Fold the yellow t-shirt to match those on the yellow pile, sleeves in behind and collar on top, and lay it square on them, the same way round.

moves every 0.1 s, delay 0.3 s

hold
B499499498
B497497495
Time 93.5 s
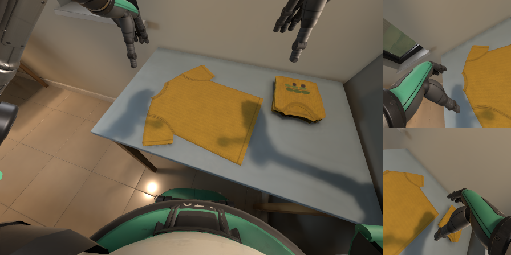C560 R551541331499600500507500600096t515488623i521606624m504606625r487607622l472604602e616527266 L461555347500600501493501400096t515512623i521394624m504394625r487393622l472396602e396552286 E504552

B495496494
hold
B499499499
B499499499
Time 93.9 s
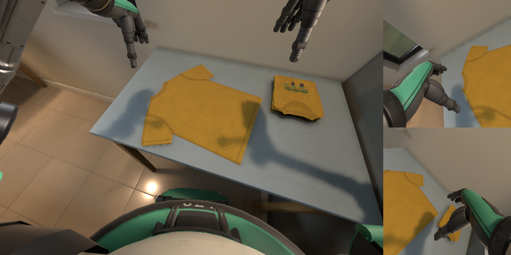C560 R552541331500600500507501600096t515488623i521606624m504606625r487607622l472604602e617527266 L461555347501600501493501400096t515512623i521394624m504394625r487393622l472396602e396551286 E504552

B498498497
B498497496
B497497496
L501499499 B496496495
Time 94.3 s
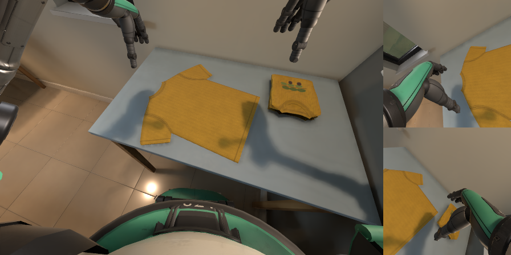C560 R551541331499600500507500600096t515488623i521606624m504606625r487607622l472604602e617527266 L461555347501600501493501400096t515512623i521394624m504394625r487393622l472396602e396551286 E504552

B495496494
B495495493
B494495492
B494494491
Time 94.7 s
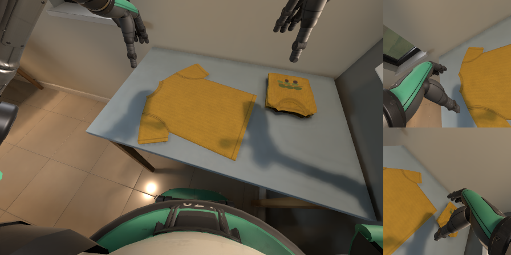C560 R551541331499600500507500600096t515488623i521606624m504606625r487607622l472604602e616527266 L461555347500600501493501400096t515512623i521394624m504394625r487393622l472396602e396552286 E504552

B493494491
R500499499 B493493491
B492493490
B492493489
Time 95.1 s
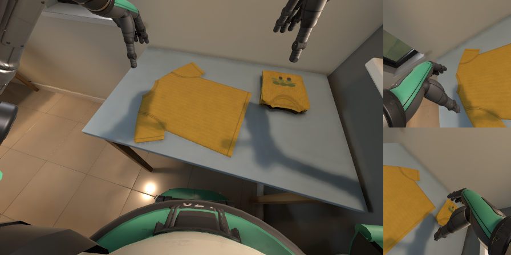C560 R551541331499600500507500600096t515488623i521606624m504606625r487607622l472604602e616527267 L461555347500600501493501400096t515512623i521394624m504394625r487393622l472396602e396552286 E504552

B492493489
B492492489
B492492489
B492492489
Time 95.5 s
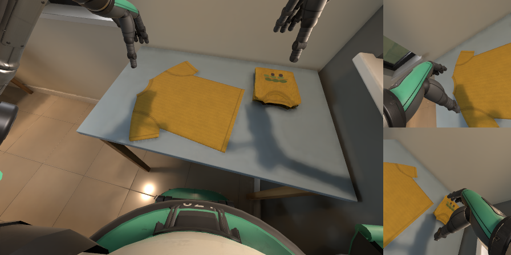C560 R551541331499600500507500600096t515488623i521606624m504606625r487607622l472604602e616527267 L461555347500600501493501400096t515512623i521394624m504394625r487393622l472396602e396552286 E504552

B492492489
B491492489
B491492489
B492493489
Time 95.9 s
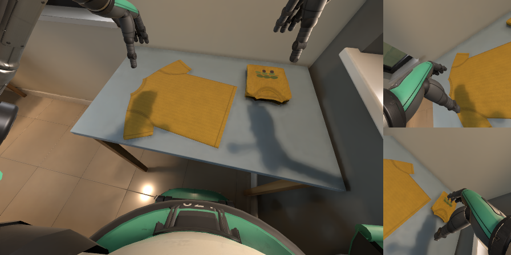C560 R551541331499600500507500600096t515488623i521606624m504606625r487607622l472604602e616527267 L461555347500600501493501400096t515512623i521394624m504394625r487393622l472396602e395552286 E504552

B492493489
B493493490
B493493491
B494494491
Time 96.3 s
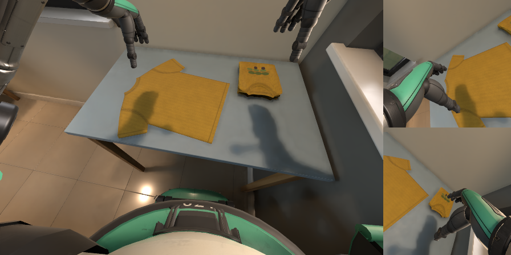C560 R551541331499600500507500600096t515488623i521606624m504606625r487607622l472604602e616527266 L461555347500600501493501400096t515512623i521394624m504394625r487393622l472396602e396552286 E504552

B494495491
B494495492
B495495494
B496496495
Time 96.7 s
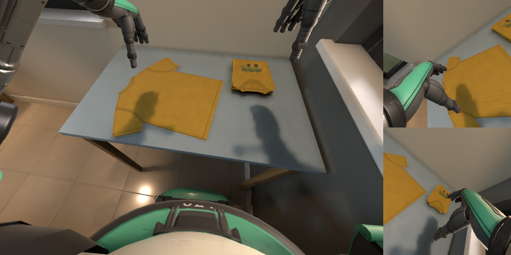C560 R551541331499600500507500600096t515488623i521606624m504606625r487607622l472604602e616527266 L461555347500600501493501400096t515512623i521394624m504394625r487393622l472396602e396551286 E504552

B497497495
B497497496
B497498497
B498499498
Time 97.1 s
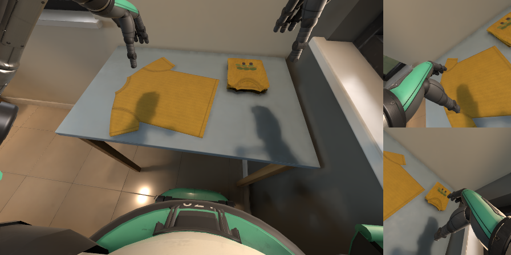C560 R551541331499600500507500600096t515488623i521606624m504606625r487607622l472604602e616527266 L461555347500600501493501400096t515512623i521394624m504394625r487393622l472396602e396552286 E504552

hold
hold
hold
hold
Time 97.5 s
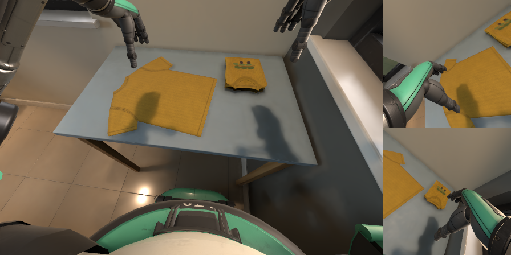C560 R551541331499600500507500600096t515488623i521606624m504606625r487607622l472604602e616527266 L461555347500600501493501400096t515512623i521394624m504394625r487393622l472396602e396552286 E504552

hold
hold
hold
hold
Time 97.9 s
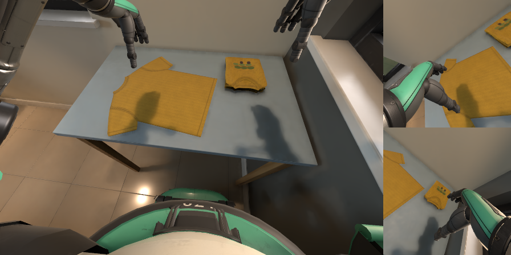C560 R551541331499600500507500600096t515488623i521606624m504606625r487607622l472604602e617527266 L461555347500600501493501400096t515512623i521394624m504394625r487393622l472396602e396551286 E504552

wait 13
E492498
E471493
E440486
E405477
E376470
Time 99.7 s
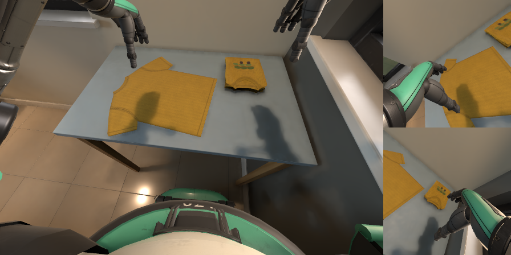C560 R551541331499600500507500600096t515488623i521606624m504606625r487607622l472604602e616527266 L460555347500600501494501400096t515512623i521394624m504394625r487393622l472396602e396552286 E504552

E354465
E344463
E344463
E356465
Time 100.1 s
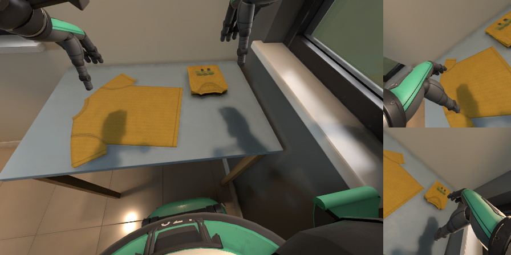C555 R518542341500600499476500597096t515488623i521606624m504606625r487607622l472604602e601528299 L427556329500600501525501403096t515512623i521394624m504394625r487393622l472396602e385553250 E486547

E379471
E411478
E447487
hold
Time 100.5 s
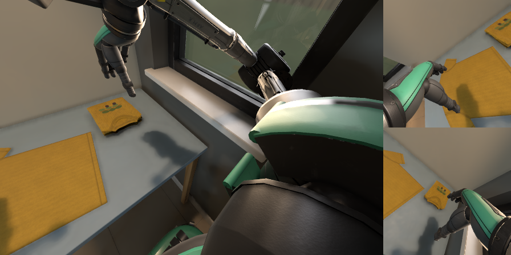C544 R450546330500600499423500564096t515488623i521606624m504606625r487607622l472604602e541532344 L384560265500600501577501436096t515512623i521394624m504394625r487393622l472396602e396556177 E449539

hold
hold
hold
hold
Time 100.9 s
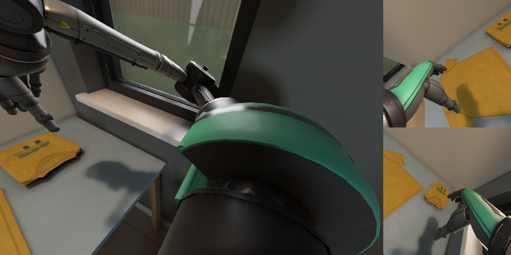C537 R423548309500600499408500538096t515488623i521606624m504606625r487607622l472604602e505534351 L379562228500600501593501463096t515512623i521394624m504394625r487393622l472396602e417559148 E432534

hold
E502501
E517504
E543509
E577515
E610521
E636526
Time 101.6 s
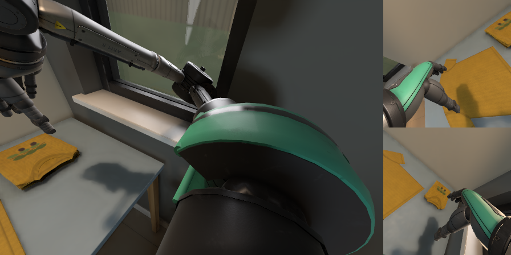C537 R422548309500600499407500537096t515488623i521606624m504606625r487607622l472604602e504534351 L379562228499600501593501463096t515512623i521394624m504394625r487393622l472396602e418559147 E431534

E653529
E658530
E653529
E637526
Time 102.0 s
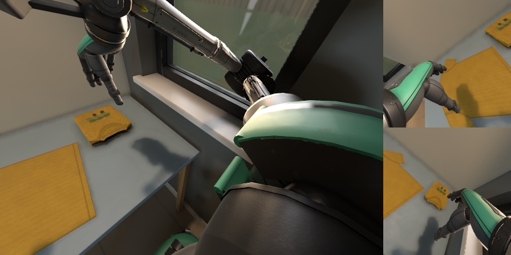C544 R458546333500600499428500570096t515488623i521606624m504606625r487607622l472604602e550532341 L387560274500600501572501431096t515512623i521394624m504394625r487393622l472396602e393556185 E454539

E611522
E578515
hold
hold
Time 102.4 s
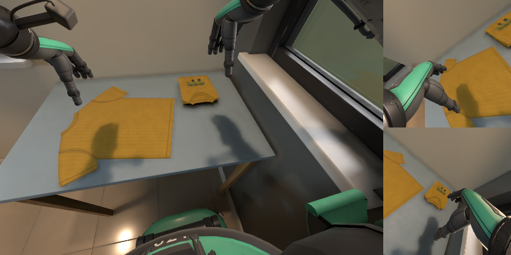C553 R519543341500600499477500597096t515488623i521606624m504606625r487607622l472604602e601529298 L428557328500600501524501403096t515512623i521394624m504394625r487393622l472396602e385554250 E486545

hold
hold
hold
hold
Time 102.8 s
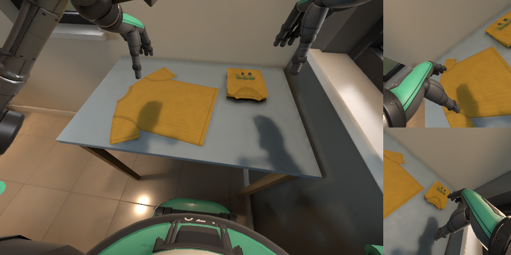C557 R554542329499600500510500600096t515488623i521606624m504606625r487607622l472604602e617528262 L464556347500600501491501400096t515512623i521394624m504394625r487393622l472396602e397552287 E505549

hold
R496503501t500501500i500499500m500499500r500499500l500499500 L496502498t500497501i500501500m500501500r500501500l500501500
R491506502500501500500t500502501i500498501m500497500r500497500l500498501 L493504496500501500500t500491502i500504501m500503500r500503500l500502501
R486510503501501500500t500508502i500496501 L489506494t500497501i500502501m500502500r500503500
R483512504t500504501r500498500 L486507493501502500500t500487503i500508502m500506500r500505500l500503502
R480515504501502500500t500504501i500497501r500498500l500498501 L483510491501502500500t500500499i500503501m500502500r500502500l500499500
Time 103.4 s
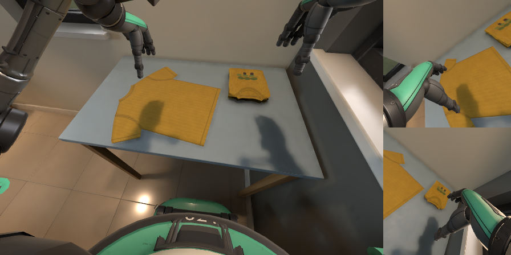C557 R554542329499600500510500599096t515488623i521606624m504606625r487607622l472604602e617528262 L464556347500600501490501400096t515512623i521394624m504394625r487393622l472396602e397552288 E506549

R478517503501503500500t500502500i500497500m500497500r500498500l500501500 L481512490500503500500t500498500r500505500l500503502
R476518502502503499500i500497500m500495500r500496500l500499501 L480514489500503500500t500488501i500507501m500503500r500505500l500504502
R475520502t500504500i500496500m500495500r500495500l500497502 L480515489t500500499i500503499m500505500l500503502
R475521501501502500500i500497500m500495500r500495500l501494503 L480515488501502499500t500500499m500505500r500505500l500503502
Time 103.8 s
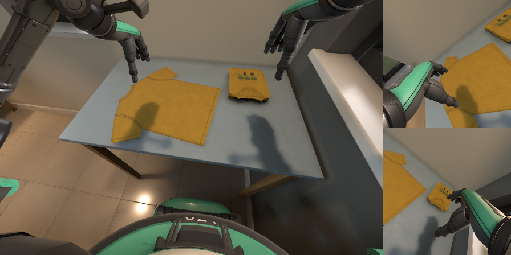C557 R547547330499600500512500599094t515494625i521601625m504604625r488603622l472602603e614530266 L458559345500600502488502401086t515501626i521402626m504399625r488398622l472398604e391553281 E506549

R477520500501502500500t500504500i500498500m500499500 L482514489501502499500t500504498i500499499m500505500l501503501
R485512499t500516501i500492501m500496500 L489509492500502500500t500498500i500501500m500502500l501503501
R494504499501501500500t500503500i500499500m500499500 Lt500484501i500509501m500505500
Rt500496499i500501499m500499500 Lt500497500i500501500m500501500
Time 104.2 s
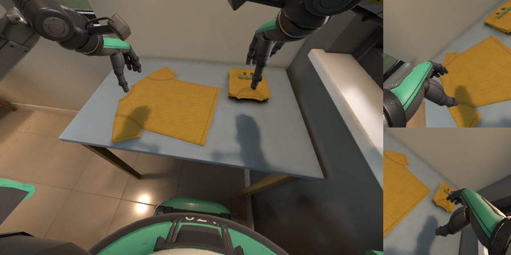C557 R538556331500600502516498599084t515498625i521596626m504598625r488598622l472599605e609532273 L451565340500600502485502401081t515499625i521405626m504403625r488404622l472402606e382550269 E506549

Ri500504499 L501500500t500490500i500505500m500504500
R499501500t500497499i500499499m500497500r500497500 L499501499t500505499i500499499r500503500l500503502
R491508499500501500500t500504500i500498500m500499500l500498501 L493507495501501500500t500501500m500502500
R482516497501502500500t500513501i500494501m500497500r500494500l500495502 L486513491t500494499i500504500m500504500r500506500l500506502
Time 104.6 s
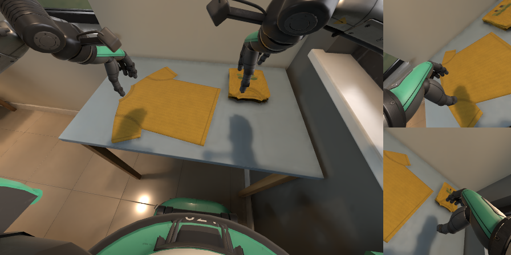C557 R534559331500600503517497598076t515504625i521593626m504596625r488596622l473597606e606533276 L448568338501600502483503402067t515491625i521410626m504407625r488406622l473405607e379548264 E506549

R477520494502503500500t500503500i500497500m500496500r500496500l500499501 L483517488501502500500t500500499i500504500m500504500r500504500
R476521491502503499500t500508500i500494500m500497500r500494500l500495502 L484517487501503499500t500491500i500507501r500506500l500505501
R477521489501504499500t500499500i500500499r500498500e481505515 L486517487t500501500i500501500r500502500
R477521488501504500500t500502500i500495500m500495500r500495500l500495501e483496514 L487517488501502500500t500498500i500504500m500505500r500505500l500505500
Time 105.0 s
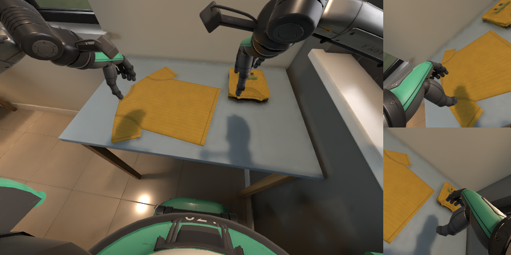C557 R530562331500600503519497598073t515504625i521592625m504594625r488593622l473595607e604535278 L445570336500600503482503402067t515492625i521410625m504410625r488410622l473409608e375543259 E506549

R478521487502504500500t500501500r500496500l500496501e483488513 L487518488501502500500t500499500r500505500l500504500
R479521485502504500500t500503500i500494500m500495500r500495500l500496500e482484513 L488518488501502499500t500497500i500504500m500505500r500505500l500504500
R480521484501503500500t500503500i500496500m500495500r500496500l500496500e479484513 L488518487501502499500i500505500m500505500r500504500l500503500
R481523484501503500500t500503500i500495500m500495500r500495500l500496500e478486513 L489519487501502500500t500494500m500502500r500504500l500504500
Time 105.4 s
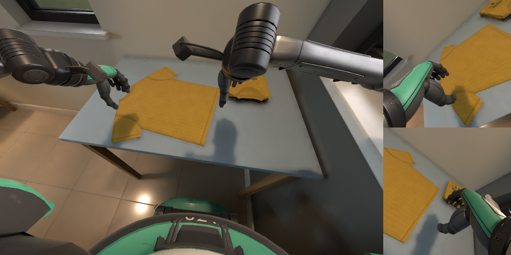C557 R522570327502600505523495597066t515509625i521588625m504591625r488588622l473590609e597536284 L440577332501600504479504402058t515487625i521415626m504413625r488414622l473414609e372522247 E506549

R483523486501503500500t500503500i500496500m500495500r500495500l500496500e480490511 L491520487501503500500t501481497i500510499m500505499
R485524487t500503500i500495500m500495500r500495500l500496500e479493510 L492521487t500497500i500504500m500504500r500504500l500503500
R487525488500501500500t500504500i500496500m500495500r500496500l500496500e481499508 L492521487501502500500t500495499i500505499
R489527489t500504500i500496500m500495500r500496500l500496500e483502508 L493521487501502500500t500498500i500504500m500504500r500503500l500502500
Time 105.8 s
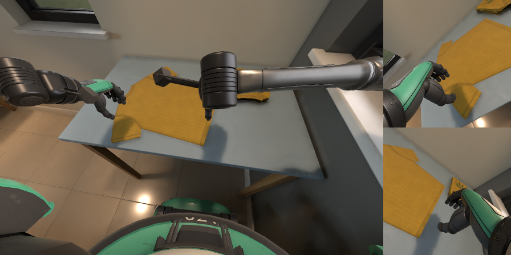C557 R512580321502600508529492596055t515512625i521581625m504583625r488582622l473584609e589530289 L435585326501600506475506403048t515484624i521421626m504420625r488421622l473420609e374510241 E506549

R492525491t500504500i500497500m500496500l500497500e486506505 L494519488501502499500t500504500i500500501m500502500
R494525492t500504500i500497500m500496500r500497500l500497500e489509504 L495519489500502499500t500504501i500499501m500502500r500502500l500502500
R495521494500500500500t500507499i500496500m500498500e490509503 L496515491501502500500m500501500
R496520495t501517497i500491499m500495499l500498500e490505503 L497514492m500502500
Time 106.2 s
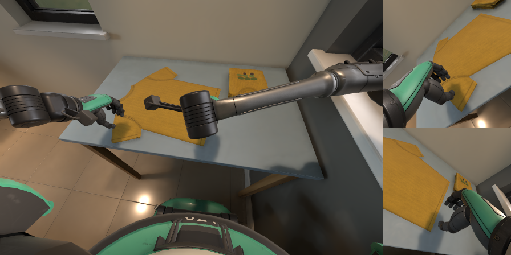C557 R507589316502600508531492595047t515515625i521576625m504578625r488577622l473579609e581529293 L432593322502600507472507404035t515476624i521427625m504424625r488424622l473422609e374508238 E506549

R497515496t500501500i500499500m500499500e492501503 L499510494r500501500l500501500
R499511497i500502500e495502501 L499507496
R500507498 L500505497500501500500
hold
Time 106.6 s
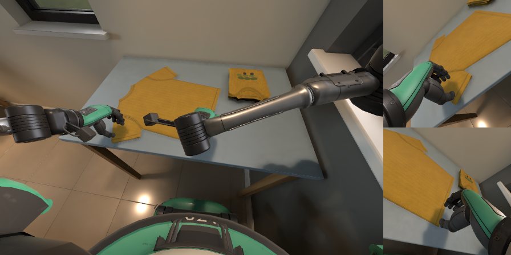C557 R504599313503600508531491595036t515522624i521572625m504573625r488574622l473576609e577532294 L430600318503600508470508405037t515479624i521427626m504427625r488426622l473424609e374509237 E506549

hold
hold
R500506499 L499506498
R500513499 L499513497
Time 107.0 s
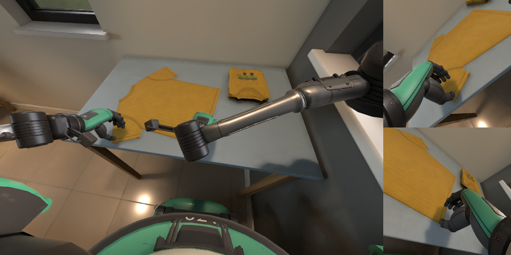C557 R504603312502600508531491595036t515521624i521572625m504572625r488573622l473575609e576533295 L430603316503600508469509405036t515479624i521427626m504428625r488427622l472425609e373510237 E506549

R499516499 L499516497
R499514499 L500514497
R500510499 L499510498
R500508499 L500508500
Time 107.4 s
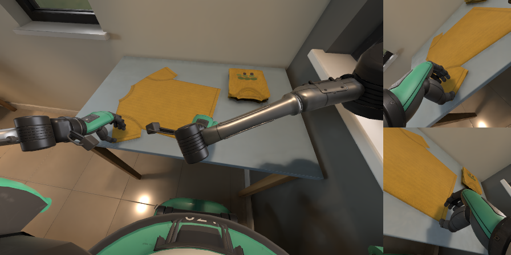C557 R504606312503600508531491595036t515521624i521572625m504572625r488573622l473575609e575534295 L429606316503600508469509405036t515479624i521427626m504428625r488427622l472425609e373512237 E506549

R500506500 L500506500
R500504500 L500504500
hold
hold
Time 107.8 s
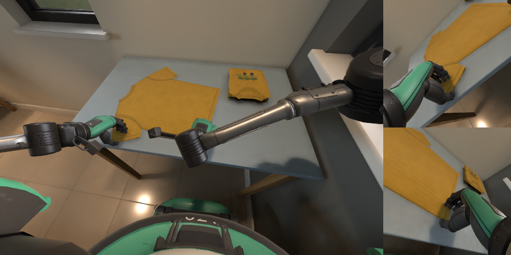C557 R504610312502600508531491595036t515521624i521572625m504572625r488573622l473575609e574536295 L429611315503600508469509405036t515479624i521427626m504428625r488427622l472425609e372515238 E506549

R500500500
hold
Lt499500500
R500502500 L500502500
R500503500 L500504500
R500503500
hold
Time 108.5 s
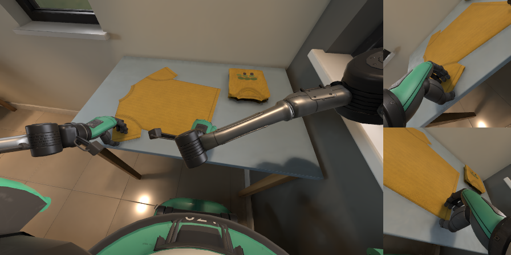C557 R504612312502600508531491595036t515521624i521572625m504572625r488573622l473575609e574537295 L429612315503600508469509405036t515479624i521427626m504428625r488427622l472425609e372516239 E506549

hold
R500502501498500500500 L499503501499499500500
R500503501497500501500 L500503501497499501500
R500503501497500501500 Lt501502500
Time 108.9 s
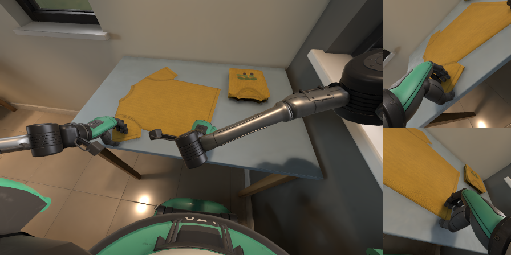C557 R504613312502600508531491595036t515521624i521572625m504572625r488573622l473575609e574538295 L429612315502600508469508405036t514478624i521427626m504428625r488427622l472425609e372516239 E506549

hold
L499502501i500501499
Lt501502501
Rt500502500i500498500m500498500r500497500l500498500 Lt501499501i500503500m500502500r500502500l500502500
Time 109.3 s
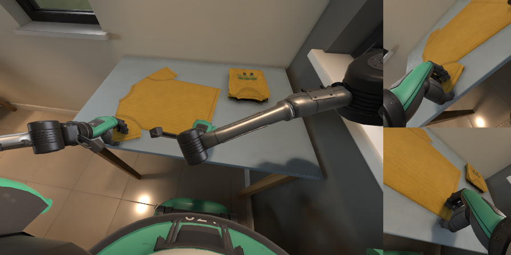C557 R504613312501600505531495595036t515521624i521572625m504572625r488573622l473575609e575537295 L429612315501600505469505405035t514478624i521427626m504428625r488427622l472425609e372517240 E506549

R500502501t501504500i500499500m500499500r500494500l500494500 L500502501500500500500t501497500i500502500m500501500r500506500l500506500
R501502502t501513497i500494499m500497499 L500502502t501487497i500507499m500503499r500506500l500506500
R501502504t502525493i500489497m500494498r500496500l500496500 L500502504t503475493i500513497m500507498r500505500l500505500
R501502504t503527491i500487497m500492498r500498500l500498500 L501502505t504464486i499519494m500510497l500503500
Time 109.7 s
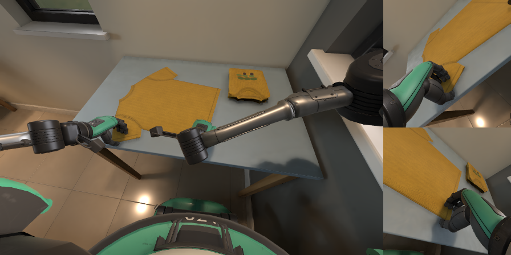C557 R504613312501600505531495595035t515522624i521571625m504572625r488572622l472574609e575537295 L429612315501600505469505405034t515478624i521429625m504429625r488428622l472426609e372517240 E506549

R501500503t503526489i500485496m500491498r500497500l500497500 L501501504t503472488i499517495m500510498r500503500l500504500
R501500502t502519491i499487496m500491498r500496500l500496500 L501500502i499512496m500508498r500505500l500505500
R501500502t502515493i499487496m500493498r500495500l500495500 L501499502t501489495i500511496m500507499r500506500l500506500
R501500503t502513494i499486495m500494499r500495500l500495500 L501499502i500513496r500506500l500505500
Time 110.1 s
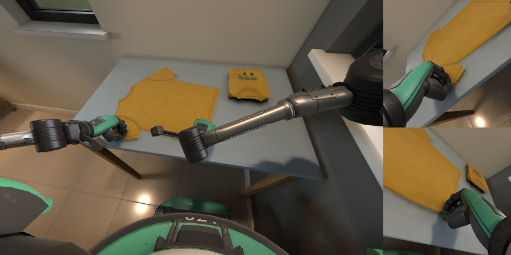C557 R504614313501600505531495595001t517546617i521560623m504565623r488566622l472569609e575537294 L430613316501600505469505405000t517451616i520443622m504437623r488434622l472432609e372518240 E506549

R501500503t503513494i500484495m500495499r500496500l500496500 L501500503t502491496m500504500l500504500
R501500503t503514493i500483494m500494499r500496500l500496500 L501500503t502489495i499515495m500504499r500504500l500504500
R501500503t503515492i499482493m500494498r500496500l500497500 L501500503m500504500r500503500
R501500503t502517491i498482493m500494498r500496500l500496500 Lt499514508i500499502m500499503r500501500l500501500
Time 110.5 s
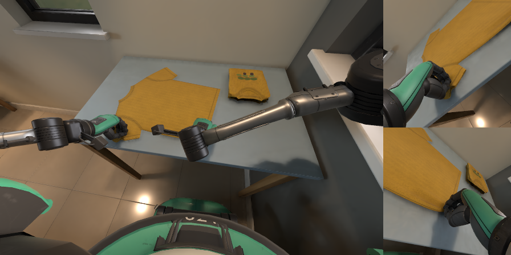C557 R504614314501600505531495595000t516551617i520560624m504558622r488561622l472563609e576537295 L430612317501600505469505405000t516448616i521443623m504444622r488440622l472439609e372519241 E506549

R501500502t502518490i498481493m501494498 L500501503t499512508i501501502m500500503r500505500l501505500
R501501502m501494498 L501501503t500510506i501502501m500501502l500505500
Rt504518490i500479492m501493498r500498500l500498500 Lt500501502i500504500m500503501r500505500l500506500
Rt504519489 Lt500497501i500504500m500504500r500505500l500506500
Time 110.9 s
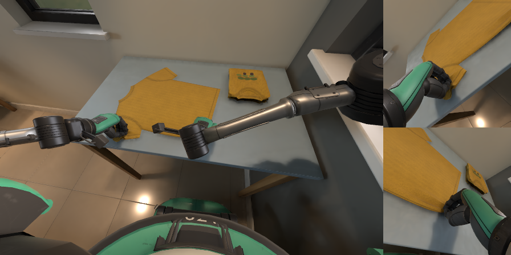C557 R505613315501600505531495595000t516551618i520560625m504556623r488556622l472558609e576537295 L430612318502600505469505405000t515452620i520444625m504446624r488444622l472442609e372519242 E506549

Rt504520488i501479491m500493497r500498500l501498500 Li500504500m500505500r500505500
Rt504520488m501492497r500498500 Lt501495500i500505499m500505500
Ri503478491 Lt501494499m500501500
Rl500499500 Lt503481492i499511495m500504497
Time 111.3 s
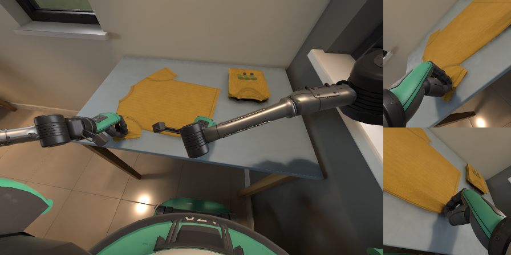C557 R505613316501600505531495595000t515551618i517559625m504555623r488554622l472556609e576537295 L430612319501600505469506405000t514458624i521447626m504448625r488450622l472449610e372520242 E506549

Rt505521488 Lt505465484i498520492m501510495
Lt506459477i497524488m501512493
R500501500l500499500 Lm501511494
Ri503477490m500492496r500499500 Li497525488m500511494
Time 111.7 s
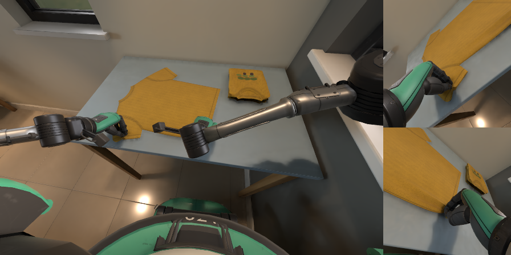C557 R505613316501600505531495595000t515551618i516559625m504554624r488552622l473555609e576537295 L431612319501600505469505405000t514456625i521448626m504450625r488453622l472452609e371520242 E506549

Rt504522487
hold
Ri500476490m501493497l500499500
Rr500499500
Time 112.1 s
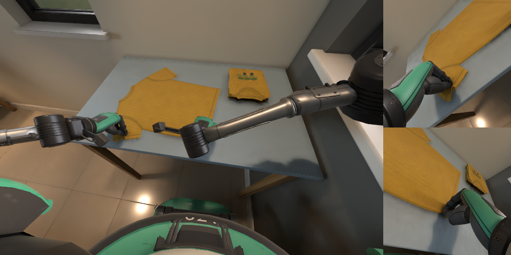C557 R505613316502600505531495595000t517552619i519560626m504554624r488552622l473553609e576537295 L430612319501600505469506405000t514451624i522449626m505452625r488453622l472452609e371520242 E506549

R500500501499500500500m501493497 L500497501499500500500
R500497501498500501500i502475489m501493496 L501490503497500500500
R501494502496500501500 L502482506496500501500
R501492503495500502500t503521487 L503478508496500502500
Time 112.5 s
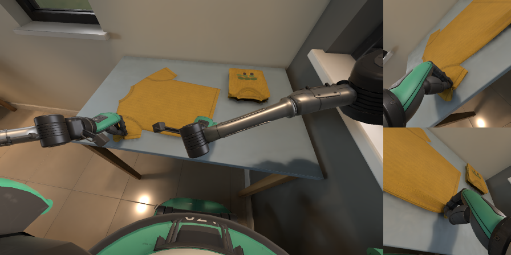C557 R505613316501600505531495595000t516553618i517560626m504552624r488551622l472553609e576537294 L430612319501600505469505405000t514451624i522449626m505452625r488453622l472452609e372520242 E506549

R501491504495500502500m500493497l500499500 L503477510496500502500
R502491504495500501500 L504478512495500501500
R502491505495500501500r500499500 L505478515494500501500t501505500i499501499m499497500r500496500l500496500
R502492507495500502500 L506477518494500502500
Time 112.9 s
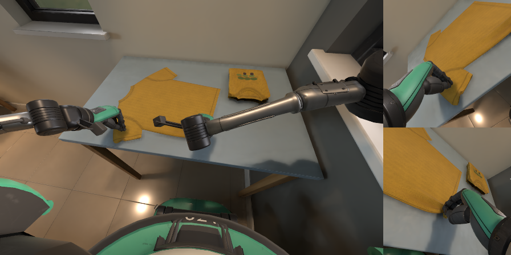C557 R505611316500600500531501595000t518553618i522559626m505552623r488550622l472552609e578535294 L431605321500600500469500405000t514451624i522449626m505452625r488453622l472452609e372518242 E506549

R502492508494500502500 L508478522494501502500i499502499l500496500
R503492509494500502500 L509480524494501502500t503480491i498515494m500504498
R503493509494500502500 L509482527494500502500t503478490m500505498
R504494510493500502500 L510485529494500502500t501488495i499509496m500502499
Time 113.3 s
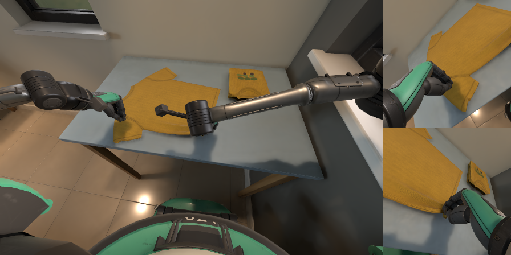C557 R506607319497600493531508595000t518553619i522559626m504551624r488550622l472552609e581533293 L433596327497600492470492405000t515455624i522447626m504451624r488450622l472448609e372523246 E506549

R504495511493500502500 L511488531494500502500t500501500i499503499m500499501
R504496512494500502500 L511491533494500503500t500503500i499502499m500498501
R503497509495500502500 L509495526495500503500
L506498513t500500499m499499500
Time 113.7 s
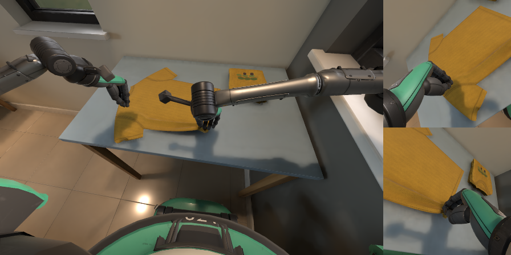C557 R507605322495598483530518594000t518553619i522559626m504551624r488549622l472552609e584532292 L437589338495599483469483406000t515452623i523448626m504451625r488450622l472447609e375542257 E506549

Rt502521487
hold
R500500499
hold
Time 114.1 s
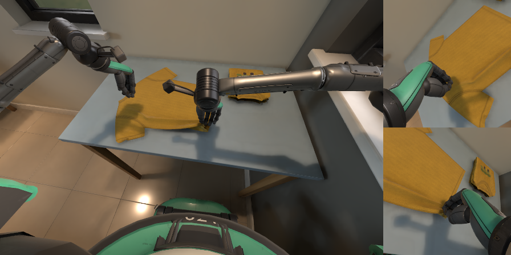C557 R508604325492597478530524593000t518553619i522559626m504551624r488549622l472552609e585532291 L439587346493597477470476408000t515455623i523447626m504451625r488449622l472447609e384553270 E506549

hold
R501500500
hold
Li500502500
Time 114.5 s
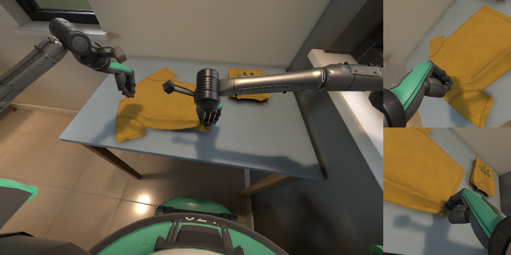C557 R508604325493597478530523593000t518554619i522559626m504551624r488549622l472552609e585532291 L439587347493597478470477407000t514455622i522447626m503451625r488449622l472447609e384553270 E506549

R500500500
hold
Lt499500500
L498500496501500499500t499502500i500499500m499497501r500498500l500499500
L496501490502500499500t499505501i500498500m500496501r500497500l500498500
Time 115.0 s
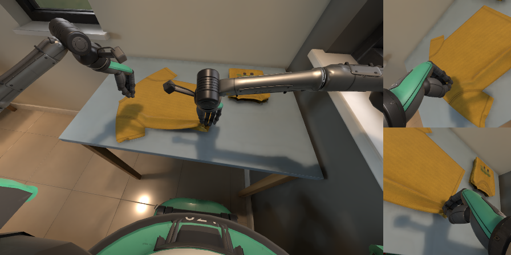C557 R508604325493597478530523593000t518554619i522559626m504551624r488549622l472552609e585532291 L439587347493597478470477407000t515455622i523447626m503451625r488449622l472447609e384553270 E506549

L494503483504500499500t500512501i500491500m500491501r500492500l501494500
L494504479505500498500t500505500i501492501m501497500r500497500l500497500
L493507477506500498500t501508500i500489501m501493500r500494500l500494500
L493509477506500498500t500503500i499497499m501497500r500497500
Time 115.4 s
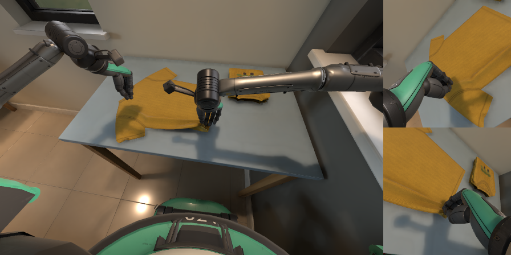C557 R508604325493597478530523593000t518554619i522559626m504551624r488549622l472552609e585532291 L438587344493598480470479407000t513459623i522449626m503448625r488447622l472446609e382552268 E506549

L493511478505500498500t501507501i499494499m500492500r500492500l500491500
L494511479505500498500t501502501i499499499m500497500r500497500l500496500
L494513480505500498500t501507501i499494500m500493500r500493500l500493500
L494514482504500498500t500502500i499499500m500498500r500498500l500498500
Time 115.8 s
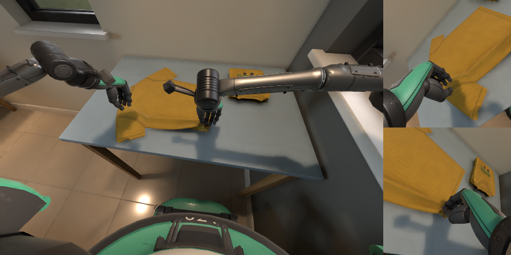C557 R508604325493597478530523593000t518554619i522559626m504551624r488549622l472552609e585532291 L436590337495599487469487406012t514467623i523438627m504441625r488441622l472440609e374542256 E506549

L494515483504500498500t500506500i499494499m500493500r500493500l500493500
L495516485504499499500t500501500i500499499m500499500r500498500l500498500
L495517486503499499500t500506500i500494500m500494500r500493500l500494500
L496519487503500499500t500502500i500498500m500498500r500498500l500498500
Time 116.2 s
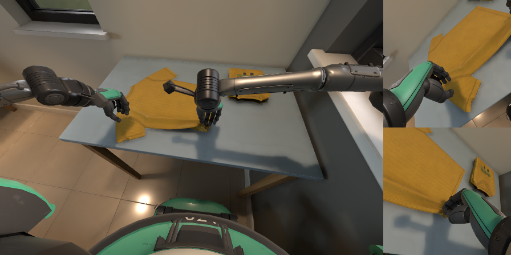C557 R508604325493597478530523593000t518554619i522559626m504551624r488549622l472552609e585532291 L434596328498600495469494405023t515472624i521434626m504435625r488435622l472432609e372525247 E506549

L497519489t500507500i500493500m500493500r500493500l500493500
L498519491502500499500t500508500i500492500m500492500r500492500l500492500
L498516494
L499512496501500500500
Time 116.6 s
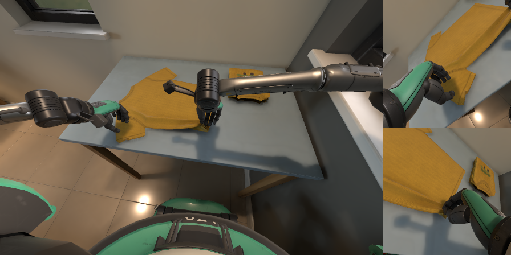C557 R508604325493597478530523593000t518554619i522559626m504551624r488549622l472552609e585532291 L432604323500600500469500405032t515477624i521430625m504430626r488429622l472427610e372517244 E506549

L500509498501500500500
L500509499
L499507500
L499506500
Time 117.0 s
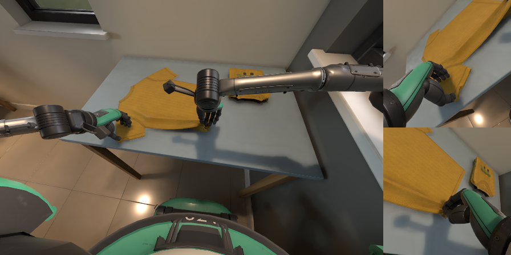C557 R508604325493597478530523593000t518554619i522559626m504551624r488549622l472552609e585532291 L432610320500600501469501405047t514484624i521422625m504422626r488421622l472420610e372519244 E506549

hold
L500503499
Lt501500500
hold
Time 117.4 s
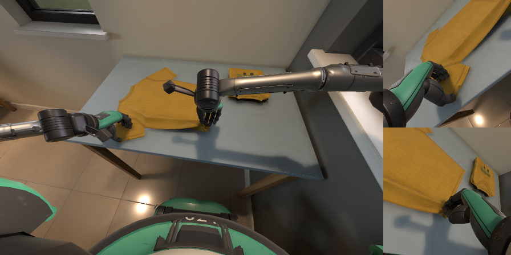C557 R508604325493597478530523593000t518554619i522559626m504551624r488549622l472552609e585532291 L431612321501600502469502405048t515485624i521422625m504422625r488421622l472420610e372521245 E506549

Lt501499501i500501500m501501500r500501500
L500503501t501494500i500503500m500502500r500506500l500505500
L500503502t501484498i500508499m500504499l500506500
L500503502t503471493i500515497m500508498r500505500
L500503502t504463487i499520495m500511497r500504500l500504500
L501502503t503473489i499517496m500511498r500505500l500505500
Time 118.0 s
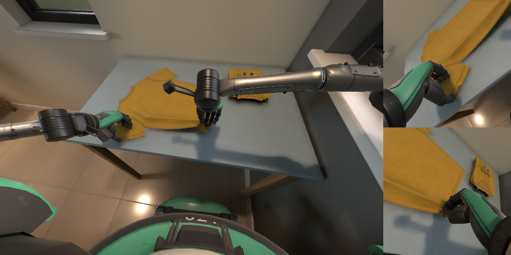C557 R508604325493597478530523593000t518554619i522559626m504551624r488549622l472552609e585532291 L431612321500600502469502405045t515483624i521423625m504423625r488424622l472422610e372521245 E506549

Lt501490497i500509498m500508499r500507500l500507500
L501500502t500501502i500505500m500504501r500507500l501507500
L501500503t499505504i500503501m500501502r500506500l501506500
Lt499507504i500501501r500503500l500503500
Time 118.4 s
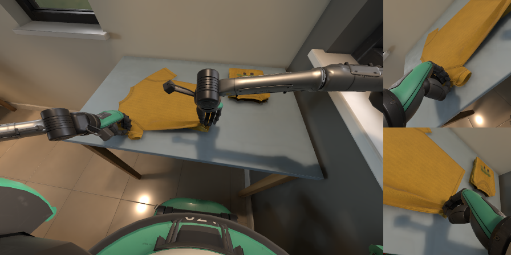C557 R508604325493597478530523593000t518554619i522559626m504551624r488549622l472552609e585532291 L432613321500600502469502405001t517452616i520439622m504434622r488430622l472427610e372522245 E506549

L501501503t499510504i500498501m500498501r500500499l500500499
L501501503t499513504i501494502m500497502r500498500l500498500
L501501503i501495502m500498502r499500500l500499500
L500501503t499504502i500497501r500504500l500504500
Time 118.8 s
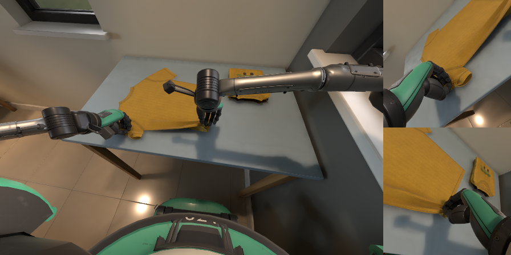C557 R508604325493597478530523593000t518554619i522559626m504551624r488549622l472552609e585532291 L432612323501600502469502405003t516457620i520441623m504438624r488437622l472435610e371523246 E506549

L500502502t500494499i500503500m500501500
L500502503t502481493i499509497m500504498r500504500l500504500
L500502503t504469486i499516494m500508497l500502500
L501501503t504472486i499515494m500508497r500502500l500502500
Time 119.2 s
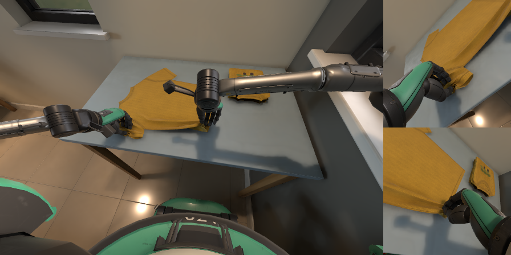C557 R508604325493597478530523593000t518554619i522559626m504551624r488549622l472552609e585532291 L432612324501600502469502405013t516466623i521438625m504437625r487437622l472435609e371525246 E506549

L501501502i500515494
L501501503t503476486i500517493m501505498r500502500l500502500
Lt503475486i499518493m501506498r500502500l500502500
Lr500502500l500502500
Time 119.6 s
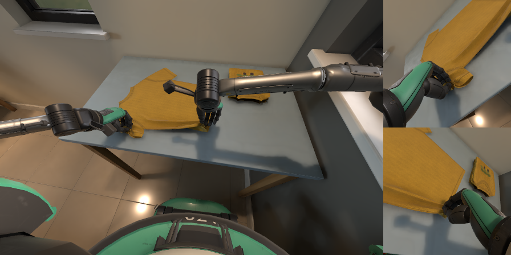C557 R508604325493597478530523593000t518554619i522559626m504551624r488549622l472552609e585532291 L433612325500600502469502405000t516454621i520441624m504443623r487442621l472439609e371526247 E506549

Li498518493r500502500l500502500
Lt504475486i499519493m500506498r500502500l500502500
Li499520492
Lt504475485m500507498
Lt504474485r500501500l500501500
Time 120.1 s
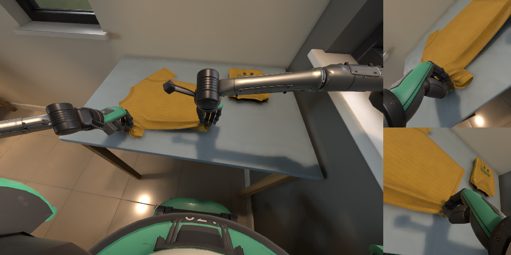C557 R508604325493597478530523593000t518554619i522559626m504551624r488549622l472552609e585532291 L433612326501600502469502405000t516453620i521441624m504444623r487444621l472442609e371527247 E506549

hold
Li500521492m501507497r500501500
Ll500501500
Lm501508497r500501500
Lt504473484i499521491
L500499500499500500500r500501500l501501500
L501493502497500501500t504472484
L501487504496500501500
L502483506496500501500m500508496
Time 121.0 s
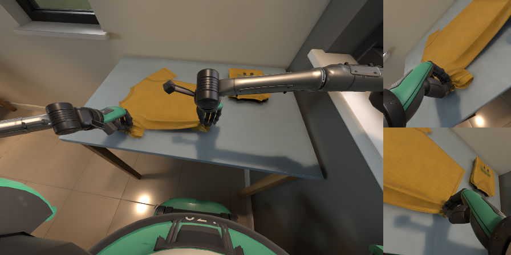C557 R508604325493597478530523593000t518554619i522559626m504551624r488549622l472552609e585532291 L433612326501600502469502405000t516453621i521442625m505445624r487447621l472445609e371527247 E506549

L502482508496500502500i499522490m500509496r500501500l500501500
L503482509496500502500
L503483511495500502500
L504483514495500501500i493520491
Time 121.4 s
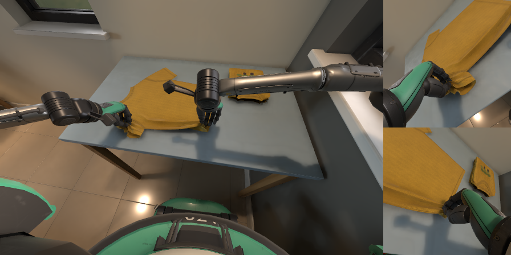C557 R508604325493597478530523593000t518554619i522559626m504551624r488549622l472552609e585532291 L433608327500600498470498405000t516453621i520442626m504444624r487448621l473446609e372527247 E506549

L505484516494501501500t503475485i492519492
L505484518494500502500
L506485520494500502500m501509496
L507487522494500502500i493519491r500501500
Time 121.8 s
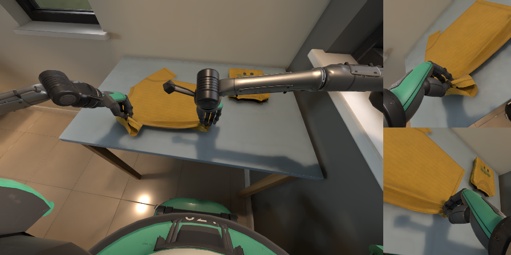C557 R508604325493597478530523593000t518554619i522559626m504551624r488549622l472552609e585532291 L434601331497600491470491405000t517450620i528444625m504445624r487448621l473447609e372533250 E506549

L507490523494500502500l500501500e518527530
L507493524494500503500
R501500502499500500500 L507495525495500503500
R502499506496500501500 L507499525495500502500
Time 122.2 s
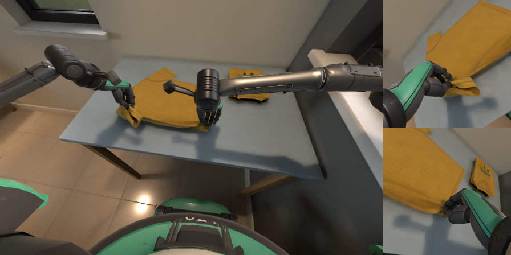C557 R508604325493597478530523593000t518554619i522559626m504551624r488549622l472552609e585532291 L437594340495598481470481407000t517450620i528444625m504445624r487449621l473447609e377547259 E506549

R503499510494500502500 L507502525494500502500
R504501512493500503500 L507504524494501502500
R503502511494500503500 L507506523494501503500
R503503510494500502500 L506509521495500503500
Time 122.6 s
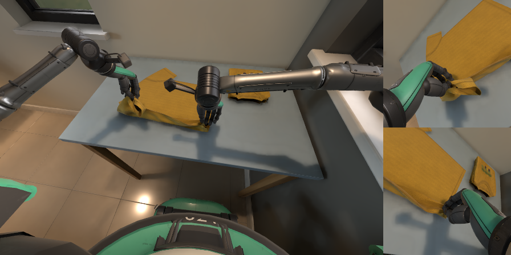C557 R509604326492596475530527592000t518554619i522559626m504551624r488549622l472552609e585532291 L439593350492596473471472409000t517450620i528444625m504445625r487449621l473448609e385555272 E506549

R503504509494500502500 L506511519495500502500
R503505508494500502500 L505513516495500502500
R502505507495500502500 L504513515496500502500
R502505506495500501500 L503514513496500502500
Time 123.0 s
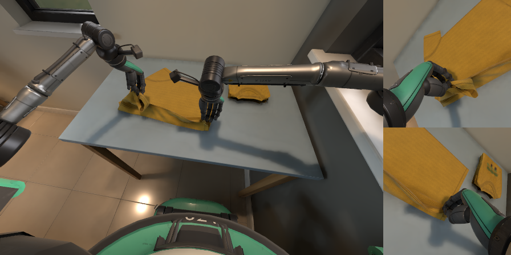C557 R510605330489593466529536589000t518554619i522559626m504551624r488549622l472552609e585533291 L442596359488593465471463412000t517450620i528444625m504445625r487449621l473448609e395558283 E506549

R502505504495500501500 L503514511496500502500
R501505504495500502500 L503513508496500502500
R501505503496500502500 L502513506496500501500
R501505503496500501500 L501512505497500501500
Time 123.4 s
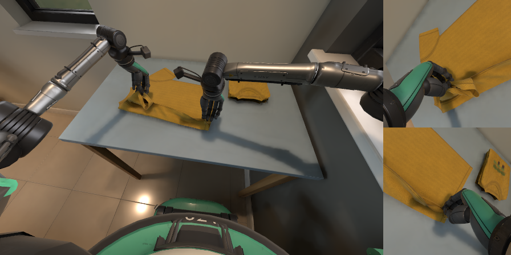C557 R511607333487590459528543586000t518554619i522559626m504551624r488549622l472552609e584535291 L443602364486590458472456415000t517449620i528444625m504445625r487449621l473448609e403559289 E506549

R501504501497500501500 L501510503498500501500
hold
R500500500 L500501500
hold
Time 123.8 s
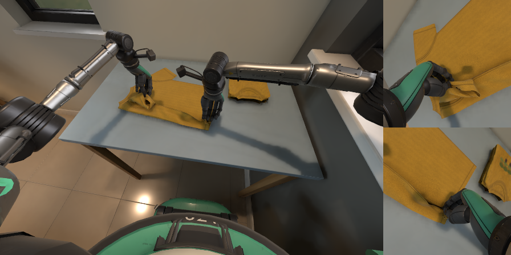C557 R511609334485587453527549583000t518554619i522559626m504551624r488549622l472552609e583537292 L444607367485587453473451417000t517449620i528444625m504445625r487449621l473448609e409559293 E506549

hold
hold
hold
R500499499
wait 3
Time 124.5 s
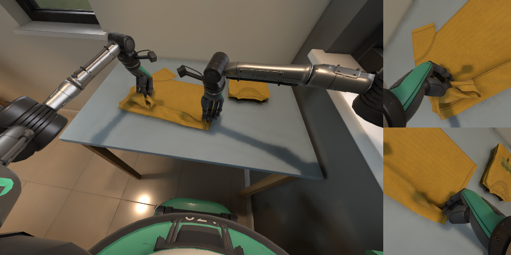C557 R511609334484587453526550583000t518554619i522559626m504551624r488549622l472552609e583537292 L444608367485587453473450418000t517449620i528444625m504445625r487449621l473448609e410560293 E506549

R500500502 L500500502
R501500503 L501500504
R501501504 L502501505
R501501505i498476489 L502501505
R501500504t500513493i498480492m500497498r500502500l500502500 L502500505t501484491i492515494m500507497r500498500l500498500
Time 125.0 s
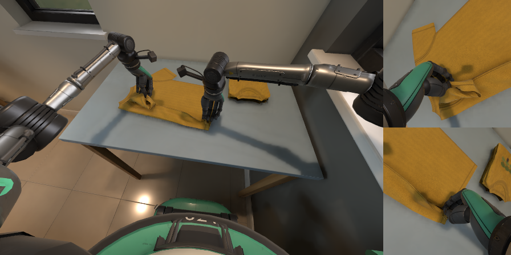C557 R511609334484587453526550583000t518554619i522559626m504551624r488549622l472552609e583537292 L444608367485587453473450418000t517449620i528444625m504445625r487449621l473448609e410560294 E506549

R501499503t498496501i499490496m500502500r499506500l500505500 L501498504t499501500i493507497m500501499r500495500l500495500
R501498503t498481505i501500499m500509502r500511500l500510500 L501498503t499516504i494497500m500496501r500492500l500493500
R501498504t497482505i500498499m500507502r500506500l500505500 L501498503i497499500m501498501r500494500l500494500
R501499504t498478505i500505500m500512502r500508500l501507500 L502498504t501521504i497493500m501493500r500491500l500493500
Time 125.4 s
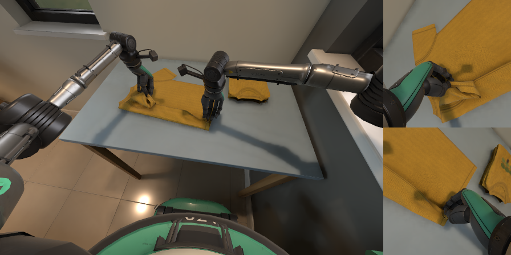C557 R512610336484587453526550583000t517553619i520560626m504551624r488550622l472552609e583537292 L445608369485587453473450418000t517449620i527444625m504445625r487449621l473447609e412559295 E506549

R502499503t499492502i500503500m500504500r500503500l500504500 L501499504t500508501i499497500m500498500r500497500l500497500
R501500503t500492500i500507500m500507500r500508500l500507500 L501499503t500507500i500494500m500494500r500493500l500493500
R501499503t501500500i500502500m500501500r500502500l500503500 L501499503t500500499i500499500m500499500r500498500l500497500
R501500503t500494500i500507500m500506500r500507500l500507500 L502499504t500505500i500493500m500493500r500493500l500492500
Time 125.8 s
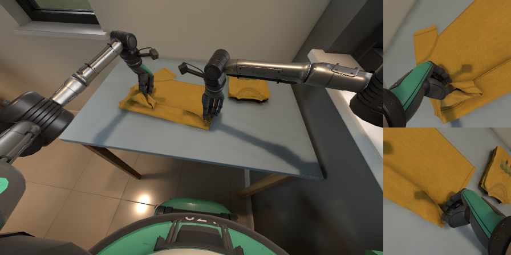C557 R512609337484587453526550583005t515537623i521558625m504558625r488558622l472559609e582537292 L445608370485587453473450418006t515463624i521442626m504442626r487442621l473440609e414558296 E506549

R502499505t500495500m500505500r500505500l500506500 L502500505t500505500m500494500l500494500
R503500507 L502500506r500495500
R503499509i500502500 L503499508r500498500
R503499511501500499500 L504498511502500500500
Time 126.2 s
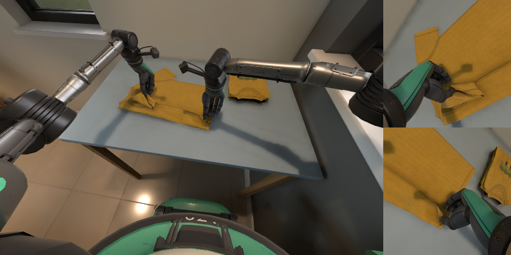C557 R512609339484587453526550583020t515529624i521564625m504564625r488565622l473566609e582537292 L446607372485587453473450418019t515471624i521437626m504437625r487435621l473434609e416558297 E506549

R504497513503500498500 L505498513504500499500
R504495513506500498500 L504496513505500498500
R504492513507500498500 L504492512507500498500
R504487512509500497500 L503486510509500497500
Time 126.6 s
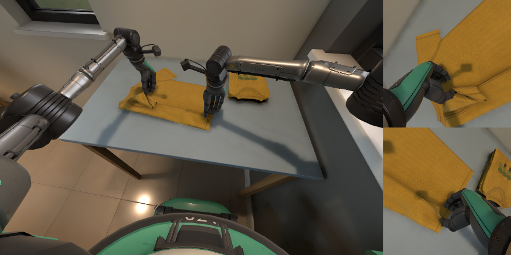C557 R514609342484587453526550583030t515525624i521569625m504569625r488570622l472571609e581537293 L447607375485587453473450418030t515475624i521431626m504431625r487430621l473429609e419556299 E506549

R504482512511500497500 L502482508511500496500
R504476511513500496500 L502477506513500496500
R503474509514500496500 L501475503514500496500
R503473507513500496500 L501474501513500495500e476500488
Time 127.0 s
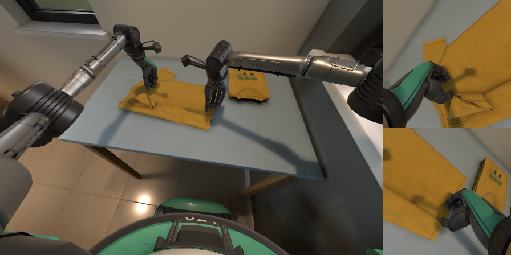C557 R515607348487591460528542586030t515524624i521569625m504569625r488570622l472571609e581535293 L449605380487591460472458414030t515476624i521431626m504431625r487430621l473428609e419556300 E506549

R502475505512500496500 L500476500511500495500
R501480503510500496500 L500480500509500496500
R501486502508500497500 L500485499507500498500
R501492501 L499492499504500499500
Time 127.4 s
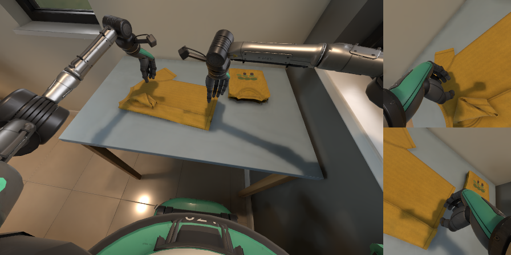C557 R517596353493598479530522593030t515524624i521569625m504569625r488570622l472571609e583529292 L450595383493598479470478407030t515476624i521431626m504431625r487430621l473428609e411557295 E506549

hold
L500500500
hold
L501499499
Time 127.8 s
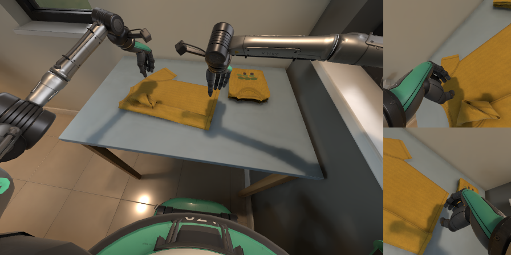C557 R518590355497599490530510595030t515524624i521569625m504569625r488570622l472571609e584526292 L450588384496599490469489405030t515476624i521431626m504431625r487430621l473428609e406556293 E506549

L501500494
L501500487
L501501480
L502502475499500500500t500499500m500501500r500501500
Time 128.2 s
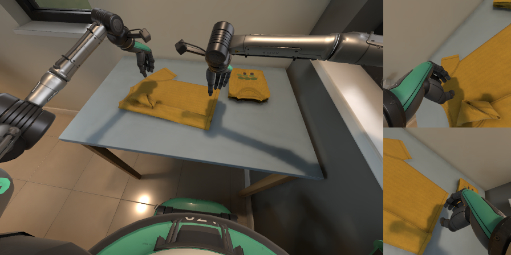C557 R518590355497599490530511595030t515524624i521569625m504569625r488570622l472571609e584526291 L450588383497599490469489406030t515476624i521431626m504431625r487430621l473428609e406557292 E506549

L503505473498500500500
L503506473i500501500l500501500
L503508474498500500500
L502508476
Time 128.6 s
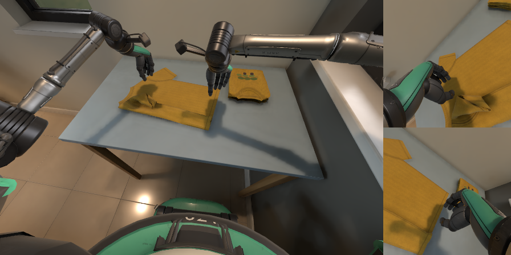C557 R518590355497599490530511595030t515524624i521569625m504569625r488570622l472571609e584526291 L450589376496599490469489406030t515476624i521431626m504431625r487430621l473428609e401558288 E506549

L502510477
L502511479499500501500
L503512480
L503513482499500500500
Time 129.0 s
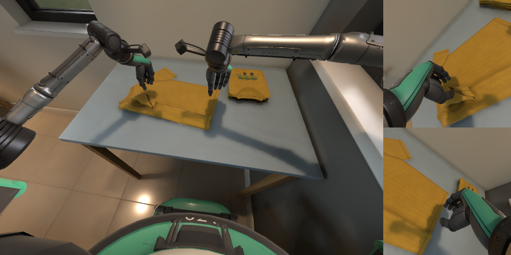C557 R518590355497599490530511595030t515524624i521569625m504569625r488570622l472571609e584526291 L451592366496599488469487406028t515475624i521432626m504432625r487431621l472429609e396560283 E506549

L503517483
L502521485
L501522490
L501520495
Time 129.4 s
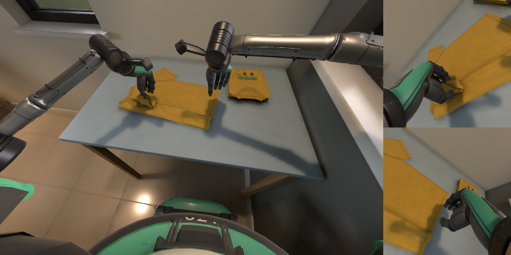C557 R518590355497599490530511595030t515524624i521569625m504569625r488570622l472571609e584526291 L452597358495599487469486406028t515475624i521432626m504432625r487431621l472429609e392561278 E506549

L500516498
L500512499
L500506500
hold
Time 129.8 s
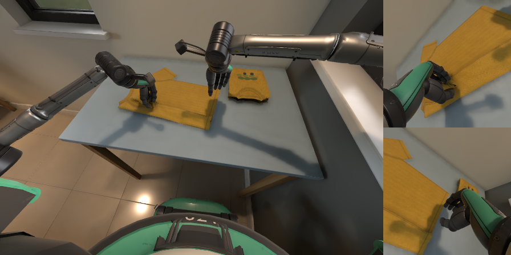C557 R518590355497599490530511595030t515524624i521569625m504569625r488570622l472571609e584526292 L453605353496599487469486406028t515475624i521432626m504432625r487431621l472429609e391563274 E506549

hold
hold
L500500500t500499500i500501500m500501500r500504500l500504500
L500500501t500492498i500505499m500503499r500507500l500506500
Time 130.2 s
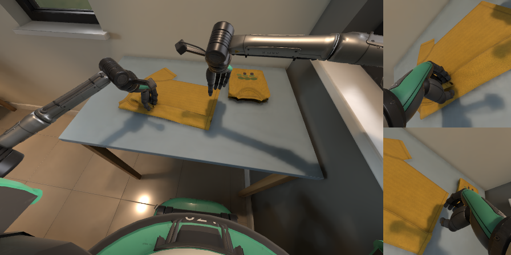C557 R518590355497599490530511595030t515524624i521569625m504569625r488570622l472571609e584526291 L453609353496599487469486406028t515475624i521432626m504432625r487431621l472429609e391564273 E506549

Lt500499500i500503500m500502500r500501500l500502500
L501500501t500497500i500505500m500505500r500504500l500504500
Lt500499501
L501501501i500505500m500505500r500505500l500505500
Lt500497500m500505500
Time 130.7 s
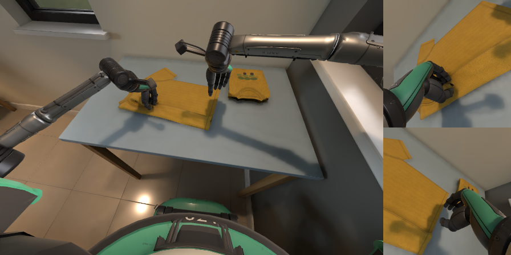C557 R518590355497599490530511595030t515524624i521569625m504569625r488570622l472571609e584526291 L453609354496599487469486406022t515471624i521435625m504434625r487435621l472433609e391564274 E506549

Lt500496500
L500500500t500497499i500502499m500501499r500503500l500502500
L500500501t501482494i500510497m500504498r500506500l500506500
Lt503470486i499518493m500508496r500506500
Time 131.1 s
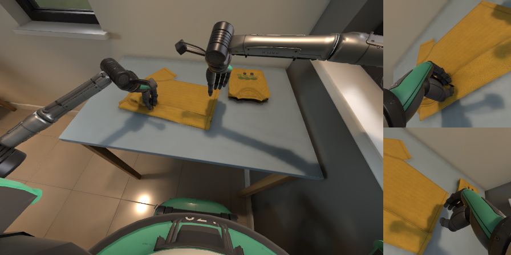C557 R518590355497599490530511595030t515524624i521569625m504569625r488570622l472571609e584526291 L453609354496599487469486406014t515469624i521440625m504440625r487440621l472438609e392564274 E506549

Lt504468483i499519492m500510496
L500500500t504474486
Li500518492r500501500l500501500
Li501519492m501507498r500502500l500502500
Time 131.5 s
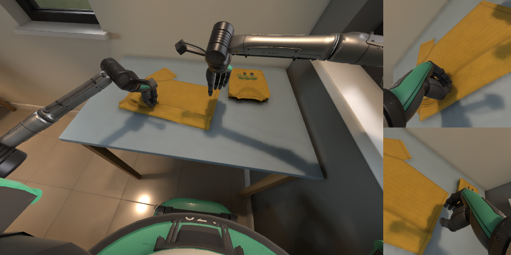C557 R518590355497599490530511595030t515524624i521569625m504569625r488570622l472571609e584526291 L453609354496599487469486406000t515456620i520445624m504445623r487446622l472444609e392564274 E506549

Lt505475486i501520491m501508497
Lm501509497r500502500l501502500
Lt506474486i502521491r500502500l501502500
Lm501509496r500502500
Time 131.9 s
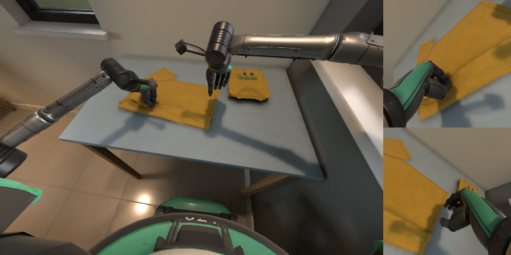C557 R518590355497599490530511595030t515524624i521569625m504569625r488570622l472571609e584526291 L453609354496599487469486406000t514455620i518445625m503445623r487447622l472445609e392564274 E506549

Li499522490r500502500l500502500
Lt505474485i499522490m501509496
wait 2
Lr500501500l500501500
L500499500i498522490
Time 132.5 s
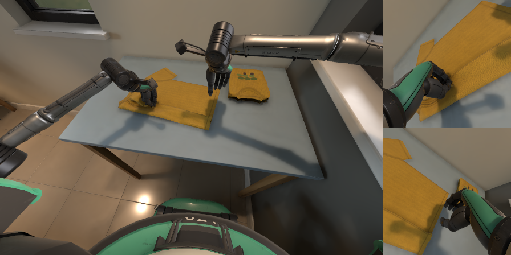C557 R518590355497599490530511595030t515524624i521569625m504569625r488570622l472571609e584526291 L453609354496599487469486406000t515453620i521445625m504447624r487451622l473449609e392564274 E506549

L501496501498500501500m501509496
L501494502496500501500t504474485
L502493504496500501500t504474485m501509495
L503494505495500502500i496522489r500501500
L504493507495500502500m500510495l500501500
L504493508494500502500
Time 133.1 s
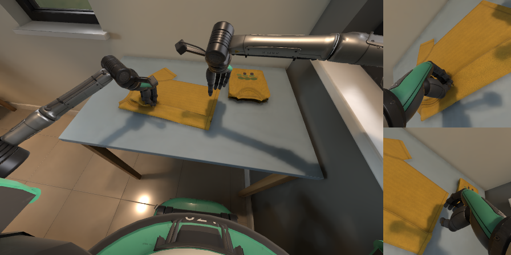C557 R518590355497599490530511595030t515524624i521569625m504569625r488570622l472571609e584526292 L454608355495599484469483406000t516453620i523446626m504447625r487452622l472450609e393564276 E506549

L505494509494500502500
L506495510494500502500t504474485
L506497511495500502500i496523489
L505498511495500502500
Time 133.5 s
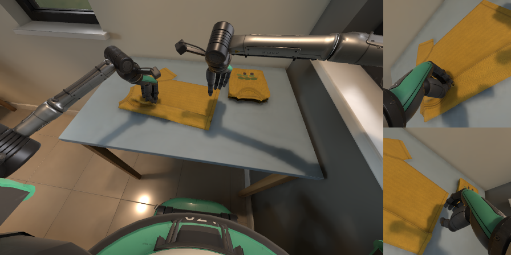C557 R518590355497599490530511595030t515524624i521569625m504569625r488570622l472571609e584526291 L455606357493597477470476408000t516452620i523446626m503449624r487453622l472451609e397564281 E506549

L505500511494500502500
L505501510494500502500t504474485
L505503509495500502500i497524489m502509496
L504504507495500502500
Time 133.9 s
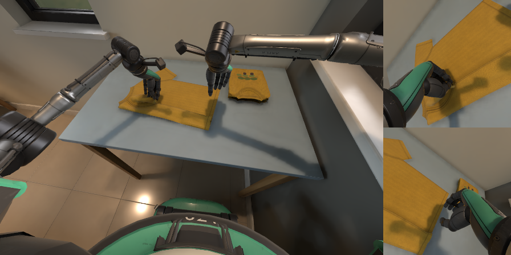C557 R518590355497599490530511595030t515524624i521569625m504569625r488570622l472571609e584526291 L457604361490595469471467410000t516452621i522445626m503449624r487453622l472451609e404563287 E506549

L503504506495500502500t504474484
L502503504496500502500t504473484i497525488
L502504503496500502500
L501503502i497525488
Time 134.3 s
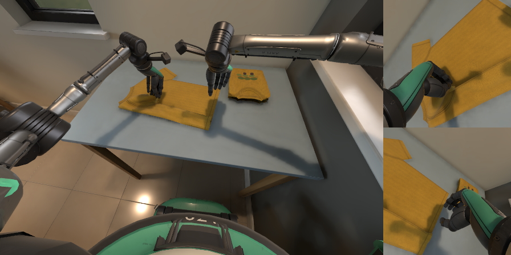C557 R518590355497599490530511595030t515524624i521569625m504569625r488570622l472571609e584526291 L459606364488591461472459413000t516452621i521445626m504449625r487453622l472451609e411562293 E506549

L500501501499500501500
hold
L500500500500500500500
hold
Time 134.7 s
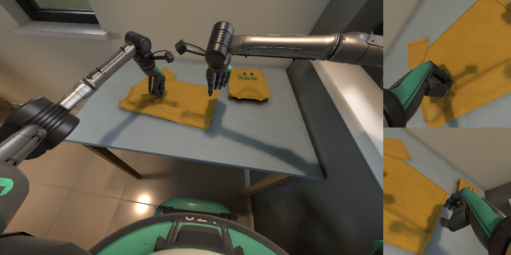C557 R518590355497599490530511595030t515524624i521569625m504569625r488570622l472571609e584526291 L459607366486589456473454416000t517452621i523446626m504449625r487453622l472451609e415561295 E506549

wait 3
L501500501t503475485i497523489
L501500502t501485493i497516493m500505497r500497500l500497500
L501499503t499505501i499498499m500495500r500492500l499491500
L501499503t499510503i500499499l500493500
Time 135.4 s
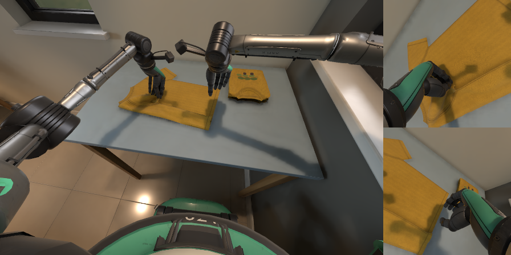C557 R518590355497599490530511595030t515524624i521569625m504569625r488570622l472571609e584526291 L459607366485588456473453416000t517452621i522445627m504449625r487453622l472451609e416561295 E506549

L501499503t499518504i500493499m501490501r501492500l500491500
L501500504t499516504i500499499m500495501r500495500l501496500
L502499504t500512501i500494499m500493500r500492500l500493500
L502498505t500502500i500499500m500499500r500496500l500496500
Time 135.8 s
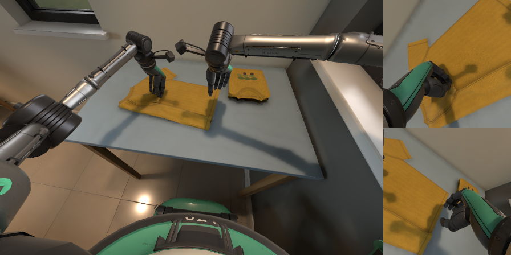C557 R518590355497599490530511595030t515524624i521569625m504569625r488570622l472571609e584526291 L460607367485588456473453416000t516453621i521442626m504445625r487446621l472444609e417561296 E506549

L502498507t500505499i500494500m500494499r500492500l500492500
L503498509t500506500i500493501m500493500r500492500l500491500
L503497511503500499500i500493500
L503494513506500498500
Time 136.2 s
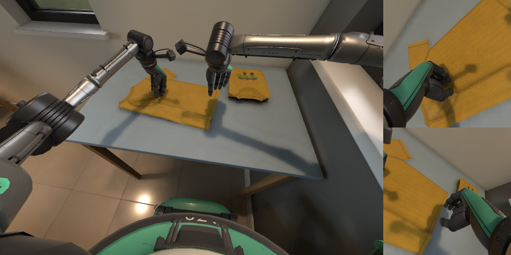C557 R518590355497599490530511595030t515524624i521569625m504569625r488570622l472571609e584526291 L460607368485588456473453416016t515470625i521439625m504438625r487439621l472438609e418560297 E506549

L501489514509500497500e494495500
L500484515511500496500
L497478516513500496500
L496475516513500496500
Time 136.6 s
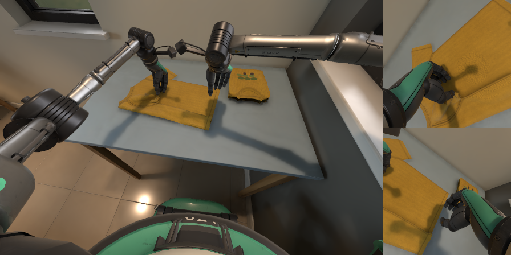C557 R518590355497599490530511595030t515524624i521569625m504569625r488570622l472571609e584526291 L461606373487590459472457414030t515476625i521431625m504431625r488431621l472428609e421559299 E506549

L495474514513500496500
L494476511512500496500
L494480508510500496500
L496485506508500497500
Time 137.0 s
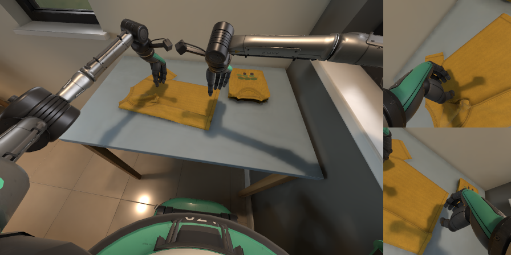C557 R518590355497599490530511595030t515524624i521569625m504569625r488570622l472571609e584526291 L461598381491596474470473408030t515476625i521431625m504431625r488431621l472428609e417557298 E506549

L498492503
L499497501
hold
hold
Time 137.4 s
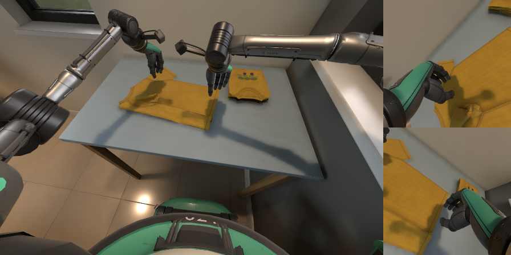C557 R518590355497599490530511595030t515524624i521569625m504569625r488570622l472571609e584526292 L459590385496599489469488406030t515476625i521431625m504431625r488431621l472428609e412557296 E506549

B502501499
B508502496
L500500500 B517504492
B525506489
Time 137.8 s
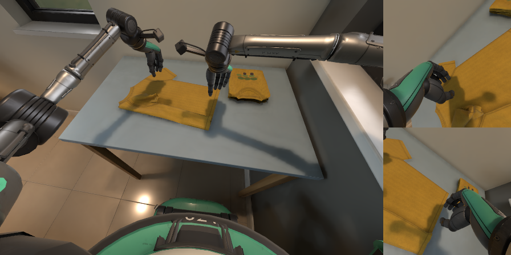C557 R518590355497599490530511595030t515524624i521569625m504569625r488570622l472571609e584526291 L459589385497599490469489405030t515476625i521431625m504431625r488431621l472428609e412557296 E506549

B530508486
B531508485
B529508486
B524506489
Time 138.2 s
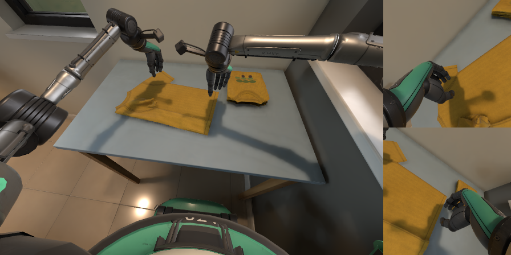C557 R518590355497599490530510595030t515524624i521569625m504569625r488570622l472571609e584526291 L459589385497599490469490405030t515476625i521431625m504431625r488431621l472428609e411557294 E506549

B517504492
hold
hold
hold
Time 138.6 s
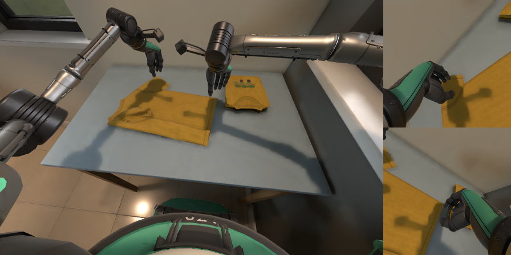C557 R518590354497599490530511595030t515524624i521569625m504569625r488570622l472571609e584526290 L459589385497599490469489405030t515476625i521431625m504431625r488431621l472428609e412557294 E506549

hold
hold
hold
hold
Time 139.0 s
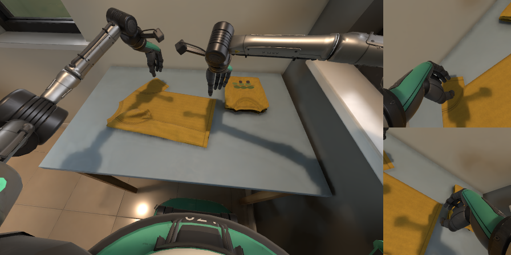C557 R518590355497599490530511595030t515524624i521569625m504569625r488570622l472571609e584526292 L459589385497599490469490405030t515476625i521431625m504431625r488431621l472428609e412557296 E506549

hold
hold
hold
hold
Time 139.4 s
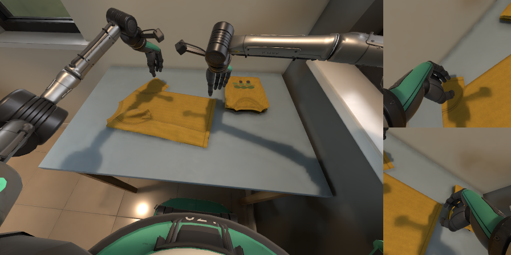C557 R518590355497599490530511595030t515524624i521569625m504569625r488570622l472571609e584526291 L459589385497599490469489405030t515476625i521431625m504431625r488431621l472428609e412557296 E506549

L499500497499500501500m500499500r500499500l500499500
L497500492498500502500t500502500i500498500m500498500r500498500l500498500
L495500488497500504500
L494500485496500505500r500498500
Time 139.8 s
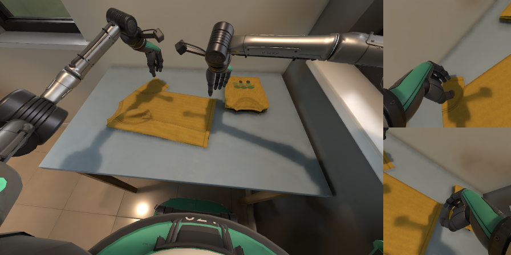C557 R518590355497599490530511595030t515524624i521569625m504569625r488570622l472571609e584526291 L459589385497599490469489405030t515476625i521431625m504431625r488431621l472428609e412557296 E506549

L494500483494500506500t500502500i500498500m500498500r500498500l500498500
L493501482493500506500r500498500
L493501481493500507500t500503500i500497500m500497500r500497500l500497500
L493502481493500507500i500498500r500498500
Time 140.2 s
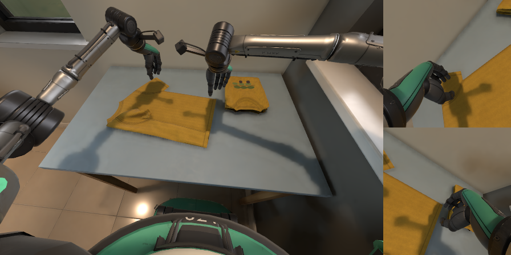C557 R518590355497599490530511595030t515524624i521569625m504569625r488570622l472571609e584526292 L457589381492599486470484406034t515477625i521429625m504429625r487428621l472426609e410557295 E506549

L493502481493500507500t501503500i500497500m500497500r500497500l500497500
L493502482493500507500
L494503482493501508500t500503500i500497500m500497500r500497500l500497500
L495503483493501508500t500502500
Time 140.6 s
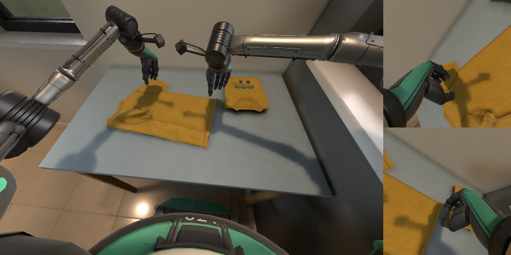C557 R518590355497599490530511595030t515524624i521569625m504569625r488570622l472571609e584526292 L453590372482595476472472408040t514480625i521426625m504426625r487425622l472423609e408556294 E506549

L495504483493501508500t500503500i500497500m500497500r500497500l500497500
L495504484493500508500i500499500r500498500
L495505484493500508500t500503500i500497500m500497500r500497500l500497500
L496506484493501508500i500498500
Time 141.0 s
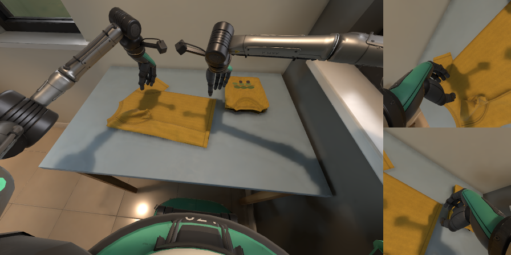C557 R518590355497599490530511595030t515524624i521569625m504569625r488570622l472571609e584526291 L451591364472590468475460412045t515483625i521423625m504423625r487422621l472420609e407556294 E506549

L496508485492502507500t500503500i500497500m500498500r500497500l501498500
L496510485492503507500
L496511486492504508500t500503500i500497500m500498500r500498500l500498500
L497512487493504507500m500498500l500498500
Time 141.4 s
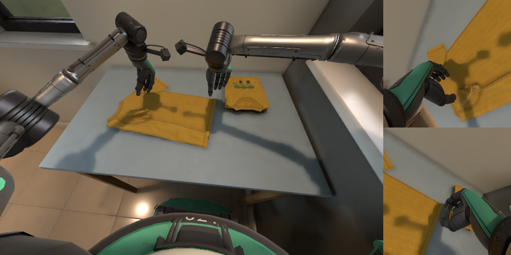C557 R518590355497599490530511595030t515524624i521569625m504569625r488570622l472571609e584526291 L448593358462583459480449416051t515486625i521420625m504420625r487419621l472417609e408556294 E506549

L498511490493504506500t500503500m500498500r500498500l500498500
L498509491494504505500i500498500m500498500r500498500l500498500
L499507493496503504500
L499506495497502503500
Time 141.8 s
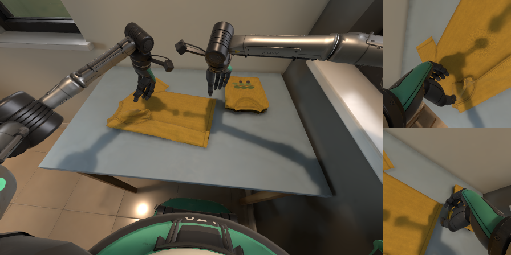C557 R518590355497599490530511595030t515524624i521569625m504569625r488570622l472571609e584526291 L446598352452574453481439423057t515489625i521417625m504417625r487417621l472414609e409557294 E506549

L499503497498501502500
hold
hold
hold
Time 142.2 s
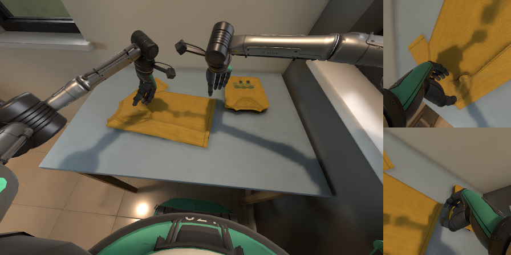C557 R518590355497599490530511595030t515524624i521569625m504569625r488570622l472571609e584526292 L446601349446568451481433428060t515490625i521416625m504416625r487415621l472413609e410558294 E506549

L500502495
L500504490
L499505486e490500494
L499504485e488496494
L497503485e487495494
L496502486e488496494
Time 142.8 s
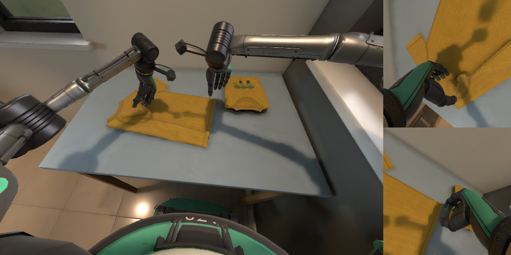C557 R518590355497599490530511595030t515524624i521569625m504569625r488570622l472571609e584526291 L445602347446568451482433428060t515490625i521415625m504416625r487415621l472413609e409558294 E506549

L494502486e488497493
L493501487
L493502489
L494502491
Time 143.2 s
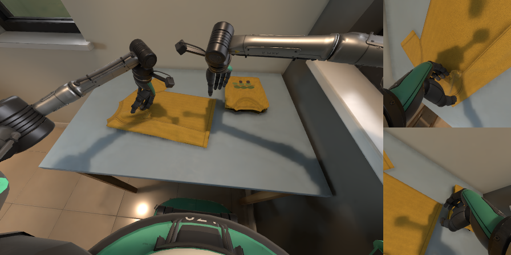C557 R518590355497599490530511595030t515524624i521569625m504569625r488570622l472571609e584526292 L444603342445568451482433428060t515490625i521415625m504416625r487415621l472413609e404557291 E506549

L495503494
L497503496
L499503499
L500502500
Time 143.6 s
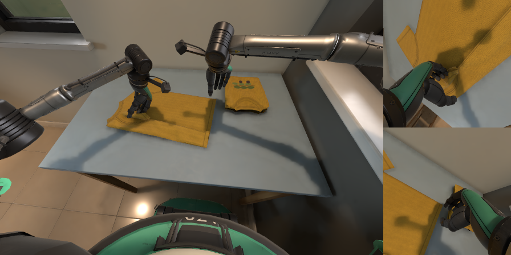C557 R518590355497599490530511595030t515524624i521569625m504569625r488570622l472571609e584526292 L442604337445568451482433428060t515490625i521415625m504416625r487415621l472413609e400557288 E506549

hold
hold
hold
hold
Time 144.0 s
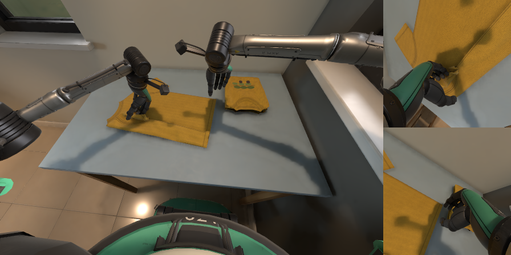C557 R518590355497599490530511595030t515524624i521569625m504569625r488570622l472571609e584526292 L441605336446568451482433428060t515490625i521416625m504416625r487415621l472413609e399557287 E506549

Li499500500
L500500501
L500501502
L500501504
L500500506
L501499507
L501500508i501499500
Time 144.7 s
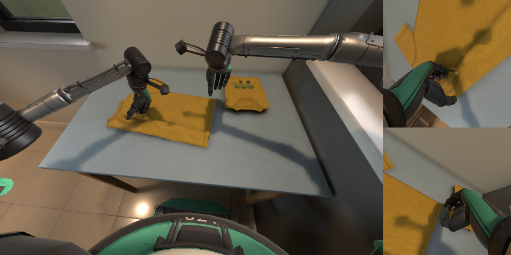C557 R518590355497599490530511595030t515524624i521569625m504569625r488570622l472571609e584526292 L441605337446568451482433428060t515491625i520416625m504416625r487415621l472413609e400557287 E506549

L501500508i501498500
L500500507
L501499507
L501500508
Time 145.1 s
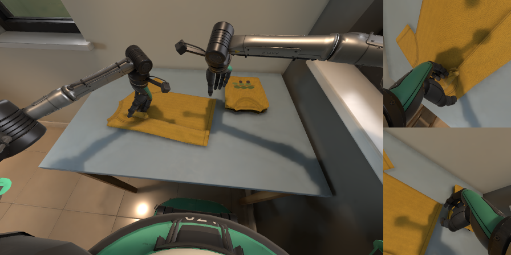C557 R518590355497599490530511595030t515524624i521569625m504569625r488570622l472571609e584526292 L441605339446568451482433428059t515491625i521417625m504416625r487415621l472413609e401557289 E506549

L501500508
L500500508i500498500
L501500507
hold
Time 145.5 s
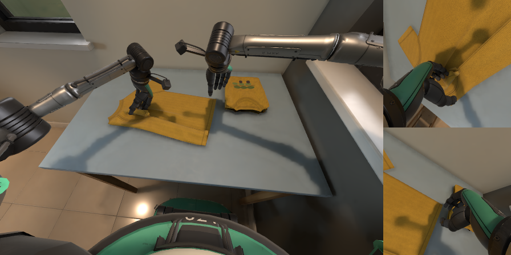C557 R518590355497599490530511595030t515524624i521569625m504569625r488570622l472571609e584526292 L442605343446568451482433428059t515491625i521416625m504416625r487415621l472413609e403557290 E506549

Li500497500
hold
hold
L499500498
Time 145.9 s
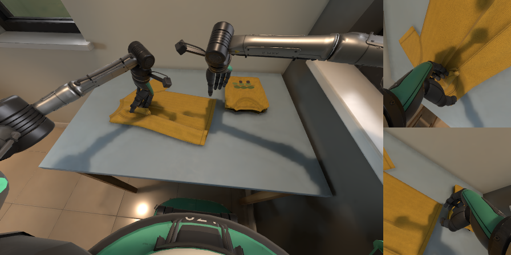C557 R518590355497599490530511595030t515524624i521569625m504569625r488570622l472571609e584526292 L442605345446568451482433428060t515491625i521416625m504416625r487415621l472413609e405557292 E506549

L499500496
L499500493
L499500492i500498500
L499500491
L499500491
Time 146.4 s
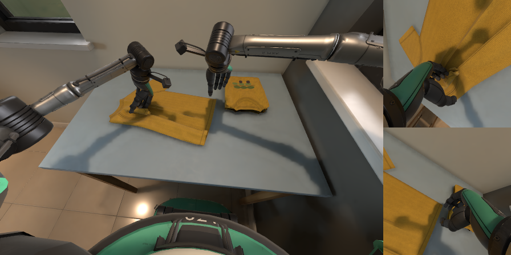C557 R518590355497599490530511595030t515524624i521569625m504569625r488570622l472571609e584526292 L442605344446568451482433428060t515491625i521415625m504416625r487415621l472413609e404557291 E506549

L499500491
L499500492i500499500
L499500493
L499500493
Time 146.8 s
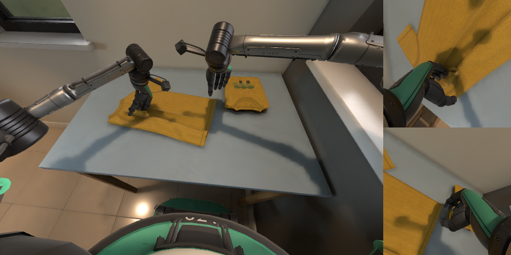C557 R518590355497599490530511595030t515524624i521569625m504569625r488570622l472571609e584526292 L441605341446568451482433428060t515491625i521415625m504416625r487415621l472413609e402557289 E506549

L499500494
L500500495i501500500
hold
hold
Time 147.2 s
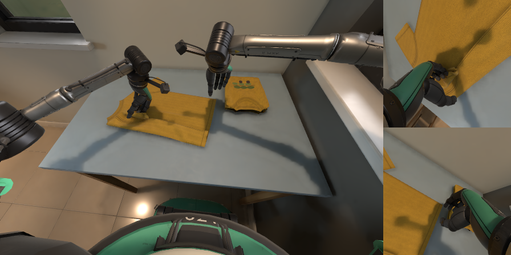C557 R518590355497599490530511595030t515524624i521569625m504569625r488570622l472571609e584526291 L441605338446568451482433428060t515491625i520415625m504416625r487415621l472413609e400557288 E506549

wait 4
Li500500501
hold
L500500499502500499500t500499500i500501500m500501500r500503500l500504500
L499500497507499497500t501490499i500505499m500503499r500506500l500506500
L498501496511499496500t500497500i500501500m500503500r500503500l500503500
L498501496514499495500t500496500i500502500r500503500l500503500
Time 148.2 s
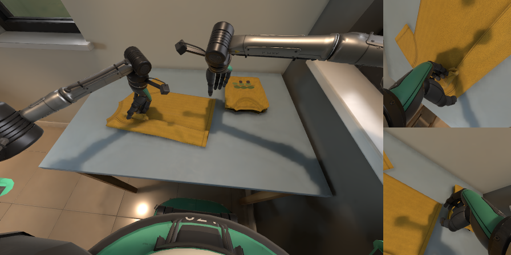C557 R518590355497599490530511595030t515524624i521569625m504569625r488570622l472571609e584526292 L441605337446568451482433428060t515491625i521416626m504416625r487415621l472413609e400557288 E506549

L498501497514499495500t500490499i500507500m500505500r500505500l500505500
L498501498514499495500t500499500i500501500m500501500r500502500l500502500
L499502498513499495500t500491499i500505500m500504500r500505500l500504500
L499503497513499494500t500504500i501500500m500501500r500499500l500499500
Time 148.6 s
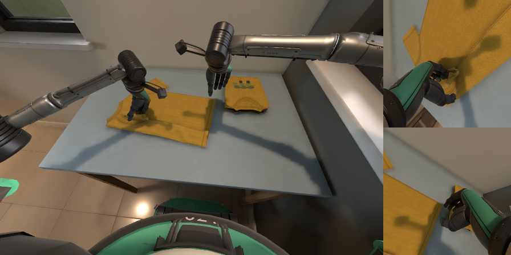C557 R518590355497599490530511595030t515524624i521569625m504569625r488570622l472571609e584526292 L441606336450577460479445419052t515486624i521418626m504419625r487420621l472418609e395557283 E506549

L499503497513499494500i500501500
L498502497513499495500
L499502497513500495500
L499503496514500495500
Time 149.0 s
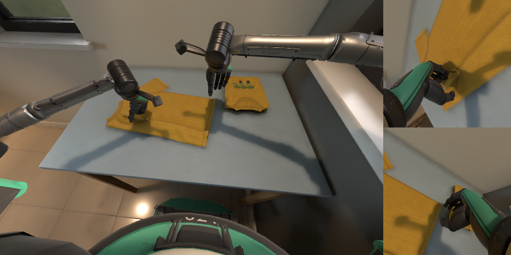C557 R518590355497599490530511595030t515524624i521569625m504569625r488570622l472571609e584526291 L441607336455585473478460411042t515479624i521423626m504422625r487424622l472422609e388555275 E506549

L499504496514500495500
L498504496513499495500
L498503497513500494500
L499503497513500494500
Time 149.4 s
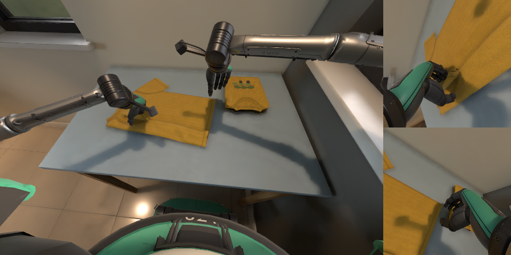C557 R518590355497599490530511595030t515524624i521569625m504569625r488570622l472571609e584526291 L440608336463592492476482405046t515483624i521423626m504422625r487422622l472421609e382553268 E506549

L499504497511500495500
L500504499
L500503500
L500503500
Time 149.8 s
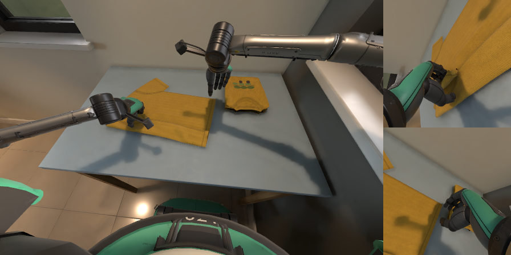C557 R518590355497599490530511595030t515524624i521569625m504569625r488570622l472571609e584526291 L440610335469595508475500403046t515483624i521423626m504422625r487422622l472421609e378549260 E506549

L500503500
Lt500500501
hold
hold
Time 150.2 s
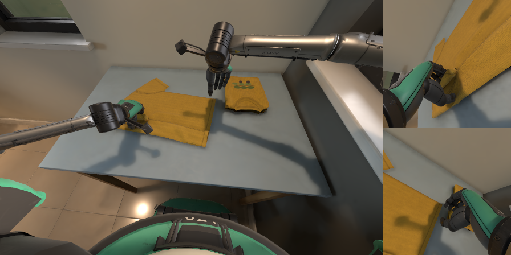C557 R518590355497599490530511595030t515524624i521569625m504569625r488570622l472571609e584526292 L440611335472595515476508403046t515484624i521423626m504422625r487422622l472421609e377548259 E506549

Lt501500500
hold
Lt502502500i501497499m500498500r500498500l500497500
L499502501t502503500i501496499
L500503503499500501500t502505500i501494499m500496500r500496500l500496500
L500503503t502506500i500496500l500497500
L500502503t502507500i499497500m500496500r500496500l500497500
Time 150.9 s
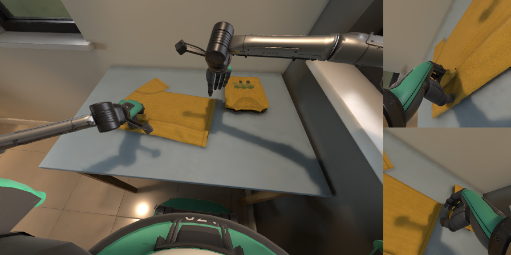C557 R518590355497599490530511595030t515524624i521569625m504569625r488570622l472571609e584526292 L440611335472595514476508403047t514484624i521423625m504422625r487422622l472420610e377549259 E506549

L500502503t503507500i499496501m500497500r500496500l500497500
L500502503499500500500t503508500i500496501m500497500r500496500l500497500
L500502503t503508500i500495500m500496500r500496500l501497500
L500502503t503508500i500495500l501497499
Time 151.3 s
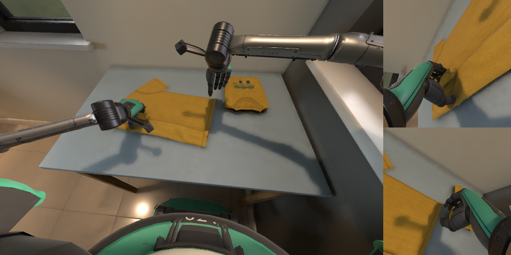C557 R518590355497599490530511595030t515524624i521569625m504569625r488570622l472571609e584526292 L441611336471595514476506403056t514488624i521417625m504418625r487418622l472415610e377550260 E506549

L500502502t503509500i500493500m500496500r500496500l500497499
L500502502t502508500i500494500m500496500l500497499
L500502502t502509500i500494500m500496500r500496500l500497499
L500502502499500500500t502509499m500495500r500495500l500496498
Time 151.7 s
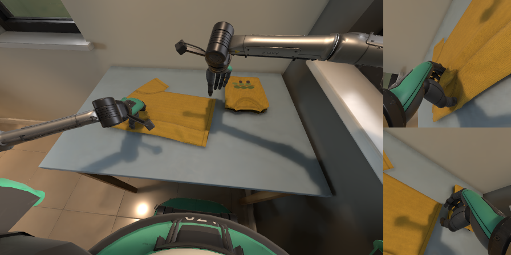C557 R518590355497599490530511595030t515524624i521569625m504569625r488570622l472571609e584526292 L441611337471595513476505403065t515494624i521413625m504414625r487413622l472411609e378551261 E506549

L500502502t503508499i500499500m500496500
L501502503t503508499i500499500m500495500r500495500l500495498
L501502503l500499500
L501501502t502506499i500496500m500495500r500495500l500498499
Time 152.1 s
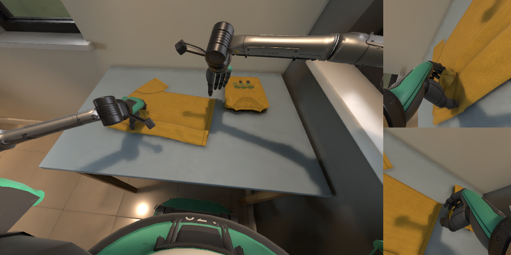C557 R518590355497599490530511595030t515524624i521569625m504569625r488570622l472571609e584526292 L441611338471595512475505403081t515502624i521405625m504409625r487408622l473407608e379551262 E506549

L500501502t502503500l500498499e501498503
L500501503t502504499i500496500m500495500r500495500l500495498
L500501503500500500500t502502500
L500501502t502502499i500496499m500495500r500496500l499495497
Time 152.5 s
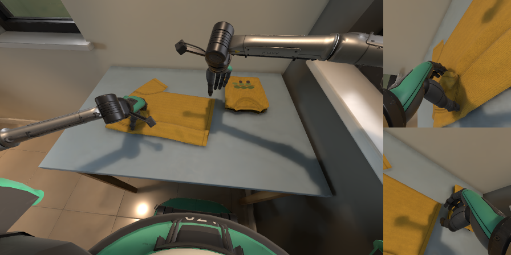C557 R518590355497599490530511595030t515524624i521569625m504569625r488570622l472571609e584526292 L442611340471595511475504403091t515509623i521403625m504403625r487403622l472404606e379552263 E506549

L500501503
L501501503i500497499m500497500r500497500l500497498
L501501503500500500500t501501499i500497499m500497500r500497500l501499500
L501500502t501499500
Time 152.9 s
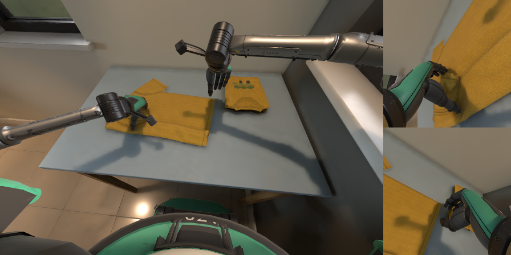C557 R518590355497599490530511595030t515524624i521569625m504569625r488570622l472571609e584526292 L442612341471595511475504403096t516513623i521398625m504398625r487397622l472399604e380552264 E506549

Lt501498500l500500501
Lt502496501l499499499
Lt502495501
Lt502494502
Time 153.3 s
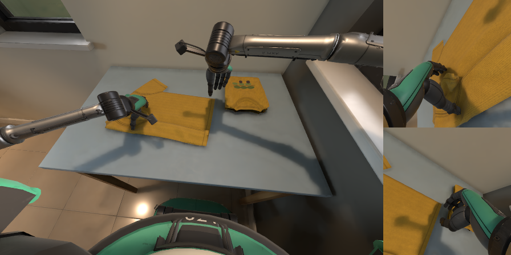C557 R518590355497599490530511595030t515524624i521569625m504569625r488570622l472571609e584526292 L442612342471595511475503403096t516516621i521395624m504394625r487394622l472397603e380552265 E506549

hold
Lt500496501
Lt501497500
hold
Lt499498500
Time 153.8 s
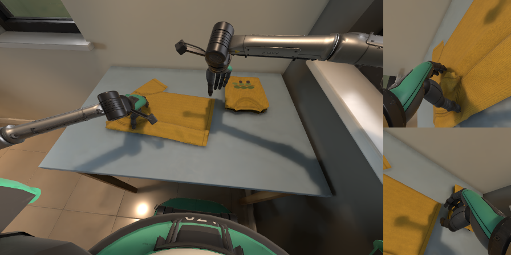C557 R518590355497599490530511595030t515524624i521569625m504569625r488570622l472571609e584526292 L442612342471595511475504403096t517511622i521394624m504394625r487393622l472399604e380552265 E506549

Lt498498501
Lt502498501
Lt498498501
Lt503499500
Lt500498500
Lt503499500
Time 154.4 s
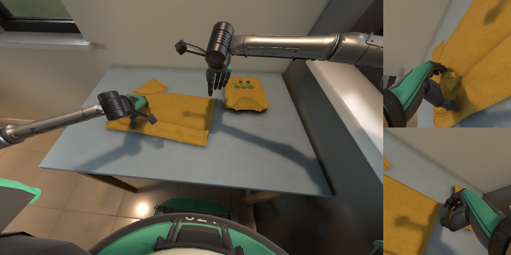C557 R518590355497599490530511595030t515524624i521569625m504569625r488570622l472571609e584526292 L442612342471595511475504403096t515510622i521394624m504394625r487393622l472399604e380552265 E506549

Lt499498500
Lt502499501
Lt498498501
Lt502499501l500497498
Lt500499500
Lt503499500
hold
Lt499499500
Lt502499500
Lt499499500
Lt502499500
Lt498499501
Lt502499501
Lt499498500
Lt503499500
Lt503499500
Lt499499500
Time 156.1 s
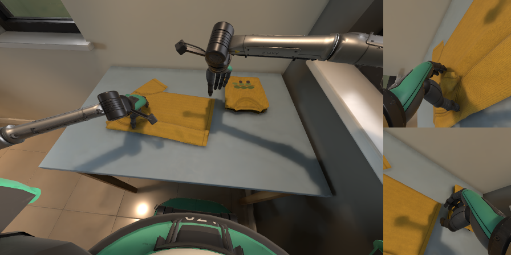C557 R518590355497599490530511595030t515524624i521569625m504569625r488570622l472571609e584526292 L442612342471595511475504403096t515509622i521394624m504394625r487393622l473399604e380552265 E506549

Lt502499501
Lt498499500
Lt502499500
Lt500499500
Lt503499501
Lt499499501
L500499500t503497501i500502501m500502500r501502500l499498499
L500494500t501497501
L500487501t501497502i500504502m500503500r500503500l499500500
L500477505500498498500t498499502m500503500r500503500
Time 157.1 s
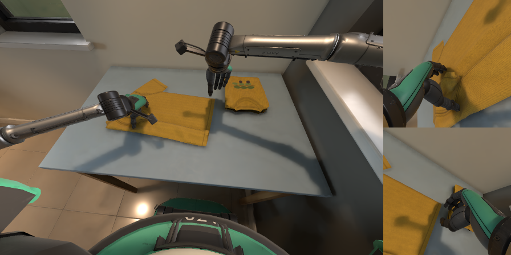C557 R518590355497599490530511595030t515524624i521569625m504569625r488570622l472571609e584526292 L442612342471595511475504403096t516509623i521394624m504394625r487393622l473399604e380552265 E506549

L501471509499497496500t499499501i500505501m500503500l500502501
L501471512499496495500t499497501i500499500m500501500r500505500l500501501
L501478513499495496500t500486502i500503501m500503500
L501487515499494496500t500497500i500498499m500505500r500504500l500501500
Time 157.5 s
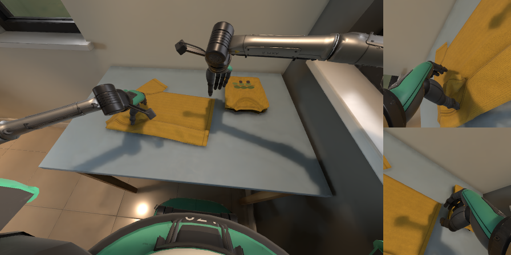C557 R518590355497599490530511595030t515524624i521569625m504569625r488570622l472571609e584526292 L442605343472596510477504403093t515506625i521399626m504397625r488397622l472400605e380551265 E506549

L501493517500493496500t500500499i500503499r500505500l500502501
L501497519500492496500t500504498i500503498m500505500r500504500l500501500
L500497520500490496500t500500499i500505498m500505500r500505500l500502501
L501497522500489496500t500497499i500501499m500505500l500501501
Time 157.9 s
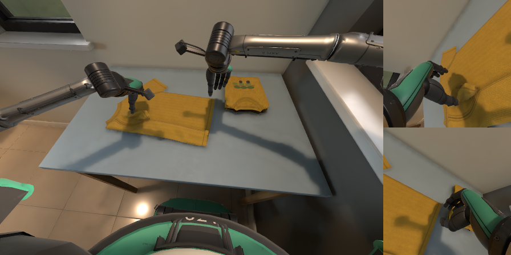C557 R518590355497599490530511595030t515524624i521569625m504569625r488570622l472571609e584526292 L443598348477597507483504401081t515498626i521403627m504400625r488402622l472402605e381550268 E506549

L501498523500488496500t500495500i500504500m500505500r500505500l500504502
R500500502501498500500 L501498524500488497500t500497500i500502500m500501500l500505502
R500501504501496500500t500497500i500503500m500503500r500503500l500503500 L501498525500487497500t500490501i500508501m500503500r500505500l500507502e517505519
R500503506502495500500 L501498526500487497500t500497500i500503500m500503500r500502500l500502501
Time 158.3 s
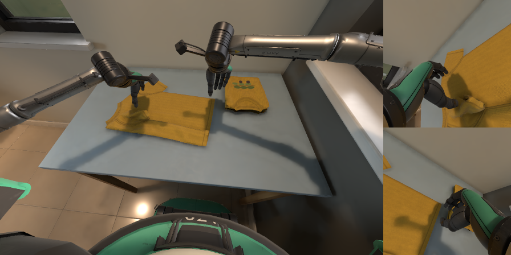C557 R518590355497599490530511595030t515524624i521569625m504569625r488570622l472571609e584526292 L443597357483598504499504400077t515499624i521407625m504407625r488408622l472403606e386554273 E506549

R501504507502494499500 L501498526501486497500t500496500i500505500m500505500r500505500l500503500
R501505508502493499500 L501499526500486497500t500498500i500503500m500505500
R501505509503493499500 L501499526500486497500t500496500i500505500m500505500r500505500l500502500
R500506508503493500500 L500499525500487497500m500505500l499499499
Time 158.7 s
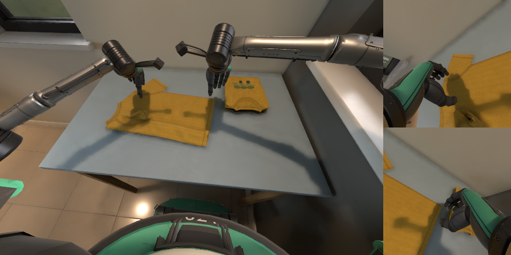C557 R518591357498600492525509596035t515522624i521572625m504572625r488572622l472574610e584526291 L444596367488599500517502402065t515492625i521414626m504411625r488412622l473412610e393557281 E506549

R500507508502494500500 L500499524501487497500t500497500i500505500m500505500r500505500l499497498
R500508507502495500500 L500499524501488497500t500496500m500505500
R500509506502495500500 L501500523501488498500t500496500i500505500m500505500r500505500l499492498
R500510505502495500500 L501502522501489498500t500496500m500505500
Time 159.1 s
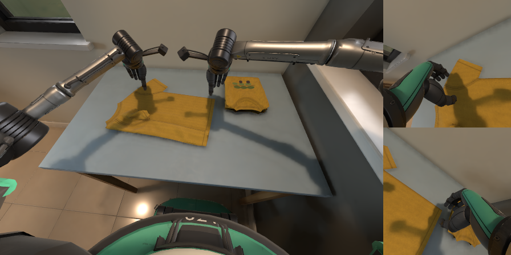C557 R518593360499600495517506598035t515522624i521572625m504572625r487573622l472574609e585527291 L444596376492600498534501406057t515489625i521418625m504416625r488417622l474417611e402559288 E506549

R501510505502496500500 L501505521501489498500t500496500i500505500m500505500r500505500
R500510504502497500500 L500509520502489498500t500496500m500504500
R500510503501498500500 L500512519502490499500t500496500i500503500m500503500r500503500
R500512502501498500500 L500513517502491499500i500502500m500501500
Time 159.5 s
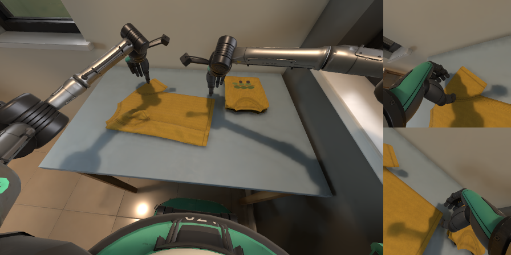C557 R518597363500600497509503600035t515522624i521572625m504572625r487573622l472574609e585529291 L444597387497600497551499414046t515485625i521424626m504424625r488423622l473411609e411558295 E506549

R500513502501498500500 L500513515502492499500t500489498i500507499m500503499
R500513502501498500500 L500512513502493500500t500498500i500501500m500501500l500502500
R500511502 L500510511501494500500t500494499i500503499m500502500l500508500
R500509500 L500507508501496500500t500504500i500497500m500499500l500514500
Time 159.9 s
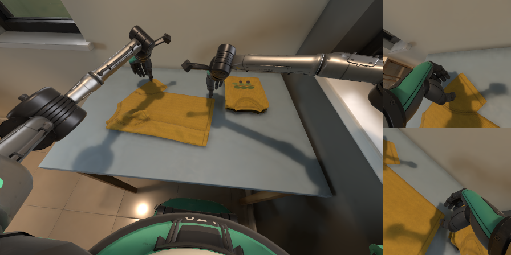C557 R518602364500600499505501600035t515522624i521572625m504572625r487573622l472574609e584532291 L444602395500600498563499422038t515480625i521428626m504427625r488427622l472410609e420558299 E506549

R500506500 L500505505501497500500t500503500m500499500
L501503503501498500500l500507500
R500500500 Ll500502500
hold
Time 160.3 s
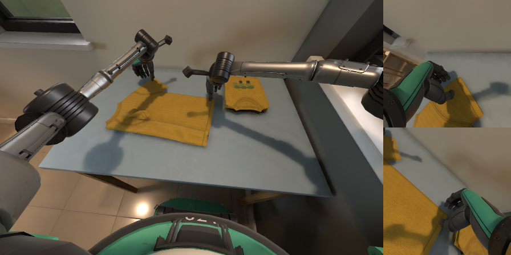C557 R518606365500600499504501600035t515522624i521572625m504572625r487573622l472574609e584534292 L444606399500600499568500427033t515476624i521430625m504428625r488427622l473421609e427557301 E506549

hold
R500507500 L500506499
R500514500 L500512499
R500515500 L501514499
R500510501 L501510499
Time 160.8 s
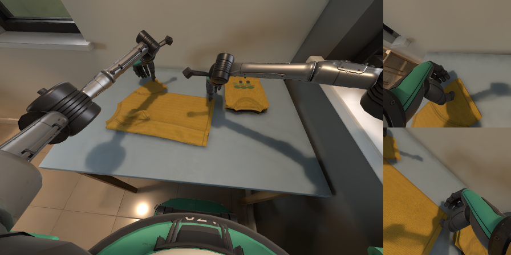C557 R518607365500600499504501600035t515522624i521572625m504572625r487573622l472574609e584534292 L445606400500600500569500428036t515479624i521428625m504427625r488427622l472425609e429557302 E506549

R500506500 L501507499
R500504500 L500504499
R500503500 L500503499
R500502500
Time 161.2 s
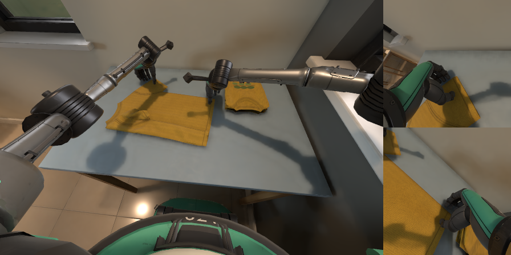C557 R518612365500600499504501600035t515522624i521572625m504572625r487573622l472574609e583537292 L445611399500600500569500428036t515479624i521428625m504427625r488427622l472425609e429559301 E506549

L499503500
R500501500
Lt499501501
R500501500t501499500 Lt500498500i500501500r500505500l500505500
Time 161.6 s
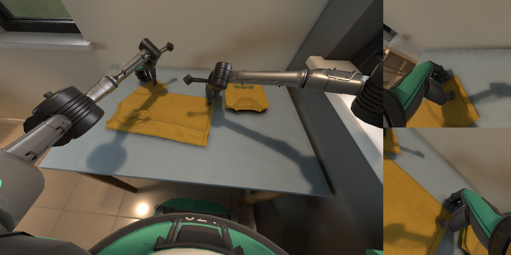C557 R518613365500600500504500600035t515522624i521572625m504572625r487573622l472574609e582538292 L445612399500600500569500428036t515478624i521428625m504427625r488427622l472425609e430559301 E506549

Rt501502500i500498500m500498500r500498500l500498500 Lt500491499i500504500m500502500r500506500
R500501499499500500500t501506499r500494500l500495500 L500503499499500499500t502479495i500511498m500506499l500505500
R500502498497500500500t500501500m500498500r500498500l500499500 L501503498498500498500t500499500i500501500m500501500r500501500l500501500
R500502498t500504500i500497500m500498500r500495500l500495500 L501502498498500498500t500499500i500501500m500501500r500502500l500502500
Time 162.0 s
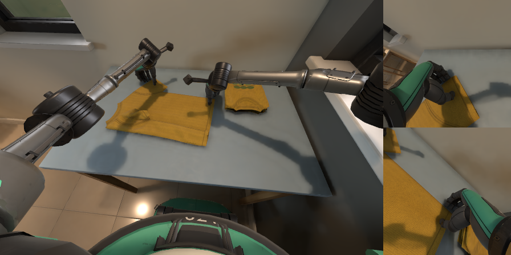C557 R518613365500600499504501600035t515522624i521572625m504572625r487573622l472574609e582538292 L445612399500600500569500428035t515478624i521429625m504428625r488429622l472428609e430559302 E506549

R500501498t501517496i500490498m500495499 L502502498t501490497i500507499m500504499r500504500l500504500
R500502496t503531489i499482495m500491497r500496500 L502502497t503472490i500515496m500509498
R500501496t504534485i499480493m500489496r500496500l500496500 L503502497t504469486i500518494m500510497
R500500497t503523489i500485495m500490497r500496500l500496500 L502501497t503478489i499514495m500508498r500503500l500503500
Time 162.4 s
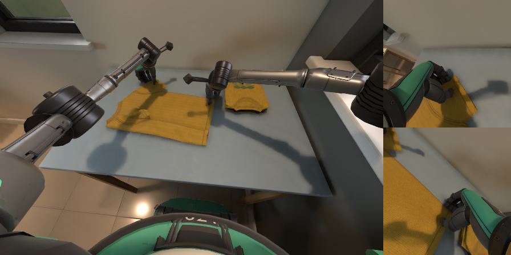C557 R518613365500600497504503600029t515526624i521570625m504569625r487568622l472570610e582537292 L445612399503600498569497428023t515470623i521434624m504430625r488433622l472431609e430559302 E506549

R500499497r500496500l500495500 L502501498t502482491i499514495m501507498r500504500l500504500
R500500497i500484495m500495499r500496500l500496500 L502501498i499515495r500504500l500504500
R500500497t502515492i498483494m500495499r500496500l500496500 L502501497t502485492i500516494m501507498r500504500l500504500
R500500497t502516492i498482494m500494499r500496500l500496500 L503501497t502484492i499517494m500508498r500504500l500504500e497499500
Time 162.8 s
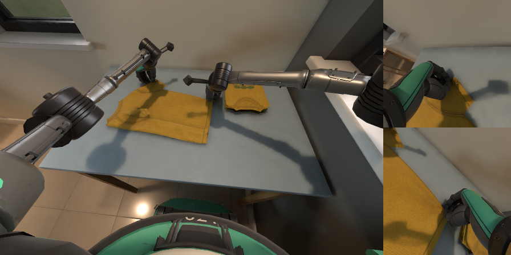C557 R518614363500600497504503600000t517550617i521560623m504558622r488562622l472564610e583537292 L446613398503600498569497428000t517450617i521442623m504439623r488437622l472435609e429560301 E506549

R500500496t502517491r500496500 L502502497t502483491i499517493m500508498
R500501496t503519490i500481492m501494498r500496500l500497500 L503502497t502482490i498518492m500508497r500503500l500503500
R500501497t503520489i499480492m501493498l500497500 L502502497t502481489i498519492m500509497r500503500l500503500
Rr500498500
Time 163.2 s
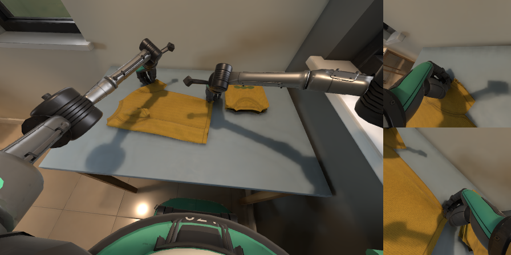C557 R518613362500600497504503600000t517549618i521559624m504555623r487558622l472559610e584537292 L447612397503600498569497428000t517449618i521443624m504441623r488442622l472441609e429560301 E506549

Rt502520488m500493497r500498500l501497500 L500502499r500502500l501502500
Rt503521488i498479491m500493497r500498500 Lt505480489i504520492m501507497r500502500
Rr500498500 Ll500501500
Rm501493497 Li500521491l500501500
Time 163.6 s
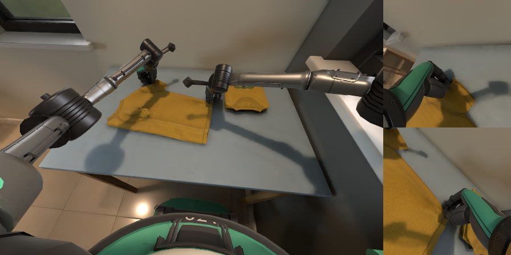C557 R518613361500600497504503600000t517550619i521558625m504554623r487554622l472556610e584537291 L448612396503600498569497428000t514449618i516443624m504444623r488446622l472444609e428560301 E506549

Ri500478490l500499500 Lt503487493i494510496m500505499r500502500l500502500
Rt504522487m501492497r500499500 Lt503491495l500502500
Lt501519511i500495504m500499503r500505500l500505500
Rt502522487i494479491l500499500 Lt503518511m501501502l500505500
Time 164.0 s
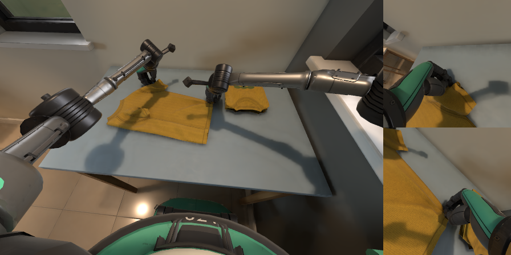C557 R518613361500600497504503600000t515550619i519558625m504554623r487552622l473554610e584537291 L448613396503600498569497428000t515438613i522455621m504448622r488448622l472445609e428560301 E506549

Rm501493497r500499500 Li501498503m501503502
Rt502523486 Lt502514508i500502500m501505500
Rm501492496r500498500l500499500 Li499504499m501505500
Rt502523486i494479490
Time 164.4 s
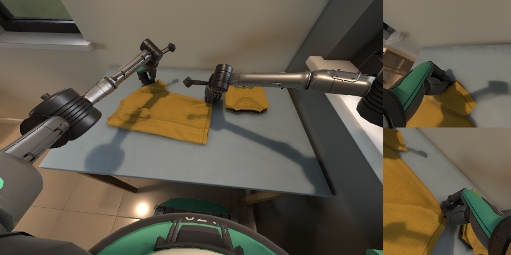C557 R518613361500600497504503600000t518550619i526556625m504552624r487551622l473553610e584537291 L448612396503600498569497428000t513440617i522450625m503448625r488452622l472450609e428560301 E506549

Lt502509503m501504498
Lt504496497i498513495m502508496
Ri500478490 Lt505484489i497520490m502512493
Lt506481487i496522489m502513493
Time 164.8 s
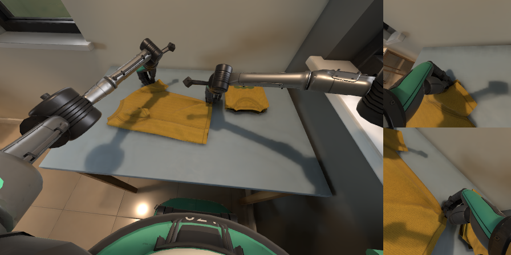C557 R518613361500600497504503600000t517551619i524556626m504553624r487549622l472552610e584537291 L448612396503600498569497428000t513441619i522449626m503450626r488453622l472451609e428560301 E506549

Rl500499500 Lt505482488i496520490
hold
Lm503511494
hold
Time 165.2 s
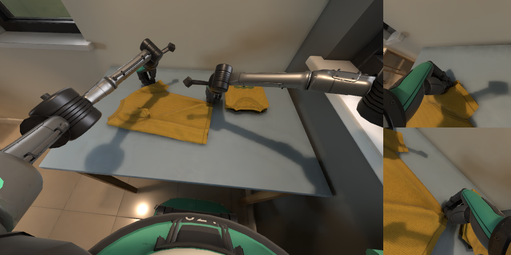C557 R518613361500600497504503600000t517553618i521557626m504552624r487549622l473552610e584537291 L448612396503600498569497428000t513440617i522453624m503452625r488453622l472451609e428560301 E506549

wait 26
L500499500501500502500
L500497500
L500498500501500501500
L500499500
hold
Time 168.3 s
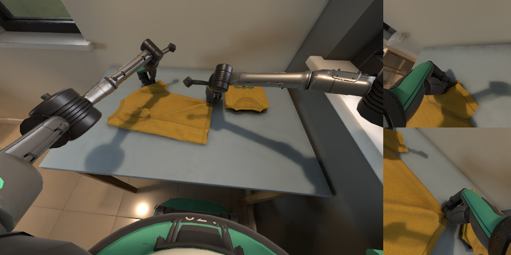C557 R518613361500600497504503600000t517553618i521557626m504552624r487549622l472551610e584537291 L448612396501600499569498428000t512439616i521453624m502453625r488453622l472451609e428560301 E506549

hold
R500500500
hold
hold
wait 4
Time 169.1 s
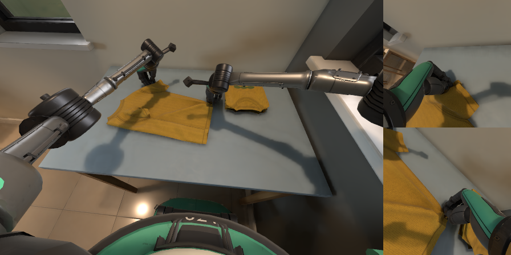C557 R518613361500600497504503600000t517553618i521557626m504552624r487549622l472551610e584537291 L448612396501600499569499428000t512439616i521453624m502453625r488453622l472451609e427560300 E506549

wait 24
L499496501t506486491i498516492m503509495l500499500
L499492501501500501500t505498499i498508496m502505497r500498500l500497500
L499489501t503518506i500494500m502492500r499493500l500492500
L499490501t503520508i500495501m502495500r500497499l500495500
L500491501t503525508i501489501m501491500r500492500l500493500
L500492500t501523509i501491501m500494501r500495500l500496500
L501494499t500529510i502485501m500491501r500491500l499492500
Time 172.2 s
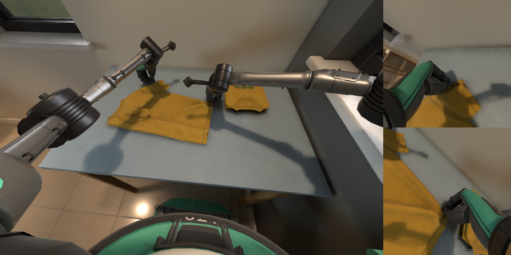C557 R518613361500600497504503600000t517553618i521557626m504552624r487549622l472551610e584537291 L448609396500600500569500428000t512440616i520452624m502451625r488451622l472448609e427560301 E506549

L500496499t500526511i502488502m500493502r500497500l500497500
L501498499t499532510i503483503m500488502r500493500l500493500
Lt499528510i502488504m500492503r500499500l501499500
L501499499t498532509i502483505m500488503r500494500l501494500
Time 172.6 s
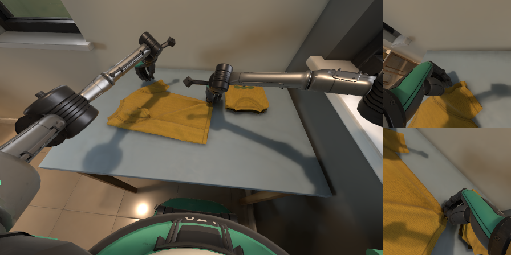C557 R518613361500600497504503600000t517553618i521557626m504552624r487549622l472551610e584537291 L447606396500600500569500428000t514440615i521452621m503449623r488444621l472442609e426559301 E506549

L501500499t498528508i502489504m500494502r500500501l500501500
L501500499t497534509i503483505m499489502r500495500l500495500
L501500499t499517504i501494502m500497501r500501500l500501500
L501500499t501509501i500494501m501494500r500495500l500495500
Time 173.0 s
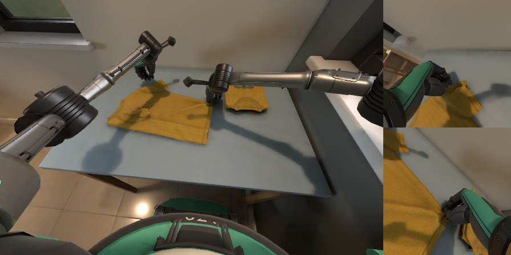C557 R518613361500600497504503600000t517553618i521557626m504552624r487549622l472551610e584537291 L448605396500600500569500428000t514442616i523449621m503445624r488438621l473436609e426558301 E506549

L501500499t502509500i499491500m501490500r500491500l500491500
Lt501509500i499491500r500490500l500490500
Lt501506500i498494500
Li498498500
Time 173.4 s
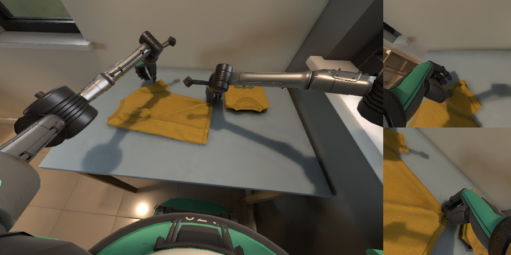C557 R518613361500600497504503600000t517553618i521557626m504552624r487549622l472551610e584537291 L448606396500600500569500428022t512472624i525434626m503436626r488436621l472433609e426559301 E506549

Lt501501500
L501500500t501496500i499504500m500503500r500503500l500502500
L503504498499503499500t501494499i499503499m500502499r500504500l500504500
L506509497499505499500t502489498i499505499m500503499
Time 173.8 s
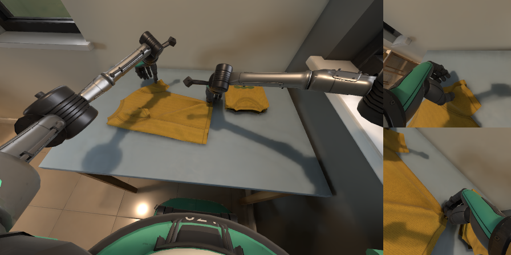C557 R518613361500600497504503600000t517553618i521557626m504552624r487549622l472551610e584537291 L448606396500600500569500428040t514481624i523425626m504426626r487425622l472423609e426559301 E506549

L504512497499504499500t501499500i499502500
L502511499t501495500i499504500m500502500
L500509500t500504501i500500501m500501500
L500508500i500499500
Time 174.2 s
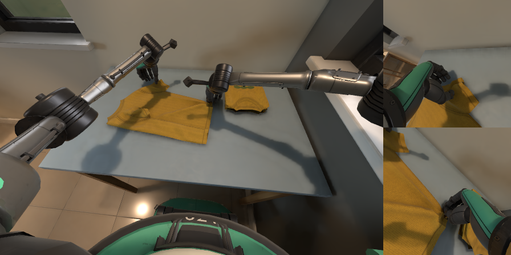C557 R518613361500600497504503600000t517553618i521557626m504552624r487549622l472551610e584537291 L450608395501600499566499425029t515473623i521429625m504429625r488429622l472427609e426560300 E506549

L500506499
L500504499
hold
L500501500
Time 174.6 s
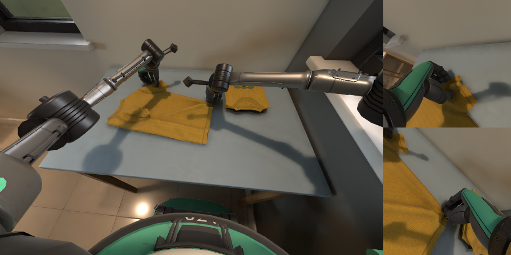C557 R518613361500600497504503600000t517553618i521557626m504552624r487549622l472551610e584537291 L450612395501600499566498424031t515476624i521430625m504430625r488429622l472427609e426561300 E506549

hold
Lt499502500
Lt500499500i500502500m500502500r500502500l500502500
Lt500496500m500501500r500505500l500505500
L501501499t501490498i500505499m500502500
Lt501484496i500508498m500503499r500504500l500504500
L501501499t501485496i500508498m500504499r500503500l500503500
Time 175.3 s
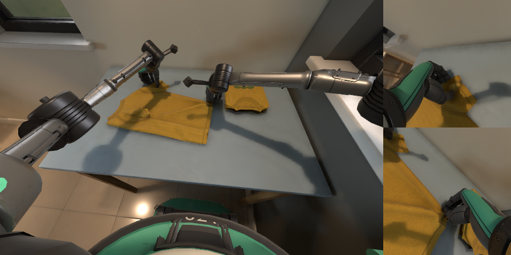C557 R518613361500600497504503600000t517553618i521557626m504552624r487549622l472551610e584537291 L450612395501600499566498424030t515476624i521430625m504431625r488430622l472428609e426561300 E506549

L501500499i500506499m500504499
L501499498t500494499i500504500m500503500r500503500l500503500
L501499498i500503500m500503500
L501500499t500496499i500503499m500503500r500503500l500503500
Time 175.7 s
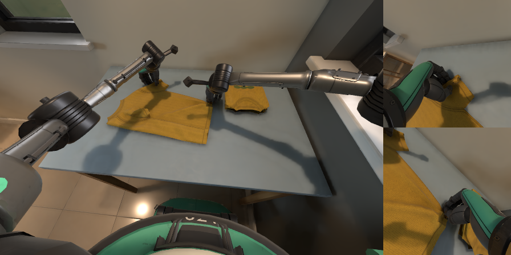C557 R518613361500600497504503600000t517553618i521557626m504552624r487549622l472551610e584537291 L450612394501600499565498424009t516461621i521438623m504434624r488436622l472434609e426562300 E506549

L501500499t500495499i500504499m500504500r500503500l500503500
L501500499i500504499r500503500l500503500
L501500499i500505499
L501500499t500494498m500503499r500502500l501502500
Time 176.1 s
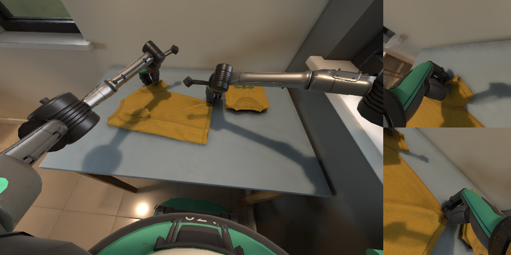C557 R518613361500600497504503600000t517553618i521557626m504552624r487549622l472551610e584537291 L451612394501600499565498424004t516458621i521440624m504438624r488439622l472437609e426562299 E506549

L501500498i500506499r500502500l501502500
L501500498
Lt500493497m501503499r500502500
Li499506498m501504499l500501500
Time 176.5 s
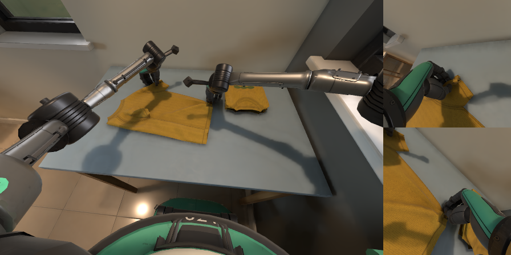C557 R518613361500600497504503600000t517553618i521557626m504552624r487549622l472551610e584537291 L451612393501600499565498424003t516458621i521441624m504440624r488442622l472440609e426562299 E506549

hold
hold
Lt501492498l500501500
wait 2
Lt501492497i500507498m500504499r500501500l500501500
Lt501491497
Li500508498
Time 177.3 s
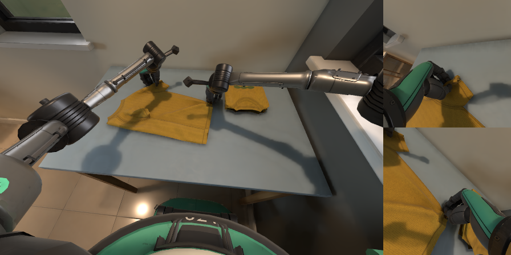C557 R518613361500600497504503600000t517553618i521557626m504552624r487549622l472551610e584537291 L452612393501600499565498424002t516458622i521441624m504440625r488444622l473442609e426562299 E506549

R500498500 L500495499500503500500r500501500l500501500
R500496499501500500500 L500488497500506500500m500505498
R500493498 L499482496501508500500t500490496i499508497r500502500l500501500
R499492497502500500500 L499480494501509501500m500505498
R499492497 L498480493501510501500
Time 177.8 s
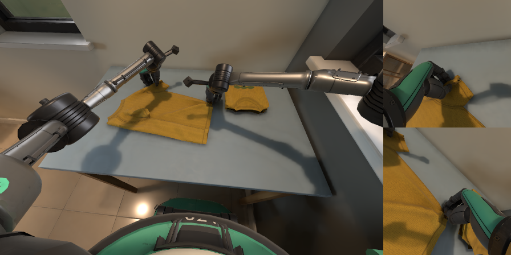C557 R518613361500600497504503600000t517553618i521557626m504552624r487549622l472551610e584537291 L452612393501600499565498424002t516457622i521441625m504440625r488445622l473443609e425562299 E506549

R499492496502500500500 L498479492501510500500e480494495
R499492495 L497479490500510500500
R499492495502499500500 L497479488500511500500
R498492494 L497480486501512500500
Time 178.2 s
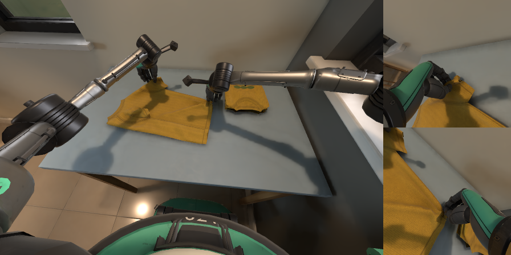C557 R518610360500600499504501600000t517553618i521558626m504552624r487549622l472551610e586536291 L451604391500600500554500416001t516458622i520442625m504441625r488447622l473444609e419561297 E506549

R499492494502500500500 L497480485501512500500
R498493493502500500500 L496481484501512501500
R498493492502500500500 L495482483501512501500
R498494491502499500500 L495483481501512500500
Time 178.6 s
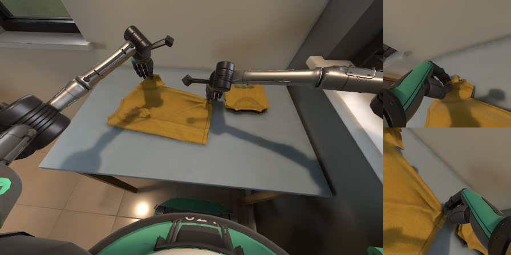C557 R518607358500600502503498600000t517553618i521558626m504552624r487549622l472551610e587534290 L450596386500600502541502409001t516458622i520442625m504441625r488447622l473444609e410559294 E506549

R498494491502499500500 L495485479500512500500t500490496
R499496493 L496489484500509500500
R499498497
L500499499
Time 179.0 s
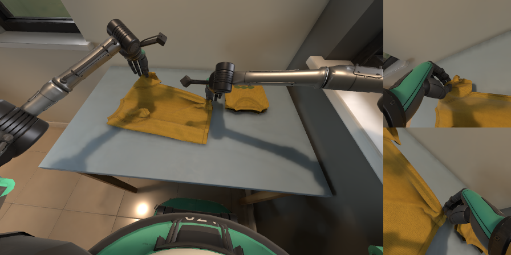C557 R517604355500600505503495600000t517553618i521558626m504552624r487549622l472551610e589533289 L448588379499600504525504403001t517458622i520442625m504441625r488447622l473444609e401557288 E506549

hold
hold
hold
hold
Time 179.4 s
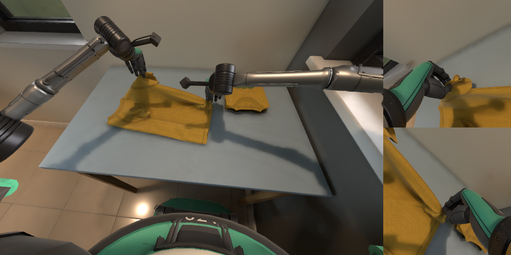C557 R516603353500600506502494600000t517553618i521558626m504552624r487549622l472551610e590533289 L447586375499600504517504402001t517458622i520442625m504441625r488447622l473444609e397556285 E506549

hold
hold
R499498496501500500500 L498496491501505500500
R498497492502500500500 L495492481501510500500
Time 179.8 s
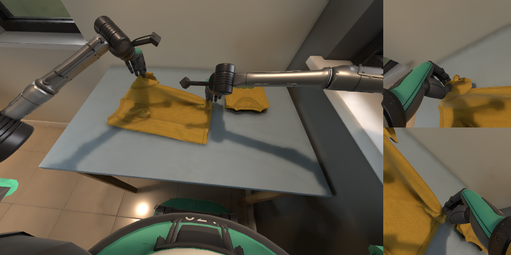C557 R516603353500600505502495600000t517553618i521558626m504552624r487549622l472551610e590533289 L447586375499600504517504402001t517458622i520442625m504441625r488447622l473444609e397556285 E506549

R498496489503500500500 L493491475501513500500
R498497489 L493493475501513499500
R498498489502500500500 L493496475501513499500e476486475
R497499490502500500500 L493499476501513500500
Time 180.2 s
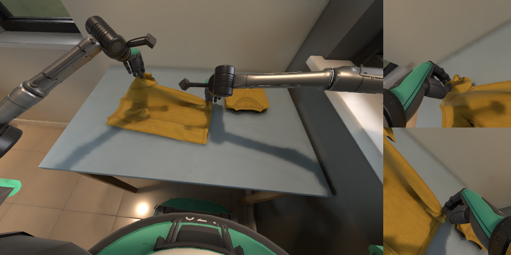C557 R516603351500600507502493600000t517553618i521558626m504552624r487549622l472551610e590533288 L446584370499600505508505401001t517458622i520442625m504442625r488447622l473444609e393555282 E506549

R497500490502500500500 L494502476501513500500
R498501490502499500500 L494504476501513499500
R498502490502499500500 L494505477501513499500
R498503491502500500500 L494507478501513499500
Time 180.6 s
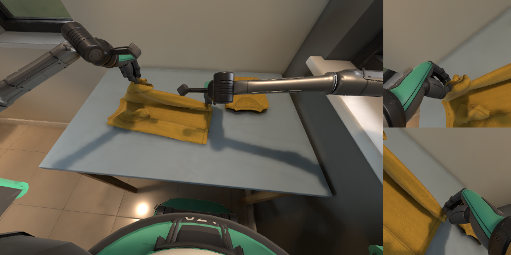C557 R515602347500599510502490599000t517553618i521558626m504552624r487549622l472551610e591533288 L444583361500600508490508401001t517458622i520442625m504442625r488447622l473444609e384551272 E506549

R497503491502500500500 L494509479501513499500
R498503492502500500500 L494511481500512499500
R498504492502500500500 L495513482500512499500
R499505493502500500500 L495514484501512499500
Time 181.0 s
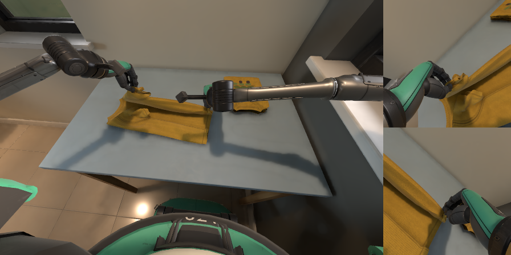C557 R514603344500599513502487599000t517553618i521558626m504552624r487549622l472551610e592534288 L442585352503600509472510405001t517457622i520442625m504442625r488447622l473444609e377544262 E506549

R499505494502499500500 L496515485501511500500
R499505495502499500500 L496515487501511500500
R499505495502500500500 L497515489501511499500
R499506496 L496515491501510499500
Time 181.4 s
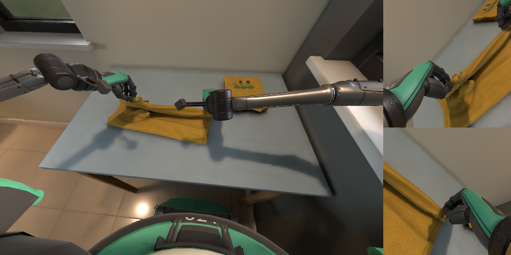C557 R513605341500599516501484599000t517553618i521558626m504552624r487549622l472551610e592535287 L440591345505599510456511411001t517457622i520442625m504442625r488447622l473444609e373536254 E506549

R499505496502500500500 L497516492500510499500
R499505497 L498515493501510499500
R499505497502500500500 L499515494501509499500
R500505498 L499514496500508499500
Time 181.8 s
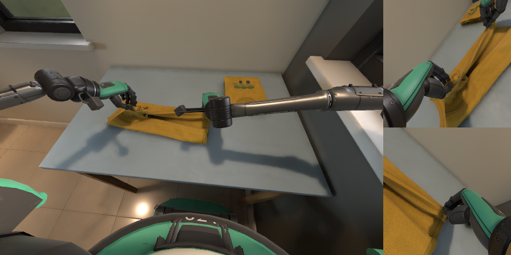C557 R513607339500598518501482598000t517553618i521558626m504552624r487549622l472551610e592537287 L438597340507599511443513418001t518457622i520441625m504442625r488447622l473444609e372533250 E506549

R500503499 L500508498500505500500
L500503499500502500500
Li500509497
hold
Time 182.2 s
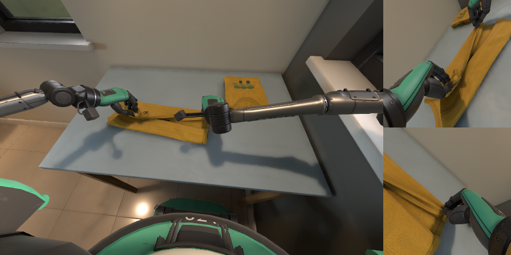C557 R512609338500598521501479598000t517553618i521558626m504552624r487549622l472551610e591538287 L438603338510599510434514426000t518457622i520441625m504442625r488447622l473444609e372533250 E506549

R500499500 L500499500
R500497501 L500495501500498500500
R501495502 L501489503500496500500
R501493504 L501482506500493500500
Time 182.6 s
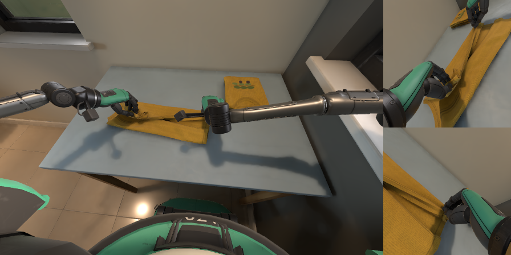C557 R512609338500598521501479598000t517553618i521558626m504552624r487549622l472551610e591538287 L438603338509599510434514427000t518457622i520441625m504442625r488447622l473444609e372533250 E506549

R502492505 L502478509500492500500
R502491507 L503477511500490500500
R503491508 L504478513500489500500
R502492509 L504479515500488501500
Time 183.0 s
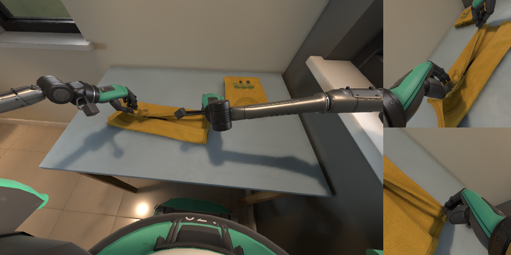C557 R513607339500598521501479598000t517553618i521558626m504552624r487549622l472551610e592537287 L438598340509599511439514422000t518457622i521441625m504442625r488447622l473444609e372532250 E506549

R503493510 L504481516500488501500
R503494510 L505483518500487500500
R503494511 L505485520501487500500
R503495512 L506486522501487500500
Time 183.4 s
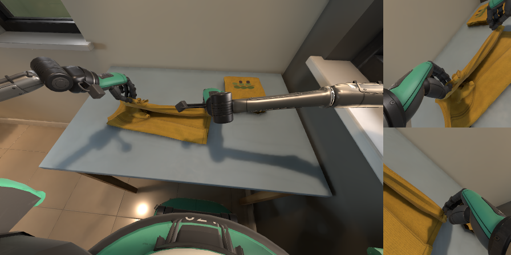C557 R513604343500598521501479598000t517553618i521558626m504552624r487549622l472551610e592535287 L440590345507599512452513413000t517457622i521442625m504442625r488447622l473444609e373534252 E506549

R503497512 L506488523500487501500
R503499511 L507492524500487501500
R503500511 L507496525500487501500e516518526
R503501511 L506500525501488500500
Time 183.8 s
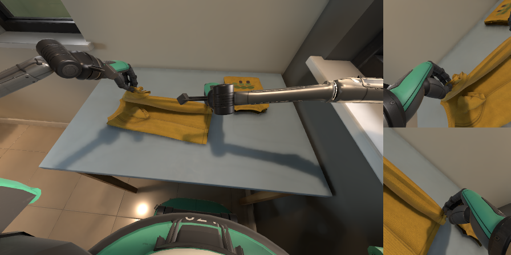C557 R515602347500598521501479598000t517553618i521558626m504552624r487549622l472551610e592534287 L442584354505599513468514406000t517457622i521442625m504442625r488447622l473444609e375542259 E506549

R503502511 L506502524501490500500
R502503509 L506505522500491501500
R502503508 L506506520500493501500
R502503506 L504505516501494500500
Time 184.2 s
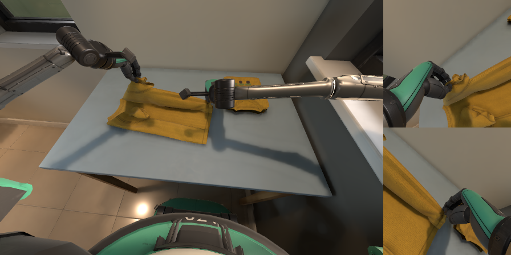C557 R516602352500598521501479598000t517553618i521558626m504552624r487549622l472551610e592534287 L444582364502599514485514402000t517457622i521442625m504442625r488447622l473444609e382550269 E506549

R501503504501499500500 L502505510
R500501500502499500500 L500503502502501500500
R500500497503500500500 L499501495504505500500
R499499495504500500500 L497501489505509500500
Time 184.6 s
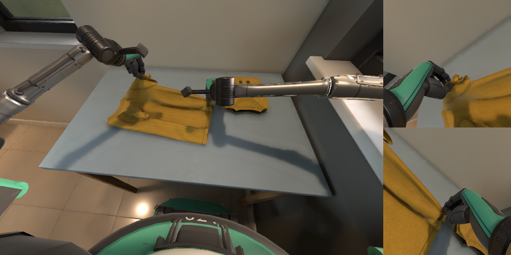C557 R517604355500598521501479598000t517553618i521558626m504552624r487549622l472551610e591535288 L446585371501599514495514401000t516457622i521442625m504442625r488447622l473444609e388555277 E506549

R498499494505499500500 L496502486506511499500
R499499493506499500500 L496502485506512498500
R499499493506499500500 L496502486506513498500
R499500493506499500500e499496501 L496504487505513498500
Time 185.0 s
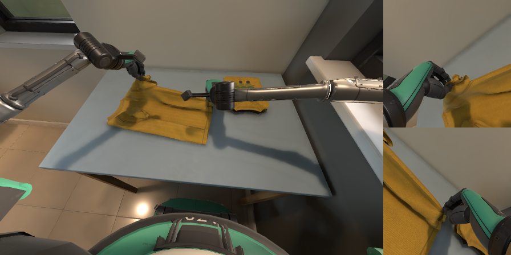C557 R517604355500597524500476597000t517554618i521558626m504552624r487549622l472551610e592535287 L446585370502598518489518402000t516457622i521442625m504442625r488447622l473444609e386554274 E506549

R497501493506499500500e495487504 L496505487505513498500
R495501492506498501500e486470509 L496507487505513498500m500504499
R498501493505499500500e476454512 L495507488505512498500
R501501496504500499500e472455511 L496507490503510498500l500501500
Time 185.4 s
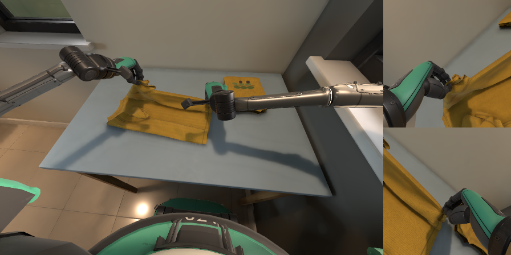C557 R516604352499594533498467594000t517554618i521558626m504552624r487549622l472551610e592536287 L444587364508596526470527408000t517457622i521442625m504442625r488447622l473444609e379549265 E506549

R502500498503500499500e475467507 L497504494502507498500t500490496
R502500499e485481503 L499502497501504499500
Re493492501
hold
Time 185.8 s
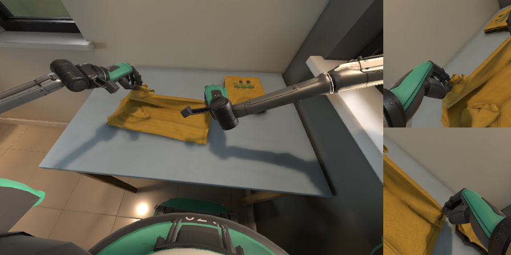C557 R515604350499592540497460592000t517554618i521558626m504552624r487549622l472551610e585521291 L443589360515594530457533416000t517457622i521442625m504443625r488447622l472445609e375543258 E506549

R500500499500500500500
L500500500
hold
hold
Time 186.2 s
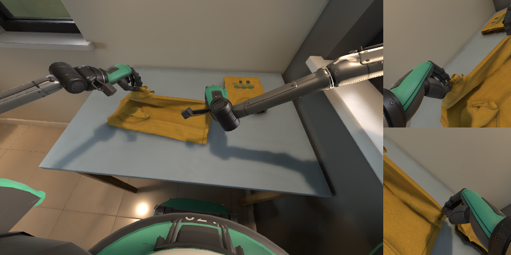C557 R515604350499591541497459591000t517554618i521558626m504552624r487549622l472551610e581516292 L443590360516594530455534417000t517457622i521441625m504443625r488447622l472445609e375542257 E506549

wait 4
R500500499 L499501497500502500500
R500500497 L498502494500504500500
R499501496 L498504491500506500500
R499501495e496497501 L497505490500506500500
R499502495e495495501 L497506489500506500500
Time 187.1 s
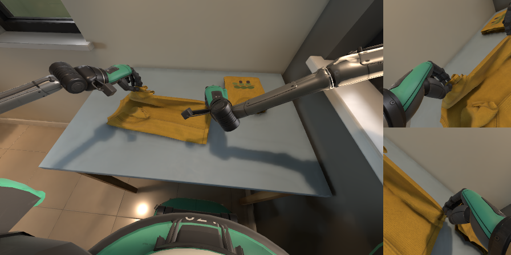C557 R515604350499591541497459591000t517554618i521558626m504552624r487549622l472551610e581516292 L443590359516594530455534418000t517457622i521441625m504443625r488447622l472445609e375542257 E506549

R499502496e495495501 L497507490499506500500
R499503496e494499502 L498508490499506500500
R500503497e493499502 L497509491498505501500
R500503498e496497501 L498507493498504501500
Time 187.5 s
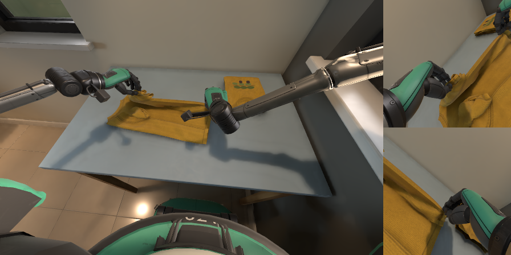C557 R515605348499591541497459591000t517554618i521558626m504552624r487549622l472551610e580515292 L442592356518594529448534422000t517457622i521441625m504443625r488447622l472445609e374539255 E506549

R499500499e495498501 L499504495
Re496500501 L500504496499501500500
hold
hold
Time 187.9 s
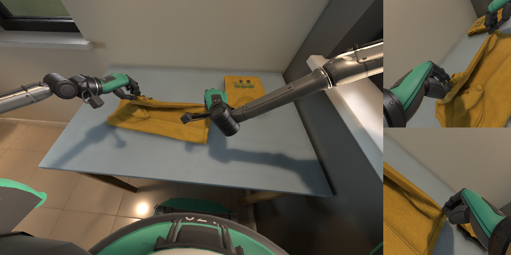C557 R515605347499591541497459591000t517554618i521558626m504552624r487549622l472551610e578514292 L441595352519595525442532425000t517457622i521441625m504443625r488447622l472445609e373537253 E506549

L500501500
hold
hold
hold
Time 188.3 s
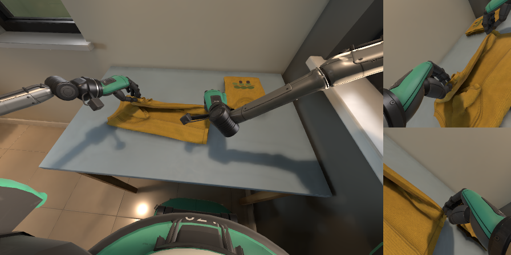C557 R514606347499591541497459591000t517554618i521558626m504552624r487549622l472551610e577514293 L441596351520595524441531425000t517457622i521441625m504443625r488447622l472445609e373538253 E506549

L500499500
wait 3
R500501497498500500500
R499503495496500500500 L500500500
R498503494495500500500 L500501499
R498502494495500500500t503520488 L499502499
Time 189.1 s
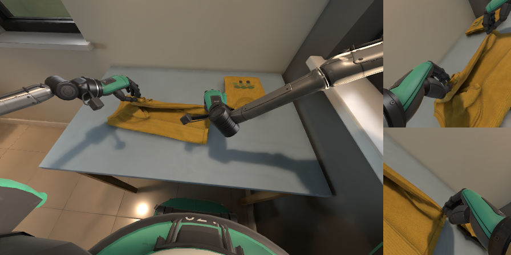C557 R514606346499591540497460591000t517554618i521558626m504552624r487549622l472551610e577514293 L441596351520595524442531425000t517457622i521441625m504443625r488447622l472445609e373538253 E506549

R499501495496500500500t502512494i499482493m500496498r500502500l500502500 L499503498499500501500t499494498i500507498m500502499r500499500l500499500
R499501495495500500500t499496502i500492497m500501500r500506500l500504499 L499502497498500502500t498503501i500502500m500498500r500495500l500494500
R499500496494500500500t498481505i500501499m500508501r500508500l499513501 L500502496t498510502i500498500m500496500r500492500l501494500
R499500495493500499500t498482506i499499499m500506502l500505500 L499501495498500502500t498510502l500493500
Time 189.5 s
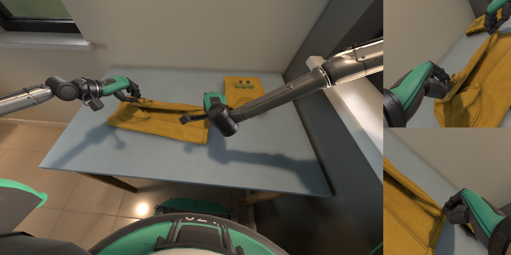C557 R514608344499594534497466594000t517554618i521558626m504552624r487549622l472551610e577513292 L440597351520595524442531425000t517457622i521441625m504443625r488447622l472445609e373538253 E506549

R499500494493500499500t498475505i499505499m500512502r500508500l500508500 L499502494497500502500t498512501i500493500m500494500r500493500l500493500
R498501493493500500500t499491502i500503500m500504501r500505500l501503499 L499502494497498503500t499504500i500497500m500498500r500497500l500496500
R498501492492500500500t500492500i500507500m500507500r500508500l501507500 L499501493496497503500t500506500i500494500m500494500r500494500l500494500
R498501492492500500500t500500499i500503501m500501500r500503500l500504500 L498501491496497503500t500502500i500498500m500497500r500497500l500497500
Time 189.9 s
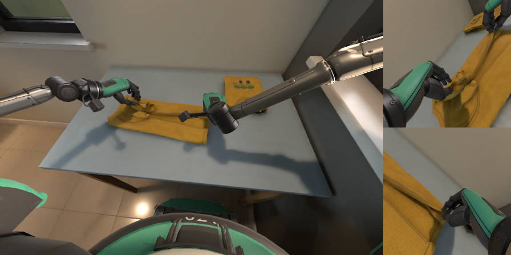C557 R513608342499597526497474596005t515538624i521558625m504558625r487557622l472560610e577512292 L440598349517596521441527424011t515466624i521440625m504440625r488439622l473438609e373537253 E506549

R497500491494500500500t500495500i500507500m500506500r500507500l500507500 L497500490496498503500t500506500i500494500m500494500r500494500l500494500
R497500489495500500500 L498501488496498503500t500504500i500496500
R497500488495500499500 L498500488496498503500
R497500487495500499500t500499500i500501500 L497499487496498503500
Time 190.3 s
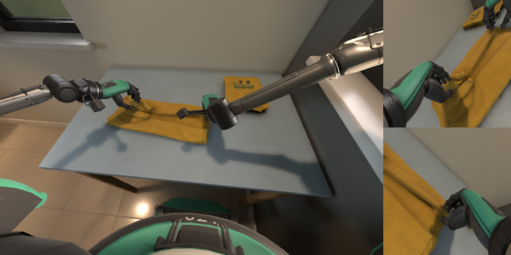C557 R512609338499599516497484599020t515529624i521564626m504564626r487564622l473566609e577510291 L439599346512598517443521421023t515472624i521434625m504434625r488434622l473432609e373536252 E506549

R497499487495500500500 L497499486496498503500
R497498487495500500500 L497498485496497503500
R497496487495500500500 L497497486496497503500
R497494487495500500500 L497494487495497503500
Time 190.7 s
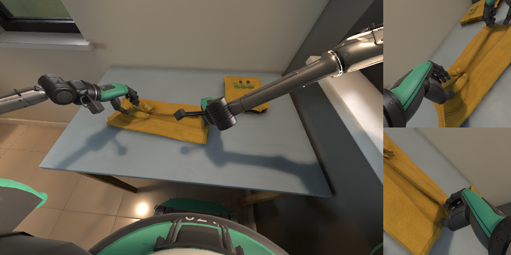C557 R511609334500599510497490599028t515525625i521568625m504568626r487569622l473570609e577508291 L438599342508599512444515419030t515476624i521431625m504431625r488430622l473428609e372533250 E506549

R497488489496500500500 L498489489495498502500
R498483491497500499500 L498485492496498502500
R499478494e501482492 L499482494496498502500
R499477496499500500500e502482491 L499481496496498503500
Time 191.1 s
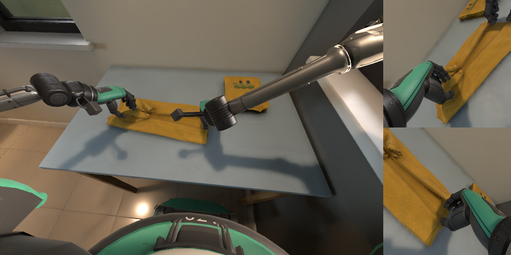C557 R510607327499600502497498600028t515526624i521568625m504568626r487569622l473570609e577506290 L437597335503600506447507415030t515476624i521431625m504431625r488430622l473428609e372529248 E506549

R499478498 L500481498497499502500
R500480499 L501483500
R500488499 L500490500
R500495500
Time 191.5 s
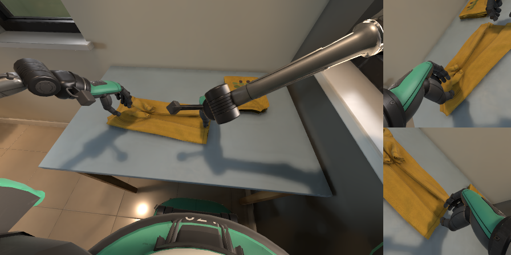C557 R509598325500600500497500600028t515526624i521568625m504568626r487569622l473570609e578500287 L436590333500600501449501414030t515476624i521431625m504431625r488430622l473428609e371526246 E506549

hold
hold
L504500504499500500500t500498500i500502500m500502500r500502500l500502500
L509500508498500501500t501496500m501500500
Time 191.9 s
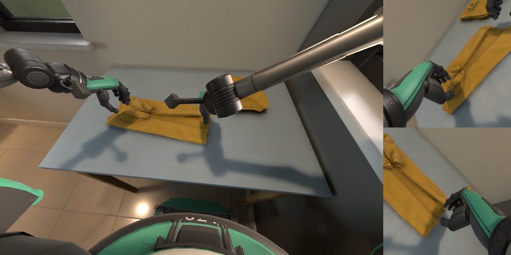C557 R509594325500600500497500600028t515526624i521568625m504568626r487569622l473570609e579497285 L436587332500600500449500414030t515476624i521431625m504431625r488430622l473428609e371526246 E506549

L513501513498500501500t500498500m500501500
L515502516498500502500t500496499i500502499
L516504517497500502500t501490498i500505499m500503500
L517504517t500499500i500500501m500499500
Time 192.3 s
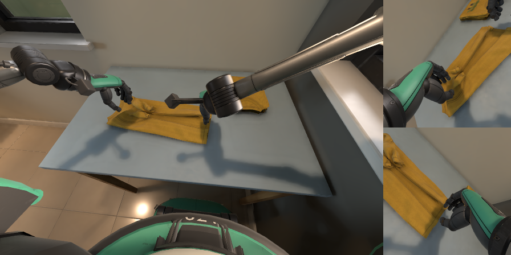C557 R509594325500600500497500600028t515526624i521568625m504568626r487569622l473570609e579497285 L438587335499600498449498414026t515473624i521432625m504432625r488432622l473430609e372529249 E506549

L516505516499500501500t500496499i500502500m500501500
L516507515499500501500t499507502i500498501m500500501
L515508514t500505501
L515510514i500498500e512513518
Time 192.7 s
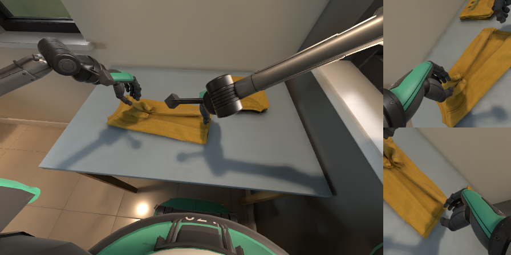C557 R509594325500600500497500600028t515526624i521568625m504568626r487569622l473570609e579497285 L444588341498600495450494414020t515468623i521434625m504432625r488432622l473430609e375542259 E506549

L513512513t500502500
L512515511
L510514508
L507511505
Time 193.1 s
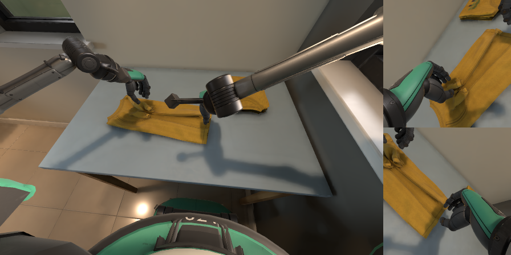C557 R509594325500600500497500600028t515526624i521568625m504568626r487569622l473570609e579497285 L450592347497600494450493414025t515473624i521433625m504433626r488432622l473430609e381549267 E506549

L503505503
hold
hold
hold
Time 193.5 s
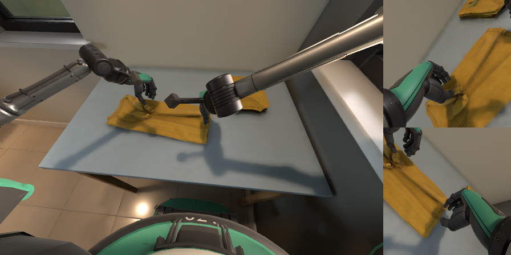C557 R509594325500600500497500600028t515526624i521568625m504568626r487569622l473570609e579497285 L454597350497600494450493414026t515474624i521433625m504433626r488432622l473430609e384553271 E506549

hold
L499507500496500503500r500501500
L497514501493500504500
L497517502492500505500
L497516502492500505500
L499514501
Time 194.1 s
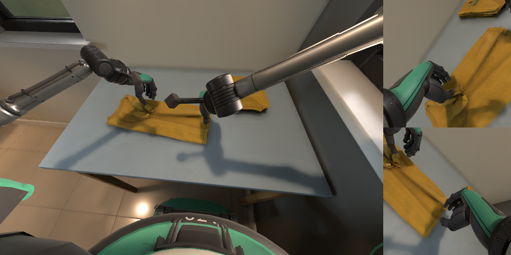C557 R509594325500600500497500600028t515526624i521568625m504568626r487569622l473570609e579497285 L454598351496600492450491414026t515474624i521433625m504433626r488432622l473430609e385554272 E506549

L499511500
L500506500
hold
L500500500
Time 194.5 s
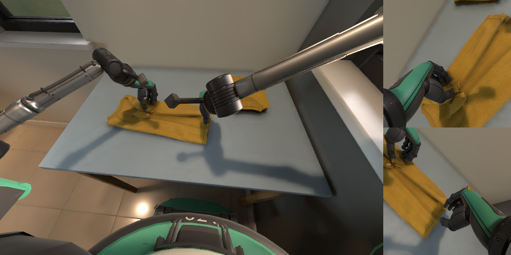C557 R509594325500600500497500600028t515526624i521568625m504568626r487569622l473570609e579497285 L452605351490598482451479415026t515473624i521433625m504433626r488433622l473430609e389557276 E506549

Lt500498500i500502500m500503499r500502500l500503500
Lt500497500i500501500m500502499r500506500l500506500
Lt501492498i500503499m500503499l500506500
Lt500499500i500499500m500500501r500501500l500501500
Lt500495499i500503500m500502500r500502500l500502500
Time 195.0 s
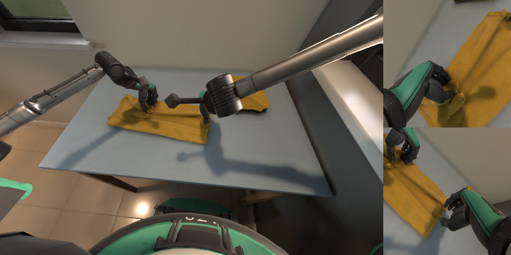C557 R509594325500600500497500600028t515526624i521568625m504568626r487569622l473570609e579497285 L452607351490598482451479415025t515473624i521433625m504434626r488433622l473431609e389557276 E506549

Lt501490497i500505499m500503499
Lt501485496i500509498m500505498r500503500l500503500
Lr500502500l500503500
Li500504499m500503499r500502500
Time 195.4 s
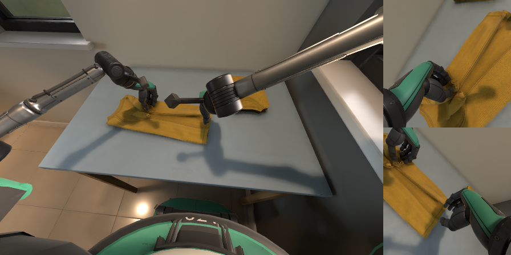C557 R509594325500600500497500600028t515526624i521568625m504568626r487569622l473570609e579497285 L452606351490598482451480415019t515469624i521435625m504436626r488437622l472435609e389557276 E506549

Lt500496499i500504500m500503500r500503500l500502500
Li500504499l500502500
Lt500495498i500505499m500503500r500502500l500502500
Lt500494498i500506498m500503499r500502500l500503500
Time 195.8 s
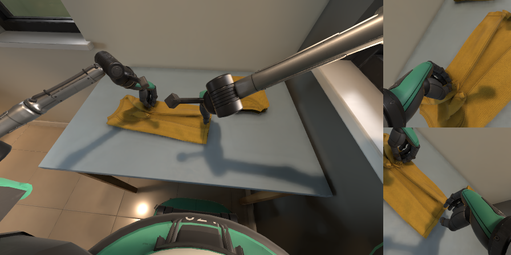C557 R509594325500600500497500600028t515526624i521568625m504568626r487569622l473570609e579497285 L452606351490598482451480415001t516457621i521441624m504440624r488441622l472439609e389557276 E506549

Lr500502500
Lt500493498
Lm500502500r500501500
Lr500501500l500501500
Lt501493497i499507498
Lt501492497m500503499r500501500l500501500
Lr500501500
Lr500501500l500501500
Lr500501500
Li499508498
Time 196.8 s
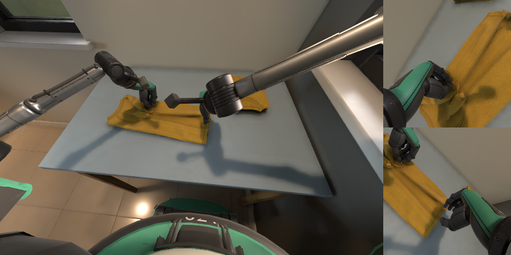C557 R509594325500600500497500600028t515526624i521568625m504568626r487569622l473570609e579497285 L452606351490598482451480415000t516457621i521442624m504444624r488445622l472444609e389557276 E506549

L500499499
L498494498t501491497
L496488497500501500500m501503499r500501500l500501500
L494483495501504499500t501490496i500508497
L491481493503507498500
L489481491504510497500t501490496m500503499r500501500
L489482490504511497500
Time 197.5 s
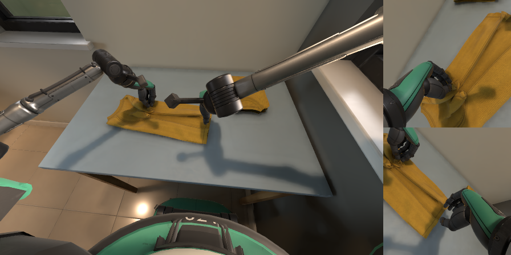C557 R509594325500600500497500600028t515526624i521568625m504568626r487569622l473570609e579497285 L452604350490598482450480416000t515457622i520443625m504445624r488447622l472445609e388556275 E506549

L493488493502508498500
hold
Ll501501500
hold
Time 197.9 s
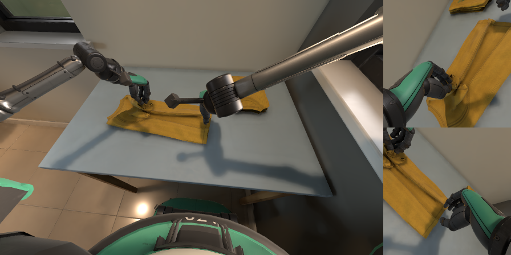C557 R509594325500600500497500600028t515526624i521568625m504568626r487569622l473570609e579497285 L448598348491599488441485421000t516457622i521443625m504445624r488448622l472446609e383552270 E506549

hold
hold
L500500499
hold
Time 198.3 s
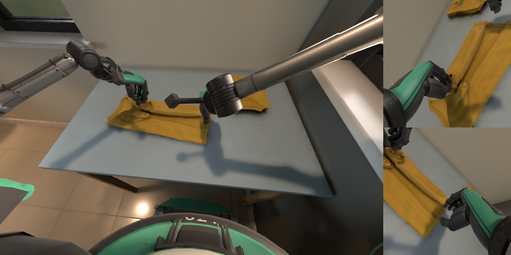C557 R509594325500600500497500600028t515526624i521568625m504568626r487569622l473570609e579497285 L447596347491599489437486423000t516457622i521443625m504445624r488448622l473447609e382551269 E506549

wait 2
L498498498501502500500
L495497497501504499500
L492496495502506498500
L490495494502508498500
L489495493503510497500
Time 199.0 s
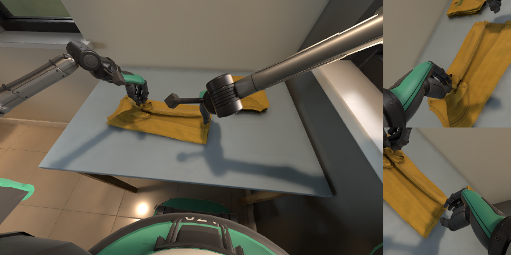C557 R509594325500600500497500600028t515526624i521568625m504568626r487569622l473570609e579497285 L447596346491599490437487424000t516457622i521443625m504445624r488448622l473447609e382550269 E506549

L489497492503510497500
L489500492503510496500
L489501492502511496500
L489503492502511496500
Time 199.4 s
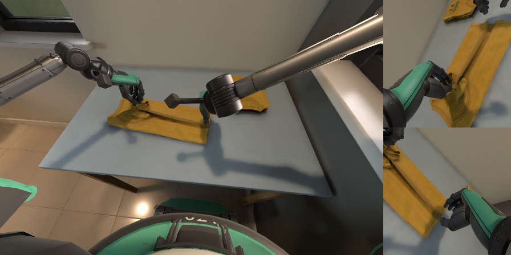C557 R509594325500600500497500600028t515526624i521568625m504568626r487569622l473570609e579497285 L443594344493600494428491431000t516457622i521443625m504445624r488448622l473447609e379547264 E506549

L490504491503510496500
L490506490503510495500
L491506491502510495500
L491508491501510496500
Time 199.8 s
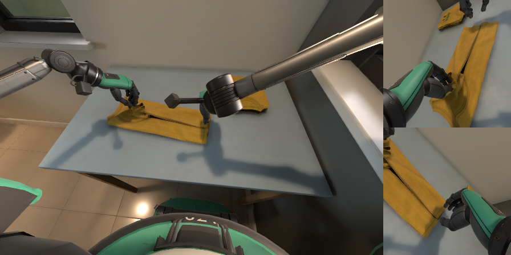C557 R509594325500600500497500600028t515526624i521568625m504568626r487569622l473570609e579497285 L439594341498600498418497442000t516457622i521443625m504446624r488448622l473447609e375543259 E506549

L492509492501509497500
L493509492501507497500
L494509493501506497500
L495508495501505498500
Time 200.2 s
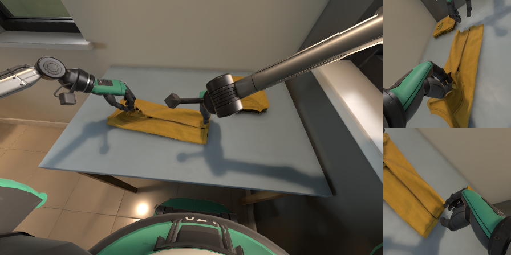C557 R509594325500600500497500600028t515526624i521568625m504568626r487569622l473570609e579497285 L436597338503600502412504453000t516457622i521443625m504446624r488448622l473447609e374539255 E506549

L497506496501504499500
L499503498
hold
L500500500
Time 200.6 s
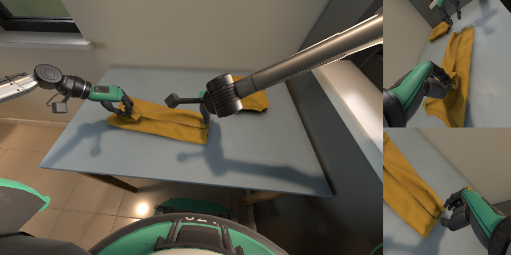C557 R509594325500600500497500600028t515526624i521568625m504568626r487569622l473570609e579497285 L433601335508600503407508463000t516457622i521443625m504446624r488448622l473447609e373538253 E506549

hold
hold
R500500500500496499500
R500500500500492499500
R500501501500489498500
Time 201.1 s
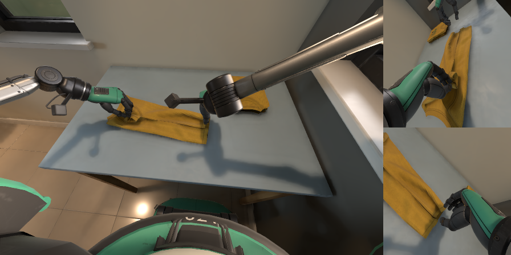C557 R509594325500600500497500600028t515526624i521568625m504568626r487569622l473570609e579497285 L433602334508600503407509465000t516457622i521443625m504446624r488448622l473447609e373538253 E506549

R500502501501486498500
R500502501501483497500
R501503500501481497500e516507497
R500503501501480497500e519513498
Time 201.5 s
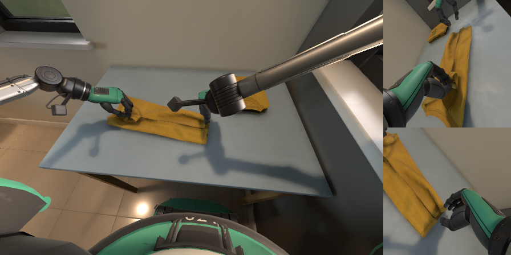C557 R509594325502600500485500599028t515526624i521568625m504568626r487569622l473570609e580497285 L433602334508600503407509465000t516457622i521443625m504446624r488448622l473447609e373538253 E506549

R500504501501480498500e521517498
R500504501501481497500e515512498
R500504501502481497500e512511498
R500504500502482497500e511511498
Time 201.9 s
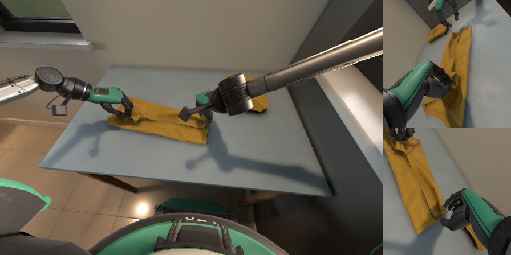C557 R509596326506600503459499591028t515526624i521568625m504568626r487569622l473570609e585499284 L433602335508600503407509465000t516457622i521443625m504446624r488448622l473447609e373538253 E506549

R500505501502482498500e512513498
R500505501501483498500e511511498
R501505501502483498500e509510498
R500506500502483498500e506508499
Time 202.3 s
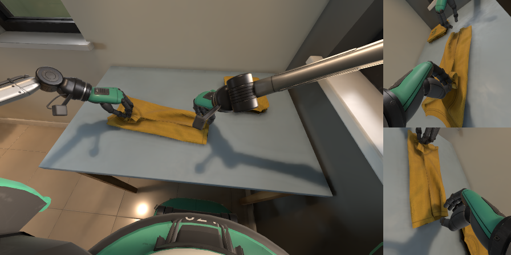C557 R510597326509599507439500579028t515526624i521568625m504568626r487569622l473570609e590504283 L433602335508600503407509465000t516457622i521443625m504446624r488448622l473447609e373538253 E506549

R500506501502484498500e502505500
R500506501502484498500
R501508500503484498500
R501507501503485498500
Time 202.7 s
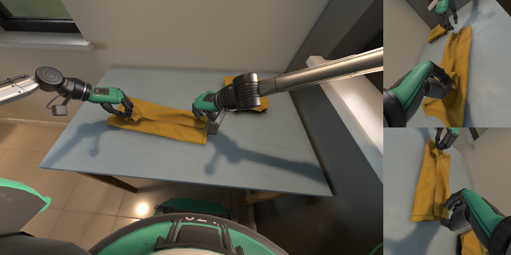C557 R510600327509599513420500560028t515526624i521568625m504568626r487569622l473570609e594509282 L433602335508600503407509465000t516457622i521443625m504446624r488448622l473447609e373538253 E506549

R501507500503487499500
R500506500503489499500
R500505500502491499500
R500504501502493500500e493494502
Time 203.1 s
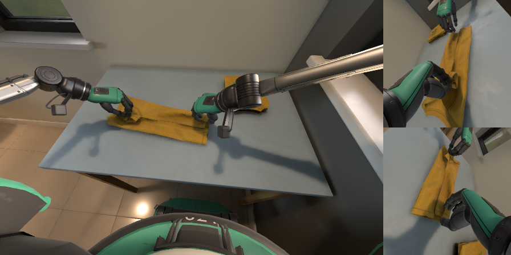C557 R510602327509598518410500543028t515526624i521568625m504568626r487569622l473570609e592507283 L433602334508600503407509465000t516457622i521443625m504446624r488448622l473447609e373538253 E506549

R500503501501495500500e492493502
R500502500500497500500
hold
hold
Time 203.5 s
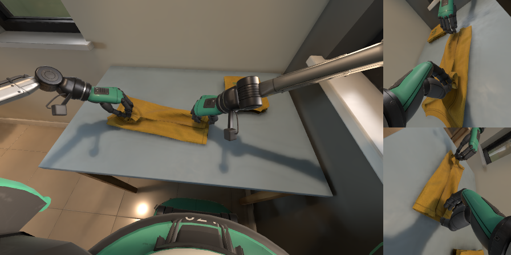C557 R510605328507597523405499530028t515526624i521568625m504568626r487569622l473570609e590505284 L433602335508600503407509465000t516457622i521443625m504446624r488448622l473447609e373538253 E506549

hold
R499505500
R498511500
R499513500
R500511500
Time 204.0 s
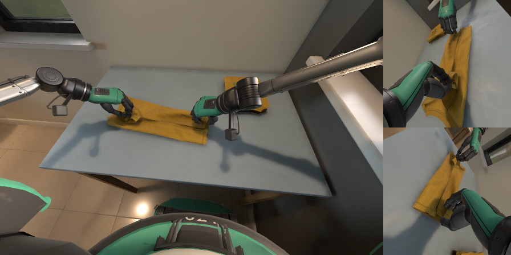C557 R510606328506597523404500528028t515526624i521568625m504568626r487569622l473570609e589504284 L433602335508600503407509465000t516457622i521443625m504446624r488448622l473447609e373538253 E506549

R500509500
R500506499
R500503500
hold
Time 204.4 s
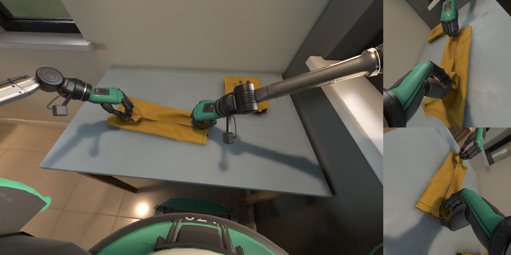C557 R509611328507597523404500528028t515526624i521568625m504568626r487569622l473570609e589509286 L433602335508600503407509465000t516457622i521443625m504446624r488448622l473447609e373538253 E506549

R500500500
Rt500502500i500498500m500498500r500498500l500498500
Rt501507498i500497499m500498499r500494500l500494500
R499500500t501513497i500494499m500496499r500494500
Rt502516495i500492498m500495498r500495500l500496500
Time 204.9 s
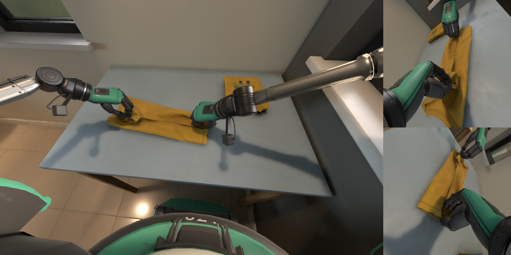C557 R509612328507597523404500528028t515526624i521568625m504568626r487569622l473570609e590512286 L433602335508600503407509465000t516457622i521443625m504446624r488448622l473447609e373538253 E506549

Rt501512497
Rt500505499i500497499r500498500l500498500
Rt500503499i500497499m500498500r500498500
R500500500t500503499i500497499l500498500
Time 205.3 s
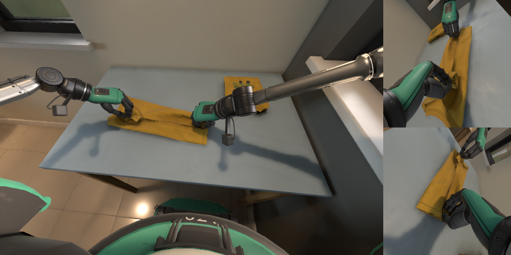C557 R509612328507597523404500528008t516539621i521562624m504563624r487563622l472565609e590512286 L433602335508600503407509465000t516457622i521443625m504446624r488448622l473447609e373538253 E506549

R499500500t500504499i500496499m500498500r500498500l500498500
Rm500498500
R499500501i499496500r500498500l500498500
R499500501t501504499m500498500
Ri500495499r500498500l500498500
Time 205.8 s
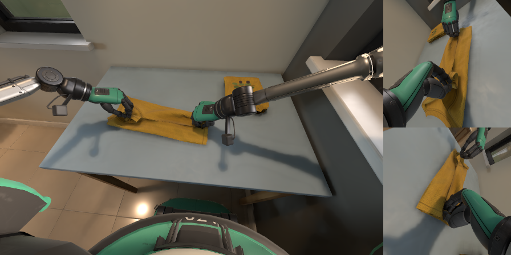C557 R509612328507597523404500528002t516543620i521560623m504561624r487561622l472562609e590512286 L433602335508600503407509465000t516457622i521443625m504446624r488448622l473447609e373538253 E506549

R499500500t501505499m500498500r500498500
R499500500i500495499m500498500r500498500l500498500
R499500500t501506499
R499500500t501506498i499494498m500498500r500498500l500498500
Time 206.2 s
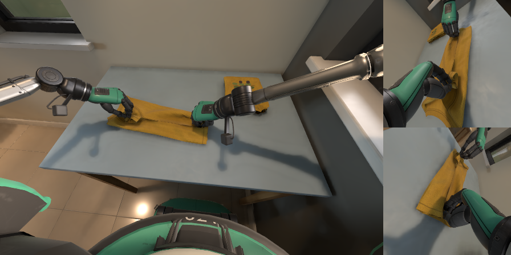C557 R508612328507597523404500528000t516544621i521558624m504559624r487558622l472560609e589512286 L433602335508600503407509465000t516457622i521443625m504446624r488448622l473447609e373538253 E506549

Rt501507498i500493498m500498500r500498500l500498500
Rr500498500
Rt501507497m500498499
Rt501508497i499492497m500498499r500498500l500499500
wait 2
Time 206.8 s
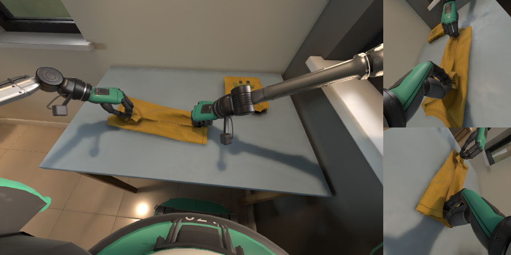C557 R508612328507597523404500528000t515545621i521558625m504556624r487555622l472556609e589512287 L433602335508600503407509465000t516457622i521443625m504446624r488448622l473447609e373538253 E506549

R501496501499502500500
R501491503496504501500
R502486506493507502500
R503484509493510503500l500499500e478468498
R502489507495508502500e484478498
R501495503e493491499
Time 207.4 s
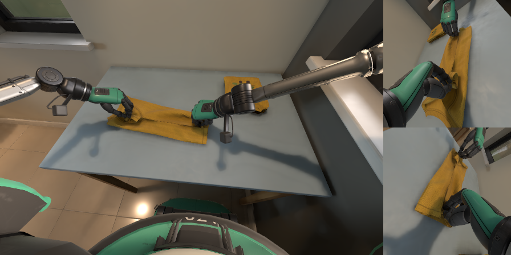C557 R508610329507598520405500531000t515545621i521558625m504556624r487553622l472556609e588509286 L433602335508600503407509465000t516457622i521443625m504446624r488448622l473447609e373538253 E506549

hold
hold
hold
hold
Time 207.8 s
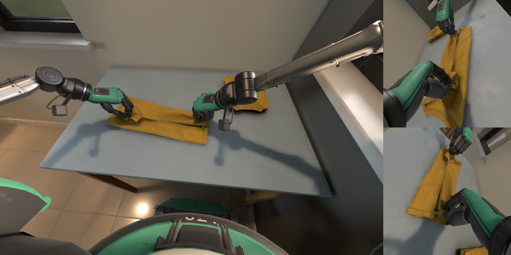C557 R509606331505599513408500540000t515545621i521558625m504556624r487553622l472555609e582500286 L433602335508600503407509465000t516457622i521443625m504446624r488448622l473447609e373538253 E506549

hold
R501499501500501500500 L501498501500499500500
R501497502499502500500 L503495502499499501500
R501495502499503501500 L504492504499498501500
R501494503499504501500 L505491506499497502500
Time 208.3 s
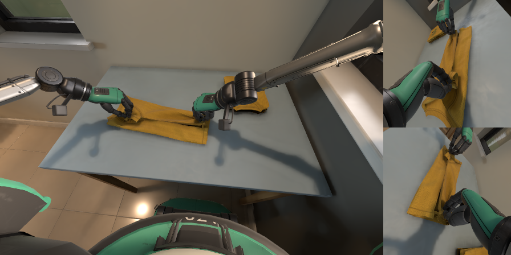C557 R509606331505599513408500540000t515545621i521558625m504556624r487553622l472555609e582500286 L433602335508600503407509465000t516457622i521443625m504446624r488448622l473447609e373538253 E506549

R502494504498506501500 L506490507500496502500
R503493506498506501500e504500498 L508489508499496503500
R503493507498506501500e507503498 L507489509499496503500
R503494507498506501500e508503498 L507488510499496503500
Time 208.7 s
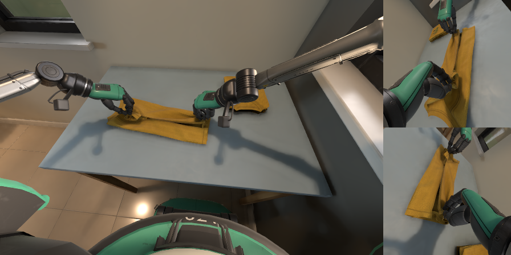C557 R509604332505599511410500543000t515545621i521558625m504556624r487553622l472555609e582499285 L434600336506600502408507462000t516457622i521443625m504446624r488448622l473447609e374539254 E506549

R502494508498506501500e506504499 L508488510499496503500
R503494508498506501500e507505499 L508489511499496503500
R503496508498505501500e508506499 L507491511499497502500
R503496508499505501500e506507500 L507489512499497502500
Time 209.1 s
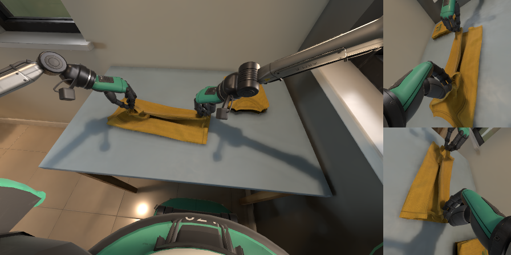C557 R511602335504600507415500552000t515546621i521558625m504556624r487553622l472555609e584500284 L437595340502600501410502456000t516457622i521443625m504446624r488448622l473447609e375542257 E506549

R503498508499505502500e508510500 L507490512499496503500
R503498509499505502500e508510500 L507490513499496503500
R504499510498505502500e507509500 L507491514498496503500
R504498510498504501500e506511501 L507491514498497502500
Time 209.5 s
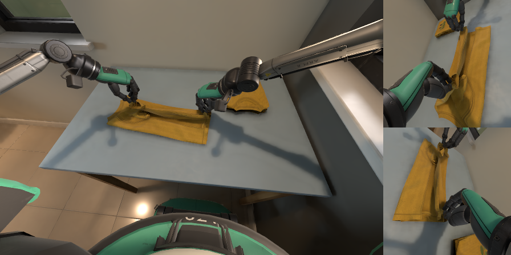C557 R512600338503600505419500558000t515546621i521558625m504556624r487553622l472555609e587502284 L440590345499600499413498451000t516457622i521443625m504446624r488448622l473447609e377546262 E506549

R504499511498504501500e507513501 L507493514499497503500
R504499511498504501500e506512501 L506493515499497503500
R504499511499503501500e505510501 L507495515499497503500
R504499512500503501500e503509501 L507496515499497503500
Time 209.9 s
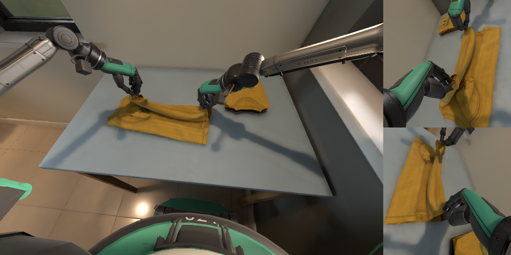C557 R513599342501600502423500563000t515546621i521558625m504556624r487553622l472555609e589506284 L443587350495600496415494447000t516457622i521443625m504446624r488448622l473447609e381549269 E506549

R504500511500503501500e502511502 L506497515498497503500
R503501511e502511502 L505497515498497503500
R503501511500502500500m500498500e501510502 L505496515499497503500
R503503510500502500500e501510502 L505498513499497502500
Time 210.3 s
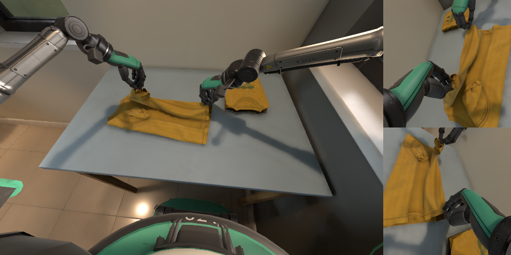C557 R515599347500600500426500567000t515546621i521558625m504556624r487553622l472555609e591510285 L445585357491599494418489444000t516457622i521443625m504446624r488448622l473447609e386551276 E506549

R503502509e500508502 L504498512499498502500
R503503507500501500500i500492498 L503499510499499502500
R502502505 L503499508499499502500
R501502503t502508497 L502499506
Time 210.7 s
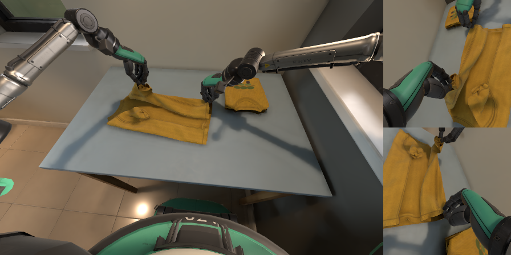C557 R516600351500600500428500569000t515546621i521558625m504555624r487553622l472555609e592515286 L447584362488599491421486441000t516457622i521443625m504446624r488448622l473447609e392551283 E506549

R500500502i499492497m501498499r500499500l500499500
hold
Rm500497499
hold
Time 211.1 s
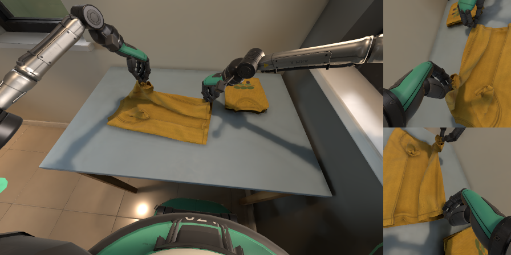C557 R517602353500600500428500570000t515545621i521556625m504555624r487553622l472555609e592517286 L448584366486599489422483440000t516457622i521443625m504446624r488448622l473447609e395551286 E506549

hold
Rt502509497
R500500500
hold
R500500499r500499500 L500500500500498500500
R500500498i499491497 L500499499501496499500
R500499497 L499499499502493499500
R500499496500501500500l501499500 L498498499503492498500
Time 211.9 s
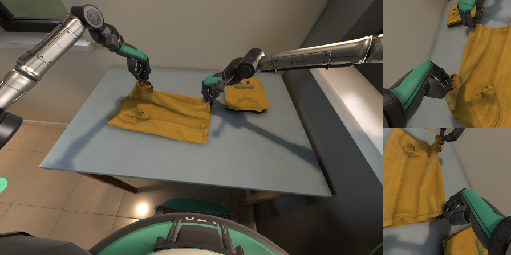C557 R517602353500600500428500570000t514546622i521557625m504554624r487552622l472554609e592517286 L448584366486599490422483440000t516457622i521443625m504446624r488448622l473447609e396551287 E506549

R499500495t503509496i500491497 L498499498504490498500
R499501494 L498499498505489497500
R499501494 L497499498505488497500
R499500494m501497499 L497499497505487497500
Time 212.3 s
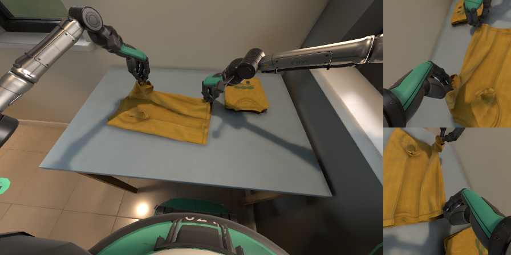C557 R517602353500600500428500570000t514545622i521557625m504554624r487551622l472554609e592517286 L447584366488599490426485434000t516457622i521443625m504446624r488448622l473447609e394552285 E506549

R499501493500501500500 L498499497504487497500
R499501494 L498499497504487497500
R499501494 L497499497505488497500
R499501494 L497500497505488497500t501490496
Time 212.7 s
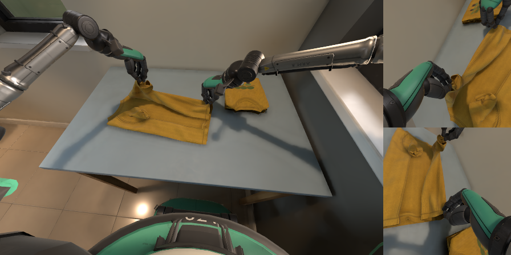C557 R516602350500600500429500570000t514545622i521556625m504554624r487551622l473553609e592516286 L447584365494600496439493421000t516457622i521443625m504446624r488448622l473447609e389552280 E506549

R499501494 L497500496504488497500
R499502494 L498500496504488497500
R499502494 L498499497504488498500e492495491
R499502494 L498500497504488498500
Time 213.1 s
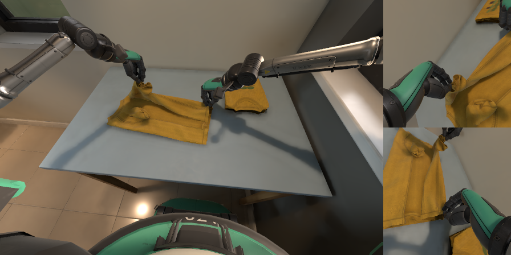C557 R516603348500600500429500571000t514545622i522556625m504554624r487551622l473553609e593515285 L446584364498600501452500412000t515457622i521443625m504446624r488448622l473447609e386551275 E506549

R500502495 L498500496504489497500
R500502495 L498501496504489497500
R499503494 L497500496504489497500
R499503494 L498501495504489497500
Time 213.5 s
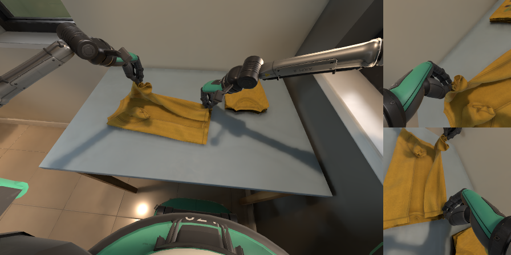C557 R515603345500600500429500571000t514545622i522556625m504554624r487551622l473553609e593515285 L445583363501600508470508405000t515457622i521443625m504446624r488448622l473447609e383550271 E506549

R499504494 L498501495504489497500
R500504495 L498502494503490498500
R500505495 L498502495503490498500
R500504495 L498503494503490497500
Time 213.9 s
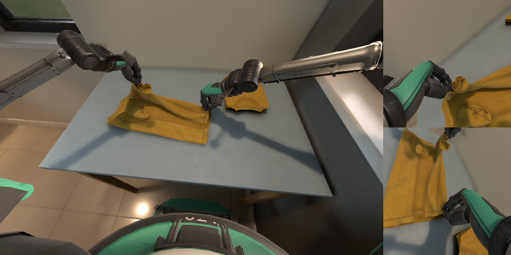C557 R515604343500600500429500571000t514545622i522556625m504554624r487551622l473553609e594515285 L444584362504599513483514402000t515457622i521443625m504446624r488448622l473447609e381549268 E506549

R499505495 L498502494503490497500
R499504495e500499500 L498502494503491498500
R499504496 L499502495503492498500
R500503496 L499502496502493498500
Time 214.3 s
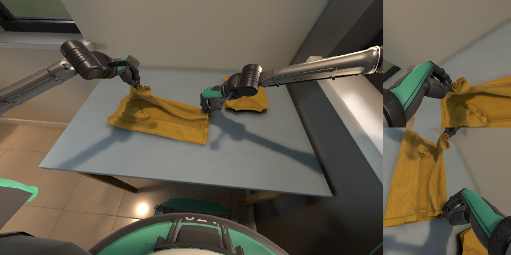C557 R515606341500600500429500571000t514545622i522556625m504554624r487551622l473553609e594516284 L444585359506598520500520402000t515456622i521443625m504446624r488448622l473447609e380549266 E506549

R500503497 L498501496502494498500
R500503497 L499501496502495499500
R500503498 L499501497501496499500
L500502498501497499500
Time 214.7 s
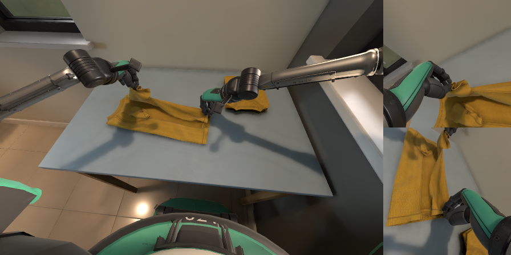C557 R515608339500600500429500571000t514545622i522556625m504554624r487551622l473553609e594516284 L443585357507597524512523404000t515456622i521443625m504446624r488448622l473447609e379550264 E506549

R500501499
L500500499500499500500
hold
hold
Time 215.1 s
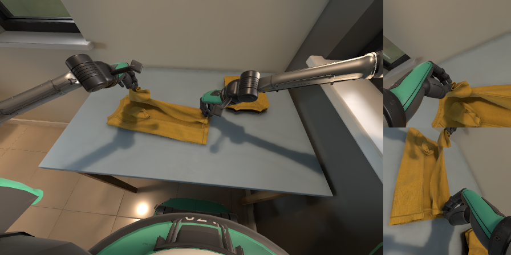C557 R515609338500600500429500571000t514545622i522556625m504554624r487551622l473553609e594517285 L442586356507596526518525405000t515456622i521443625m504446624r488448622l473447609e379550263 E506549

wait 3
L500501498500499500500
L499502496500498499500
L498503494499496499500
L498504492499495499500
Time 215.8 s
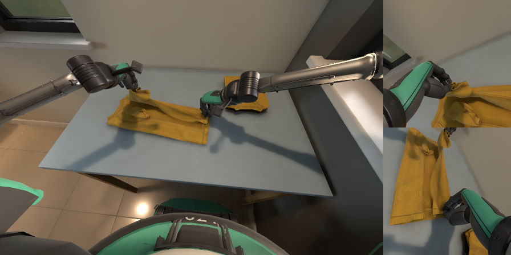C557 R515609338500600500429500571000t514545622i522556625m504554624r487551622l473553609e594517284 L442586356507596527520525405000t515456622i521443625m504446624r488448622l473447609e379550263 E506549

L498505491499494499500
L498506491498494499500
L498506491498494499500
L499507491498494499500
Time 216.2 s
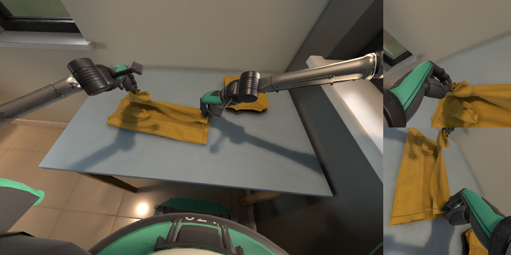C557 R515609338500600500429500571000t514545622i522556625m504554624r487551622l473553609e594517284 L442587355507596526523524406000t515456622i521443625m504446624r488448622l473447609e379550263 E506549

L498508491498494499500
L498508492498494499500
L499508492498495500500
L499508492498495500500
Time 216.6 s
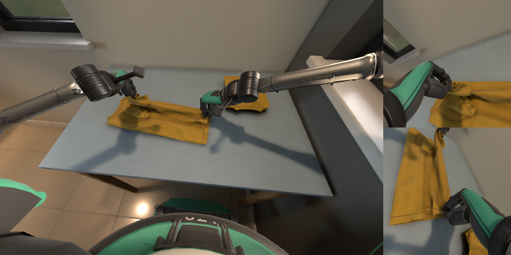C557 R515609338500600500429500571000t514545622i522556625m504554624r487551622l473553609e594517284 L441590350506597525533521408000t515456622i521443625m504446624r488448622l473447609e379551262 E506549

L499508492497494500500
L499509493497494499500
L499509493497495499500
L499509494498495500500
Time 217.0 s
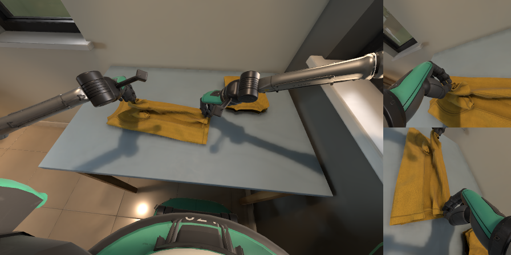C557 R515609338500600500429500571000t514545622i522556625m504554624r487551622l473553609e594517284 L441593347505597523539519410000t515456622i521443625m504446624r488448622l473447609e379552262 E506549

L499508494498495500500
L499507495498496500500
L500506497498497500500
L500504498499498500500
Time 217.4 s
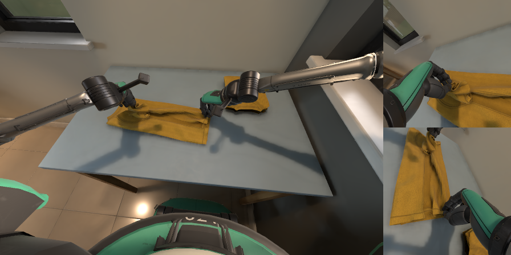C557 R515609338500600500429500571000t514545622i522556625m504554624r487551622l473553609e594517284 L440597344505598519547515413000t515456622i521443625m504446624r488448622l473447609e380554262 E506549

L500502498
hold
hold
hold
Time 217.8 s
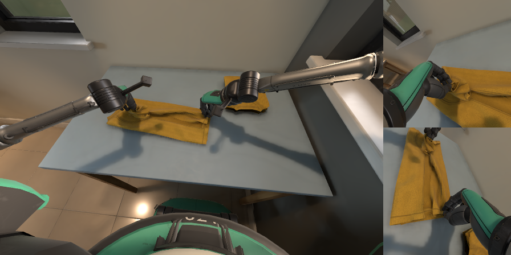C557 R515609338500600500429500571000t514545622i522556625m504554624r487551622l473553609e594517284 L440600343504598517551513415000t515456622i521443625m504446624r488448622l473447609e381556263 E506549

L500500503499499500500
L501500505498498500500
L502499508497498500500e506503509
L501499510497497500500
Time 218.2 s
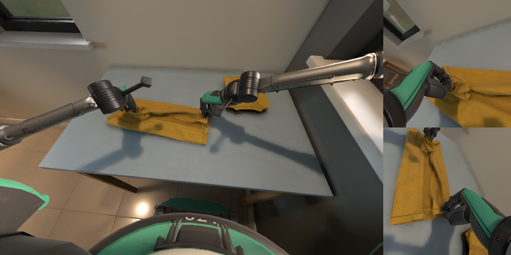C557 R515609338500600500429500571000t514545622i522556625m504554624r487551622l473553609e594517284 L440600342504598517551513415000t515456622i521443625m504446624r488448622l473447609e381556263 E506549

L501499512497497500500
R500500500 L502500512497497501500
L502499513497497501500
L501500512497496501500
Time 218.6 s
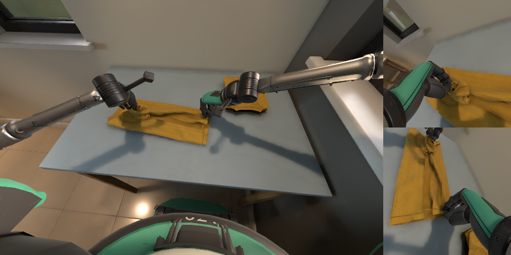C557 R515610338500600500429500571000t514545622i522556625m504554624r487551622l473553609e594517285 L440600346504599513554509417000t515456622i521443625m504446624r488448622l473447609e383558266 E506549

L501500512497496500500
L501501511497497501500
L501501512497497501500
L501503512497497501500
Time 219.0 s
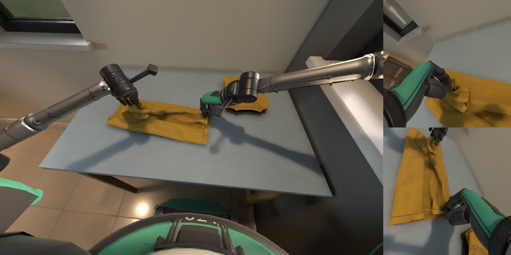C557 R515610338500600500429500571000t514545622i522556625m504554624r487551622l473553609e594517285 L441600351502600509558506419000t515456622i521444625m504446624r488448622l473447609e388561271 E506549

L501504512498497500500
L501505511498497501500
L500505509498497501500
L500505508498498501500
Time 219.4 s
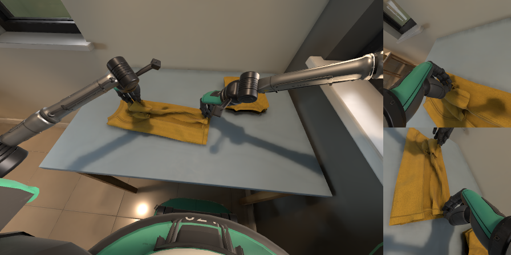C557 R515610338500600500429500571000t514545622i522556625m504554624r487551622l473553609e594517285 L441601356501600504562503421000t515456622i521444625m504446624r488448622l473447609e392563276 E506549

L500504507498498500500
L500503505
L500501503
L500500501
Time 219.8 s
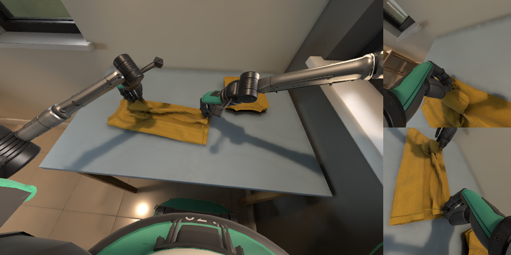C557 R515610338500600500429500571000t514545622i522556625m504554624r487551622l473553609e594517285 L441604359500600501565501424000t515456622i521444625m504446624r488448622l473447609e396565279 E506549

hold
hold
hold
R500501500 L500503498
R501503499 L500506496
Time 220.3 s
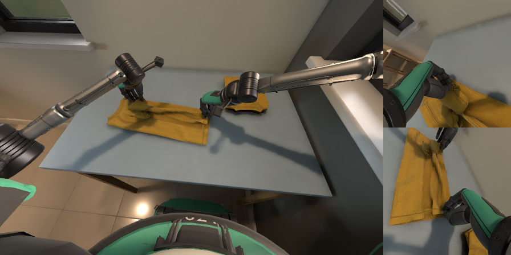C557 R515610338500600500429500571000t514545622i522556625m504554624r487551622l473553609e594517285 L441604361500600500565500424000t515456622i521444625m504446624r488448622l473447609e398565280 E506549

R501503499 L500509494
R501502499m500497499 L499509494
R501501500t502505498i499495498m500499499r500502500l499502500 L499506497t501495498i500505498m500501499r500498500l499498500
Rt501496501i499499499m500502500r500505500l499506500 L498502500t501503501i500501500m500497501r500494500l500494500
Rt501486502i500507500m500509500r500511500l499509500 L498500502t500512502i500494500m500492501r500489500l500493500
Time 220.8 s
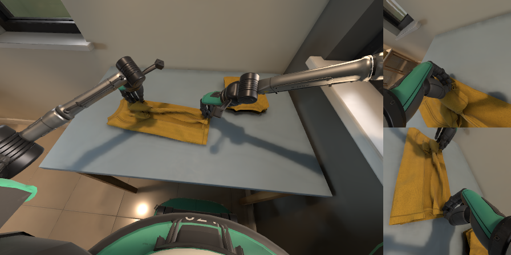C557 R515610338500600500429500571000t514545622i522556625m504554624r487551622l473553609e594518285 L441606359500600500565500424000t515456622i521444625m504446624r488448622l473447609e397566279 E506549

R500499500t501489502i500503500m500505501r500506500l500506500 L497499503t500510502i500496500m500495501r500493500l500494500
R500498500t500487502i500508501m499510501r500509500l501508500 L498498503t500513502i500491501m500492501r500491500l500491500
R500497500t500495501i500503500m499506501r500504500l501505500 L498497502t500505501i500497501m500498500r500497500l500495500
R500495500t500492500i500508500m500508500r500508500l500509500 L499495501t500508500i500493500m500493500r500493500l500492500
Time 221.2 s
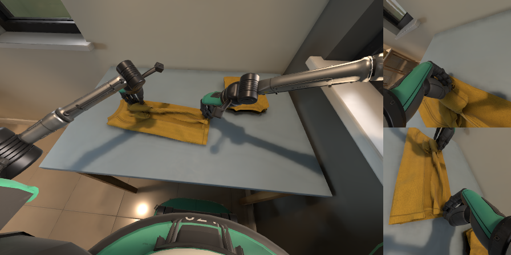C557 R515611338500600500429500571001t515541623i521557625m504557624r487556622l472558609e595518285 L440608359500600500565500424002t515460623i521443625m504442625r488443622l473442609e397566278 E506549

R500493499t500498500i500502500m500501500r500502500l500503500 L499492501t500501500i500499500m500499500r500499500l500498500
R500489499t500494500i500506500m500504500r500506500l500506500 L500488501t500506500i500494500m500494500r500494500l500493500
R500485500l500504500 L500485500
R499481500500501500500 L501480499
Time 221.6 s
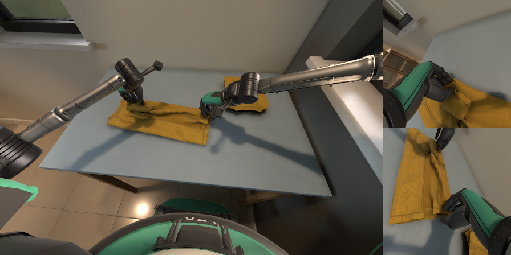C557 R515610338500600500429500571021t515529624i521564625m504566625r487565622l473567609e595517284 L440607360500600500565500424020t515471625i521436626m504436625r488435622l473434609e396566279 E506549

R497479500500502500500 L501477498e498491505
R496477502 L502475497
R495478503 L502476497
R494481503 L503479497
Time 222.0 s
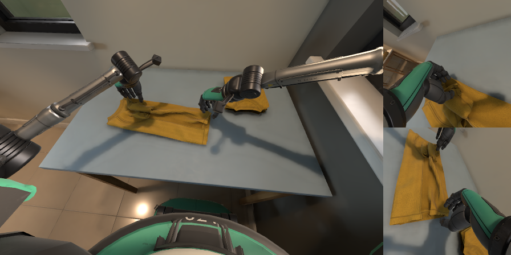C557 R515605338500600500430500571030t515524624i521569625m504570625r487570622l472572609e595514283 L439602360500600501565500424031t515476624i521430626m504431625r488430622l472428609e396565280 E506549

R495486503 L503484497
R498492502 L502491498
hold
hold
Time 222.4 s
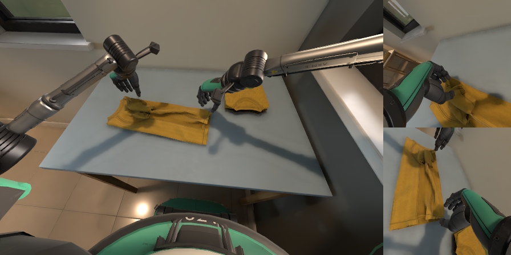C557 R513595339499600500431500572032t515524624i521570625m504570625r487571622l472573609e595510282 L440592359500600501565500424032t515477624i521430626m504430625r488429622l472427609e396561281 E506549

hold
Lt505498500i500496500m500499500
Lt528486498i501477500m500488503r500495501l500499500
Lt547466486i503455492m499458502r498475502l497492499
Lt546448469i505438475m500439492r497456496l492473493
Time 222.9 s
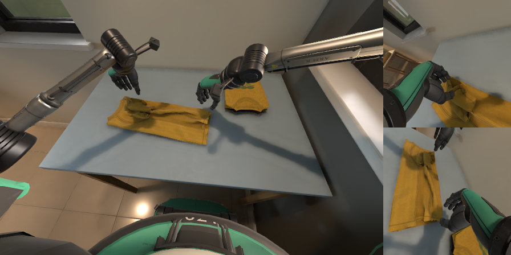C557 R513593340500600500431500572032t515524624i521570625m504570625r487571622l472573609e595509282 L441589358500600500565500424032t515477624i521429626m504430625r488429622l472427609e396561282 E506549

Lt521439457i504453475m500438478r496443483l490463486
Lt496450461i502478484m501463480r497457479l491463479
Lt485471478i501492493r498476484l496480486
Lt492490493i501495494m500491491r499490491l499492493
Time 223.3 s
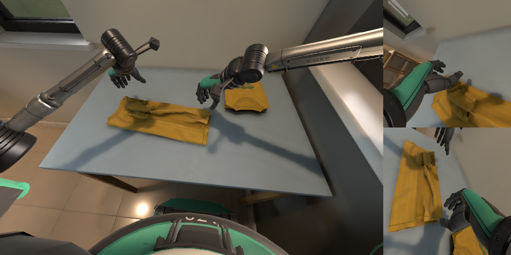C557 R513593340500600500431500572032t515524624i521570625m504570625r487571622l472573609e595509282 L441590358500600500565500424045t562447612i524384618m503390628r486404624l469417608e396561282 E506549

Lt494497499m500493493r500494494l499495495
L500500499500501501500t496499501i500500499r500495495
L500502498501503501500t496498499i500501500
L501504497503506502500t495497499i500501500r500498498
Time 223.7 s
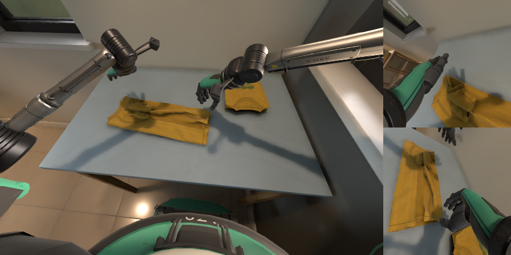C557 R513593340500600500431500572032t515524624i521570625m504570625r487571622l472573609e595509282 L441590358500600500565500424029t559398575i527358599m504350605r482360602l461381589e396561282 E506549

L501506497504509502500t498499499i500496495
L501507496505510503500t501500500
L500509495506512503500
L501510495507513503500
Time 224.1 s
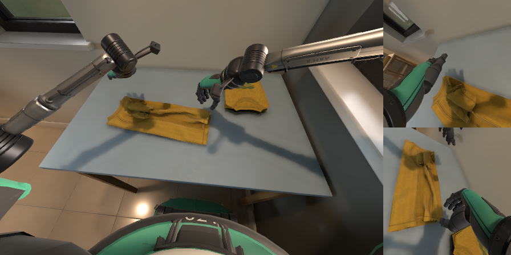C557 R513593340500600500431500572032t515524624i521570625m504570625r487571622l472573609e595509282 L441591358498600503561503421026t554396574i526362603m504347602r483356598l460378586e395561281 E506549

L501511495506513503500
L501512494506513503500i500501500
L500512495507513502500i501497496
L500512495507512502500
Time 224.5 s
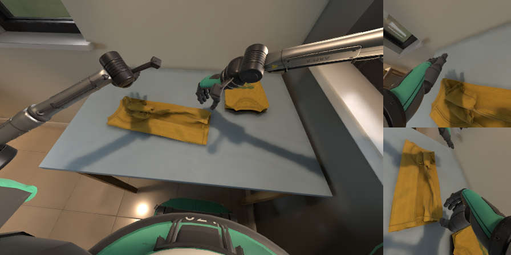C557 R513593340499600500431500572032t515524624i521570625m504570625r487571622l472573609e595509282 L441594356495599512546513412028t556396575i526359600m504347602r483355597l460378586e390560275 E506549

L500512495507512502500
L500513495506512502500i500497496
L500514496506512501500i500501500
L500514496506511501500i500497496
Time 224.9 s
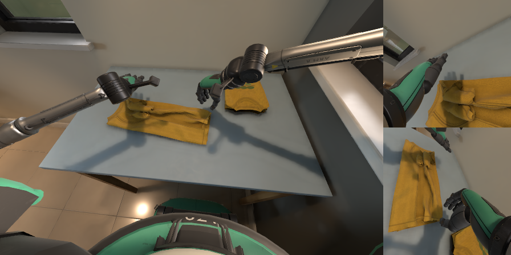C557 R513593340499600500431500572032t515524624i521570625m504570625r487571622l472573609e595509282 L442599355494597522529523407028t556396575i527359601m504347602r483355597l460378586e385558268 E506549

L500514496507510501500
L501513497507510501500
L501514497507511500500
L501514497507511500500i500501500
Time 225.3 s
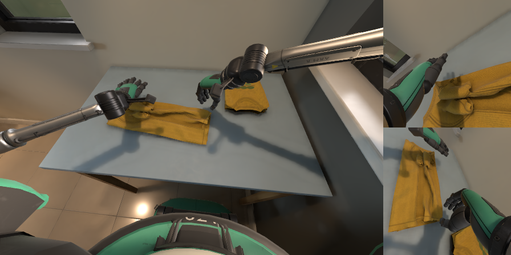C557 R513593340500600500431500572032t515524624i521570625m504570625r487571622l472573609e595509282 L442605353496595531513532406028t556396575i526360602m504347602r483355597l460378586e381556262 E506549

L501515497507512499500
L502515497506511499500i500497496
L503516498506510499500
L502516498505507499500
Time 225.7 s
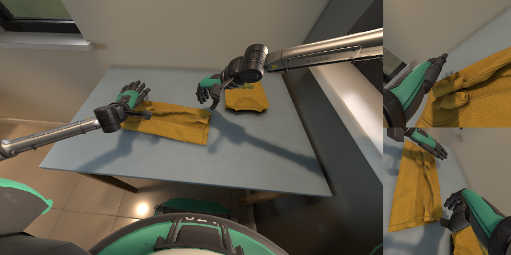C557 R513593340500600500431500572032t515524624i521570625m504570625r487571622l472573609e595509282 L442610353500592540500540408028t556396575i526360601m504347602r483355597l460378586e378554258 E506549

L502516499503505499500i501496495e501504500
L501514499
L501513500
L500512499500500500500i500501500
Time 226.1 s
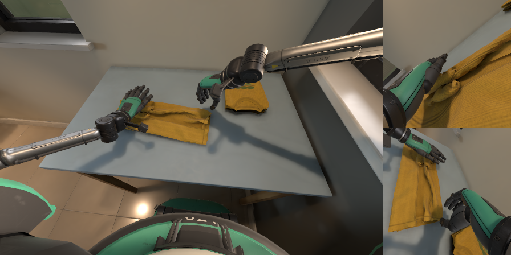C557 R513593340500600500431500572032t515524624i521570625m504570625r487571622l472573609e595509282 L444616352507588547488547413028t556396575i526360601m504347602r483355597l460378586e378554255 E506549

L500511500i500497496
L500508500
hold
hold
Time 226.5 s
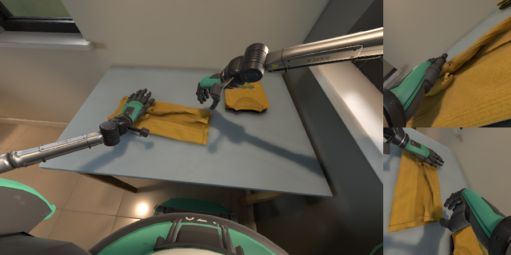C557 R513593340500600500431500572032t515524624i521570625m504570625r487571622l472573609e595509282 L444622352508587548486548414027t556396575i526361602m504347602r483355597l460378586e378557256 E506549

hold
L501501499i500501500
L503503499i500497496
L505505499
L505506499
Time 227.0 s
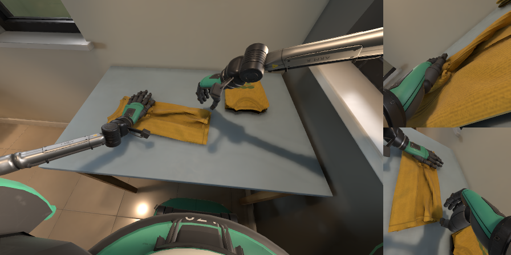C557 R513593340500600500431500572032t515524624i521570625m504570625r487571622l472573609e595509282 L444624352508587548486548414028t556396575i526359600m504347602r483355597l460378586e379558256 E506549

L503506499i501497496
L502505499i500501500
L501504499i501497496
L501504500
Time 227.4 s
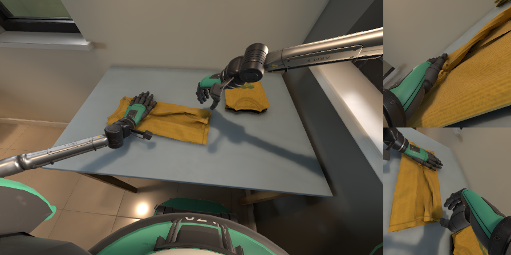C557 R513593340500600500431500572032t515524624i521570625m504570625r487571622l472573609e595509282 L446626352508588548486548414028t556396575i526359600m504347602r483355597l460378586e380560256 E506549

L500503500
L500502500i500497496
hold
Li500501500
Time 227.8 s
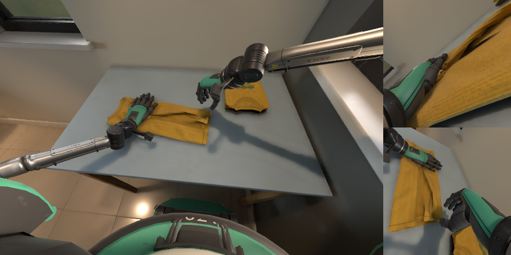C557 R513593340500600500431500572032t515524624i521570625m504570625r487571622l472573609e595509282 L446627351508587548486548414028t556396575i526360601m504347602r483355597l460378586e381561256 E506549

Li500497496
hold
Li501495493
Li501496495
Li500501500
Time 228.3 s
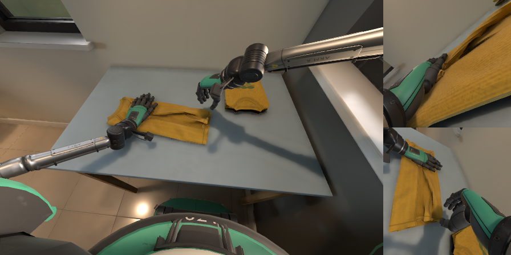C557 R513593340500600500431500572032t515524624i521570625m504570625r487571622l472573609e595509282 L446628352508587548486548414027t556396574i526361602m504347602r483355597l460378586e381561256 E506549

L500497500i500501500
L500492500
L500486500t500500499i500495494
L500481500
L500480500t500500499
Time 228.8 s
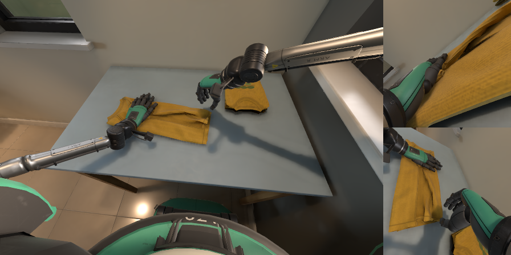C557 R513593340500600500431500572032t515524624i521570625m504570625r487571622l472573609e595509282 L446627351508588548486548414027t556396574i526361603m504347602r483355597l460378586e381561256 E506549

L500481500t500500501
L499482499499499500500t500500501i500501500
L499481498498499500500
L499482497497499500500i500501500
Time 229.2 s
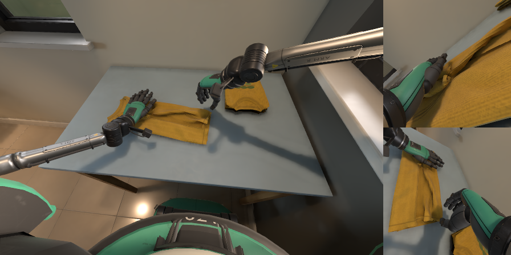C557 R513593340500600500431500572032t515524624i521570625m504570625r487571622l472573609e595509282 L446622351508587548486548414028t555396574i526359600m504347602r483355597l460378586e379558256 E506549

L499483497497498501500t501500500i501495494
L499484496496498501500
L499485496496498501500t499500500
L499489496497498501500t497499500
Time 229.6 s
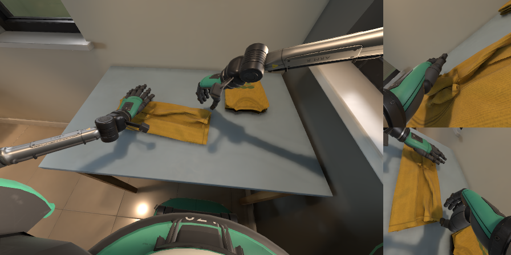C557 R513593340500600500431500572032t515524624i521570625m504570625r487571622l472573609e595509282 L446614351507589546487546412027t556396575i526362604m504347602r483355597l460378586e377553256 E506549

L499492497498498500500
Lt499499500i500501500
L500498499499500500500t501500500
Li500497496
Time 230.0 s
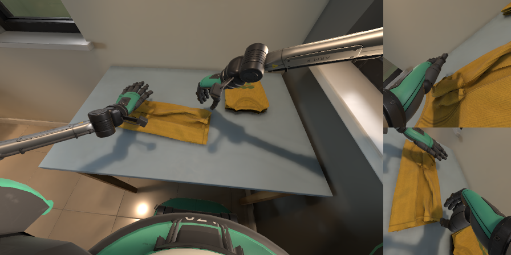C557 R513593340500600500431500572032t515524624i521570625m504570625r487571622l472573609e595509282 L445608349505591542489542410029t556396574i526359600m504347602r483355597l460378586e376549256 E506549

Lt499500500
Lt499500500
L503500500t501500500
L507500501
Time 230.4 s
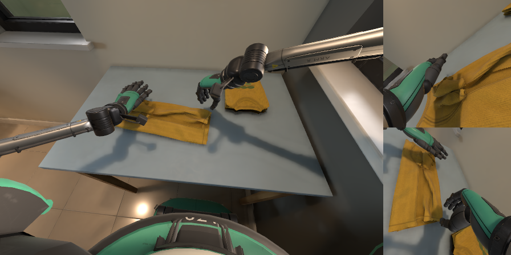C557 R513593340500600500431500572032t515524624i521570625m504570625r487571622l472573609e595509282 L445607348505591540490541409027t555396574i526362603m504347602r483355597l460378586e376549256 E506549

L511500501501500500500t501500500
L513500500
L516501500501500500500
L518501500501500500500t501500500
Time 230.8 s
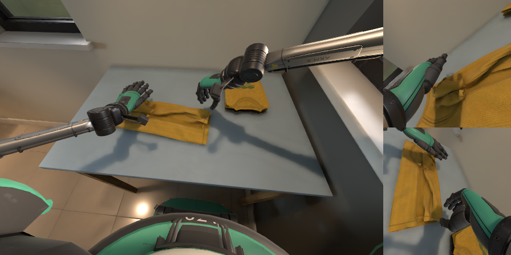C557 R513593340500600500431500572032t515524624i521570625m504570625r487571622l472573609e595509282 L446607348505591540490541409028t555396574i526360601m504347602r483355597l460378586e376550256 E506549

L519502500501500500500
L519502500502500500500e509513509
L519503501t499500500
L519503501t498499500
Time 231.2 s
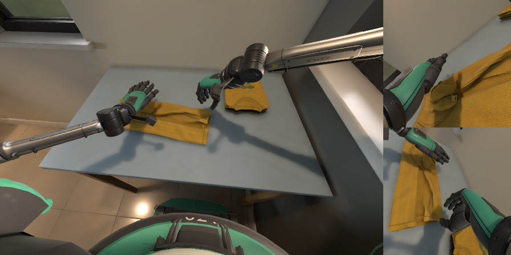C557 R513593340500600500431500572032t515524624i521570625m504570625r487571622l472573609e595509282 L451607349505591541490542410028t556396574i526360601m504347602r483355597l460378586e379555259 E506549

L518504501501500500500
L518503501502500500500t499500500
L518504501
L518505501501500499500
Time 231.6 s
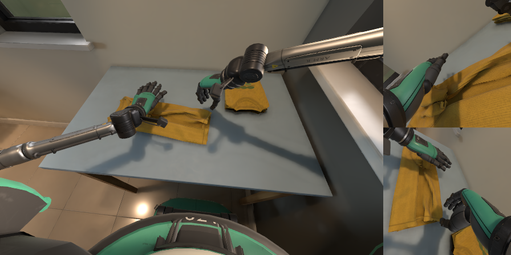C557 R513593340500600500431500572032t515524624i521570625m504570625r487571622l472573609e595509282 L459609349504590543490543410029t558397574i526359601m504347602r483355597l460378586e383561262 E506549

L518506502502500499500
L518507502502500500500
L519509502502500500500t499499500
L518510502502500500500
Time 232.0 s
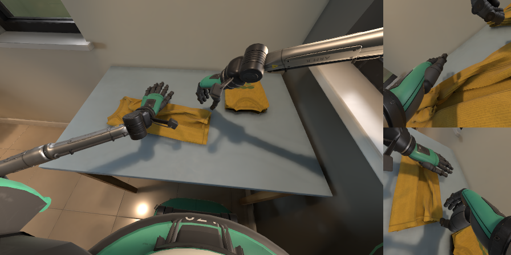C557 R513593340500600500431500572032t515524624i521570625m504570625r487571622l472573609e595509282 L467610350505589545490545411028t556396574i526359601m504347602r483355597l460378586e388567265 E506549

L516512501
L512513501501500500500i500501500
L507514501t501500500i501497496
L504515500e505504501
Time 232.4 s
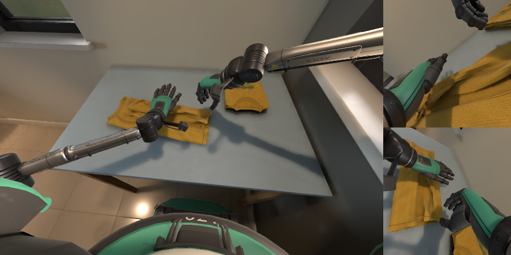C557 R513593340500600500431500572032t515524624i521570625m504570625r487571622l472573609e595509282 L475614351505588547491547412028t556396574i526359601m504347602r483355597l460378586e394574267 E506549

L502516499
L501515499t499500500
L500515499
L500512500t499500500i500501500
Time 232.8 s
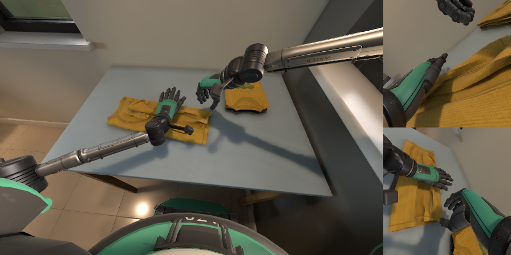C557 R513593340500600500431500572032t515524624i521570625m504570625r487571622l472573609e595509282 L478620351505588548491548413028t557396574i526360601m504347602r483355597l460378586e398578267 E506549

L500510500i500497496
L500508500
L500505499t499499500
Lt501500500
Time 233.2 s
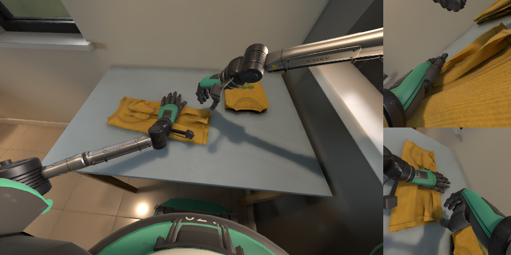C557 R513593340500600500431500572032t515524624i521570625m504570625r487571622l472573609e595509282 L479626351505588548491548413028t557397574i527360601m504347602r483355597l460378586e399579267 E506549

Li500501500
Lt500501500i500497496
hold
hold
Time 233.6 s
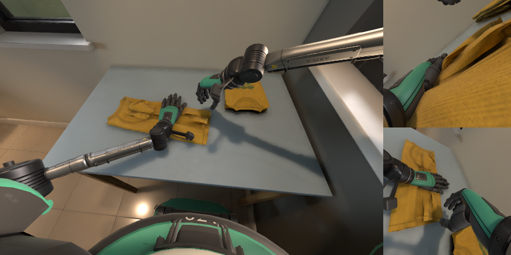C557 R513593340500600500431500572032t515524624i521570625m504570625r487571622l472573609e595509282 L479628351505588548491548413028t556396574i526359600m504347602r483355597l460378586e400580266 E506549

L500495500t500500501
L500489500t499499501
L500482500t500499500i500501500
L500478500i501497496
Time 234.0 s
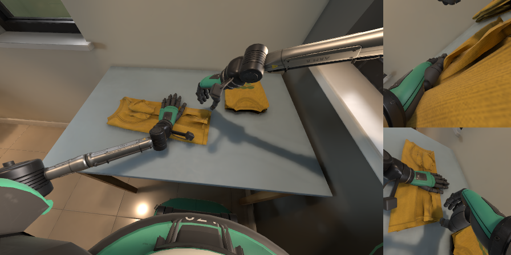C557 R513593340500600500431500572032t515524624i521570625m504570625r487571622l472573609e595509282 L479628351505588548491548413028t555396574i526359601m504347602r483355597l460378586e400580266 E506549

L500475501t501500500i501497496
L500475501t501501500e494491506
L499475500499499500500t499500500e495490507
L499476500498499500500t497499500
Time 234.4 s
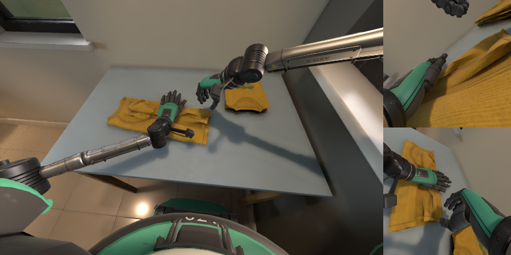C557 R513593340500600500431500572032t515524624i521570625m504570625r487571622l472573609e595509282 L479622351505588548491548413027t556396574i526361602m504347602r483355597l460378586e399579267 E506549

L498477501496498500500t494498500i500497496
L497478501495497500500t498499500
L496477501494496500500t502501500
L496478501493495500500t503501500
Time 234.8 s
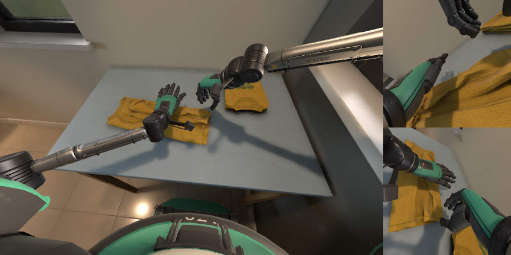C557 R513593340500600500431500572032t515524624i521570625m504570625r487571622l472573609e595509282 L478612351505588547492547412028t556396574i527360601m504347602r483355597l460378586e397575269 E506549

L495478501491494500500
L494480501490493499500
L494481501489493499500
L493482502489493500500
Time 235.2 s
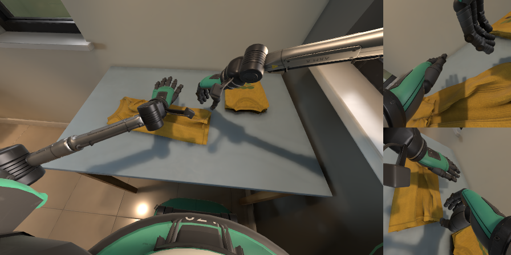C557 R513593340500600500431500572032t515524624i521570625m504570625r487571622l472573609e595509282 L477603351503592540496540408028t555396574i526360601m504347602r483355597l460378586e397573272 E506549

L493483502488492500500e508493516
L492485502487492500500
L493487501488492500500
L494490501490493500500
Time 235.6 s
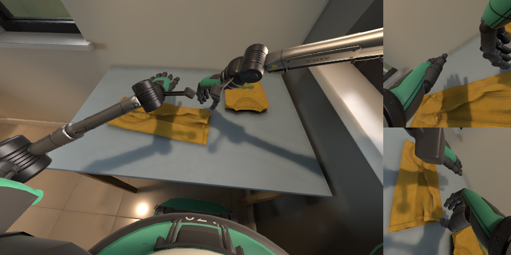C557 R513593340500600500431500572032t515524624i521570625m504570625r487571622l472573609e595509282 L474596351501597526506526404028t555396574i526360601m504347602r483355597l460378586e399571277 E506549

L495492501492495500500
L496494501493496500500
hold
hold
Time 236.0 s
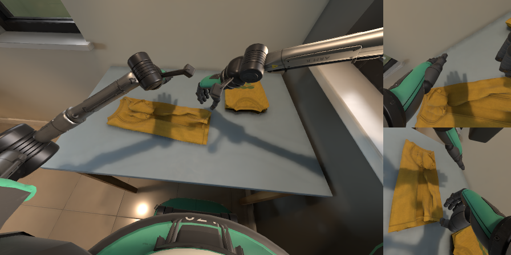C557 R513593340500600500431500572032t515524624i521570625m504570625r487571622l472573609e595509282 L471591351499600510517510402028t555396574i526360601m504347602r483355597l460378586e403569283 E506549

hold
Lt503502501i500498498
Lt519519511i499507506m500506506r500502503
Lt521548530i497519516m500517515r502511511l502502503
Lt500576544i495528521m500533520r503518516l506508509
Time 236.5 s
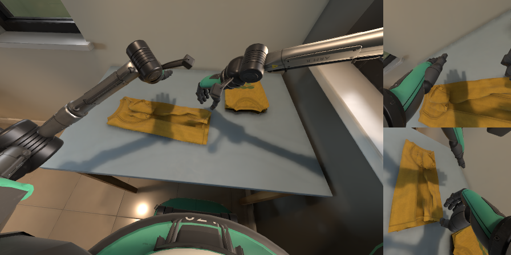C557 R513593340500600500431500572032t515524624i521570625m504570625r487571622l472573609e595509282 L470589351499600503520503402028t555396574i526360601m504347602r483355597l460378586e405568284 E506549

Lt456590539i496527516m500534516r504526518l509514514
Lt445571521i498518509m500529508r503525513l509516513
Lt458542504r502519508l506510508
Lt482519497r501510503l503505503
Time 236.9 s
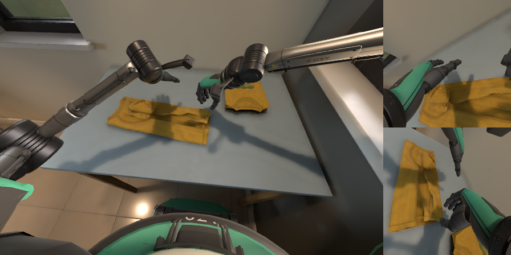C557 R513593340500600500431500572032t515524624i521570625m504570625r487571622l472573609e595509282 L470589351499600503520504402054t576439603i523376615m504365617r484365608l462380589e405568284 E506549

Lt493507498l501500500
Lt494502499
B500501502
B501503510
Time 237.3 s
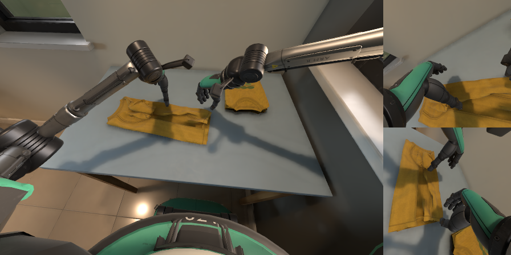C557 R513593340500600500431500572032t515524624i521570625m504570625r487571622l472573609e595509282 L470589351499600503520504402096t523508624i521394624m504393625r487391621l471396602e405568284 E506549

B503508522
L498500500 B504512536
B505517547
B505520558
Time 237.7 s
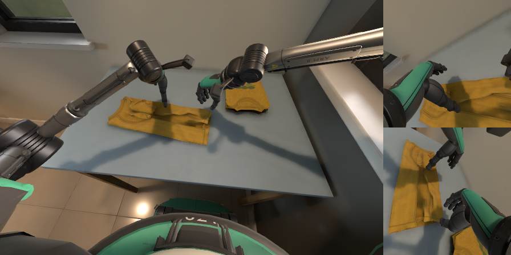C557 R512593340499600500431500572032t515524624i521570625m504570625r487571622l472573609e594509282 L470589351499600504520504402096t516512623i521394624m504393625r488393621l472396602e404568285 E506549

B506524567
B507526575
B508527579
R499500500 B507528582
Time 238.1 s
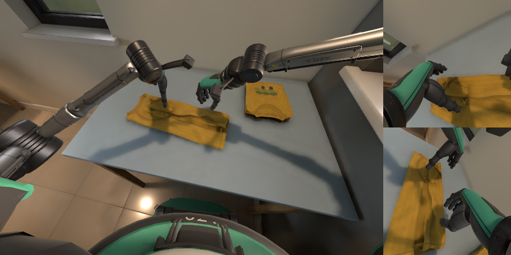C557 R513593340499600500431500572032t515524624i521570625m504570625r487571622l472573609e594509282 L470589351499600503520504402096t516512623i521394624m504393625r488393621l472396602e404568284 E506549

B507529582
B507529581
B507527577
B507524571
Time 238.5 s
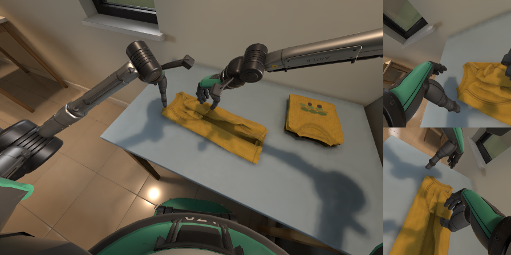C557 R513593340499600500431500572032t515524624i521570625m504570625r487571622l472573609e595509281 L470589351499600503520503402096t516512623i521394624m504393625r488393621l472396602e404568284 E506549

B506521562
B505518552
B504515541
B504510529
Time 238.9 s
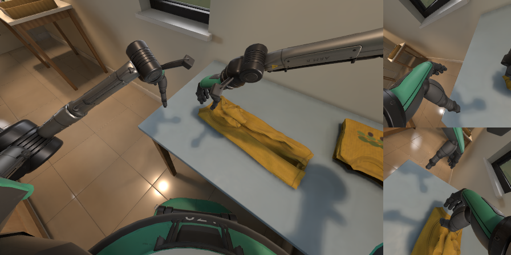C557 R513593340500600500431500572032t515524624i521570625m504570625r487571622l472573609e592509285 L470589351500600503520503402096t516512623i521394624m504393625r488393621l472396602e402568282 E506549

B502505515
hold
hold
hold
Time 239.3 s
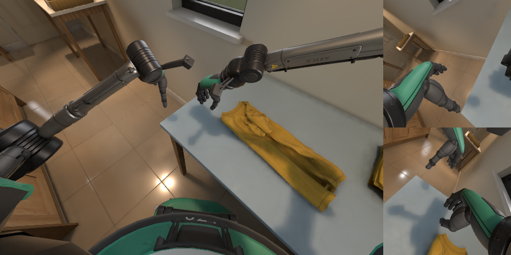C557 R513593340500600500431500572032t515524624i521570625m504570625r487571622l472573609e595509282 L470589351500600503520503402096t516512623i521394624m504393625r488393621l472396602e405568284 E506549

hold
hold
hold
hold
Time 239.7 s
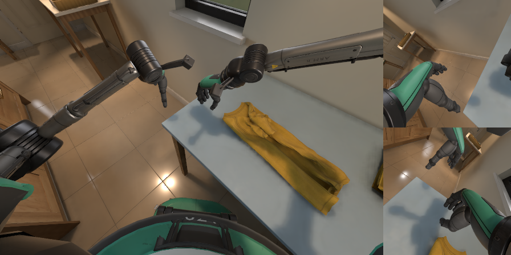C557 R513593340499600500431500572032t515524624i521570625m504570625r487571622l472573609e594509282 L470589351499600504520504402096t516512623i521394624m504393625r488393621l472396602e404568285 E506549

hold
hold
hold
hold
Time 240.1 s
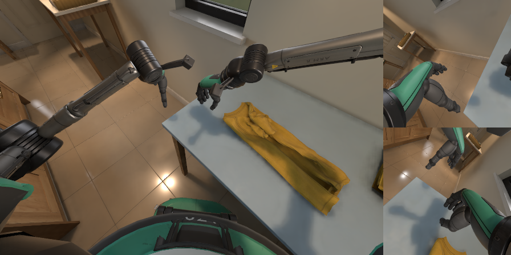C557 R513593340500600500431500572032t515524624i521570625m504570625r487571622l472573609e595509282 L470589351499600503520504402096t516512623i521394624m504393625r488393621l472396602e405568284 E506549

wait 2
R499500499499501501500
R498500499498502502500
R495500499495505505500
R492500498492509508500
R489499497490512512500
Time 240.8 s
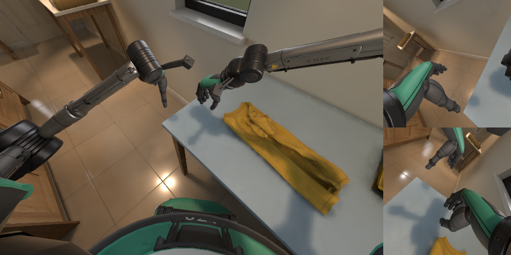C557 R512593340499600499431500572032t515524624i521570625m504570625r487571622l472573609e595509282 L470589351499600503520504402096t516512623i521394624m504393625r488393621l472396602e405568284 E506549

R486498497487515515500e500506502
R483498497483518517500e499507503
R481496499480521519500e498509504
R480494501477524522500e500515504
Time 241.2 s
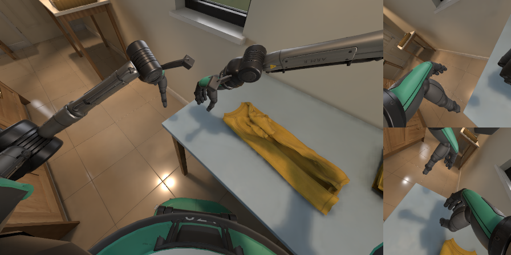C557 R509593339488599490439500580032t515524624i521570625m504570625r487571622l472573609e595511282 L470589351499600503520504402096t516512623i521394624m504393625r488393621l472396602e405568284 E506549

R479490504474527525500e501515503
R479489508470530527500e503519502
R478485512468532530500e501521503
R476482515465532533500e502524502
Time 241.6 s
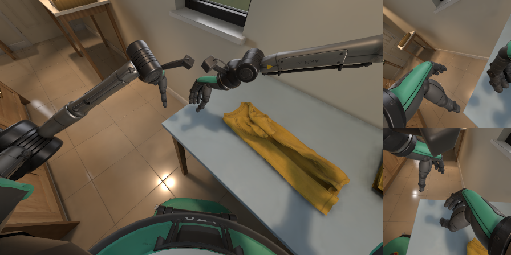C557 R500591338457586473463511592032t515523624i521570625m504570625r487571622l472573609e595515284 L470589351499600503520504402096t516512623i521394624m504393625r488393621l472396602e405568284 E506549

R474480518463532537500e498529504
R477478523461533540500
R483479529459534542500
R491481535457535544500
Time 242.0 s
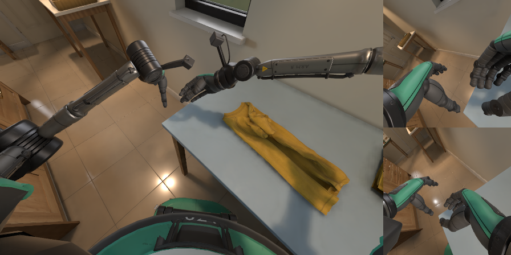C557 R490584342415545471493544589032t515523624i521570625m504570625r487571622l472573609e595523285 L470589351499600504520504402096t516512623i521394624m504393625r488393621l472396602e405568284 E506549

R499486540456535546500
R509495543454536546500
R521511543451537546500
R531529539448538545500e491545489
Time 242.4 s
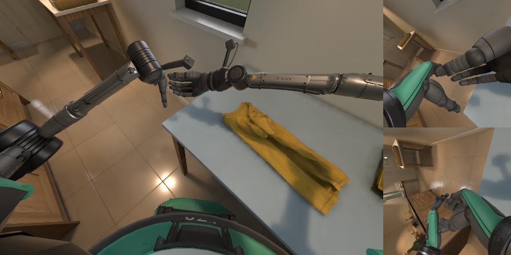C557 R482575353401488502492580560032t515523624i521570625m504570625r487571622l472573609e594538286 L470589351499600503520504402096t516512623i521394624m504393625r488393621l472396602e405568284 E506549

R539547532446539544500e490547484
R547550529450541538500e489538486
R553529531461541524500e489519495
R553507530471536508500e490501506
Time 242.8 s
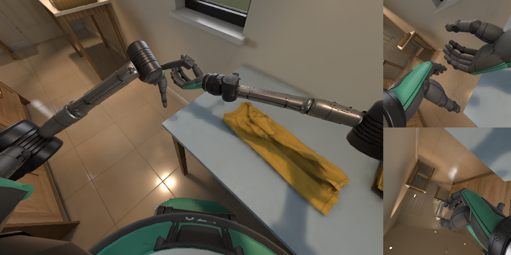C557 R492577375448460576447585509032t515523624i521570625m504570625r487571622l472573609e590556283 L470589351499600503520504402096t516512623i521394624m504393625r488393621l472396602e405568284 E506549

R549494522474530499500e490490512
R541492509473524497500e490487513
R534492495470520498500e490487512
R527489484468517502500e490489510
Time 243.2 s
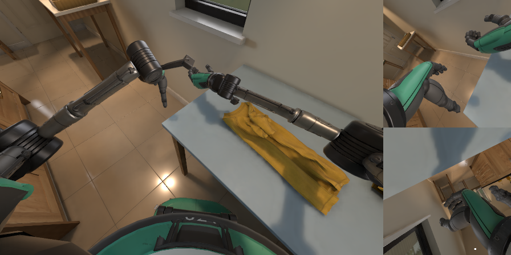C557 R515592388509503600422562505032t515523624i521570625m504570625r487571622l472573609e586565281 L470589351499600503520504402096t516512623i521394624m504393625r488393621l472396602e405568284 E506549

R523485479471518512500e492497505
R522483480477522520500e495507499
R525485482481524524500e497513495
R527487483483524524500e499514493
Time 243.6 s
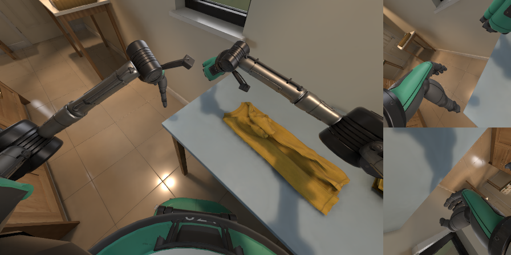C557 R529591388535537586424565503032t515523624i521570625m504570625r487571622l472573609e583560285 L470589351499600503520504402096t516512623i521394624m504393625r488393621l472396602e405568284 E506549

R528489482484523523500e499514492
R529491481484521521500e499513492
R529492481484520519500e500512492
R528494480484518518500e500511493
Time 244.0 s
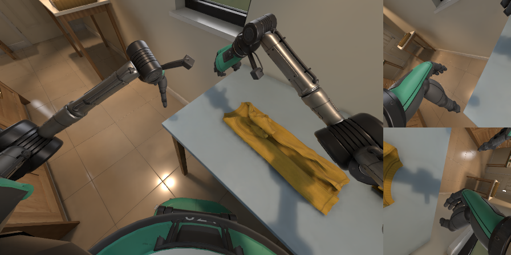C557 R539587378540572557410542510032t515523624i521570625m504570625r487571622l472573609e582564283 L470589351499600503520503402096t516512623i521394624m504393625r488393621l472396602e405568284 E506549

R527496480485517517500e500512492
R526496481487515515500e500510492
R525497481488513513500e501509492
R522498482489512512500e501508493
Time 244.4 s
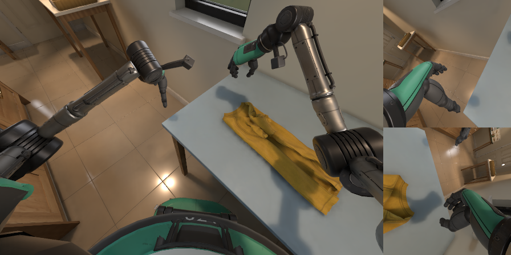C557 R550585368525594524407517533032t515523624i521570625m504570625r487571622l472573609e582570280 L470589351499600503520503402096t516512623i521394624m504393625r488393621l472396602e405568284 E506549

R520499483489510511500e501507494
R518499485491509509500e500506495
R515501487492507508500e500505495
R512500489494506506500e500504496
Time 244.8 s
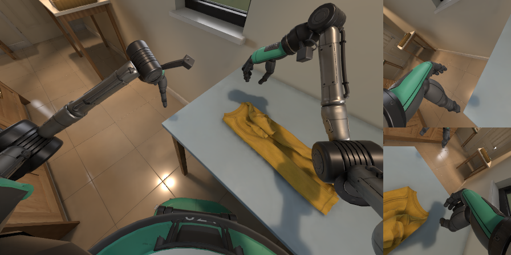C557 R558584360509599505412506547032t515523624i521570625m504570625r487571622l472573609e582574276 L470589351499600504520504402096t516512623i521394624m504393625r488393621l472396602e405568284 E506549

R509500491495504505500e500503497
R507500494496503503500
R504500497
hold
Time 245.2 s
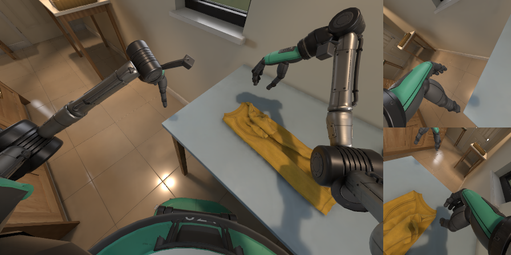C557 R565585353495600492418500558032t515523624i521570625m504570625r487571622l472573609e582577274 L470589351499600504520504402096t516512623i521394624m504393625r488393621l472396602e405568284 E506549

R500499499
hold
hold
hold
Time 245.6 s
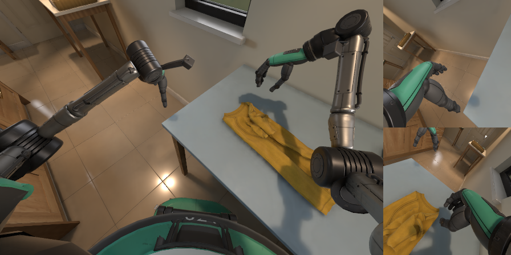C557 R567585351492599489420500560032t515523624i521570625m504570625r487571622l472573609e582577273 L470589351499600503520504402096t516512623i521394624m504393625r488393621l472396602e405568284 E506549

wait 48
R499501500 L503500499t500499500i500501500m500501500r500502500l500501501
R499502501e504499498 L507500497500499499500t499498501i500503501m500503501r500504500l500502501
R499503501e507499497 L511500496500499498500
R499503501e507499497 L513499496500499498500t500496501i500504501m500503500r500503500
R498504501 L516500495500499498500t500494502m499500500r500503500l500502501
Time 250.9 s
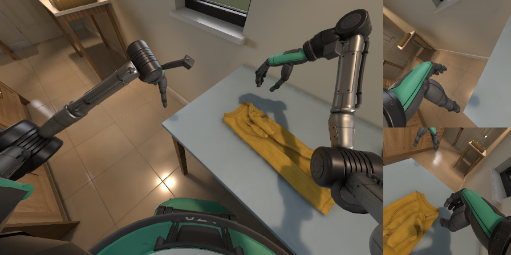C557 R567585351492599489420500560032t515523624i521570625m504570625r487571622l472573609e582577273 L471589351499600503520504402096t516512623i521395624m504394625r488393621l472396602e405568285 E506549

R497505501 L518499495500498497500t500490502i500505501m500501500r500505500l500504503
R497506502500501501500 L521500494500498497500t500496500i500503500m500504500l500501501
R497506502 L522500494500498497500t500498499i500504500r500506500l500502501
R497506502 L523501493500499497500t500500499m500505500
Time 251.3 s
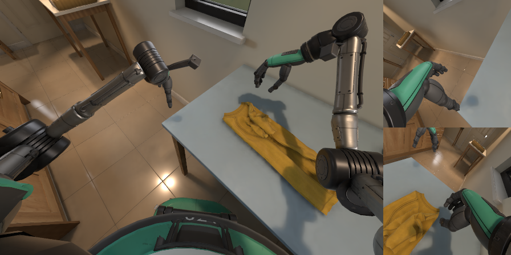C557 R566586352492599489420500560032t515523624i521570625m504570625r487571622l472573609e585577273 L476589349502600503522503402094t515507624i521399626m504397625r488398621l472398603e408570286 E506549

R497507501 L524501493500499497500t500497500i500503500m500505500r500506500l500504502
R498507501 L524501493500499497500t500495500i500504500m500505500l500504502
R498507502t500499500i500501500r500501500l500501500 L523500494500498497500t500495500m500505500r500506500l501505502
R498507502 L523501494t500496500i500503500m500505500l501507503
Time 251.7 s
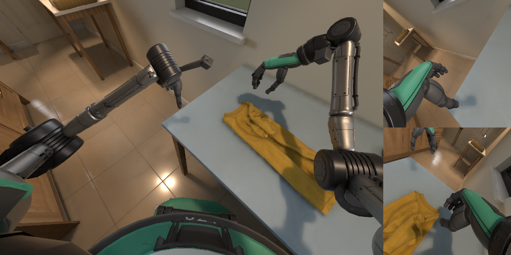C557 R565588352491599489420500560032t515523624i521570625m504570625r487571622l472573609e584577272 L484589347506600503525502403085t515502625i521404626m504400625r488404621l472401605e415572288 E506549

R498507502 L523501494501499498500t500496500i500504500m500505500r500506500l500503501e517501505
R498506501 L523501494501499498500t500496500m500505500l500506502e516500505
R498506501500501500500m500501500 L523502494500499498500t500496500i500506500m500505500r500505500l500505501
R498507501 L523502494t500496500i500504500m500505500r500504500l500503500
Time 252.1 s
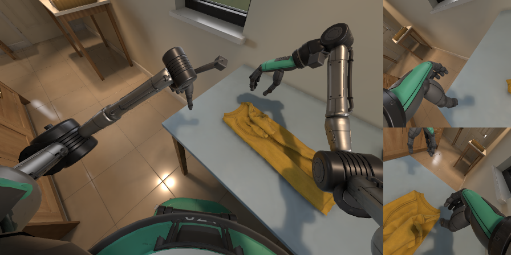C557 R564591353491599489420500560032t515523624i521570625m504570625r487571622l472573609e583578272 L493590345510599503527501404075t515497625i521408626m504407625r488410621l472406607e422574290 E506549

R499507501 L524502494500500499500t500496500i500506500m500505500r500505500l499502499
R499507501 L524502495500500499500t500496500m500505500r500505500l499503498
R499507500 L524502495t500496500i500504500m500505500r500505500l499504498
R499507500 L524502495t500496500i500504500m500505500r500504500l500501499
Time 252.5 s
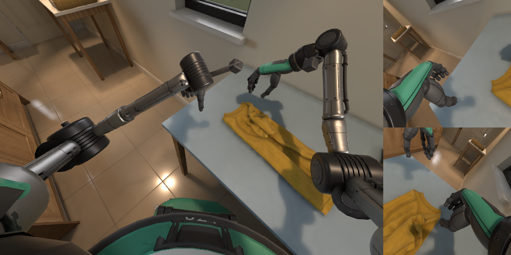C557 R563595354491599489421500561033t515523624i521571625m504571625r487572622l472573609e583579271 L504591342512599504528500404063t515492625i521414626m504414625r488417621l473417611e429575292 E506549

R499507501 L524503494t500496500i500504500m500505500r500504500l500503500e518495506
R499507501 L526505494t500496500i500505500m500505500e518494506
R499507500 L527507495t500496500i500505500m500505500r500503500l500504500
R499507500 L528510495t500496500i500505500
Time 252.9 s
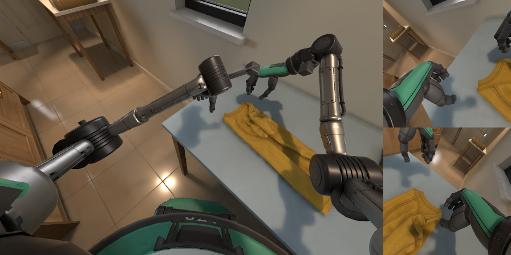C557 R563598354491599489421500561033t515523624i521571625m504571625r487572622l472573609e582580271 L514592340513599504528500404053t515487625i521419626m504420625r488422621l472420609e438576293 E506549

R500507500 L527511495t500495500i500504500m500503500r500502500l500502500
R500507500 L523512496t500499500i500502500m500501500
R500507500 L518513497t500495499i500504499m500502499r500502500l500502500
R499506500 L513513498t500498500i500501500m500502500
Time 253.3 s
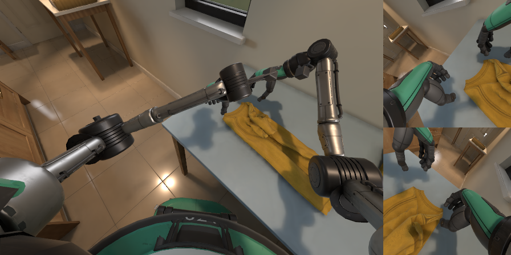C557 R563600354491599489421500561033t515523624i521571625m504571625r487572622l472573609e582581270 L524594338513599504528500404044t515483625i521424626m504425625r488426621l472424609e446574294 E506549

R499505500 L509513498t500496500i500503500m500501500
R500505500 L505513499t500491498i500505499m500502499
R500504500 L503512499t499500500i500499500m499500500
R500503500 L501510499t500502500i500498500
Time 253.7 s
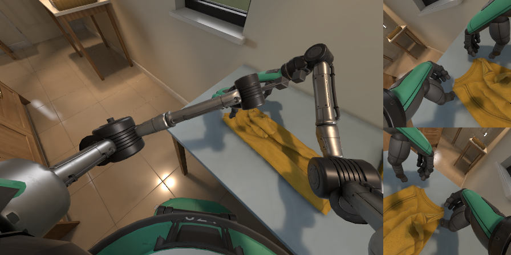C557 R563603354491599489421500561033t515523624i521571625m504571625r487572622l472573609e581581269 L532600337513599503528500404036t515479624i521429625m504428625r488428621l472426609e453575293 E506549

L501509499m500499501
R500501500
L500502500
hold
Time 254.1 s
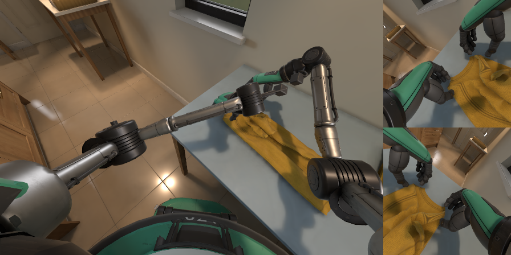C557 R562605354491599489421500561033t515523624i521571625m504571625r487572622l472573609e581582269 L535605336513599504528500404032t515476624i521430625m504429625r488428621l472426609e454577291 E506549

hold
hold
R501500500500501500500 L499500499501498500500
R501501500500503500500 L498500499501497500500
R501503500500505500500 L498501498500496500500e500499501
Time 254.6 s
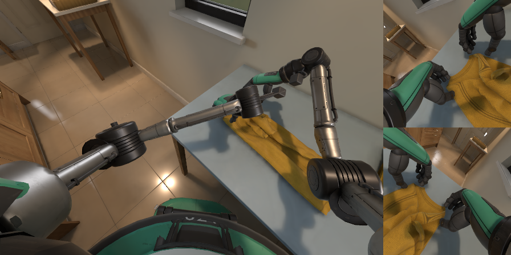C557 R563606354491599489421500561033t515523624i521571625m504571625r487572622l472573609e581582269 L535607337513599504528500404034t515478624i521429625m504428625r488428621l472426609e454577291 E506549

R501504500500505500500 L497502499500495500500
R501506500500504500500 L497503499500496500500
R501506500500503500500 L498504499500497500500
R501506500 L498504499500498500500
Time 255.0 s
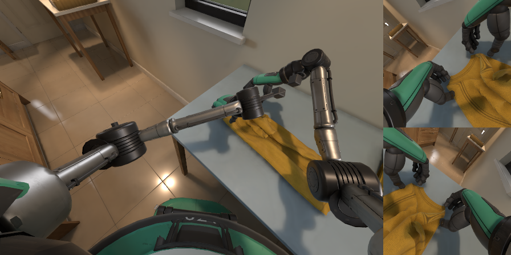C557 R563607355491599489424500565033t515523624i521571625m504571625r487572622l472573609e581583268 L534607336513599505532500405034t515478624i521429625m504428625r488428621l472426609e454577291 E506549

R500506500500501500500 L499505500
R500508500 L499506500500499500500
R500509500 L500506500
R500507500 L500505500
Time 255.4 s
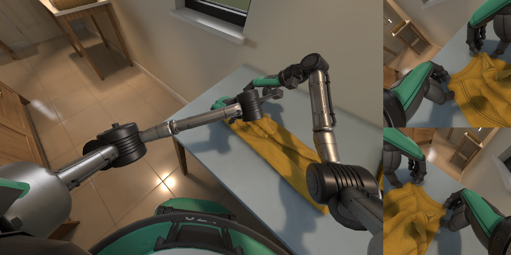C557 R563609355490599489426500567033t515523624i521571625m504571625r487572622l472573609e581584267 L533609336513599505536500407034t515478624i521429625m504428625r488428621l472426609e454578290 E506549

R500505500 L500504500
L500503500
hold
L500500499t499501501
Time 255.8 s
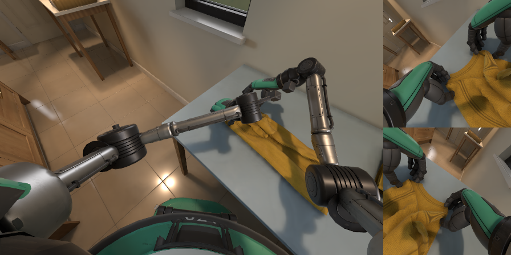C557 R563612355490599489426500568033t515523624i521571625m504571625r487572622l472573609e581585266 L533611336513599505537500407034t515477624i521429625m504428625r488428621l472426609e454578290 E506549

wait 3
R500501500 L500501500
L500502500
hold
hold
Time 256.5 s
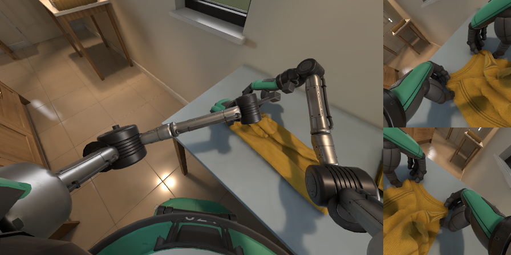C557 R563613355490599489426500568033t515523624i521571625m504571625r487572622l472573609e581585266 L533612336513599505537500407034t515478625i521429625m504428625r488428621l472426609e454579290 E506549

R500501500t500503500m500499500r500495500l500496500 Lt500496499i500501500m500501500r500505500l500505500
Rt501509498i500496499m500497499r500494500l500495500 Lt501489497i500505499m500503499r500506500l500506500
Rt501516497i500493499m501496499l500495500 Lt501483496i500508499m500504499
R500501500t501517496i500492499m501495499 Lt501484496i500508498m500504499
Ri499494499m500496499r500498500l500497500 Lt500494499i500503500r500502500l500502500
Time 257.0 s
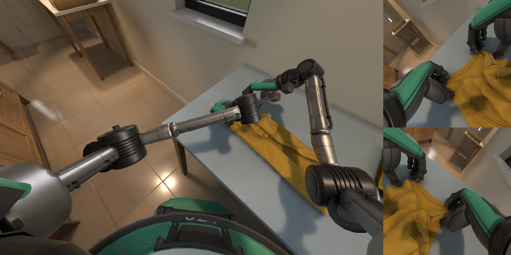C557 R563613355490599489426500568032t515524624i521571625m504571625r487569622l472571609e581585266 L533612336513599505537500407032t515476624i521430625m504429625r488431621l472429609e454579290 E506549

Rt500508498i499494499m500495499r500496500l500496500 Lt500503501i500499500r500503500l500503500
Lt500504502
Rt500504499i500496499m500497500r500497500l500497500 Li500499500m500501500
Rt501504499i500496499m500497500r500497500l500497500
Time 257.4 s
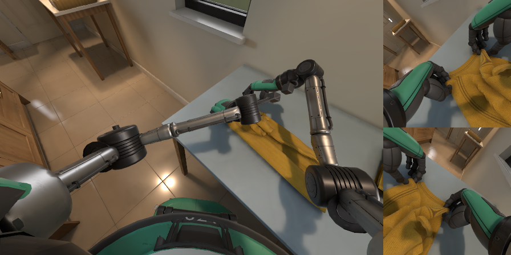C557 R563614355490599489426500568009t516540621i521563624m504565624r487565622l472567609e581585266 L533612336513599505537500407012t516461621i521437624m504433624r488435621l472433609e454579289 E506549

Li500501500m500502500r500501500l500501500
Rt501504499i500496500m500497500r500497500l501498500 Lt499500500
Rt500504499l501498500 Lt500499500i500502500
Rt500505498i500496499m500498500r500498500l500498500 Lr500501500l501501500
Rt500506498i500495499m500497500r500498499l500497500 Lt500498500m500501500
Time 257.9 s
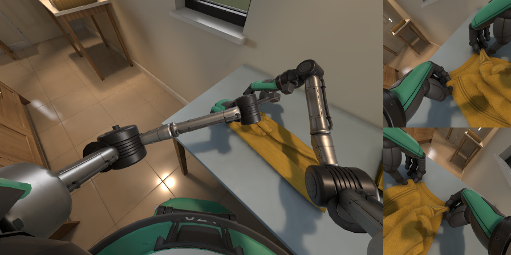C557 R563614355490599489426500568001t516543621i520559623m504561624r487560622l472562609e581585266 L533612336513599505537500407014t516464622i521436624m504434624r488437621l472435609e454579289 E506549

Li500502500r500501500l500501500
Rr500498500 Lt500498499m500502500r500501500l500501500
Rt501507498i500494498m500498499l500499500 Lt500497499i500502500m500502500r500502500l500502500
Rr500498500l500499500 Li500502500m500502500
hold
Rt500508497i500493498m500498500l500499500 Lt500500501l500501500
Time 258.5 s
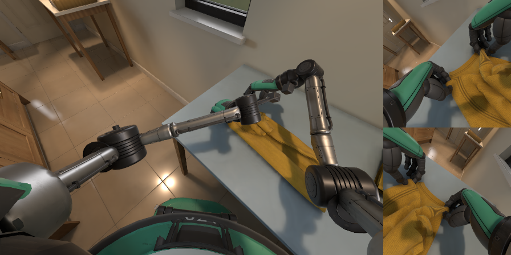C557 R563613355490599489426500568000t516543621i521558624m504558624r487557621l473559609e581585266 L533612336513599505537500407010t516462622i521438624m504435624r488439621l472437609e454579290 E506549

Lr500501500
Rl500499500 Lm500501500l500501500
Rm500498499r500499500l500499500 Lt500499500m500502500r500502500l500501500
R500498500t501509497 L500499500i500501500l500501500
R500496500m500498499 L500497500l500501500
R500494500 L500495500t500498499i500502500m500502500l500501500
R500493499i499492498m500498500r500499500l500499500 L500494500l500501500
R500492499501500500500 L500492499t500497499r499501500l500501500
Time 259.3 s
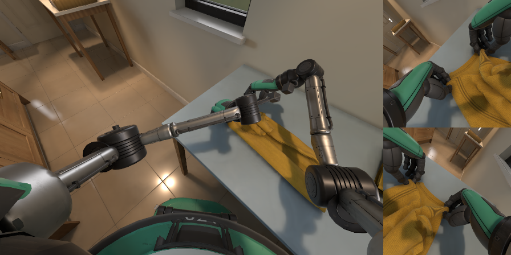C557 R563613355490599489426500568000t516544622i521558625m504556624r487554621l472556609e581585266 L533612336513599505537500407006t516460623i521441624m504438624r488442621l472440609e454579290 E506549

R501492499502500501500i499491497m500497499 L501491499502500501500i500502500m500501500
R501491498503500502500t501510496r500499500l500499500 L501490498503500502500m500501500
R502489497504500502500 L502489498504500503500t500497499i500502499l500501500
R502488496504500503500 L502488497504500503500i500502499m500502500r500501500
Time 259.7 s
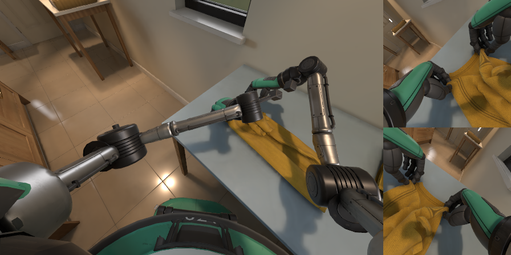C557 R563610355490599490426499568000t516544622i521558625m504555624r487553621l472555609e581584266 L533609336513599506537500407003t516459622i521442625m504440624r487443621l472441609e454578290 E506549

R502488496504500503500 L502488496504500503500t500496499i500502499
R502489496504500503500 L502489496504500502500
R502490496503500503500 L502490496504500502500t500496499i500503499l500501500
R501494497502500502500 L502494498t500496499m500501499r500501500
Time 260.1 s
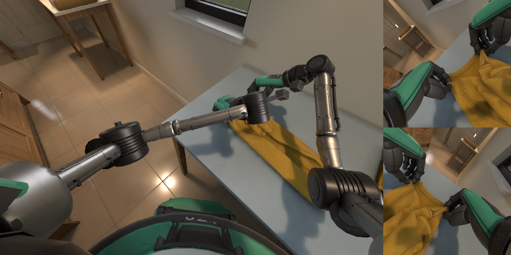C557 R564606354487599496427493568000t516544622i521558625m504555624r487553621l472555609e582585264 L534605335509599511536507407001t516458622i521443624m504441625r487444621l472442609e456577291 E506549

L501497499501500501500t500495499i499504499m500502499
hold
Lt500495498
Lt501494498i500506499m500502500r500501500l500501500
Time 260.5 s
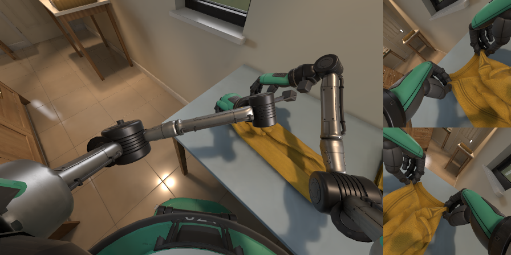C557 R565603353484599500427488567000t516544622i521558625m504555624r487553621l472555609e582587262 L534602334507599515536512408000t516457622i521442624m504442625r487445621l472443609e457576291 E506549

Li500506498
Lt501493498i500507498
Lt501492497m500503499r500501500l501501500
R499499501 Lt501491497i500507498
Li500508497l500501500
R500500500 Lr500501500l500501500
Lt501490496
Li499509497m500502499
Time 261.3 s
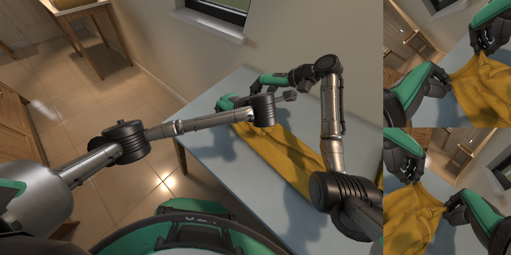C557 R564603353484599500427488567000t516544622i521558625m504555624r487553621l472555609e582586262 L534602334506599515536512408000t516456622i521442625m504444624r487446621l472444609e458576291 E506549

hold
Lt500489496
Lm500503499
R500496500500501500500 L500497501500501500500t501489495
R501491499500502500500 L500492502500502500500t501489495i499510496r500501500l500501500
R503486499500503500500 L501486503500503500500e499492506
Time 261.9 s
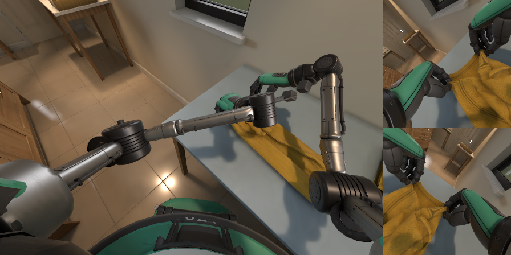C557 R564603353484599500427488567000t516544622i521558625m504555624r487553621l472555609e582586262 L534602334506599515536512408000t516456623i521442625m504444624r487447621l473445609e458576291 E506549

R504482499500504500500 L501482503500504500500e499490508
R505478499500505500500 L502477504500505500500i500510497
R506475498500506500500 L502475505500506500500
R506473497501506500500 L502472505501506501500
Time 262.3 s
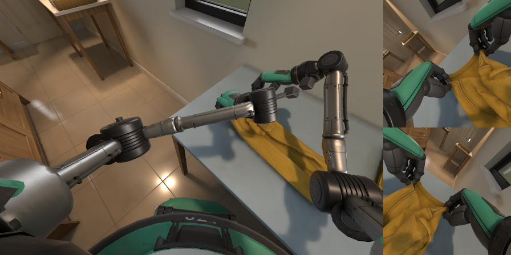C557 R565599353483599500429488569000t516544622i521558625m504555624r487553621l472555609e583586262 L535598335507599515533512406000t516456622i521442625m504445624r487448621l472446609e457574293 E506549

R506472498501506501500 L502472505501506501500
R505472498501505501500 L503472505501506500500
R505472498501505501500 L503473505501506500500
R505473498501506501500 L503472505502505501500
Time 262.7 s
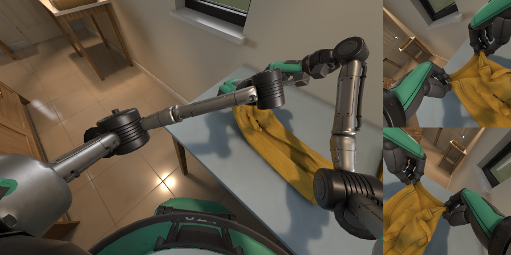C557 R567589352484599503435487575000t516544622i521558625m504555624r487553621l472555609e584585263 L535588337507599515525513404000t516456623i521442626m504446624r487448621l472446609e457570296 E506549

R506472498501506501500 L503472505502505501500e502484508
R506472498502505501500e500494507 L503473505502505501500
R505472498503505501500 L503473505503505501500
R504473498504505501500 L503473504504505501500
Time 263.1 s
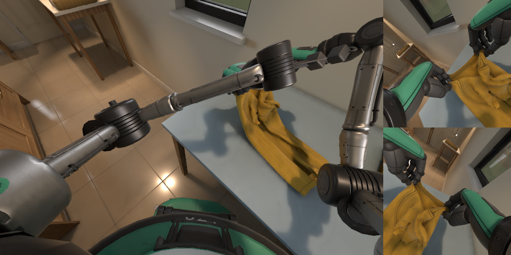C557 R570578352483598505442485580000t516544622i521558625m504555624r487553621l472555609e586583265 L537576339507598517518515403000t516456623i521442626m504446624r487448621l472446609e458565298 E506549

R505473498504505501500 L503473504504505501500e500482508
R506474498504504502500 L503473504505505501500e497476510
R505473498505504502500 L503473504505505501500e496472511
R504475498505504502500 L503475504505504501500e496472509
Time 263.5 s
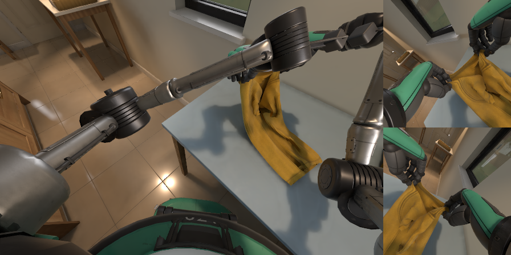C557 R571568351482598510447481583000t516544622i521558625m504555624r487553621l472555609e586580267 L538567341507598520511519402000t516456623i521442626m504446624r487448621l472446609e459559301 E506549

R504478498505504501500 L502478504505503501500e496473508
R504481499504503501500 L502481503504503501500e496477506
R503485499504502501500 L502485502503503501500e497482504
R501488499503502501500 L502488501503502501500e498485503
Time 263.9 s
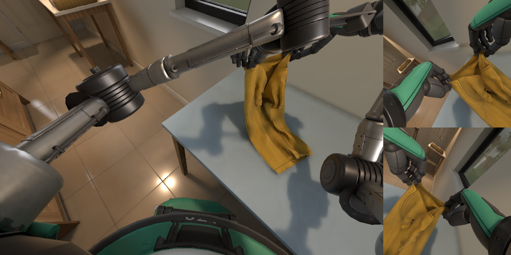C557 R574556351480596519453474584000t516544622i521558625m504555624r487553621l472555609e587579269 L539555343507596527504526404000t516456622i521442626m504446624r487448621l472446609e458549305 E506549

R501491499 L501490501e498487502
R501494500501501500500 L500494500501501500500e498492502
hold
R499500500501500500500 L500500500
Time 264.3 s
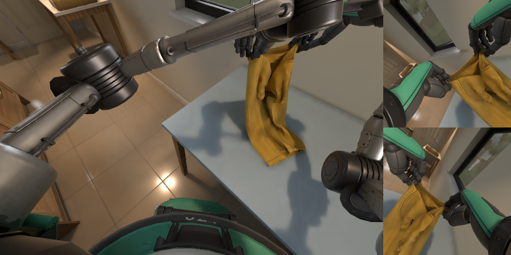C557 R575550351480595524456469585000t516544622i521558625m504555624r487553621l472555609e588577269 L540549344506595531500531405000t516456622i521442626m504446624r487448621l472446609e456541307 E506549

hold
hold
R500499499
hold
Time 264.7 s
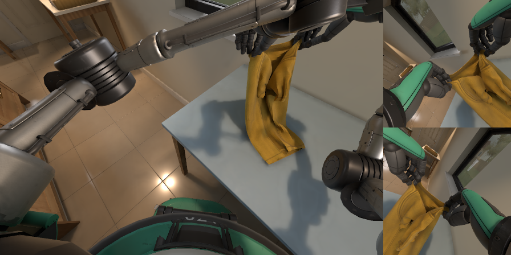C557 R575549351480595525457468584000t516544622i521558625m504555624r487553621l472555609e588577270 L540548344507595531500532405000t516456622i521442626m504446624r487448621l472446609e456538307 E506549

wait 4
R501496500 L500496500501500501500
R502491500502501501500 L501492501502501501500
R502487499503502501500 L502487501503501501500
R502485498504502501500 L502484501504502500500
R503481498504502501500 L502480502505502501500
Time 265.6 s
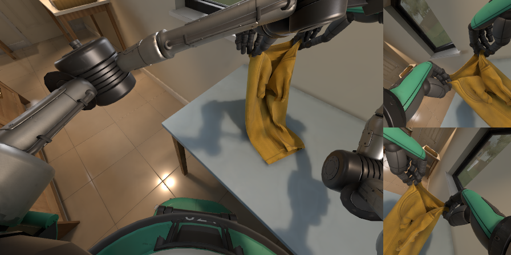C557 R575549351480595525457468584000t516544622i521558625m504555624r487553621l472555609e588577270 L540548344506595532499532405000t516456622i521442626m504446624r487448621l472446609e456538307 E506549

R503478499505503501500 L502478503505503501500
R503477499505503501500 L503477503505503501500
R503477499505503501500 L503477502505503501500
R504477499505503501500 L503477502505503501500
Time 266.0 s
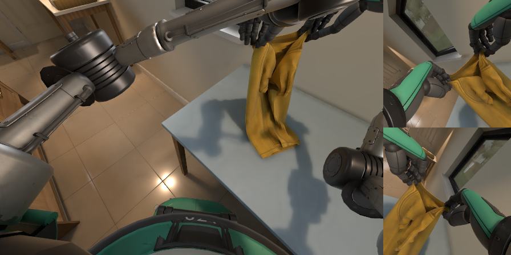C557 R576543351479593531459463584000t516544622i521558625m504555624r487553621l472555609e589575271 L541541345506593537497537407000t516456622i521442626m504446624r487448621l472446609e457535308 E506549

R504477498506503501500 L503477503506503500500e500486500
R504477498506503501500 L503477503506503500500
R503476499505503501500 L503477502506503500500
R503477499505503500500 L503477502505503501500
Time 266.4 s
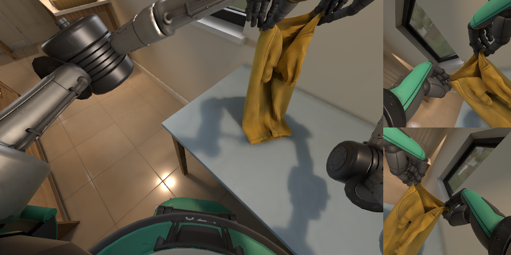C557 R577533351480590538464457583000t516544622i521558625m504555624r487553621l472555609e589572273 L542532346506590543492543410000t516456622i521442626m504446624r487448621l472446609e458530308 E506549

R503477499506503500500 L503476503505503501500
R504477499506502501500 L503477503505503500500
R504476498505502501500e499490507 L503477502506503500500
R503477498505503501500 L504477502506503500500
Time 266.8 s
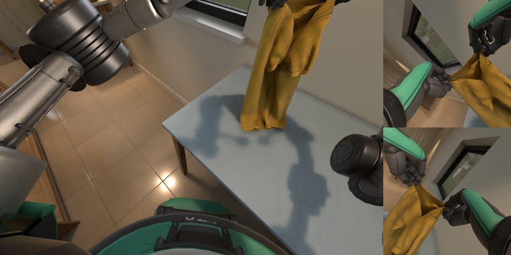C557 R579524351481587546467450581000t516544622i521558625m504555624r487553621l472555609e590569275 L544523348508587549488550414000t516456622i521442626m504446624r487448621l472446609e458525307 E506549

R503477499506503500500 L503477503506503500500
R503478499505503500500 L503478503505503500500
R503478499505503500500 L502479503505502500500
R502481499505503501500 L503480502505502500500e500488498
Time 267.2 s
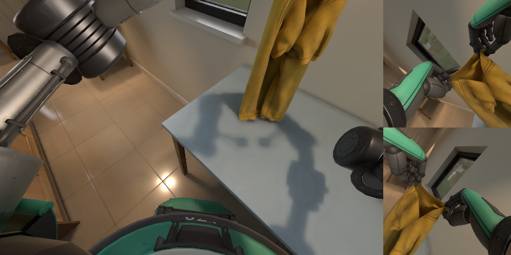C557 R580514351481583553471444577000t516544622i521558625m504555624r487553621l472555609e590565278 L545513349509583555484556419000t516456622i521442626m504446624r487448621l472446609e458521307 E506549

R502483499505502500500 L502483502504502500500
R502486499504501500500 L501485502504502500500
R502488499503501500500 L501488501503502500500
R501491499 L501491501502501500500
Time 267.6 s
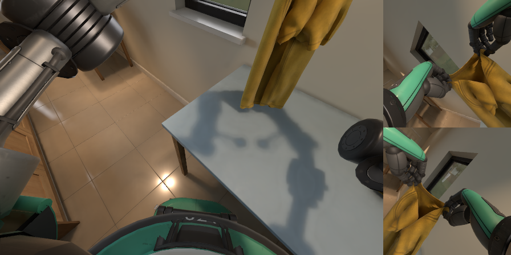C557 R582507351484579559474439575000t515544622i521558625m504555624r487553621l472555609e591561280 L546506350511579560482561423000t516456622i521442626m504446624r487448621l472446609e458517306 E506549

R500493499501501500500 L501493500502501500500
R500496500501501500500
L500498500
hold
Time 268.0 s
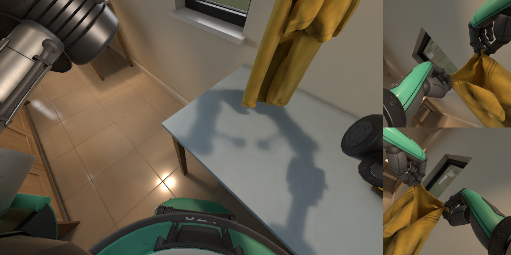C557 R583501351485576563475435572000t515544622i521558625m504555624r487553621l472555609e592559281 L547500351512576563480564426000t516456622i521442626m504446624r487448621l472446609e458515306 E506549

hold
R500499499
hold
hold
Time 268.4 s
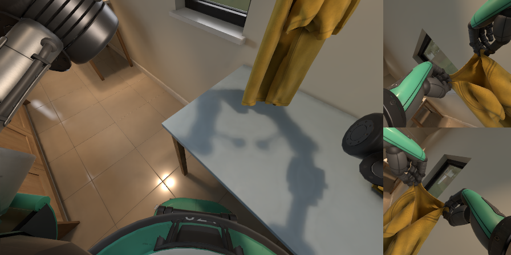C557 R583500351485576564476435572000t515544622i521558625m504555624r487553621l472555609e592559281 L547499352512575565479566427000t516456622i521442626m504446624r487448621l472446609e458515306 E506549

hold
hold
hold
hold
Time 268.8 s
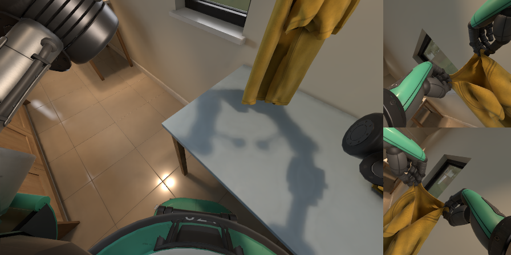C557 R583500351485576564476435572000t515544622i521558625m504555624r487553621l472555609e592559281 L548499352512575565479566427000t516456622i521442626m504446624r487448621l472446609e458515306 E506549

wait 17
B500500499
B500500493
B499499483
B499497470
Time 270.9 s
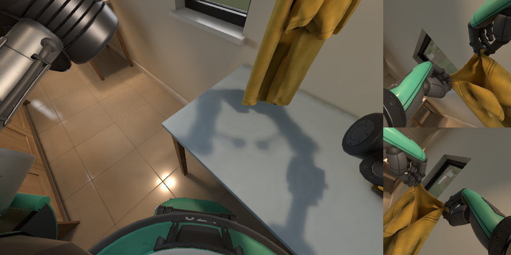C557 R583500351485576564476435572000t515544622i521558625m504555624r487553621l472555609e592559281 L547499352512575565479566427000t516456622i521442626m504446624r487448621l472446609e458515306 E506549

B499496459
B498495449
B497494440
B497494431
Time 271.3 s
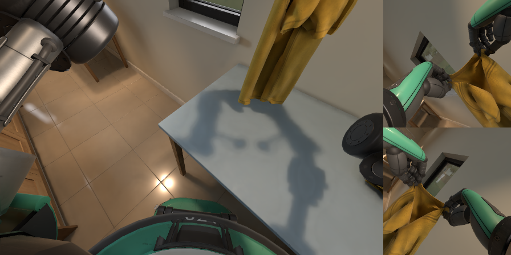C557 R583500351485576564476435572000t515544622i521558625m504555624r487553621l472555609e592559280 L547499352513575564479566427000t516456622i521442626m504446624r487448621l472446609e459515306 E506549

B497494425
B497493420
B497492417
B497492415
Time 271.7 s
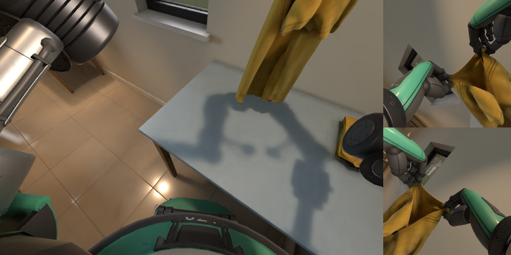C557 R583500351485576564476435572000t515544622i521558625m504555624r487553621l472555609e592559281 L547499352512575564479565427000t516456622i521442626m504446624r487448621l472446609e458515306 E506549

B497493416
B497493419
B497493423
B497493428
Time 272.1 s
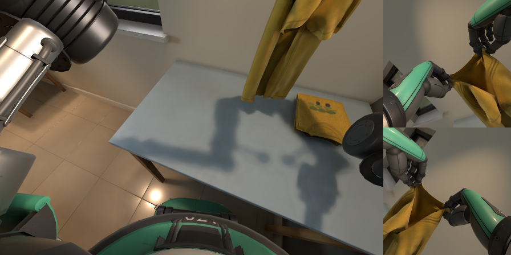C557 R583500351485576564476435572000t515544622i521558625m504555624r487553621l472555609e594559277 L547499352512575564479565427000t516456622i521442626m504446624r487448621l472446609e462515307 E506549

B497494434
B498495443
B498496453
B499497464
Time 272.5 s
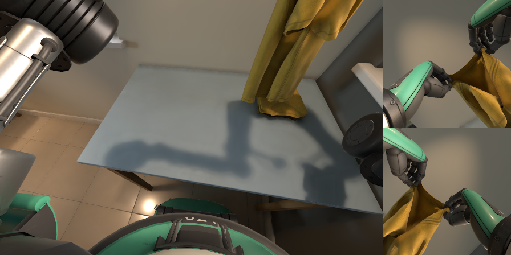C557 R583500351485576564476435572000t515544622i521558625m504555624r487553621l472555609e592559281 L548499352512575565479566427000t516456622i521442626m504446624r487448621l472446609e458515306 E506549

B499498476
B500499488
hold
hold
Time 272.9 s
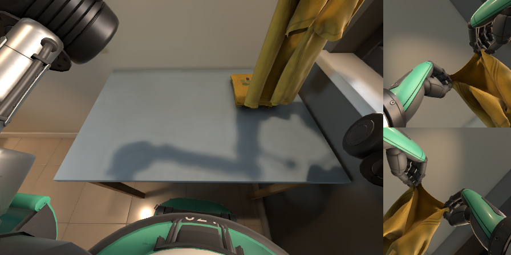C557 R583500351485576564476435572000t515544622i521558625m504555624r487553621l472555609e591559281 L548499352512575565479566427000t516456622i521442626m504447624r487448621l472446609e458515306 E506549

hold
hold
hold
hold
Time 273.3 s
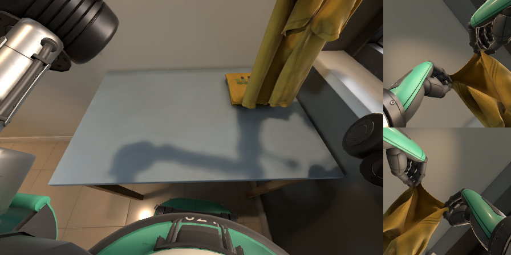C557 R583500351485576564476435572000t515544622i521558625m504555624r487553621l472555609e592559281 L547499352512575565479566427000t516456622i521442626m504447624r487448621l472446609e458515306 E506549

hold
hold
hold
hold
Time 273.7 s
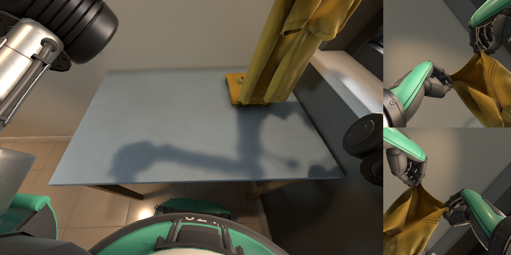C557 R583500351485576564476435572000t515544622i521558625m504555624r487553621l472555609e592559281 L547499352512575565479566427000t516456622i521442626m504447624r487448621l472446609e458515306 E506549

hold
hold
hold
hold
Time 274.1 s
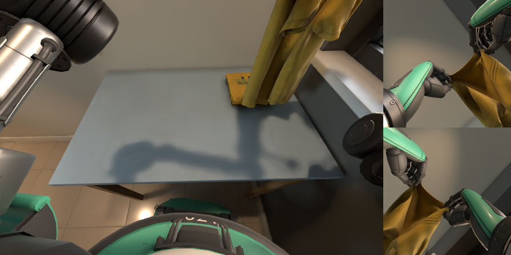C557 R583500351485576564476435572000t515544622i521558625m504555624r487553621l472555609e592559281 L547499352512575565479566427000t516456622i521442626m504447624r487448621l472446609e458515306 E506549

hold
hold
hold
hold
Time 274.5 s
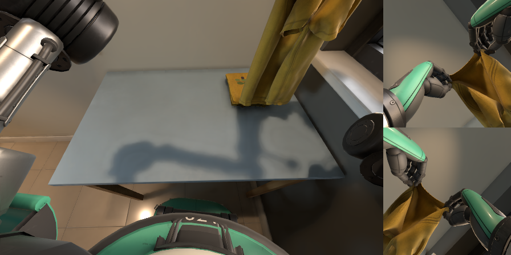C557 R583500351485576564476435572000t515544622i521558625m504555624r487553621l472555609e592559281 L547499352512575565479566427000t516456622i521442626m504447624r487448621l472446609e458515306 E506549

hold
hold
hold
hold
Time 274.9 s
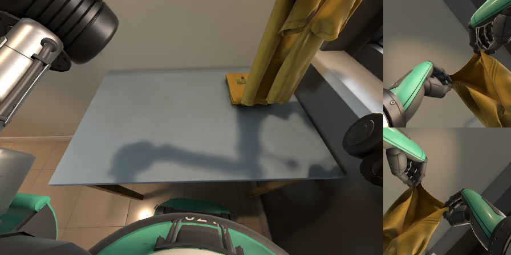C557 R583500351485576564476435572000t515544622i521558625m504555624r487553621l472555609e592559281 L547499352512575565479566427000t516456622i521442626m504447624r487448621l472446609e458515306 E506549

hold
hold
hold
hold
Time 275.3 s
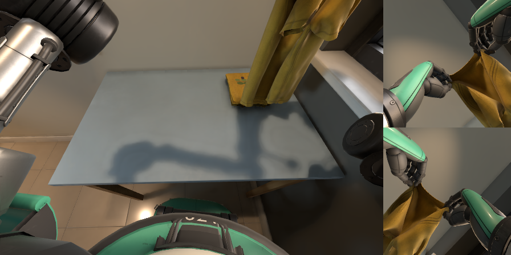C557 R583500351485576564476435572000t515544622i521558625m504555624r487553621l472555609e592559281 L547499352512575565479566427000t516456622i521442626m504447624r487448621l472446609e458515306 E506549

hold
hold
hold
hold
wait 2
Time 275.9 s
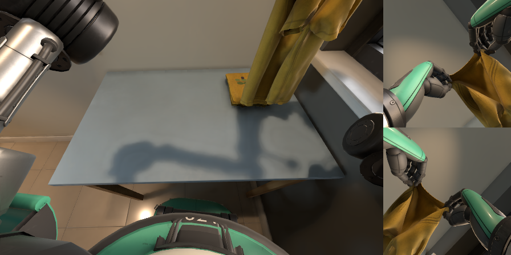C557 R583500351485576564476435572000t515544622i521558625m504555624r487553621l472555609e592559281 L547499352512575565479566427000t516456622i521442626m504447624r487448621l472446609e458515306 E506549

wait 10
R500500501 L500500500
R499501502 L499500501
R499502504500499500500 L499501502500499500500
R499502505 L499501502
R500503505500499500500 L500501502500499500500
R500503505500499500500 L499500502500499500500
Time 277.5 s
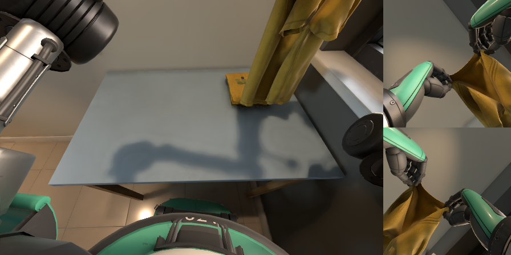C557 R583500351485576564476435572000t515544622i521558625m504555624r487553621l472555609e592559281 L547499352512575565479566427000t516456622i521442626m504447624r487448621l472446609e458515306 E506549

R500502505 L499500502
R499502506500499500500 L499500502500499500500
R499502505 L499501503
R499502505500499500500 L500501502500499500500
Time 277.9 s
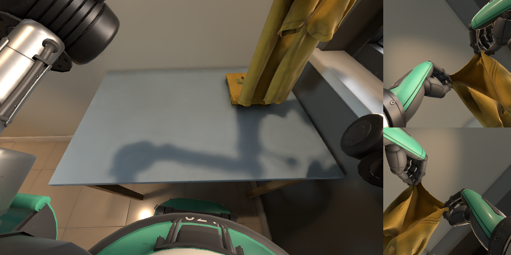C557 R583502354484576563475435572000t515544622i521558625m504555624r487553621l472555609e591559281 L547500353511575565480565427000t516456622i521442626m504447624r487448621l472446609e459515306 E506549

R500502504 L500501502
R500501503 L500500501
hold
hold
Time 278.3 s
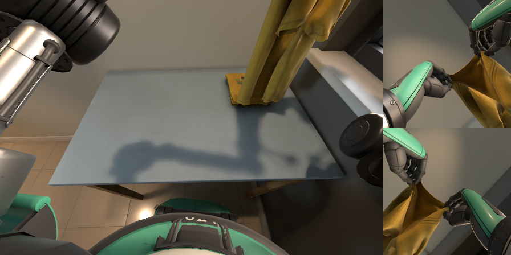C557 R582503356483576563474435571000t515544622i521558625m504555624r487553621l472555609e591559281 L547500354510576565481565427000t516456622i521442626m504447624r487448621l472446609e459515306 E506549

hold
hold
hold
R501500499
hold
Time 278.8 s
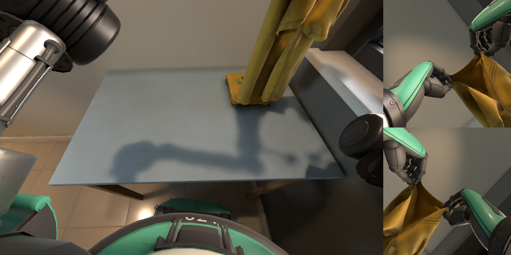C557 R582503356483576563474435571000t515544622i521558625m504555624r487553621l472555609e590560281 L547500354510575565481565427000t516456622i521442626m504447624r487448621l472446609e459515306 E506549

hold
R500499499
hold
hold
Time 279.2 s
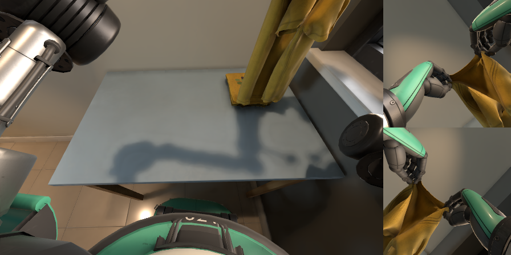C557 R583503356483576563474435571000t515544622i521558625m504555624r487553621l472555609e591560281 L547500354510575565481565427000t516456622i521442626m504447624r487448621l472446609e459515306 E506549

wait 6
R498502500 L498502499
R496505500 L496505499
R495508500 L495508500
R495509500 L495509501
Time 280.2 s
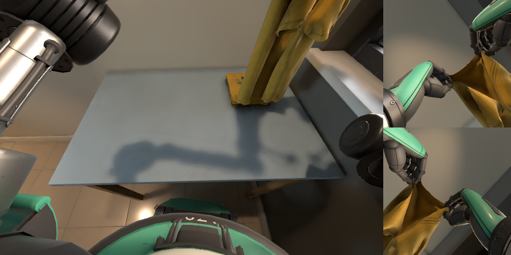C557 R583503356483576563474435571000t515544622i521558625m504555624r487553621l472555609e591560281 L547500354510575565481565427000t516456622i521442626m504447624r487448621l472446609e459515306 E506549

R496509503 L496509503
R498508506 L498508506
R499506512 L499507512
R499505517 L499506517
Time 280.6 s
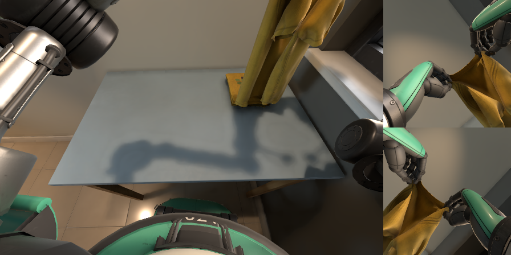C557 R581506356483576563474435571000t515544622i521558625m504555624r487553621l472555609e590562280 L545503355510575565481565427000t516456622i521442626m504447624r487448621l472446609e457517307 E506549

R499505518 L499505518
R499505517 L498505517
R499505515 L499505515
R499505515 L499505515
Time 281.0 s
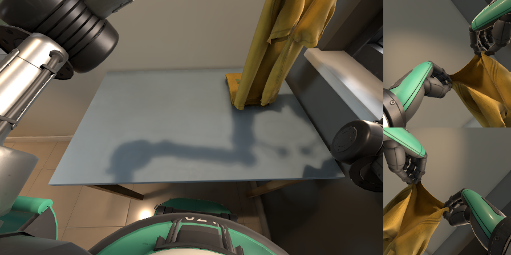C557 R580509362483576563474435571000t515544622i521558625m504555624r487553621l472555609e589563280 L545506360510576565481565427000t516456622i521442626m504447624r487448621l472446609e456519307 E506549

R499505515 L500505515e499500500
R499505516 L499506516
R499506515 L499506515
R500506514 L499507514
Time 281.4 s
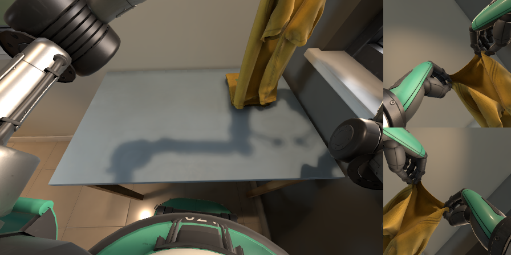C557 R580512368483576563474435571000t515544622i521558625m504555624r487553621l472555609e587563281 L544509367510576565481565427000t516456622i521442626m504447624r487448621l472446609e456521307 E506549

R500507514 L500507514
R500507514 L500507514500500500500
R499508514 L499508514
R499507514500500500500 L499507513
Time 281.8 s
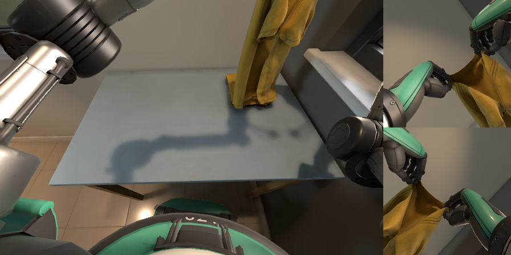C557 R580514375483576563474435571000t515544622i521558625m504555624r487553621l472555609e586562282 L544512373510576565481565427000t516456622i521442626m504447624r487448621l472446609e456522308 E506549

R499507513 L499508513499500500500
R499507511 L500508512
R499508510499500500500 L499507510
R500507509 L499506508
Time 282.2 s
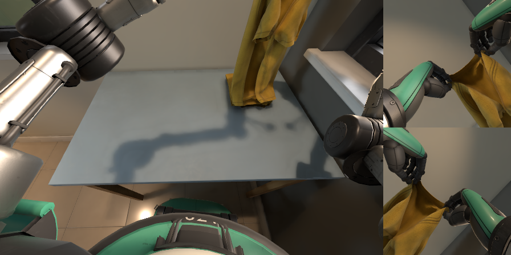C557 R580518381483576563474435571000t515544622i521558625m504555624r487553621l472555609e585562283 L544515379510576564481565426000t516456622i521442626m504447624r487448621l472446609e456524308 E506549

R500505507 L499505507
R500504506 L500504506
R500503505 L500503505
R500502503 L500503503
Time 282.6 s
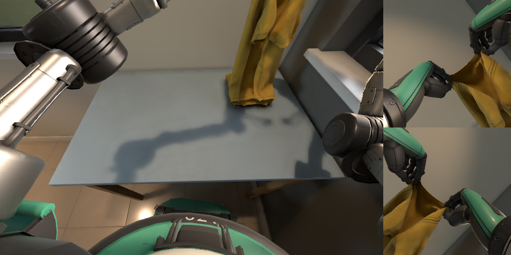C557 R579521385483577562474436572000t515544622i521558625m504555624r487553621l472555609e584561284 L544518383510576564481564426000t516456622i521442626m504447624r487448621l472446609e457525308 E506549

R499501501
hold
hold
hold
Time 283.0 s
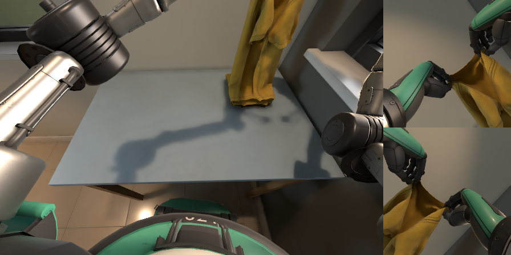C557 R579522386483577562474436572000t515544622i521558625m504555624r487553621l472555609e583561284 L544519385510576564481564426000t516456622i521442626m504447624r487448621l472446609e457526308 E506549

L500499500499500500500
hold
hold
hold
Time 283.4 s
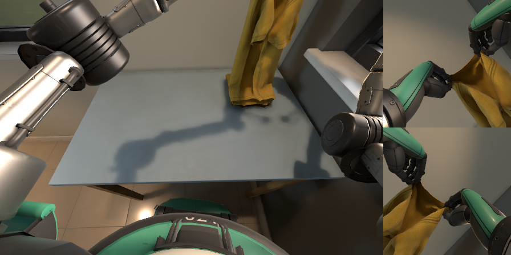C557 R579522387483577562474436572000t515544622i521558625m504555624r487553621l472555609e583561284 L544520385510576564481564426000t516456622i521442626m504447624r487448621l472446609e457526308 E506549

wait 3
R500502502 L500502502
R500505505 L500505505
R500509509 L500509508
R500510511 L500511510
R500512513499500500500 L499513513e501502500
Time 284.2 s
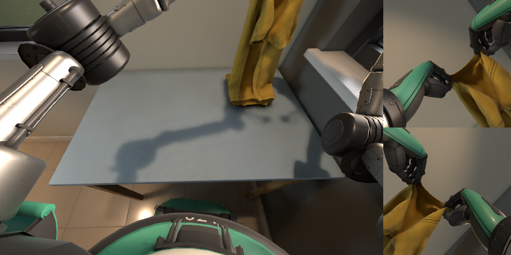C557 R579523387483577562474436572000t515544622i521558625m504555624r487553621l472555609e583561284 L544520385510577563481564425000t516456622i521442626m504447624r487448621l472446609e458526308 E506549

R500514514 L499514514
R500515514 L499514514500500499500
R499515514 L500515513499500499500
R500514513 L500515513e504500499
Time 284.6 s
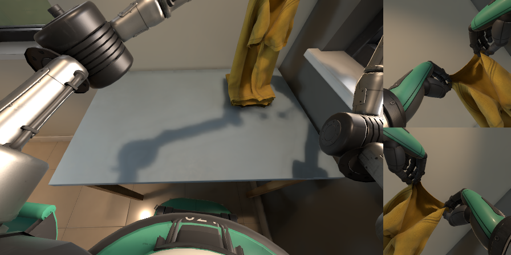C557 R579527391483577561474436572000t515544622i521558625m504555624r487553621l472555609e582561285 L544524389510577563481564425000t516456622i521442626m504447624r487448621l472446609e459527307 E506549

R500515513499500499500 L500516513e504495500
R500515513 L500515513500500500500e504494499
R499516513 L499515513499500500500e505495499
R499515513500501500500 L499515513e507495499
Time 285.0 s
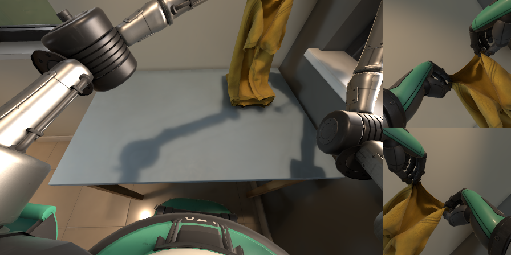C557 R579533397483577561474437573000t515544622i521558625m504555624r487553621l472555609e581561286 L544531395510578562482563424000t516456622i521442626m504447624r487448621l472446609e460528307 E506549

R500516513499501500500 L499516513499500500500e507497498
R500515513 L500515512e509500498
R500515512499500500500 L500515512499500500500
R500515511499500500500 L499515511
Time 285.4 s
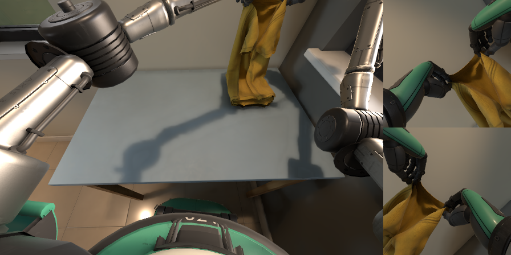C557 R579540402483578560473438574000t515544622i521558625m504555624r487553621l472555609e579560287 L544537401510578561482562424000t516456622i521442626m504447624r487448621l472446609e462526306 E506549

R500513510499500500500 L500513510499500500500
R500511508 L499511508
R500509506 L500509506499500500500
R500507505499500500500 L499507504
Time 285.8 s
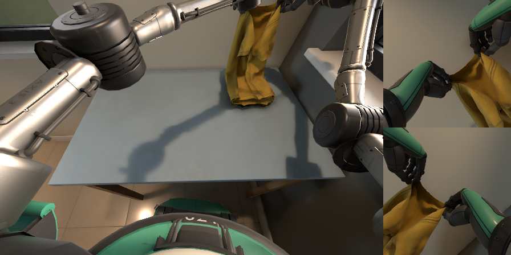C557 R579547407483579559473439575000t515544622i521558625m504555624r487553621l472555609e578557288 L544544406510579560481561423000t516456622i521442626m504447624r487448621l472446609e466527305 E506549

R500504504 L500504503
L500502502
hold
hold
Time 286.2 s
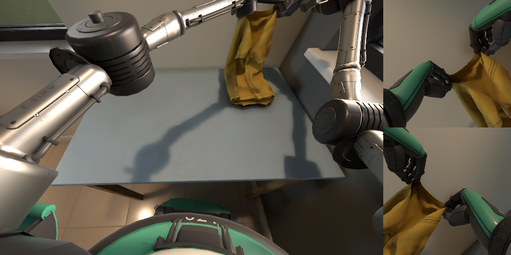C557 R579551410483580558473440575000t515544622i521558625m504555624r487553621l472555609e577556289 L543548408510580559481560422000t516456622i521442626m504447624r487448621l472446609e470529304 E506549

hold
hold
hold
L500499500
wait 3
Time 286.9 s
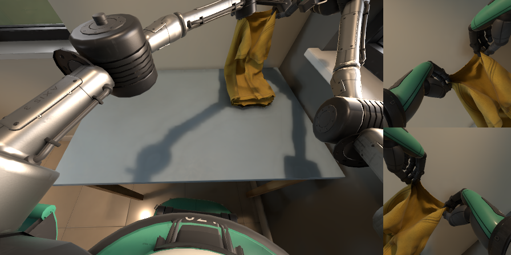C557 R579551411483580558473440575000t515544622i521558625m504555624r487553621l472555609e577555290 L544549409510580559481560422000t516456622i521442626m504447624r487448621l472446609e471529304 E506549

hold
R500500496 L500499495
R500500491501500500500 L501499491
R501500486 L500500486501500500500
R501500483501500500500 L501500483
R501500479502500500500 L500501479502500500500
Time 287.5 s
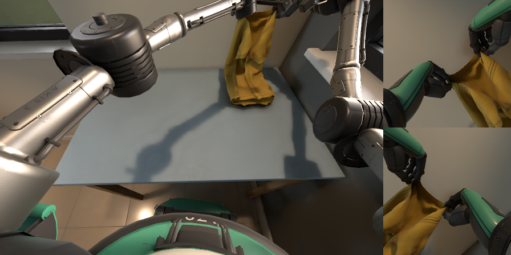C557 R579551410483580558473440575000t515544622i521558625m504555624r487553621l472555609e577556289 L544548409510580559481560422000t516456622i521442626m504447624r487448621l472446609e470529304 E506549

R501501477 L501502477
R501502475502500501500e501523485 L501503475502500500500e482500504
R501503475e500522484 L501503474
R501506475501500500500e501522483 L501505473501500500500
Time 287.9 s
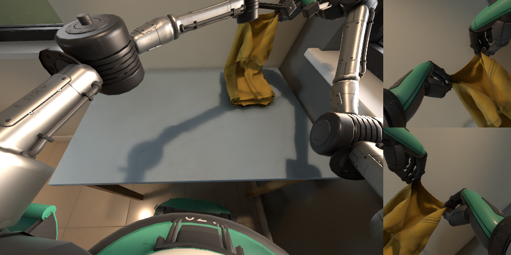C557 R580551404483579559473439574000t515544622i521558625m504555624r487553621l472555609e579564285 L544548402510579561482562423000t516456622i521442626m504447624r487448621l472446609e463530306 E506549

R501509475501500500500 L501509474501500500500
R501512475502500500500 L501513475
R501513476 L501514476501500501500
R501513478501499500500 L501514476501500501500
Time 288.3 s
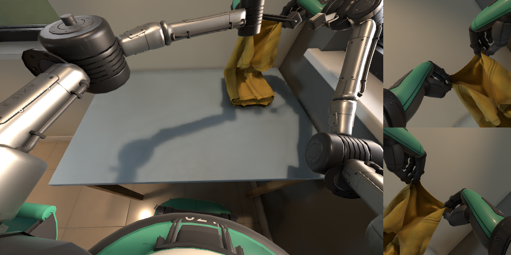C557 R580553394484577561474437573000t515544622i521558625m504555624r487553621l472555609e579573278 L544550392510577563482564425000t516456622i521442626m504447624r487448621l472446609e456531308 E506549

R501514479502499501500 L501515477502500500500e495506500
R501516480 L501516479502500500500e496506500
R501517480502500500500 L501517480502500500500e497507500
R501519481502500500500 L502519480502500500500
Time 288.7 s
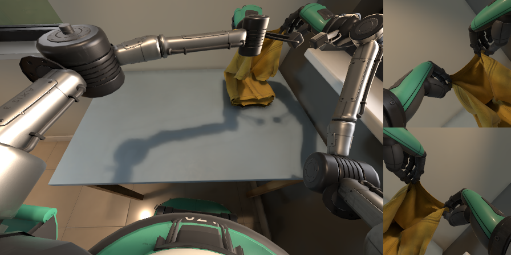C557 R580558384484576563473435571000t515544622i521558625m504555624r487553621l472555609e580582270 L545555382510576564481565426000t516456622i521442626m504447624r487448621l472446609e453534308 E506549

R501519482503500500500 L501520481503500500500
R501520484 L501521482
R501520484502500500500 L501521483502500501500
R501520485502500501500 L501521484502500501500
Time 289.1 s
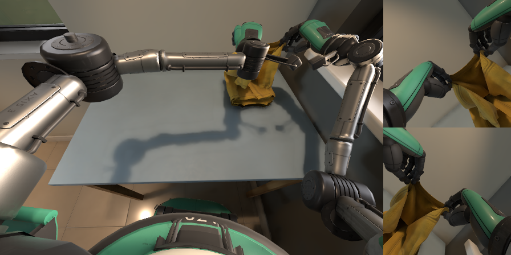C557 R581565376483574565473433569000t515544622i521558625m504555624r487553621l472555609e579589261 L545562373510574567482568429000t516456622i521442626m504447624r487448621l472446609e451537308 E506549

R501520485502500501500 L501521484502500500500e503509498
R501520487502500500500 L501520486502500500500e503508498
R501519489 L501519488e503508498
R500518491501500500500 L500518490501500501500
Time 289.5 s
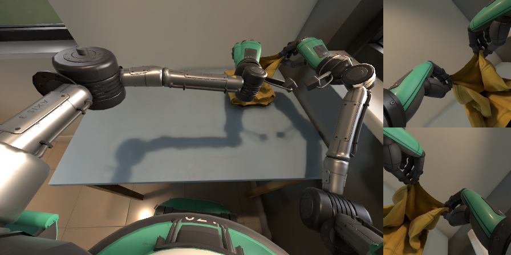C557 R581573370483571568474430567000t515544622i521558625m504555624r487553621l472555609e577594251 L546571367510571569481570431000t516455622i521442626m504447624r487448621l472446609e451542308 E506549

R500515492e493506489 L500515492501500500500
R501513493501500500500e493505491 L500514493501500500500
R501510494 L500512494501500500500
R500509496 L500508495
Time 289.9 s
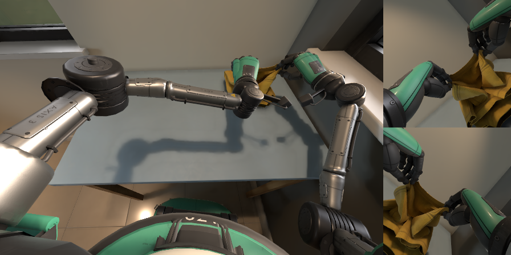C557 R581580365483570570474429565000t515544622i521558625m504555624r487553621l472555609e575597244 L546578362510570571481571433000t516455622i521442626m504447624r487448621l472446609e452546307 E506549

R500506497 L500506496
R500503498 L500504498
R500501499
R500500500501500500500
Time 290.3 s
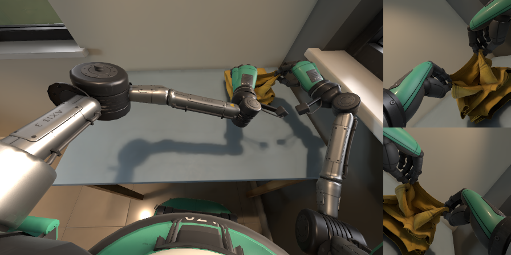C557 R582585363483569570474428564000t515544622i521558625m504555624r487553621l472555609e573599241 L546583359510569572481572434000t516455622i521442626m504447624r487448621l472446609e453548306 E506549

hold
hold
R500502499 L500501499501500500500
R500504498501500500500 L500504498502500500500
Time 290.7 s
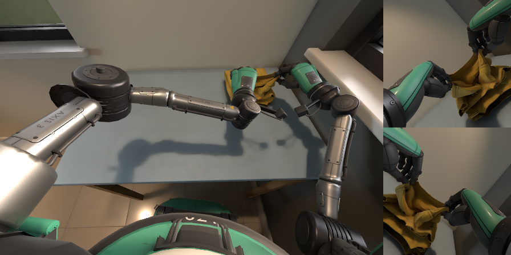C557 R582586362483569571474428564000t515544622i521558625m504555624r487553621l472555609e573599240 L546584359510569572481572433000t516455622i521442626m504447624r487448621l472446609e453549306 E506549

R500507497502500500500 L500507497502500500500
R500508496503500501500e503501490 L501508496503500500500
R500509496503500500500e506500488 L501509496503500500500
R501510497503500500500e506500489 L500510496503500500500
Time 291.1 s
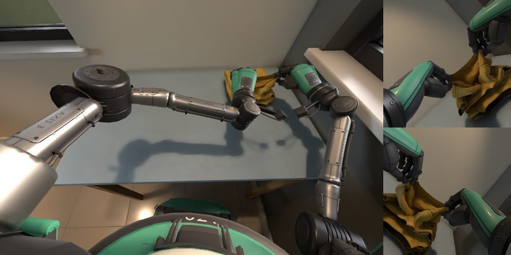C557 R582587362483568571474427563000t515544622i521558625m504555624r487553621l472555609e573599239 L546585358510568573481573434000t516455622i521442626m504447624r487448621l472446609e453550306 E506549

R500510497 L499511497503500500500
R500511497502500500500 L500511497
R499510498502500500500 L500511498502500500500
R500511498502500500500 L500511497502500500500e504503498
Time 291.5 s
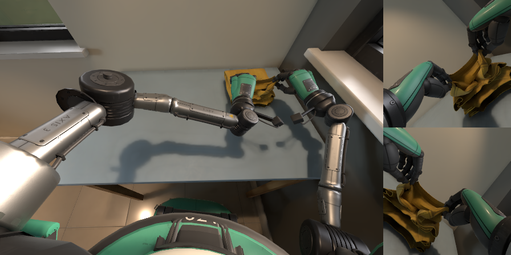C557 R582590361483565574474425561000t515544622i521558625m504555624r487553621l472555609e574600235 L546588357510566575481575437000t516455622i521442626m504447624r487448621l472446609e455552305 E506549

R500511498502500501500 L500511498502500500500
R500511498502500501500 L500510498502500500500
R500509498e499501496 L500510498
R500508499501500500500e504500495 L500508498501500501500
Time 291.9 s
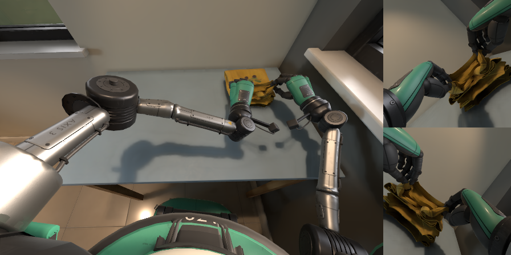C557 R582595360483563576474423558000t515544622i521558625m504555624r487553621l472555609e573600233 L546594356510563577481577439000t516455622i521442626m504447624r487448621l472446609e456554304 E506549

R500506499e506499495 L500506499
R500505499e506498496 L500504499501500500500
Re504499497 L500502500
hold
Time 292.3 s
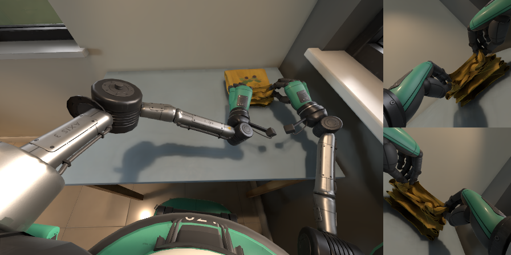C557 R582598359482561577475422557000t515544622i521558625m504555624r487553621l472555609e572601232 L546597356509561578481578441000t516455622i521442626m504447623r487448621l472446609e457556303 E506549

hold
hold
hold
hold
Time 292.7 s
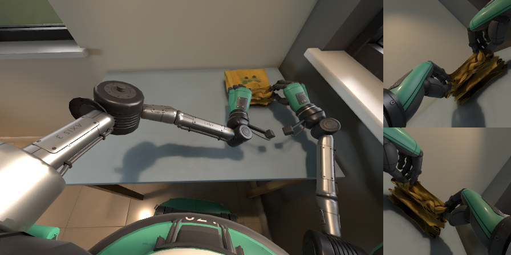C557 R582600359482561577475421556000t515544622i521558625m504555624r487553621l472555609e574600231 L546599355509560579481579442000t516455622i521442626m504447623r487448621l472446609e458557303 E506549

Rt502508497 Lt500491497i499509497r500499501l500499500
R500499500t501500500i500496499m500501500r500504500l500504500 L500499500t500498499i499505498m500498501r500496501l500496500
R500498500t500491502i500501500m500505501r500508500l501506500 L500499499499500500500t499509501i500499499m500493501r500491500l499492500
R500498499499500499500t500489502i500502500l500506500 L500498499498500500500t499510502m500495502r500494500l500494500
R500498498498500499500t500487502i500505500m500506501r500507500l500507500 L500498498498500500500t499515502i500494500m500492501r500492500l500492500
R500497497498500500500t500494501i500504500m500502500r500503500l500504500 L500497497498500500500t500510502i500495501m500497501r500497500l501496500
R500495495498500500500t500495500i500504500m500504500r500504500l500505500 L500496494498500500500t500511501i500495500m500495500r500495500l500495500
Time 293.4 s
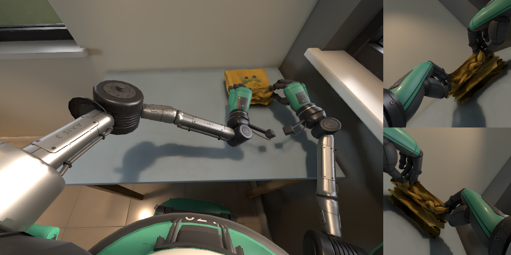C557 R582599359482561577475421556003t515540623i521558625m504558625r487558621l473559609e574600231 L546598355509561579481578441002t516459623i521442625m504443624r487443622l472441609e457557303 E506549

R500494492498500500500t500498500 L500494492498500500500i500498500m500498500
R500491489498500500500t500497500i500502500m500503500r500503500l500504500 L500492490498500500500t500507500i500498500m500497500r500497500l500497500
R500490487498500500500t500497500i500502500m500503500r500503500l500503500 L500489488498500500500t500503500i500498500m500497500r500497500l500497500
R501487486498500500500i500502500 L501487486498500500500t500499500
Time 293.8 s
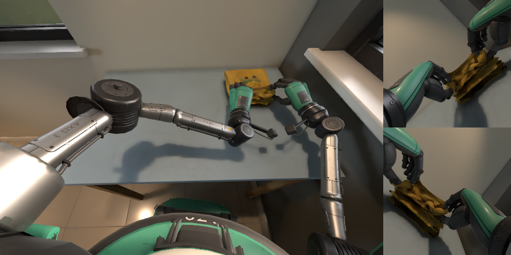C557 R582598357482564575474423559018t515530624i521563625m504563625r487563621l473565609e576600229 L546597353509563577481577439020t515471625i521436625m504437625r487437622l472435609e457556303 E506549

R501487486 L501487486498500500500t500497500e500493502
R501486487498500500500 L501487487498500500500
R500487489 L501487489
R500489491498500500500 L500489491498500500500
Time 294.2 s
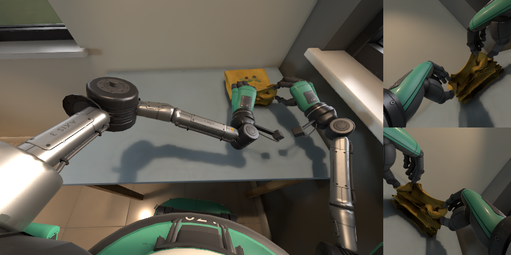C557 R582595353482565574474425561023t515527624i521565625m504566625r487566621l473568609e578599225 L547593349510565575481575437026t515475625i521434625m504434625r487434622l472432609e455555304 E506549

R500492494498500500500 L500491494498500500500
R500495497
hold
R500500500
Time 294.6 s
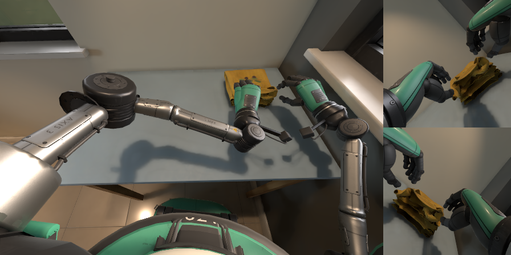C557 R582590348483568572474427563024t515527624i521566625m504567625r487567621l472569609e579599222 L547588344510567573481573435024t515473625i521434625m504434625r487433622l472431609e455553304 E506549

hold
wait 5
R500499501500499499500 L501500501
R499499502499498499500i500501500l500501500 L502500503499501501500i500499500
R499499504499498498500 L503500505498502502500
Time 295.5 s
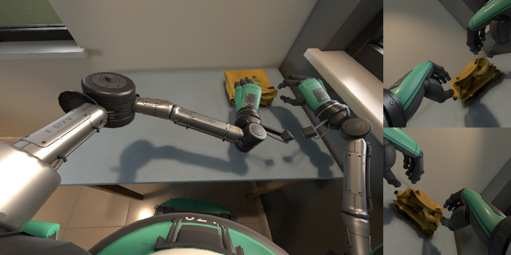C557 R582589347483568571474427563024t515527624i521566625m504567625r487567621l472569609e580599222 L547588344510568573481573434024t515473625i521434625m504434625r487433622l472431609e455553305 E506549

R498500504499498497500r500501500 L503500507498502502500t500501500m500499500r500499500l500499500
R498499505499498497500 L503501508499503502500
R499499505499497497500t500499500m500501500l500501500 L503501508499503503500
R499499505499497497500 L503501508499503503500
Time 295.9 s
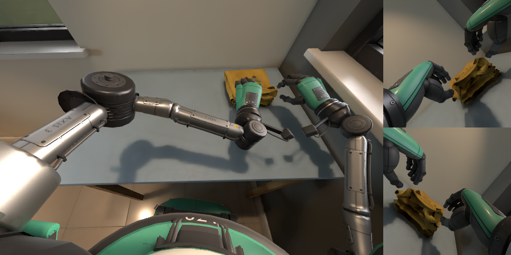C557 R582589348483569570471428564025t515527624i521567625m504567625r487567621l472569609e581598223 L548588345510569571478571434025t515473625i521433625m504434625r487433622l472431609e455552305 E506549

R498500505499497497500i500501500r500501500 L503501507498502503500i500499500l500499500
R498499505498498497500 L503501507498502502500
R498499505498498497500 L503501507498503502500t500501500m500499500r501499500
R498499505499498498500 L503501507499503502500e501494502
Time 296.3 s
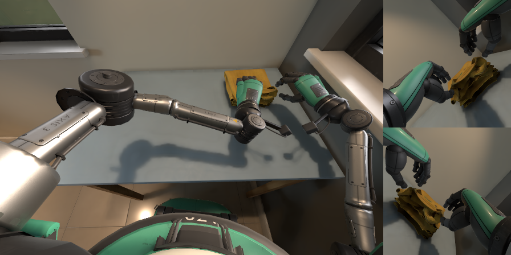C557 R582589350483571568466431563026t515526624i521567625m504568625r487568621l472570609e584597225 L549589349510571570473569433026t515474625i521433625m504433625r487432622l472430609e455551305 E506549

R498500504499497498500 L503501507499502503500
R499500503499498498500 L503501505499502502500
R500499502 L502500504
R499499501500499499500
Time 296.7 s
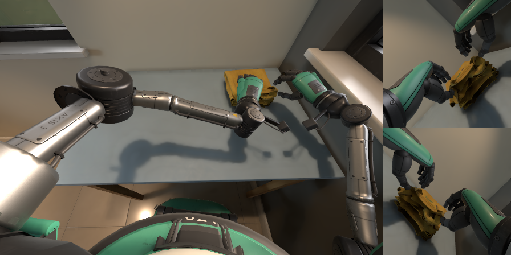C557 R581589352483573566461433564027t515526624i521568625m504568625r487569621l472570609e586596228 L551589351510573568469567433027t515474625i521432625m504432625r488431622l472430609e455550305 E506549

hold
R500500500500500500500
hold
R500500500 L500500500500500501500
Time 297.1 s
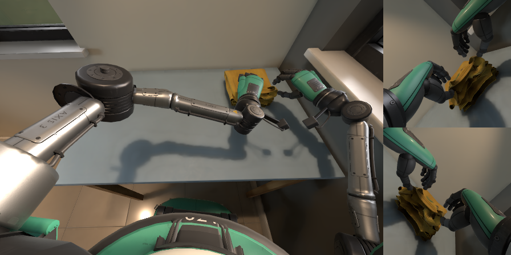C557 R581588353483574565459435563027t515526624i521568625m504568625r487569621l472570609e587595230 L551589353510573567467566433028t515475625i521432625m504432625r488431622l472430609e455549306 E506549

R499501501 L501501501
R498502503 L501501501
R498504504 L501502502
R498504505 L502503502
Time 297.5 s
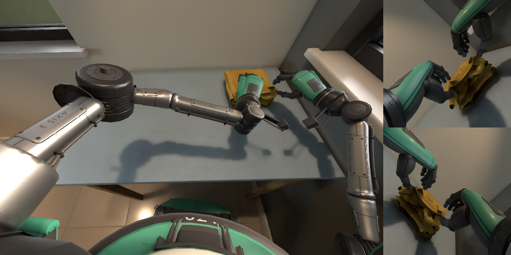C557 R581589353484574565459435563027t515526624i521568625m504568625r487569621l472570609e587595230 L551589353509573567466566433028t515475625i521432625m504432625r488431622l472430609e455549306 E506549

R497504505 L502503502
R497504505 L502503502
R498504505 L501503503
R498505505 L502503503
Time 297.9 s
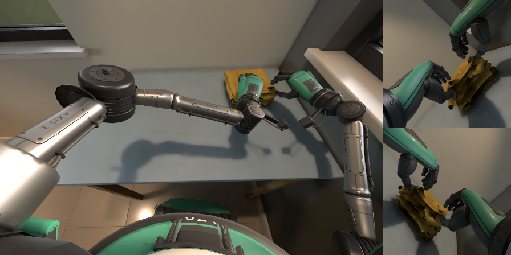C557 R580590355483574565459435563027t515526624i521568625m504568625r487569621l472570609e587595231 L552591354509574567466566433028t515475625i521432625m504432625r488431622l472430609e456549305 E506549

R498504504 L502502502
R498503503 L501501501
hold
hold
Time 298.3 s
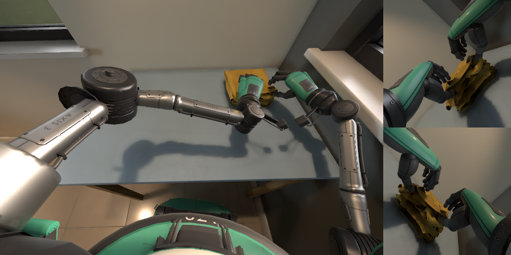C557 R579593357483574565459435563027t515526624i521568625m504568625r487569621l472570609e586596233 L553592355509574567466566433028t515475625i521432625m504432625r488431622l472430609e457550305 E506549

hold
Rr500496500l500496500 L500500500t500498500r500505500l500504500
Rt501505499i500497499m500499499r500494500l500494500 Lt501493499i500502500m500502500r500506500l500505500
Rt500501500i500498500m500498500r500498500l500498500 Lt500497500r500502500l500502500
Rt500502500m500499500r500497500l500498500 Lt500497499r500503500l501503500
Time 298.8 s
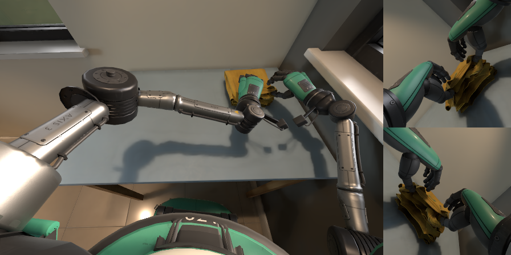C557 R578593358484574565459435563027t515526624i521568625m504568625r487569621l472570609e586596233 L553592355509574567466566433028t515475625i521432625m504432625r488431622l472430609e457550305 E506549

Rt501506499i499498500m500499500l500499500 Lt500493498i499504499m500503499
Rt500500501i500499500m500499500r500501500l500502500 Lt501488497i499506499m500504499l500503500
Rt500499500m501500500r500498500l500498500 Lt501489497
Rt500502500i500498500m500499500r500497500l500497500 Lt501492498i500504499r500502500l500502500
Rt500501500i500499500m500498500r500499500l500499500 Lt500495499i500504499m500502500r500503500l500502500
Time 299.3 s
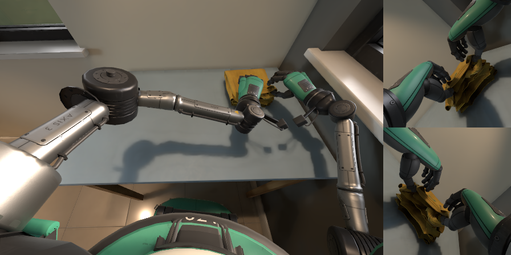C557 R579593358484574565459434563021t515530624i521566625m504566625r487563622l472565609e586596233 L553592355509574567466566433019t515469623i521435625m504434625r488437622l473435609e457550305 E506549

Rm500500501r500499500l500499500 Ll500502500
Rt500506499i500497500m500498500r500499500l500498500 Lm500502500l500502500
Rt500499500i500501500m501500500r501500500l500499500 Lm500502500r500502500l500502500
Rt500504499i500498499m500498499r500498500l500498500 Lt500502501i500500501m500501500l500502500
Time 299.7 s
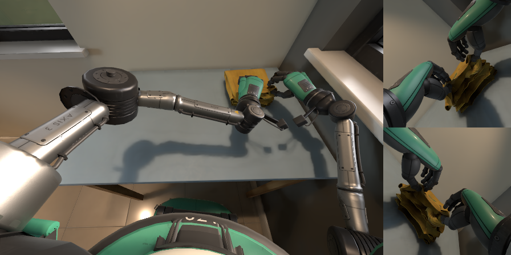C557 R579593358484574565459434563018t515531624i521564625m504565625r487562622l472564609e586596233 L553592355509574567466566433002t516457621i520441624m504438624r488440622l472438609e457550305 E506549

Rt501508498i500495499m500497499r500497500l500498500 Lt500504502i500499501
Rt501512497i500493499m500496499 Lt499505502r500501500l500501500
Rr500499500 Lr500502500l500502500
Rt500506498i500497499m500497499r500499500l500498500 Lt500498500i500502500m500501500
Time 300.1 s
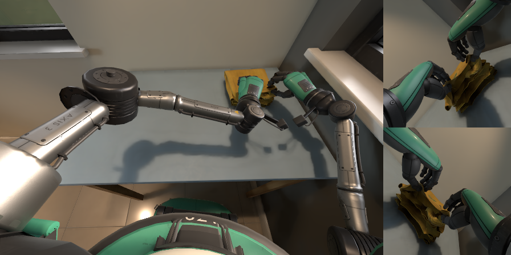C557 R579593358484574565459434563016t515533624i521563625m504564625r488561622l472563609e586596233 L553592355509574567466566433001t516457621i520441624m504440624r488442622l472440609e457550305 E506549

Rt500504499i500497499r500498500 Lt500497499
Rm500498500l500498500 Lt501493498i500504499m500502500
Lt501492497i500505498m500503499r500501500l500501500
Rt500504499i499496499m500498500r500499500
Rr500499500l501499500 Lt501493498
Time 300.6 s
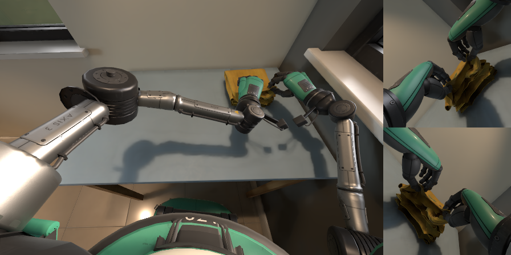C557 R579593358484574565459434563000t516544621i521557624m504559624r487557622l472559609e586596233 L553592355509574567466566433002t516459622i520442625m504441624r488444622l472442609e457550305 E506549

Rm500498500
Rt500505499i500495499r500498500l500498500 Lm500501500
Li500505498m500502500r499501500l501501500
Rt500506498i500494498m500498499 Lt500493497
Rm500497499r500498500l500498500 Li500506499
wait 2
Li499507498m500502500r500501500l500501500
hold
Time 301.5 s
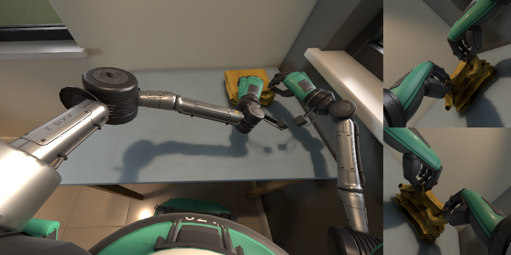C557 R579593358484574565459434563000t516544622i521557625m504557624r487553622l472555609e586596233 L553592355509574567466566433000t516456622i521442625m504444624r487446622l473444609e457550305 E506549

R500500499 Lt501492497
R500501497501500500500 L500500498
R500502496502500500500 L500501496501500500500r500501500
R500503494502500500500 L500502495502500500500
R500504493502500500500 L499503494503500500500l500501500
R500504493503500500500 L499504494503500500500
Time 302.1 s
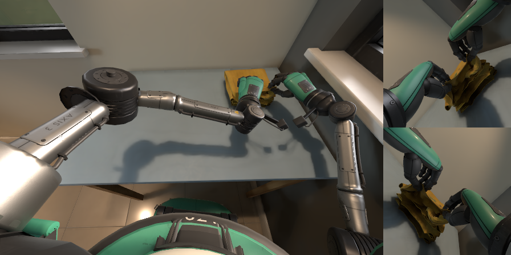C557 R579593357484573566459434563000t516544622i521557625m504557624r487553622l472555609e585596233 L553592355509573567466566433000t516457622i520443625m504445625r487447622l473445609e457550305 E506549

R500505494503500500500 L500504494503500500500
R501505494503500500500 L500504494503500500500
R501506494503500500500 L500504495503500500500
R500506495503500501500 L500504495503500500500
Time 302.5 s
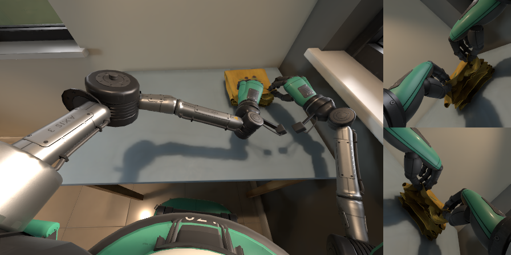C557 R579595354484571569459432560000t516544622i521557625m504557624r487552622l472555609e584597229 L553594353509571570466568435000t516457622i520443625m504445625r487448622l473446609e457552304 E506549

R500506496503500501500 L501504496503500500500
R500507496502500500500 L500505496503500500500
R500507496502500500500 L500506496503500500500
R500507496503500500500 L500506496503500500500
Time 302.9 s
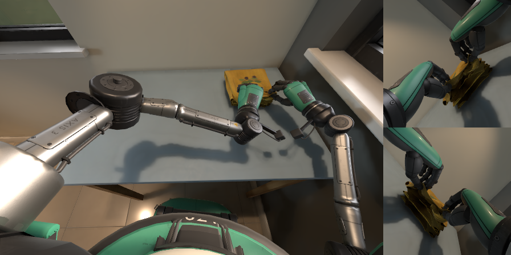C557 R579597352483568572459429557000t516544622i521557625m504557624r487552622l472555609e582598226 L553595351509568573466571438000t516457622i520443625m504445625r487448622l473446609e458553304 E506549

R501507496503500500500 L500506497503500500500
R500506497503500500500 L500505497e499510496
R500505498 L500505497502500501500e499511496
R500504499501500500500
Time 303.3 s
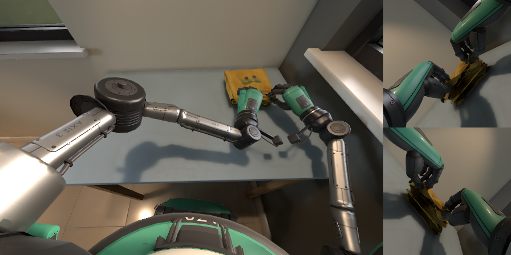C557 R579600351483565574459427555000t516544622i521557625m504557624r487552622l472555609e579599224 L553598349509564576466574441000t516457622i520443625m504445625r487448622l473446609e459555303 E506549

R500503499501500500500 L500502499
L500500500501500500500
hold
L500500500m500502499
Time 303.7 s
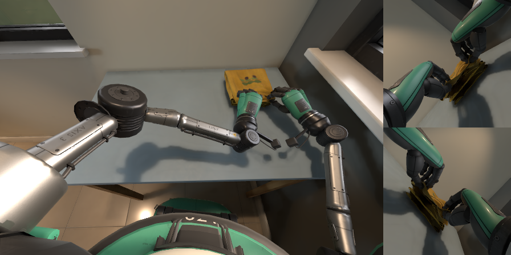C557 R579602350483563576459425553000t516544622i521557625m504557624r487552622l472555609e577600223 L553599348508563577465575443000t516457622i520443625m504445624r487448622l473446609e459558301 E506549

hold
R500500500t500505498i500494498r500501500l500501500 Lt501493498i500506498l500499500
R500501500t500499500i500497499m500499500r500503500l500503500 L500501500t500499500i500503499m501499500r500497500l500497500
R500502500t499491502i500503501m500504501r500508500l501506500 L500502500t500508502i500498500m500495501r500492500l500493500
R500502500t499489503i500505501m500505501r500508500l500508500 L500502499t499511502i500496500m500494501r501492500l500491500e498505498
R500501499t499487502i500507501m500506501r500508500l500507500 L500501499t500512502i500495500m500494501r500493500e497506498
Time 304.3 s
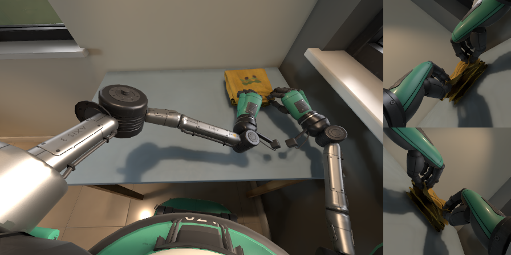C557 R579602350483562576460425552000t516544622i521557625m504557624r487553622l472555609e577600223 L553600348508562578465575444000t516457622i520443625m504445624r487448622l473446609e460559301 E506549

R500501498m500504500l500506500 L500501498i500495500m500496500r500495500l500494500
R500501495t500491501i500503500m500503500r500504500l500504500 L500500495t500504500m500497500r500496500l500496500
R500499493t500497500r500502500 L500499492m500498500
R500498489i500502500m500502500r500502500l500502500 L500498490499500500500t500502499i500498500m500497500r500497500l500498500
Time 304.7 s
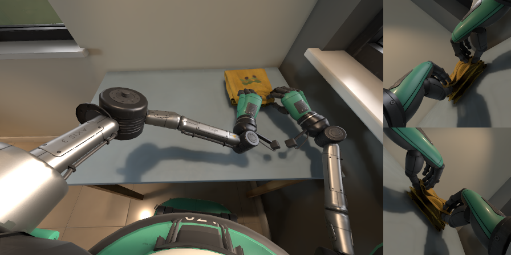C557 R579602350483562576460425552010t515536624i521561626m504561625r487561622l472563609e576600223 L553600348508562578465575444012t515466624i521439625m504439625r488439622l473437609e459560301 E506549

R500496487499500500500 L501497487t500502500m500498500r500498500
R501495485497500500500t500498500i500503500m500503500r500503500l500503500 L499494485497500500500t500503500i500497500m500497500r500497500l500497500
R502492484496500500500 L494492483496500500500
R502490484496500500500t500496500i500503500m500504500r500504500l500504500 L490490484494501501500t500505500i500495500m500496500r500496500l500495500
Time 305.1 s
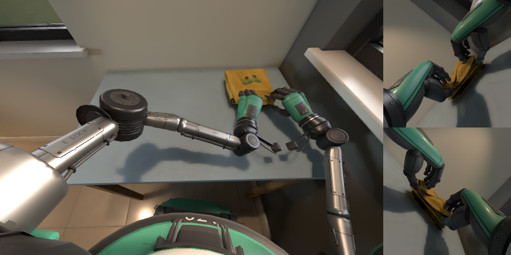C557 R579603348483562576460425552021t515528625i521564626m504564625r487565622l472567609e576600220 L553600346508562578465575444019t515470624i521436625m504436625r488436622l473433609e459561300 E506549

R501490487497501501500 L488488486493502504500e486490507
R500491489497501502500t500496500i500504500m500504500r500503500l500504500 L488487489492503506500t500505500i500496500m500495500r500496500l500496500
R500492490498502502500m500502500r500502500 L488488491492503507500i500497500r500496500l500497500
R500491490498502502500t500497500i500504500m500503500r500503500l500503500 L488489493492504506500t500504500i500496500m500495500r500495500l500496500
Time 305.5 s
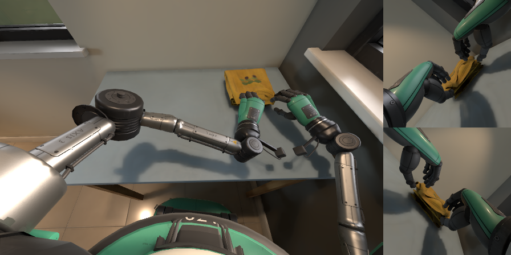C557 R580600341483566573460428556026t515526624i521567626m504568625r487568622l472570609e578598214 L551597339509567574465572440026t515474624i521433625m504432625r487432622l472430609e456561301 E506549

R500491491498502503500l500502500 L488490495492505505500t500504500i500496500l500496500
R499491492498502503500t500496500i500503500m500504500r500504500l500503500 L488490498492505503500t500505500i500496500m500496500r500496500l500496500
R499491493498503503500 L487492499492505502500i500497500m500497500l500497500
R499491494498503503500t500496500i500503500m500503500r500503500l500504500 L487492501492506502500t500504500i500496500m500496500r500496500l500496500
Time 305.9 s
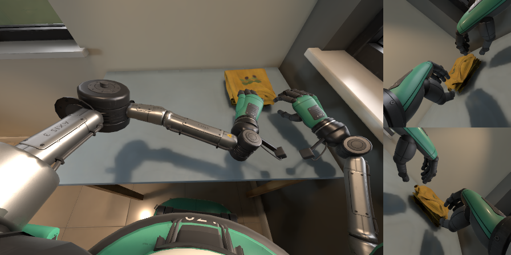C557 R580596336483568571463429559034t515522624i521571626m504571625r487572622l472574609e579597210 L546593334506575566456561434036t515479624i521428625m504427625r487427622l472425609e449556304 E506549

R499490495498503503500m500502500r500502500 L486492503492507502500e475486503
R498491495497502503500t500497500i500503500m500503500r500503500l500503500 L486492505492508502500t500504500i500496500m500496500r500496500l500496500e474485502
R498490495497503503500 L486492506492508501500e472486500
R499490495498503503500t501497500i500503500m500503500r500503500l500503500 L486493508491508500500t500504500i500496500m500496500r500496500l500496500e472487498
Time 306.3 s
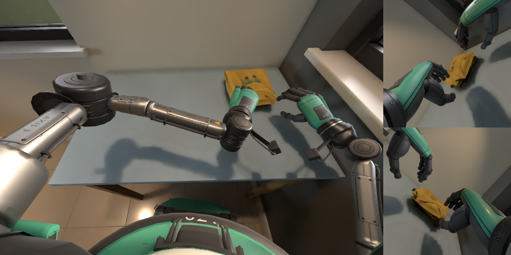C557 R579593333483569570468429563041t515519624i521575626m504575625r487576622l472577609e579597207 L541590334508582557449552432046t515484624i521423625m504423625r487422622l472420609e440552305 E506549

R499490495498503503500 L485493509491509500500
R498490495498503503500t500497500i500503500m500503500r500503500l500503500 L485493511491510500500t500504500i500496500m500496500r500496500l500496500
R497490496497504503500 L485493513492510500500l501498500
R497489496497504504500t500497500i500503500m500503500r500503500l500503500 L485495515492510499500t501504500i500496500m500496500r500496500l501500500
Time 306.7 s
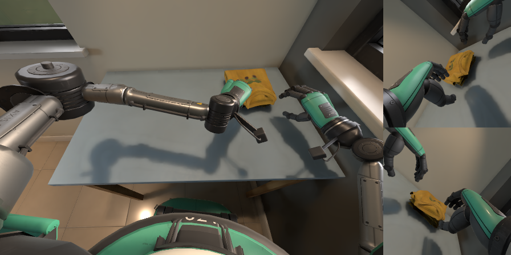C557 R579589331483571568474430567047t515516624i521578626m504578625r487579622l472581610e579596206 L536587336512588546440543433054t515488624i521419625m504418625r487418622l472416609e430546306 E506549

R498489497497504504500 L485495517491511498500l501499500
R498491498498503503500t500497500i500503500m500502500r500503500l500502500 L486496517492510498500t500504500i500497500m500497500r500497500l500499500
R498491498498503503500 L487496516493509498500
R498493498498503503500t500498500m500502500l500501500 L490497513494507498500i500498500m500498500r500498500l500498500
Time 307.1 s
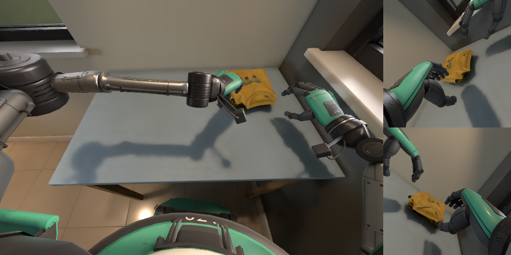C557 R578585330483573566481432570053t515513624i521581626m504581625r487582622l472584610e577597205 L530585340518593533431536437062t515491624i521415625m504414625r487414622l473413609e419541304 E506549

R499494499 L492497511495506498500t500501500e494486498
R499497500 L495498507l500498499
R500498500500500500500
R500500500
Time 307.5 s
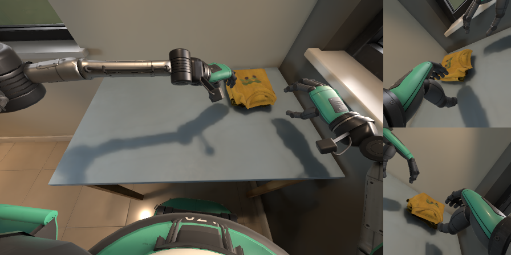C557 R577582329483574565488433573058t515510624i521584626m504583625r487584622l472586609e575598206 L525583346524595521424532444069t515495624i521412625m504411625r487411622l473411609e413536302 E506549

hold
hold
hold
R500501500m500499500 L502501496502499501500t500499500i500501500r500501500l499497499
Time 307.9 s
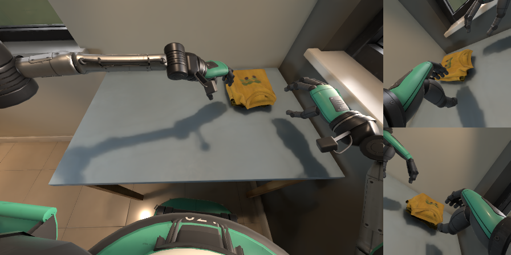C557 R577581329483574565489433574059t515510624i521584626m504584625r487584622l472587609e575598207 L524583348525595518422531445070t515496624i521411625m504411625r487410622l473412610e412533302 E506549

R501503500501499499500t500502500i500498500m500498500r500498500l501498500 L504502493504497501500t500498500i500502500m500502500r500502500l499498500
R502506500501498498500t500505500m500499500 L507503489506495502500t500495500i500503500m500501500
R502507501502497498500t500502500m500498500 L508503488507493502500t500498500m500502500l499499500
R502509502502497497500t500502500r500498500l500498500 L511504485509492503500t500498500i500502500r500503500l500502500
R502510502502497496500t500506500i500496500m500497500r500496500l500496500 L512505485510491503500t500494500i500504500m500503500r500505500l500504500
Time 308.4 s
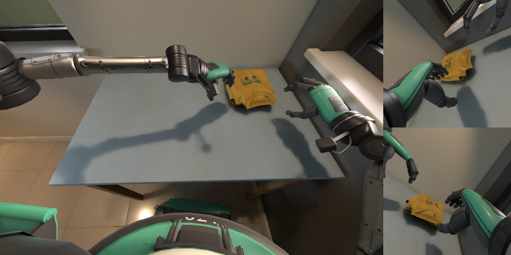C557 R577582329483574565488433573059t515510624i521583626m504584625r487584622l472586610e575598207 L524584347524595521423532445069t515495624i521412625m504411625r487411622l473412610e412535302 E506549

R502510503502496496500t500503500m500496500 L514506485511491503500t500497500m500505500
R502510503503496497500t500504500m500498500r500496500l500496500 L514506486510491502500t500497500m500501500r500504500l500503500
R503510504503497497500t500501500i500498500m500498500r500498500l499500500 L514507486509491502500t500493500i500505500m500503500r500503500
R503510504502497497500r500496500l500497500 L514507488509491502500t500496500m500504500r500504500l500504500e529510506
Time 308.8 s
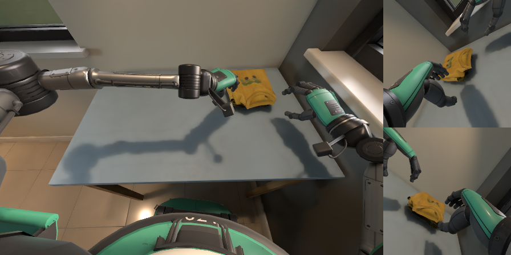C557 R578585330483573566482432571052t515514624i521581626m504582625r487581622l473583610e577597205 L528585342518592534428536440062t515491624i521415625m504413625r487415622l473414610e417541303 E506549

R502510504502497497500t500506499i500496499m500497499 L514508490508491502500m500505500
R502510504502497497500t500504500i500495500m500495500r500496500l500497500 L514508492507491502500t500498500i500504500m500505500r500504500l500504500
R502510505502497497500m500495500l500497500 L514508493506492501500t500499500i500501500m500501500
R502510505502497497500t500502500i500496500m500496500r500496500l500497500 L514508495505492500500t500495500i500503500m500501500r500504500l500504500
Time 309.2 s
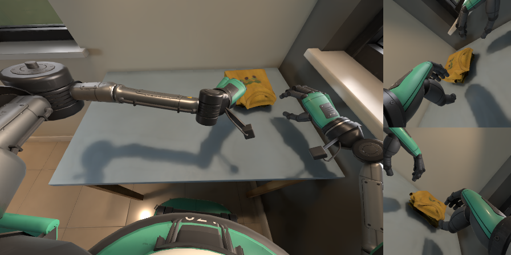C557 R579589331483572568475430567046t515517624i521577626m504579625r487577622l472580610e580596205 L533588337510587548435542436051t515484624i521421625m504417625r487419622l473417609e427546305 E506549

R501509505502497497500t500501500i500499500m501500500l500496500 L514509496505492497500t500499500m500503500l500501500
R501509506502497497500t500506499i500497499m500499500r500497500 L515510496506492495500t500499500i500501500m500501500r500504500l500504500
R501509506502498497500t500499500i499500500 L515510497508493492500t500494499i500504500m500503500
R501510506502498497500t500503500i500497500m500498500l500498500 L516511498508494490500t500495500i500504500m500505500r500504500l500504500e522514493
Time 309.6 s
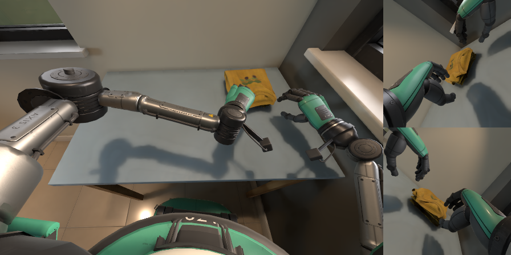C557 R580594333483570569469430564037t515521624i521572626m504573625r487573622l473575610e581596206 L539591335503583556443547433046t515483624i521423625m504421625r487423622l473421609e439551306 E506549

R501509507501498497500t500500501i500499500m500498500r500499500 L516512499508495490500i500505500l500503500
R501509508501497498500t500501500i500499500m500499500r500499500l500498500 L516511500508496491500t500497500i500505500m500505500r500504500l500504500
R501508508501498498500t500506499i500497500m500498500r500499500 L515511501506497494500t500501500i501500500m500501500
R500507508501498498500t500502500i500498500m500496500r500499500 L513510503505499497500t500495499i500502499m500502499
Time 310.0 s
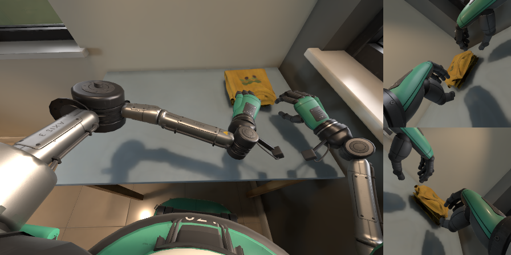C557 R580597335483569570465429561033t515524624i521571625m504573625r487570622l472573610e581596208 L544594334504578562454557432039t515479624i521426625m504424625r487427622l472425609e448557303 E506549

R500506507501499498500t500503500i500499500m500499500 L510509506504500499500t500499500i500502500m500503500l500501500
R500506506501499498500t500499500m500499500r500499500l500499500 L508508509503500499500t500498500i500501500m500501500r500501500
R500504505501499499500t500499500m500499500 L506506509502500500500t500495499i500503500m500502500
R500503503 L504505507t500501500i500499500m500501500
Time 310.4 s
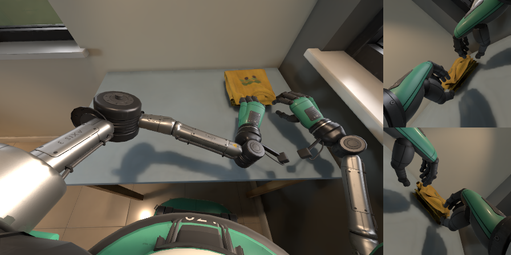C557 R581601339483568571460429559027t515527624i521568625m504571625r487569622l472571610e581597212 L551599334508571570464567436032t515476624i521430625m504429625r487431622l472429609e456562300 E506549

Ri500499500 L502503504501500500500t500496500i500502500m500502500
R500500500 Lt500502501i500500501
Lt500497500i500502500
Lt500502500i500499500
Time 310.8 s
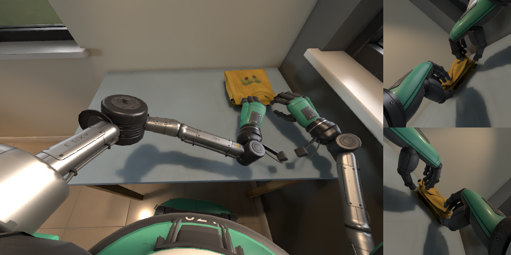C557 R581603341483568571458429557026t515527624i521568625m504568625r487568622l472570610e581597214 L554602338508568573464570438025t515472624i521433625m504431625r487432622l472430609e459563299 E506549

R500499501
R500499503 L500500503i500499500
R499500506 L500501506
R499500507 L500502509
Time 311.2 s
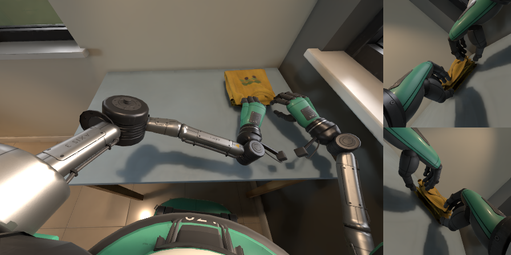C557 R581603341483568571458429557026t515527624i521567625m504568625r487568622l472570610e581597215 L554603339509568573464571439024t515472624i521433625m504432625r487432622l472430609e459564299 E506549

R499500508 L500502509e501496502
R499499508 L500501508
R498500507 L501500507
R499500505 L500500506
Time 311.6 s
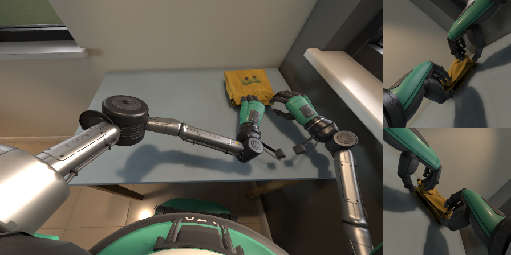C557 R581603344483568571458430557026t515527624i521567625m504568625r487568622l472570610e582598216 L554603341509568573464571439026t515474624i521432625m504432625r487432622l472430609e459564299 E506549

R499500504 L500500504e498505498
L500500502
hold
hold
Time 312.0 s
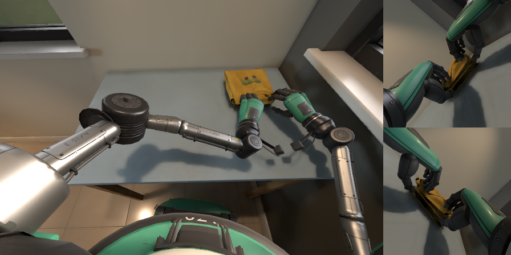C557 R580603346483568571458430557026t515527624i521567625m504568625r487568622l472570610e582598219 L555604344509568573464571439026t515474624i521432625m504433625r487432622l472430609e460563299 E506549

hold
R500498501
R500497503 L499500501
R500497504
R500498505
R500499505 L500499501
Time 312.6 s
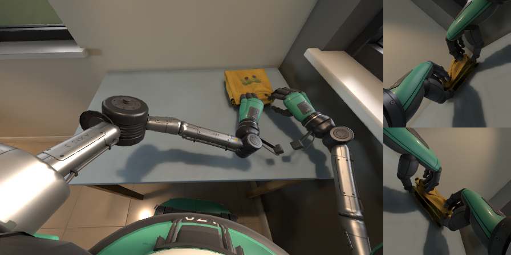C557 R580603347483568571458429557026t515527624i521567625m504568625r487568622l472570610e582598220 L555604344509568573464571439026t515474624i521432625m504433625r487432622l472430609e459564299 E506549

R500499504 L499499501
R500500502
hold
L500500500
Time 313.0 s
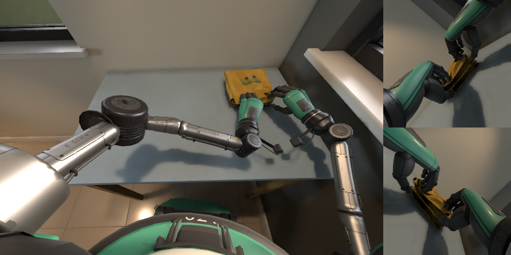C557 R580602349483568571458430557026t515527624i521567625m504568625r487568622l472570610e583598222 L554604345509568573464571439026t515474624i521432625m504433625r487432622l472430609e459564299 E506549

hold
Rt500502500i500498500m500498500r500498500l500498500 Lt500498500i500502500m500502500r500502500l500502500
R500500501t500503500i500499500m500499500r500494500l500495500 Lt500497500m500501500r500505500l500506500
Rt500501500i500499500m500498500r500498500l500498500 Lt500499500m500502500r500503500l500502500
R501501501m500501500r500496500l500496500 Lm500501500r500504500l500505500
R501501501t500504500i500498500m500499500r500497500l500496500 L500499500t500496499i500503499m500502499r500503500
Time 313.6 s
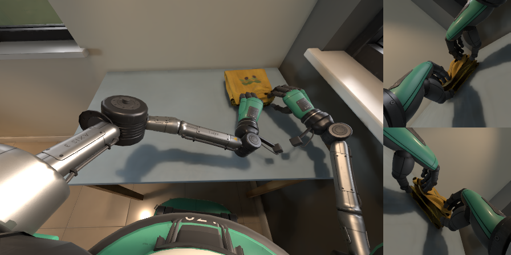C557 R580602349483568571458430557025t515527624i521566625m504567625r487568622l472569610e583598222 L554604345509568573464571439025t515473624i521433625m504433625r487433622l472430609e459564299 E506549

R501501501t500501500m500498500r500498500l500497500 Lt500499500i500502500m500502500
R500501501t500504500i500496500m500496500r500498500l500498500 Lt500497500i500504500m500504500r500502500l500502500
R500501501t500503500i500496500m500496500 Lt500498501
Rt499500500i500501500m500501500r500498500l500498500 Lt500497500i500504500m500504500
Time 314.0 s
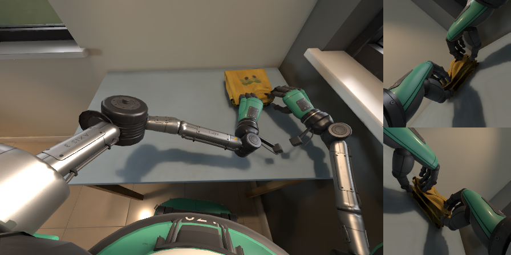C557 R580603350483568571458430557023t515528624i521565625m504566625r487563622l472565610e583598223 L554604345509568573464571439022t515472624i521434625m504435625r487437622l472435610e459564299 E506549

Rt500505499i500498500m500499500r500497500l500497500 Lt500499500i500501500m500501500r500503500l500503500
Rt501510497i500495498m500497499r500496500l500497500 L500499500t500494498i500503499m500502499r500505500l500505500
Rt501514496i500492498m500495499 Lt499496500i500503500m500503500r500502500l501502500
Lt500498500i500501500m500501500r500503500l501502500
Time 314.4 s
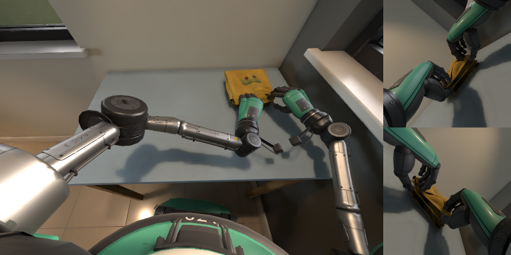C557 R580603350483568571458429557014t515532624i521561625m504562625r487560622l472562610e582598223 L554604345509568573464571439014t516468624i521439625m504439625r487440622l472438609e459564299 E506549

Rl500499500 Lt500494498i500503499m500501499
Ri500496499m500498500r500499500l500498500 Lt501488496i500507498m500503499r500503500l500503500
hold
Rt501505499r500499500
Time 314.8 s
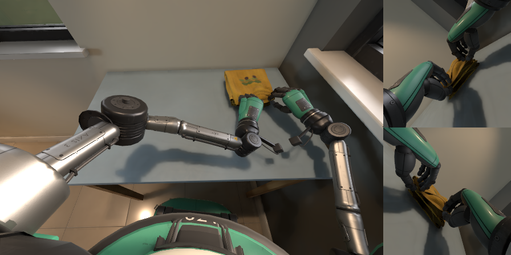C557 R580603350483568571458429557001t516542621i521557624m504559624r487557622l472559610e582598223 L554603345509568573464571439007t515464624i521442625m504442625r487443622l473441610e459564299 E506549

Ri499495499r500499500l501499500 Lm500502500r500501499l500501500
Rm500498499r500499500 Li499505498m500503499r500502500l500501500
Rt500506498r500498500l500498500 Lt501492497
Ri500494498m500497499 Li499506498r500501500l500501500
hold
Rt501507498r500499500
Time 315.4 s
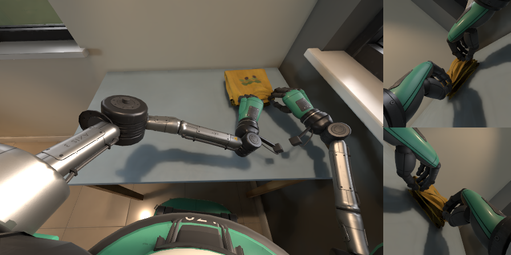C557 R580603350483568571458430557000t516543622i521557625m504557624r487555622l473556610e582598223 L554603345509568573464571439000t515459622i521444625m504444624r487447622l472445610e459564299 E506549

hold
hold
Rt501507497i499493498m500498500r500499500l500499500
hold
hold
Rt501508497m500498499
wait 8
R500499500 L500499500
R500496500 L500496500
R500492500499500499500 L500491501499500500500
R500489500 L499487502498500500500
R500486501498500500500 L499484504498500500500
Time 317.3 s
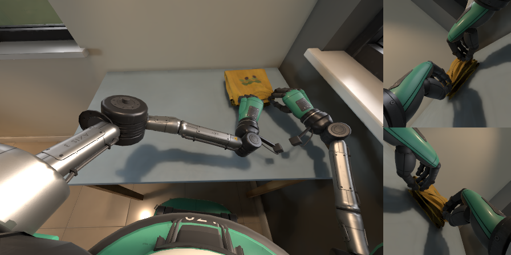C557 R580603350483568571458430557000t515543622i520556625m504556624r487552622l472554610e583598223 L554603345509568573464571439000t515459622i520444625m504444624r487447622l472445610e459564299 E506549

R500484502497500500500 L499481506498500500500
R499482503497500500500 L499479508497500500500
R499482505497500500500 L499479510496500500500e495488507
R499483507497500500500 L499480512496500499500e495487507
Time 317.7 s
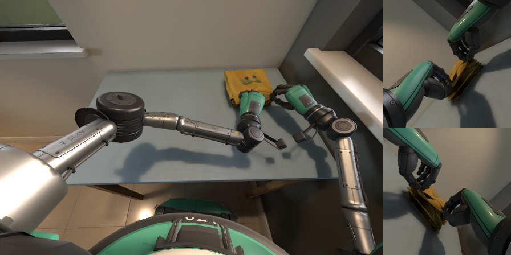C557 R581599350484569570458431558000t515543622i520556625m504555624r487552622l472554610e585597223 L554599346509569572464569437000t515459622i520444625m504444624r487448622l472445610e458562300 E506549

R499483509497500500500 L499481514497500499500e496488506
R498483510497499500500 L498481515497500500500
R498484512497499500500 L498482515497500500500
R499484512497500500500 L499482514497500500500
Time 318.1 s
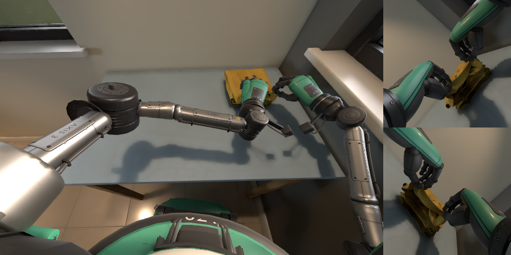C557 R580592353484573567458434562000t515543622i520556625m504555624r487552622l472554610e589594227 L554590350509573568465566434000t515459622i520444625m504444624r487448622l472445610e456557303 E506549

R499483513497500500500 L499483514497500500500
R499484513497500500500 L499483514497500500500l500501500
R499484514497500500500 L498484515497500500500
R498484514 L498484515
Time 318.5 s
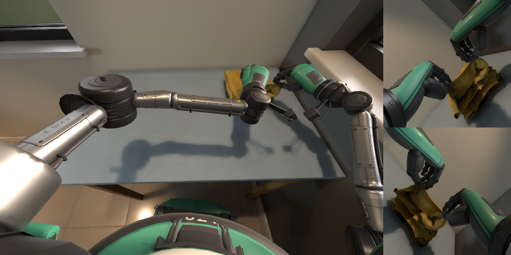C557 R580585357484576563457437565000t515543622i520556625m504555624r487552622l472554610e592592234 L553582356509576565465563431000t515458622i520444625m504445624r487448622l472445610e454553304 E506549

R499484515498500499500 L498484515498500499500e499488503
R498485515498500499500 L499485514498500499500
R499486514498500500500 L499487514498500500500
R498488512 L500489512498500500500
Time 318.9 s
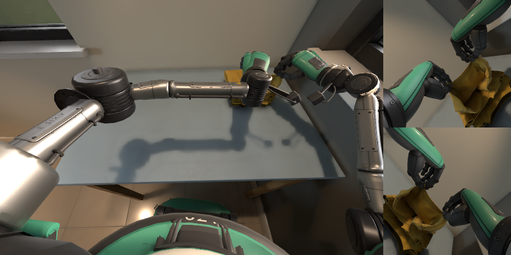C557 R579579363483578560457439567000t515543622i520556625m504555624r487552622l472554610e595589242 L553576362509578562464561429000t515458622i520444625m504445624r487448622l472446610e454550305 E506549

R500489510499500500500 L500490511
R499492509 L499492509499500500500
R499493507 L499493507
R499495505 L499495505
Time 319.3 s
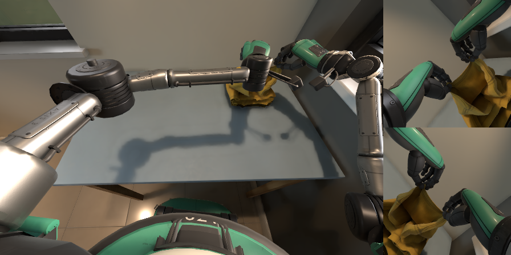C557 R579574369484580558457441569000t515543622i520556625m504555624r487552622l472554610e595585250 L552571367509580559465559427000t515458622i520444625m504445624r487448622l472446610e454546306 E506549

R500497502500500500500 L500497502
hold
L500499500
hold
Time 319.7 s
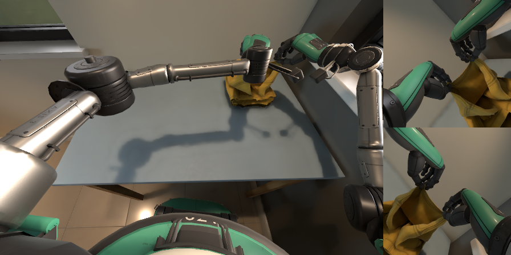C557 R579572371484580557457442569000t515543622i520556625m504555624r487552622l472554610e596583253 L552569370509580559465558427000t515458622i520444625m504445624r487448622l472446610e454545307 E506549

hold
hold
hold
hold
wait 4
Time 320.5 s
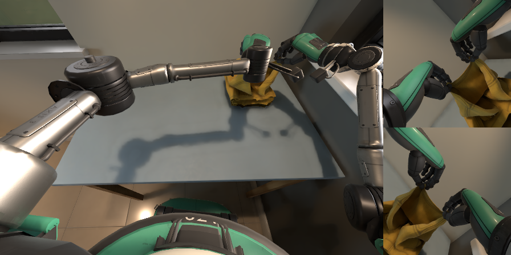C557 R579572371484580557457442569000t515543622i520556625m504555624r487552622l472554610e596583254 L552569370509580559465558427000t515458622i520444625m504445624r487448622l472446610e454545307 E506549

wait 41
L500500499
R500501498 L500501497
R500503495 L500503495
R500506492501500500500 L500506493501500500500
R500508490502500500500 L500508490502500500500
R501510489502500500500 L500510488502500500500
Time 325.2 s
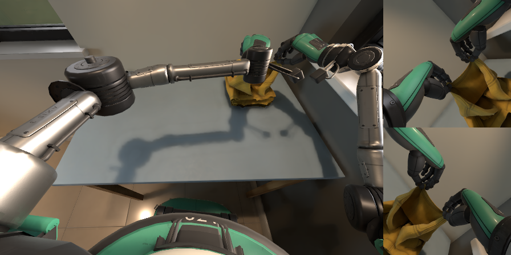C557 R579572371484580557457442569000t515543622i520556625m504555624r487552622l472554610e596583253 L552569370509580559465558427000t515458622i520444625m504445624r487448622l472446610e454545307 E506549

R501510488502500500500 L500510488502500500500
R501511488502500500500 L501511488502500500500
R500512488502500500500 L501512487502500500500e500504499
R500513488502500500500 L501512487502500500500
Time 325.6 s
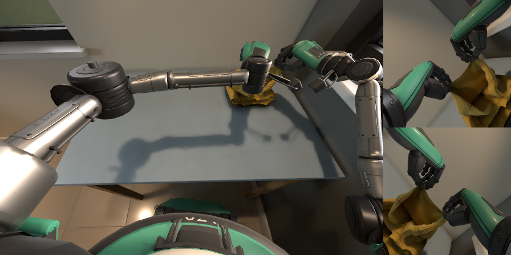C557 R579575367484579559457440568000t515543622i520556625m504555624r487552622l472554610e595586249 L552573366509579561465560428000t515458622i520444625m504445624r487448622l472446610e454547306 E506549

R500512488502500500500 L500512488502500500500
R501512488502500500500 L500512488502500500500
R500513488502500500500 L500513488502500500500
R501513488502500500500 L501513488502500500500
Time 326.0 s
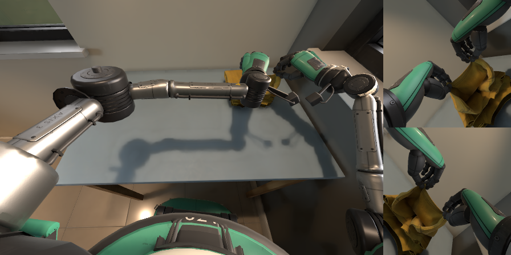C557 R579580362484577562457438566000t515543622i520556625m504555624r487552622l472554610e595589242 L553577361509577563465562430000t515458622i520444625m504445624r487448622l472446610e454549306 E506549

R500513489502500501500 L501513488502500500500
R501514490502500501500 L500513489503500501500
R501514490502500500500 L500514490
R500514490503500500500 L501514491503500500500
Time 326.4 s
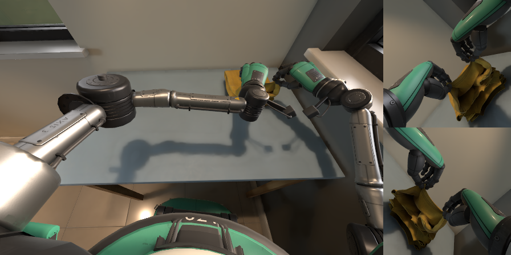C557 R579585357484575564457436564000t515543622i520556625m504555624r487552622l472554610e593591235 L553583356510575565465564432000t515458622i520444625m504445624r487448622l472446610e454553305 E506549

R500513491503500500500 L500513491503500500500e503505498
R501512492503500500500 L500513492503500500500e502504498
R501511494 L500510493503500500500
R500510495502501500500 L500510494502500500500t501493498
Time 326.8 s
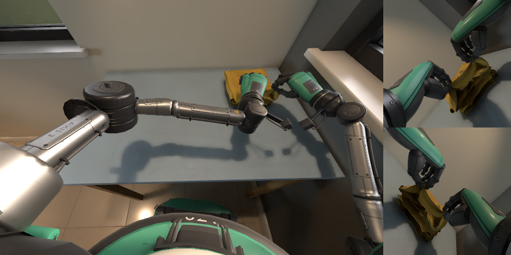C557 R580590354484573566457434562000t515543622i520556625m504555624r487552622l472554610e591593229 L553588353509573568464566434000t515458622i520444625m504445624r487448622l472446610e454556303 E506549

R500509495502500500500 L500508495
R500506496 L500506497501500500500
R500504498501500500500 L500504497501500500500r500501500
R500502499 Li500507498
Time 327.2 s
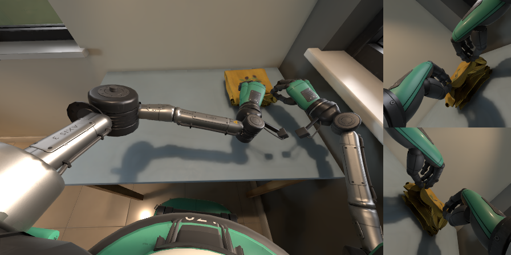C557 R580595351484570569458432559000t515543622i520556625m504555624r487552622l472554610e588595225 L553593350509570571464569437000t515458622i520444625m504445624r487448622l472446610e455558302 E506549

Lm500502500
L500500500
Lt501492497
Lm501503499r500501500l500501500
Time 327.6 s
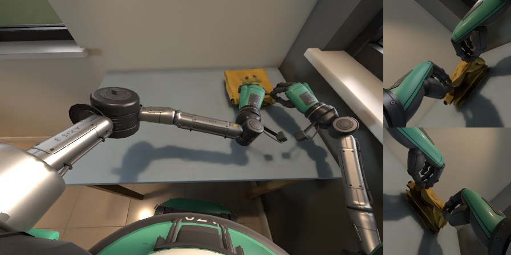C557 R580597350484569570457431558000t515543622i520556625m504555624r487552622l472554610e587596223 L553594349509569571464569437000t515458622i521444625m504445624r487448622l472446610e456560302 E506549

Li500507497
hold
hold
hold
Li499507498
hold
hold
hold
Lt501491497
hold
hold
hold
Li499508497
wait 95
R500503497 L500503499
R501506495 L501507497501500500500
R501509494501500500500 L501510495
R501510494502500500500 L501510495502500500500
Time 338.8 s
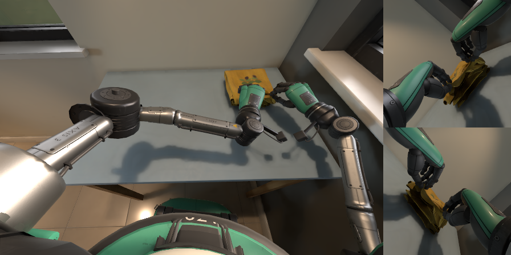C557 R580597350484569570457431558000t515543622i520556625m504555624r487552622l472554610e587595223 L553594349509569571464569437000t515458623i521444625m504446625r487449622l472447610e456560302 E506549

R501510494 L500509496
R500507495 L500508496
R500505497 L500507497
R500503498 L500505498
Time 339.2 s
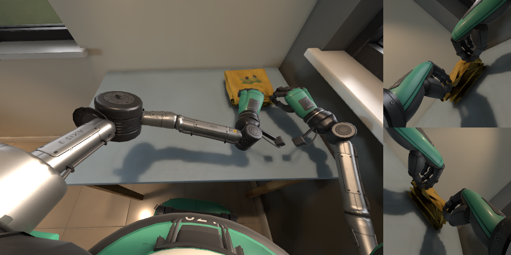C557 R580601348483568571458430557000t515543622i520556625m504555624r487552622l472554610e585596221 L553598347509568573464571439000t515458623i521444625m504446625r487449622l472447610e457562301 E506549

Rt501504499i500495498m500500501r500501500l500501500 Lt501495498i500505498m500501499r500498500l500498500
Rt500496501i500499500m500502501r500505500l500505500 Lt500502500i500500499m500498500r500494500l500495500
Rt500492502i500502500m500504501r500507500l501505499 Lt500507502i500497500m500496501r500492500l500491500
Rt500491502i500503500r500506500l500506500 Lt500508502i500496500m500495501r500493500l501494500
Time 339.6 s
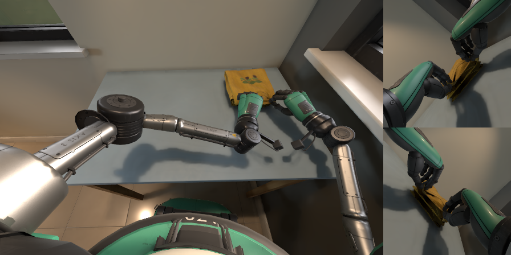C557 R580603347483568572457430557000t515543622i520556625m504555624r487552622l472554610e584597219 L553601346509568573464571439000t515458623i521444625m504445625r487449622l472447610e457563300 E506549

Rl500504500 Ll500496500
Rt500496500i500503500m500502500r500503500l500504500 Lt500504500i500497500r500497500l500497500
R500500499t500496500i500503500m500503500r500504500l500504500 Lt500504500i500497500m500497500r500496500l500496500
R500500498t500498500r500503500 L500500499t500502500r500497500
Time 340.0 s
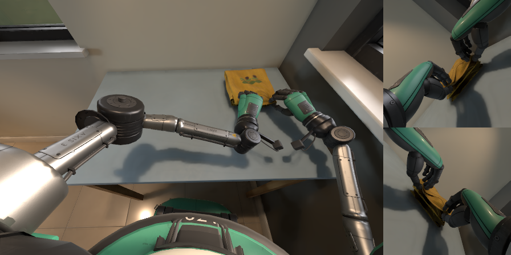C557 R580603346483568571457430557006t515537624i521558625m504558625r487558622l473559609e584597219 L553601346509568573464571439007t515463624i521442625m504442625r487442622l472440610e457563300 E506549

R500500496t500496500i500504500m500504500r500504500l500504500 L500500497t500504500i500497500m500496500r500496500l500496500e502497501
R500499494 L500500495
R500499492t500497500i500503500m500503500r500503500l500503500 L500498492t500503500i500497500m500497500r500497500l500497500
R500499490t500497500i500502500m500503500r500502500l500502500 L500498490t500502500i500497500r500498500l500498500
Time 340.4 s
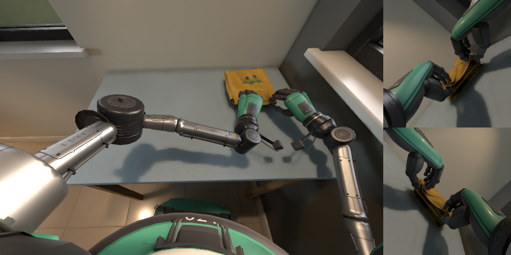C557 R580603346483568571457430557015t515532624i521562625m504562625r487563622l472565609e584597219 L553601346509568573464571439015t515468624i521438625m504438626r487437622l473436610e457563300 E506549

R501498488i500502500 L499498488t500502500m500498500r500498500l500498500
R501498488r500501500 L498498488
R500499492 L498499491
hold
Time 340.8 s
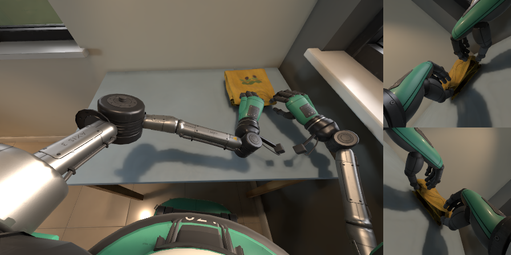C557 R580602343483568572457430557022t515528624i521565625m504566625r487566622l472568609e583597216 L554601343509568573464571439022t515471624i521435625m504435626r487434622l473432610e457563300 E506549

L500500500
R500499500
hold
hold
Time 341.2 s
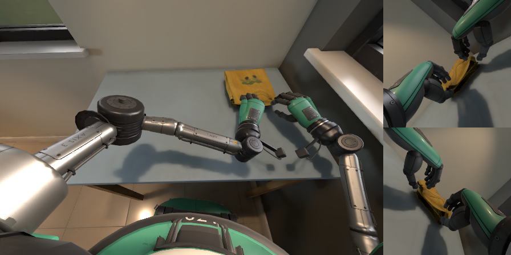C557 R580602340484568572457430557024t515527624i521566625m504566625r487567622l472568609e583596213 L553600340509568573464571439024t515472624i521434625m504434626r487433622l472431610e457564300 E506549

R499489494498500500500t500498500i500502500m500502500r500502500l500502500 L494491495497503500500t500502500i500498500m500499499r500499500l500498500
R498479490497500500500t500497500i500503500m500503500r500503500l500504500 L488483491495505500500t500503500i500497500m500498499r500498500l500497500
R496473494496501500500l500503500 L483480492493507500500m500498500r500498500e469485511
R494476503494502501500t501497500i500503500m500503500r500503500l500503500 L482483495491509499500t500502500i500498500m500497500r500497500l500498500
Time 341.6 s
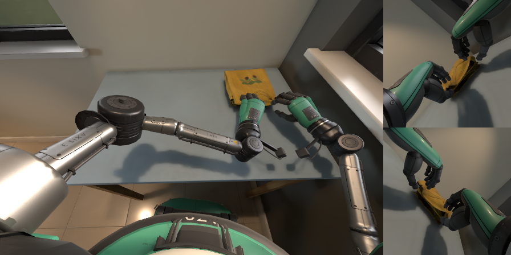C557 R580602340483568571458430557024t515527624i521566625m504567625r487567622l472569609e583596213 L553600340509568573464570439024t515473624i521434625m504434626r487433622l472431610e457564299 E506549

R492478514493503501500 L481485499488510498500r500498500
R491481521493504501500t500497500i500502500m500502500r500502500l500502500 L481486502487511498500t500502500i500498500m500498500r500498500l500498500
R491485523493505502500t500498500 L480487504486512497500
R492489522493506502500t500498500i500502500m500502500r500502500l500502500 L480488504486513497500t500502500i500498500m500498500r500498500l500498500
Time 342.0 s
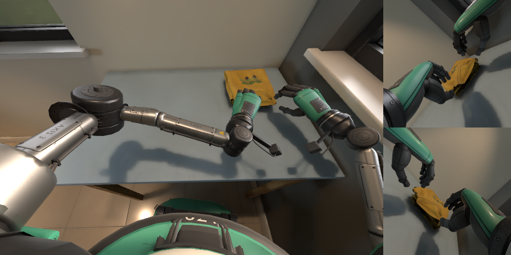C557 R579592339484573566459434563031t515524624i521570625m504570625r487571622l472572609e589593212 L547593337518575563458564436030t515475624i521431625m504431625r487430622l472428610e446559303 E506549

R493492522493506502500 L480488505487513497500e460478498
R493493523493505501500t500498500i500502500m500502500r500502500l500502500 L480489506488512498500t500502500i500499500m500498500l500498500e464476496
R493495525492505501500 L480491507491511498500r500499500e468478494
R493495525492505501500t500498500i500501500m500501500r500502500l500502500 L480492508493510499500t500502500i500499500r500499500e472480493
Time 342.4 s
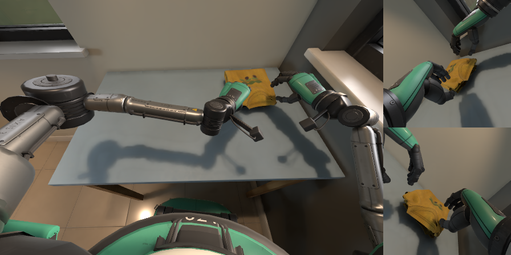C557 R576587348488579560466440572036t515521624i521572625m504572625r487573622l472574609e591593223 L539588337530585544448553433034t515477624i521429625m504429625r487428622l472426610e429553304 E506549

R493496525492505502500i500501500m500501500r500501500 L479494509495509502500
R493496525493506501500t500498500i500502500m500502500r500502500l500502500 L479493512496508504500i500499500m500499500r500499500l500499500
R493497526493506501500r500501500 L480494514496508506500
R493498525492506500500i500501500m500501500 L480494515497508507500t500501500i500499500m500499500r500499500
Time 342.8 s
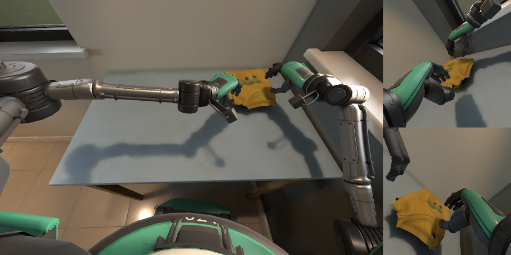C557 R573586358490586551472449581039t515520624i521574625m504574625r487575622l472576609e589593237 L531585339537589529439546436037t515479624i521428625m504427625r487427622l472425610e415544302 E506549

R493499525492505500500 L482495515498507507500
R492500525492506500500 L484496514498506507500
R492500525492507500500 L487497511499504506500
R493501525492507500500 L491497508499503505500
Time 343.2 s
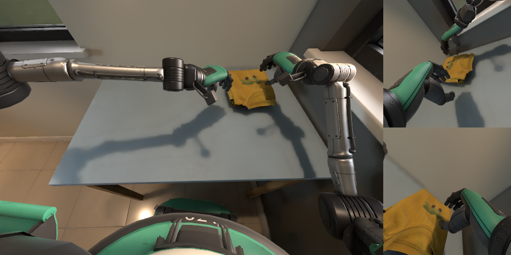C557 R571585368493591542480458588042t515518624i521576625m504576625r487576622l472578609e586591251 L523583344532592521428538441038t515480624i521427625m504426625r487426622l472424610e409533300 E506549

R493502525492506499500 L495499504e502486500
R493503525492506499500t500499500i500501500m500501500r500501500l500501500
R494503524492505499500
R494503523493504499500
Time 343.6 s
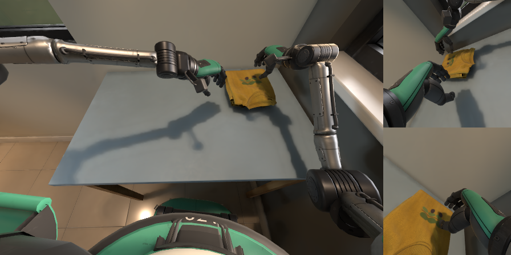C557 R568586378496595531488469594042t515518624i521576625m504576625r487576622l472578609e581586264 L518582349526595518422531445039t514480624i521426625m504426625r487426622l472424610e409524300 E506549

R495505520494502499500
R495506518495501499500
R497508515496500500500
R497509513497500500500
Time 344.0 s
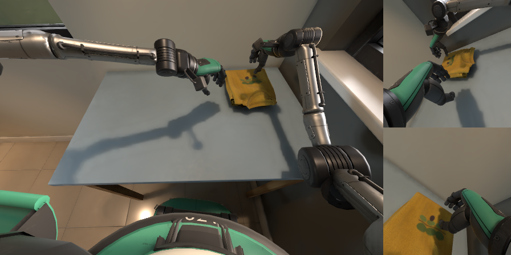C557 R566587387499598520494480598044t515517624i521576625m504576625r487577622l472579609e576578275 L518582348526595517422531445039t514480624i521426625m504426625r487426622l472424610e409521300 E506549

R498509510e501490506
R498506507499500499500e504492504
R501503503e504495502
hold
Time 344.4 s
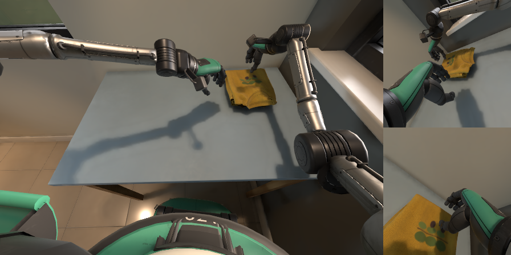C557 R564591393499599514494486599044t515517624i521576625m504577625r487577622l472579609e573572282 L518582348525595517422531445039t514480624i521426625m504426625r487426622l472424610e409522300 E506549

R500499500
hold
Rt500501500
R500500502499500500500i500499500m500499500
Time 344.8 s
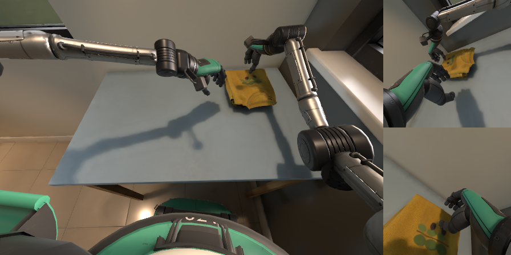C557 R564593394500599514494486599044t515517624i521576625m504576625r487577622l472579609e574570283 L518582349525595517422531445039t514480624i521426625m504426625r487426622l472424610e409522300 E506549

R500502504498500500500i500498500m500498500r500499500l500499500
R500503506496500500500t501504500m500499500
R500505506495500500500t500501500m500498500r500498500l500498500
R500505506496500500500t500503500i500499500m500499500
R500507505496500500500t500506500i500496500m500498500r500498500l500498500
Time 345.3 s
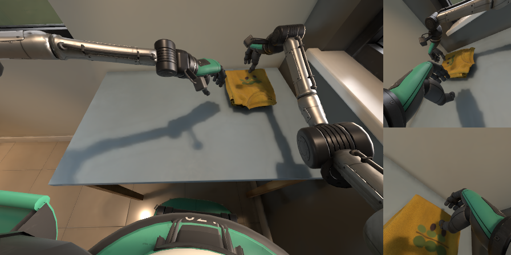C557 R564593395500599512494488599042t515518624i521575625m504575625r487576622l472578609e573569284 L518582349525595517422531445039t514480624i521426625m504426625r487426622l472424610e409522300 E506549

R500507505496500500500t500501500i500499500m500499500
R500508504496500499500t500504500i500497500m500498500r500498500l500498500
R500509502497500499500t500498500i501500500m500499500
R499510501498500500500i501500500
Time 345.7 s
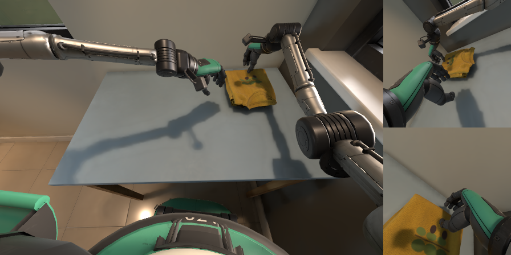C557 R564596397499600505494495600035t515523624i521572625m504574625r487574622l472576609e571564288 L518582349525595517422531445039t514480624i521426625m504426625r487426622l472424610e409522300 E506549

R500510501499500500500i500501500
R500510500499500500500
R500508500
R500506500
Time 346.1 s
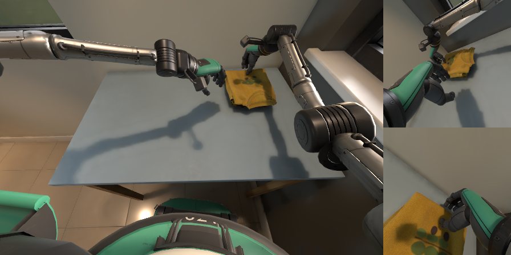C557 R564600398500600501494499600035t515522624i522572625m504572625r487573622l472575609e569560290 L518582349525595517422531445039t514480624i521426625m504426625r487426622l472424610e409522300 E506549

hold
hold
hold
R500502501497500500500t501499501
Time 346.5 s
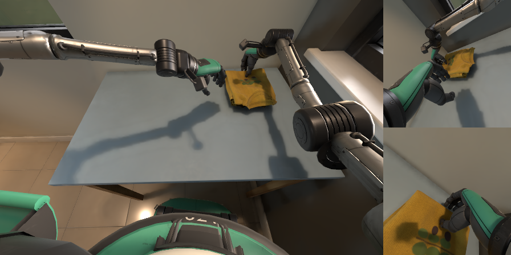C557 R564603398500600500494500600036t515522624i521572625m504572625r487573622l472575609e568560291 L518582349526595517422531445039t514480624i521426625m504426625r487426622l472424610e409522300 E506549

R500502501494500499500t500501500i500498500m500498500r500499500l500499500
R500501502493500499500t501504500m500499500r500495500l500494500
R500501501493500499500t500502500m500498500r500498500l500498500
R500500501495501500500t500502500m500499500r500495500l501495500
R500499500497500500500t501506499i500497500m500498500
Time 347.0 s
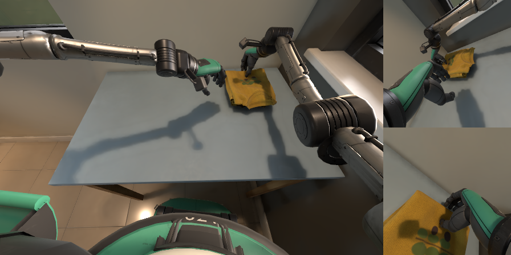C557 R564603398500600497494503600036t515522624i521572625m504572625r487573622l472575609e566556293 L518582349525595517422531445039t514480624i521426625m504426625r487426622l472424610e409522300 E506549

Rt500501500i500499500m501500500r500498500l500498500
Rt501505499i500497500m500499500r500498500l500498500
Rt501509498i500496499m500497499r500498500l500498500
Rt501511498i500495499
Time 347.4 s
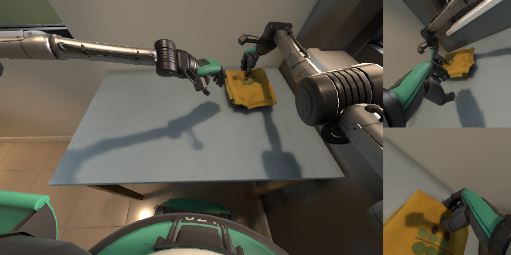C557 R564603398500599488494512599031t515524624i521570625m504570625r487567622l473569609e562543297 L518582349525595517422531445039t514480624i521426625m504426625r487426622l472424610e409522300 E506549

Ri500496499m500497499r500498500l500498500
Rt500506499i500497500m500498500r500498500l500498500
Ri500497500m500497500r500498500l500498500e497492502
R500500501t500504499r500498500l500498500e499497500
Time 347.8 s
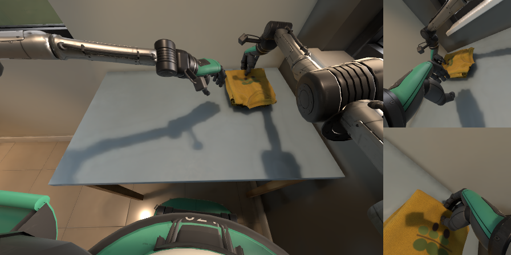C557 R564603398501599488494512599022t516530623i521566625m504568625r487565622l473567609e561542297 L518582349525595517422531445039t514480624i521426625m504426625r487426622l472424610e409522300 E506549

R499499501501500500500t500504499i500497499m500497500r500497500l500497500e505513497
R500501500502500500500t500504499e509526494
R501498500503500500500i500498500m500498500r500498500l500498500e508522494
R500499499503500500500e506517495
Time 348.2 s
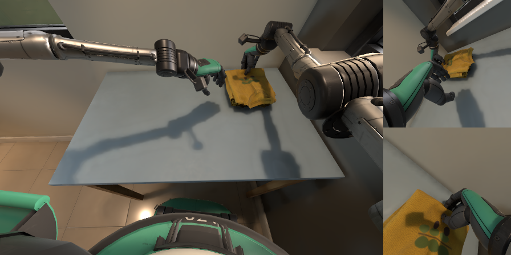C557 R564603398500599488494512599013t516535622i521562624m504565624r487563622l473565609e561540297 L518582349525595517422531445039t514480624i521426625m504426625r487426622l472424610e409522300 E506549

Rt500503500r500499500l500499500e505513495
R500500500502500501500i500498500m500498500r500498500l500499500
R500499501503500501500t500503500l500498500
R500499500503500500500t500504499i500497499m500497500r500498500l500498500
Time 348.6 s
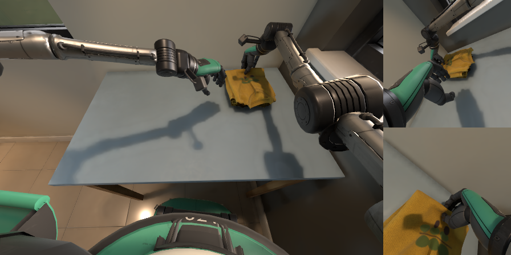C557 R564602398501600491494509599008t516538622i521560624m504562624r487560622l472562609e564549295 L518582349526595517422531445039t514480624i521426625m504426625r487426622l472424610e409522300 E506549

R500499499502500500500i500497499r500498500l500498500
R500499499502500500500t500504499m500498500r500498500l500498500
R500499500503500500500
R500500500503500500500t500504499i500497500m500498500r500498500
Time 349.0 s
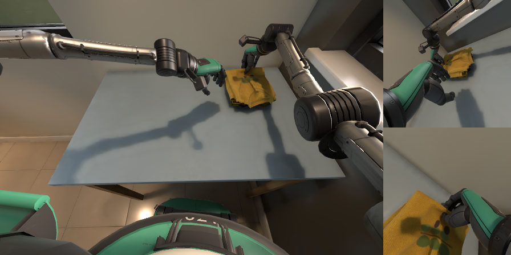C557 R564602398500600494494506600006t516539622i521559624m504561625r487559622l472560609e566554293 L518582348526595517422531445039t514480624i521426625m504426625r487426622l472424610e409521300 E506549

R500500499502500501500m500498499l500499500
R500499499502500501500t500505498
Rt500506498i499496499m500497499r500499500l500499500
Rl500499500
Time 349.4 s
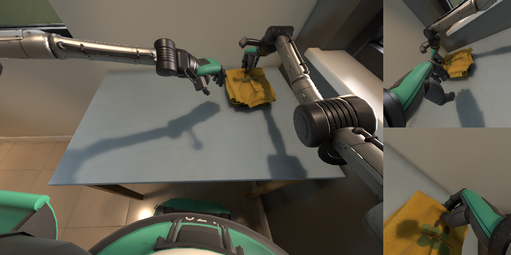C557 R564602398501600498494502600004t516540622i521558624m504560625r487557622l472558609e567557291 L518582348526595517422531445039t514480624i521426625m504426625r487426622l472424610e409521300 E506549

hold
Rr500499500
hold
Rl500499500
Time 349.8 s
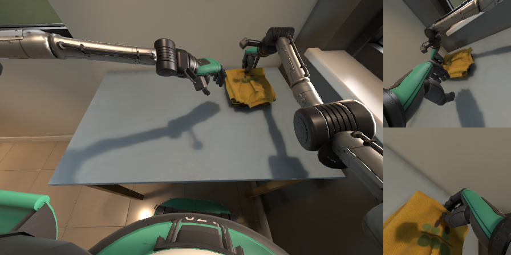C557 R564602398500600500494500600003t516540622i520557625m504558625r487555622l472557609e568559291 L518582348526595517422531445039t514480624i521426625m504426625r487426622l472424610e409521300 E506549

R500500501
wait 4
R501500501
R501499503501500500500
hold
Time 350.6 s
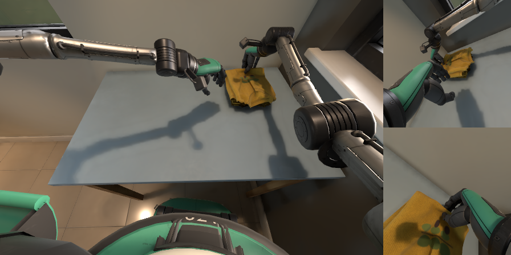C557 R564602399500600500494500600003t516540622i520557625m504558625r487555622l472556609e568559291 L518582348526595517422531445039t514480624i521426625m504426625r487426622l472424610e409521300 E506549

R500499503501500500500
R500499503501500500500
R500499504
R500499504501500500500
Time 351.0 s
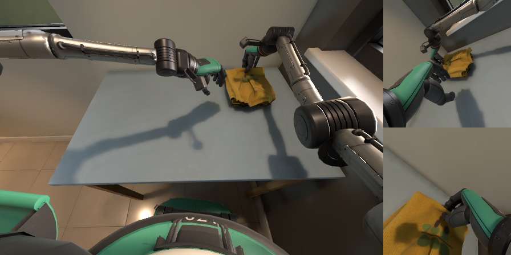C557 R564601399500600501494499600003t516540622i520557625m504558625r487555622l472556609e568558291 L518582348526595517422531445039t514480624i521426625m504426625r487426622l472424610e409521300 E506549

R501498503502500500500
R501499503
hold
R500499502
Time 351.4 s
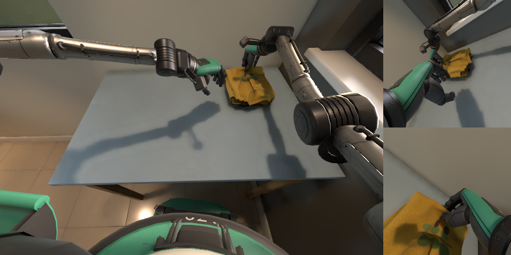C557 R564601401500600502494498600003t516540622i520557625m504558625r487555622l472556609e567556292 L518582348525595517422531445039t514480624i521426625m504426625r487426622l472424610e409521300 E506549

R500500501
hold
hold
hold
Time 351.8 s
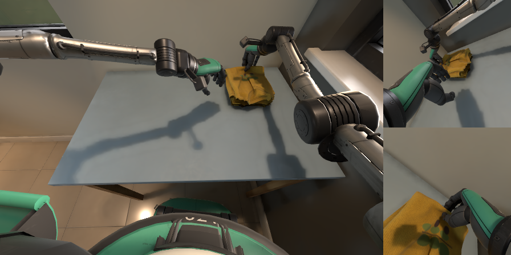C557 R565601402500600503494497600003t516540622i520557625m504558625r487555622l472556609e567555292 L518582348526595517422531445039t514480624i521426625m504426625r487426622l472424610e409521300 E506549

Rt500505499i500497499l500501500
R500500501t500499500i501500500m500501500r500503500l500504500
R500499502501500500500t499492501i501505500m500505500r500508499l500508500
R500498503502500500500t499492502m500503501
R500497503504500500500t499487502i500509501m500508501r500509500l500510500
R500496502505500500500t500495501i500504501m500503501r500504500l500504500
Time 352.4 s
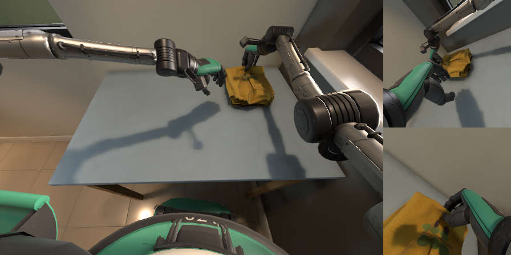C557 R565601402500600503494497600004t516539623i521558625m504559625r487556622l472558609e566554293 L518582348525595517422531445039t514480624i521426625m504426625r487426622l472424610e409521300 E506549

R500495501505500500500t500493500i500507500m500507500r500507500l500508500
R500493500505500501500t500499500i500501500m500501500r500501500l500501500
R500489499505500501500t500494500i500505500m500506500r500506500l500506500
R500487498505500500500t500499500i500501500m500501500r500502500l501501500
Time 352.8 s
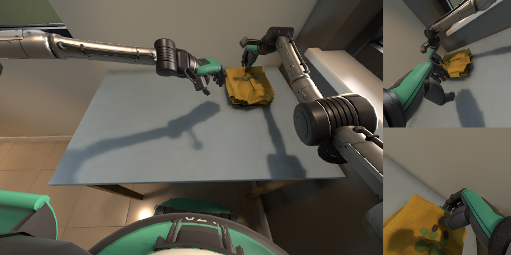C557 R565600404500600509494491599022t515528625i521565626m504566626r487565621l472567609e567556292 L518582348526595517422531445039t514480624i521426625m504426625r487426622l472424610e409521300 E506549

R501484496505500500500t500495500i500505500m500505500r500506500l501506500
R502483494505500501500t500499500i500501500m500501500r500501500l500501500
R504482492505500501500t500495500i500504500m500504500r500504500l500504500
R505481490506500501500
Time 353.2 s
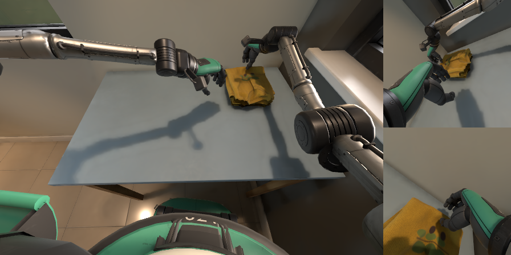C557 R565595404500599516494484599030t515524625i521569625m504570626r487570621l472572609e569561289 L518582348526595517422531445039t514480624i521426625m504426625r487426622l472424610e409521300 E506549

R506481488506500500500
R507483486505500500500
R507486487504500500500
R506490488503500501500
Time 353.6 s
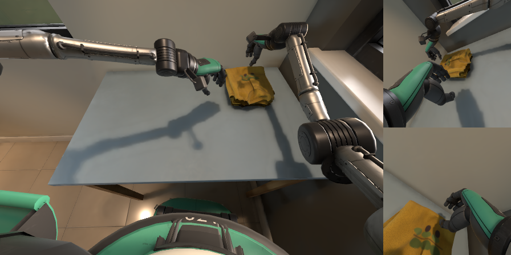C557 R566588401499597524494476597039t515520625i521573625m504574626r487574622l473576610e573567285 L518582348526595517422531445039t514480624i521426625m504426625r487426622l472424610e409521300 E506549

R504494491502500501500
R502497494502500500500
hold
R500499499
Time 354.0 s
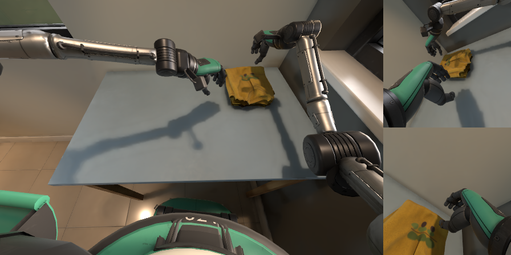C557 R569583396498596529495471595040t515519625i521574625m504574626r487575621l473577610e577572281 L518582348526595517422531445039t514480624i521426625m504426625r487426622l472424610e409521300 E506549

hold
hold
R501500496499500500500
R503501493498500500500
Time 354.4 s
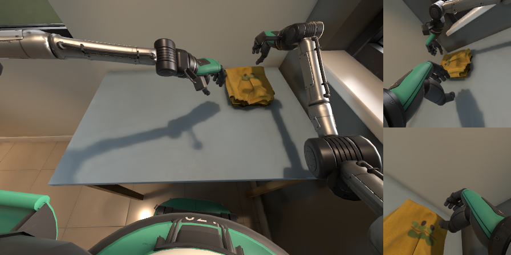C557 R569582395499595531495469595040t515519625i521574625m504574626r487575621l473577610e578573279 L518582348526595517422531445039t514480624i521426625m504426625r487426622l472424610e409521300 E506549

R504501489497500500500
R505502486496500500500
R506503483495500500500
R506504482495500500500
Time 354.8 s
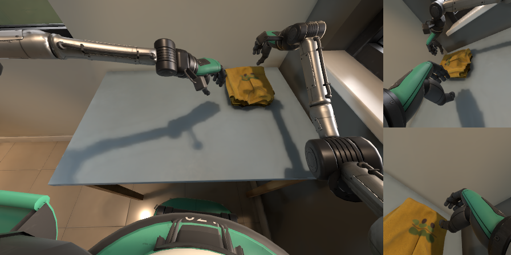C557 R570582393499596529495471595040t515519625i521574625m504574626r487575621l473577610e579573278 L518582348526595517422531445039t514480624i521426625m504426625r487426622l472424610e409521300 E506549

R506504481494500500500
R505505481494500500500
R505505482495500500500
R506506481495500499500
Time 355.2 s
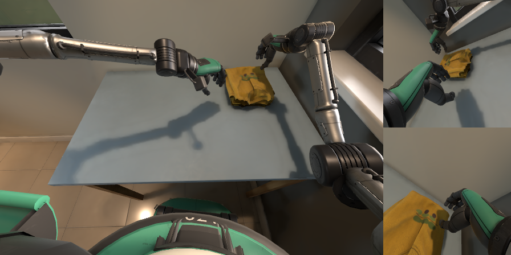C557 R572584386499597523495477597040t515519625i521574625m504574626r487575621l473577610e581575275 L518582348526595517422531445039t514480624i521426625m504426625r487426622l472424610e409521300 E506549

R506506480495500499500
R505507480494500500500
R505508481494500500500
R504509481495499500500
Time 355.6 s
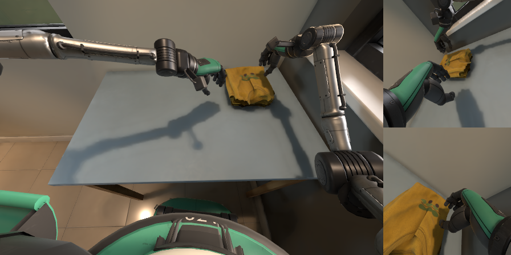C557 R574586379499599517495483598040t515519625i521574625m504574626r487575621l473577610e584577272 L518582348526595517422531445039t514480624i521426625m504426625r487426622l472424610e409521300 E506549

R504510483495499500500
R504511485495500500500
R503512488494500500500
R502515490494500500500
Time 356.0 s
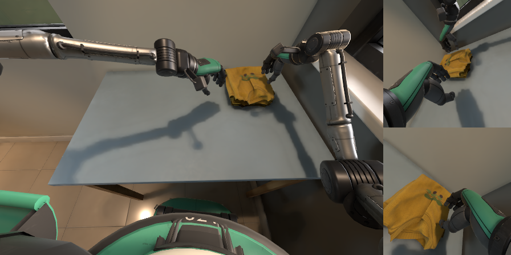C557 R576589370500600509494491599040t515519625i521574625m504574626r487575621l473577610e587580267 L518582348526595517422531445039t514480624i521426625m504426625r487426622l472424610e409521300 E506549

R502515493496500499500
R501514495498500499500
R501512497499500500500
R501510499
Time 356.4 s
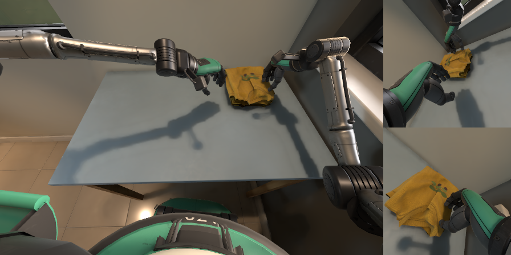C557 R577595365500600501494499600040t515519625i521574625m504574626r487575621l473577610e588581265 L518582348526595517422531445039t514480624i521426625m504426625r487426622l472424610e409521300 E506549

R502506500
R502502500
R503500500
R504500500
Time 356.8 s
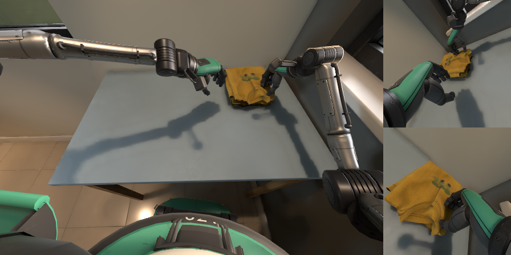C557 R578599364500600500494500600040t515519625i521574625m504574626r487575621l473577610e588583263 L518582348526595517422531445039t514480624i521426625m504426625r487426622l472424610e409521300 E506549

R505500500i499501500
R504500500
R504501500
R504501500
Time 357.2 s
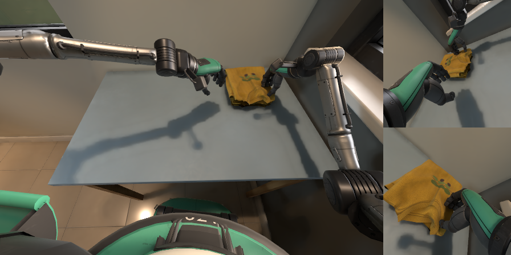C557 R579600364500600500494500600040t515519625i521574625m504574626r487575621l473577610e589583262 L518582348526595517422531445039t514480624i521426625m504426625r487426622l472424610e409521300 E506549

R504501500
R504500500
R503500500
R503500500
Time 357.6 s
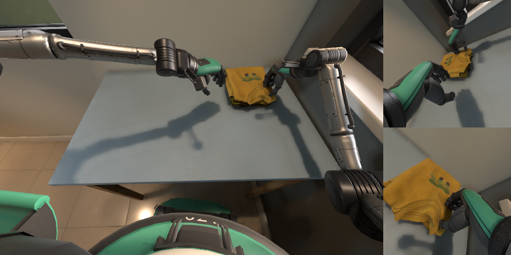C557 R581600364500600500494500600040t515519625i521575625m504574626r487575621l473577610e589582262 L518582348526595517422531445039t514480624i521426625m504426625r487426622l472424610e409521300 E506549

Ri501500500
hold
hold
R500495500 L496499498t501503500i500497500m500497500r500497500l500497500
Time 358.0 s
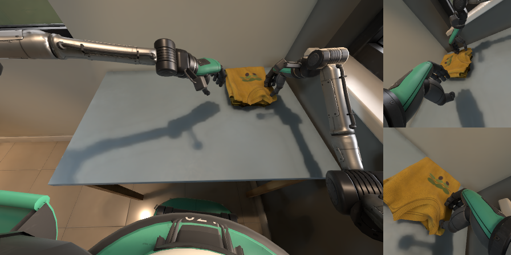C557 R582600364500600500494500600040t515519625i521575625m504574626r487575621l473577610e590582262 L518582348526595517422531445039t514480624i521426625m504426625r487426622l472424610e409521300 E506549

R500491500t500499500i500501500m500502500r500502500l500502500 L492498496
R500487500501500500500i500502500 L487496493t500507500i500493500m500493500r500493500l500493500
R499486500502500500500t500498500r500502500l500502500 L485495491t500503500i500498500m500498500r500498500l500497500
R498486500506500500500t501497500i500503500m500503500r500503500l500503500 L483495491t500507500i500493500m500494500r500493500l500494500
R497487501509500500500m500502500r500502500l500502500 L482496491t500502500i500498500m500498500r500498500l500498500
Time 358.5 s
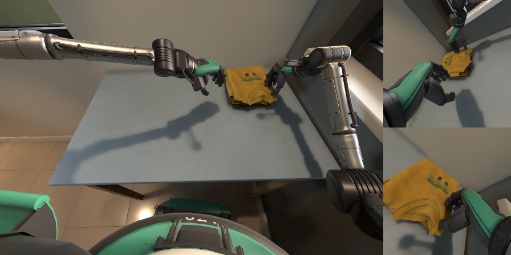C557 R582599364500600500494500600041t515519625i521575625m504575626r487575621l473577610e590582263 L516581348526595518422531445043t515482624i521424625m504424625r487423622l472422610e408521299 E506549

R496490502511500501500t500495500i499504500m500504500r500504500l500504500 L482496490t500507500i500493500m500493500r500493500l500494499
R496493502511500501500t500498500i499502500m500502500r500502500l500502500 L482495490t500502500i499499500m500498500r500499500l500499500
R495495503511499501500t500495500i500505500m500505500r500505500l500505500 L482495491t500507500i499494500m500493500r500494500l501495499
R496495504510499501500t500498500i500502500m500502500r500502500l500502500 L482495491t500502500i500499500m500498500r500499500l501499500
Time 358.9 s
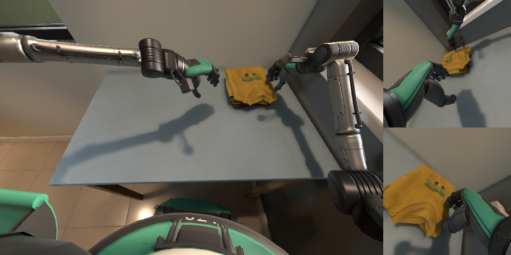C557 R581593365500600508494492600047t515516625i522578625m504578626r487578621l473580610e590582261 L510580344526595518422531445055t515488624i522418625m504418625r487417622l472415610e401521294 E506549

R495496506510498501500t500494500i500506500m500506500r500506500l500505500 L482495490t500507500i500493500m500494500r500493500l500494498
R496496507511497501500t500498500i500502500m500502500r500502500l500501500 L482495490t500502500i500498500m500499500r500498500l500499500e485495484
R496498506510496501500t500494500i500505500m500506500r500506500l500505499 L483496491t500507500i500493500m500493500r500493500l500496499
R496498506509496501500t500498500i500502500m500502500r500502500l500502499 L485496493t500502500i500498500m500498500r500498500l500499500
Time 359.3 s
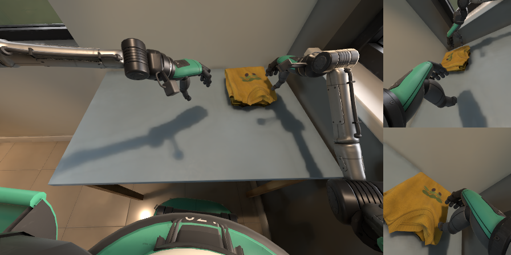C557 R580591367498597522494478597055t515512625i521582625m504582626r487583621l472585610e590585257 L502578341526595518422531445066t515494624i521413625m504413625r487413622l473411609e394520289 E506549

R497500505507496501500t500496500i500504500m500504500r500504500l500503499 L488498494t500507500i500493500m500493500r500493500l500494497
R498499505506497501500l500502499 L492497496t500510500i500493501m500490500r500490500l500492496
L496498497t500512499i500488499m500487500r500490500
Lr500492500l500493497
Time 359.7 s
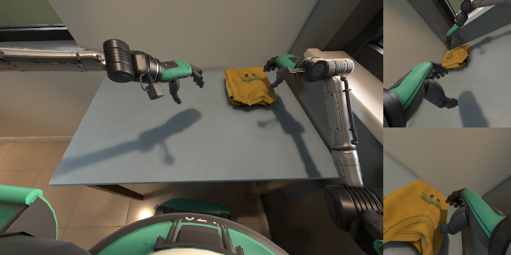C557 R578590370496593535489464593065t515507625i521587626m504587626r487588622l472590609e589587254 L495576337526595518422531445077t515499624i521407625m504407625r487407622l472407608e388520283 E506549

Lr500495500l499494497
L500500500l499494497
Ll499496498
Li500499500
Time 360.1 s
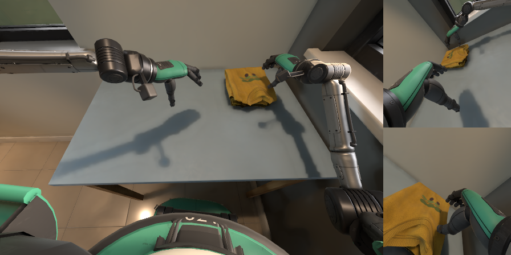C557 R577590372494591540487459590069t515505625i521589626m504589626r487589622l472591608e589588254 L493576336525595518422531445096t515510624i521397625m504396625r487397622l473403606e387520280 E506549

Rt505502500i500504499m500501500
Rt532519499i501515497m500511500r500504500l500501500
Rt553545486i503533488m500528499r499515498l497507498
Rt550567468i505542479m500549487r497535492l493518491
Rt517575455i504533480m501549478r496542484l491522485
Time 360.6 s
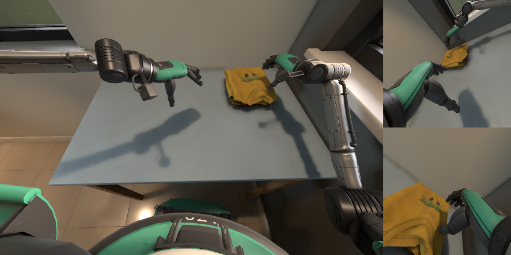C557 R577590372494591540487459590069t516505625i521590625m504589626r487590622l472591608e589588254 L493576336525595518422531445096t515512623i521395625m504394625r487393622l472396602e387520280 E506549

Rt488559461i503518487m501534479r497533482l491526478
Rt481534477i501509492m501514488r499516489l494516485
Rt489513491i501506494m500505495r499510491l497508491
Rt494503499r499506494l499502497
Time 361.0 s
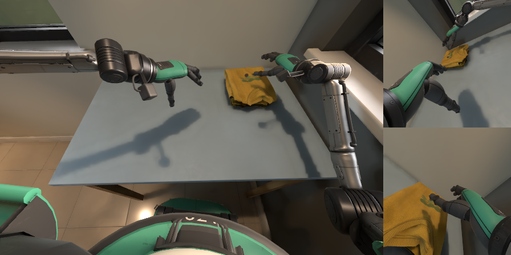C557 R577590372494591540487459590050t576570596i525633607m504638615r484624614l466607601e589588254 L493576336525595518422531445096t515512623i521396625m504394625r487393622l472395602e387520280 E506549

R499501501
R498503502501500500500t499500501
R497505503501499500500t498501500
R496507504501499500500
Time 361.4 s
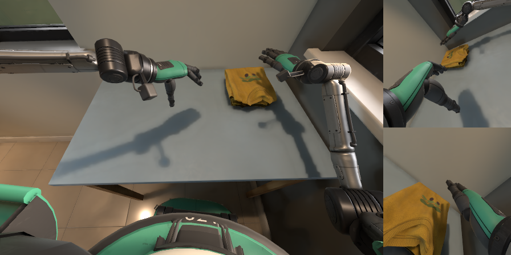C557 R577590372494591540487459590030t558603573i527643598m504653602r483643600l460622586e589588254 L493576336525595518422531445096t515512623i521396625m504394625r487393622l472395602e387520280 E506549

R496508506502499500500t499500500
R495510507503499500500
R495512506502498500500
R496512505502498500500
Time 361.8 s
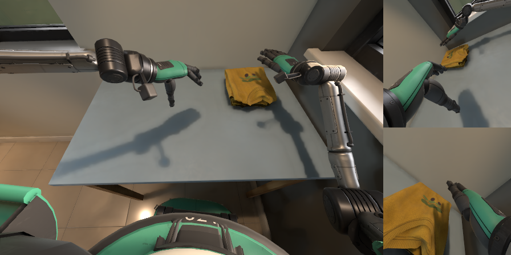C557 R576592373494591541486459590029t556604574i527643597m504654602r482645598l460623585e588588254 L493576336525595518422531445096t515512623i521396625m504394625r487393622l472395602e387520280 E506549

R497512505502499500500
R497513504502499501500
R497513503502499501500
R498513502
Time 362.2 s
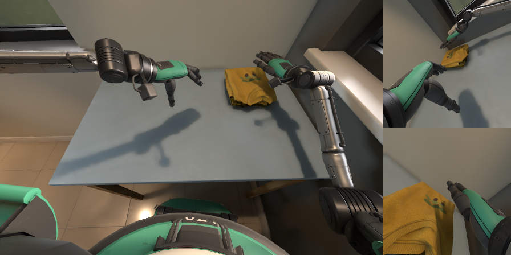C557 R574596376493590544484456588030t556604574i527643597m504654602r482645598l460623585e587589254 L493576336525595518422531445096t515512623i521396625m504394625r487393622l472395602e387520280 E506549

R499514502502500500500
R499515502
R499515501501499500500
R499515501
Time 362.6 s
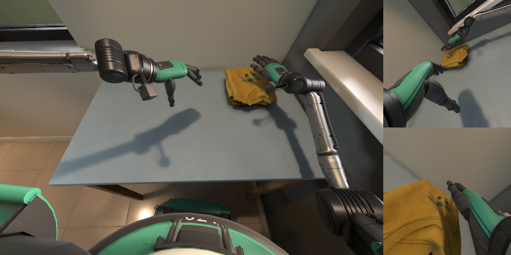C557 R573601377491589546484454587030t556604574i527643597m504654602r482645598l460623585e585590253 L493576336525595518422531445096t515512623i521396625m504394625r487393622l472395602e387520280 E506549

R500516500
R499516500
R500515500
R500514500
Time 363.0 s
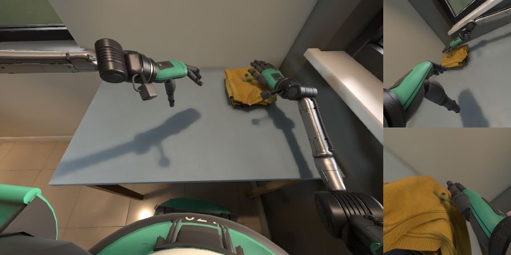C557 R573608378491588547483452586030t556604574i527643597m504654602r482645598l460623585e585591252 L493576336525595518422531445096t515512623i521396625m504394625r487393622l472395602e387520280 E506549

R500514500501500500500
R500512500
R500510500
R500507500
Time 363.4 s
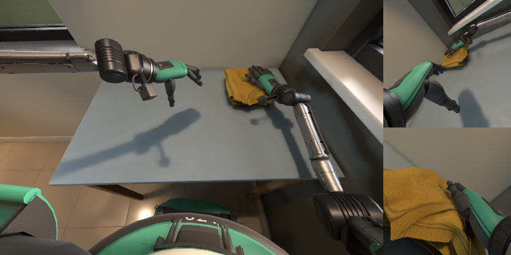C557 R573614378491588547483452586030t556604574i527643597m504654602r482645598l460623585e584591252 L493576336525595518422531445096t515512623i521396625m504394625r487393622l472395602e387520280 E506549

R500506499
R500503499
hold
hold
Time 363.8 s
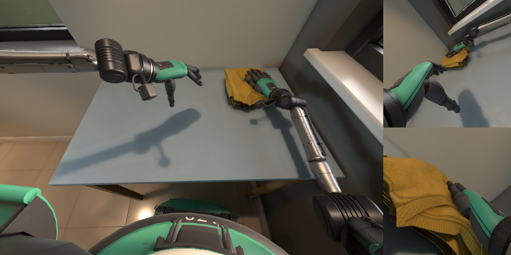C557 R573618378491587548483451586030t556604574i527643597m504654602r482645598l460623585e584592251 L493576336525595518422531445096t515512623i521396625m504394625r487393622l472395602e387520280 E506549

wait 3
R499502500
R499503500
R500504500
R500504500t499500500
hold
hold
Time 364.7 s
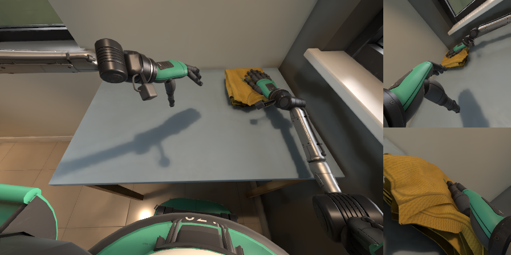C557 R573619378491587548483452586030t556604574i527643597m504654602r482645598l460623585e584592251 L493576336525595518422531445096t515512623i521396625m504394625r487393622l472395602e387520280 E506549

hold
R499501500
R499498500t499501500
R499495500t498501500
R500492500
R500490500t498500500
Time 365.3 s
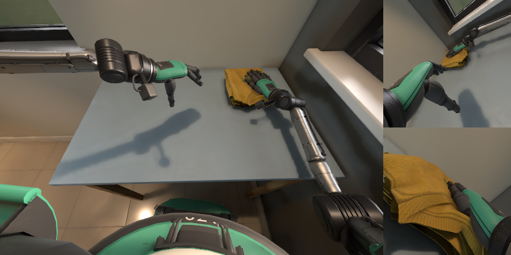C557 R573619378491588547483452586029t554604574i527643597m504654602r482645598l460623585e584592251 L493576336525595518422531445096t515512623i521396625m504394625r487393622l472395602e387520280 E506549

R499487500
R496486499t502500500
R493486499
R490488500t503499500
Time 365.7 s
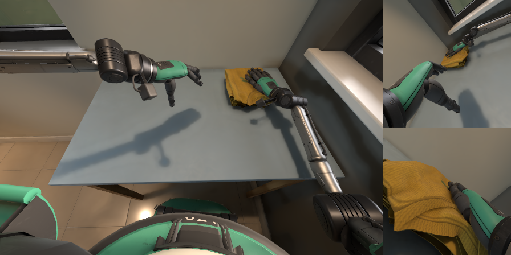C557 R573617378491588547483452586028t552605574i527643597m504654602r482645598l460623585e584591251 L493576336525595518422531445096t515512623i521396625m504394625r487393622l472395602e387520280 E506549

R488491500
R487494500
R486498500
R485499500
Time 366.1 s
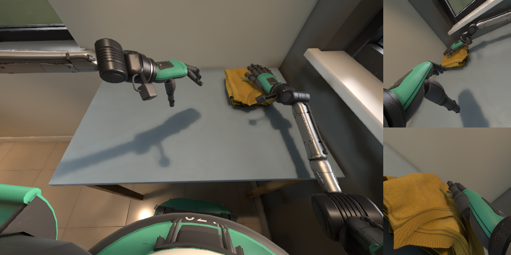C557 R570611378491587548483452586029t554605574i527643597m504654602r482645598l460623585e583592252 L493576336525595518422531445096t515512623i521396625m504394625r487393622l472395602e387520280 E506549

R485499500
R485500500
R485500500
R484500500
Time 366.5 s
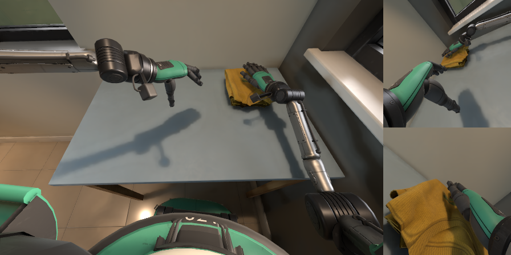C557 R564610378491587548483452586029t555604574i527643597m504654602r482645598l460623585e580593252 L493576336525595518422531445096t515512623i521396625m504394625r487393622l472395602e387520280 E506549

R485499500
R486500500
R486502500
R487506500
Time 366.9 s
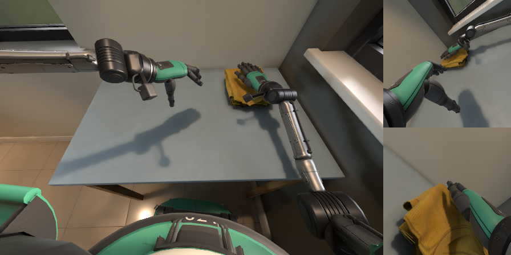C557 R559610378491587548483451586029t555604574i527643597m504654602r482645598l460623585e576594253 L493576336525595518422531445096t515512623i521396625m504394625r487393622l472395602e387520280 E506549

R488509500
R491511500
R494512500
R497512500
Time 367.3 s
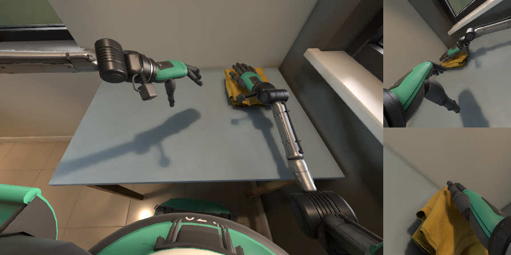C557 R553611378491587548483452586029t555604574i527643597m504654602r482645598l460623585e572595253 L493576336525595518422531445096t515512623i521396625m504394625r487393622l472395602e387520280 E506549

R499510500
R500509500
R500509500
R500507500e504500500
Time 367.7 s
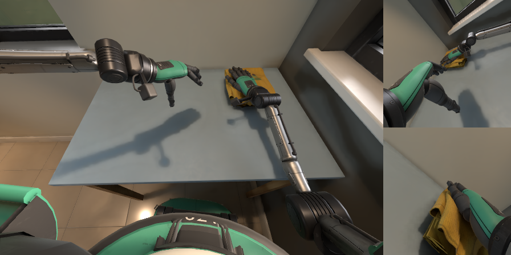C557 R550616378491588547483452586029t555604574i527643597m504654602r482645598l460623585e570596252 L493576336525595518422531445096t515512623i521396625m504394625r487393622l472395602e387520280 E506549

R500505500
hold
hold
hold
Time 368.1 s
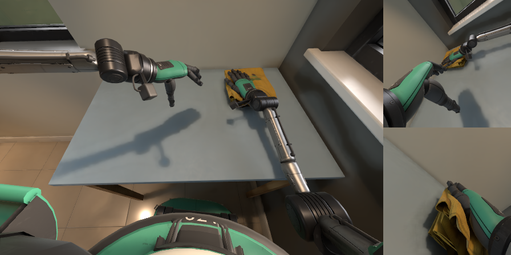C557 R550619378491587548483451586029t555604574i527643597m504654602r482645598l460623585e571596252 L493576336525595518422531445096t515512623i521396625m504394625r487393622l472395602e387520280 E506549

R500497500
R500492500
R500485500
R500480499
R501476496
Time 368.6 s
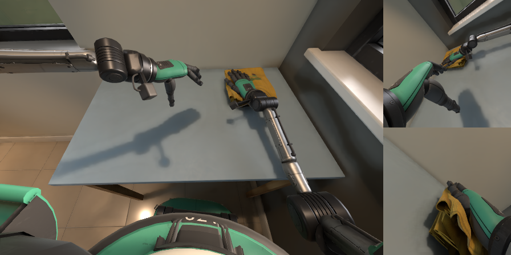C557 R550619378491587548483452586030t555604574i527643597m504654602r482645598l460623585e571596252 L493575336525595518422531445096t515512623i521396625m504394625r487393622l472395602e387520280 E506549

R503473492
R506472488
R507473484
R507476481
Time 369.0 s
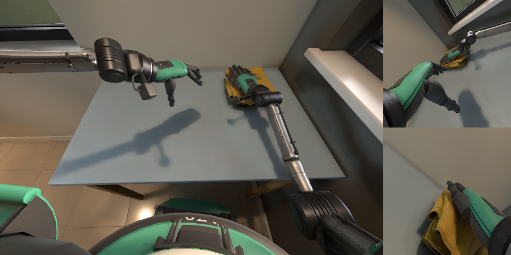C557 R550612377491588548483452586030t555604574i527643597m504654602r482645598l460623585e572596252 L493576336525595518422531445096t515512623i521396625m504394625r487393622l472395602e387519280 E506549

R508478480
R509480479500500501500
R510481478501501501500
R511482477502501500500
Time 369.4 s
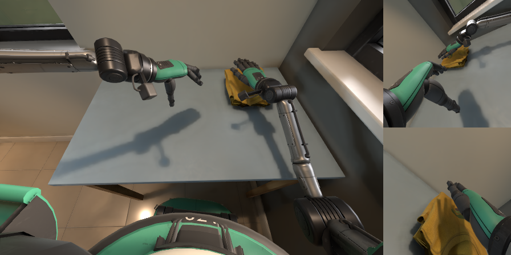C557 R552601371491587548483451586030t555604574i527643597m504654602r482645598l460623585e575596249 L493576336525595518422531445096t515512623i521396625m504394625r487393622l472395602e387520280 E506549

R512483476
R512485475501500500500
R512486475502501501500
R512488475
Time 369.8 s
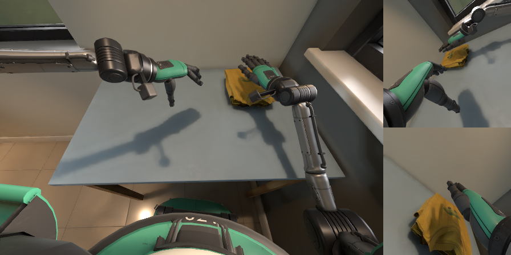C557 R556593363491586549484450585030t555604574i527643597m504654602r482645598l460623585e579597243 L493576336525595518422531445096t515512623i521396625m504394625r487393622l472395602e387520280 E506549

R513489475502500500500
R513491475501500500500
R514492475501500501500
R514492475501500502500
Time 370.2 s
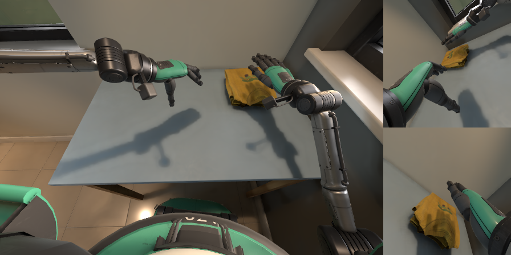C557 R561587353491585552485447584030t555604574i527643597m504654602r482645598l460623585e583597234 L493576336525595518422531445096t515512623i521396625m504394625r487393622l472395602e387520280 E506549

R514492475502500502500
R514493475e503496473
R514494476501500501500
R514495478501500502500
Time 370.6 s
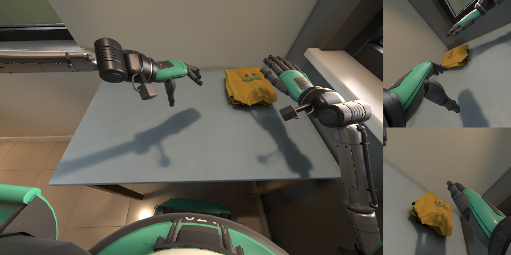C557 R566583342490584554486445582030t555604574i527643597m504654602r482645598l460623585e587595223 L493576336525595518422531445096t515512623i521396625m504394625r487393622l472395602e387520280 E506549

R513497480
R511498482501501501500
R509498485501501501500
R507499488
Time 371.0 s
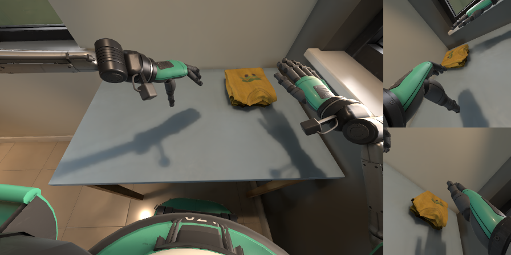C557 R571581334488582556487443581030t555604574i527643597m504654602r482645598l460623585e589593212 L493576336525595518422531445096t515512623i521396625m504394625r487393622l472395602e387520280 E506549

R506499491500500501500
hold
hold
R500500500
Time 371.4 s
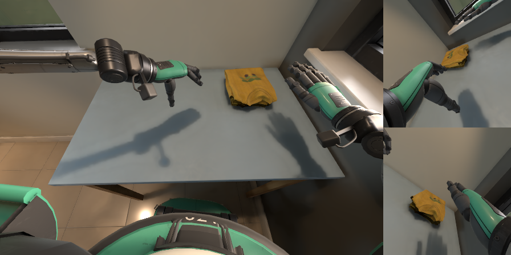C557 R576580326487581557488442580030t555604574i527643597m504654602r482645598l460623585e589591204 L493576336525595518422531445096t515512623i521396625m504394625r487393622l472395602e387520280 E506549

hold
hold
hold
hold
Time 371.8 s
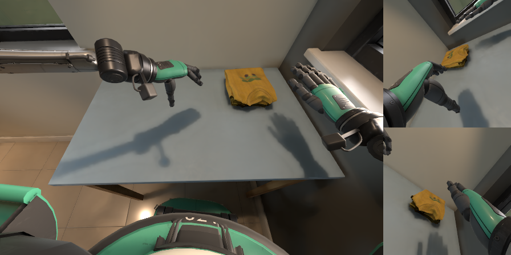C557 R577580325487581557489442580030t555604574i527643597m504654602r482645598l460623585e589591203 L493576336525595518422531445096t515512623i521396625m504394625r487393622l472395602e387520280 E506549

hold
hold
hold
hold
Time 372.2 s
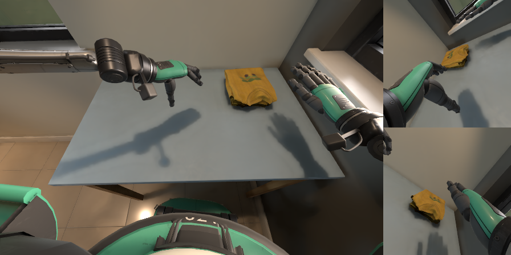C557 R577580325487581557489442580030t555604574i527643597m504654602r482645598l460623585e589591203 L493576336525595518422531445096t515512623i521396625m504394625r487393622l472395602e387520280 E506549

hold
hold
hold
hold
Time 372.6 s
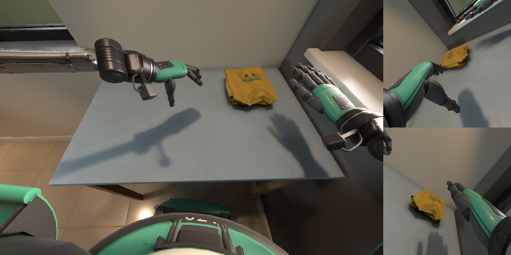C557 R577580325487581557489442580030t555604574i527643597m504654602r482645598l460623585e589591203 L493576336525595518422531445096t515512623i521396625m504394625r487393622l472395602e387520280 E506549

done
